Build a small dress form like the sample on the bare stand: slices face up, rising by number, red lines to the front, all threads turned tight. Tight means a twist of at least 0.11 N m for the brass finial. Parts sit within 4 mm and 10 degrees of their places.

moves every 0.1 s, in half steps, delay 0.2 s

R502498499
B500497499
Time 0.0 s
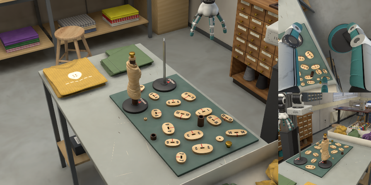C534 R583699685500600500568500427158t500410647i585472647m553573647r447573647l415472647e640563642

B499490498
B497479496
R497502503 B496469494
B495461493
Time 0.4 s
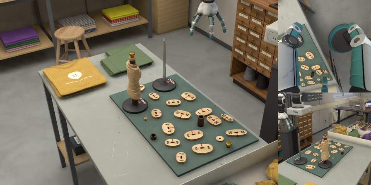C534 R582698687500600500568500426158t500410647i585472647m553573647r447573647l415472647e639563644

B494454492
B493450490
B492447489
B492447490
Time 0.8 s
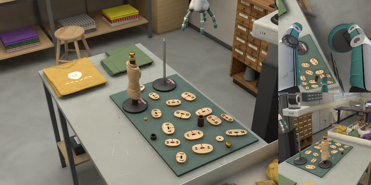C534 R572699704500600500566500425158t500410647i585472647m553573647r447573647l415472647e629563658

B493449490
B494453491
B495459492
B496467494
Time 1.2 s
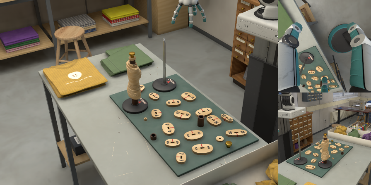C534 R562699727500600500563500423158t500410647i585472647m553573647r447573647l415472647e618563679

B497476495
B498486497
hold
hold
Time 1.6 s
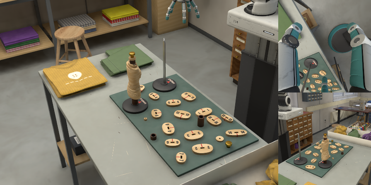C534 R556699740500600500562500422158t500410647i585472647m553573647r447573647l415472647e610563692

hold
hold
hold
hold
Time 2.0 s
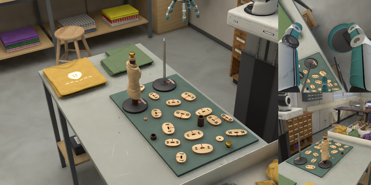C534 R556698740500600500562500422158t500410647i585472647m553573647r447573647l415472647e609563693

hold
hold
R502502484t500503500i497501500m498498500r502498500l503501500
R502508469t500506500i494502500m496495500r504495500l506502500
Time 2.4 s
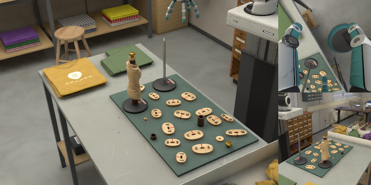C534 R556699740500600500562500422158t500410647i585472647m553573647r447573647l415472647e609563694

R502516447500502500500t500509500i492503500m495493500r505493500l508503500
R503524425500504500500t500510500i491503500m495492500r505492500l509503500
R501534400500504500500t500509500i491503500m494492500r506492500l509503500
R502540382500504500500t500507500i490503500m494492500r506492500l510503500
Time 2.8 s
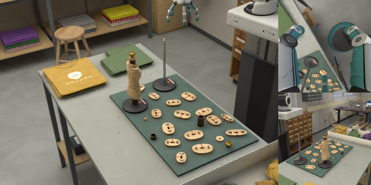C534 R556701732500600500561500421147t500418647i578475647m548566647r452566647l422475647e609562692

R504542370500504500500t500505500i490503500m494491500r506491500l510503500
R505544368498504501500t500505500i490503500m494491500r506491500l510503500
R504544366498504501500t500506500i490503500m494491500r506491500l510503500
R503544367498504501500t500507500i490503500m493491500r507491500l510503500
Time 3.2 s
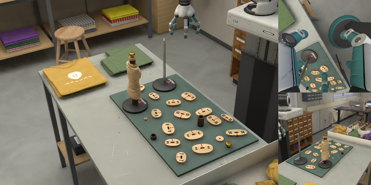C534 R556710706501600501559500419124t500428647i566479647m541556647r459556647l435479647e606562684

R503544367498504501500t500508500i489504500m493491500r507491500l511504500
R505544368498504501500t500508500i489504500m493491500r507491500l511504500
R503544368498504501500t500509500i496502500m497496500r503496500l504502500
R503544367498506501500t500509500i496501500m497496500r503496500l504501500
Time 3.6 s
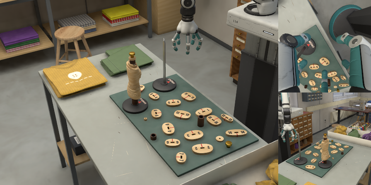C534 R557720677500600501556500417100t500437647i553483647m533545647r467545647l447483647e598564673

R503542367498506501500t500509500
R504542366498504501500t500505500
R504542366496504502500t500501499i498501499m499498499r501498499l502501499
R503542367496504502500t500502500m500500499r500500499
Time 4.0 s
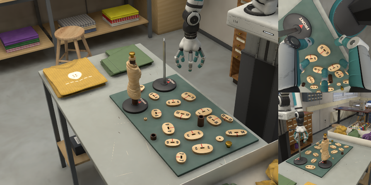C534 R558730648500600501553501415085t500448647i548484647m529540647r471540647l452484647e589570657

R503542368498504501500t500502500
R503540367497504499500
R503540367497506499500
R502540371
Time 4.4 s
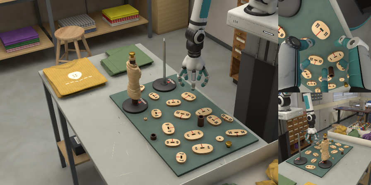C534 R558739619500600501550501414083t500450647i546485646m529540646r471540646l454485646e586578637

R501536389498504501500
R501530410
R500522439
R499516466497502499500
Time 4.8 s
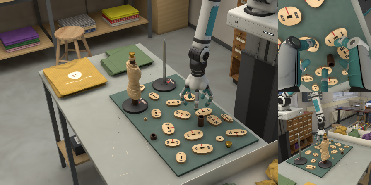C534 R559748593500600501547501412083t500451647i546485646m529540646r471540646l454485646e587589619

R498508486
R499502498498500501500
R501498502
hold
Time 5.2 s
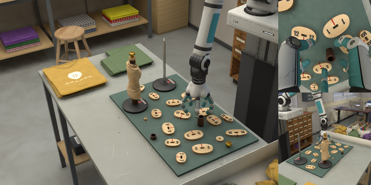C534 R559751586500600501546500411083t500451647i546485646m529540646r471540646l454485646e587594614

hold
hold
R500498504
R500496506
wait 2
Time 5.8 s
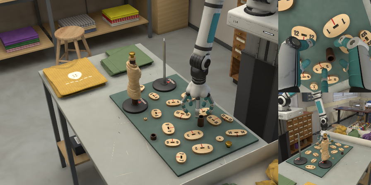C534 R559751586500600500547500412083t500451647i546485646m529540646r471540646l454485646e587594614

hold
R500508504
R500516506
R500522506
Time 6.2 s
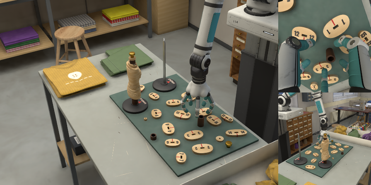C534 R559751586500600500547500412083t500451647i546485646m529540646r471540646l454485646e587594614

R502524504
R502522504
R501516502
hold
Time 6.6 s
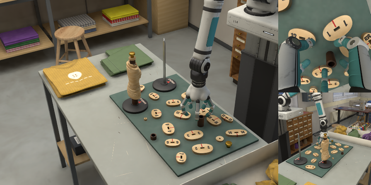C534 R559756587500600500547500412083t500451647i546485646m529540646r471540646l454485646e585598613

hold
R499498503t500502500i499500501m499499501r501499501l501500501
Rt500506500i496501501m497496501r503496501l504501501
Rt500509500i492502500m495494500r505494500l508502500
Rt500510500i490503500m494492500r506492500l510503500
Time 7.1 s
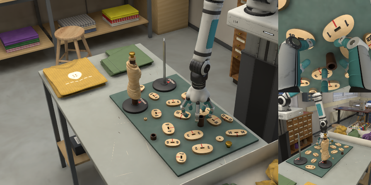C534 R559758587500600500547500412082t500451647i546485646m529540646r471540646l454485646e585599612

Rt500506500i495502500m497495500r503495500l505502500
Rt500504500i495502500m497496500r503496500l505502500
Rt500503499i497501499m498497499r502497499l503501499
Rt500505498i493502498m496494498r504494498l507502498
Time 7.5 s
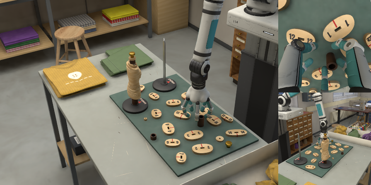C534 R559758587500600500547500412063t500462647i538488647m523532647r477532647l462488647e585599612

Rt500501500i499500500m500499500r500499500l501500500
R501496502t500502499i496501499m497497499r503497499l504501499
R501492502t500498501i501500501m499501501r501501501l499500501
R502484504
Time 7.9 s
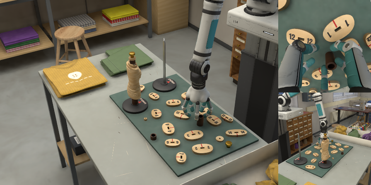C534 R559758587500600500547500412055t500466646i533489646m522528646r478528646l467489646e585599612

R502480504
R501478502r501501500
R499478503
R499484503
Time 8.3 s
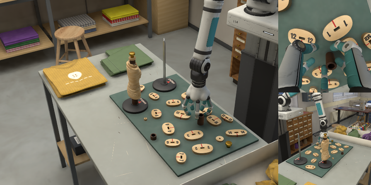C534 R559755587500600500547500412057t500464646i534489646m522530647r478529647l466489646e586597613

Rm498500500
R501498502r502500500
hold
Rm498499499
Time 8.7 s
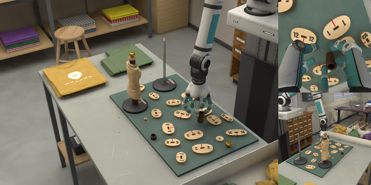C534 R559752587500600500547500412057t500464647i534489647m522530647r478530647l466489647e586595614

Rr502499499
R500492504
R498480510
R492462523
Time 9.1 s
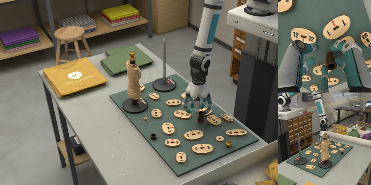C534 R559752587500600500547500412057t500464647i534489647m521529647r478530647l466489647e587595614

R484440544
R473424565
R467414586
R460410597
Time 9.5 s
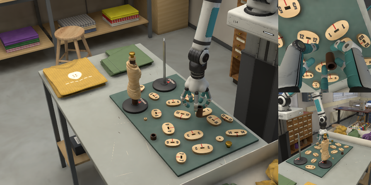C534 R557744591500600500547500412057t500464647i534489647m521529647r478529647l466489647e588588619

R458410602r502499500
R457412605
R457414605
R457414605
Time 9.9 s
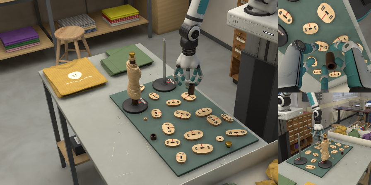C534 R549726611500600499547500412057t500464647i534489647m521529647r478529647l466489647e591574637

R457414605
R457414605
R458416607502500499500
R458418607m498499499
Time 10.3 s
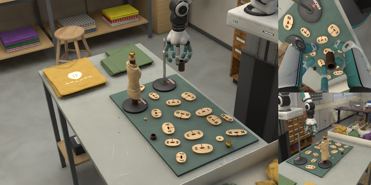C534 R540707634500600499547499412056t500464647i534489647m521529647r479529647l466489647e599564653

R455418605
R459426599r502500499
R465442586
R472464568r503500499
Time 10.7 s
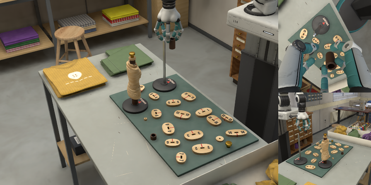C534 R530689656500600499546499411056t500464647i534489647m521529646r479529647l466489647e607560664

R480488550m497500500
R487506531
R495516513
R499520503
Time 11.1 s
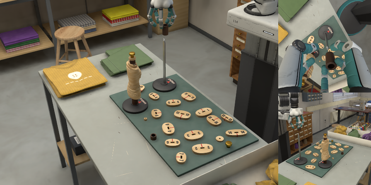C534 R524681671500600499547499412056t500464647i534489647m521529646r479529646l466489647e607559668

R502520499
R502518499
R503516501
R503512501
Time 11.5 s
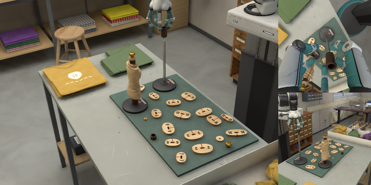C534 R523685673500600500547500412056t500464647i534489647m521529647r479529646l466489647e604561669

hold
Rr502500500
hold
hold
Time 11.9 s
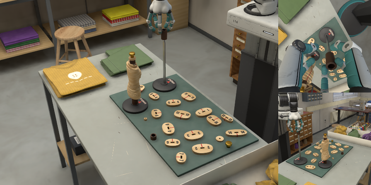C534 R523688673500600500547500412056t500464647i534489647m521529647r479529646l466489647e602561669

hold
R503500501
R504500498
Rr503499500
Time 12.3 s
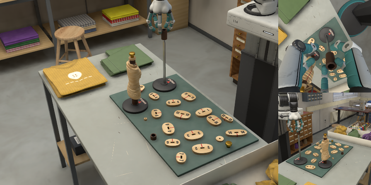C534 R523688673500600500547500412056t500464647i534489647m521529647r478530647l466489647e602561669

hold
R503498501
hold
hold
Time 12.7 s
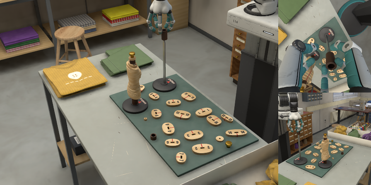C534 R523688673500600500547500411056t500464647i534489647m521529647r479529647l466489647e602561669

R502506504r503500499
R500514506
R500520506
R502522504
R503526501
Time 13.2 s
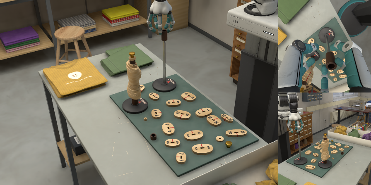C534 R523690673500600500547500412056t500464647i534489647m521529647r479529647l466489647e601562669

R503526501
R503524501
R503524501
R502526499
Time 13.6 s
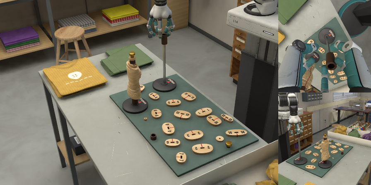C534 R523695674500600500547500412056t500464647i534489647m521529647r479529647l466489647e598564669

R502526499
R501530502497500499500
R501534502492500497500
R502536504484500492500r503499499
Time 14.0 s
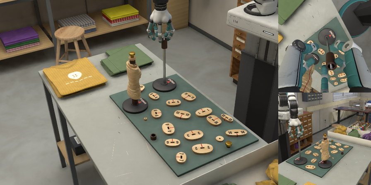C534 R523701674500600500547500411056t500464647i534489647m521529647r479529647l466489647e594566669

R500536506475500487500
R500536504470500485500
R500536504468500485500r503500499
R500540504473500487500
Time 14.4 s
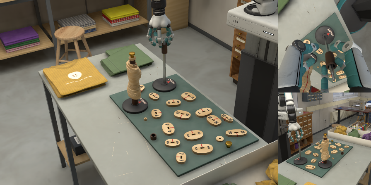C534 R523709674507599489546487412056t500464647i534489647m521529647r479529646l466489647e586571673

R501548502481500491500
R503562501
R503576501497502499500
R504588498
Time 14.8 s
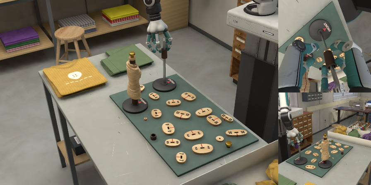C534 R523719674517594470544465417056t500464647i534489647m521529647r479529646l466489647e576581680

R502598499
R503596501r503499500
R504588500
R504566500
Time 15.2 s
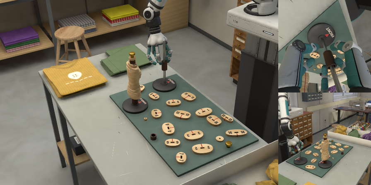C534 R523738674517593468543464417056t500464647i534489647m521529647r479529646l466489647e567594682

R502544499
R502526499
R502514499t500499500i502499500m498500499r502500500l498499500
R503506501t500495500i505498500m501503499r499504500l495498500
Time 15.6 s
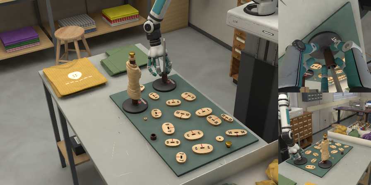C534 R523754674517593468543464417056t500464647i534489647m521529647r479529647l466489647e561606684

R502500504t500492500i508497500m503507499r497508500l492497500
R500500504t500491500i509497500m505510499r495510499l491497500
R500500504m505508500r495507499
Rm504503501r496502500
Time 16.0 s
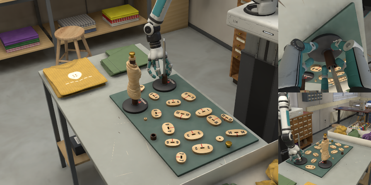C534 R523756674517593468543464417064t500459647i538488647m523532646r478533647l462488647e560608684

Rm502500501
R503498501
hold
R501496502t500498500i502500500m501500500r499501500l498500500
R499490507t500495500i505498500m503503500r497504500l495498500
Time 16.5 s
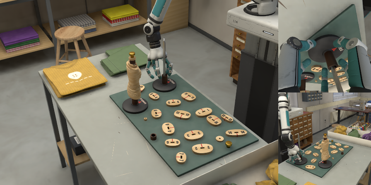C534 R523756675517593468543464417078t500453647i544486647m528538647r472538647l456486647e560608684

R494480518t500492500i508497500m505506500r495506500l492497500
R495462528501506502500t500490500i510497500m506509500r494508500l490497500
R495440535501514502500t500489500i511497500m506509500r494509500l489497500
R504410535503524501500t500489500i511497500m506510500r493510500l489497500
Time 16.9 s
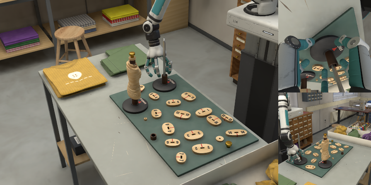C534 R521753678517593468542464417089t500447647i550484647m531542647r469542647l450484647e561607685

R513386531503536501500t500489500i511496500m507510500r493510500l489496500
R525372522504544500500t500489500i511496500m507510500r493509500l489496500
R532370515506550500500t500492500i508497500r495507500l492497500
R539374501509554501500m503504500
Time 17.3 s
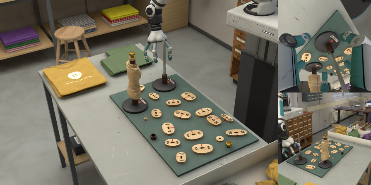C534 R522733685508594467524466409118t500433647i563479647m539554647r461554647l437480647e570592688

R546382491508556499500
R551394481510556498500
R554410469511558495500
R557422459512560493500
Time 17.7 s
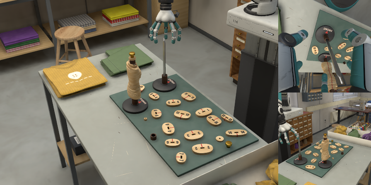C534 R530706685495596473484473405130t500427647i569477647m543559647r457559647l431477647e592569683

R555446451512556493500
R551470446511550491500
R550484442511548489500
R550502433511546489500
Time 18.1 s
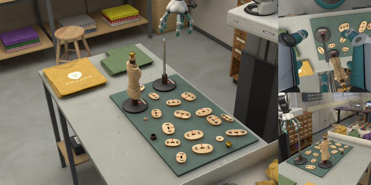C534 R542692676490598486445483419131t500427647i569477647m543559647r457559647l431477647e615557672

R551522424510546487500
R550536418509546485500
R553552408506546484500
R553568400506544484500
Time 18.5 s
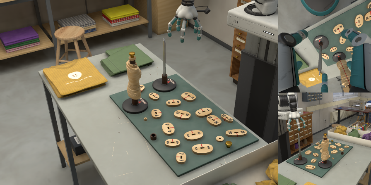C534 R553694661495600497419495442131t500427647i569477647m543559647r457559647l431477647e623555666

R552580398506542482500
R550586401504538483500
R546590403500536485500
R544594403500534485500
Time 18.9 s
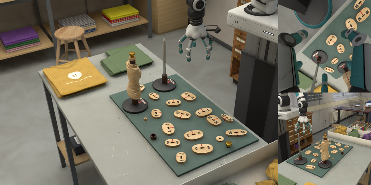C534 R565710640507600503405508470131t500427647i569477647m543559647r457559647l431477647e611558657

R543596406498532486500
R542596409499532487500
R539598412497530488500
R535596418495526489500
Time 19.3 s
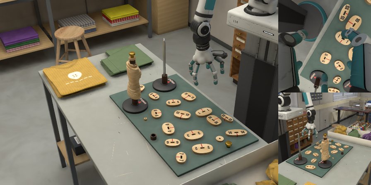C534 R575730619519598502402519495131t500427647i569477647m543559647r457559647l431477647e595571639

R527586435496522491500
R518572451495518493500
R510552472
R504534488497506499500
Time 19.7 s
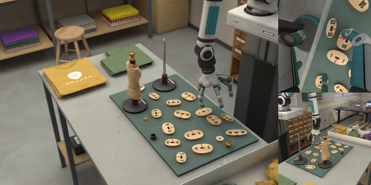C534 R583750602526597498404526512131t500427647i569477647m543559647r457559647l431477647e586589621

R501516497
hold
hold
hold
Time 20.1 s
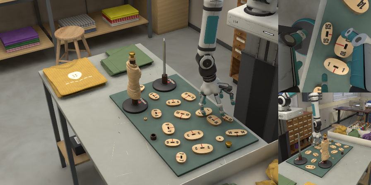C534 R584756599527596496405527515131t500427647i569477647m543559647r457559647l431477647e583596616

hold
R497498503
hold
hold
R499502503
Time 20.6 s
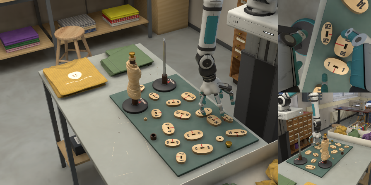C534 R584756599527596496405527515131t500427647i569477647m543559647r457559647l431477647e583596616

R499510503
R500520504497498499500
R500524504
R499522503500500500500t500502500i499500500m500499500r501499500l501500500
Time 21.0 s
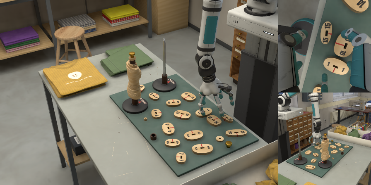C534 R584757599527596496405527515131t500427647i569477647m543559647r457559647l431477647e582597616

R499514503t500503500i498501500m499498500r501498500l502501500
R497504503t500506500i494502500m497495500r504495500l506502500
R497500503t500502500i498501500m499499500r501498500l501501500
R497500503t500502500i497501500m498497500r502497500l503501500
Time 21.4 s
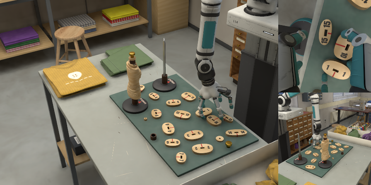C534 R583762599527596496405528515129t500428647i569478647m543559647r457559647l431478647e580602615

R497500503t500501500i497501500m498497500r502498500l503501500
R494500502t500502500i496501500m497497500r503496500l504501500
Rt500503500i496501500m497497500l504501500
R497500503t500503500i496501500m497497500r503496500l504501500
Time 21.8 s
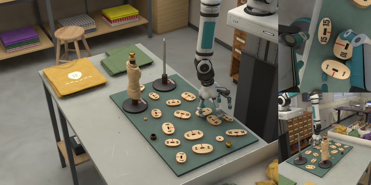C534 R582762600527596496405528515120t500432647i565479647m541555647r460555647l435479647e580602615

Rt500503500i496501500m497497500l504501500
R499498503t500503500i496502500m497497500r503496500l504501500
R499498503t500503500i496502500m497497500r500501500l504501500
Rt500503500m497497500r500501500l504501500
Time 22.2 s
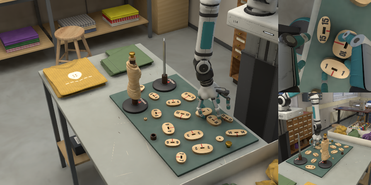C534 R582763600527596496405528515113t500435647i560480647m538552647r462551647l440480647e579602615

R499500503t500503500m497497500
Rt500503500i497501500m497496500l503501500
Rt500504500i496501500m497496500l503501500
Rt500505500m497497500
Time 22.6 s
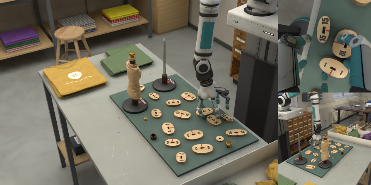C534 R581763600527596496405528515107t500439647i556482647m536549647r462551647l444482647e579602615

Rt500501500i497501500r503497500l503501500
Rt500502500i495501500m496496500r505494500l505502500
Ri495501499m496496499l505502499
Rt500505499i494502499m494494499r506493499l507502499
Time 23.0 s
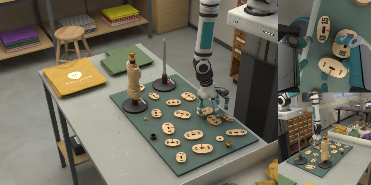C534 R581763600527596496405528515102t500443647i553483647m534546647r462551647l447482647e579602615

R499494503t500501500i503499500m499502500r503497500l497499500
R499490503r503499500
R501486502m500504500r503500500
R502482504t500499500r504500500
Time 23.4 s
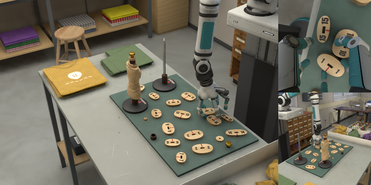C534 R581762600527596496405528515093t500446646i548484646m533542646r466544646l452484646e579602616

R502478504
R501476502m498500500r503499500
hold
R501494502
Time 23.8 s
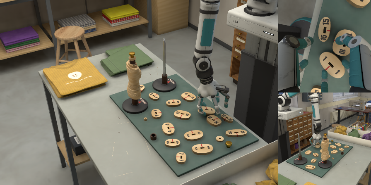C534 R581759600527596496405528515096t500445647i552483647m534546646r467545647l448483647e581599617

Rm497499500
hold
R501500502
R501512502m497498500
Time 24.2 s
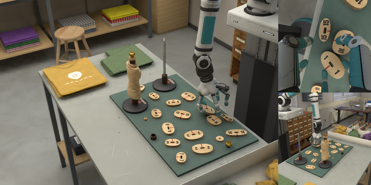C534 R581757600527596496405528515096t500444647i552483647m534546647r468545647l447483647e581597617

R501522502
R501524502
R499520503t500498500i502499500m498500500r500501500l498500500
Rt500495500i505498500m500504500r498505500l495498500
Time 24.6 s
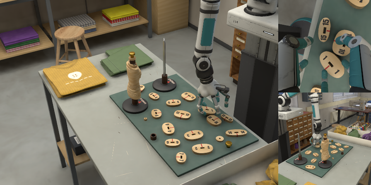C534 R581760600527596496405528515095t500444647i552483647m533545647r468545647l447483647e580600616

R502502504t500492500i508497500m503507500r495509500l492497500
Rt500490500i510497500m507511500r493512500l490497500
Rt500489500i511497500m508510500r492510500l489497500
Rt500490500i510497500m509511500r491510500l490497500
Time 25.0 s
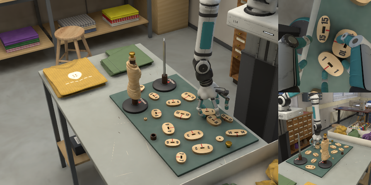C534 R581763600527596496405528515104t500440647i557481647m534549647r465549647l443481647e579602616

Rm509510499r491510499
Rm509509499r492510499
Rm508509498r493509498
R499502503
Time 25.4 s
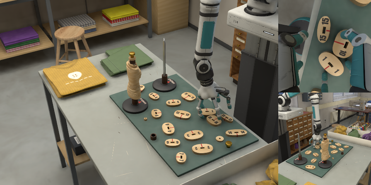C534 R581762600527596496405527515125t500427647i569478647m540556647r459556647l431478647e580602615

Rm505507498
hold
R499500503
R499490503
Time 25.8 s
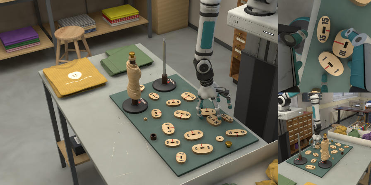C534 R581762600527596496405527515134t500427647i569477647m545560646r455561646l430477647e580602615

R499480503m501502500r499503500
R502474504m497497501r503498501
R502474504m496495501r504495501
R501484502m496495501
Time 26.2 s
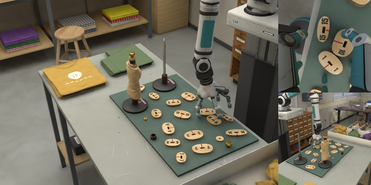C534 R581760600527596496405527515140t500427647i569477647m548565645r453565646l430477647e580600616

hold
hold
hold
R497492503500490500500t500502500i497501500m498497500r502497500l503501500
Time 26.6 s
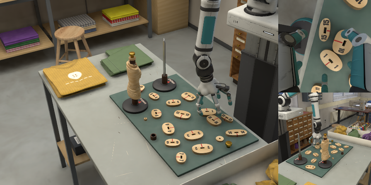C534 R581757600527596496405528515132t500426647i569477647m544560646r456560646l430477647e581598617

R494488507499474498500t500503500i496501500m497496500r503496500l504501500
R489486509499452498500t500503500i496501500m497496500r503496500l504501500
R485486511499432498500t500503500i497501500m498497500r502497500l503501500
R485488511501420497500t500503500
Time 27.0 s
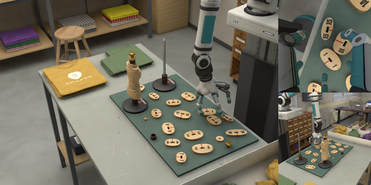C534 R580756601528596499404528501126t500429647i567478647m541557646r459557646l433478647e582597617

R488492512501414497500t500501500i500501500l501500500
R489494511502412499500t500502500i494502500m496494500r504494500l506502500
R493496509502412499500t500499500i499500500m500499500r500499500l501500500
R496496510504414498500t500502500i498500500m499499500r501498500l502501500
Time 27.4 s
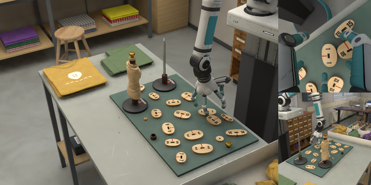C534 R577754603525595516421530446121t500431647i565479647m540555646r460555646l435479647e584597615

R496496512504414498500t500501500i502499500m501502500r499502500l498499500
R496498512504414498500m501502500r499502500
R496498512503414501500
R496500512503416501500l499500500
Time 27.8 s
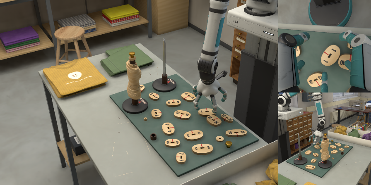C534 R575753605510595530472532410117t500432647i563479647m539553646r461553646l437479647e589597610

R498504510503424501500
R499510507503446501500
R499514507501470502500
R500510504501488502500
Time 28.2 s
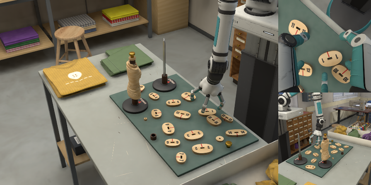C534 R574754607491594533527534410119t500432647i564479647m540554646r460554646l436479647e594596607

hold
hold
hold
R499506503
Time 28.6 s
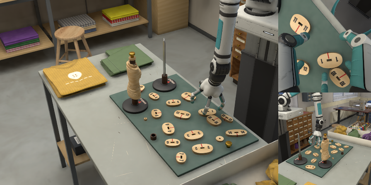C534 R574756608488594532535535413119t500432647i564479647m540554646r460554646l436479647e594597605

R497514503
R499518503
R501518502
R501516502
R499512503
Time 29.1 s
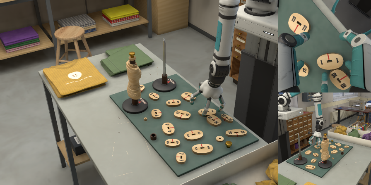C534 R573759608488594533534535413119t500432647i564479647m540554646r460554646l436479647e593600604

R497506508
R494500511
R490498517
R487498521
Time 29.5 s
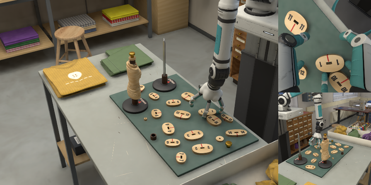C534 R573761608488594532534535413119t500432647i564479647m540554646r461555646l436479647e592603603

R486498523
R485498521
R487498516
R492498512
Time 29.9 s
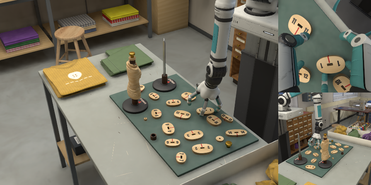C534 R570761612488594532534535413119t500432647i564479647m540555646r460555646l436479647e590602605

R498494505
R503488501
R504480498
R503476501
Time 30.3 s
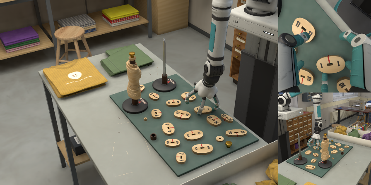C534 R569761614488594532534535413119t500432647i564479647m540555646r460555646l436479647e588602607

R503476501
R501478502
R501486502
hold
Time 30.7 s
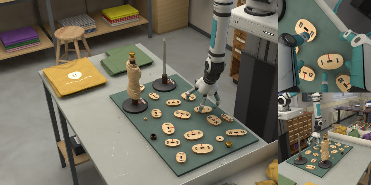C534 R569757613487594532534535413119t500432647i564479647m540555646r460555646l436479647e590598608

hold
hold
R503494501497512499500t500502500i498501500m498498500r501498500l502501500
R504490498497528499500t500506500i493502500m495494500r505493500l507502500
R509492496496554500500t500502500i499501500m499498500r501498500l501500500
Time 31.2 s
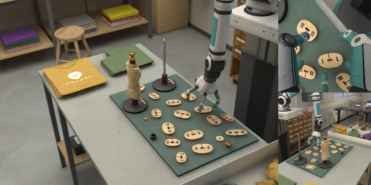C534 R569755613488594532534535413119t500432647i564479647m540555646r460555646l436479647e590596609

R515496494494576500500t500499500i501500500m501501500r499501500
R514498492494588500500
R517500493494592500500
R517502493494592500500
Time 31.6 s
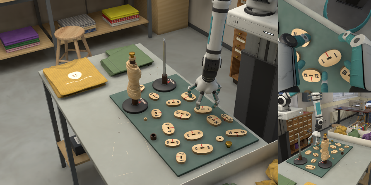C534 R572754612500595532499532405113t500435647i561480647m538552646r462552646l439480647e589596611

R519502494494592502500
R519504494494592502500
R519504494495592504500
R517506495495590504500
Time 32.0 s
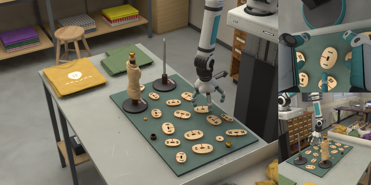C534 R576754609517596521437528427116t500434647i562480647m539553646r461553646l438479647e585596615

R516508497496584506500
R513512499497562503500
R508512499498536501500
R503506501500516500500
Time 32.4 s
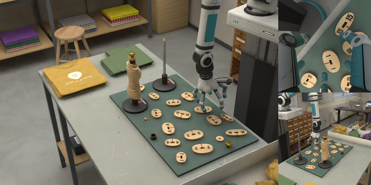C534 R580756607522597505404523482116t500434647i562480647m539553646r461553646l437479647e582595618

hold
hold
R501500502
R501502502
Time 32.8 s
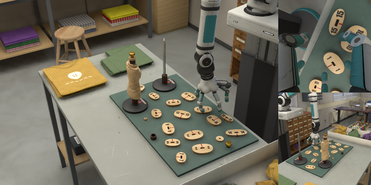C534 R581758607522597501403522499116t500434647i562480647m539553646r461553646l438479647e581597618

R501510502
R501520502
R501524502
R502522504
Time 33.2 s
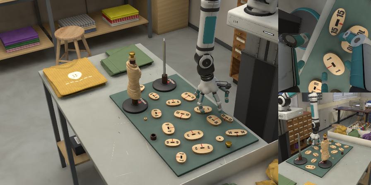C534 R581760607523597501403523499116t500434647i562480647m539553646r461553646l438479647e581598618

R501512502
hold
hold
Rt500502500i499500500m498498500r502498500l501501500
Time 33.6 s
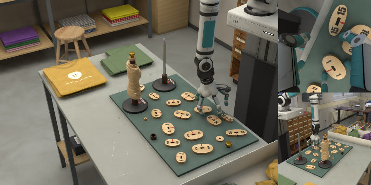C534 R581763607522597501403522499116t500434647i562480647m538553646r461553646l438479647e579602617

Rt500506500i495501500m497495500r504496500l504502500
Rt500509500i492503500l508503500
Rt500508500i496502500m497495500r504496500l504501500
Rt500501500i495502500m496496500r503495500l505501500
Rt500499500i496501500m497496500r503495500l504501500
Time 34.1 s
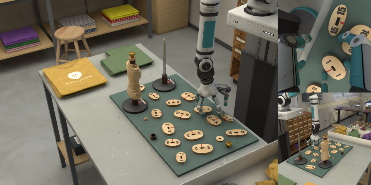C534 R581764607522598501402522499107t500440647i558481647m537550646r463551646l441481647e579602616

Rt500501500i499500500m499499501r501499501l501500500
Rt500506499i495501499m496495500r503496500l505502499
Rr504496500
Rt500506499i494502499m495494499r505494499l506502499
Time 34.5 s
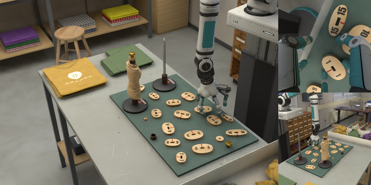C534 R581764607522597501403522499099t500442647i554483647m534546646r466547646l446482647e579602616

Rt500498501i502500501m500501500r501500500l499500501
R501494502i503499501m500503500
R501490502
R501486502m499503500r502501500
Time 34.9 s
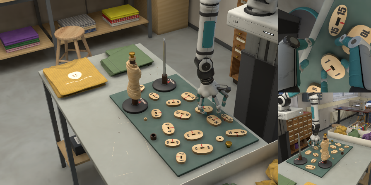C534 R581764607523597501403523499091t500448646i550484646m533542646r467543646l450484646e579602616

R502482504r502501500
R499478503
R499478503
R502486504m498499501
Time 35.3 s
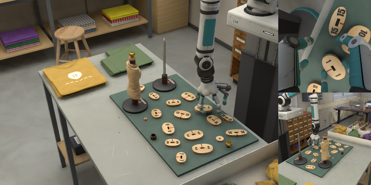C534 R581761607522597501403523499096t500445647i552483647m534546646r467545647l448483647e580599617

R501494502r502500500
Rm497498500
hold
hold
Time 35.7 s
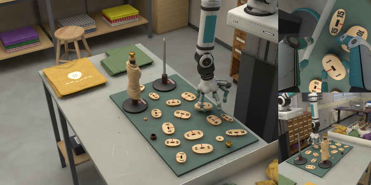C534 R581758607523597501403523499097t500445647i552483647m534546647r467545647l448483647e581597618

hold
R494486507498502501500m497499500
R488470514498508501500
R476446525500516500500r503499500
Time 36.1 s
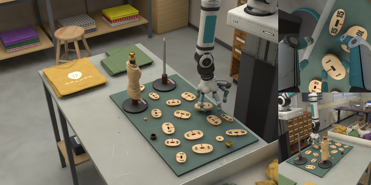C534 R581758607523597501403523499096t500445647i552483647m533545647r467546647l448483647e581597618

R462424538500524500500m497498500
R448404546500534500500m497498499
R442390553500540500500
R439384556500542500500
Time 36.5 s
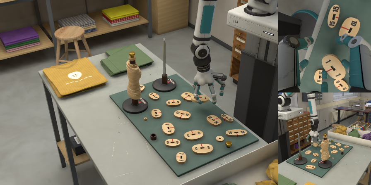C534 R575747611522598497403522510096t500445647i552483647m533545647r467545647l448483647e582587627

R437384557502542499500
R437384557502542499500m497500500r503498500
R436386559502542499500
R436388564502544499500
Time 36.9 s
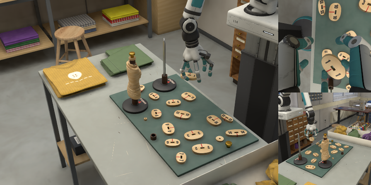C534 R562723623520597490411522539095t500445647i552483647m533544646r467545647l448483647e591571646

R435392568502544499500m497500500
R432402576500544500500r504499500
R431414583500544500500m496501500
R437438583502538499500
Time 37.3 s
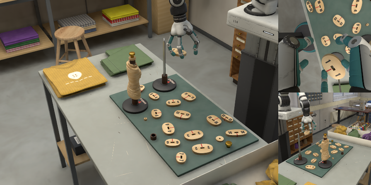C534 R548699636516598485428522566095t500445647i552483647m533544646r467544647l448483647e604561659

R447462574502530499500r504500499
R462484555500520500500
R478496535500512500500
R492500516
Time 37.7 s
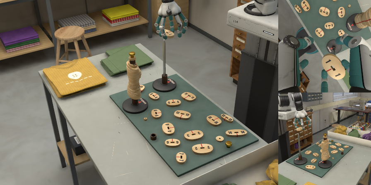C534 R534685653511597481450523583095t500445647i552483647m533545647r467544647l448483647e606560666

hold
Rm496499500
hold
hold
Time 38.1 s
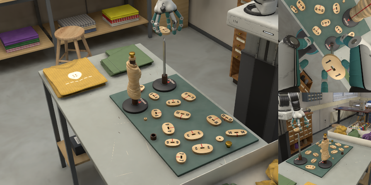C534 R531684658511597480454523586095t500445647i552483647m533545647r467545646l448483647e604561668

hold
R503498501
R504498500
Rr505499500
Rm496498500
hold
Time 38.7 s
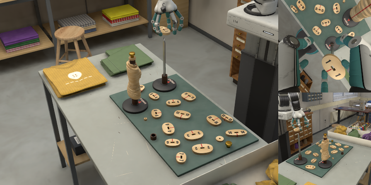C534 R531684657510597480454523586095t500445647i552483647m533545647r467545646l448483647e605560668

hold
R503508501500498500500m496499499
R503518501m496499499
R503526501500498500500
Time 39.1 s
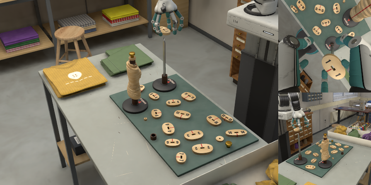C534 R531685657510597480454523586095t500445647i552483647m533545647r467545646l448483647e605560668

R503526501
R503522501
R503516501
R503514501
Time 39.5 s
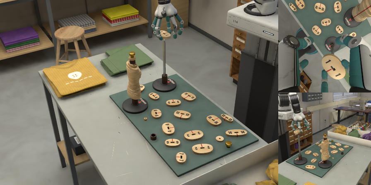C534 R531690657511597480453523585095t500445647i552483647m533545646r467545646l448483647e601562668

R503512501
R503506501
hold
hold
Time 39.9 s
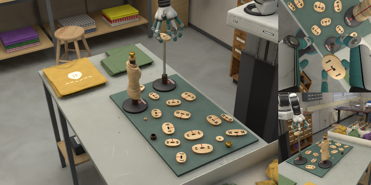C534 R531693657511597480453523585095t500445647i552483647m533545646r467545646l448483647e599563668

R503508501r505500501
R501518502500498500500
R501522502m495499500
R501524502
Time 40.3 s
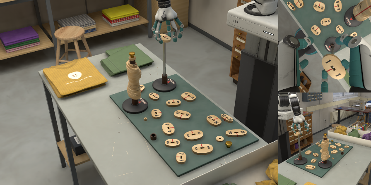C534 R532695658511597480453523585095t500445647i552483647m533545646r468545647l448483647e599563668

R503530501503500501500r504499499
R504534498506500504500
R505536496515500509500r504499499
R505538496526500515500
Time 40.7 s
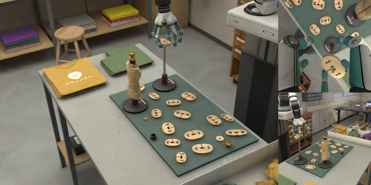C534 R531701658511598482452521585095t500445647i552483647m533544646r468545647l448483647e595565668

R505536496531500517500
R507534495532500519500m495500501
R506536498532500519500r505499499
R504538498529500518500m495500500
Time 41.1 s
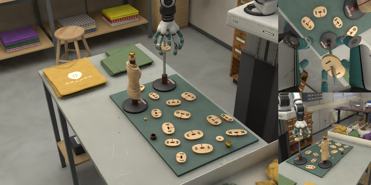C534 R532710657501600500451500587095t500445647i552483647m533544647r467545647l448483647e593566663

R501546497521500513500
R502556499511500506500
R501574502r504500500
R501592502
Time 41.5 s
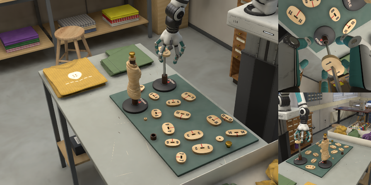C534 R532720657490598518452479585095t500445647i552483647m533545647r468544646l448483647e590569657

R503598501m495499499
R503594501
R503576501m495499499
R503554501
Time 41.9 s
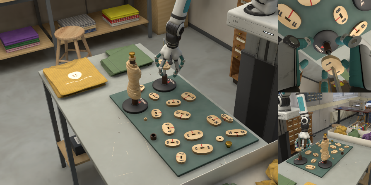C534 R532740657490598519452478585095t500445647i552483647m533545647r467545646l448483647e576582653

R501532502
R503518501t500499500i501500500m496500500r504501500l498499500
Rt500495500i505499500m498503500r501504500l495498500
R502500499t500492500i508497500m501507500r498508500l492497500
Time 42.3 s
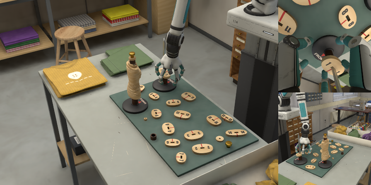C534 R532751657490598519452478585095t500445647i552483647m533545646r467545646l448483647e568592651

R503500497t500491500i509497500m503510500r496510500l491497500
R505500496m504509500r496509500
Rm504504500r496504500
R502498499m503500500r497499500
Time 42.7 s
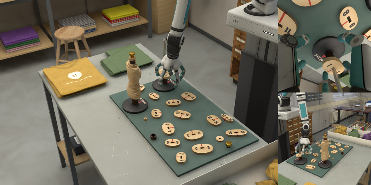C534 R532752656490598519452478585112t500436647i561480647m535553647r465553647l439480647e568593651

Rm502498500
hold
R502498499t500498500i502499500m501500500r499500500l499500500
R508492492t500497500i504499500m502502500r499502500l497499500
R514486481498498501500t500497500i503499500
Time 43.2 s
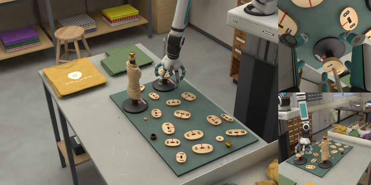C534 R532752656490598519452478585117t500434647i562480647m539554647r461554647l437480647e568593650

R521476461498490501500
R528468443497480499500
R530464422497458497500
R532470411493436494500
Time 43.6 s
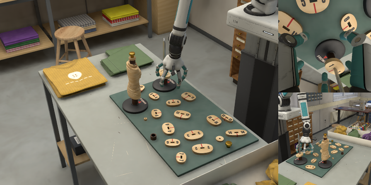C534 R535749651489598518449479583121t500431647i565479647m540556647r460556647l435479647e571590648

R527482419492432492500
R515492437495438493500
R510498446495442493500
R508500451497444493500
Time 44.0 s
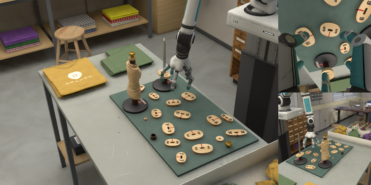C534 R541743633486599510420483557122t500431647i565479647m540556647r460556647l435479647e578584640

R506502452498444494500
R506504452498444494500
R508506451498442494500
R506508448500436494500
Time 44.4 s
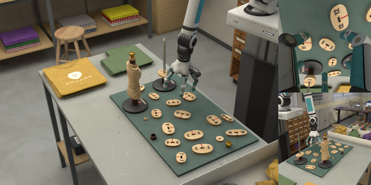C534 R542743621488599502402488519122t500431647i565479647m540556647r460556647l435479647e580584636

R505510444501432493500
R503512436502424495500
R505514429502414495500
R502514423502408495500
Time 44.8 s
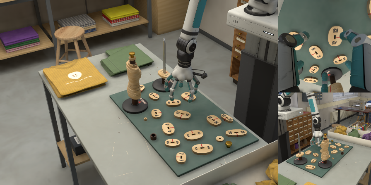C534 R543745609493600498404493472122t500431647i565479647m540556647r460556647l435479647e580588630

R504516422502406495500
R504516422503406497500
R503514420502406499500
R503512420502406499500
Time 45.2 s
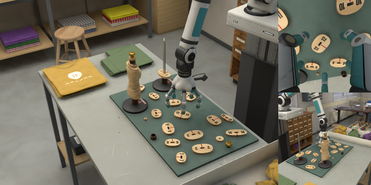C534 R544748593499600498442498418122t500431647i565479647m540556647r460556647l435479647e581594621

R503512420502406499500
R504512422500406500500
R504510422500406500500
R502508423501406502500
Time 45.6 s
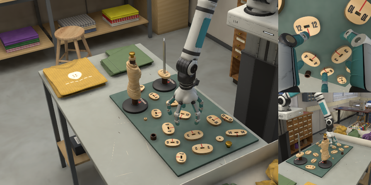C534 R545752575501600500510500400122t500431647i565479647m540556647r460556647l435479647e583602612

R504508422500408500500
R504508422498408501500
R504506422498406501500
R505508429497410499500
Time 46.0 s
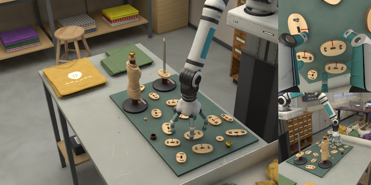C534 R546754557500600502572501431122t500431647i565479647m540556647r460556647l435479647e586610604

R505514435499418498500
R504520453499440498500
R502522473498466501500
R501516491498484501500
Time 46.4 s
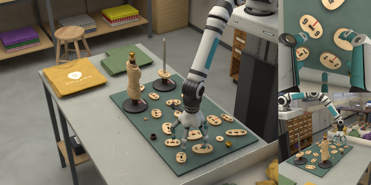C534 R547757541500600501600500491122t500431647i565479647m540556647r460556647l435479647e589621597

hold
R501500502
hold
hold
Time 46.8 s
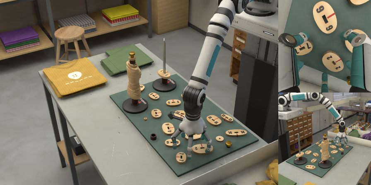C534 R547761537500600501600500508122t500431647i565479647m540556647r460556647l435479647e589626596

hold
hold
R498496505
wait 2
R501498502498500501500
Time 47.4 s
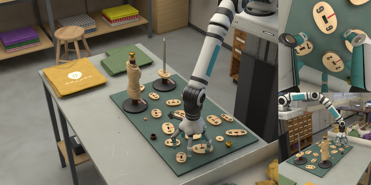C534 R547761537500600501600500508122t500431647i565479647m540556647r460556647l435479647e589626596

R503498501497500508500
R503498503498500516500
R503504503500500520500
R503512503498500516500
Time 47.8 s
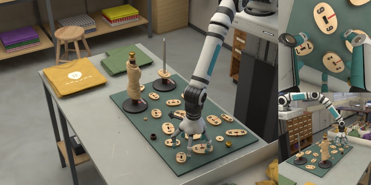C534 R547761537496600499600504508122t500431647i565479647m540556647r460556647l435479647e590625596

R503516501499500509500
R501514502500500504500
R502508504
hold
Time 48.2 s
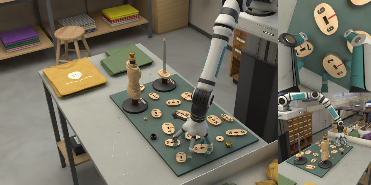C534 R547764537487599499599513508122t500431647i565479647m540556647r460556647l435479647e592624594

hold
Rt500504500i499500500m499499500r500499500
Rt500507500i496501500m497496500r503496500l504501500
Ri492503500m495493500r505493500l507502500
Rt500502500i496502500m497496500r503496500l509503500
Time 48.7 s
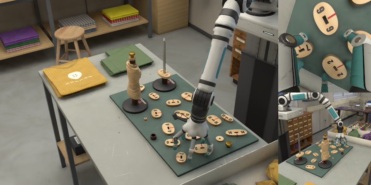C534 R547764537486599499599514508120t500433647i565479647m540555647r460556647l435479647e593625594

Ri496502500m497496500r503496500l504501500
Rt500500499i496501500m498497500r502497500l504501500
Rt500502500r502497500
Rt500503500
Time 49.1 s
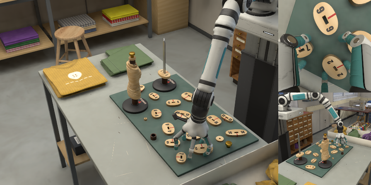C534 R547764537486599499599514508108t500437647i559481647m536550647r464550647l442481647e593625594

Rt500501500r501499500l500500499
Rt500503500i495502500m496495500r504495500l505502500
Rt500503500i494502500m495494500l506502500
R501494502t500505499i493502499m495494499r505494499l507502499
R501490502t500501500i503499500m500502500r500502500l497499500
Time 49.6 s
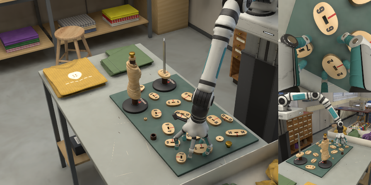C534 R547764537486599499599514508103t500440647i555482647m535547647r465547647l445482647e593625594

R501484502t500499500m500504500
R499480503m500505500r501505500
R499476503m499503500
R501476502
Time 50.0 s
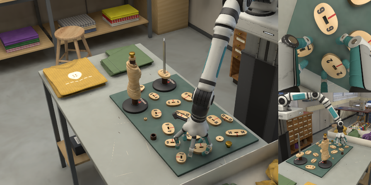C534 R547763537486599499599514508100t500442646i554483647m535546647r465546647l447482647e593624594

R501484502m498501500
Rm498500500r502500500
Rr502499500
Rm498499500
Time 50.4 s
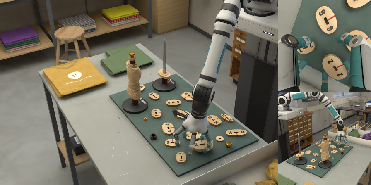C534 R547759537486599499599514508104t500442646i555482647m535549647r465549647l445482647e593620595

R500494504
R500484506m498498499r502498500
R497470514500502500500
R493454540499508498500
R488442566499514498500m498499500r503498500
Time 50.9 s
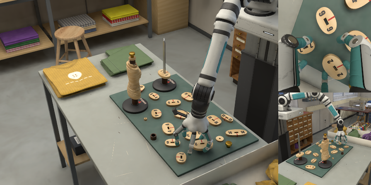C534 R547758537486599499599514508103t500442646i555482647m535549647r465549647l445482647e593619595

R483436594501520497500
R481434614500526496500
R478436624500528496500
R479440626501530497500m497499501
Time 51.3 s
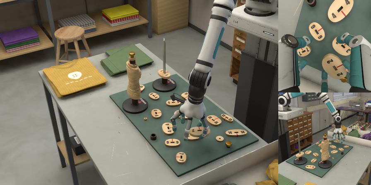C534 R545746550487599500599513498102t500442646i555482647m535548646r465548647l445482647e592605602

R479440626501530497500
R479440626501530497500
R479438626502532499500
R478438624502532499500
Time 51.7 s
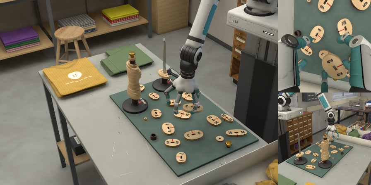C534 R540733577489599502597511476102t500442646i555482647m535548647r465547647l445482647e589588617

R480436623502530499500
R480436623502530499500m497499499r503499499
R478434624502530499500
R478434622503530501500
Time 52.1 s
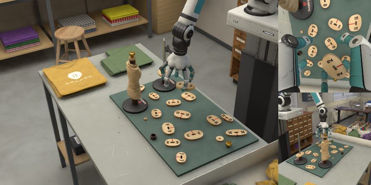C534 R535720603491599504588510454101t500442646i555482647m535547647r465547647l445482647e591575634

R478434622503530501500
R478434622503528501500
R476434623503528501500r504499500
R476436623503528501500m496500500
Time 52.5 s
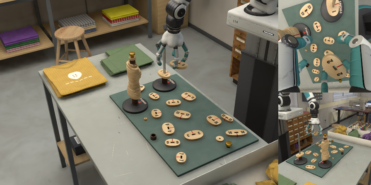C534 R531706630491599506576511436101t500442646i555482647m535547646r465547646l445482647e597566650

R473438622504526500500r504500501
R472440620504526500500
R475452606503522501500
R480466587503516501500
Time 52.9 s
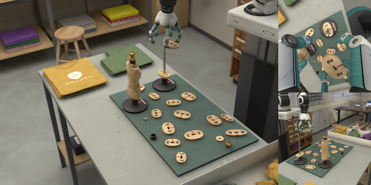C534 R525692656492599509561512422101t500442646i555482647m535547646r465547646l445482647e604561661

R486482560504512500500r504499500
R489494537
R496500517502502499500
hold
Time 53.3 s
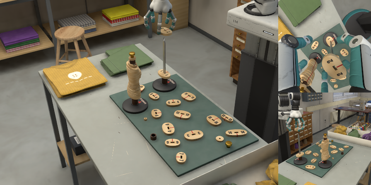C534 R521685675493599511550513414101t500442646i555482647m534547646r465548647l445482647e606560667

R500498500
Rm496499501
Rr504499499
R503500501
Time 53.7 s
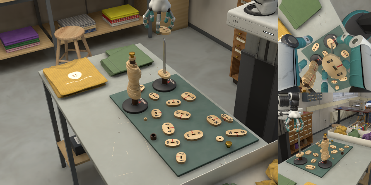C534 R520685677493599512549514414101t500442646i555482647m534547646r465548647l445482647e605560668

R502510499498502501500m496499500
R503520497
R501526497500502500500m496499499r504499500
R502526499
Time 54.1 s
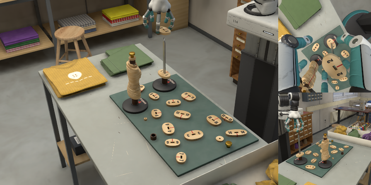C534 R520686677493599512549514414101t500442646i555482647m535547647r466547646l445482647e604561668

R502522499
R503514501
R503512501
R503510501
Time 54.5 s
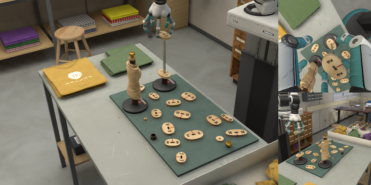C534 R520692677494599512548514413101t500442646i555482647m534547647r465547646l445482647e601562667

hold
hold
hold
hold
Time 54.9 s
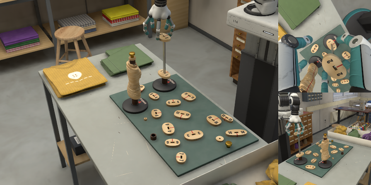C534 R520694677494599512548514413101t500442646i555482647m534547647r465547646l445482647e599563668

hold
R503500501
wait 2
R504508498
R504516498501502502500r505499501
R504522498
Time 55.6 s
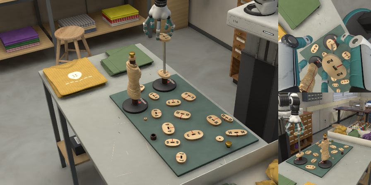C534 R520694677494599512548514413101t500442646i555482647m534547647r465547646l445482647e599563668

R502526499
R503532501497500499500
R502534504495500498500
R500538504486500493500r504499499
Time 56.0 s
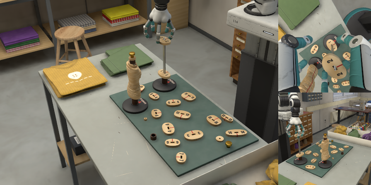C534 R521699676493599512547514413101t500442646i555482647m535547647r466547647l445482647e596564667

R500542504478500488500
R499544507470500485500
R500546504467500483500
R502550504475500487500m495500500
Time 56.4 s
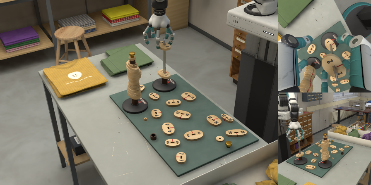C534 R521708676499600503548503412101t500442646i555482647m535547647r466547647l445482647e589569670

R501556502484500492500r504500500
R502568499
R504582498
R503592501
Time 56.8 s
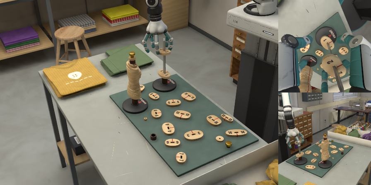C534 R520719677509598484547482414101t500442646i555482647m535547647r466547647l445482647e578579677

R503594501
R503576501
R503554501
R503532501r504500499
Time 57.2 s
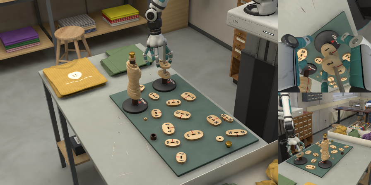C534 R520739677510598483547481414101t500442646i555482647m535547647r466547647l445482647e568591678

R502518499t500498501i502499500m496501500r503502500l498500500
R502506499t500495501i505498500m499504500r501505500l495498500
R501500502t500492500i508497500m502508500r498508500l492497500
R500498504t500492500i509497500m504510500r496510500l491497500
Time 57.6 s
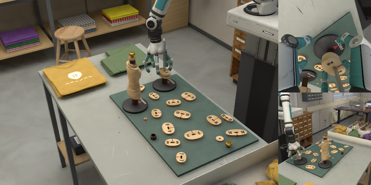C534 R520748677509598483547481414102t500441647i556482647m534548647r465548646l444482647e564598679

R500498506t500494499m504509499r495509499
R502498504m504503500r496503500
Rm503499500r498499500
Rr499497500
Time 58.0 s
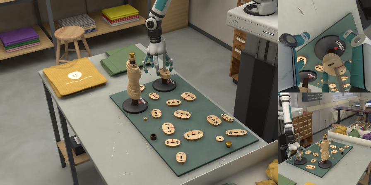C534 R520748678509598483547481414121t500432647i565479647m538557647r462558647l435479647e564598680

hold
R501498502m500499500
R498490510
R493480520
R492460532500502500500
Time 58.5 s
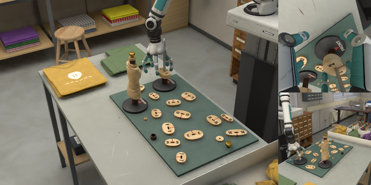C534 R519748678509598483547481414123t500431646i566478647m541557647r459556646l434478647e564598680

R489438537500504500500
R499410529500510500500
R514392512501518502500
R528390479503528501500
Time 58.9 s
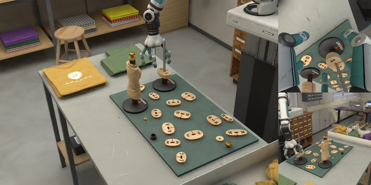C534 R517738685509598483545481412123t500431646i566478647m541556647r459556646l434478647e567594683

R540400444504536500500
R547422411504544500500
R554446386504550500500
R552474372506552500500
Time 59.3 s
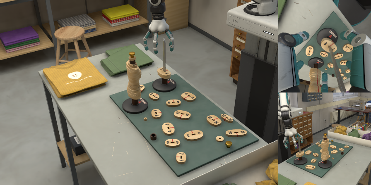C534 R523716678503599484523484404123t500431646i566478647m541556647r459556646l434478647e582576678

R550496366506552500500
R546514368504552498500
R544526373504550498500
R541534375503548497500
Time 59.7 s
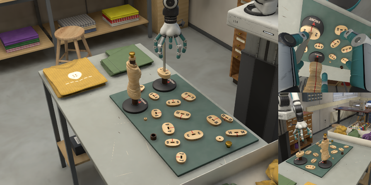C534 R534712650497599489485489402123t500431646i566478647m541556647r459556646l434479647e594566664

R541540376503546497500
R540548377503546497500
R541554374501546497500
R541560376501546497500
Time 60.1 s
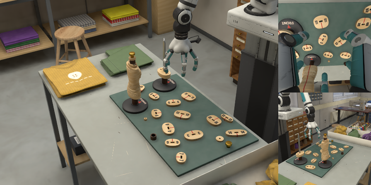C534 R543719623496600494451493413123t500431646i566478647m541556647r459556646l434479647e594568649

R540564379503546497500
R541568381501546497500
R542572383501544497500
R542576389500542496500
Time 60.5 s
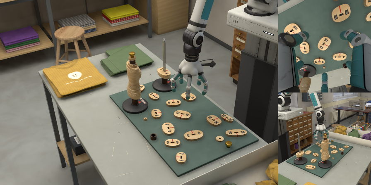C534 R552733596497600499424497435123t500431646i566478647m541556647r459556646l434479647e591578629

R540580394498540496500
R535576412499536498500
R529568434499528498500
R520554459497516499500
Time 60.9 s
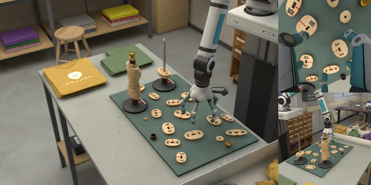C534 R561749572499600501407499462123t500431646i566478647m541556647r459556646l434479647e592594610

R509540479497508499500
R501522493
hold
hold
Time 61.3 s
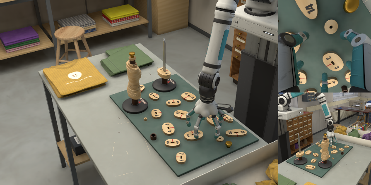C534 R565760563500600501404500473123t500431646i566478647m541556647r459556646l434479647e593606601

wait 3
R500498504
R498498505
hold
hold
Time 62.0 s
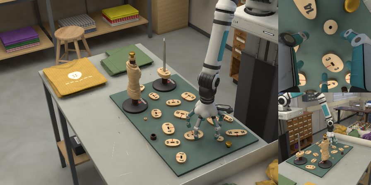C534 R565761563500600501404500473123t500431646i566478647m541556647r459556646l434479647e592607601

hold
R501510502500502500500
R501520502
R501524502
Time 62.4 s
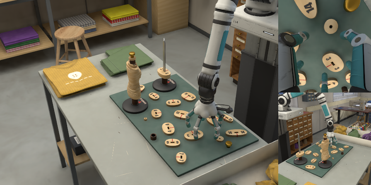C534 R565761563500600500404500473123t500431646i566478647m541556647r459556646l434479647e592607601

R501520502
R501512502
hold
hold
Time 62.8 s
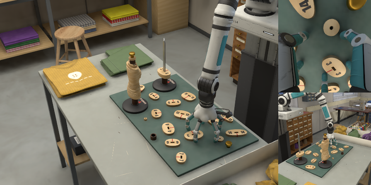C534 R565766563500600501404500474123t500431646i566478647m541556647r459556646l434479647e591611599

Rt500502500i499501500m499499500r501498500l501500500
Rt500505500i496502500m497496500r503495500l504501500
Rt500508500i493503500m495493500r503495500l507503500
Rt500503500i496501500m497496500r504495500l504502500
Rt500501500i496501500m497496500r504496500l504501500
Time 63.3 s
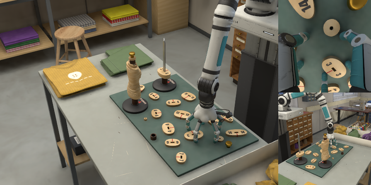C534 R565766563500600501404500474116t500434646i564480647m539554647r461553646l436479647e591612599

Ri496501500m498497500r503497500l504501500
Rt500502500i496501500m498497500l504501500
Rt500503500i497501500r500499500
Rt500504500m500501500
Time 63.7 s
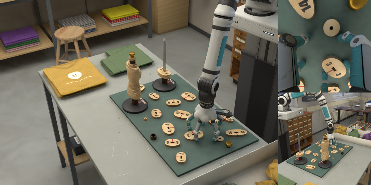C534 R565766563500600501404500474107t500437646i558481647m536549647r465549646l442481647e591612599

Rt500502500i496501500m497496500r503496500l504501500
Rt500503501i494502500m495494500r505494500l506502500
R499494503t500501500i500500499m499499500r501500500l500500499
R499490503i502499500l498499500
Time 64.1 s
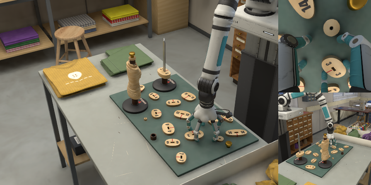C534 R565766563500600501404500474103t500440646i555482647m535547647r465547646l445482647e591612599

R501484502i503499500m499503500l497499500
R502480504r501502500
R501476502
R499478503
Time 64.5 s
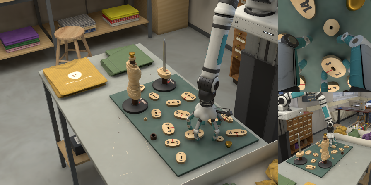C534 R565764563500600501404500474103t500441646i556482647m536548647r464548646l445482647e591610600

R501486502m498500500r502500500
hold
hold
Rr502499501
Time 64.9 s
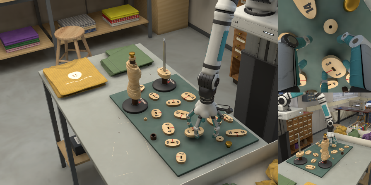C534 R565761563500600501404500474103t500441646i556482647m535548647r464549646l444482647e592607601

R500496504m498499500
R498484510498502501500r503499501
R494470518497506499500r503499500
R484452539500514500500
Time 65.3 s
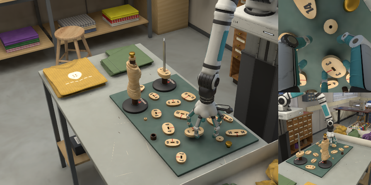C534 R565760564500600501403500474103t500441646i556482647m535548647r465548647l444482647e592607601

R475436565500524500500m497499499
R467422587500532500500r503499499
R460416601500538500500m497499500
R458412607500540500500
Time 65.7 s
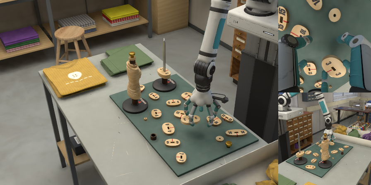C534 R561749574500600500401500487102t500441646i556482647m535548646r465548647l444482647e591597607

R458412607501542502500
R458412607503544501500
R458410607502544499500
R458408607502544499500m496499500
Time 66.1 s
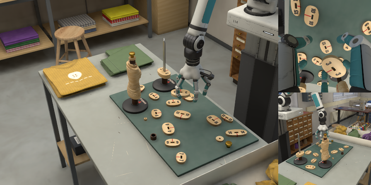C534 R551730596499600499402499518102t500441646i556482647m535548647r465548646l444482647e591580626

R461410608503544501500
R461410608503546501500
R463410609502546499500
R464414611502548499500
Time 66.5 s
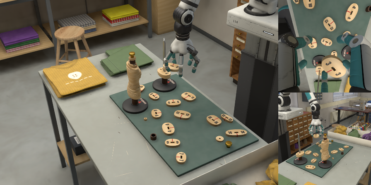C534 R542711619499600500413499549102t500441646i556482647m535548647r465548646l444482647e597568644

R466420610502548499500
R469432602502544499500
R475450591500540500500m496499500
R484476570500532500500
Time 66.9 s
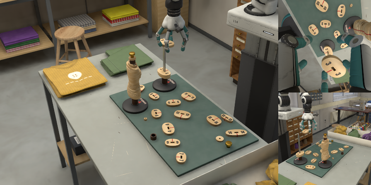C534 R535693642499600500436500577102t500441646i556482647m535548647r465548646l444482647e606560658

R490498550502522499500r503500500
R494512526502512499500
R498520510
R501522502
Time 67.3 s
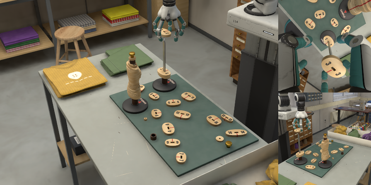C534 R532689656500600499453500588102t500441646i556482647m535548647r465548646l444482647e608559663

R503518501
R503516501
R501516502
Rr504499500
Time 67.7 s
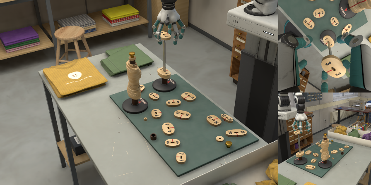C534 R531694656500600500454500589102t500441646i556482647m535547647r465548647l444482647e605560663

hold
R503498501
hold
hold
hold
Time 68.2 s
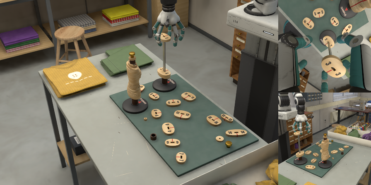C534 R531696656500600500454500589102t500441646i556482647m535547647r465548647l444482647e603561663

R502498499
R504498498
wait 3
R501508502m496500500
R503516501r505499500
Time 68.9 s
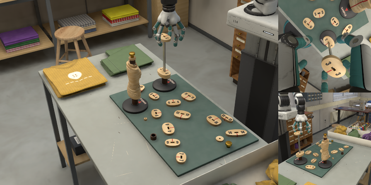C534 R532696656500600500454500589102t500441646i556482647m535547647r465548647l444482647e603561663

R503522501
R501524502
R501526502
R503530501503500501500r504500500
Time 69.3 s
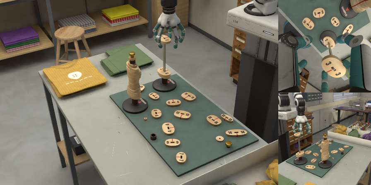C534 R532699656500600500454500589102t500441646i556482647m535548647r465548647l444482647e601562663

R503534501506500504500
R502540499511500506500
R504542498519500509500
R504546498522500510500
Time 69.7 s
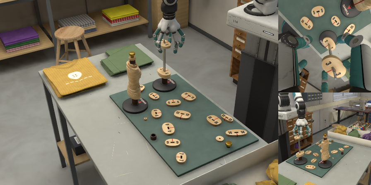C534 R532706656499600502454498589102t500441646i556482647m535548647r465548647l444482647e597565662

R504548498515500509500
R502552499509500507500
R503564501
R503576501
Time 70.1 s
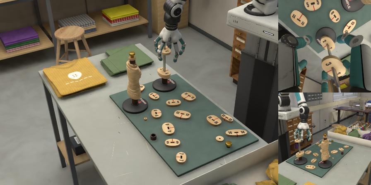C534 R532716656493599515455483588102t500441646i556482647m535548647r465548647l444482647e590569657

R501584502
R501582502m495499499
R503566503
R503546503
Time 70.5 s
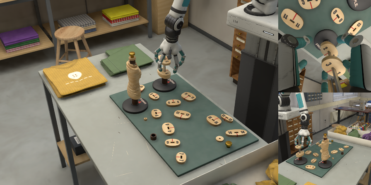C534 R532733656492598517455481587102t500441646i556482647m535548647r465548647l444482647e579579654

R503526501
R503514501t500498500i501500500m496501500r504500500l498500500
R502506499t500495500i505498500m499504500r501504500l495498500
R502502499t500492500i508497500m502508500r498508500l492497500
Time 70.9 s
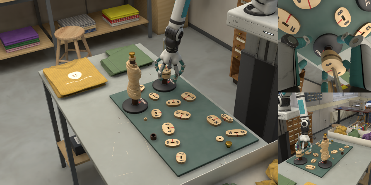C534 R532744656491598517455481587102t500441646i556482647m535548646r465548647l444482647e572587653

R503500497t500491500i509497500m503510500r496510500l491497500
R505500496m504508501r495508500
Rm504503501r496503500
R502498499m503499500r497499500
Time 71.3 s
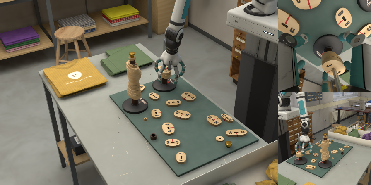C534 R532745656491598517455481587116t500433646i563479647m537555646r463555647l437479647e571588652

hold
hold
R507492491t500503500i499501500m500499500l501501500
R512486478t500502500i499500500l501500500
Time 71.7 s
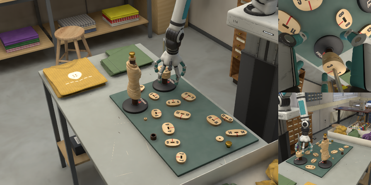C534 R532745655491598517455481587124t500430646i566478647m541557647r459557647l434478647e571588652

R518482455497504499500t500505500i494502500m496495500r503495500l506502500
R520482435497510499500t500500501i499500500m499499500r500500499l501500500
R513492408495516498500t500498500r500501500
R506508385490520496500t500499500i501500500m501500500r501500500l499500500
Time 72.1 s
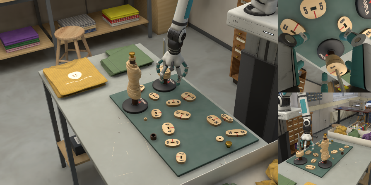C534 R535743648492598516457482588118t500434646i563479647m539554647r460555647l437479647e574586649

R498520375487518495500
R488526373484516494500r501498500
R483530373482512494500
R480530374483510496500
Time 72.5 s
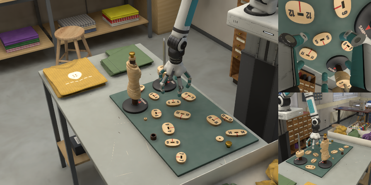C534 R535745623497599510469489594119t500433647i564479647m540554647r461555647l436479647e576589636

R480528374483508496500
R479528372483508496500
R480526374484508498500
R481522378484508498500
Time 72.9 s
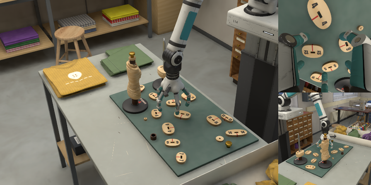C534 R531752594501600499476501597118t500433647i564479647m540554647r461554647l436479647e574600625

R486518393486510497500
R490516413488510498500
R493514442491508499500
R496512469494504500500
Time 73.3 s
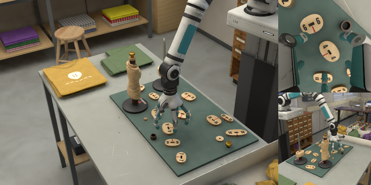C534 R528757568502599490483510598118t500433647i564479647m540554647r461554647l436479647e575612615

R497506488
hold
hold
hold
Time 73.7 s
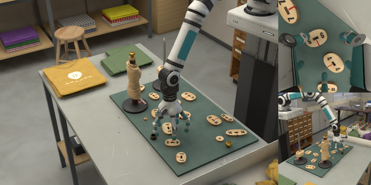C534 R527759562502599487486513598118t500433647i564479647m540554647r461554647l436479647e575617612

hold
hold
R500498504
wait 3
R500504504488500498500
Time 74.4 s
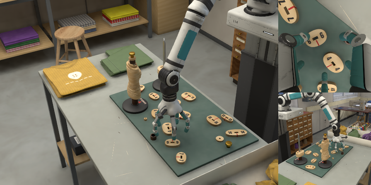C534 R527759562502599487486513598118t500433647i564479647m540554647r461554647l436479647e575617612

R500510506481500497500
R499518509487500499500
R500520504
R501512502
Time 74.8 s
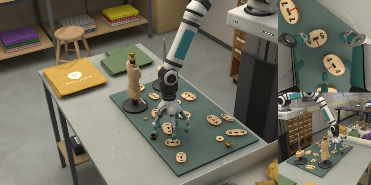C534 R527761562503598479486521597118t500433647i564479647m540554647r461554647l436479647e574618613

hold
hold
Rt500503500i497501500m498498500r502497500l503501500
Rt500507500i494502500m496495500r504495500l506502500
Rt500510500i491503500m494492500r506492500l509503500
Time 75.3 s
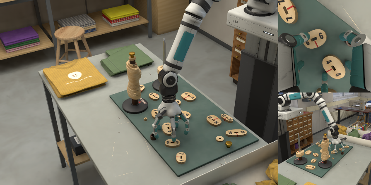C534 R527763562503598478485522596118t500433647i564479647m540554647r461554647l436479647e573620614

Ri495501500m497496500r503496500l505501500
Rt500499500i495501500m497496500r503496500l505501500
Rt500498500i497501500l503501500
Rt500502500
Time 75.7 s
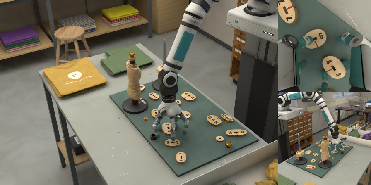C534 R527763562503598478486522596101t500441647i555482647m535547647r466547647l445482647e573620614

Ri497501500m497497500r502497500l503501500
Rt500505499i495502499m496495499r504495499l505502499
Rt500505499i493502499m495494499r505494499l507502499
Rt500499500i502500500m499501500r501501500l498500500
R501494502t500498501r500503501
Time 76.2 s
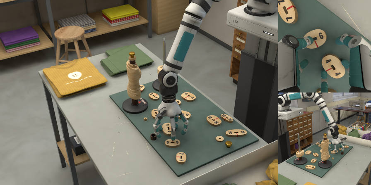C534 R527763562503597478486522596094t500445646i551483646m533544646r467544646l449483646e573620614

R501488502m499504501r501504501
R501482502i502499500
R501478502
R501474502r502501499
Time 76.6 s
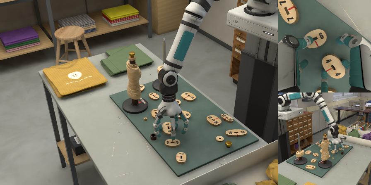C534 R527762562503597478486522596098t500444647i553483646m534546647r466546647l447483647e573619614

R502480504m498500499
Rm498499499r502500499
hold
Rr502499500
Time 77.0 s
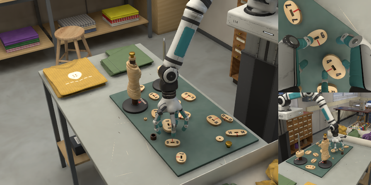C534 R527758562503597478486522596099t500444647i554483646m534547647r466547646l446483646e574615614

Rm498499500
R500490504r502498500
R500478511m497499500
R503460529500498500500
R505442554502494499500m497499500r503498500
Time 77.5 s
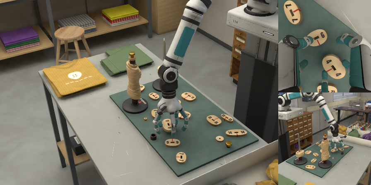C534 R527757563503597478486522596098t500444647i554483646m534546646r466547646l446483646e574615615

R505426578502492499500
R503414596502488499500m497499500
R501408606502486499500
R500406608502484499500
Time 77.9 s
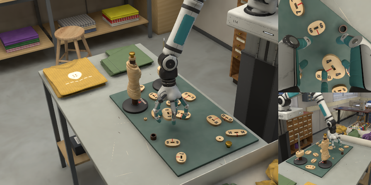C534 R528746573504598479482522596097t500444647i554483646m533546646r466546646l446483646e575602621

R498408609504484498500
R497406607504484498500m497499500
R497406607502484499500r503499500
R498408609502484499500
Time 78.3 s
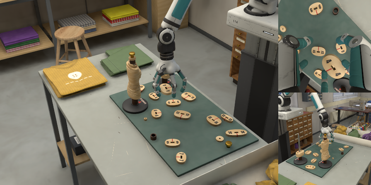C534 R528726596506598480471521593097t500444647i554483646m533546647r466545647l446483646e580584636

R499410611502486499500m497498500
R500412613502488499500
R504416618501488497500r504499500
R509422620499490498500m497499500
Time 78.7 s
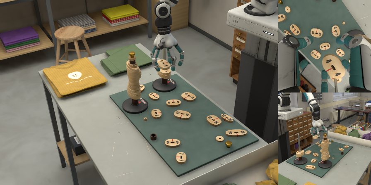C534 R527706619508598481461521590097t500444647i554483646m533546647r466545647l446483646e589571651

R512436612499494498500
R513454599499496498500
R514472579r504500500
R512488560501500497500m496500500
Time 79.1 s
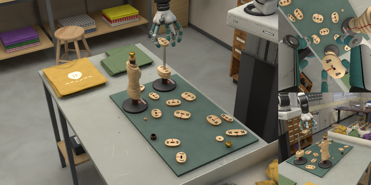C534 R529690643509598480455522587096t500444647i554483646m533545647r467545647l446483646e600563663

R510502539
R506514519
R503518507500500500500
R501520502
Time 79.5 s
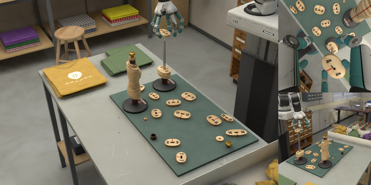C534 R531687657510597480455523586097t500444647i554483646m533545647r467545647l446483646e603561668

R501518502
R503516501
R503510501m496500499
R502504499
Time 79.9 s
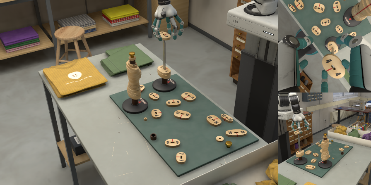C534 R531691658511597480455523586097t500444647i554483646m533545647r467545647l446483646e600562668

hold
hold
hold
hold
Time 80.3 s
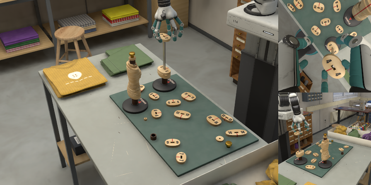C534 R531693658511597480455523586097t500444647i554483646m533546646r467546647l446483646e599563668

Rm496499500
R504498500
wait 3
R503508501500498500500m495499500
R503516501500496500500
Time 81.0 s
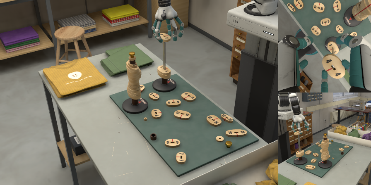C534 R532693657511597480455523586097t500444647i554483646m533546646r467546647l446483646e600563668

R503520501
R503522501
R503528501m495499501r504500499
R503530501503500501500
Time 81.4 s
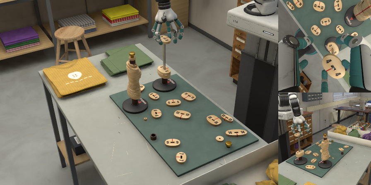C534 R532697658511597480453523585097t500444647i554483646m533546646r467546647l446483646e598564668

R504532498509500505500
R506534498517500510500
R505534496525500513500m495498499
R507534495529500516500
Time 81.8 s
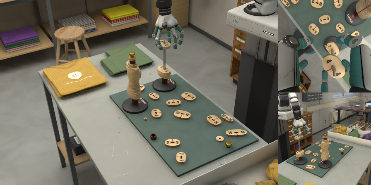C534 R532704657509598484453518586097t500444647i554483646m533546647r467546646l446483646e594566667

R505534496531500517500
R506534498530500515500
R504538498526500515500r503500500
R504544498521500513500
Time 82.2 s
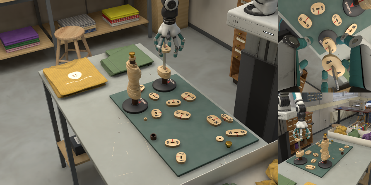C534 R532712657497600506452493587097t500444647i554483646m533545647r467546646l446483646e593567662

R504554498512500508500r503499501
R503566501m495499499
R501578502
R502580504
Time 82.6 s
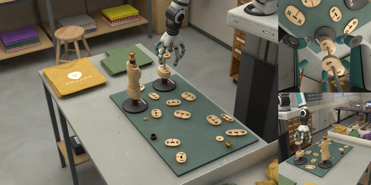C534 R532723657490598518453479586097t500444647i554483646m533546647r466547647l446483646e588571656

R503566501
R503548501
R503528501m495499500
R503516501t500498500i502499500m496500500r503500499l498499500
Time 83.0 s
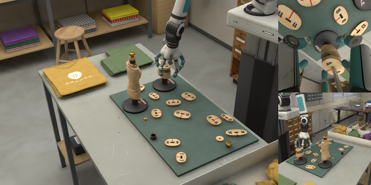C534 R532739657490598518453479586097t500444647i554483646m533546646r466546647l446483646e576582653

R503506501t500495500i505498500m499503500r501503499l495498500
R504502498t500491499i508497500m502507500r498507499l492497500
R505500496t500491500i508497500m504509500r496510500l492497500
R505500496m504509500r495509500
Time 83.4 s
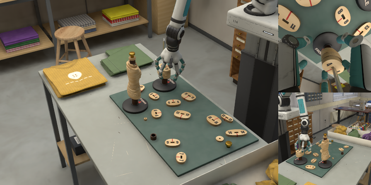C534 R532742657490598518453479586102t500440647i557481646m534548646r466548646l443482647e573585653

Rm504504500r496503500
Rm503500500r498499500
Ri501500500m502498500
hold
R502496499t500499500i502500500m501500500r499500500l498499500
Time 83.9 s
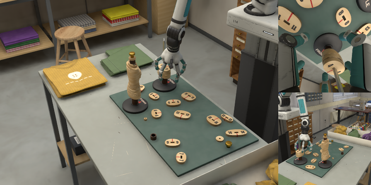C534 R533742656490598518453479586119t500433647i563479646m539555646r461555646l437480647e573585652

R507492491500502500500t500496500i505499500m502503500r497503500l495498500
R512488478498504501500t500492500i508498500m504506500r495506500l492497500
R520486455495508498500t500490500i510497500m506508500r494508500l490497500
R523490436490514496500t500488500i510496500m507509500r494509500l490497500
R517506426484520492500t500490500i509497500m506508500r495508500l491497500
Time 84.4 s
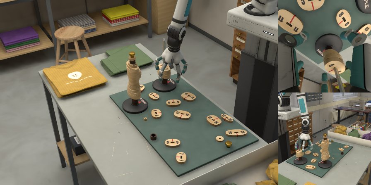C534 R534741653490598518454479586126t500429647i568478647m542557647r458557647l432478647e575584651

R509522423477524492500t500493500
R504530422475526491500t500498500
R501530424475524491500t500501500
R496530424474522494500
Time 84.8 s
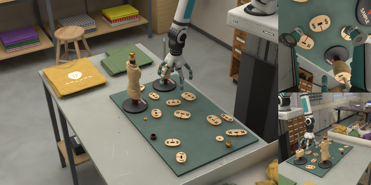C534 R537742638497600508466491594152t500415647i579474647m549568647r451567647l421474647e575585645

R494532424474522496500
R497534425474520496500
R498536429475518497500
R499532451483514501500
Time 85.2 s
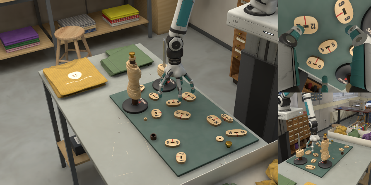C534 R537749620502600490483510598152t500416647i580474647m550568647r451568647l420474647e571592640

R499526477491508499500
R500514494
hold
hold
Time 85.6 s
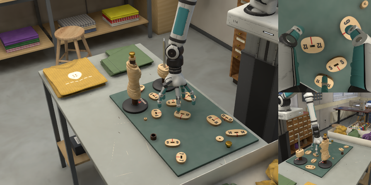C534 R537756609502598479493522597152t500416647i580474647m550568647r451568647l420474647e568600636

hold
R499508503
R500520504
R500524504
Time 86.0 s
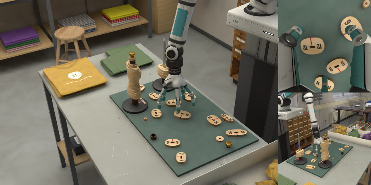C534 R537757608502597478494522597152t500416647i580474647m550568647r451568647l420474647e568600636

R501522502499500503500
R501512502
hold
R501498502
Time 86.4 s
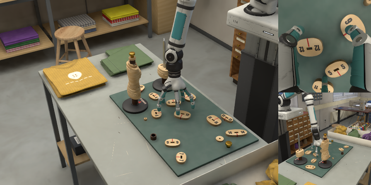C534 R536762609501597478494523597152t500416647i580474647m550568647r451568647l420474647e566604636

Rt500501500i498500500m499499500r501499500l501501500
Rt500505500i495502500m497496500r503496500l505502500
Rt500508500i492503500m495493500r505493500l508503500
Rt500508500i496501500m497496500r503496500l504501500
Rt500501500i496501500m497496500r502496500l504501500
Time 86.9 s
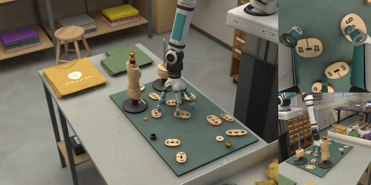C534 R536763609501597477494523597148t500418647i578475647m548566647r452566647l422475647e566605636

Rt500499500i497501500m498497500r502497500l503501500
Rt500500499i497501500l503501500
Rt500503499
Rt500501500i497501500m497497500r502497500l503501500
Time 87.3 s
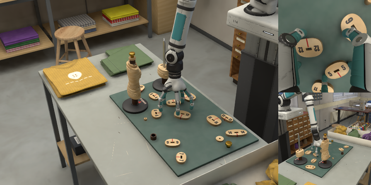C534 R536763609501597477494523597135t500423647i572477647m544561647r456561647l428477647e566605636

Rt500502501i494502501m495494501r505495501l506502501
Ri494502501r505495501
R501496502t500501500i502499500m500502500r501502500l498499500
R501492502
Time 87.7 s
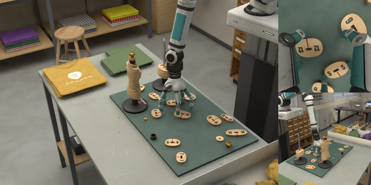C534 R536763609501597477494523597130t500426647i568478647m543558647r456558647l432478647e566605636

R503484501i504499499m499504499
R503480501m499503500r501502500
R503478501m498502500
R501478502
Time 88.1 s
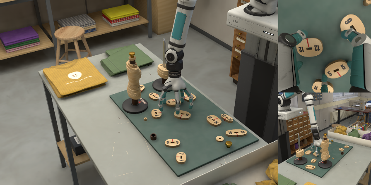C534 R536761609501597477494523597132t500427647i569477647m544560646r456560647l431477647e566603636

R501486502m498499500
hold
hold
Rm498499500r502499499
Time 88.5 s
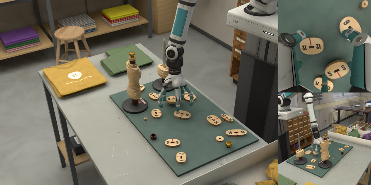C534 R536757609501597477494523597133t500427647i570477647m544561646r456561647l430477647e568600637

R501494502r502499500
R501482502499502498500m498498501
R498464505499506498500r502499500
R495438513500512500500
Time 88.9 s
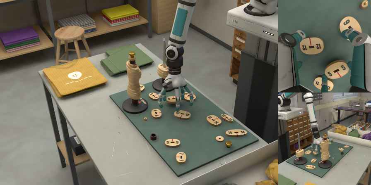C534 R536757609501597477494523597132t500427647i570477647m544561646r456560646l430477647e568600637

R488414522500520500500r503498500
R481394536502534499500
R476384545502544499500r503499501
R472380551502550499500
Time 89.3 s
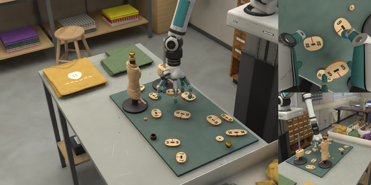C534 R535744611499597477503523597131t500427647i570477647m544559647r456560646l430477647e573590641

R468382557502554499500m497499500
R465384562502558499500
R468388568500558500500
R466392575500556500500
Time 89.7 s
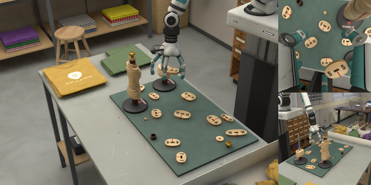C534 R528719622491597480538522590131t500427647i570478647m544559647r457559647l430477647e587572651

R467396581501552497500
R468406589502548499500m497500500
R472420594500542500500
R477442590500530500500
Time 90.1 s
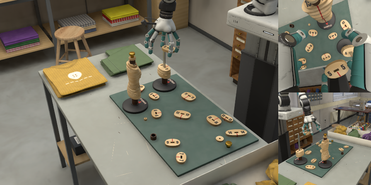C534 R520695638484597484571522567131t500427647i570478647m544559647r457559647l430477647e601562660

R482468577500518500500
R489490552503508501500
R495502530503504501500
hold
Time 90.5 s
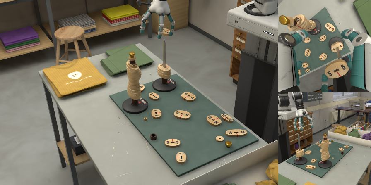C534 R515683657481597488585523548131t500427647i570478647m544559647r457559647l430477647e608559666

R502502504500500500500
Rm496500500
hold
hold
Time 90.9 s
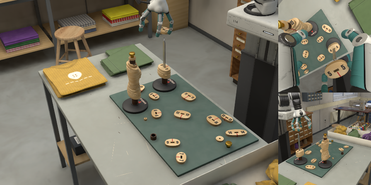C534 R514683660480597489585523547131t500427647i570478647m544559647r457559647l430477647e607559667

R502508499
R501518497
R500526500m497499500
R500526500r504499500
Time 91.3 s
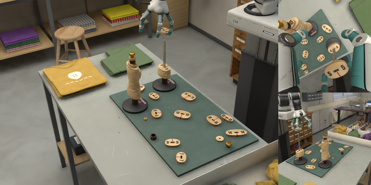C534 R514685660480597489585523547131t500427647i570478647m543560646r456559647l430477647e606560667

R503522501
R503516501
R503514501r504499501
R503510501m496499501
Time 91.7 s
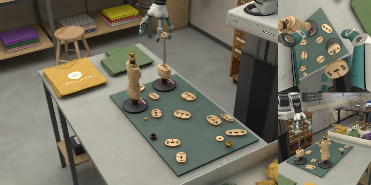C534 R514690660480597489585523547131t500427647i570478647m543560646r457559646l430477647e603561667

R501504502
hold
hold
hold
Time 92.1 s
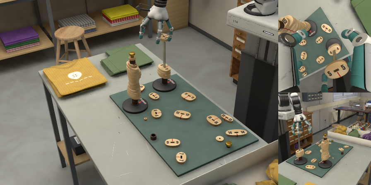C534 R514692660480597489585523547131t500427647i570478647m543560647r457559647l430477647e601562667

R502508499r504499500
R504518498
R504524500m496498501
R503526501
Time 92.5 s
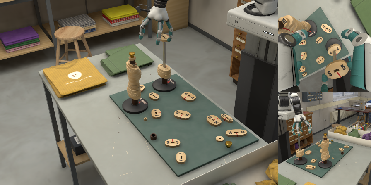C534 R514694660480597489585523547131t500427647i570478647m543560647r457559647l430477647e601562667

R501530502
R500534500501500497500
R499540498506500489500m496498500
R497544497510500483500
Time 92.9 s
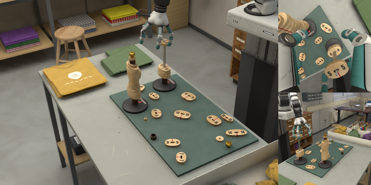C534 R514700660481597489586522547131t500427647i570478647m543560647r457559647l430477647e597564667

R495548498512500478500
R497550497513500475500
R497552499512500482500r504499500
R500558500507500491500
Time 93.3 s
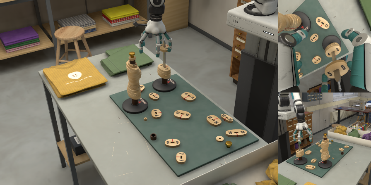C534 R514710660495600497588506548131t500427647i570478647m543559647r457559647l430477647e587571665

R503570501
R503580501
R503574501
R503556501
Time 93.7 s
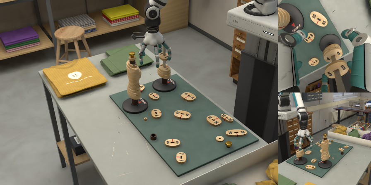C534 R514725660502600501588498548131t500427647i570478647m543559647r457560646l430477647e576581663

R503534501
R503520501t500498500i502499500m497500501r503501501l498500500
R500508500t500495500i505498500m500504501r501504501l495499500
R499502498t500491500i508497500m503508501r498508501l492498500
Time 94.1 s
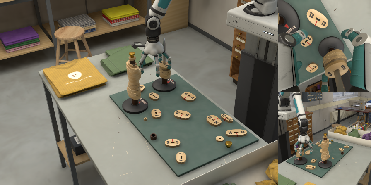C534 R514736660502600501588498548131t500427647i570478647m543559647r457560646l430477647e569588663

R497498497t500491500i508497500m504509500r496509501l492497500
R497498497m504507500r495507500
Rm503502499r497501499
Rm502499499r498498499
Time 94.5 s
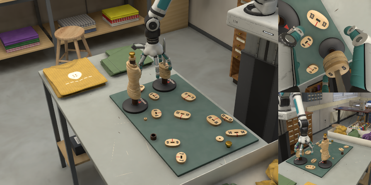C534 R513737659502600501588498548151t500416647i579474647m547568647r453569647l421474647e569590662

hold
hold
R497488493500496500500t500503500i498501500m499498500r501498500
R495478483500490500500t500506499i495502500m497496500r503496500l504501499
R508464466499472503500t500509499i492503500m495493500r505493500l507502499
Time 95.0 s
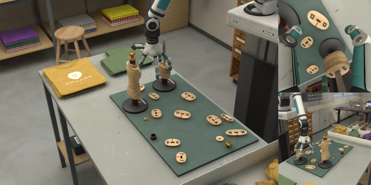C534 R513737659502600501588498548153t500415647i580474647m550568646r451568646l420474647e568590662

R526458448497452503500t500510500i491503500m494492500r506492500l509503500
R542460428497432503500t500508500i490503500m494492500r506492500l509503500
R552472413497418503500t500506500i490503500m494491500r506491500l510504500
R553490400496412502500t500505500i489503500m494491500r506491500l511504500
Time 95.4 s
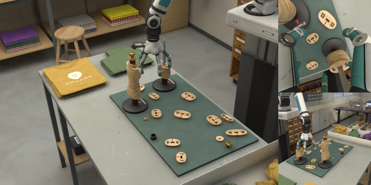C534 R514730652500600500576500565135t500425646i572477647m544561646r456561647l427476646e573585659

R548506391496412500500t500505500i495502500m497496500r503496500l510504500
R540522383496412500500t500507500i495502500m497496500r503496500l505501500
R536532379497412499500t500508500i496501500m497497500r503497500l504501500
R530540375499414498500t500498500i495502500m497495500r503496500l505501500
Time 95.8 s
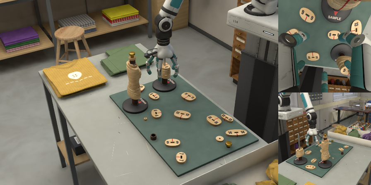C534 R524728630499600498521502598114t500433647i560480647m538552646r462552647l440481647e579580648

R525544373500416500500t500500501i492503500m495493500r505493500l509503500
R523548373498420501500t500499500i499500500m500499500r500499500l501500500
R518548373498424501500t500505500i502499500r499501500l498499500
R516550374500426500500l496499500
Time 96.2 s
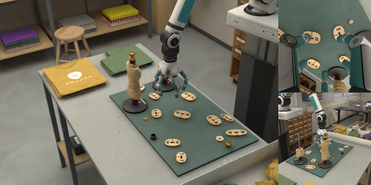C534 R531736603501600498457502590104t500436647i555482647m534547646r466547647l446482647e579588632

R516552374501426502500
R515550376499430503500m500501500
R515546381499434503500
R515542401498442501500
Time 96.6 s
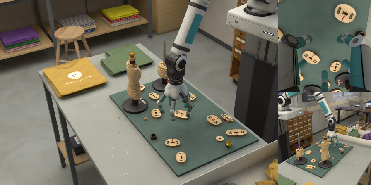C534 R535748575501600500415501552103t500440647i556482647m535547646r465548647l444482647e580603615

R514536420498454501500
R510528450498472501500
R504520474498486501500
R501510491498494501500
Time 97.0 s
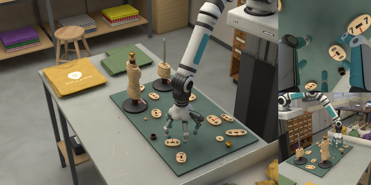C534 R538757552501600501401500511103t500441647i556481647m535548646r465548647l444482647e583618603

R502502499
R502498504498500501500
hold
R499498503
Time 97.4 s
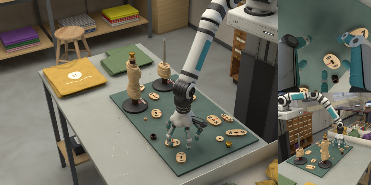C534 R539761548500600501400500504103t500441647i556481647m535548646r465548647l444482647e584623601

R499500503
R499510503
R499518503
R499522503
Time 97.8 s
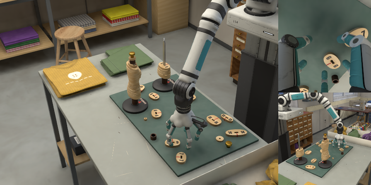C534 R539761548500600500400500504103t500441647i556481647m535548646r465548647l444482647e584623601

R499520503
R502512504
R501502502
hold
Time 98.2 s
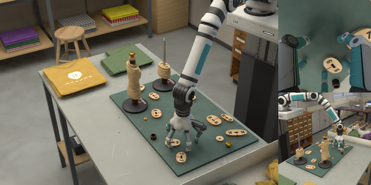C534 R539766548500600500400500504103t500441647i556481647m535548646r465548647l444482647e583627600

Rt500502500i498501500m499498500r501499500l502501500
Rt500505500i495502500m497496500r503496500l505502500
Rt500508500i492503500r505493500l508503500
Rt500505500i495502500m497496500r503496500l505501500
Rt500505500i495501500m497496500r503496500l505501500
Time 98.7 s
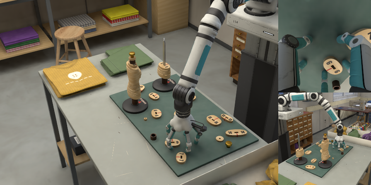C534 R539766548500600500400500504099t500443647i555482647m534546646r466547647l445482647e583627600

Rt500504500i496501500m497496500r503497500l504501500
Rt500502500i497501500m499498500r502498500l503501500
Rt500505499i493502499m496494499r505494499l507502499
Rt500501500i499500500m498498500r501499500l501500500
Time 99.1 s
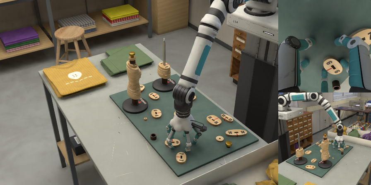C534 R539766548500600500400500504086t500450647i548484647m530542646r470541647l452484647e583627600

R501494502
R501490502
R501484502t500499500
R500480504l499500500
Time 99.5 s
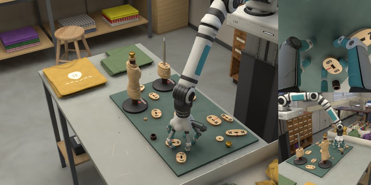C534 R539766548500600500400500504081t500452647i545485646m530539646r471539647l455485646e583627600

R499476503m498500500
R502478504r502500500
R501484502
hold
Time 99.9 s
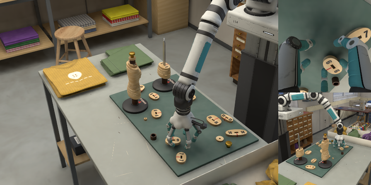C534 R539762548500600500400500504082t500451647i546485647m529539647r470539647l454485647e584624601

hold
Rm498500500
Rr502500500
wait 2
R500498504r503499500
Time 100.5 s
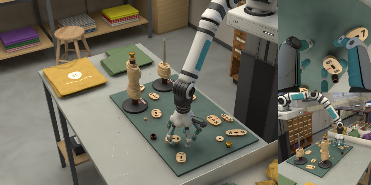C534 R539761548500600500400500504083t500451647i546485647m529540647r471540647l454485647e584623601

Rm497499500
hold
Rr503500499
hold
R500490506500502500500
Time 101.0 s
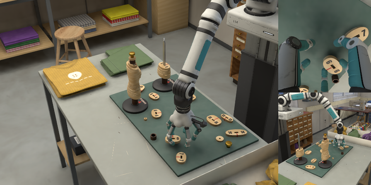C534 R539761549500600500400500504082t500451647i546485647m529540647r471540647l454485647e584623601

R501480513
R498466531500506500500r503499500
R497450555500514500500
R495436582500522500500
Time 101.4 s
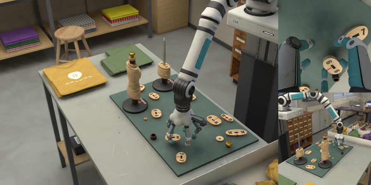C534 R539759550500600500400500505082t500451647i546485647m529540647r471540646l454485647e584620602

R493428603500526500500
R493424613500528500500
R493422618500530500500m497499499
R492420616500532500500
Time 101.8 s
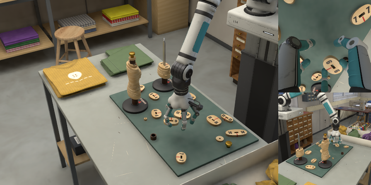C534 R537746566500600500402500519082t500451647i546485647m529540647r471540647l454485647e583604611

R492420616502532499500
R492418614502530499500
R492418614502530499500
R493418613502532499500
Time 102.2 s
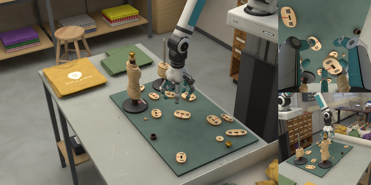C534 R536729591499600499409499542082t500451647i546485647m529539646r471540647l454485647e585584627

R492418614502532499500
R492418614502532499500m497500500
R492420616502532499500
R493424618502532499500
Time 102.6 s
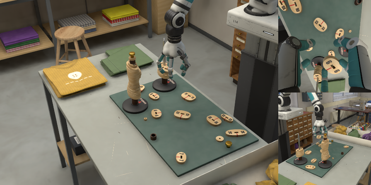C534 R534712615499600499421500562082t500451647i546485647m529539646r471540647l454485647e593570644

R493428618501532497500
R494440609501528497500m496499500
R496454593502524499500
R499472574502520499500
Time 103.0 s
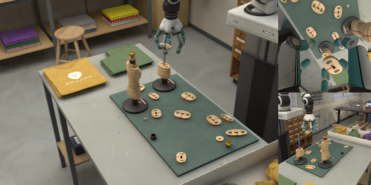C534 R532695640499600499438500579082t500451647i546485647m529540647r471540647l454485647e603561658

R497488555502514499500
R498504536502508499500
R499514518
R500518506
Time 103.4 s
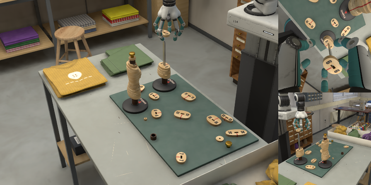C534 R532689657500600499451501587082t500451647i546485647m529539647r471540647l454485647e608559664

R500518500
R502518499
R503516501
R503512501
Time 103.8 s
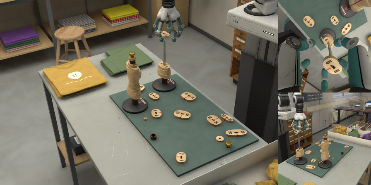C534 R531693659500600500452500588082t500451647i546485647m529539647r471539647l454485647e605560664

Rm497500499
Rr504499499
hold
hold
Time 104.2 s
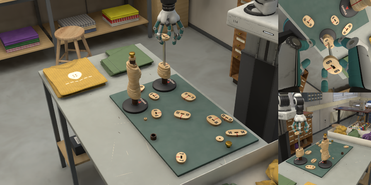C534 R531696659500600500452500588082t500451647i546485647m529539647r471539647l454485647e603561664

hold
Rr503500500
R502498499m496499500
hold
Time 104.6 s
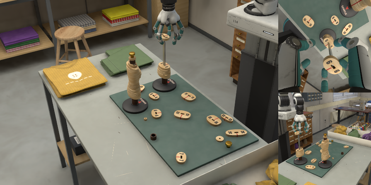C534 R532696659500600500452500588082t500451647i546485647m529540646r472539646l454485647e603561664

hold
hold
R503508501
R503516501
R503522501r504500500
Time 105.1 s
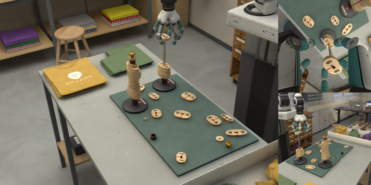C534 R532696658500600500452500588082t500451647i546485647m529540647r471539646l454485647e603561664

R503526501
R503528501
R503532501503500501500
R502538499510500504500
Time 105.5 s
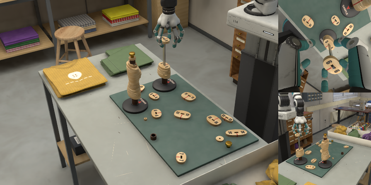C534 R532700658500600500452500588082t500451647i546485647m529540647r471540647l454485647e600562664

R504542498517500510500
R504542498523500514500
R504544498529500516500
R504548498523500514500
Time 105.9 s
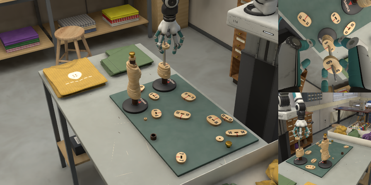C534 R532709658497600507452492587082t500451647i546485647m529540647r471540647l454485647e595565661

R502552499513500510500
R502562499506500504500
R503572501r503499499
R503566501m495498499
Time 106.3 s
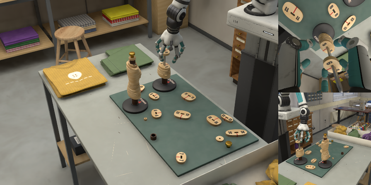C534 R532720658488597523454474585082t500451647i546485647m529540647r472540647l454485647e589570655

R503552501
R503534501
R503520501t500499500i502500500m496500500r502500500l499500500
R503508501t500495500i505499500m499503500r500503500l495499500
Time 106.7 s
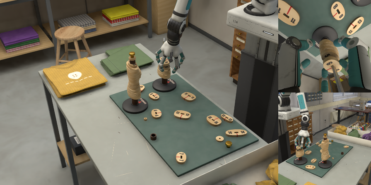C534 R532734658488596524454473585082t500451647i546485647m529539646r471540646l454485647e578580652

R504502498t500492500i508498500m502507500r497507500l492497500
R505500496t500491500i509497500m504510500r495510500l491497500
R505500496m504509500r495509500
Rm504504500r496503500
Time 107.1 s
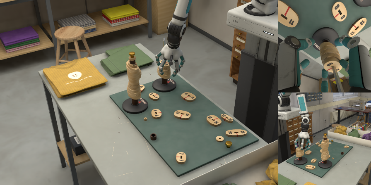C534 R532737658487596524454473585089t500447647i550484647m530542647r470543646l450484647e577582652

Rm503500500
Rr499498500
Rm501499500r500499500
R502498499t500501500i499500500m500499500r501499500l501500500
R507492491m499499500r501499500
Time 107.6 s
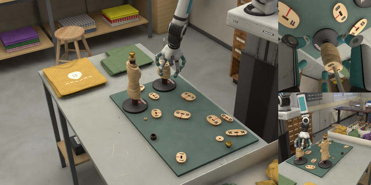C534 R532737657487596524454473585104t500441647i556482647m535549647r465549647l444482647e577582651

R510488478t500505500i493502500m496494500r504494500l507502500
R517484458498504501500t500502500i498501500m499498500r501498500l502501500
R520484435497508499500t500503500i496501500m498497500r502497500l504501500
R518490408495514498500t500499500i502500500m501501500r500501500l498500500
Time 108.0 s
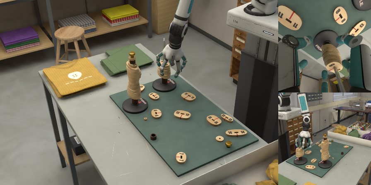C534 R534735654487596523454473585097t500444647i553483647m533546647r467546647l447483647e578581650

R514500384492520497500
R509512372491522495500r499501500
R505520368490522496500
R501524367488520496500
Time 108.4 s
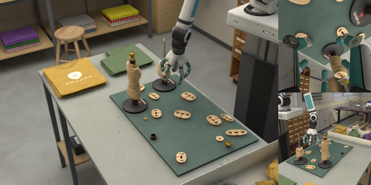C534 R537734632491597521464477591097t500443647i554483647m533546647r467546647l446483647e582581640

R496526367488518496500
R494526368486518497500
R493528369486518497500
R493528369486516497500
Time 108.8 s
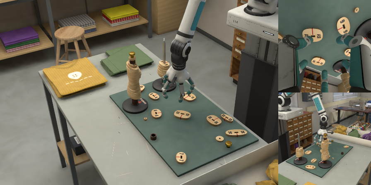C534 R537740602497599515478485596098t500443647i554483647m534546647r467546647l446483647e582589626

R493528369484514498500
R493526369485514500500
R491526369485514500500
R493526370485514500500
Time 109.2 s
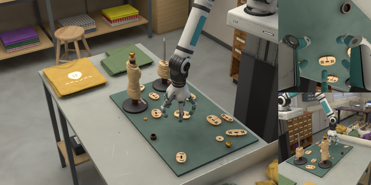C534 R536746572500600505490495599098t500443647i554483647m534546647r467546647l446483647e582601613

R493526370485514500500
R493526370485514500500
R494524372486516502500
R497522389487514501500
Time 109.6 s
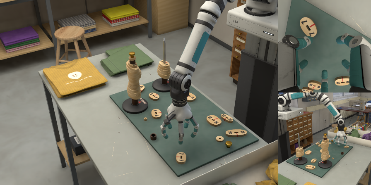C534 R535752543500600496500504600098t500443647i554483647m534546647r467546647l446483647e583617603

R497520410488512503500
R497518441490508502500
R497514467494506500500
R497508488
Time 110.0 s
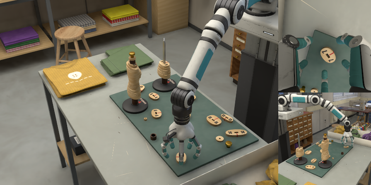C534 R535757519499599488510512599098t500443647i554483647m534546647r467546647l446483647e587637596

R499502498
R499498503
hold
hold
hold
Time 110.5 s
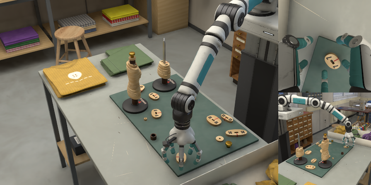C534 R535759516499599487512514598098t500443647i554483647m534546647r467546647l446483647e588645595

hold
R498496505
hold
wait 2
R502508504
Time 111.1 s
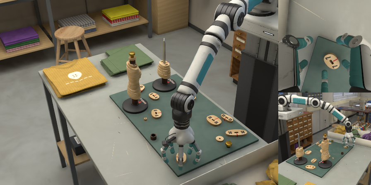C534 R534759516499599486512514598098t500443647i554483647m534546647r467546647l446483647e587644596

R503520503499498503500
R503524503
R501520502
R500512504
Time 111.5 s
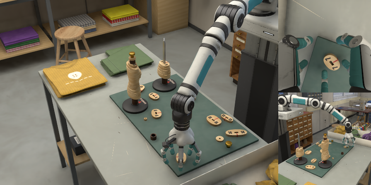C534 R534762517498599486511514598098t500443647i554483647m534546647r467546647l446483647e587646596

hold
hold
Rt500502500i498500500m499499500r501499500l502500500
Rt500505500i495501500m497496500r503496500l505501500
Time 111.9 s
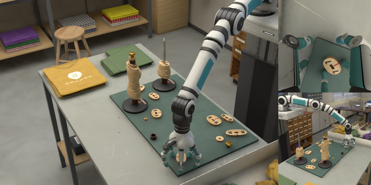C534 R534765516498599486511514598098t500443647i554483647m534546647r466546646l446483647e588649596

Rt500508500i492502500m495493500r505493500l508502500
R501498502t500505500i495501500m497496500r503496500l505501500
Rt500505500i495502500m497496500r503496500l505502500
Rt500502500i498501500r502498500l502501500
Rt500505499i493502499m496494499r505494499l507502499
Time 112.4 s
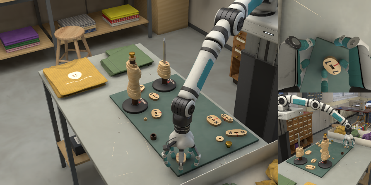C534 R534765516498599486511514598085t500450647i548484647m530541647r470541647l452484647e588650596

Rt500505499i493502499m495494499r505494499l507502499
Rt500505499i493502499m496494499r504494499l507502499
R502494504t500499500i502500500m499501500r500501500l498500500
R502490504i504499501r500503501l496499501
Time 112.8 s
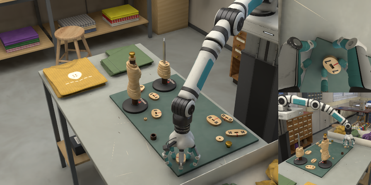C534 R534765516498599486511514598074t500456646i541486646m527536646r473536646l459486646e588650596

R501484502t500497501m500504501
R499478503r501502501
R499474503m499502500r502501500
R502476504
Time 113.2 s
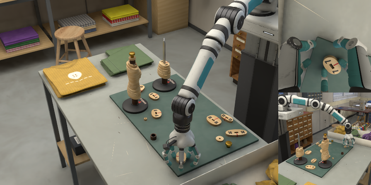C534 R534763516498599486511514598078t500454646i544486647m528538647r472538647l456486647e588648596

R502484504m498500500
R502494504m498499500
hold
Rm498499499r502499499
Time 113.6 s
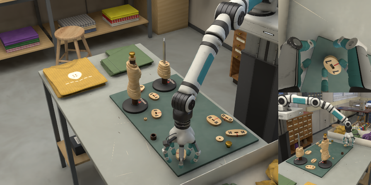C534 R534759517498599486511514598079t500453647i544486647m528539647r472539647l456486647e587643595

Rm498498499
R500492506500498500500
R500484515501492497500r502499500
R498472531501482497500
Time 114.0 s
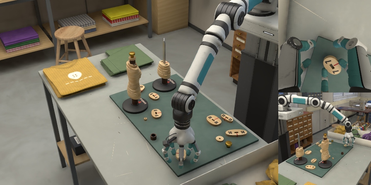C534 R534759516498599486511514598078t500453647i544486647m528538647r472538647l456486647e587644595

R494460557502464499500r502498500
R491450582504446500500
R488442607504430500500r503499499
R489438619504418500500
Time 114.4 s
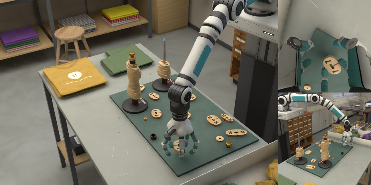C534 R533753525501599487490513599077t500453647i544486647m528538646r472537647l456486647e585634597

R487438625505414502500m497499500
R488440622505414502500
R486438623504414500500
R488436626502412499500
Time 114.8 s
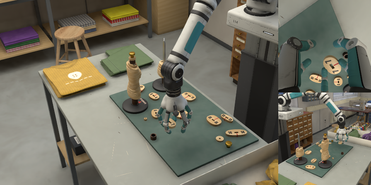C534 R531740550505600492436509576077t500453647i544486647m528537647r473537646l456486647e582612607

R487434629502410499500
R486434627503408501500r502500500
R487434629503408501500
R490434630502406499500
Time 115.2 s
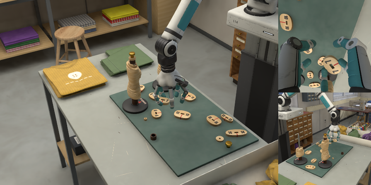C534 R528727577508600497402508520077t500453647i544486647m528537647r473537646l456486647e581594621

R488434633504406498500
R489434635504406498500
R490436632504408498500
R492438631504410498500
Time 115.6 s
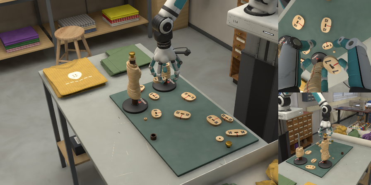C534 R525713606507600503413508452077t500453647i544486647m527537647r472537646l456486647e585580636

R492440631506412498500r503500501
R494442630506412498500
R496448630506414500500m497500499r503500500
R496452630506418500500
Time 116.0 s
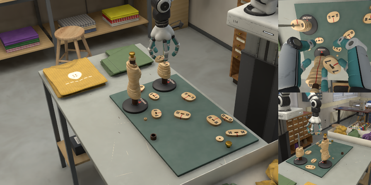C534 R523700634504600509462509408077t500453647i544486647m527537647r472538647l456486647e592569650

R497458623504424500500r503499499
R499466611504432500500
R500476593504444500500
R501488569504458500500r503499499
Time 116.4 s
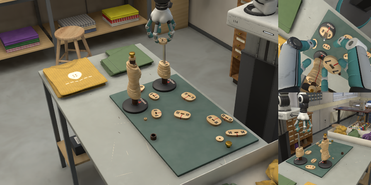C534 R523690661497599511521511403077t500453647i544486647m527537646r473538647l456486647e600562661

R502498547503472501500m496500500
R501508528503486501500
R501514513503494501500
R502518504
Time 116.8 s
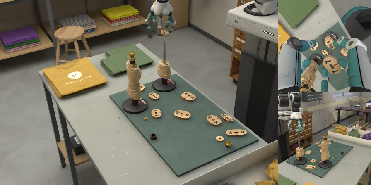C534 R522689674494599511547513413077t500453647i544486647m527538646r473537647l456486647e604561666

R501518502
R503518501
R503514501
hold
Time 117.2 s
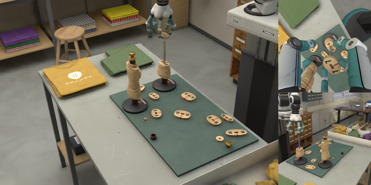C534 R522693675493599512548514413077t500453647i544486647m527538647r473537647l456486647e602562667

hold
Rm497499500r504500500
hold
hold
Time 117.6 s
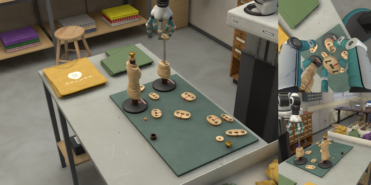C534 R522694675493599512548514413077t500453647i544486647m527538647r473537647l456486647e601562667

hold
R504500498r504499499
Rm496498500
hold
hold
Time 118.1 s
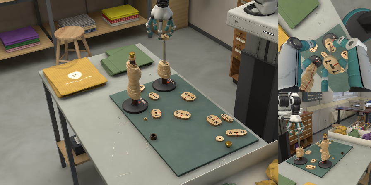C534 R523694675493599512548514413077t500453647i544486647m527538647r473538647l456486647e601562667

Rm496499499
hold
R502504499
R502512499r503499500
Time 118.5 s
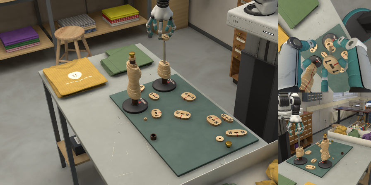C534 R523694675493599512548514413077t500453647i544486647m527537647r473538647l456486647e601562667

R502520499
R502524499
R501526502r504498499
R501528502498502501500
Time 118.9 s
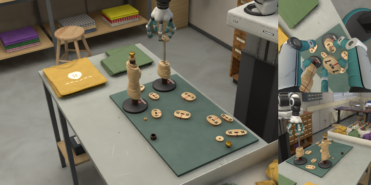C534 R523697674493599512548514413077t500453647i544486647m527537647r473538647l456486647e599563667

R501532502492502497500
R502534504483500490500m497500499
R500534506475500487500
R499532507472500486500
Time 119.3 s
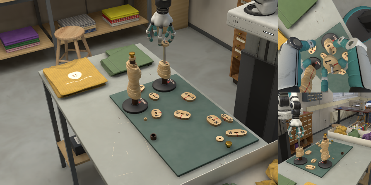C534 R523704674494599510547512413076t500453647i544486647m527537647r473537646l456486647e594566667

R498532505470500485500
R500532504470500485500m496500500r503500500
R502538504473500487500
R501544502478500490500m496500500
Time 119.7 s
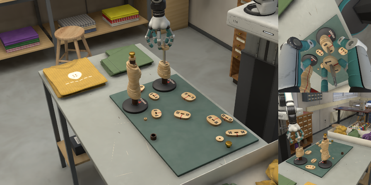C534 R522711675506599490548489413076t500453647i544486647m527537646r473537646l456486647e585572673

R503554501487500495500
R503560501
R502558499500500500500
R502548499r504500500
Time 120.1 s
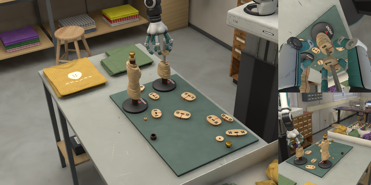C534 R522721675514596475546471416077t500453647i544486647m527538647r473537647l456486647e576582679

R504532500
R504520500t500499500m497501500r503501500l499500500
R503508501t500496500i504499500m499504500r501504500l496499500
R501502502t500493500i507497500m502508500r498508500l493497500
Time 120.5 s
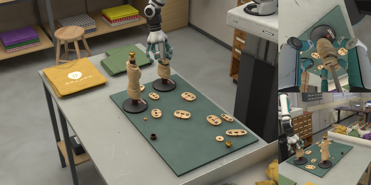C534 R522732675514596474546471416077t500453647i544486647m527538647r473537647l456486647e571588680

R500500504t500491500i509497500m505510499r496510499l491497500
R500500504m505509499r495509499
R502498504m504503500r496504500
Rm502499500r497500500
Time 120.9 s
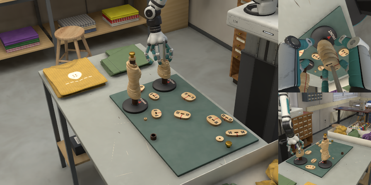C534 R522734675514596475546471416090t500447647i550484647m529544647r471544647l450484647e570590680

R503498501r499498500
hold
Rt500499500i502500500m501500500r500499500l499499500
R497492508t500498500i502499500r499501500l498499500
R490484517500502500500r499501500
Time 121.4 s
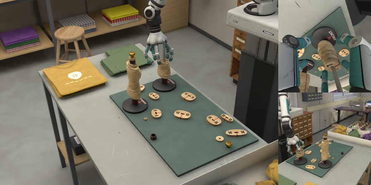C534 R522734676514596475546471416098t500443647i553483647m533547646r467547646l446483647e570590681

R474476531501508502500
R456468540503518501500i501500500
R431468533504540500500
R412474517505562502500
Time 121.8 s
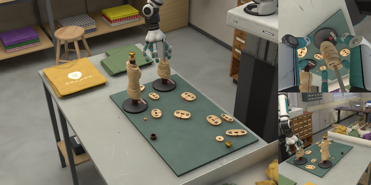C534 R518731680513596474544471415100t500442647i555482647m534547646r466547646l445482647e570590682

R415486494508576503500
R429498476510584502500
R450506463511584500500
R466508456508578499500
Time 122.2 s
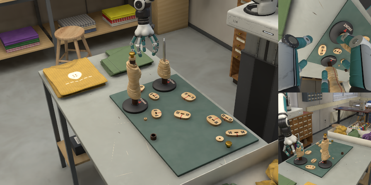C534 R501726684502597476505476403101t500442647i555482647m534547646r466547646l445482647e569592683

R479510455506574498500
R490514454506572498500
R496516454507570497500
R503516451505568496500
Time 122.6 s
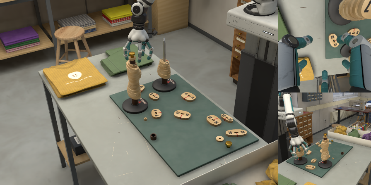C534 R492729675491598484449482416101t500442647i555482647m534547646r466547646l445482647e567593676

R511518448502568495500
R515520448502570495500
R521522448502570495500
R530524446501570493500
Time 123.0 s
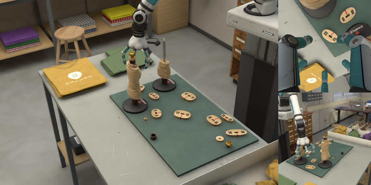C534 R491733665489599494413487452101t500442647i555482647m534547646r466547646l445482647e566594668

R535526444501572493500
R544530438500576494500
R551536435498580494500
R561546433497586493500
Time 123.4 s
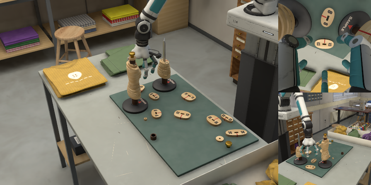C534 R497739653492600501400492503101t500442647i555482647m534547646r466547646l445482647e565596659

R568554430495586493500
R565558438496574495500
R554558453497556497500
R535548475497534499500
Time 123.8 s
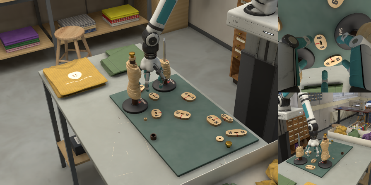C534 R510749638498600502421498561101t500442647i555482647m534547646r466547646l445482647e564600649

R517536489497516499500
R506520498498506501500
hold
hold
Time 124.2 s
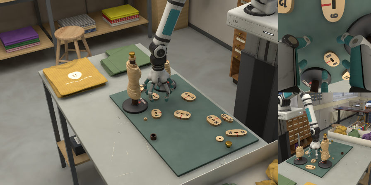C534 R518760631500600501442500581101t500442647i555482647m534547646r466547646l445482647e562606644

hold
R501508502
R501520502
R501524502500502500500
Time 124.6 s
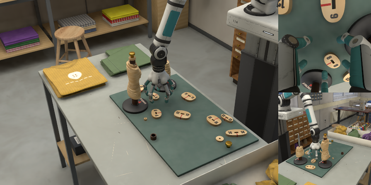C534 R518761631500600500442500582101t500442647i555482647m534547646r466547646l445482647e562607644

R503522501
R502512499
hold
hold
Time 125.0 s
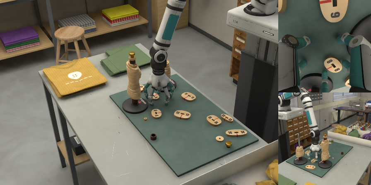C534 R518766631500600500443500582101t500442647i555482647m534547646r466547646l445482647e560611643

Rt500502500i498500500m499499500r501498500l502501500
Rt500505500i495501500m497496500r503495500l505502500
R501498502t500508500i492503500r505493500l508503500
Rt500505500i495502500m497496500r503496500l505502500
Rt500505500i495502500m497496500r503496500l505502500
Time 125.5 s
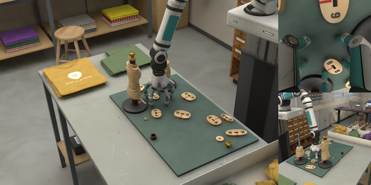C534 R518766631500600500443500582097t500444647i554482647m533546646r467546646l446483647e560611643

Rt500504500i496501500m497496500r502497500
Rt500502500m499498500
Rt500505499i493502499m496495499r504494499l507502499
Rt500501500i499500500m499498500r501499500l501500500
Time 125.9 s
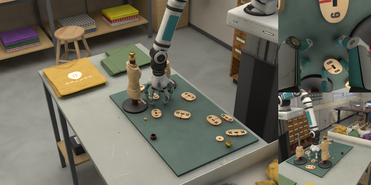C534 R518766631500600500443500582084t500451647i547485647m530541646r471540646l453485647e560611643

R503496501i501500500m499499500
R503492501
R501484502t500499500m498500501
R501480502r501501500
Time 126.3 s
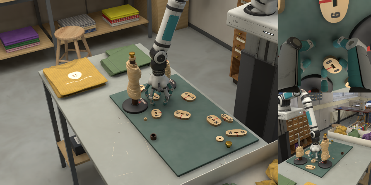C534 R518766631500600500443500582079t500453647i544485647m529538646r471538646l456486647e560611643

R500476500r502501500
R502478499m498500500
R503486501
hold
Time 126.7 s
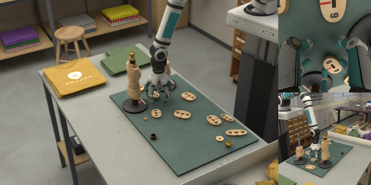C534 R518762631500600500443500582081t500452647i545485647m529539647r471539647l455485647e561608644

Rm498500499
hold
R501494502m497500499
R501482502r502499500
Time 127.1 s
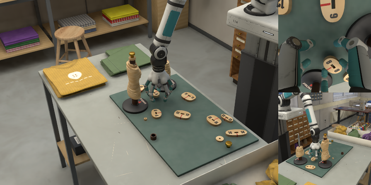C534 R518761631500600500443500582081t500452647i545485647m529539647r471539647l455485647e562607644

R504462505
R510430513
R514400522499502498500m498499500r503499500
R518376527
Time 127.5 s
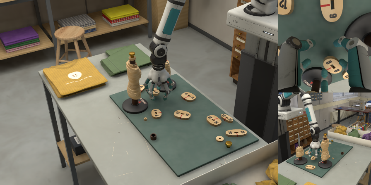C534 R518757631500600500443500582081t500452647i545485647m528539646r471539647l455485647e563603644

R521362530
R522354526500502500500
R521352524
R522356526502504499500
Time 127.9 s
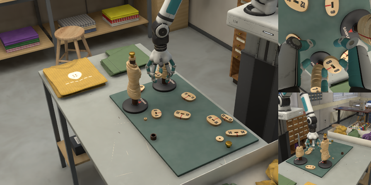C534 R521732637500600500444500583080t500452647i545485647m529539647r471539647l455485647e575583650

R524362536502508499500
R525386555501512497500m497499500
R526414572501514497500r503500500
R522452569499512498500
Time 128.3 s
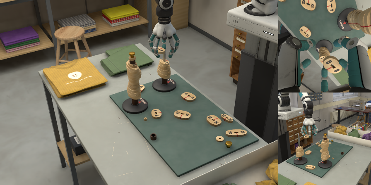C534 R526701643499600500447499585080t500452647i545485647m529539647r471539647l455485647e596565657

R519480555499510498500r504500499
R512504534
R504516516502502499500m497500499
R502522506
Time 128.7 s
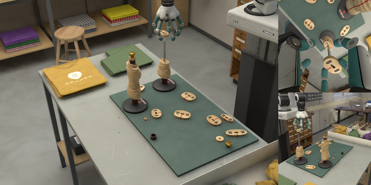C534 R531689656500600499454501589080t500452647i545485647m528539647r472539647l455485647e607559664

R501520502
R501518502
R503516501r503499500
R503508501
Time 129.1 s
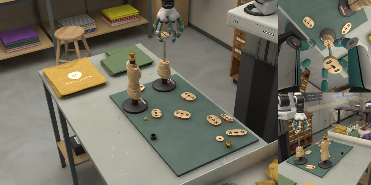C534 R531693658500600500455500589080t500452647i545485647m529539646r472539646l455485647e605560664

hold
Rm496499500
hold
R501500502
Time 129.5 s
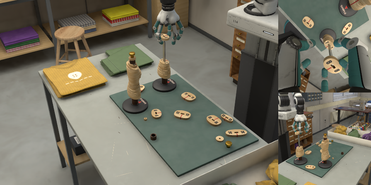C534 R531695658500600500455500589080t500452647i545485647m529539646r472539647l455485647e603561664

R503508501
R502516499r503499499
R502522499
R503526501
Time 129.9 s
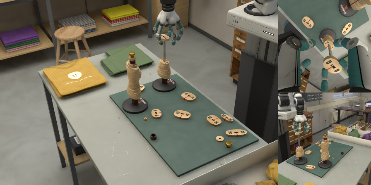C534 R531697658500600500455500589080t500452647i545485647m528539647r472539647l455485647e603561664

R503530501
R503534501503500501500
R503538501511500506500
R504544498520500511500
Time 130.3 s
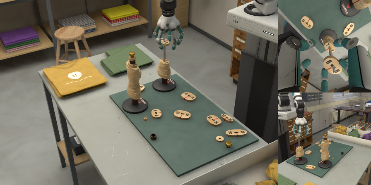C534 R531703658500600500455500589080t500452647i545485647m528539647r472539646l455485647e599563663

R505546496528500514500
R503548497530500515500m496500500
R501550497521500513500r504499500
R502556499510500509500m496500499
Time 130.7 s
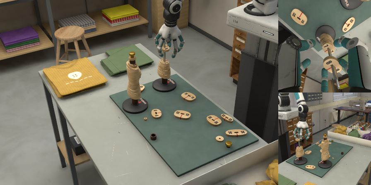C534 R531713658492598517456482588080t500452647i545485647m528539647r472539646l455485647e593567659

R503556501
R503554501503500501500r504499500
R503540501
R503524501t500499500i501499500m497500500r503500500l498500500
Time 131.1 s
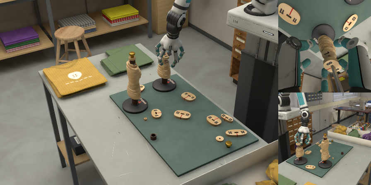C534 R531725658488596524457473586080t500452647i545485647m528539646r471539647l455485647e585573654

R503510501t500495500i505498500m500503500r501503500l495498500
R502504499t500492500i508497500m503507500r498507500l492497500
R503500497t500491500i509497500m505509500r496509500l491497500
R505500496m505509500r495509500l494498500
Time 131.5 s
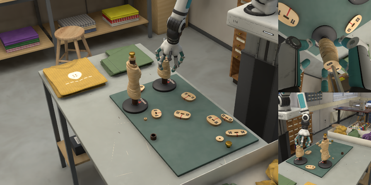C534 R531730658488596525457472586085t500449647i548484647m529541646r471541647l452484647e581578652

Rm504503500r496504500
Rm502500500r498500500
Rm501498500
hold
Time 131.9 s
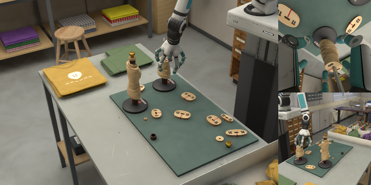C534 R532731657488596525457472586102t500442647i555482647m534549647r466549647l445482647e581578652

R502498499t500498500i502500500m501500500r499500500l498500500
R505492491t500496500i504499500m502502500r498502500l496499500
R509488481499504498500
R514488462497512499500i502499500m501502500
R514496440495518498500
R502516421492522497500
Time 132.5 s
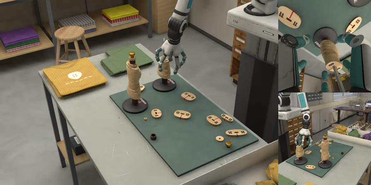C534 R533729655488596525458473587106t500438647i558481647m536549647r464549647l442481647e582577651

R485538407488522496500
R468550398485516495500
R458556396483508496500
R454558396483506496500
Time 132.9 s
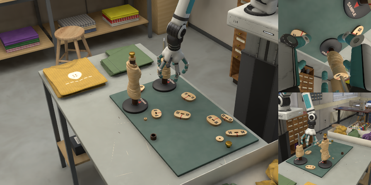C534 R533733638494598521472478593108t500438647i559481647m536550647r464550647l441481647e580581643

R454556396483506496500
R456552395484508498500
R457550397484512498500
R465548411487514499500
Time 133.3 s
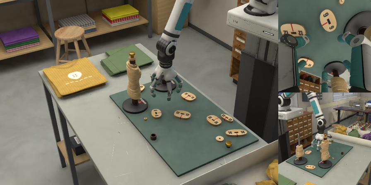C534 R523746614498599510477490597108t500438647i559481647m536550647r464550647l441481647e572596632

R473544431489516500500
R484536457492512501500
R491526480496506502500
R496514495498502501500
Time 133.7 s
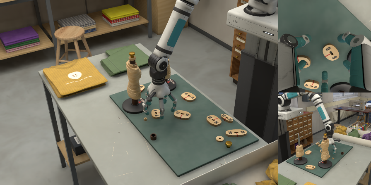C534 R516757594500600502487498599108t500438647i559481647m536550647r464550647l441481647e568612624

hold
hold
hold
hold
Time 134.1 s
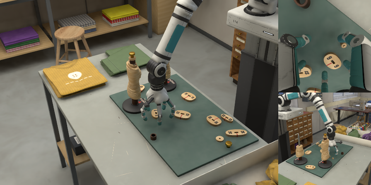C534 R514760591500600500490500600108t500438647i559481647m536550647r464550647l441481647e567616623

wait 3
R501510502
R501520502
R501524502
R499520503
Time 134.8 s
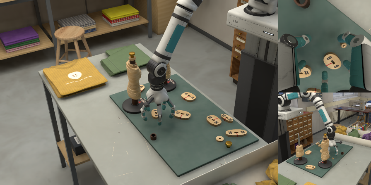C534 R514761591500600500490500600108t500438647i559481647m536550647r464550647l441481647e567617623

R502514504
hold
hold
Rt500502500i498501500m499499500r500499500l501500500
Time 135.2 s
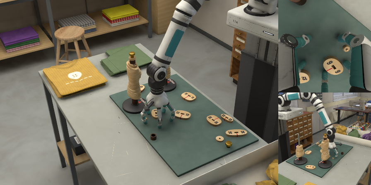C534 R514766592500600500490500600108t500438647i559481647m536550647r464550647l441481647e566621623

Rt500505500i495502500m497496500r502496500l505501500
Rt500509500i492503500m495493500r505493500l508502500
Rt500505500i495502500m497496500r503496500l505502500
Rt500505500i495501500m497496500r503496500l505502500
Rt500501500i498500500m499498500l502501500
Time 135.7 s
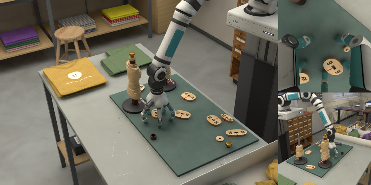C534 R514766592500600500490500600099t500443647i554482647m534546647r466547647l445482647e566621623

Rt500505499i493502499m496494499r504494499l507502499
Rt500502500i498501500m499498500r502498500l502501500
Rt500502500i497501500m498498500r502497500l503501500
R501494502t500499500i501500500m499501500r501501500l499500500
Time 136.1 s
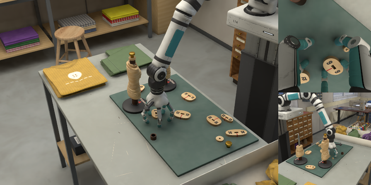C534 R514766592500600500490500600087t500449646i548484646m531541646r469541647l451484646e566621623

R501490502i501500500
R501484502
R501480502
R501478502m498500500
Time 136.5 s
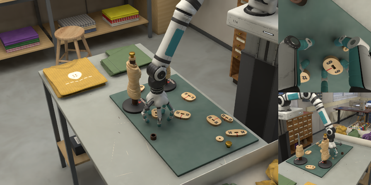C534 R514765592500600500490500600088t500448646i548484646m531542646r469542647l451484646e566620623

R501478502
R500484500r502500499
hold
hold
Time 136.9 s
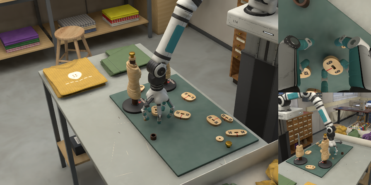C534 R514761591500600500490500600088t500448646i548484646m531542646r469542647l451484646e567617623

hold
R503486507m498499500r502499500
R506468515
R509442527498496501500
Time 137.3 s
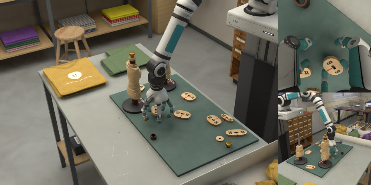C534 R514760591500600500490500599088t500448646i548484646m531542646r469542646l451484646e567616623

R513422542500494500500
R518400558500492500500r503499500
R522388567500490500500
R522384573502488499500m497499500r503499500
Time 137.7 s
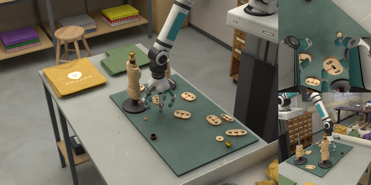C534 R516747598500600500487500599088t500448646i548484646m531542647r469542646l451484646e570605627

R522386578502488499500r503500500
R521388582501486497500r503500500
R523390586501486497500r503500500
R523396590502486499500r503500500
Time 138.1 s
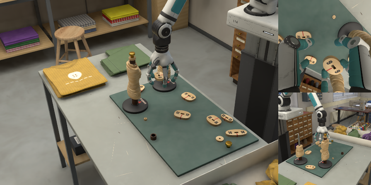C534 R521722614499600499478500598087t500448646i548484646m531542647r470541646l451484646e580583639

R523400597502484499500r503500500
R526408602501482497500r503499500
R526420604501482497500
R524440598502482499500
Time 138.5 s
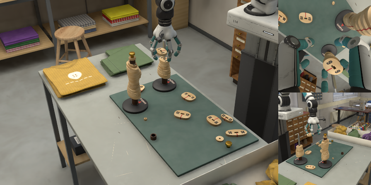C534 R526700634499600499467500594088t500448646i548484646m531542647r470542647l451484646e594567653

R519462587502484499500
R515486567501488497500r503499500
R511502547501492497500m496499500
R506512526502496499500
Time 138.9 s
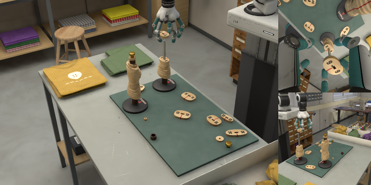C534 R531689654499600499456501590087t500448646i548484646m531542647r470542647l451484646e607560662

R502518510
R501520502
R501518502
R503516501
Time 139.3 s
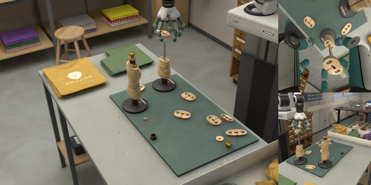C534 R532692658500600499453501588087t500448646i548484646m530541647r470542647l451484646e606560664

R503514501
hold
R501502502
hold
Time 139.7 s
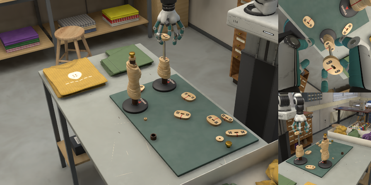C534 R532696658500600500453500588087t500448646i548484646m530541647r470542647l451484646e603561664

hold
R502506499m497500499
R502514499
R502522499500502500500
R502524499m496500500
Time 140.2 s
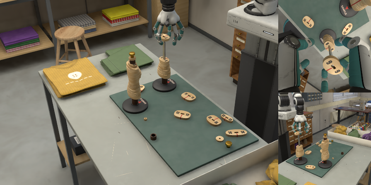C534 R531697658500600500453500588087t500448646i548484646m530541647r470542647l451484646e603561664

R503528501
R503530501503500501500
R503536501509500505500
R504540498517500510500
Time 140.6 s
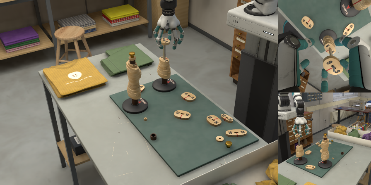C534 R532702658500600500454500589087t500448646i548484646m530542647r470541647l451484646e599563663

R504544498525500513500
R504546498525500513500
R503548497520500511500r503500499
R502550499512500508500
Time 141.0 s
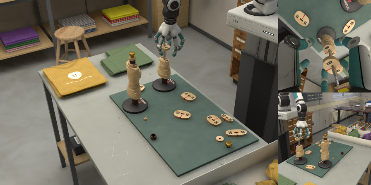C534 R532711658494599512454487588087t500448646i548484646m530542647r470541647l451484646e594566660

R503548501506500504500
R503544503
R501532502r504500500
R501520502t500498500i503499500m498501499r503502500l498499500
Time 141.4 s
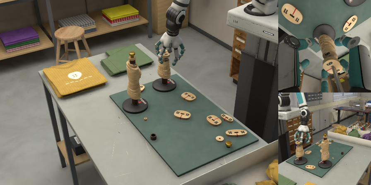C534 R532722658489597522455475586087t500448646i548484646m530542647r469542646l451484646e586572655

R503508501t500495500i506498500m501505499r500505500l495498500
R504502498t500492500i509497500m504509499r497509500l492497500
R503500497t500492500i508497500m505510500r495510500l492497500
R505500496m505507500r495507500
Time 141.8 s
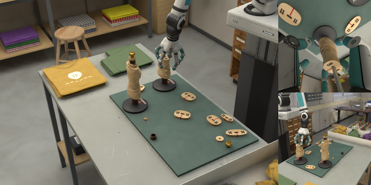C534 R532728658489597522455475586091t500446646i551484646m531543646r469543646l449484646e583575654

R503500497m503502500r497501500
Rm501499500
Rr499498500
hold
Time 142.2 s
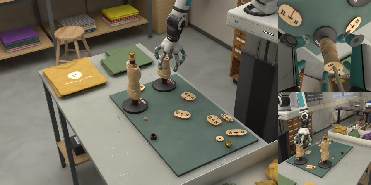C534 R532728657489597522456475586109t500438646i558481646m536552646r464552647l442481646e583576653

R503498501t500498500i502500500m501500500r499500500l498500500
R510494492498498501500t500495500i505499500m503503500r497503500l495499500
R517492480498494501500t500492500i508498500m505506500r496506500l492497500
R532496463497484497500t500490500i510497500m506508500r494508500l490497500
R547504448494474496500t500489500i511496500m507509500r494509500l489496500
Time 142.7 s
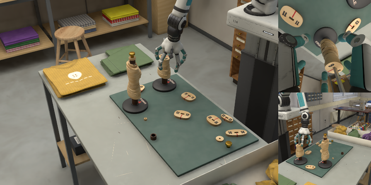C534 R533727655488597521455476586114t500435646i562480646m538553646r462552647l439480647e583575653

R565518432491458493500t500489500i511496500m507509500r493509500l489497500
R575532421490446491500t500490500i510497500m506508500r494509500l490497500
R578544413489438489500i506498500l494498500
R581550409490432487500
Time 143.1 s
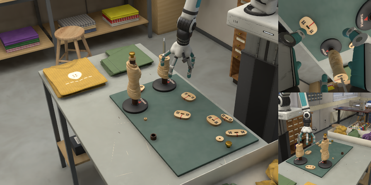C534 R544730642488598514434482573141t500421646i575476647m546564646r454563647l425476647e587573648

R582554411492430486500
R580556412493428488500
R580556417495430489500
R579554419496434491500
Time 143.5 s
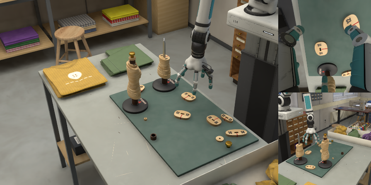C534 R561741622493600503405492532151t500416646i579474647m549567646r451568647l421474647e587578635

R580552423497436493500
R581550425500436494500
R576546433500444494500
R566538446498454494500
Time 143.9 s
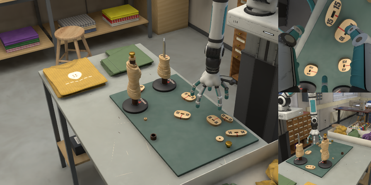C534 R578752604498600500402498482151t500416646i579474647m549567646r451568647l421474647e590587618

R549528466498466496500
R531522481498480496500
R517514495499490498500
hold
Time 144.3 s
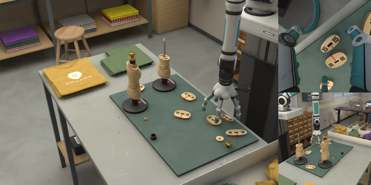C534 R591759593499600501412500453151t500416646i579474647m549567646r451568647l421474647e598595604

hold
hold
R500510504
R498520505500502500500
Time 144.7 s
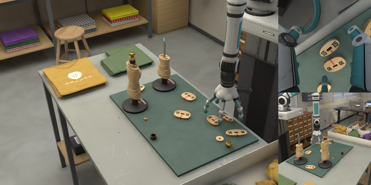C534 R592760592500600501413500450151t500416646i579474647m549567646r451568647l421474647e599597602

R497518503
R501512502
R501506502
hold
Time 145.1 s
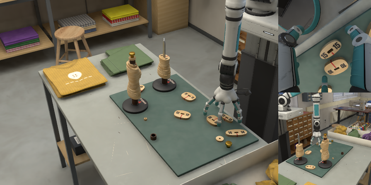C534 R592764593500600501413500451151t500416646i579474647m549567646r451568647l421474647e597600601

hold
hold
R501498502500500500500
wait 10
R499498503
R499490503497500499500
R500482504
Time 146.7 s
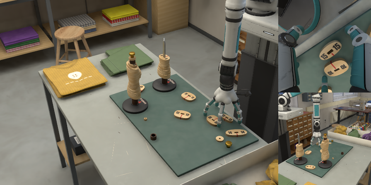C534 R592765593500600501413500451151t500416646i579474647m549567646r451568647l421474647e597601601

R502480504
R502482504
R501488502
hold
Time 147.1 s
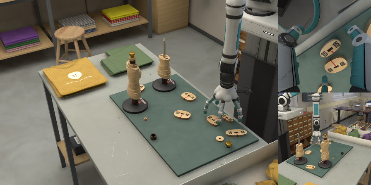C534 R592762593500600500413500451151t500416646i579474647m549567646r451568647l421474647e598598602

hold
hold
R501498502500500500500
hold
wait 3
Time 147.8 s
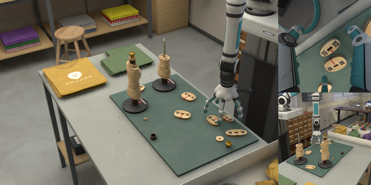C534 R592761593500600500413500451151t500416646i579474647m549567646r451568647l421474647e598597603

hold
R495494504504500494500
R496490502506500489500
R499488498505500485500
R500492500505500487500
R497494499506500489500
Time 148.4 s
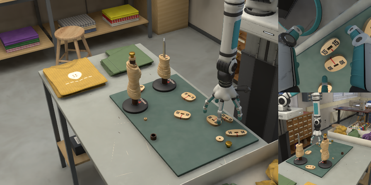C534 R591759593505600503413506451151t500416646i579474647m549567646r451568647l421474647e597596604

hold
R499498503501500497500
hold
hold
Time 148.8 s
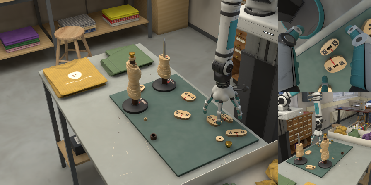C534 R591759592512599507414513451151t500416646i579474647m549567646r451568647l421474647e596597605

R501500502
R501510502
R501520502
R501524502
R501520502
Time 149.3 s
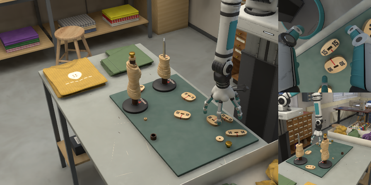C534 R591760592512599507414514452151t500416646i579474647m549567646r451568647l421474647e595598604

R502512504
hold
R499498503
Rt500503500i498500500m499498500r501498500l502500500
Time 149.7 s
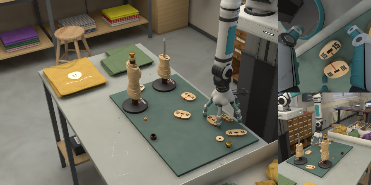C534 R591764592512599507414514452151t500416646i579474647m549567646r451568647l421474647e594602602

Rt500506500i495501500m497495500r503496500l505501500
Rt500509500i492503500r504493500l508503500
Rt500503500i496502500m497496500r502496500l504502500
Rt500501500i496502500m497496500r503496500l504502500
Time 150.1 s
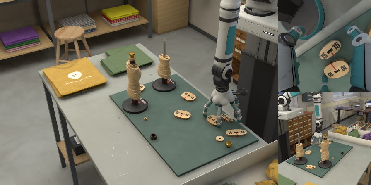C534 R591764592512599507414514452145t500420647i577475647m547565646r453566647l423475647e594602603

Rt500501500i497501500m497497500r503497500l503501500
Rt500502500i497501500
Rt500503500
Rt500501501i496501501m496496501r503496501l504501501
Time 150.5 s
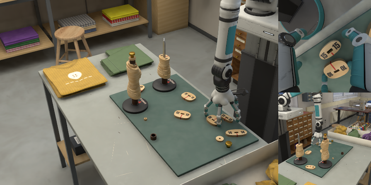C534 R591764592512599507414514452133t500425647i570477647m544560646r456560647l430477647e594602603

Rt500502501i494502501m495493501r504494501l507502501
Rt500504501i493502501m494493501r505493501l508502501
R501496502
R501492502t500500499i504498499m500504499r500504499l495498499
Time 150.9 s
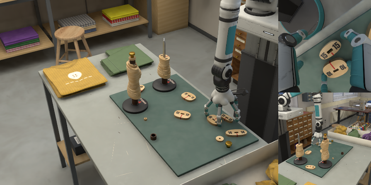C534 R591764592512599507414514452127t500427647i566479647m543556647r457556647l435479648e594602603

R502484504t500498499m501506499r500506499
R502480504m500506499r501506499
R501478502m500504500
R499478503m499502500l499500500
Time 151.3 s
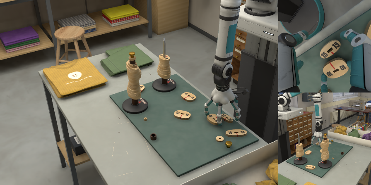C534 R591762592512599507414514451130t500428647i567478647m543559646r456559646l433478647e594600603

R499484503i501500500
hold
Rm498499500r502500500
Rm498499501
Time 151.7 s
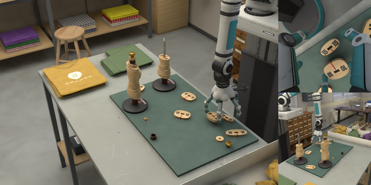C534 R591759592512599507414514452132t500428647i569477647m544561646r457561646l431477647e595597605

R500496504m498498501r502499501
R498486510
R491472519r502498501
R477450538m498498500
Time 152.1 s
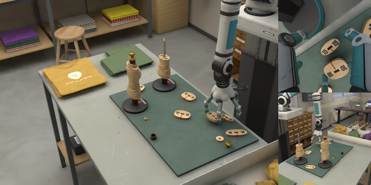C534 R591758593512599507414514451132t500428647i569478647m543560647r457561646l431478647e595596605

R465428556501498497500r502498500
R455410573r502498500
R449400584m498499500
R447398590504500498500
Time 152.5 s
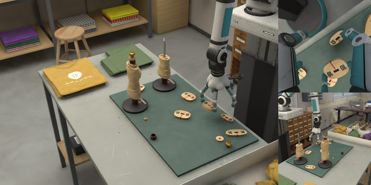C534 R585746601513599507414515451130t500427647i569478647m543559647r457559647l431478647e594587614

R445398590505498496500m497499500
R445400590
R443400591504500498500
R442402594505500496500
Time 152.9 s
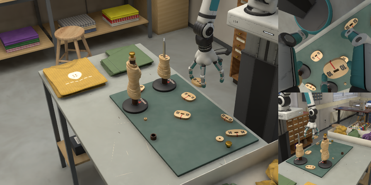C534 R573724620515599508415517450129t500427647i569478647m543558647r457558647l431478647e597570636

R440404595
R439408597505500496500
R438412600505500496500r503500500
R435420603505502496500
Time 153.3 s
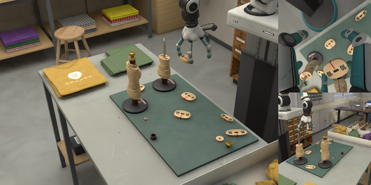C534 R561703641517598509415519450129t500427647i569478647m543558646r457558647l431478647e606561654

R433428604505502496500m497500501
R438446595505502496500
R445464582505504496500
R460482560m497500500
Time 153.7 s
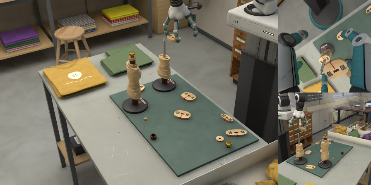C534 R547686662520597510415523452129t500427647i569478647m543559647r457559647l431478647e610558663

R475494539504502498500
R488500518
hold
hold
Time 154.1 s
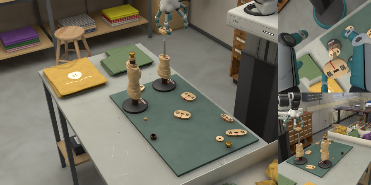C534 R539683674523597512415526454130t500427647i569478647m543559647r457559647l431478647e606560667

hold
Rr503499500
Rm497499500
hold
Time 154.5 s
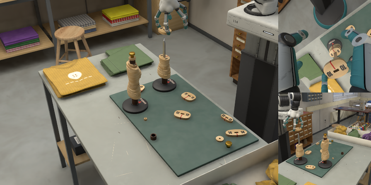C534 R539684674523597512415526454130t500427647i569478647m543559647r457559647l431478647e605560667

R502498499r503500500
hold
Rr504500500
hold
hold
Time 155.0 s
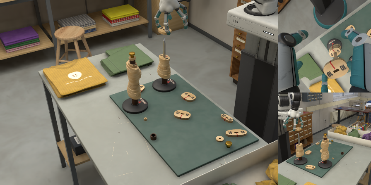C534 R539683674523597512415526454130t500427647i569478647m543559647r457559646l431478647e605560666

R502510499
R502520499
R500524500
R500524500r503499501
R500522500
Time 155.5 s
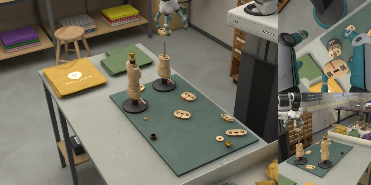C534 R539686674523597512415526454130t500427647i569478647m543559647r457559646l431478647e604561666

R502518499
R503512501
R503510501
R503506501
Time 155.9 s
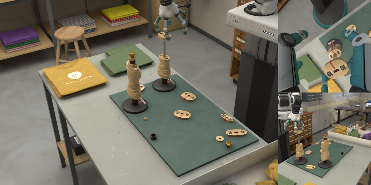C534 R539691673523597512415526454130t500427647i569478647m543559647r457559647l431478647e600562666

hold
Rr504498500
hold
R503500501
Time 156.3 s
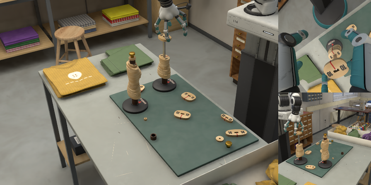C534 R539693673523597512415526454130t500427647i569478647m543559647r457559647l431478647e599563666

R501506502r503499500
R501514502500498500500m496499500
R501520502
R503524501
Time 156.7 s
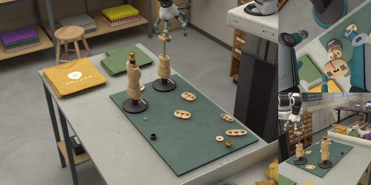C534 R539693673523597512415526454129t500427647i569478647m543559646r458558647l431478647e599563666

R503528501
R503530501498500501500r503500501
R505534502495500509500
R506538504492500516500m496499501
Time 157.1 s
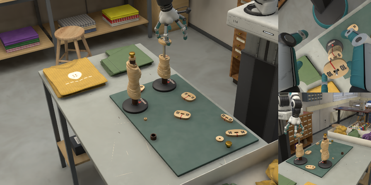C534 R539699674523597513415526454129t500427647i569478647m543559646r457558646l431478647e595565666

R508540503488500522500
R508542503486500528500
R506544504485500526500r504499500
R506546504489500520500
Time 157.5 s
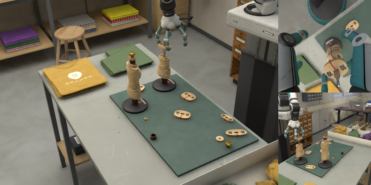C534 R539707674513599507413515452129t500427647i569478647m543559647r457559647l431478647e594566668

R503546503495500513500
R503540501m497499500r504499500
R502530499
R502520499t500498500i502499500m498501500r502501500l498499500
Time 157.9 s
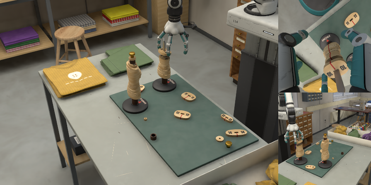C534 R539718674498600499412498452129t500427647i569478647m543559647r457559647l431478647e592567671

R503508501t500495500i505498500m500504500r500505500l495498500
R505502502t500491500i508497500m503508500r497509500l492497500
R508498503t500491500i508498500m505510500r495510500l492498500
R508498503r495507500
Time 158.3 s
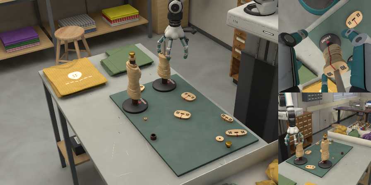C534 R539723674498600499412497452133t500425647i571477647m543560647r457560647l429477647e588570671

R506498504t500498500m503502500r497501500
Rm501498500
hold
hold
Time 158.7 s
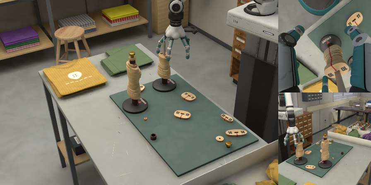C534 R541723675497600499412497452153t500416647i579475647m548570647r451569647l421475647e589570671

R513492505t500499500i502499500m501501500r499501500l498499500
R527486513500502500500t500498500m502502500r498501500
R545484518499506498500i502499500l498499500
R560490518501510497500
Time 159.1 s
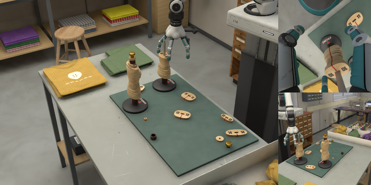C534 R541722675498600499412497452152t500416647i580474647m549568647r451568647l420474647e590569671

R564516503504512494500
R561548481504512490500
R555576451507502486500
R553592424508490484500
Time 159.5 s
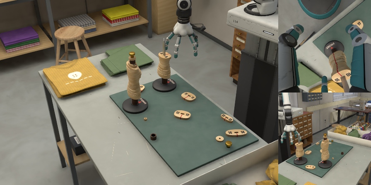C534 R553722678500600500409500458156t500414647i582473647m551569647r449569647l418473647e594566673

R547590400509478481500
R541580392509470481500
R526572402507470486500
R513566423505478491500
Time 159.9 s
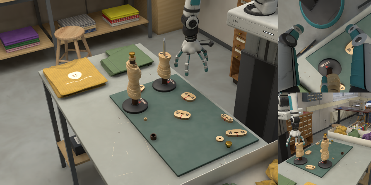C534 R564740663512599507413513453156t500414647i582473647m551569647r449569647l418473647e578578661

R505552455502488495500
R501536482499494498500
R499518498
hold
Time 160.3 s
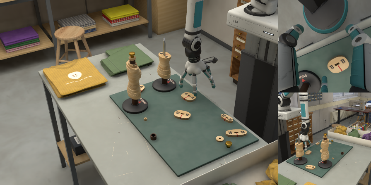C534 R568754646518597515424523440156t500414647i582473647m551569647r449569647l418473647e571593642

hold
hold
R502510504
R502520504
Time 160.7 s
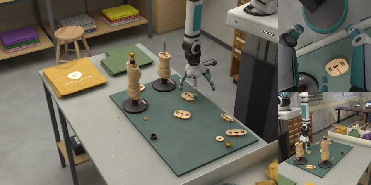C534 R568757645518597514424523439156t500414647i582473647m551569647r449569647l418473647e569595641

R502524504
R501522502
R501514502
hold
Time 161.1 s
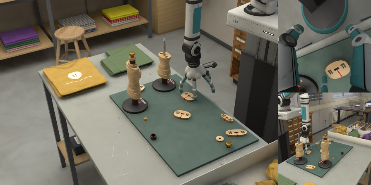C534 R568761646518597514424523439156t500414647i582473647m551569647r449569647l418473647e567598641

hold
Rt500503500i498501500m499499500r501499500l501500500
Rt500506500i495502500m497496500r503496500l505502500
Ri492502500m495493500r505494500l508503500
Ri496501500m497497500r503497500l504501500
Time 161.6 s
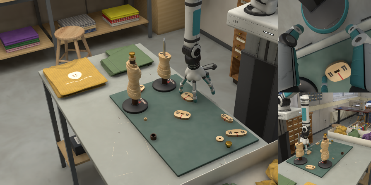C534 R568762646518597514424522439154t500415647i581474647m550569647r450569647l418473647e566600640

Rt500501500i496501500m497497500r503497500l504501500
Rt500501500i497501500m498497500r502497500l504501500
Rt500502500
Rt500504500m500501500r500501500
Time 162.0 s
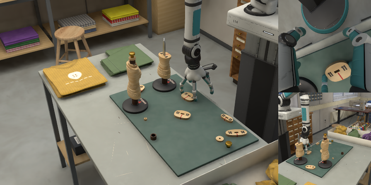C534 R568762646518597514424523439140t500421647i574476647m546563647r455563647l426476647e566600640

Rt500502501i497501501m498498501r502498501l503501501
Rt500502501i494502501m496495501r504495501l505502501
Ri494502501l505502501
Rt500503500i494502500m495494500r505495500l505502500
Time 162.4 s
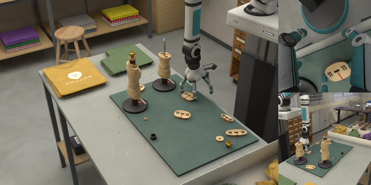C534 R568762646518597514424523439136t500424647i571477647m545561647r455561647l430477647e566600640

R501498502t500503500r505496500
R501494502t500500499i506498499m500504499r500504499l495498499
R501490502t500498499i507498499m500506499
R501486502m500506499r500506499
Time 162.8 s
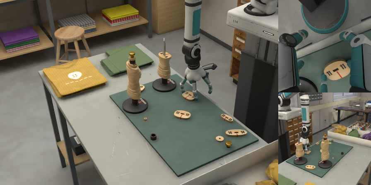C534 R568762646518597514424523439128t500427648i564479647m544556647r456556647l435479648e566600641

R501482502m499504500
R503478501r501502500
R500478500
R501486502m498499500r502500500
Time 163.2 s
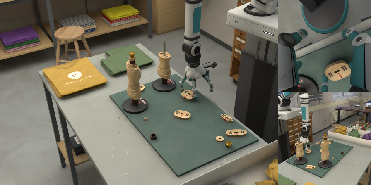C534 R568759646518597514424523439137t500425647i571477647m545563646r455563646l429477647e568598641

Rr502499500
Rm498498500r502498500
Rm498498501
Rm498498501r502498501
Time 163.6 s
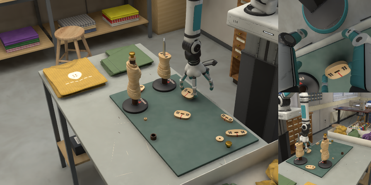C534 R568757646518597514424523439137t500425647i571477647m545563646r455563646l429477647e569595642

Rm498498501
R502502499m498498500r502498501
R500514500
R501524502
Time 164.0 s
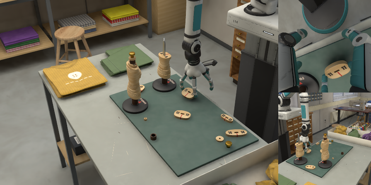C534 R568757646518597514424523439136t500425647i571477647m545561647r455561647l429477647e569595642

R501524502m498499500
R501516502t500497500i503499500m499502501r501502500l497499500
R503508501t500494500i507498500m502505501r498505500l493498500
Rt500491500i509497500m505509500r495509500l491497500
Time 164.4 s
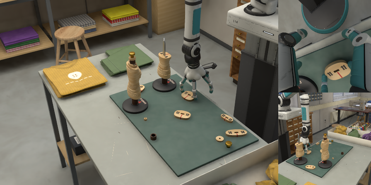C534 R568762646518597514424523439135t500425647i571477647m544560646r455561647l429477647e567599641

Rt500493500i507498500m505508500r494510500l492498500
Rt500496500m503504500r497504500
hold
Rm500499500
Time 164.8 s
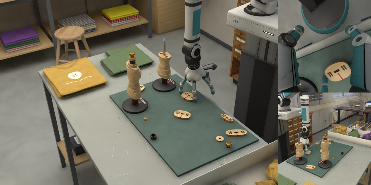C534 R568762646518597514424523439156t500415647i581474647m550570647r449571647l419474647e566600640

Rr500499500
R501494502
R501484502
R501476502
R503474501
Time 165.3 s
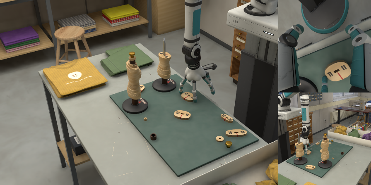C534 R568762646518597514424523439155t500414647i581474647m550569647r450570647l418474647e567600641

R501478502
R501488502
hold
hold
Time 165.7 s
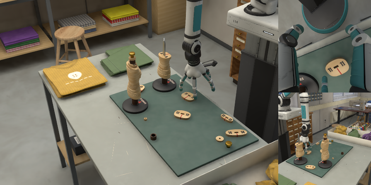C534 R568757646517597514424522439155t500414647i581474647m550569647r450569647l418474647e569595641

R503510501
R503520503
R502524504
R501522502
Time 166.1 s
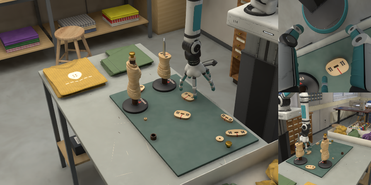C534 R568758646518597514424522439155t500414647i581474647m550569647r450569647l418474647e569596641

R500514500
hold
R501498502
Rt500501500i498500500m500499500r501499500l501500500
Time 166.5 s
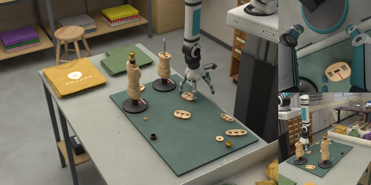C534 R568762646518597514424523439155t500414647i581474647m550569647r450569647l418474647e566600641

Rt500505500i495501500m498496500r503496500l504501500
Rt500508500m496494500r504494500l508502500
Rt500507500i496502500m497496500r502497500l509503500
Rt500501500i496502500m498497500r502497500l503501500
Rt500500499i496502500m498497500r502497500l503501500
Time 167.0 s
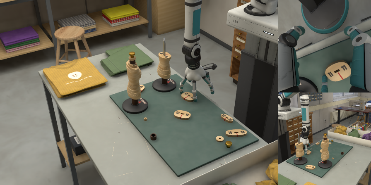C534 R568762646518597514424523439145t500420647i577475647m548565647r453565647l423475647e566600641

Rt500501500i497501500
Rt500503500
Rt500501501i496501501m498498501r502498501l502501501
Rt500502501i494502501m496496501r504496501l505501501
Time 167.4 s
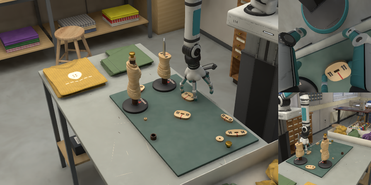C534 R568762646518597514424523439137t500423647i572477647m545561647r455561647l428477647e566600641

Rt500502501i494502501r504496501l505501501
Rt500504500i494502500m495495500r504495500l505502500
Rr504496500
R501496502t500499499i506498499m500503499r500503499l495499499
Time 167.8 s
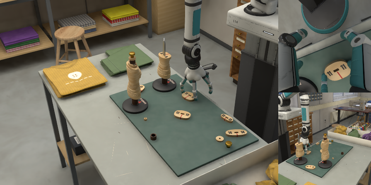C534 R568762646518597514424523439132t500425648i567479648m544559648r456559648l433478648e566600641

R501492502m500505499r500505499l494498499
R501486502m500505499r501505499
R503480501
R503478501m499502500
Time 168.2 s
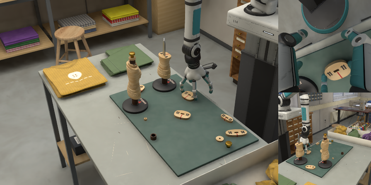C534 R568761646518597514424523439134t500425647i570477647m545561647r455561647l430478647e567599641

R500478500m499501500
R501486502
Rm498499500
R501498502
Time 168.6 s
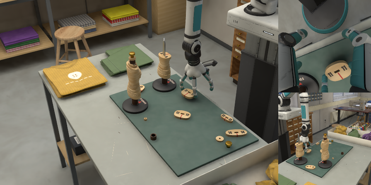C534 R568757646518597514424522439137t500425647i571477647m545563646r455562646l429477647e569595642

Rm498499501r502499501
Rm498499501
Rm498498501r502498501
Rr502498500
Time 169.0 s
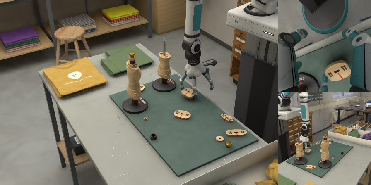C534 R568757646518597514424523439136t500425647i571477647m545562646r455562646l429477647e569595642

R500494500500502500500
R496482502501508502500r503499500
R489464500499522503500
R481444497496542506500m497498500
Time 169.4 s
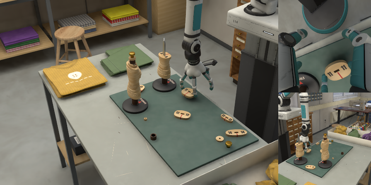C534 R568756646518597514423523440135t500425647i571477647m545561647r455561646l429477647e569595642

R474426494497562508500
R468412490498578510500
R464406487498586510500
R466408486499590509500m497500500
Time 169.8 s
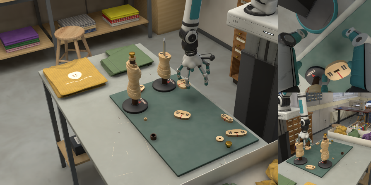C534 R563743644517598506406518472134t500425647i571477647m544560647r456561646l429477647e575584647

R466410486500590506500
R466412486500590506500r503499501
R465416489502590506500m497500500
R464418491504590505500
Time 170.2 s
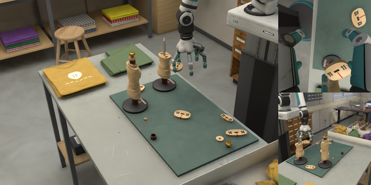C534 R555723641510599496408511538134t500425647i571477647m544560646r456561646l429477647e589570653

R462420497503590503500
R459424500501592502500r503499500
R457430505500592500500m497500501
R453436513500592500500
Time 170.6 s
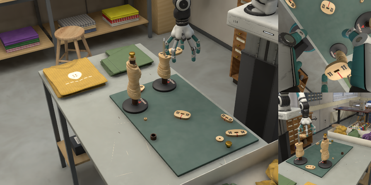C534 R546705639504600494453507588134t500425647i571477647m544560646r456561647l429477647e602562657

R448442522500590500500
R443446530498590501500
R437454542496590502500m496500500
R431464553495590504500
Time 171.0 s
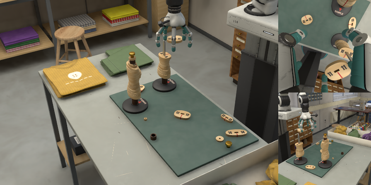C534 R535692642499600492520508598134t500425647i571477647m545561647r456560647l429477647e608559660

R429474558495584504500m496499500
R436484559495570504500
R448492552498552505500
R465500536500532504500r503500500
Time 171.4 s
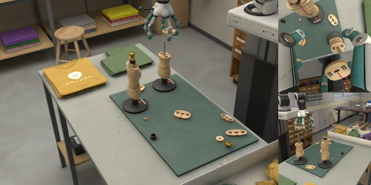C534 R520685653492599492575512565134t500425647i571477647m544561646r456560647l429477647e606560664

R483500520499518503500
hold
hold
hold
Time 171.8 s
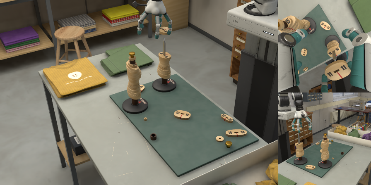C534 R513685660488599492587514546134t500425647i571477647m544561646r455561646l429477647e602561666

hold
R501510502502500499500r504499501
R501520502504498498500
R502526499503498497500m497499501
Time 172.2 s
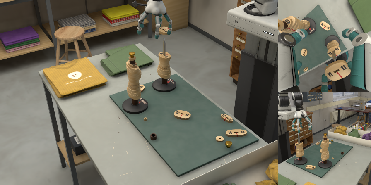C534 R513685660488599493587514547134t500425647i571477647m544561646r455561646l429477647e602561666

R502526499
R503524501
R503518501r504500500
R503514501
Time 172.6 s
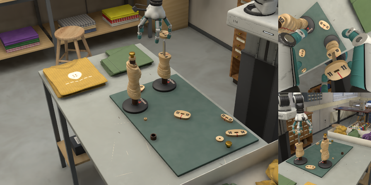C534 R513691660490599494587512548134t500425647i571477647m544561647r456561647l429477647e598563666

R503510501
R503504501r504499500
hold
hold
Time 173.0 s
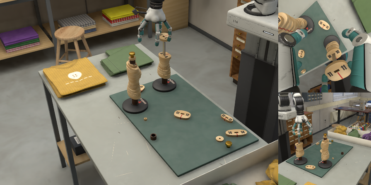C534 R513694660490599494587512548135t500425647i571477647m544561647r456561647l429477647e596565665

Rm497498500
R503500501
R503506501
R503514501500502500500m496499500
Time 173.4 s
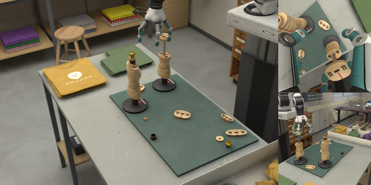C534 R513694660490599494587512548134t500425647i571477647m544561647r456561646l429477647e596565666

R502520499
R502524499
R503528501
R503530501r504498501
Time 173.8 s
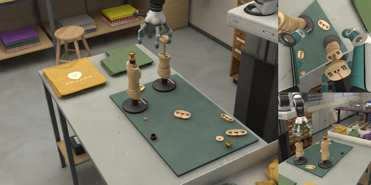C534 R513698660490599494588512547134t500425647i571477647m544561646r456561646l429477647e594566665

R500534500503500497500
R500538500505500491500
R500542500506500489500
R499544498508500488500
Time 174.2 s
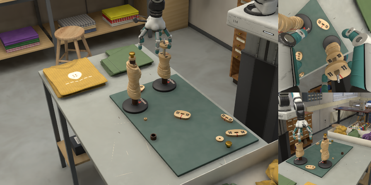C534 R513705660492600496588509547134t500425647i571477647m544561646r456561647l429477647e590569665

R499544498507498491500
R500540500504500494500
R503530501501500497500
R503518501t500498500i502499500m497500501r503500501l498499500
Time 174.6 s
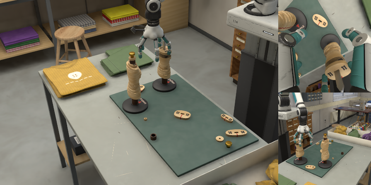C534 R513715659500600500588500548134t500425647i571477647m544561646r456561647l429477647e581575663

R500508500t500495500i505498500m499504501r500503501l495498500
Rt500491500i508497500m502507501r497507501l492497500
R497498499t500491500i508497500m504509501r495509500l492497500
R497498497m504507500
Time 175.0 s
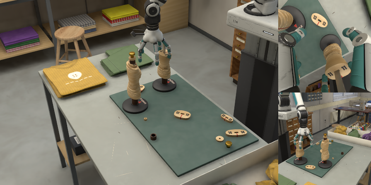C534 R513719659501600501588499548140t500421647i575476647m545564647r455563647l425476647e578578663

Rt500498500m503502500r497502499
Rm502499500
hold
Rr500499500
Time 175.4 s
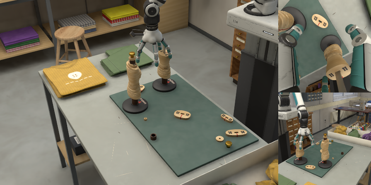C534 R512719659501600501588499548157t500414647i582473647m550571647r450570647l418473647e578579663

R500496500t500503500i499501500l501501500
R497490493500492500500t500506500i495502500m498497500r503496500l504502500
R496484480500482500500t500509500i492503500m496494500r505493500l507502500
R505482461500458500500t500510500i491503500m495492500r506492500l509503500
R518484445500434500500t500508500i490503500m494492499r506492500l510503500
R534494431500418500500t500505500i496501500m494492500r502497500l509503500
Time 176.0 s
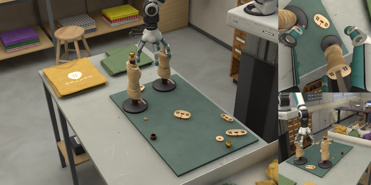C534 R511718657501600501585499553146t500420647i576475647m548567647r453565647l423475647e578578662

R547510422500410500500t500504500i496501500m498498500r502496500l503501500
R558530415500406500500t500503500i496501500m498497500r502496500l503501500
R565546412499406498500t500499500m498497500
R573560411497408499500t500501500
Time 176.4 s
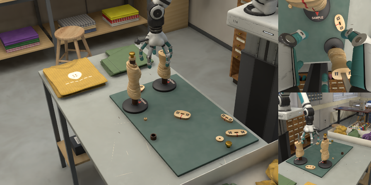C534 R518717642500600502541498591127t500429647i569478647m542558647r457559647l433478647e582576655

R574570408497410499500t500499500i497501500r502498500l502501500
R574576408497414499500t500504500i493503500m497495500r505494500l507502500
R575582410497418499500t500502500i501500500m500500499r501500500l500500499
R572588413498422501500t500501500i502499500r499502500l498499500
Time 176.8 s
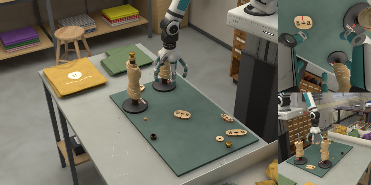C534 R532730623500600501472499596122t500430647i565479647m540556647r460555647l435479647e581580642

R567588418498428501500m501502500l497499500
R557578428497438499500
R546566444497452499500
R530548463497470499500
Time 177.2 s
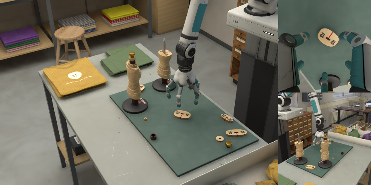C534 R548749603499600501423499564120t500432647i564479647m540555646r461555647l435479647e580592625

R518530481497484499500
R506512493497492499500
R502502499
hold
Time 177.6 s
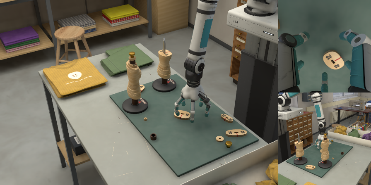C534 R555760594500600501409500542121t500432647i564479647m540555647r460555647l435479647e580601615

hold
hold
hold
R498498505
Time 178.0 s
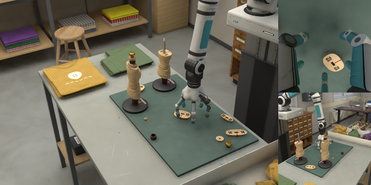C534 R555761593500600500409500540121t500432647i564479647m540555647r460555647l435479647e580601615

hold
hold
hold
R501510502
R501520502501500502500
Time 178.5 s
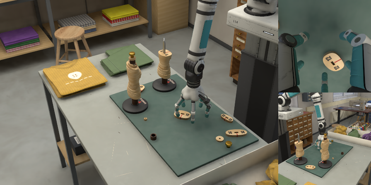C534 R555760594500600500409500540121t500432647i564479647m540555647r460555647l435479647e580601616

R501524502
R499520503
R500512504
hold
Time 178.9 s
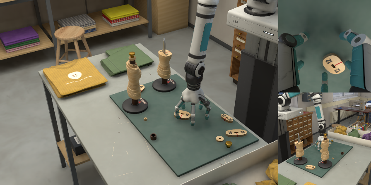C534 R555764594500600500409500540121t500432647i564479647m540555647r460555647l435479647e579605614

hold
Rt500504500i499501500m499499500r500499500l501500500
Rt500507500i496502500m497496500r502496500l504501500
Ri492503500m495493500r505493500l508503500
Rt500503500i496501500m497496500r503496500l504502500
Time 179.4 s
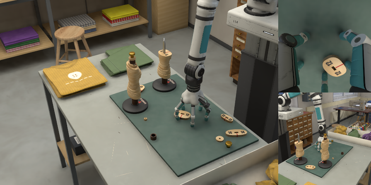C534 R555766594500600500409500540118t500434647i564479647m540555647r460555647l436479647e578606614

Ri496501500m497496500r503496500l504502500
Ri496501500m498497500r502497500l504501500
Rt500501500m498497500r502497500
Rt500503500
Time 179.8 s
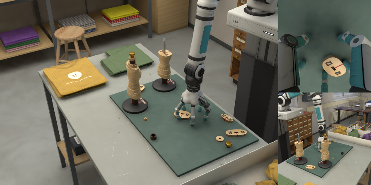C534 R555766594500600500409500540106t500438647i558481647m536549647r464549647l442481647e578606614

Rt500504500
Rt500502500i495502500m497496500r503496500l505501500
Rt500502499i494502499m496495499r504495499l506502499
R501496502t500501500i501500500m499500500r501500500l499500500
R501492502i503499500l497499500
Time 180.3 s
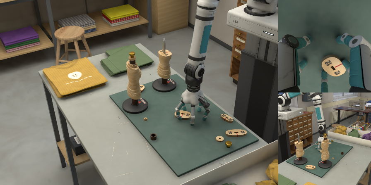C534 R555766594500600500409500540100t500441647i553483647m534546647r465546647l447482647e578606614

R501486502r501503500
R501480502m499501500
R501476502m499501500
R501476502
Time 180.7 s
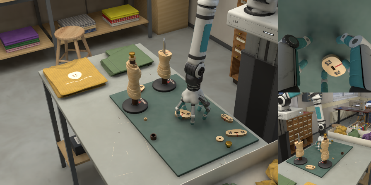C534 R555764594500600500409500540100t500442647i554482647m535547647r465547647l445482647e579605614

Rm498501500
Rr502500500
hold
Rm498499499
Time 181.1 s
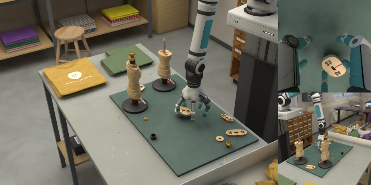C534 R555761594500600500409500540101t500442647i554482647m535548647r465548647l445482647e580601615

R500496504r502499500
R498486510500496500500
R496472517500488500500
R492454532500474500500
R484436550500460500500m498499500r503499500
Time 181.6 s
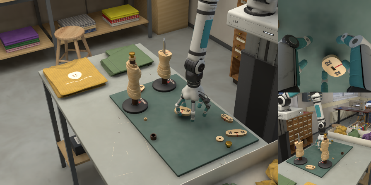C534 R555760594500600500408500539101t500442647i554482647m534547646r465548647l445482647e580600616

R479416569500444500500
R477404584500432500500r503498500
R474400589500426500500m498499501
R473402590502424499500
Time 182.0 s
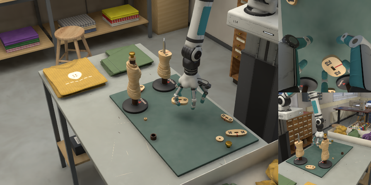C534 R552746604499600500401499511100t500442647i554482647m534547646r466547647l445482647e582589626

R470404589502424499500
R469406591502422499500m497499500
R469408591502420499500
R466412590502420499500
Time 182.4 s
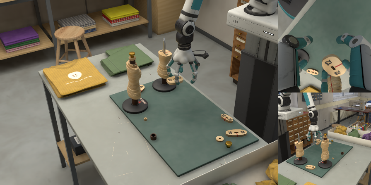C534 R546725623499600499410499456100t500442647i554482647m535547647r466546647l445482647e590573644

R466418590502422499500
R464424591502422499500m497499500
R463428592503422501500r503500499
R459436593503422501500
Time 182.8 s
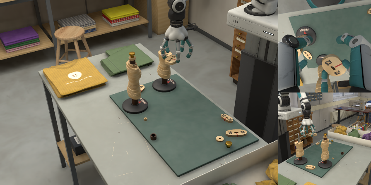C534 R538706643500600499451499413100t500442647i554482647m535547647r466546647l445482647e600563657

R458444591502424499500m496499499
R458458585502430499500
R461472577503438501500
R469488561501450502500m497500500r503500500
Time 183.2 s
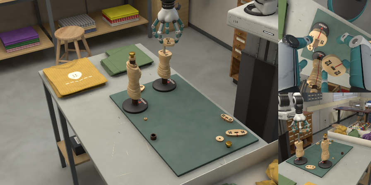C534 R530692662500600499507499400099t500442647i554482647m534546647r466547646l445482647e604561665

R477498544500466500500
R489510524502482499500r503500501
R495516509503492501500
R500520500m496500500
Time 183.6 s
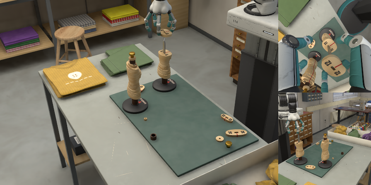C534 R523689676500600499544499410100t500442647i554482647m534546646r466547646l445482647e601562670

R502518499500500500500
R503516501r504499500
R503514501m497500500
R503508501r504498500
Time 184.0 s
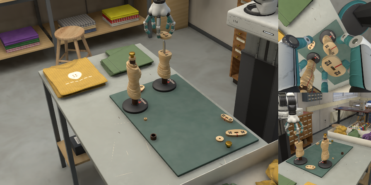C534 R522693677500600500547500412100t500442647i554482647m534547646r465548647l445482647e598564670

hold
Rr504498499
hold
hold
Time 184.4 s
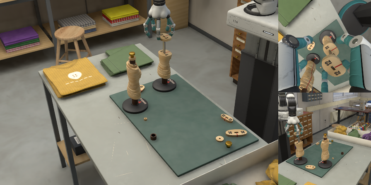C534 R522696677500600500547500412100t500442647i554482647m534547647r466547647l445482647e597564670

hold
R504498498m497499500r503500500
hold
R504498498
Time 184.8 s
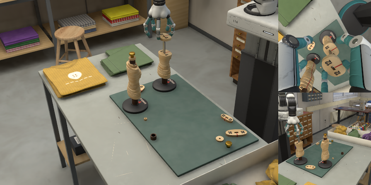C534 R522696677500600500547500412100t500442647i554482647m534547647r466546646l445482647e597564670

hold
hold
Rm496498500
R503504501
R500512500500496500500r503500500
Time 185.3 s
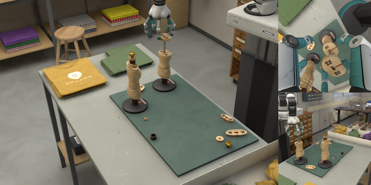C534 R522696677500600500547500412100t500442647i554482647m534547647r466546646l445482647e597564670

R500518500
R500522500
R503526501r504500500
R503528501
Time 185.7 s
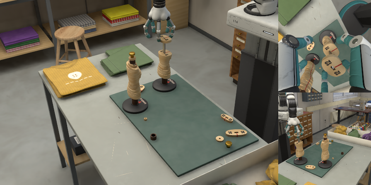C534 R522699677500600500548500412099t500442647i554482647m534547647r466547647l445482647e595565670

R503532501
R503538501r504500500
R503542501
R502542499
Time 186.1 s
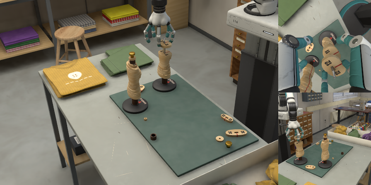C534 R522706677500600500548500412099t500442647i554482647m534546647r466547647l445482647e591568671

R502536499
R503526501
R503514501t500497500i504499500m499503500r502503500l497499500
R501504502t500493500i507498500m501507500r499506500l493498500
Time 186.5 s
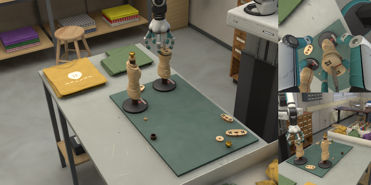C534 R522715677501600500548500412099t500442647i554482647m534546647r466547647l445482647e585572671

R500500504t500490499i510497500m504510499r496510499l491497500
R500498506m505510499r495510499l493498500
R500498506t500496500m505506500r495506500
Rm503501500r497500500
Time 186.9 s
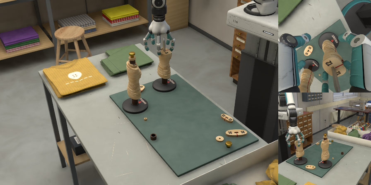C534 R521716677500600500548500412115t500434646i562480647m536554646r464554646l438480647e584573672

Rm501498500
Rm500498500
Rl499500500
R501494502r500499500
R499486507498500501500
R499476507
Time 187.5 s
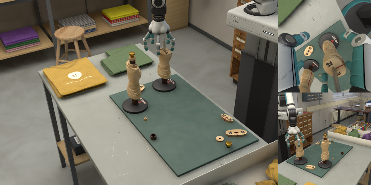C534 R521716678500600500548500412122t500432647i565479647m540556646r460556646l436479647e584573672

R503468501
R507468495
R507476495
R503486497
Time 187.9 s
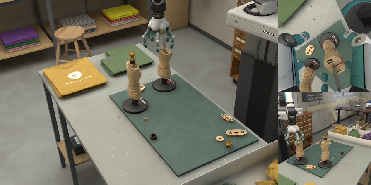C534 R521712679500600499548500412121t500432647i565479647m540556646r460556646l435479647e586571672

R502494499
hold
hold
Rt500499500i503499500m501500500r500501500l497499500
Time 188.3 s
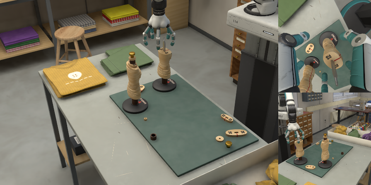C534 R521708678500600500548500412121t500432647i565479647m540556646r460556646l435479647e589570672

Rt500493501i515495499m504505501r496505501l485495499
Rt500487501i529490495m508511501r492510501l471490495
Rt500483500i536488488m507511501r492511501l462487487
Rt500486499i531490485m508512499r492512499l470490485
Ri520494487m505507499l482494488
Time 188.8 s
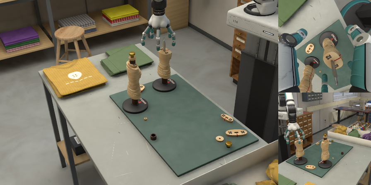C534 R521709678500600500548500412142t500421648i587472645m546564647r454563647l413472645e589570672

Rl491497492
Ri503499497m501501500r499501500
hold
R499494507t500505500m498496500r503496500l499500499
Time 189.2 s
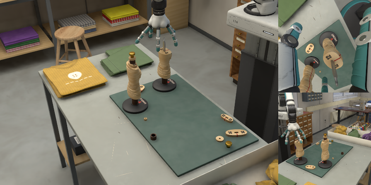C534 R521709678500600500548500412158t500410647i612464630m553573646r448573646l389464630e589570672

R494488516t500508500m495493500r505493500
R482482534501510502500t500510500m494492500r506491500
R469476550501522502500t500510500m494492500r506492500
R457480557500542500500t500508500m494492500r506492500
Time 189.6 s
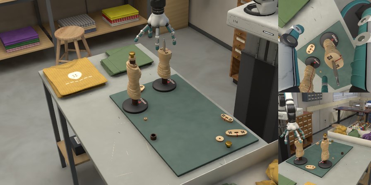C534 R520707680500600500547500412150t500417647i610464632m549567647r451567647l388463629e589570672

R445494556502570499500t500506500m494492500r506492500
R444508543503586501500t500505500m494491500r506491500
R449516524503592501500t500506500m494492500r503496500
R456522508504594500500t500507500m497496500r503496500
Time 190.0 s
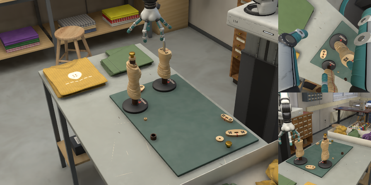C534 R509705692500600500508500400127t500427647i610464632m542557647r459557647l387463629e585573677

R460526497504594498500t500508500m498497500r502496500
R463530489502594499500t500498500m498498500r502497500l501500501
R465530484502594499500t500499500i499500500m496495500r503495500l503501503
R469532478502594499500i503499497m500499500r501499500l499500500
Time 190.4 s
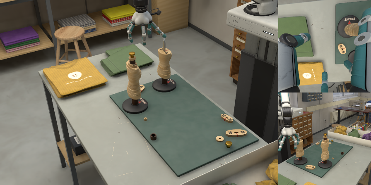C534 R499710693502600502442503419112t500436647i610464632m537551647r462552647l387463629e576581678

R472532475502594499500t500505500m501501500
R472534470502594499500i503499498
R475534467501594497500i504499496
R478536464499594498500i502499498
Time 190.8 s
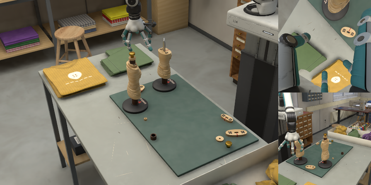C534 R492718688505600501403505477109t500436647i610464632m536550647r464550647l387463629e569590677

R481536460499594498500
R484536457499596498500
R485536454497594499500
R488538451497594499500
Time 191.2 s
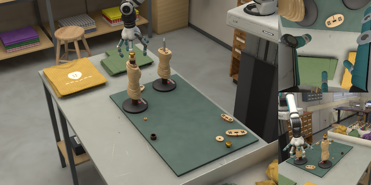C534 R486726680507600497412508546108t500438647i613463629m537550647r464550647l387463629e563599675

R490540450497594499500
R493544447496594500500
R498544442496594502500
R503548440496594502500
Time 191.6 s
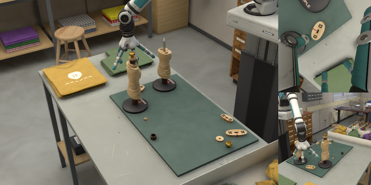C534 R483735669505600491464510593108t500438647i613463629m537550647r464550647l387463629e559606671

R506554437496594502500
R509558440496586502500
R512562445497574503500
R512556460497554503500
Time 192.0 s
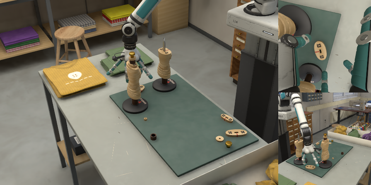C534 R483747656497599488533512594108t500438647i613463629m537550647r464550647l387463629e557611666

R510544478498530501500
R505526491498512501500
hold
R500498500501500502500
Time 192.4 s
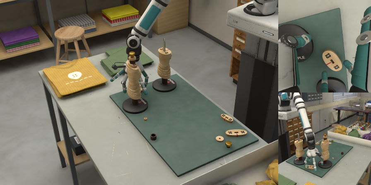C534 R485758648492599489562513577108t500438647i613463629m537550647r464550647l387463629e555617660

hold
hold
R503498501
R503504501
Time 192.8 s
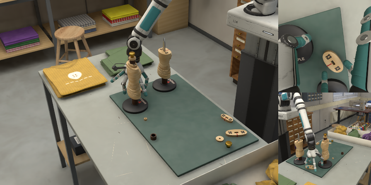C534 R485759648492599489563514577108t500438647i613463629m537550647r464550647l387463629e555618660

R502514499
R502522499
R502522499
R503516501
hold
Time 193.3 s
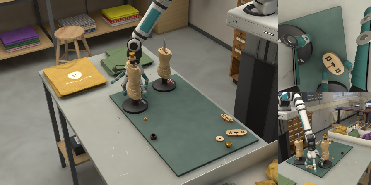C534 R485762648492599489563514577108t500438647i613463629m537550647r464550647l387463629e554621660

hold
hold
Rt500503500m498497500r502497500
Rt500506500m496494500r503496500
Rt500509500m494492500r503496500
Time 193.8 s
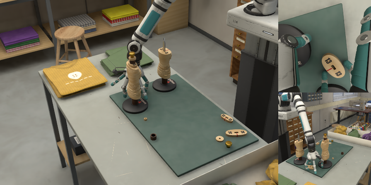C534 R485764648492599489563514577108t500438647i613463629m537550647r464550647l387463629e554623660

Rt500504500m497496500r503496500
Rt500504500m497496500r503496500
Rt500501500m499499500r500499500
Rt500505499i499501501m497497500r502498500l502500502
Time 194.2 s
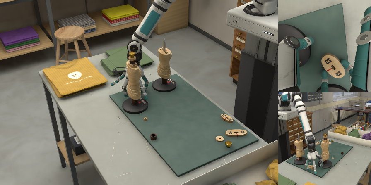C534 R485765648492599489563514577094t500445647i613463629m532544647r467545647l387463629e554623660

Rt500505499i496502504m497497500r502497500l505501504
Rt500505499i495502505m497496499r503497499l506502505
R502494499t500499500i502499498m500500499r502499500l498500498
R502488499m500501500r502499500l496499496
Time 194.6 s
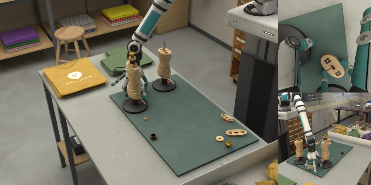C534 R485765648492599489563514577087t500450646i610464632m530541647r468543647l390464632e554623660

R502480499
R503478501m499501500
R503476501r502500500
R501480502
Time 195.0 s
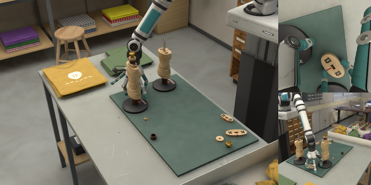C534 R485762648491599489563514577088t500449646i613463629m532542647r469542647l388464629e554621660

Rm498500500
R502496499
hold
hold
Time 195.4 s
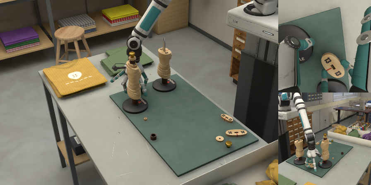C534 R485759648491599489563514577088t500449646i613463629m531542647r469542647l387464629e555618660

R503496501500498500500m497499500
R504484505r502499500
R509466511500496500500
R516440523500486500500
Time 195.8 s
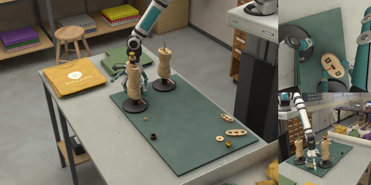C534 R485759648492599489562514577088t500449646i613463629m531542647r469542647l387464629e555618660

R525418535502476499500r503500500
R536394544502464499500
R545380544502454499500
R550370537502446499500m497499500r503499500
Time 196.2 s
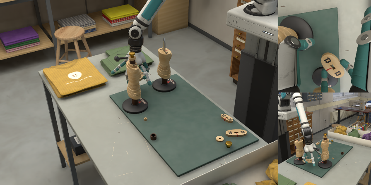C534 R489745654493599489551513585088t500449646i613463629m531542647r469542647l387464629e559607663

R555368527501442497500
R560370514501438497500
R568374506501436497500
R580380495499438498500
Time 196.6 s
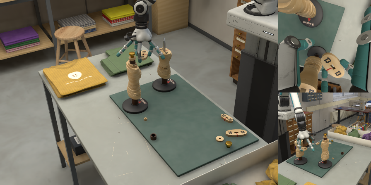C534 R499717661497599488513513598088t500449646i613463629m531542647r469542647l387464629e572585668

R590392488498442496500
R592416485498450496500
R585444486498460496500
R572472490498474496500
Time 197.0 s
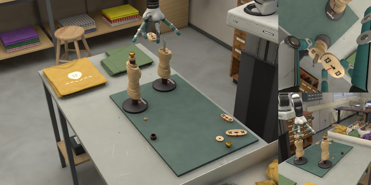C534 R517693660503599487469513594088t500449646i613463629m531542647r469542647l387464629e591568667

R554492495499484498500m496499499r503499499
R532510498499492498500
R513518499
R504520500
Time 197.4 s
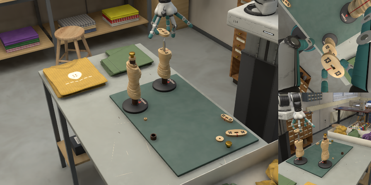C534 R531688658506599488453514587087t500449646i613463629m530542647r469542647l387464629e604560666

R503520501
R503518501m497500500
R503516501r504499500
hold
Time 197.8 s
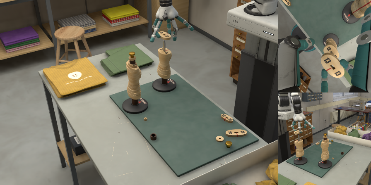C534 R532693658507599487453514587087t500449646i613463629m530541646r469542646l387464629e603561666

Rr504500500
hold
hold
R501508502m496500500
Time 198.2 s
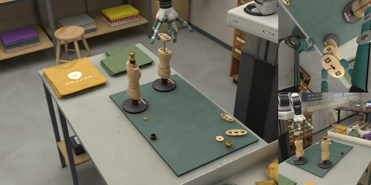C534 R532694658507599487453514587087t500449646i613463629m531542647r470542647l387464629e601562666

R499518503
R501524502
R501526502
R503532501
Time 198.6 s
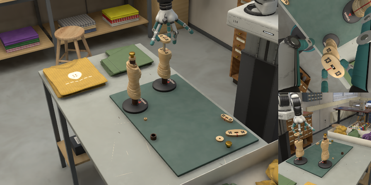C534 R531697658507599487453514587088t500449646i613463629m531542647r470542647l387464629e600563666

R503536501
R502540499m495499500
R502542499
R501534502
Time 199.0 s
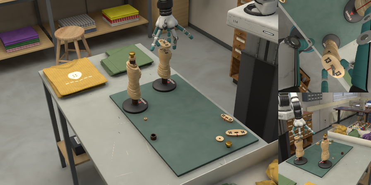C534 R531705658507599487453514587088t500449646i613463629m531542647r470542647l387464629e595565666

R503522501t500498500m497500499r502501500
R504510500t500494500m499503499r500504500
R504502498t500491500m502507499r497508500
R505498496t500491501m504509500r495510500
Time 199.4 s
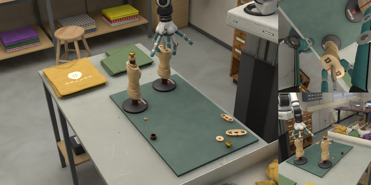C534 R531712658507599487453515587089t500448646i613463629m531543647r469543647l387464629e590569666

R505496496t500494500m505509500r495509499
R503496497m504503500r496503500
Rr498499500
Rm501498500
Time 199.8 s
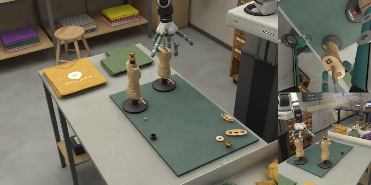C534 R532711657507599488453514587110t500438647i613463629m535552646r464553646l387464629e590569666

hold
R504498500t500502500m499498500r501499500
R509494490t500505500m497496500r503496500
R518490475501498502500m497496500
R532494456501492502500t500505500m497496500r503496500
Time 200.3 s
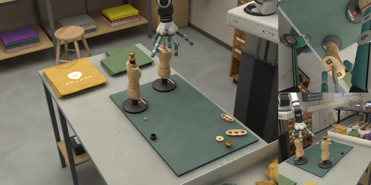C534 R532711657507599487453514587108t500438646i613463629m536550646r463551647l387464629e590569666

R548502439503484501500t500504500m498497500r503496500
R564518419503476501500i499500501m498497500r502497500l501500501
R577534405503470503500t500501500i500501500m499499500r500499500l500499500
R583546398503466503500t500501500m499499500r501499500l500500501
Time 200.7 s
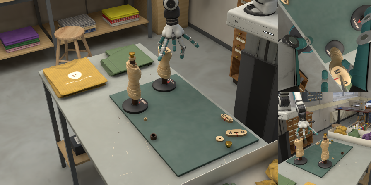C534 R540711646507599490445512583096t500445646i613463629m533546646r467546647l387464629e594566661

R584550400503464503500i501500499
R585554402502464504500
R585556402502464504500
R583558402502464504500
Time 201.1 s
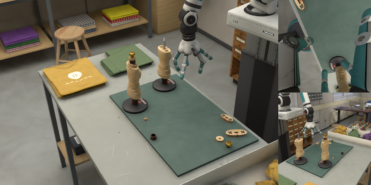C534 R557722624507600495426508566094t500446646i611464631m532545646r468545647l387463629e595568648

R583558402500464504500
R583558402499464503500l500500499
R585556402499464503500
R583556402499466503500
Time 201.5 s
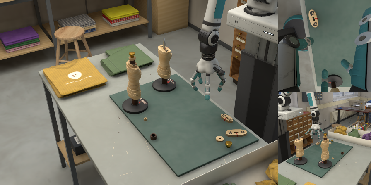C534 R576735602504600499410504544094t500446646i611464631m532544646r468545647l388464630e596575629

R583554402499466503500
R583554402499466503500l500500501
R580554406499468503500l499500500
R570550419498474501500
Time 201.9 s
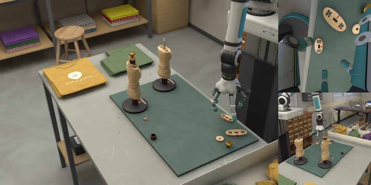C534 R594747581502600501402502519094t500446646i611464631m532544646r468545647l388464629e605585608

R556544433496478502500
R536536457498486501500
R517526480498494501500
R506514493497498499500l498499498
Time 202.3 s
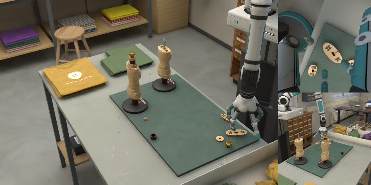C534 R608758564500600501400500500093t500446646i612464631m532544646r468545647l388464630e616597594

hold
hold
Rl500500499
hold
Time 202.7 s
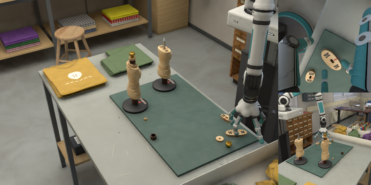C534 R609761562500600500400500498093t500446646i611464631m532544646r468545647l387463629e618601591

Rl499500499
Rl498499498
R498498505
Rl497499497
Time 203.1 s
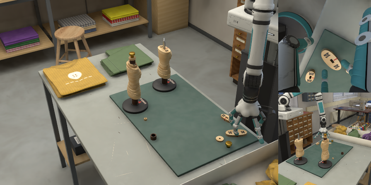C534 R609761562500600500400500498093t500446646i612464631m532544646r468545647l390464632e618601591

hold
hold
R501508502
R501518502
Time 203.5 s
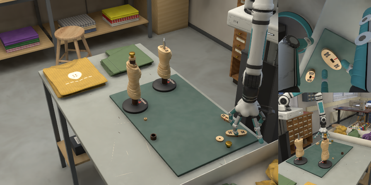C534 R609761562500600500400500498093t500446646i612464630m532544646r468545647l389464631e617601591

R501524502
R501522502
hold
hold
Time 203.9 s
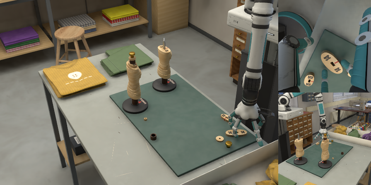C534 R609765562500600500400500498093t500446646i612464630m532544646r468545647l389464631e617604590

Rt500502500i501499499m499498500r501498500l498499498
Rt500505500m497496500r503496500
Rm495493500r505493500
Rt500505500i501500499m497496500r503496500l499500499
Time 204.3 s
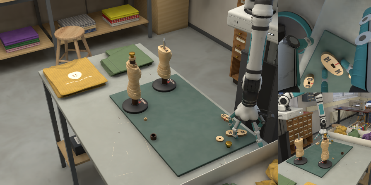C534 R609766562500600500400500498091t500447646i612464630m531544646r468544647l388464630e617605589

Rt500505500m497496500r503496500
Rt500505500m498496500r502496500
Rt500502500i501500499m499498500r501498500
Rt500504499i499500501m497496499r503496499l502500501
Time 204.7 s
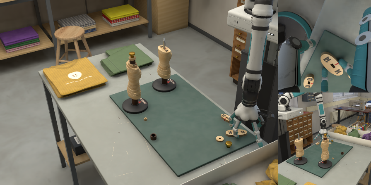C534 R609766562500600500400500498078t500453646i611464631m527538647r472538647l388464630e617605589

Ri497501503l504501503
R501496502t500504499i496501504m497496499r503496499l504501503
R501492502t500499501i503499497m499501501r501501501l493498493
R499486503i504499496l490497491
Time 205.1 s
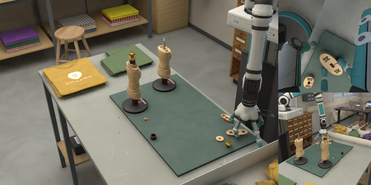C534 R609766562500600500400500498071t500458646i609464633m526535646r474535646l394465636e617605589

R499480503i504499497
R501476502i504499496
R502478504r502500499
R502486504l498499498
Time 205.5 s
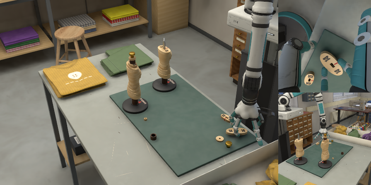C534 R609763562500600500400500498073t500456647i610464632m527536647r473536647l389464631e617603590

R499494503m498500499
hold
Rr502499500
hold
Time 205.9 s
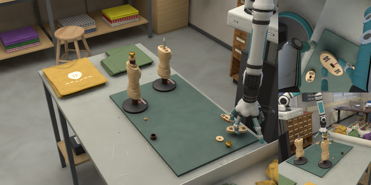C534 R609761562500600500400500498073t500456647i613464629m527536647r474536647l387463629e617600591

R500496504m498499500
R496486510500496500500
R486474519500490500500r502499499
R469460539500480500500
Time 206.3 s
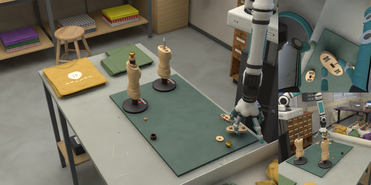C534 R609760563500600500400500498073t500456647i613464629m527536647r474536647l387463629e617600592

R451450564500470500500
R433438584500460500500
R424432597500452500500
R422430602501448502500m497499499
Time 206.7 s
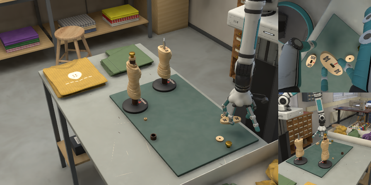C534 R600751573500600500402500480072t500456647i613464629m527536647r474535646l387463629e613592598

R422428604501446502500r502500500
R424428603503446501500
R424426603503446501500
R422426604503446501500
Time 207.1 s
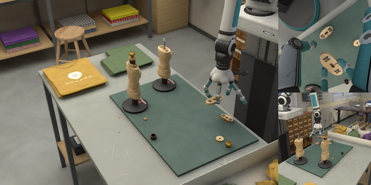C534 R583736594500600499417500444072t500456647i613464629m526535646r474536646l387463629e603578617

R422424604503446501500m497500500
R421424602503444501500
R424426603502444499500r503500500
R422428604502444499500
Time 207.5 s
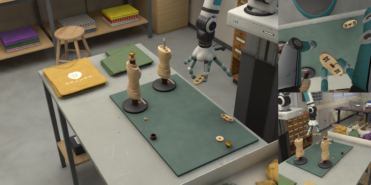C534 R566720616500600499447499415072t500456647i613464629m526536646r474536646l387463629e602566639

R422428604503446501500r503499500
R420430605501446502500
R421432607503444501500
R418438608503444501500r503499500
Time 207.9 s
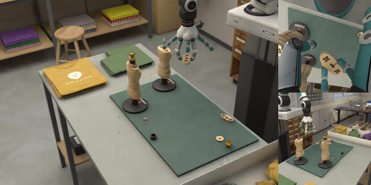C534 R550704638500600499486499401073t500456647i613464629m526536647r474536647l387463629e607560655

R419444608503448501500
R426456598503454501500r504499499
R435470584503460501500
R451484564503468501500
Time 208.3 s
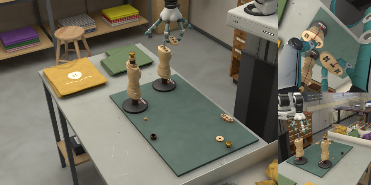C534 R532692661500600499526499403072t500456647i613464629m526536647r474536647l387463629e607559664

R467496546503478501500m497499500
R481508527500488500500
R492516512500496500500
R497518503r503500500
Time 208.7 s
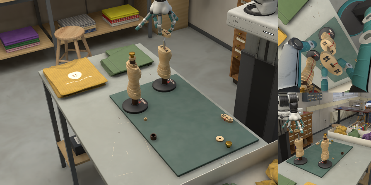C534 R523689674500600500546500411072t500456647i613464629m526536647r474535647l387463629e602562669

R502518499
R502518499
R503516501
R503508501
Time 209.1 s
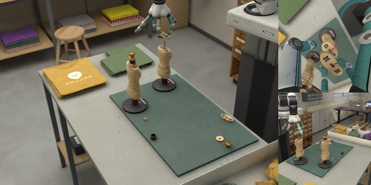C534 R522694674501600500547500412072t500456647i613464629m526536647r474536647l387463629e598564670

hold
hold
Rr504500499
hold
R504498500m496499499
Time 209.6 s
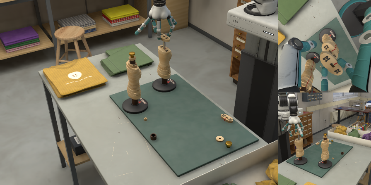C534 R522696674500600500547500412072t500456647i613464629m526536647r474536647l387463629e597564670

Rr503500499
hold
hold
R502508499
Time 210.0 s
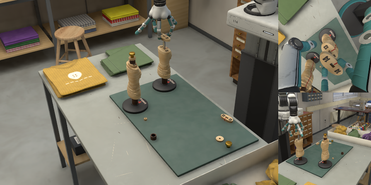C534 R522696674500600500547500412072t500456647i613464629m526535647r474536646l387463629e597564670

R501516497
R502520499500502500500m497500499r504499500
R503522501
R504526500
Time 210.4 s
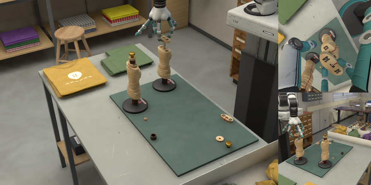C534 R522698674500600500546500411072t500456647i613464629m526535647r474536646l387463629e596565669

R502528499
R502532499
R503534501
R503528501
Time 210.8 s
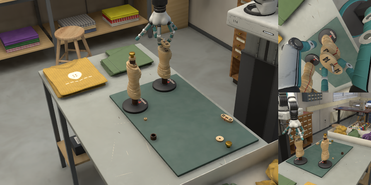C534 R522704674501600500546500411072t500456647i613464629m526535646r474536647l387463629e592567670

R503520501t500498500m497502500r502500500
Rt500495500m500505500r500504500
R502500504t500491500m503509501r497507500
R500498504t500491500m505511500r495510499
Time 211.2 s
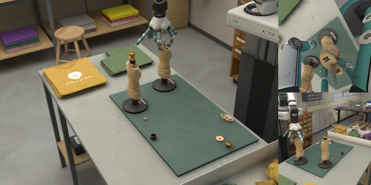C534 R522710674501600500546500411073t500455647i613464629m526536646r474536647l387463629e588570670

R499498507m505509500r495509499
Rm503502500r496503500
Rm502499500
Rm501498500
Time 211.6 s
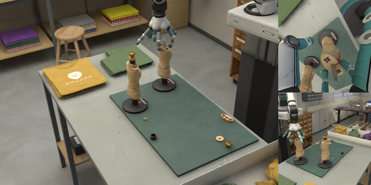C534 R522710675500600500546500411095t500446647i613464629m531547647r469546646l387463629e588570670

Rm500498500r500499500
Rt500502500r501498500
R498490496501498502500t500505500m497496500r503496500
R497478488501496502500t500505500m497496500r503496500
R501470465503492501500t500504500m497496500r503496500
R507470434503490503500t500503500i499500501l501501501
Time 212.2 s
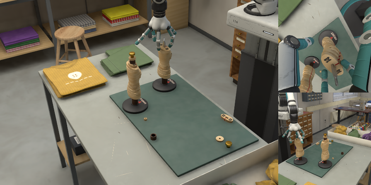C534 R521709675500600500546500411091t500447647i613464629m532544647r469544647l387463629e588570670

R522478402506488504500t500501500i500499500m500499500r500499500l500501500
R539490382506488504500m500499500r500499500
R552510376506488504500l497499497
R564526380506490504500i500501500
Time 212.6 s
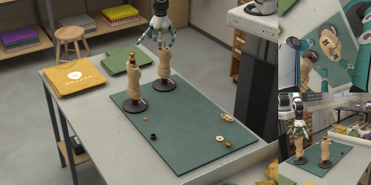C534 R523704661498600503552504415083t500451647i613463629m529540647r471540647l389464631e593566664

R573542389506492504500
R579554399504494505500l498499498
R585564408504496505500
R588570415504496505500l499500499
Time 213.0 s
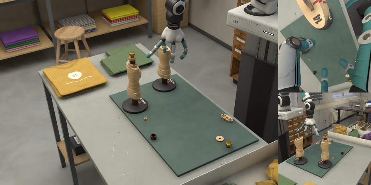C534 R536709635494599509558510420082t500451647i613464629m529540647r471540647l388464630e597566651

R591574423503498503500
R592578431503500503500
R593582437503500503500
R594584441503500503500
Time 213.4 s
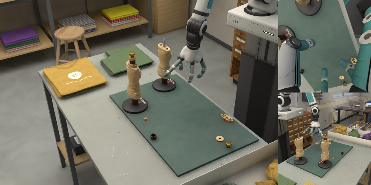C534 R554724616490599513560516422082t500451647i613464629m529540647r471540647l388464630e597571635

R595586447502500504500l498499498
R593584452502500504500
R581574461
R565562473501500502500l500500499
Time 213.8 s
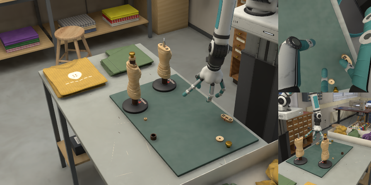C534 R575743603487598516560521423082t500451647i613464629m529540647r471540647l388464630e599583614

R544544486
R525528492
R510514498499502498500
Rl500500501
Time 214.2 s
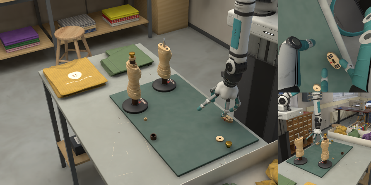C534 R589757596485597518560523423082t500451647i613464629m529540647r471540647l388464630e606595599

R501498502
Rl500500501
hold
hold
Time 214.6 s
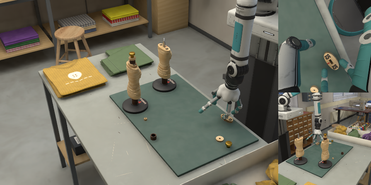C534 R591759595486597518559523423082t500451647i613464629m529540647r471540647l387463629e606597598

R499498503
R498498505l498499498
hold
hold
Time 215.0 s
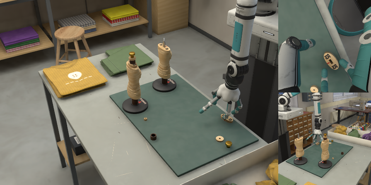C534 R591759595486597518559523423082t500451647i613464629m529540647r471540647l389464631e606597598

Rl500500499
hold
R500506500
R502516499
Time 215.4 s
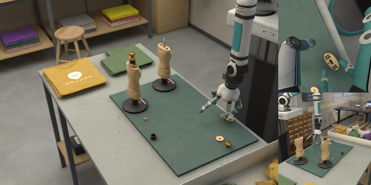C534 R590759595486597518559523423082t500451647i613464629m529540647r471540647l388463630e606597598

R502522499l500500501
R501524502
R501518502l500500501
hold
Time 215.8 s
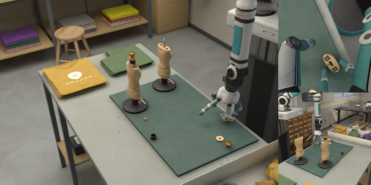C534 R591763595486597518559523423082t500451647i613464629m529540647r471540647l387463629e605600597

Rt500502500m499499500r501499500
Rt500506500m497497500r503497500
Rm495494500r505494500
R500500504t500506500m493492500r506493500
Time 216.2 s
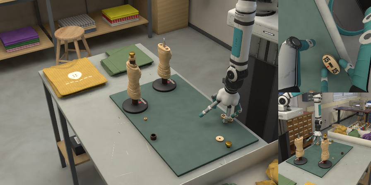C534 R591764595487597518559522423081t500452647i613464629m529539646r471539646l389464631e605602596

Rt500506500m497497500r503497500
Rm497497500r503497500
Rt500503499i499500501l499500499
Rt500501500i500499500m499499500r500499500l498500498
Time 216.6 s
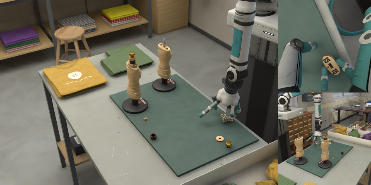C534 R591764595487597518559523423065t500461647i613464629m524533646r476533646l389464631e605602595

Rm499499500r501499500l498499498
R501494502m499499500l497499497
R501490502
R499486503m498499500r502499500l499500499
R500482504m498499500l499499498
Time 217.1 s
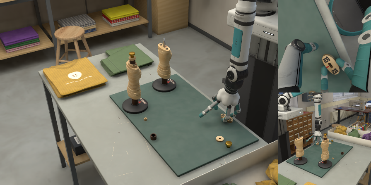C534 R591764595486597518559523423062t500462647i613463629m523532647r477531646l388464630e605602596

R502478504l498499498
R501478502m498499500l497499497
R501486502
Rr502500500l499500499
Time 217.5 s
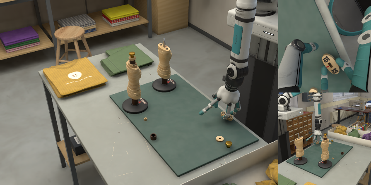C534 R591760595486597518559523423061t500462647i613463629m523531647r477531647l390464631e606599597

Rl499500499
hold
R500496504m498499499r503499500l498499498
R496484506500504500500
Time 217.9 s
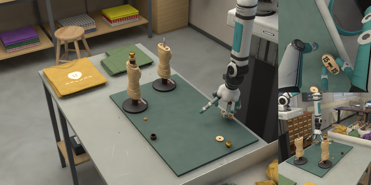C534 R591759595486597518559523423061t500462647i613463629m523531647r477531647l389464631e606597598

R491468510498512501500
R480450524498530501500r503500499l499500499
R466434538500552500500
R451420553500572500500
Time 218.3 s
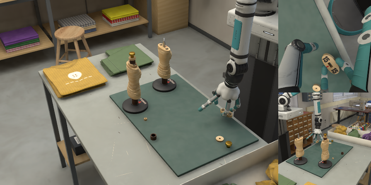C534 R590756595487597518556522420060t500462647i613463629m523530647r477531647l387463629e606594600

R442414563500586500500m497500500
R438414565500594500500l498499498
R439418567502594499500
R437422568502594499500m497500499
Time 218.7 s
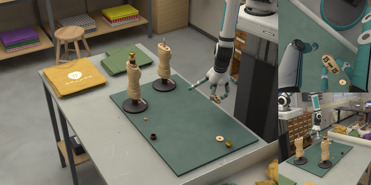C534 R580739606497598522510522403060t500462647i613463629m523530647r477531647l389464631e600581616

R437422568500594500500
R438424569500594500500
R438426569502594499500m497500499
R440428569502594499500
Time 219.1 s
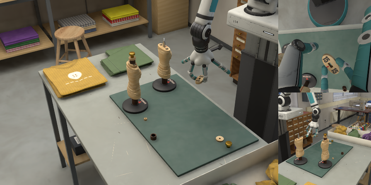C534 R567722620512598518443522421060t500462647i613463629m523531647r477531647l387463629e597570636

R440430569502594499500
R440430569500594500500
R440432569500594500500m496500500
R440436569502594499500
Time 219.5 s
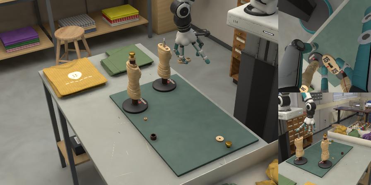C534 R553706634522597505405522478061t500462647i613463629m523531646r477531647l387463629e599565652

R442442570502592499500r503499499
R446448568500590500500
R448458563501586502500
R457478553503570501500
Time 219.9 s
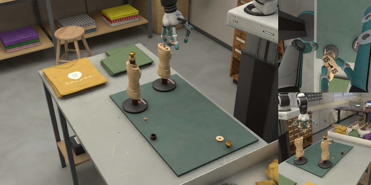C534 R540692648520597489414523546061t500462647i613463629m522532647r477531647l387463629e602562663

R469498539502552499500m497499500r503500499
R484512520500530500500m497498499
R495520509
R501522502
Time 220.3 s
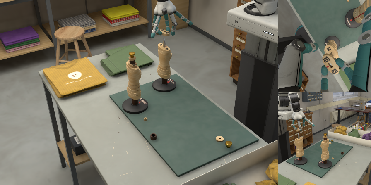C534 R530687660512597481450523584061t500462647i613463629m523532647r477531646l387463629e601562668

R502520499
R502518499r504500500
R503516501
hold
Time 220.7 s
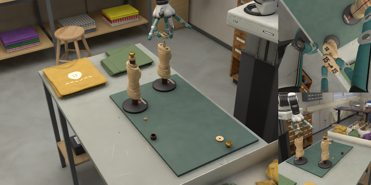C534 R529692660511597480454523586060t500462647i613463629m522531646r477531646l387463629e598563669

hold
hold
hold
Rm496500500
R504500498r504499499
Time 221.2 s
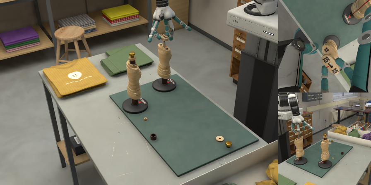C534 R529694661511597480454522586060t500462647i613463629m523531646r477531647l387463629e597564669

hold
hold
Rm496499499
hold
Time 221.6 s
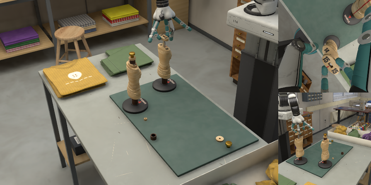C534 R529694660511597480454522586061t500462647i613463629m523531647r478531647l387463629e597564669

R503498501500502500500
R503506501r504499500
R503516501
R503522501
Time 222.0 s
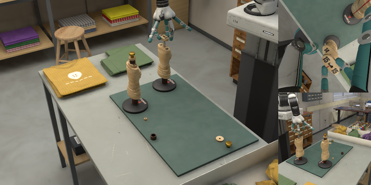C534 R529694660511597480454522586060t500462647i613463629m523531647r478531646l387463629e597564669

R503524501m496499499r504498499
R503528501
R503532501
R503528501
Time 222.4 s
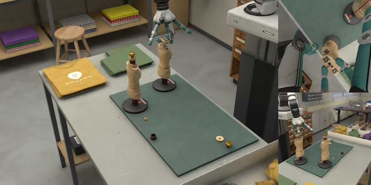C534 R530699660511597480455523586060t500462647i613463629m522531647r478531647l387463629e595566669

R502520499t500499500m497500499r503500499
R504508498t500495500m499503499r501503499
R504500498t500492500m502507499r498507499
R505498496t500491500m504510499r496510499
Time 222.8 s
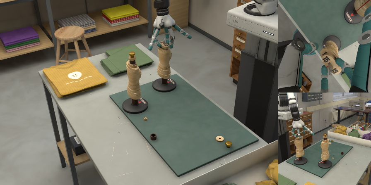C534 R530705660511597480455523586060t500462647i613463629m523531647r478531647l387463629e591568669

R504496494m505509499r495509499
Rm504504500r496504500
R503498501m503500501r497500501
hold
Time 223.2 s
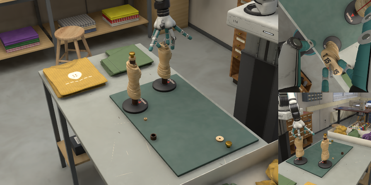C534 R530705659511597480455522586079t500452647i613463629m526540646r474540646l387463629e591568669

hold
R506492489t500502500m500499500r501499500
R512488471501502502500t500506500m497496500r503496500
R512490445t500509500m495494500r505493500
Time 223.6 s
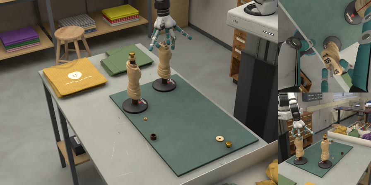C534 R530705659511597480455522586082t500452647i613463629m529540646r471540647l387463629e591568669

R508498421503504503500t500510500m494492500r506491500
R500518396506506504500t500511500m493491500r506491500
R491538380508508503500t500511500m493490500r506491500
R482554375508508503500t500506500m493490500r507491500
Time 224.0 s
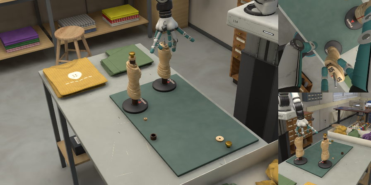C534 R532704648509598482456521587067t500461647i613463629m525535647r475534647l387463629e593566664

R474564376507506506500t500505500m497496500r503496500
R471570380507506506500t500504500m497496500r503496500
R469574385506504504500t500503499i499501501m499498499r501498499l501500501
R465576387506502504500t500505498i496502504m497496498r503496498l503501503
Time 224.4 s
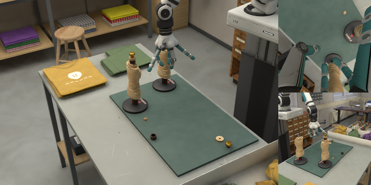C534 R528715621506599488460513591044t500471647i613463629m518524647r482524647l387463629e586574649

R464576387506500504500t500501500i500501500m499498500r501498500l500501500
R464574387506500504500t500502500i499500500m499499500r501498500l500501500
R461572386504500505500t500503499i496501503m499498499r501498499l502501502
R462570388504500505500t500498500i502499498m500500501r500500501l497499497
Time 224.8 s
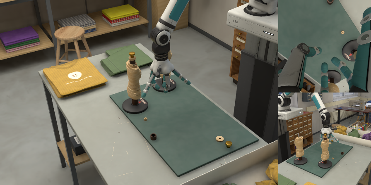C534 R520732596504600494462507592035t500476646i611464631m515521646r484521646l389464631e576591632

R461568393504500505500t500497501i503499498r500501501
R468564407503498503500l497498497
R475558426503498503500l497499497
R482546453l498499498
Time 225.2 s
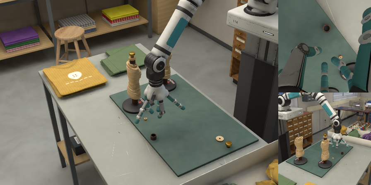C534 R512747571501600499462502592036t500475646i612464630m515521647r485521647l389464631e572615617

R491534478
R494518496
hold
hold
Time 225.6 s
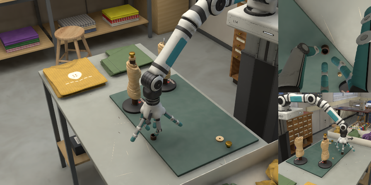C534 R508758559500600501461499592037t500474647i613463629m516521647r485521647l388463630e572634611

R502498504
hold
R501506502
R501514502
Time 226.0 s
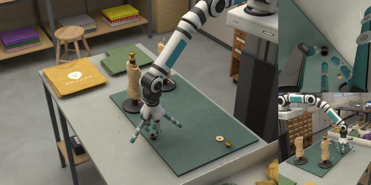C534 R508759559500600500461500592037t500474647i613463629m516521647r485521647l387463629e572635611

R502520504
R502522504498502501500
R501520502
R501516502
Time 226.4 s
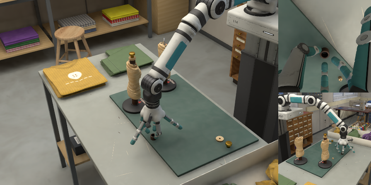C534 R508762559500600500461500592037t500474647i613463629m516521647r485521647l387463629e571637611

R502510504
hold
hold
Rt500502500m499498500r501499500
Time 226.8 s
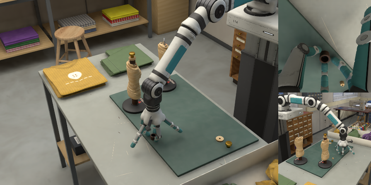C534 R508766559500600500462500592037t500474647i613463629m516521647r485521647l387463629e571641611

Rt500505500m497495500r503496500
Rt500505500m496495500
Rt500505500m496495500r503495500
Rt500501499m499499499r501499499
Rt500505498i499500501m497496498r503496498l501500501
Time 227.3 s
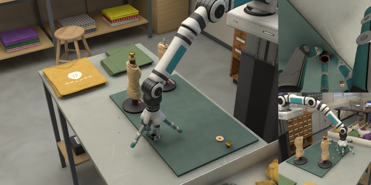C534 R508766559500600500462500592029t500478647i613463629m513518647r487519647l387463629e571641611

Rt500508496i496501504m495494496r504494497l504501504
Rt500506498i493502506m497495498r503496498l508503507
Rt500506497i493503506m497495497r503495497
R501492502t500507497i494502505r504495497l506502505
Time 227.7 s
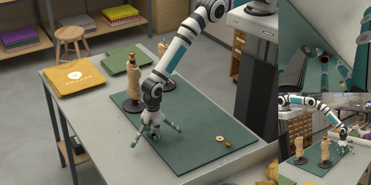C534 R508766559500600500462500592023t500481646i612463630m511516646r488516646l388463630e571641611

R501486502i494502505m496495497l506502505
R501482502i494502504r504495497l506502505
R502480504l504501503
R502480504i497501502r504494497
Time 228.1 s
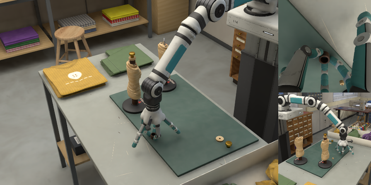C534 R508765559500600499462500592022t500481646i604466637m511515646r489516646l396466637e571639611

R501480502t500508496i495502503m496494497
R501488502i494502503
R502494504i496501502
Ri496501502
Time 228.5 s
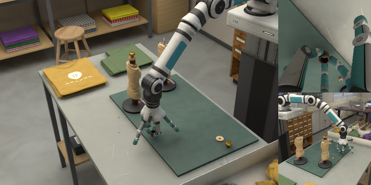C534 R508761559500600499462500592022t500481646i598468641m511515646r489516646l400467640e571636611

Ri496501502r505493496
Rt500509495
R501498502
R499498503i498501501m495493496
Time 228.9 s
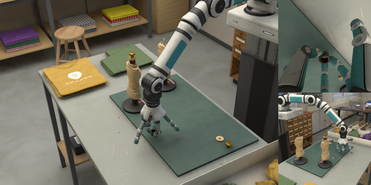C534 R508760560500600500462500592022t500481646i592470644m511515646r489516646l400467640e571635611

hold
Rr505492496
hold
hold
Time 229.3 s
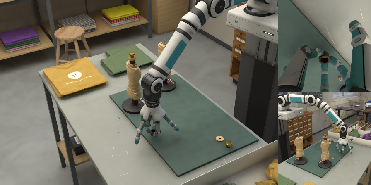C534 R508760560500600500462500592022t500481646i590471645m511515646r489516646l400467640e571635611

R503486512
R506470526
R511448552500498500500
R515432578
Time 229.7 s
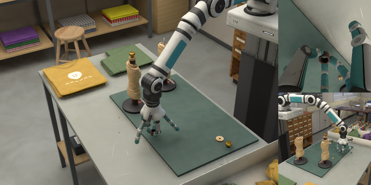C534 R508760560500600500462500592022t500481646i589471645m511515646r489516646l400467640e571634611

R519416598
R522410610
R523406616502500499500
R521408617
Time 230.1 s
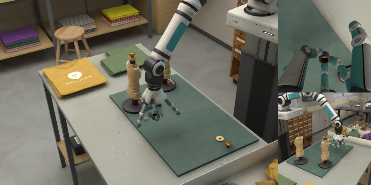C534 R511746575499600499461500592022t500481646i589471645m511515646r489516646l400467640e572612618

R521408617
R522410619
R522410621501498497500
R521412621
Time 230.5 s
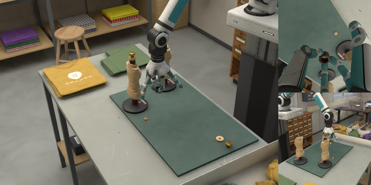C534 R516726600499600499461500592022t500481646i589471645m511515646r489516646l400467640e578588633

R520416624502500499500
R520420626r506492495
R521424628
R519430629
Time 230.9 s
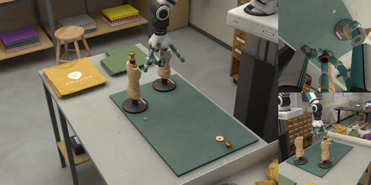C534 R520707626499600499460501592022t500481646i589471645m511515646r489516646l400467640e588572649

R518442620
R516458606502502499500
R511476584
R508492562
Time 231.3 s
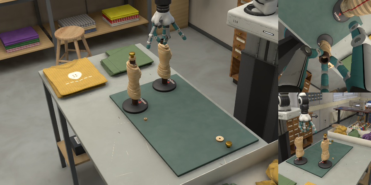C534 R525693653499600499460501592022t500481646i589471645m511515646r489516646l400467640e601562662

R503506533
R501516513
R502520504
R501520502
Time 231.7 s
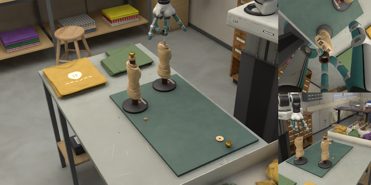C534 R526691667499600499461500592022t500481646i589471645m511515646r489516646l400467640e603561667

R501518502
R503516501
R503510501
hold
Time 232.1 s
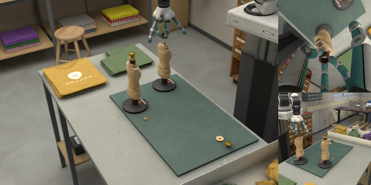C534 R526695667500600500461500592022t500481646i589471645m511515646r489516646l400467640e600562667

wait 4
R502498499
hold
hold
R503498501
hold
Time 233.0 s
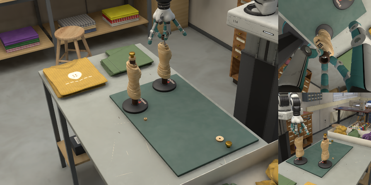C534 R526697667499600500461500592022t500481646i589471645m511515646r489516646l400467640e600563667

R503500501
R503508501t500509496m495494497r506491495
R503516503
R503524501
R503526501
R503526501
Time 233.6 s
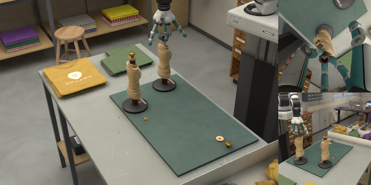C534 R527699667500600500461500592022t500481646i589471645m511515647r489515646l400467640e598563667

R503520501t500507497m496496497r504493496
R503510501500500500500t500502499m499499499r501498499
R503502501t500500499m500501500r500501500
Rt500499500m501501500r500501500
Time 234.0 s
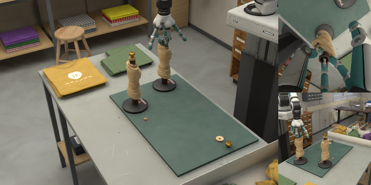C534 R527704667500600500461500592022t500480646i589471645m511515646r489515646l400467640e595565667

Rr500501500
Rt500499500m501501500r499501500
Rt500497500m502502500r498502500
Rt500494500i508497496m503505500r497504500l496499497
Rt500496500i513496492m503504500l492497493
Ri514495491m502503500
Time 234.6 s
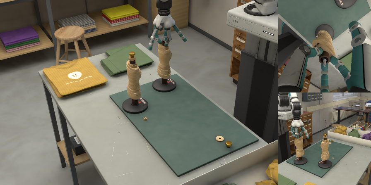C534 R527705667500600500461500592029t500477646i589471645m513517647r487518646l400467640e594566667

Ri513496491l494498495
R503490501i510497492
R503480501i508497493l495499496
R501474502l490497491
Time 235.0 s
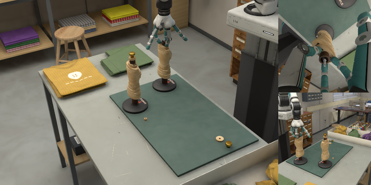C534 R527704667500600500461500592036t500474646i606466635m515521647r485521646l396466637e594566667

R501472502l491497492
R503480501
Rl497499497
hold
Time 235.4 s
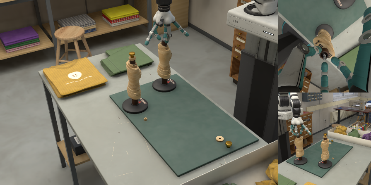C534 R527699667500600500461500592036t500474646i612463630m515521647r485521646l389464631e598564667

R500500500
Rt500499500r499501500
Rt500491503m505508503r494508503
Rt500474506m518524506r482524506
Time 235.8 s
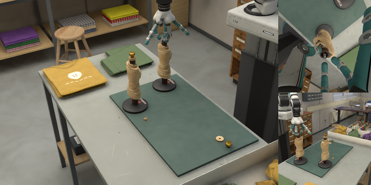C534 R527699667500600500461500592036t500474646i612463630m515521647r485521646l387463629e598564667

Rt500454504m526536504r472539504
Rt500450497m527537498r472538498
Rm522530494r479530494
Rt500481495
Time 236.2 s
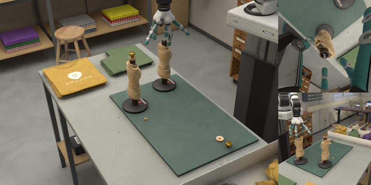C534 R527699667500600500461500592108t500437653i612463630m535549653r463551653l387463629e598564667

Rt500491498
hold
hold
R503492501t500504500m499499500r500499500
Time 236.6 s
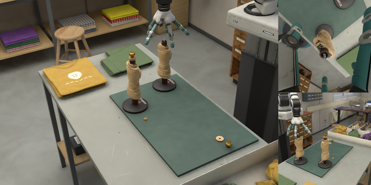C534 R527699667500600500461500592158t500409647i612463630m552572647r448572647l387463629e598564667

R504486498t500508500m497496500r503496500
R506482493500502500500t500510500m495494500r505493500
R506480484t500510500m495493500r506492500
R512482471500502500500t500509499m494492499r506492499
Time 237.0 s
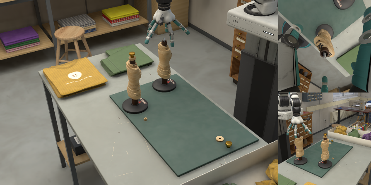C534 R527697667500600500461500592155t500415647i612463630m550569647r450570647l387463629e599563667

R518490460500504500500t500507499m494492499r506492499
R522502449500506500500t500506500m494492500r506492500
R525512440500508500500t500506500m494492500r506492500
R529522434499508498500t500506500m494491500r506491500
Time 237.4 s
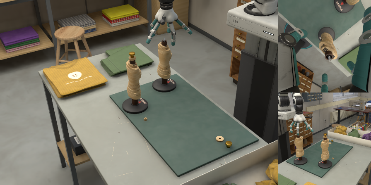C534 R529695660500600500464500593130t500426646i612463630m542559646r458559647l387463629e602561665

R532526430499508498500t500507500m493491500r506491500
R533532430500508500500t500508500m493491500r506491500
R534534431498510501500t500508500m493491500r507491500
R532536432498510501500t500508500m493490500r507490500
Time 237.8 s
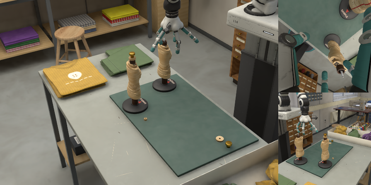C534 R536700645501600501470499595108t500434646i612463630m535548647r465548647l387463629e602562659

R533536434498508501500t500508500m493490499r507490499
R531538435498508501500t500508500m493490494r507490494
R531538435500508500500t500509500m494491490r507491490
R531540435500508500500t500510500m494491488r506491488
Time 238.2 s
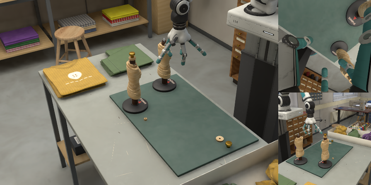C534 R543708630500600501476499597081t500445646i612463629m526537646r473537646l387463629e600564652

R534540436498508501500t500511496m497496494r503496494
R534540436497510499500t500511492m497496496r503496496
R532540437497510499500t500511489m498497498r502497498
R533542439498508501500t500509491
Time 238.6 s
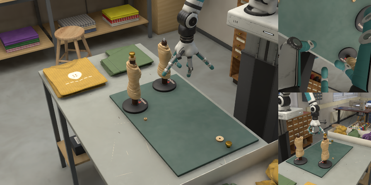C534 R549717615500600501483499598057t500458644i612463629m520527635r480527635l387463629e597568643

R533542439498508501500t500504495
R533542439498508501500t500502498
R533542439498510501500t500502499
R533542439499510498500t500500501m499499499r501499499
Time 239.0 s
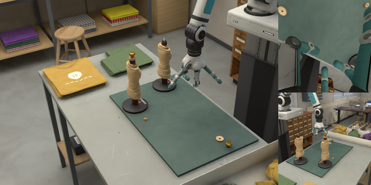C534 R556727601500600501490499599046t500468634i612463629m518524633r482524633l387463629e595574632

R533544439499508498500t500501500i498501502m498497498r502497498l503501502
R533544439498508501500t500501499i501500500m500500501r501500500l500501500
R534544440498510501500i501500500m499499500r501499500l499500500
R532544441498508501500t500503498i496501503m499498499r501498499l502501502
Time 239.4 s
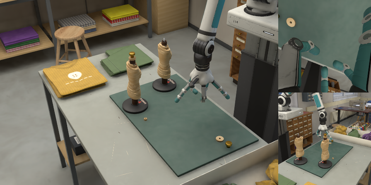C534 R564737587501600501496499600043t500469634i611464630m517523632r483523632l389464630e594582620

R531544439498508501500t500501500i500500499m501501500r499501501l500499500
R532544441497510499500i502499498l499499499
R532544441497508499500m501502501r499502501
R531544444498508501500i504499496
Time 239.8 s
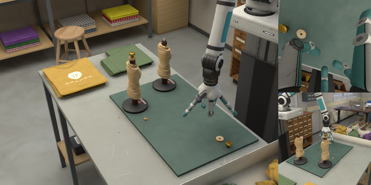C534 R571747573500600501503499600041t500471632i608465633m517523632r483523632l390464632e596591609

R530544446498508501500
R526540454498506501500
R521534463500506500500
R514528472i502499498
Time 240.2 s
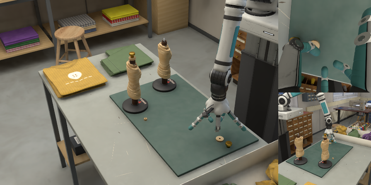C534 R577757560500600500510500600043t500471633i610464632m517524632r483524633l387463629e599601599

R509524481497502499500
R507518491497502499500
R503512497i504499496
hold
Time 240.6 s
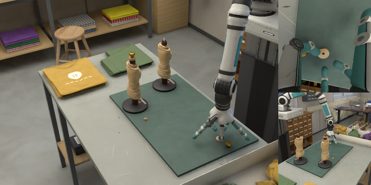C534 R580764554501600500512500599043t500471633i609464632m517524633r483524633l387463629e601609594

hold
Ri503499497
R501498502
R501500502
R502508504i504499496
R502518504
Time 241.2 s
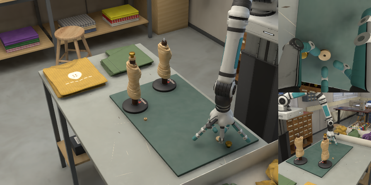C534 R580765554501600500513500599043t500471633i610464632m517524633r483524633l387463629e601611593

R502522504
R502518504
R501510502
R501504502
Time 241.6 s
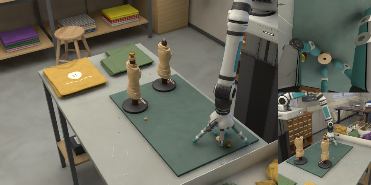C534 R580769554501600500513500599043t500471633i611464631m517524633r483524633l387463629e601614592

R501500502
Rt500502500i502499498m499499500r501498500
Rt500506500m497496500r503496500
hold
Rt500505500m497496500r503496500
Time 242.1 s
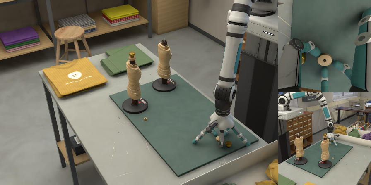C534 R581770554501600500513500599043t500471633i611464631m517524632r483524633l387463629e600615592

Rt500504500m497496500r503496500
Rt500499500m500499500r500499500
Rt500501498i499500500m499498498r501499498l502501502
Rt500502498i496501503r501499498l505502505
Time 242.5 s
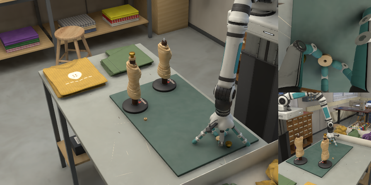C534 R581770554501600500513500599032t500477633i611464631m514520633r486519633l387463629e600615592

Ri495502505m498498499r501498499l507502506
R502492504t500503499i495502504l507502506
R502488504500500500500i495502504l506502505
R501484502m499497499l505502504
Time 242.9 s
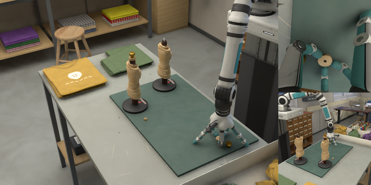C534 R580770554500600500513500599031t500477632i608465634m514520632r486519632l392465634e600615592

R499480503i495502504r502498499l503501502
R499478503i495501503
R501480502i497501502l502501501
R501488502i498500501l504501502
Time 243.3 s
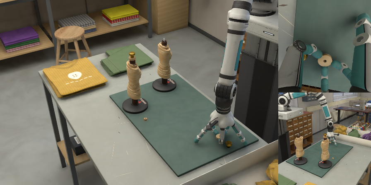C534 R580767554500600500513500599031t500478632i602467638m514519632r486519632l398467638e601612593

Ri497501502m498498498l504501503
Rl505502503
hold
Rl501500500
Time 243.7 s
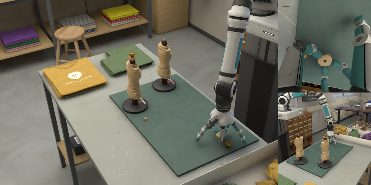C534 R581765554500600500513500599030t500478632i598468641m514519632r487519632l401468641e601610593

Rl502500501
hold
R500498504
hold
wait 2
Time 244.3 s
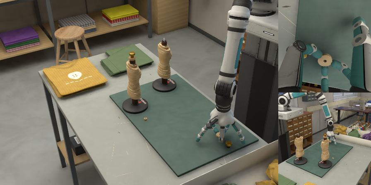C534 R580765554500600500513500599030t500478632i597469642m514519632r487519632l406469643e601610593

R497486508
R493472518
R481458543
R471448566
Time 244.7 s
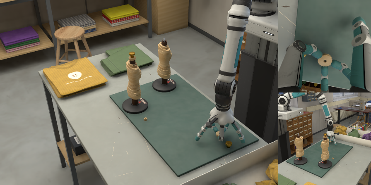C534 R580763555500600500513500599030t500478632i597469642m514519632r487519632l406469643e601609594

R459438589
R452432603
R451432610
R451432610
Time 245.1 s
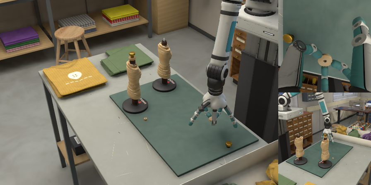C534 R573752570500600499513501599030t500478632i597469642m514519632r487519632l406469643e597598603

R451430610
R451430610
R451430610
R449428610
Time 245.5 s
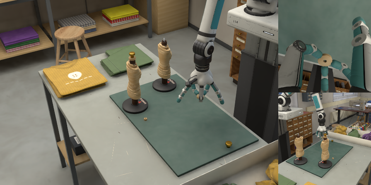C534 R562737593500600499513501599030t500478632i597469642m514519632r487519632l406469643e593583620

R448426609
R450428608
R450428608
R450426608
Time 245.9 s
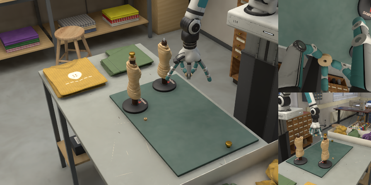C534 R550721617500600499513501599030t500478632i597469642m514519632r487519632l406469643e594571639

R450426608
R450428608
R447430607
R448432604
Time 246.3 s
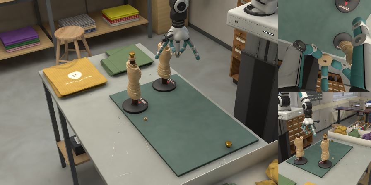C534 R540706640500600499513501599030t500478632i597469642m514519632r487519632l406469643e600563655

R456442592
R465456576
R475472554
R483484533
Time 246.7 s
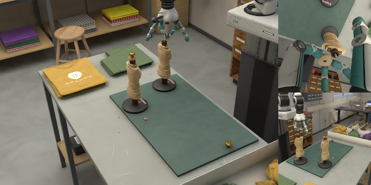C534 R530692661500600499513501599030t500478632i597469642m514519632r487519632l406469643e604561664

R494494516
hold
hold
hold
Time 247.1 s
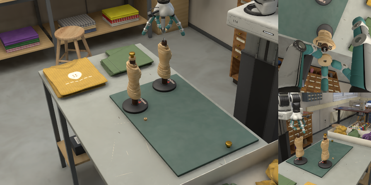C534 R527690667500600500513500599030t500478632i597469642m514519632r487519632l406469643e604561667

hold
hold
R502498499
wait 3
R503510501
R503522501
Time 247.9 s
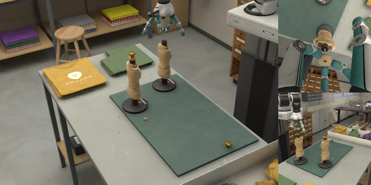C534 R527690667500600500513500599030t500478632i597469642m514519632r487519632l406469643e604561667

R503530501
R503530501
R503524501
R503520501
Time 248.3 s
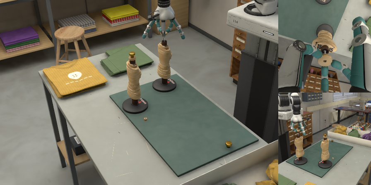C534 R527695667500600500513500599030t500478632i597469642m514519632r487519632l406469643e601562667

R503514501501500502500m499497499r501498499
R503510501
R503506501
hold
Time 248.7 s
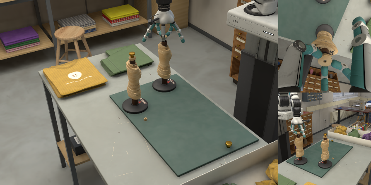C534 R527699667500600500513500599030t500478632i597469642m514519632r487519632l406469643e598564667

hold
hold
R502506499
R502512499
R503514501
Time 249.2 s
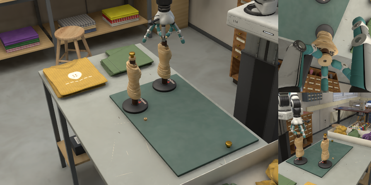C534 R527700667500600500513500599030t500478632i597469642m515519632r487519632l406469643e598564667

R503512501t500502499m499498499r501499499
Rt500501500m500499500r500499500
Rt500499500m500501500r500501500
Rr499501500
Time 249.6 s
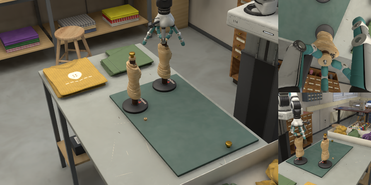C534 R527703667500600500513500599031t500477632i597469642m515519632r487519632l406469643e596565667

Rm501501500
Rt500499500r499501500
Rt500496500m502502500r498503500
Rt500495500i505498496m503504500r497504500l494498496
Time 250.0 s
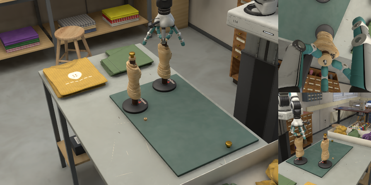C534 R527703667500600500513500599033t500476632i597469642m515521633r486520632l406469643e596565667

Rt500496500i510497493m502503500l488496492
Ri511496492l487496491
Rt500499500i510497492l488497491
Ri507498494l492498493
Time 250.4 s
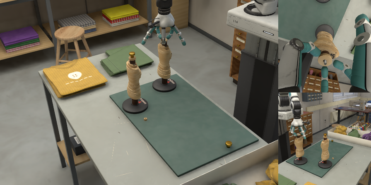C534 R527703667500600500513500599042t500471632i603466637m518524633r483523632l399467638e596565667

Rl494498495
hold
Ri501500499
R503496501t500502500m499499500r501499500
R504486498500498500500r500499500
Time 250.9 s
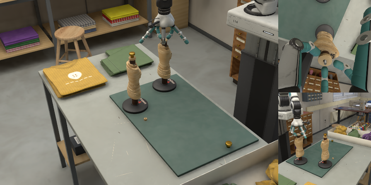C534 R527703667500600500513500599043t500471632i612464630m518524633r483524632l387463629e596565667

R506474493500496500500t500504499i497501502m498498499r502498499l503501502
R511466476500486500500t500501500i501500499m498498500r501498500l500501500
R521468452500472500500t500501499i500499500m499499499l501500500
R532486421500458500500t500499501i502499498m500500501r500500501l498499498
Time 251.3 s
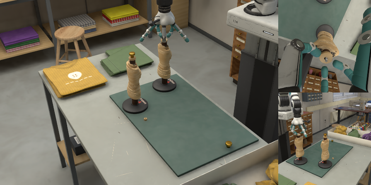C534 R527699665500600500510500599039t500474632i611464631m517522632r484523632l389464631e598564666

R543512400499444498500
R549534388499436498500
R552548385500434500500
R554556386498434501500
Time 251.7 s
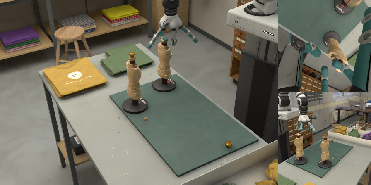C534 R535699647500600501475499597038t500473633i612463629m516522633r484522633l387463629e603561661

R557560387497434499500
R555562388497436499500
R554566391498436501500
R555566392498436501500
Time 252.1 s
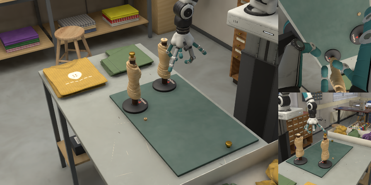C534 R546711622500600501432499573039t500473633i613463629m516522633r484522633l387463629e600565649

R556566392497438499500
R556566392497438499500
R556566390497436499500
R556566392497436499500
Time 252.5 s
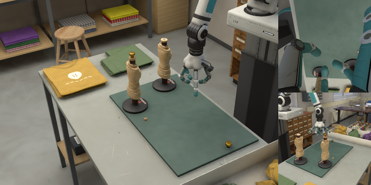C534 R558726598500600501406499533039t500473633i613463629m516522633r484522633l387463629e596573632

R556566392497438499500
R556564392497440499500
R556564392497440499500
R555564392497440499500
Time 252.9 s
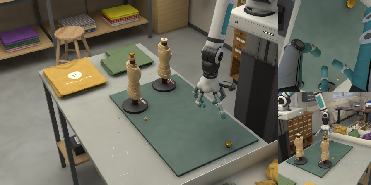C534 R571740574500600501401500486039t500473633i613463629m516522633r484522633l387463629e598585613

R552562398497442499500
R545554412497450499500
R536546431497460499500
R523536456497474499500
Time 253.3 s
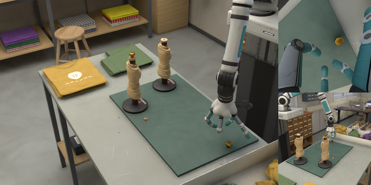C534 R583754551500600501416501446039t500473633i613463629m516522633r484522633l387463629e604601597

R512526478497488499500
R505512491498496501500
hold
hold
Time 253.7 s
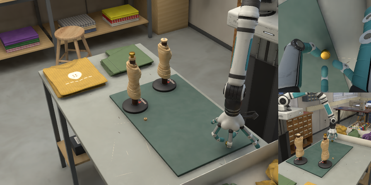C534 R587762542501600501426501432039t500473633i613463629m516522633r484522633l387463629e607611590

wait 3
R499498503
hold
R500498504
hold
hold
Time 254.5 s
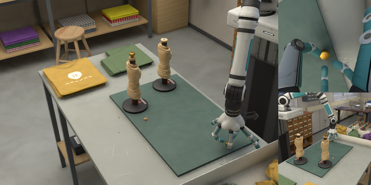C534 R587762542500600500426500432039t500473633i613463629m516522633r484522633l387463629e607611590

R501510502
R501522502
R501526502
R499522503
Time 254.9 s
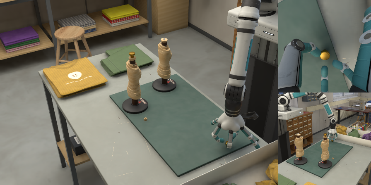C534 R587763542500600500426500432039t500473633i613463629m516522633r484522633l387463629e607612590

R500514504
hold
hold
Rt500502500m498498500r501498500
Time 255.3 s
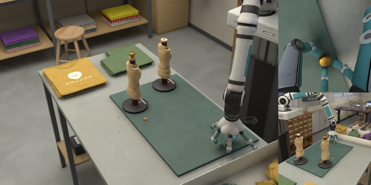C534 R587768542500600501426500432039t500473633i613463629m516522633r484522633l387463629e607616588

Rt500505500m497495500r503496500
Rt500505500m497495500r503496500
Rt500505500m496495499r503496500
Rt500504500m497496499r503496500
Rt500501499m498498499r501499499l501500501
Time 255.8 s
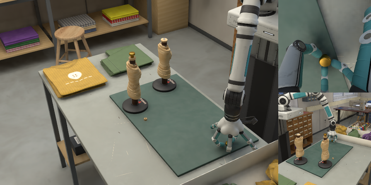C534 R587768542500600500426500432030t500477633i613463629m514519633r486519633l387463629e607616588

Rt500502497i497501503m498497497r501498497l504501503
Rt500504496i494502505m497495496r502497497l506502505
R501496502i494502505l506502505
R501492502t500505497i494502505r503497498l506502505
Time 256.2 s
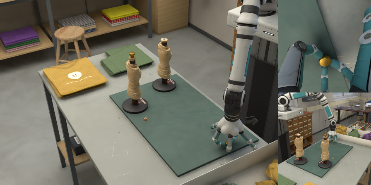C534 R587768542500600500426500432025t500479632i612464629m512517633r488516632l388463630e607616588

R501486502t500503498i494502505m498497498r501498499l506502505
R501480502i494502504l506502504
R501478502i494502504l506502504
R499478503t500504498i494502504m498496498r502498499l506502504
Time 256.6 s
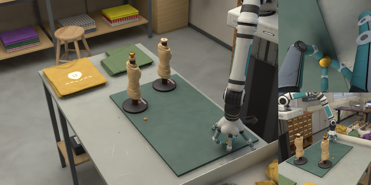C534 R587767542500600500426500432023t500480631i605466636m512516632r489515631l396466636e607615589

R499482503i493502504l506502504
R501488502t500505497i493502504m497495497r503497498l507503504
R502494504i493502504l507503504
Rt500506497i495502503m496494496l506502503
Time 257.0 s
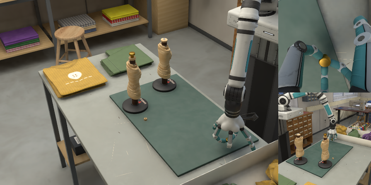C534 R587763542500600500426500432023t500480632i597468641m512516632r489515631l403468641e607612590

Rr502496498
R499496503499498498500i498501501
R496488510499494498500
R489476524500490500500
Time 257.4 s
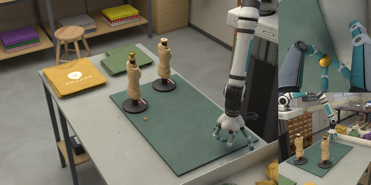C534 R587762542500600500426500432023t500480632i590471645m512516632r489515631l410471645e607612590

R478462551498478501500
R465452576500466500500
R454442597500456500500
R448434613500448500500
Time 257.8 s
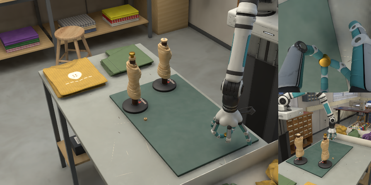C534 R584758547501600500433500426023t500480632i589471645m511516632r489515632l411471645e605606593

R444432619500444500500
R444432621502442499500
R444432619503442501500
R444432619501442502500
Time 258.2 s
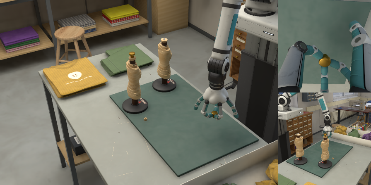C534 R573745570501600499465500406023t500480632i589471645m511516632r489515632l411471645e599590608

R444430619500442500500
R443430622502442499500m498494496r503497497
R442430620503442501500
R444430619503442501500
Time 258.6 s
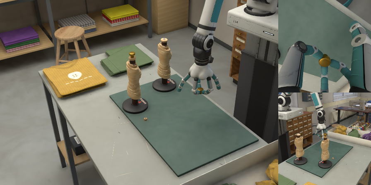C534 R561730596501600499509499400023t500480632i589471645m511516632r489515632l411471645e595576627

R444430619503442501500
R444430619503442501500
R443428617503442501500
R443428617502444499500
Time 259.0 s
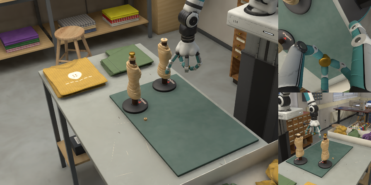C534 R549715621500600500550499413023t500480632i589471645m512515632r489515631l411471645e598567646

R443428617502444499500
R444430615503444501500
R452438603503452501500
R459450584502462499500
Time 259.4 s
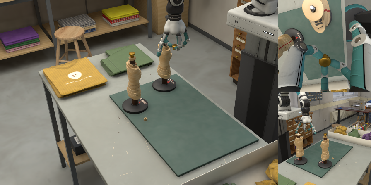C534 R536700646501600500582499442023t500480632i589471645m512515632r489515631l411471645e603561660

R470466558502472499500
R482480536501482502500
R494490516501492502500
R498494505
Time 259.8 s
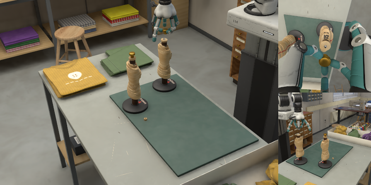C534 R527689665501600500595499469023t500480632i589471645m512515632r489515631l411471645e604560666

hold
hold
hold
hold
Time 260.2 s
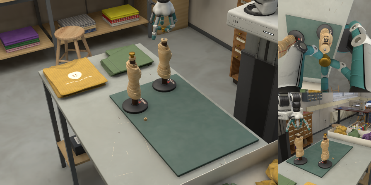C534 R526688667500600500596500473023t500480632i589471645m512515632r489515631l411471645e605560667

R504498500
hold
R504498498
hold
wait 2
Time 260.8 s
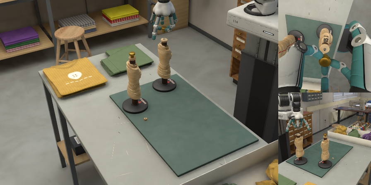C534 R527688666500600500596500473023t500480632i589471645m512515632r489515631l411471645e605560667

R501510502
R501520502
R503524501
R502522499t500506496r501496498
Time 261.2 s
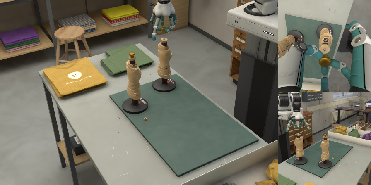C534 R527690666500600500596500473023t500480632i589471645m512515632r489515631l411471645e604561667

R502518499
R501514502
R503510501
R503508501
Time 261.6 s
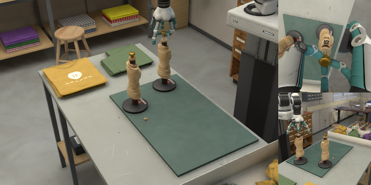C534 R526695666500600500596500473023t500480632i589471645m512515632r489515631l411471645e601562666

R503506501
R503506501
hold
hold
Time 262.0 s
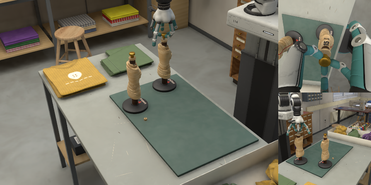C534 R527697666500600500596500473023t500480632i589471645m512515632r489515631l411471645e599563666

hold
R500498500500524500500
R500498500500552500500
R503498501500578500500
R503498501500596500500
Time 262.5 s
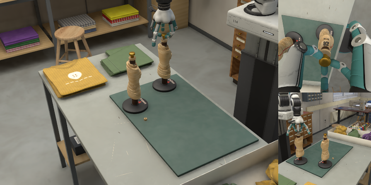C534 R527697666500600500594500466023t500480632i589471645m512515632r489515631l411471645e599563666

R503500501500604500500
R503500501500606500500
R503498501500606500500
R504498498500606500500
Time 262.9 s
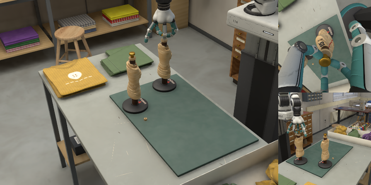C534 R526697666500600500552500415023t500480632i589471645m513515632r489515631l411471645e599563667

R504500498500606500500m496495496r502498498
R504498498500606500500
R504498498500606500500
R504500498500606500500
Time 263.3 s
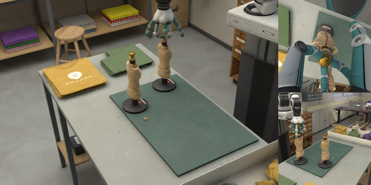C534 R526698667500600500475500403023t500480632i589471645m512515632r489514631l411471645e599563667

R504500498500606500500
R502498499500608500500
R502498499501608502500
R503498497501606502500
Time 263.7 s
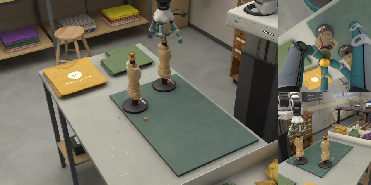C534 R526698667501600500413501450023t500480632i589471645m511516632r488515631l411471645e599563667

R503498497500606500500
R501500497498606501500
R502500499500606500500
R502498499500606500500
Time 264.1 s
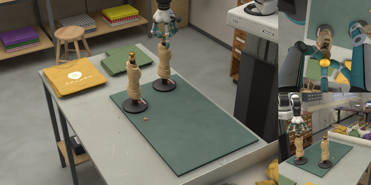C534 R527698667500600500404500529023t500481632i589471645m511516632r488515631l411471645e599563667

R501498497501606502500
R501498497501606502500
R501498497500606500500
R501500497500606500500
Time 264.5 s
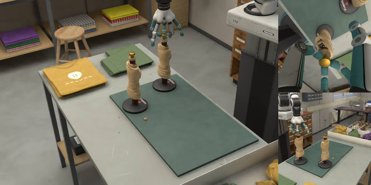C534 R527698667500600500454500589023t500481632i589471645m512516632r488516631l411471645e599563667

R499500498500606500500
R499498498500606500500
R500498500501606502500
R500500500501606502500t500504497r503496498
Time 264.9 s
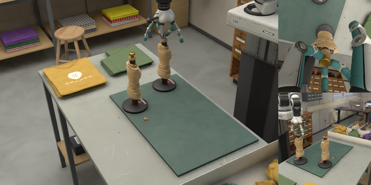C534 R527698667500600500531500595023t500481631i589471645m512516632r489516631l411471645e599563667

R502500499500594500500t500502498m498497498r501498499
R502500499500574500500t500499500m499500500r499500500
R500500500500530500500m500501500r499501500
R500498500500480500500m500501500r499501500
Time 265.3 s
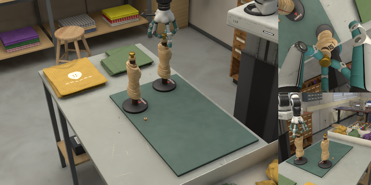C534 R527698666500600500589500547023t500481632i589471645m512516632r489516631l411471645e599563667

R502500499500440500500t500499500r499501500
R502500499500414500500t500498500m501501500r499502500
R501498502500400500500t500497500m502502500r498503500
R501498502500398500500m502502499r499502500
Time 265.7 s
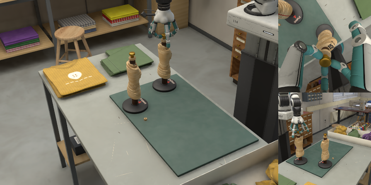C534 R527698666500600500585500552026t500480632i589471645m513518633r488517631l411471645e599563666

R503498501500398500500
R503498501498398501500t500499500i511496494m501500500r500500501l489496494
R503498501498398501500t500499501i515495491r499501501l484495491
R503500501500398500500t500499501i518494488l484495490
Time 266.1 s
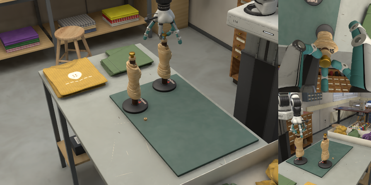C534 R527698666500600500526499597032t500477632i589471645m514520632r487519631l411471645e599563666

R501500502500396500500i512496491l488496491
R500498500500394500500t500499500i508497493l492497493
R503498501500394500500i505499496l494498495
R503498501500394500500i503499497
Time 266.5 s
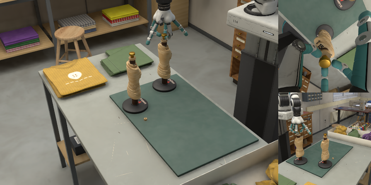C534 R526698666500600500451500587033t500476633i608465634m515520632r486520632l393465635e599563667

R503498501500394500500
R501498502500394500500
R501498502500394500500
R503500501500394500500i502499498
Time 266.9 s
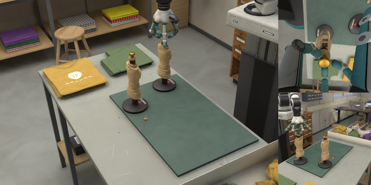C534 R527698666500600500403500525034t500475633i611464631m515520632r486520632l388463629e599563667

R502500499500394500500i502499498
R502498499500394500500
R503498501500394500500i504499496
R503498501500394500500
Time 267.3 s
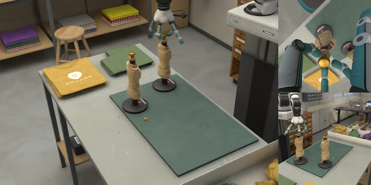C534 R527698666500600500415500448034t500475632i608464633m515520632r486520632l387463629e599563667

R501498502500394500500
R501498502500394500500
R503498501500394500500
R502498499500394500500
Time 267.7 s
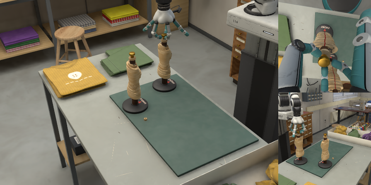C534 R527698666500600500479500402034t500475632i608465633m515520632r486520632l387463629e599563667

R502498499500394500500
R503500501500394500500
R503500501498396501500t500501500i505499496m499499500r500499500
R501498502498412501500t500505500m497497500r502496500
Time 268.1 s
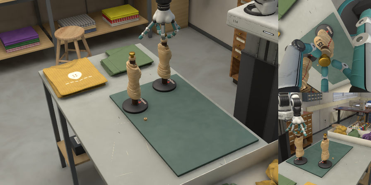C534 R527698666501600500555500417034t500475632i608465633m515520632r486520632l387463629e599563666

R501498502500434500500m497496500
R503498501501462502500t500505500m497496500r503496500
Rt500501499m499499499r501500499
Rt500503497i499500501m498497497r502499498l502501502
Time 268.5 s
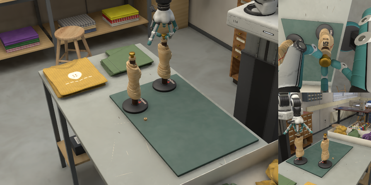C534 R526698666501600500595500468027t500479633i611464631m513518633r487517632l387463629e598563667

Rt500505496i496501504m497495496r503497497l505502505
R503498501500504500500i493502506l506502505
R503498501500522500500t500504498i493502506m498497498r501498499l506502505
R503498501500546500500i493502505m498497498l506502505
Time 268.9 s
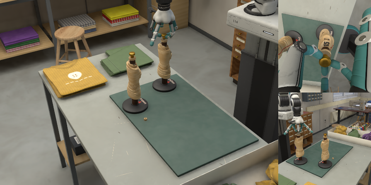C534 R526698666500600500596500474024t500480632i610464632m512517632r489516631l389464631e599563667

R503498501500574500500i495502504l506502505
R503498501500596500500t500505497i497501502m498496498r501497499l506502505
R503498501500604500500i496501503m497496497r502497498l504501503
R503498501500606500500t500506496i498500501m497495497
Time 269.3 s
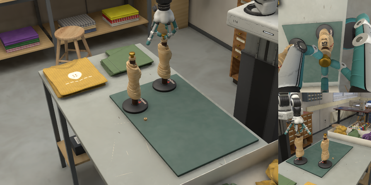C534 R526698666500600500582500443024t500480632i602467639m512516632r489516631l396466637e599563666

R504498500500606500500r502497498
R504498500498606501500r502496498
R504498500498606501500
R504498498500608500500
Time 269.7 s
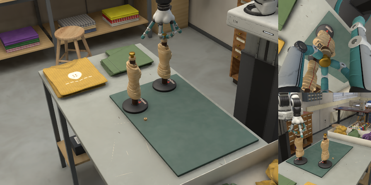C534 R526698667500600500517500402023t500480632i597468642m512516632r489515631l400467640e599563667

R504498498500608500500
R504498498500606500500
R504498498500606500500
R504498498500606500500
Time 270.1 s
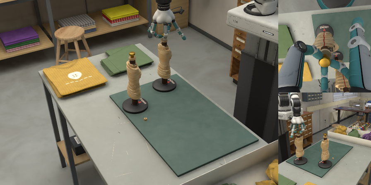C534 R526698667500600500441500419023t500480632i596468642m511516632r489515631l400467640e599563667

R504498498500606500500
R504498498500606500500
R504498498500604500500
R504498498500602500500
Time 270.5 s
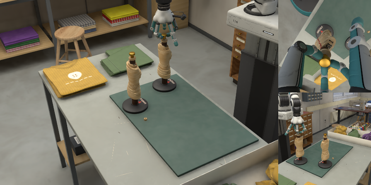C534 R526698667500600500401500486023t500480632i596468642m511516632r489515631l400467640e599563667

R504498498500600500500
R501498497501602502500t500506497r504496497
R501498497501602502500
R501496497500602500500
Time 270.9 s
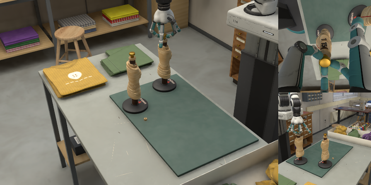C534 R527698667500600500419500559023t500481632i596468642m511516632r489515631l400467640e599563667

R502498499500602500500
R500498500501602502500
R500498500501602502500t500504497m498495497r502496497
R500498500500604500500
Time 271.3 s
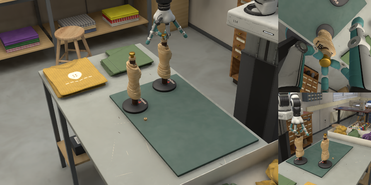C534 R527698667501600500484500599023t500481632i596468642m512517632r490516631l400467640e599563667

R500498500500606500500
R500498500500606500500
R500498500500602500500t500503498i503499498m498497498r501497498
R501498502500584500500t500501500i501500500m499499500r500499500
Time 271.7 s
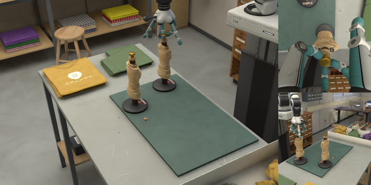C534 R527698667501600500558499581023t500481632i596468642m512516632r490516631l400467640e599563667

R503498501501556502500t500499500m500501500r500501500
R503498501501506502500r500501500
R503498501500458500500t500499499m501501499r499501499
R503498501500422500500i499500501
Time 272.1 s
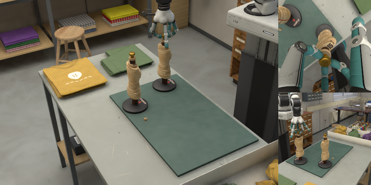C534 R527698666500600500595500532025t500480633i596468642m513517633r489516632l400467640e599563667

R503498501500402500500t500496500i501499499m503503500r498503500l498500499
R503498501500394500500i502499499m502502500
R501500502500394500500i506498496l495499497
R501500502500394500500i508498494r499501501l495498496
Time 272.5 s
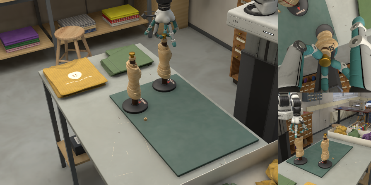C534 R527698667500600500567500574028t500478632i596468642m514518632r488518631l400467640e599563667

R503498501500394500500i511497492r499501501l495498496
R503498501500394500500i507498494l493497494
R503498501500396500500i507498495r499500500l493498494
R503498501500398500500r499500500l494498494
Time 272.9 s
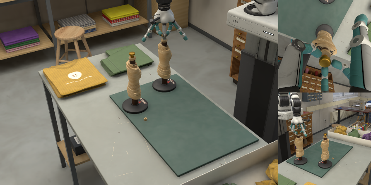C534 R527698667500600500493500600033t500475632i602467639m515520632r487520632l395466636e599563667

R503498501500398500500
R501500502500398500500i506498495
R500500500500400500500i505498495
R502498499500400500500
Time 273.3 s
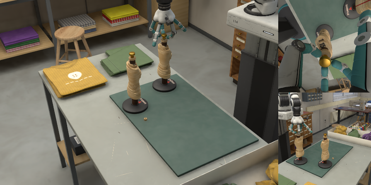C534 R527698667499600500425500566034t500475632i607465634m515520632r486520632l389464630e599563667

R503498501500398500500i503499497
R503498501500398500500
R503498501500400500500
R503498501500400500500
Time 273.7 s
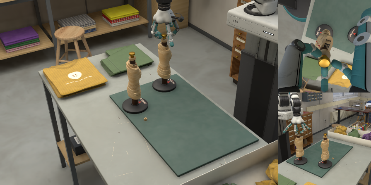C534 R527698666500600500400500495034t500475632i610464632m515520632r485520632l388463629e599563667

R501498502500398500500
R501498502500396500500
R503500501500394500500
R503500501501394502500
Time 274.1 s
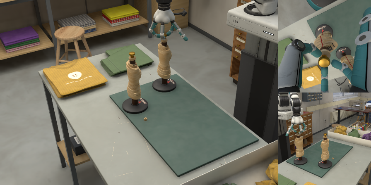C534 R527698667500600499431500427034t500475632i612464630m515520632r485520632l388463629e599563667

R502498499501394502500
R502498499500394500500
R501498502500394500500
R501498502500394500500
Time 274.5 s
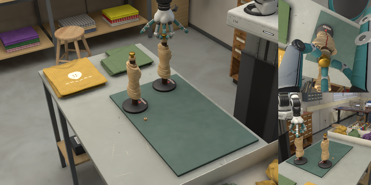C534 R527698667500600500504500400034t500475632i612464630m515520632r485520632l388463629e599563667

R503498501500394500500
R503498501500400500500t500502500i501500499m498499500r501498500
R503498501500418500500t500505500m497497500r503496500
R502498499500442500500
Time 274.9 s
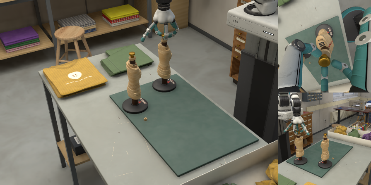C534 R527698667501600500575500434034t500475632i612464630m515520632r485520632l388463629e599563667

R502498499500472500500t500504500m497496500r503497500
R503500501500492500500t500500499m500500499r500500499l500500501
R503500501t500502497i499500500m499499498r501499498l502501502
Rt500505496i496501503m498497497r502497497l506502505
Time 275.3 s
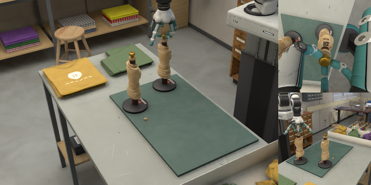C534 R527698666501600500596499473025t500479633i611464631m512517632r488516633l388463629e599563667

R503498501498508501500i494502505l506502505
R503498501499530503500t500505497i495502504m497496498r503496498l506502505
R503498501501554502500i497501502l506502505
R503496501500578500500t500505498i499500501l506502504
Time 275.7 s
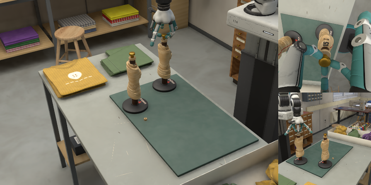C534 R527698667501600500596499471024t500480631i604466637m512516631r489516631l392465633e599563667

R503498501500596500500l506502504
R503498501500602500500t500506497i501500499r502496497l506502504
R503498501500602500500m497496497r503495497l507502504
R503498501500602500500l507502504
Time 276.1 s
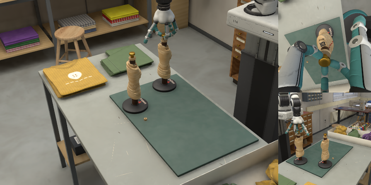C534 R527698667500600500566500425023t500480632i599468641m511516631r489515631l399467638e599563667

R504498500500602500500l507502504
R504498500500600500500
R504498500500600500500l504502502
R504498500500602500500
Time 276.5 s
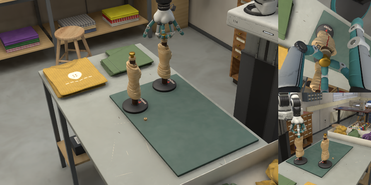C534 R526698667500600500496500400022t500480632i595469643m511516631r489515632l407470643e599563667

R504498500500602500500
R504498500500602500500
R504498500500602500500
R504498498500602500500
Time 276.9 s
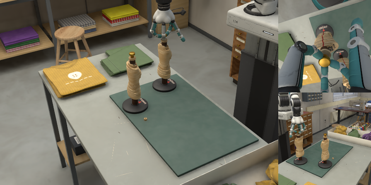C534 R526698667500600500428500431022t500480632i595469643m511516631r489515632l411471645e599563667

R504498498500602500500
R504498498500604500500
R504498498500606500500t500504498
R504498498501606502500
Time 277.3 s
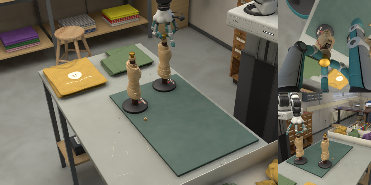C534 R527698667500600500400500501022t500481632i595469643m511516631r489515632l411471645e599563667

R502498499501606502500
R504498498500606500500
R504498498500606500500
R502498499500606500500
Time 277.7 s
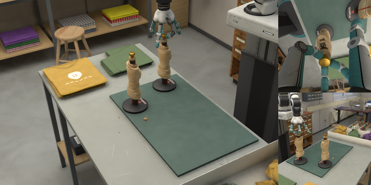C534 R527698667500600500431500572023t500480632i595469643m511516631r489515632l411471645e599563667

R502498499500606500500
R502498499501606502500
R502498499501608502500
R502498499500608500500
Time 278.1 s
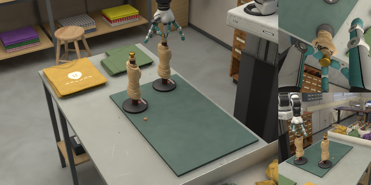C534 R527698667501600500504500600023t500481632i595469643m512516631r489516632l411471645e598563667

R502498499500606500500
R502498499501600502500t500502499i503499498m497498498r501497498
R502498499501582502500t500501500i501500500m499499500r500499500
R502498499500550500500t500499500m500501500r500501500
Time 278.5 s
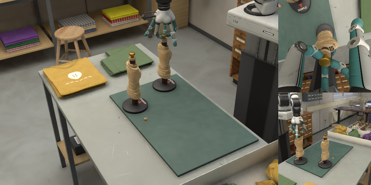C534 R527698667501600500575500566023t500480632i595469643m512516631r490515632l411471645e599563667

R503498501500500500500m500501500r500501500
R503498501500454500500t500499499m500501499r499501499
R503498501500420500500i499500500m501501500
R501498502500400500500t500496500i503499498m503503500r497503500l496499498
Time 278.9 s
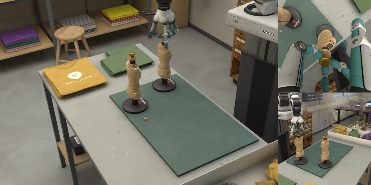C534 R527698667500600500593500536025t500479633i595470643m512517632r489517632l411471645e599563667

R501500502500394500500i502499499
R503500501500394500500i507498496m501502500l492497496
R502498499500394500500i510497493l486495492
R502498499500394500500i506498495l485495490
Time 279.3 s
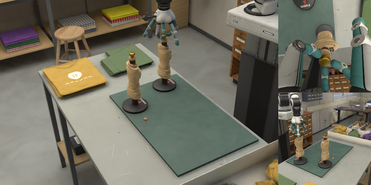C534 R527698667500600500549500587032t500476633i597469642m514519632r487519632l408471644e599563667

R501498502500394500500i509496492m500500501l489496492
R501498502500394500500r499500501l493497494
R503498501500394500500i507498494l495498495
R503498501500394500500i505499496l497499497
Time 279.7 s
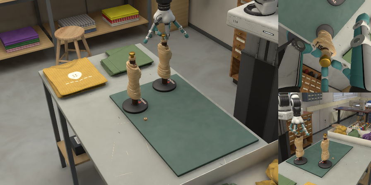C534 R527698666500600500471500596034t500475633i603467638m515520632r486520632l393465634e599563667

R503498501500394500500l497499497
R501498502500394500500i504499497l497499498
R503500501500394500500i504499497l496499496
R503500501500394500500i504498496l498500498
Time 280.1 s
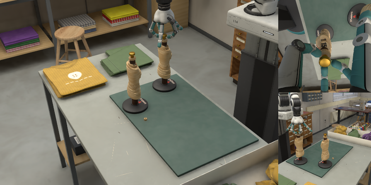C534 R527698667500600500411500546034t500475633i607465634m515520633r485520633l390464632e599563667

R502498499500394500500
R500498500500394500500i503499497
R503498501500394500500
R503498501500396500500
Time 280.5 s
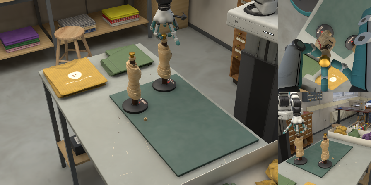C534 R527698667500600500405500468034t500475633i610464631m515520633r485520633l387464629e599563667

R503498501500398500500
R503498501500398500500
R503500501500398500500
R501498502500398500500
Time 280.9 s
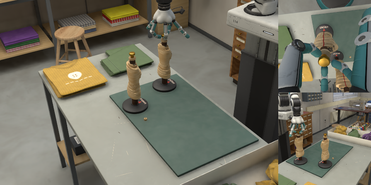C534 R527698666500600500456500410034t500475633i611464631m515520633r485520633l387464629e599563667

R501498502501398502500
R503498501501400502500
R503498501500400500500
R502498499500398500500
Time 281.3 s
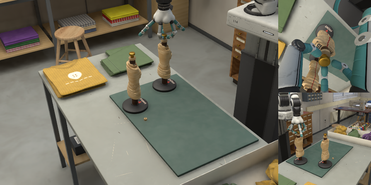C534 R527698667500600500531500405034t500475633i611464631m515520633r485520633l387464629e599563667

R502500499500406500500t500503500i502499498m498497500r502497500
R503500501500424500500t500505500m497496500r503496500
R501498502500448500500t500505500m497496500r503496500
R501498502500476500500t500500499m499499500r501499500
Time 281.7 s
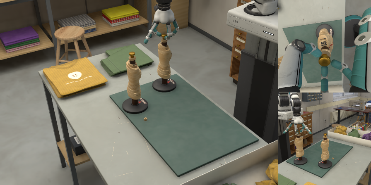C534 R527698666500600500587500451033t500475633i611464631m514520633r486519633l387464629e599563667

R503498501t500501498i499500500m499498498r501499498l502500501
Rt500503497i497501503m498497497r502497497l506502505
Rt500502499i494502505m499498498r501499498l506502505
R503498501500512500500t500502499i495502504r501499499l506502505
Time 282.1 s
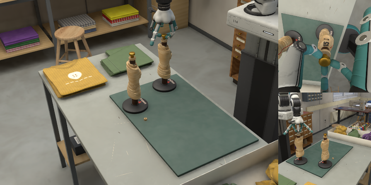C534 R527698667500600500596500473026t500478632i612464630m512517633r488516633l388464630e599563667

R503498501500534500500t500503499i495502504m498498499r502498499l506502505
R503498501500560500500i494502505m498497498l506502504
R503498501500584500500t500504498i494502504l506502504
R503498501500596500500m497497498r502497498l507502504
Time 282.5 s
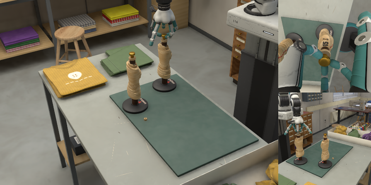C534 R527698667500600500593500462024t500479631i605466636m512516632r489516631l395466635e599563667

R503498501500600500500t500505497i497501502r502496497l507502504
R503498501500602500500i495501503m497497497
R503498501500602500500t500506497m497496497r503495497l505501503
R503498501500602500500i497501502l504501502
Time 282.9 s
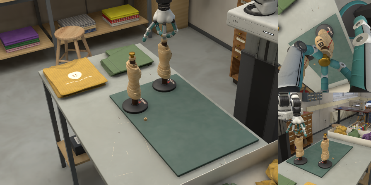C534 R527698667500600500548500412023t500480631i599468640m511515632r489515631l403469640e599563667

R503498501500602500500i498501501l504501502
R503498501500602500500l504502502
R504498500500602500500
R504500500500604500500t500505497i499500500m497496498r503496497
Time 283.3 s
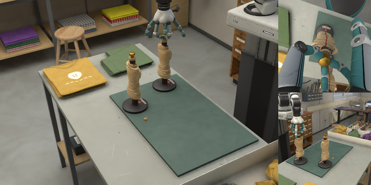C534 R527698667500600500473500404022t500481632i595469643m511516632r489515632l408470643e599563667

R504500500500606500500i498501501l501500501
R504498500500606500500
R504498498500606500500t500504497i497501501
R504500498500606500500
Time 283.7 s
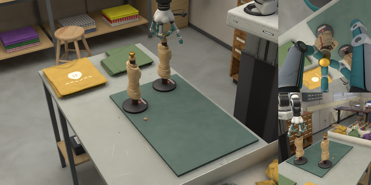C534 R527698667500600500413500451022t500481632i592470644m511516632r489515632l411471645e599563667

R504500500500606500500m498496498
R503500501500606500500i499500500r503496498
R504500498500606500500
R504500498500606500500m497497498
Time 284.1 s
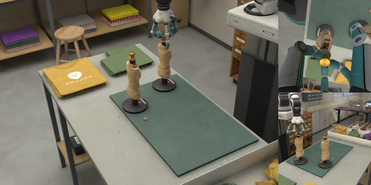C534 R527698667500600500404500528022t500481631i589471645m511516632r489515632l411471645e599563667

R502500499500606500500
R502500499500606500500
R502500499500606500500
R502500499500606500500
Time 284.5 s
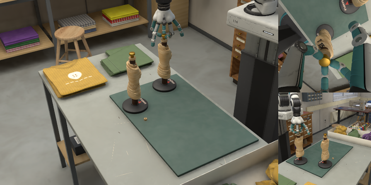C534 R527698667501600500454500589022t500481631i589471645m511516632r489516632l411471645e598563667

R502500499500606500500
R502500499501606502500
R502500499501608502500
R502500499500606500500t500503498
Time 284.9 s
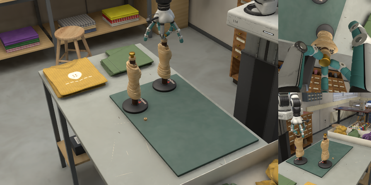C534 R527698667501600500531500595022t500481631i589471645m511516632r489516632l411471645e598563667

R502500499500594500500t500502499m498499499r501498499
R502500499500574500500t500501500m499500500r499500500
R502500499500532500500t500499500m500501500
R503500501500480500500m500501500r499501500
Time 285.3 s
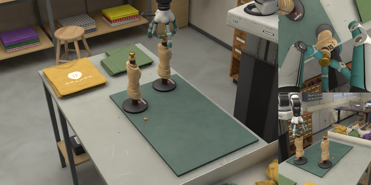C534 R527698667500600500589500546023t500480632i589471645m511516632r489515632l411471645e599563667

R503500501500436500500t500499500m500501500
R502500499500410500500t500498500i502499499m501502500r499502500l498499499
R500498500500398500500t500496500m503503500r498503500
R501498502498394501500t500497499m503503499r498503500
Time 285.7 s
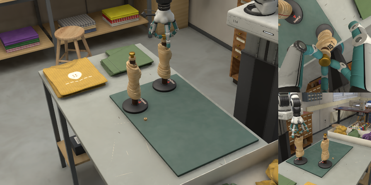C534 R527698667500600500585500552026t500479632i589471645m512517633r488516632l411471645e599563667

R503498501498394501500t500499500i502500499l498500499
R503498501500394500500i511497494m501501500l488497493
R501498502500394500500t500500501i513496492l485495491
R501498502500394500500i516495490l485495490
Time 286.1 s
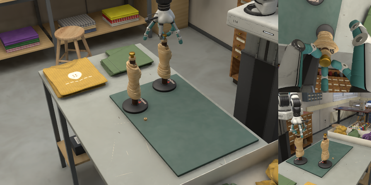C534 R527698666500600500523500597033t500476632i590470644m514520632r486519632l409470644e599563667

R503498501500394500500i513496491r499501500l489496491
R502498499500394500500i508497493m500499500l493498494
R503500501500394500500i504499496l495499496
R501500502500394500500i502499498
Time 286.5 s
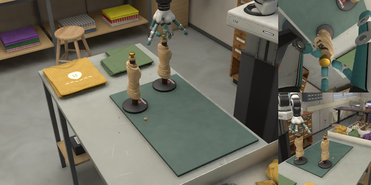C534 R527698667501600500446500584034t500476632i609465633m515521632r486520632l392465634e599563667

R503498501500394500500i504499496
R503498501500394500500
R503498501500394500500t500499500
R503498501500394500500i502499498
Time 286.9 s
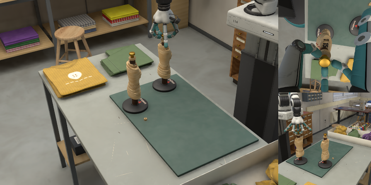C534 R527698667500600501402500520034t500476633i611464631m515520632r485521632l387464629e599563667

R500498500500394500500
R500500500500394500500
R503500501500396500500i503499497l500499499
R503498501500398500500
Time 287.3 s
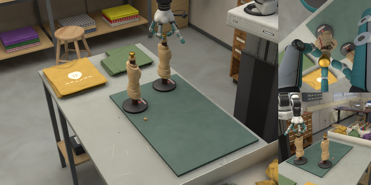C534 R527698667500600500418500443034t500475633i610464631m515520632r485521632l387464630e599563667

R503498501500398500500l499499499
R503498501500398500500
R503498501500398500500
R503498501500400500500
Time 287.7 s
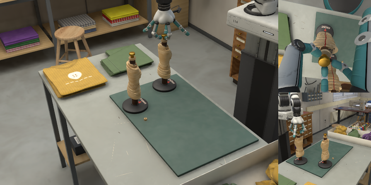C534 R527698667500600500482500402034t500475633i611464631m515520632r485521632l390464632e599563667

R503498501500400500500
R501498502500398500500
R501498502500400500500t500501500
R503500501500414500500t500505500m497497500r502497500
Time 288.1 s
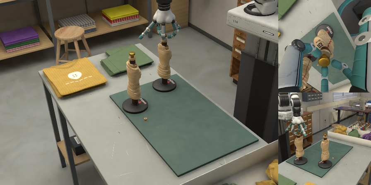C534 R527698667500600500555500416034t500475633i611464631m515520632r485521632l387463629e599563667

R502500499500432500500
R502498499500460500500t500505500i502500498m497496500r502496500
R503498501498484501500t500499500m498497500r503496500
R503498501t500501498i501500499m500499499r500500499l501501501
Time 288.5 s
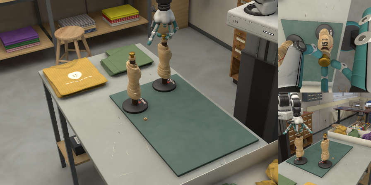C534 R527698667500600500594500467029t500478633i611464631m513518632r487519632l387463629e598563667

Rt500504497i499500500m499498498r501499498l503501503
R503498501501502502500t500507496i496501503m498496497r502497497l506502505
R503498501503520501500i495501504l506502505
R503498501502546499500t500506497i496501503m497495497r503497498l506502505
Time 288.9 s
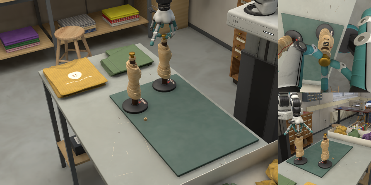C534 R527698667500600499596500474025t500479632i609465633m512516632r488516631l388464630e599563667

R503498501500572500500i497501502l506502505
R503498501500590500500l506502505
R503498501500600500500m496496497r502496498l506502504
R503498501500604500500i502499499
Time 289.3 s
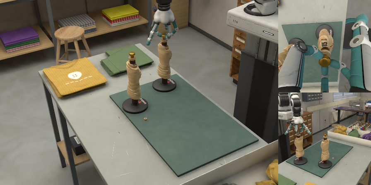C534 R527698667500600500583500444023t500481632i600467640m512516632r489516630l395466636e599563667

R504498500500606500500
R504498500500606500500m497495497l504501502
R503498501500606500500i501500499l505502503
R503498501500606500500
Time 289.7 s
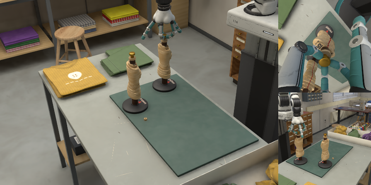C534 R527698667500600500521500402022t500481632i599468641m511516632r489515631l402468640e599563667

R504498498500606500500i499501501l505502502
R504498498500606500500i497501502
R503498501500606500500t500505497i497501502l503501501
R503498501501606502500i499500500m498496497l502501501
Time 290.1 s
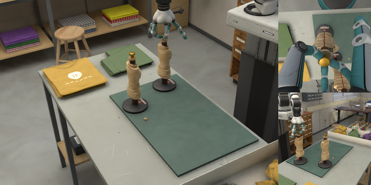C534 R527698667501600500444501417022t500481632i599468640m511516632r489515631l407470643e598563667

R504498498501608502500
R504498498500608500500i499500500
R503498501500606500500i496501502
R502498499500606500500
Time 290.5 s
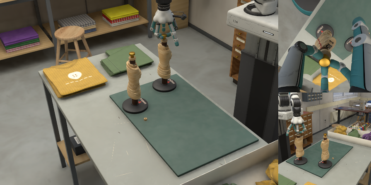C534 R527698667500600500401500483022t500481632i597469642m511516632r489515631l410471645e599563667

R504498498498606501500t500504498i496502502
R502498499498606501500
R502498499500606500500i497501501
R502498499502606499500i497501501
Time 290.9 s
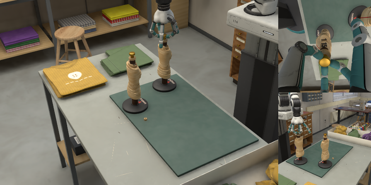C534 R527698667500600500419501559023t500481632i593470643m511516632r489516631l411471645e598563667

R502498499500604500500
R502498499501602502500
R502498499501602502500
R502498499500602500500m497496498
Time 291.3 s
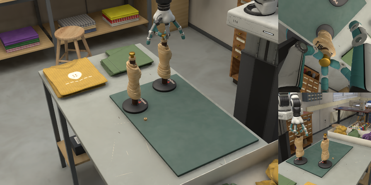C534 R527698667500600499486501599023t500481632i589471645m512516632r489516631l411471645e598563667

R502498499500602500500
R503498501500602500500
R503498501500598500500t500503498m498497498r501497498
R502498499500584500500t500501499m499499499r500499499
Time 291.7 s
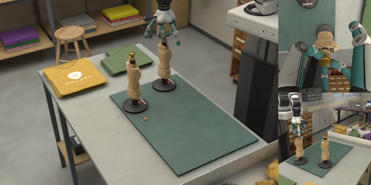C534 R527698667500600500559500581023t500481632i589471645m512516632r489516631l411471645e599563667

R502498499500560500500t500500499m500501500r500501500
R503498501500510500500t500499500m500501500
R503498501500462500500m500501500r499501500
R503498501500428500500t500499500m501501500r499501500
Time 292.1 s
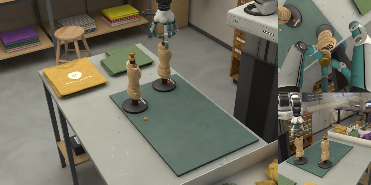C534 R527698666500600500595500532024t500480633i589471645m512516633r489516631l411471645e599563667

R503498501500408500500t500497500m502503500r498503500
R503500501500398500500t500496500m503503500
R501500502500398500500i506498497m502502500l494498497
R501498502500398500500i512496493r499501501l486495492
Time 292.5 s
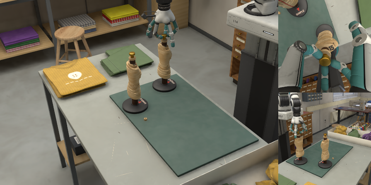C534 R527698667500600500570500571028t500478633i589471645m513518633r488518631l411471645e599563667

R503498501498398501500i513496492r499501501l484495490
R502498499498398501500i513496492l486495490
R503498501500398500500i509497493l490496492
R501498502500396500500i508497494r499500501l493497494
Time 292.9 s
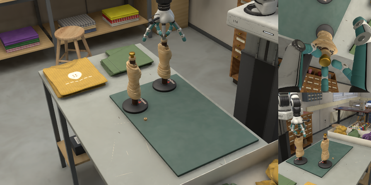C534 R527698667500600500500500600033t500475633i599468639m515520633r486520632l399467638e599563667

R501498502500394500500i506498495
R503498501500394500500i505498496
R502500499500394500500l498500499
R502500499500394500500
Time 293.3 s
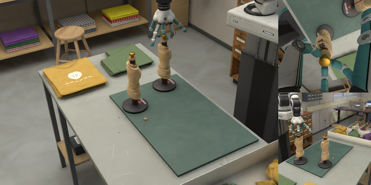C534 R527698667500600500429501571034t500475633i610464631m515520633r485520633l389464630e599563667

R501498502500394500500
R501498502500394500500
R503498501500394500500
R503498501500394500500
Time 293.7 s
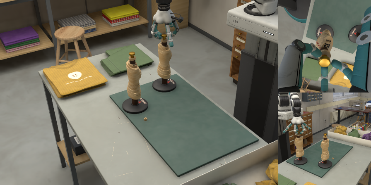C534 R527698667501600500400501498034t500475633i613463629m515520633r485520633l387463629e598563667

R503498501500394500500
R502498499500394500500
R502498499500394500500
R501498502500394500500
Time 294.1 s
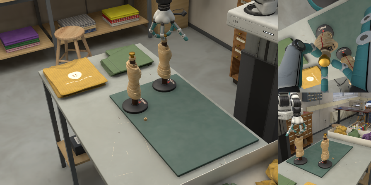C534 R527698667500600500432501427034t500475633i613463629m515520633r485520633l387464629e599563667

R503500501500394500500
R503500501500396500500
R503498501500398500500
R503498501500398500500
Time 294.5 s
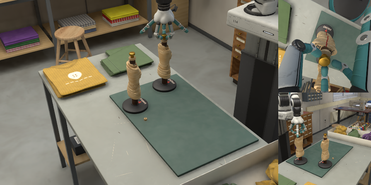C534 R527698667500600501506501400034t500475633i613463629m515520633r485520633l387464629e599563667

R503498501500398500500
R503498501500402500500t500502500m498498500r502498500
R501498502500418500500t500505500m497496500r503496500
R501498502500440500500t500505500m497496500r503496500
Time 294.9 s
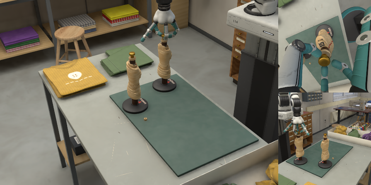C534 R527698667500600501574500433034t500475633i613463629m515520633r485520633l387464629e599563667

R503498501500468500500t500500499m499499499r501499499
Rt500502498i499500501m498498498r501498498l502500501
Rt500504497i496501503m497497497r503496497l504501504
Rt500507497i493502506m496495497r504495497l506502505
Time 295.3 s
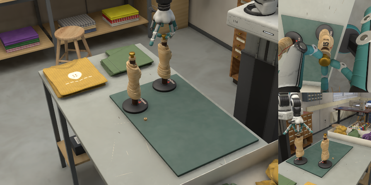C534 R527698667500600501596500473026t500479633i613463629m512517633r488517633l387464629e599563667

R503500501498506501500t500507495i494502505m496495496r504495496l506502505
R503498501498526501500t500507495i494502505m496495496l508503507
R503498501500552500500t500507496i494502505m496494497r503494497l504501503
R503498501500578500500i494502504m496495497r503495497l502501501
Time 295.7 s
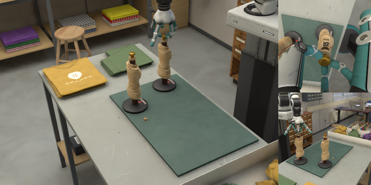C534 R527698667500600500596500471022t500481631i607465634m511515631r489515631l395466636e599563667

R503498501500594500500i494502504m497495497l502500501
R503500501500600500500t500506496i495502503m497496497l503501502
R503500501500602500500i494502503r503496497l505502503
R503500501500602500500t500505497i495502503
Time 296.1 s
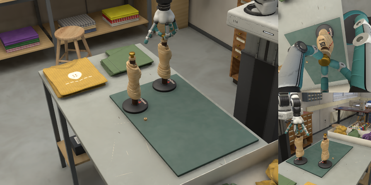C534 R527698667500600500568500426021t500481632i600467640m511515632r489515631l400468639e599563667

R503500501500602500500i495502503m498497498r502496498
R503500501500602500500t500504497i495502502l503501502
R503500501500604500500r502497498l504501502
R503500501500606500500i497501501l503501501
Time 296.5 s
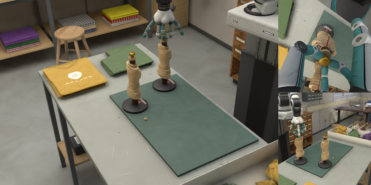C534 R527698667500600500497500400022t500481632i594470643m511515632r489515631l404469642e599563667

R504500500500606500500
R504500500500606500500m498496498r503496498l502500501
R503500501500606500500t500505497l503501501
R503500501500606500500
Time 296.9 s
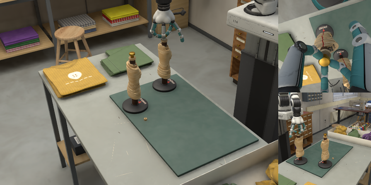C534 R527698667500600500427500432022t500481631i589471645m511515632r489515632l408471644e598563667

R504500500500606500500
R504500498500606500500
R504500498500606500500
R504500498500606500500
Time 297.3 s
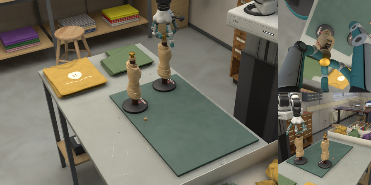C534 R527698667501600500400501505022t500481631i589471645m511515632r489515632l411471645e598563667

R504500498500606500500
R504500498500606500500t500504498r502496497
R502500499501606502500
R502500499501606502500
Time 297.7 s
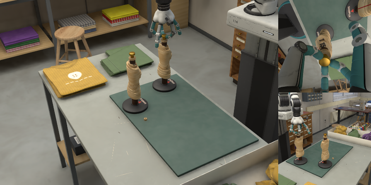C534 R527698667501600500434501575022t500481631i589471645m511515632r489515632l411472645e598563667

R502500499500606500500m497497498
R502500499500608500500
R502500499500608500500
R502500499500604500500
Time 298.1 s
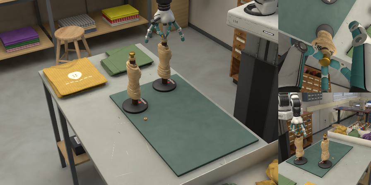C534 R527698667500600500508500600022t500481632i589471645m511515632r489515631l411472645e598563667

R502500499500602500500
R502500499501596502500t500502499m498498499r501498499
R502500499501578502500t500501500m500499500r500499500
R502500499500546500500t500499500m500501500r500501500
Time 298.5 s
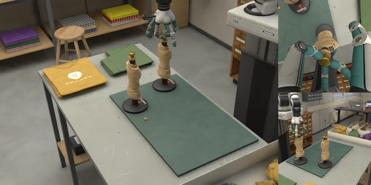C534 R527698667500600500577500564022t500481632i589471645m511515632r489515631l411472645e598563667

R502500499500496500500m500501500r499501500
R503500501500450500500t500499500m500501500
R503500501500418500500t500499500m501501500r499501500
R501500502500402500500t500496500i502499499m503503500r498503500l498499499
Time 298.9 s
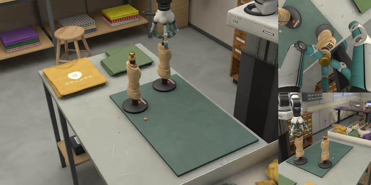C534 R527698667500600500593500536024t500479632i589471645m512516632r489516632l411472645e599563667

R500498500500396500500
R500498500500396500500i503499499l497499499
R503498501500394500500i511496494r499501500l489496494
R503498501500394500500i516495490l487496492
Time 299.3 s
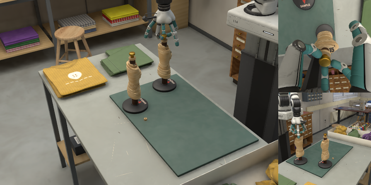C534 R527698667500600500549500587031t500476632i590471644m514519632r487518632l410471645e598563667

R503498501498394501500i514495490r499501500l487496492
R501498502498394501500i512496491r499501501l489496492
R501498502500394500500l491497493
R503498501502394499500i505499496l494498494
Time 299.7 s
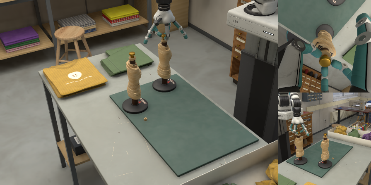C534 R527698666500600500471500596033t500475632i604466636m515520632r486520632l397467637e599563667

R503500501500394500500
R502500499500394500500l498499498
R503498501500394500500
R503498501500394500500
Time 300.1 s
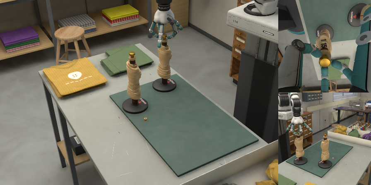C534 R527698667500600500411500546034t500475632i612464630m515520632r486520633l389464630e598563667

R501498502500394500500
R501498502500394500500
R503498501500394500500
R502500499500394500500
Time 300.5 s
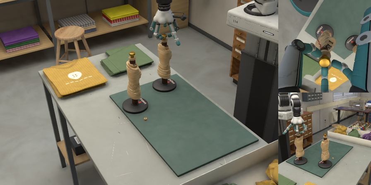C534 R527698667500600500405500468034t500475632i612464630m515520632r486520633l387463629e598563667

R502500499500394500500
R503498501500396500500
R503498501500398500500
R501498502500398500500
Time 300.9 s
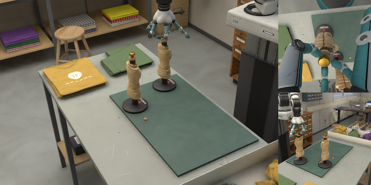C534 R527699666500600500457500410034t500475632i612464630m515520632r486520633l388463629e598563667

R501498502500398500500
R503498501500398500500
R503498501501398502500
R503498501501400502500
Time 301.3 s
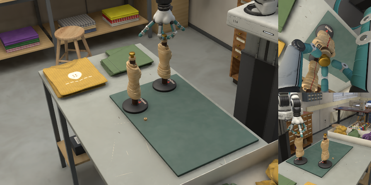C534 R527698667500600500533500406034t500475632i612464630m515520632r486520633l388463629e598563667

R503498501500410500500t500503500m498498500r502497500
R502500499500426500500t500505500m497497500r503496500
R500500500500450500500m497497501r503496500
R503498501500478500500t500504500m497496500r503496500
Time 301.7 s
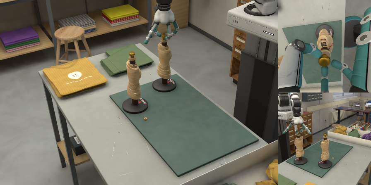C534 R527698667500600500588500452033t500476632i612464630m514519632r486520633l388463629e599563667

Rt500499500m497496500r503496500
R503498501t500502498m499498498r501498498
Rt500507495i497501502m497495495r504495495l505502504
R501500502500512500500t500512491i494502505m494492492r506492492l506502505
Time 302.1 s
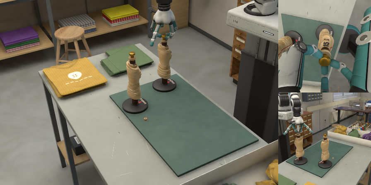C534 R527698667500600500596500473024t500479633i612464630m511516633r489515633l388463629e599563667

R501498502500534500500t500512491i494502505m494491492r506491492l506502505
R501498502498558501500t500512493i494502505m493491493r506491493l506502505
R503498501498578501500i494502505l506502505
R503496501500592500500t500511493i494502504l506502504
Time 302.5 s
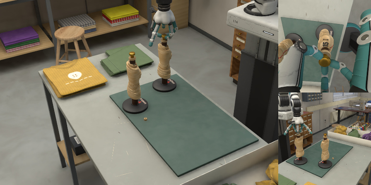C534 R527699667500600500593500462021t500481631i607465634m511515632r490515632l393465634e598563667

R503498501500600500500i494502504m494490493l506502504
R503498501500602500500i493502504l506502504
R503498501500602500500i493502504l507502504
R503498501500602500500t500510493i493502504m494491493l507502504
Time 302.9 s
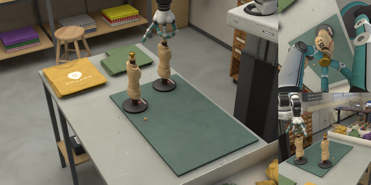C534 R526699667500600500550500413021t500481631i600468639m511516632r489515632l400467639e598563667

R503498501500600500500i494502503l506502503
R504498500500594500500l505502502
R504498500500586500500
R503498501500578500500
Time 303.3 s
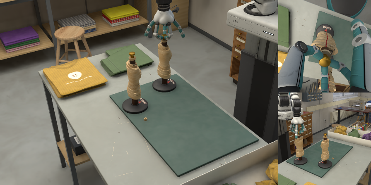C534 R526699667500600500476500403021t500481631i592470644m511516632r489515632l408470644e598563667

R503498501500570500500
R504498500500562500500
R504498500498554501500
R502498499498548501500
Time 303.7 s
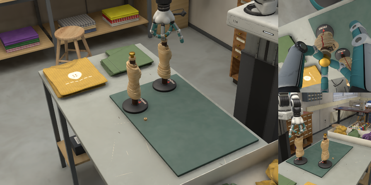C534 R526699667500600501425501434021t500481631i590471645m511516632r489515632l411471645e598564667

R502498499500544500500
R504498498500542500500
R504498498500542500500
R503498501500542500500
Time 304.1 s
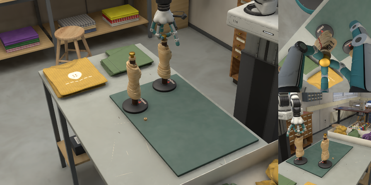C534 R526699667500600500406500466021t500481631i590471645m511516632r489515632l411471645e598564667

R502498499501540502500
R504498498501540502500
R502498499500540500500
R502498499500532500500
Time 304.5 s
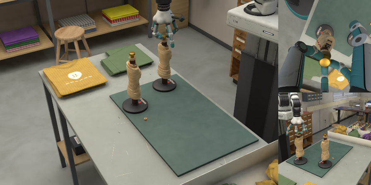C534 R527699667500600500400500497021t500481631i590471645m511516632r489515632l411471645e598564667

hold
hold
hold
R502498499500514500500
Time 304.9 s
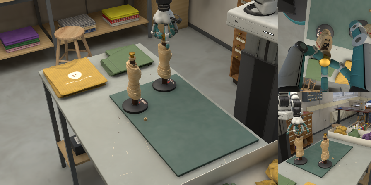C534 R527699667500600500402500519021t500481631i590471645m511516632r489515632l411471645e598564667

R504498498500530500500
R504498498500536500500
R502498499500536500500
R502498499500536500500
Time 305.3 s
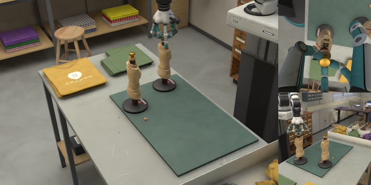C534 R527699667500600500405500530021t500481631i590471645m511516632r489515632l411471645e598564667

R502498499500536500500
R502498499500536500500
R502498499501534502500
R502498499501520502500
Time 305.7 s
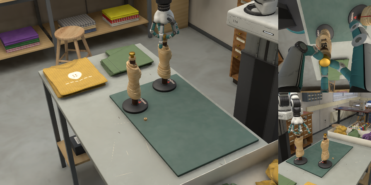C534 R527699667501600500416500555021t500481631i590471645m511516632r489515632l411471645e598564667

R502498499500506500500
hold
hold
R502496499500514500500
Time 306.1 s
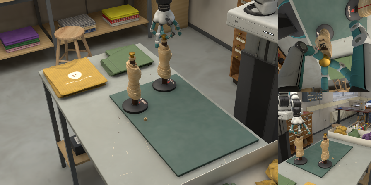C534 R527699667500600500426500568021t500481631i590471645m511516632r489515632l411471645e598564667

R502496499500530500500
R502498499500536500500
R502498499501536502500i499500501m495491493
R502496499501536502500
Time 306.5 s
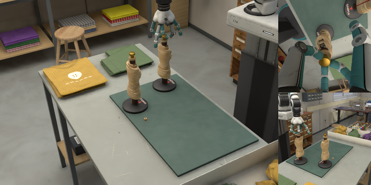C534 R527699667501600500434500575021t500481631i590471645m511516632r489515632l411471645e598564667

R502496499500536500500
R502498499500536500500
R502496499500534500500
R502496499500520500500
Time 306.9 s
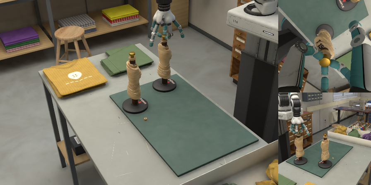C534 R527699667500600500457500590021t500481631i590471645m511516632r489515632l411471645e598564667

hold
hold
R502496499501516502500
R502496499501532502500
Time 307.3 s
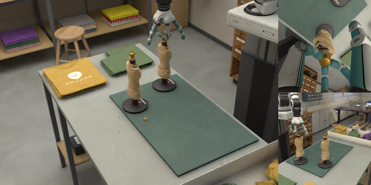C534 R527699667500600500472500596021t500481631i589471645m511515632r490515632l411471645e598564667

R500496500500536500500
R500496500500536500500
R500496500500538500500i500500499m491492493r502490494
R500498500500538500500
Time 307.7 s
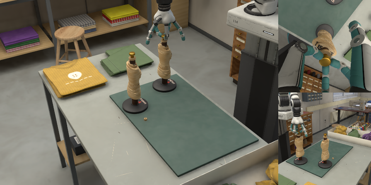C534 R527699667500600500489500599022t500481631i589471645m513514632r492516632l411471645e598563667

R501498502500538500500
R501498502501536502500m489495493r501490494
R501498502501522502500
R502498504500508500500m488496493r500489494
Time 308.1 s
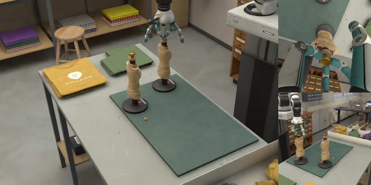C534 R527699666500600500517500599021t500481631i589471645m515513632r493516631l411471645e598563667

R503498503
Rm489497494r500488494
Rt500507496m494496496r500491496
Rt500502499m497499499r500497499
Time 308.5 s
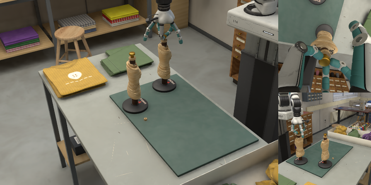C534 R526698666500600500526500597021t500481632i589471645m514513632r492516632l411471645e598563667

Rt500499500m501500500r500500499
Rm500501500r500501500
Rt500501499m499500499r500500499
R503494501
R503486501t500499500i503499499m500503500r497502500l497499499
R503472503t500494500i507498497m502507500r494505501l493498497
R507460501t500489501i512496493m504511500r492507501l486495492
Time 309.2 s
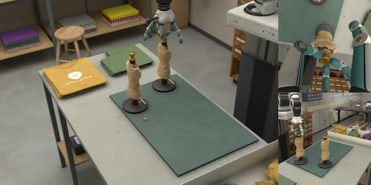C534 R527698666500600500527500596024t500479632i589471645m515513632r492518632l411471645e599563667

R513448501t500488503i513496492m505511502r491508502l485495490
R522436501t500489507i513496491m506510506r492508506l486496490
R536432504t500491508i510497492m505508508r492509509l491497493
R547432504t500491510i508497494m506509512r493508511l494498495
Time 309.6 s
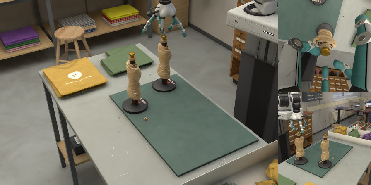C534 R528688667500600500527500596047t500467634i603467637m519525633r483525633l397466636e605560667

R554440505t500491507m506509509r494507507l496499497
R554450505t500491504m506509505r493509505
R545466505t500490501i501500499m506509501r493509502l499500499
R531478502t500489500m507509500r493510501
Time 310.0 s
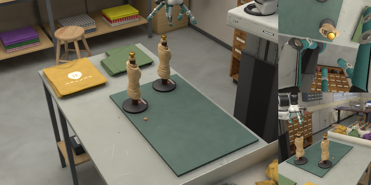C534 R539675667499600500527500596073t500455646i612463630m527536646r474535645l388464630e621555667

R514490503t500488500m507510500r493509500l499500499
Rt500488500m507510500r493509500l498499498
Rt500488500m507510500r493510500
R500500500t500488500m507509500r493510500l497499497
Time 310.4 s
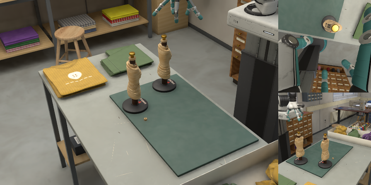C534 R544671668499600500527500596101t500441646i612464629m534547647r466547647l390464632e630553667

Rt500489500m506509500r493510500
Rt500488500m506509500r493509500
Rt500489500m507509500r494509500
Rt500490500m507509500r494509500
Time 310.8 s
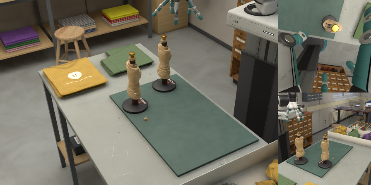C534 R544671668500600500527500596130t500426646i612464629m543559647r457559647l389464631e630553667

Rt500491501m507509500r494509500
Rt500496501m505507500r495506500
Rt500496500
Rr499501500
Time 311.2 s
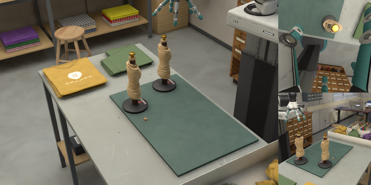C534 R544671668500600500527500596158t500412647i612464629m552571647r449571647l389464631e630553667

hold
hold
hold
hold
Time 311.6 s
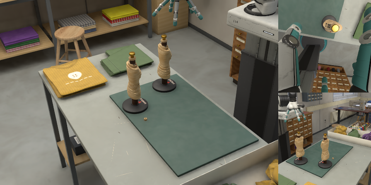C534 R544671668500600500527500596158t500409647i612464629m553573647r447573647l389464631e630553667

hold
hold
hold
hold
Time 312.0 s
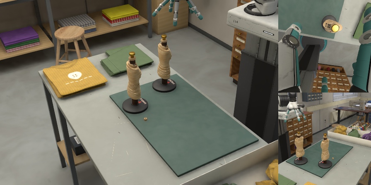C534 R544671668500600500527500596158t500409647i612464629m553573647r447573647l389464631e630553667

hold
hold
hold
hold
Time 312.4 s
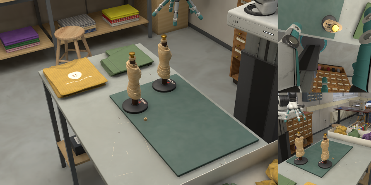C534 R544671668500600500527500596158t500409647i612464629m553573647r447573647l389464631e630553667

done
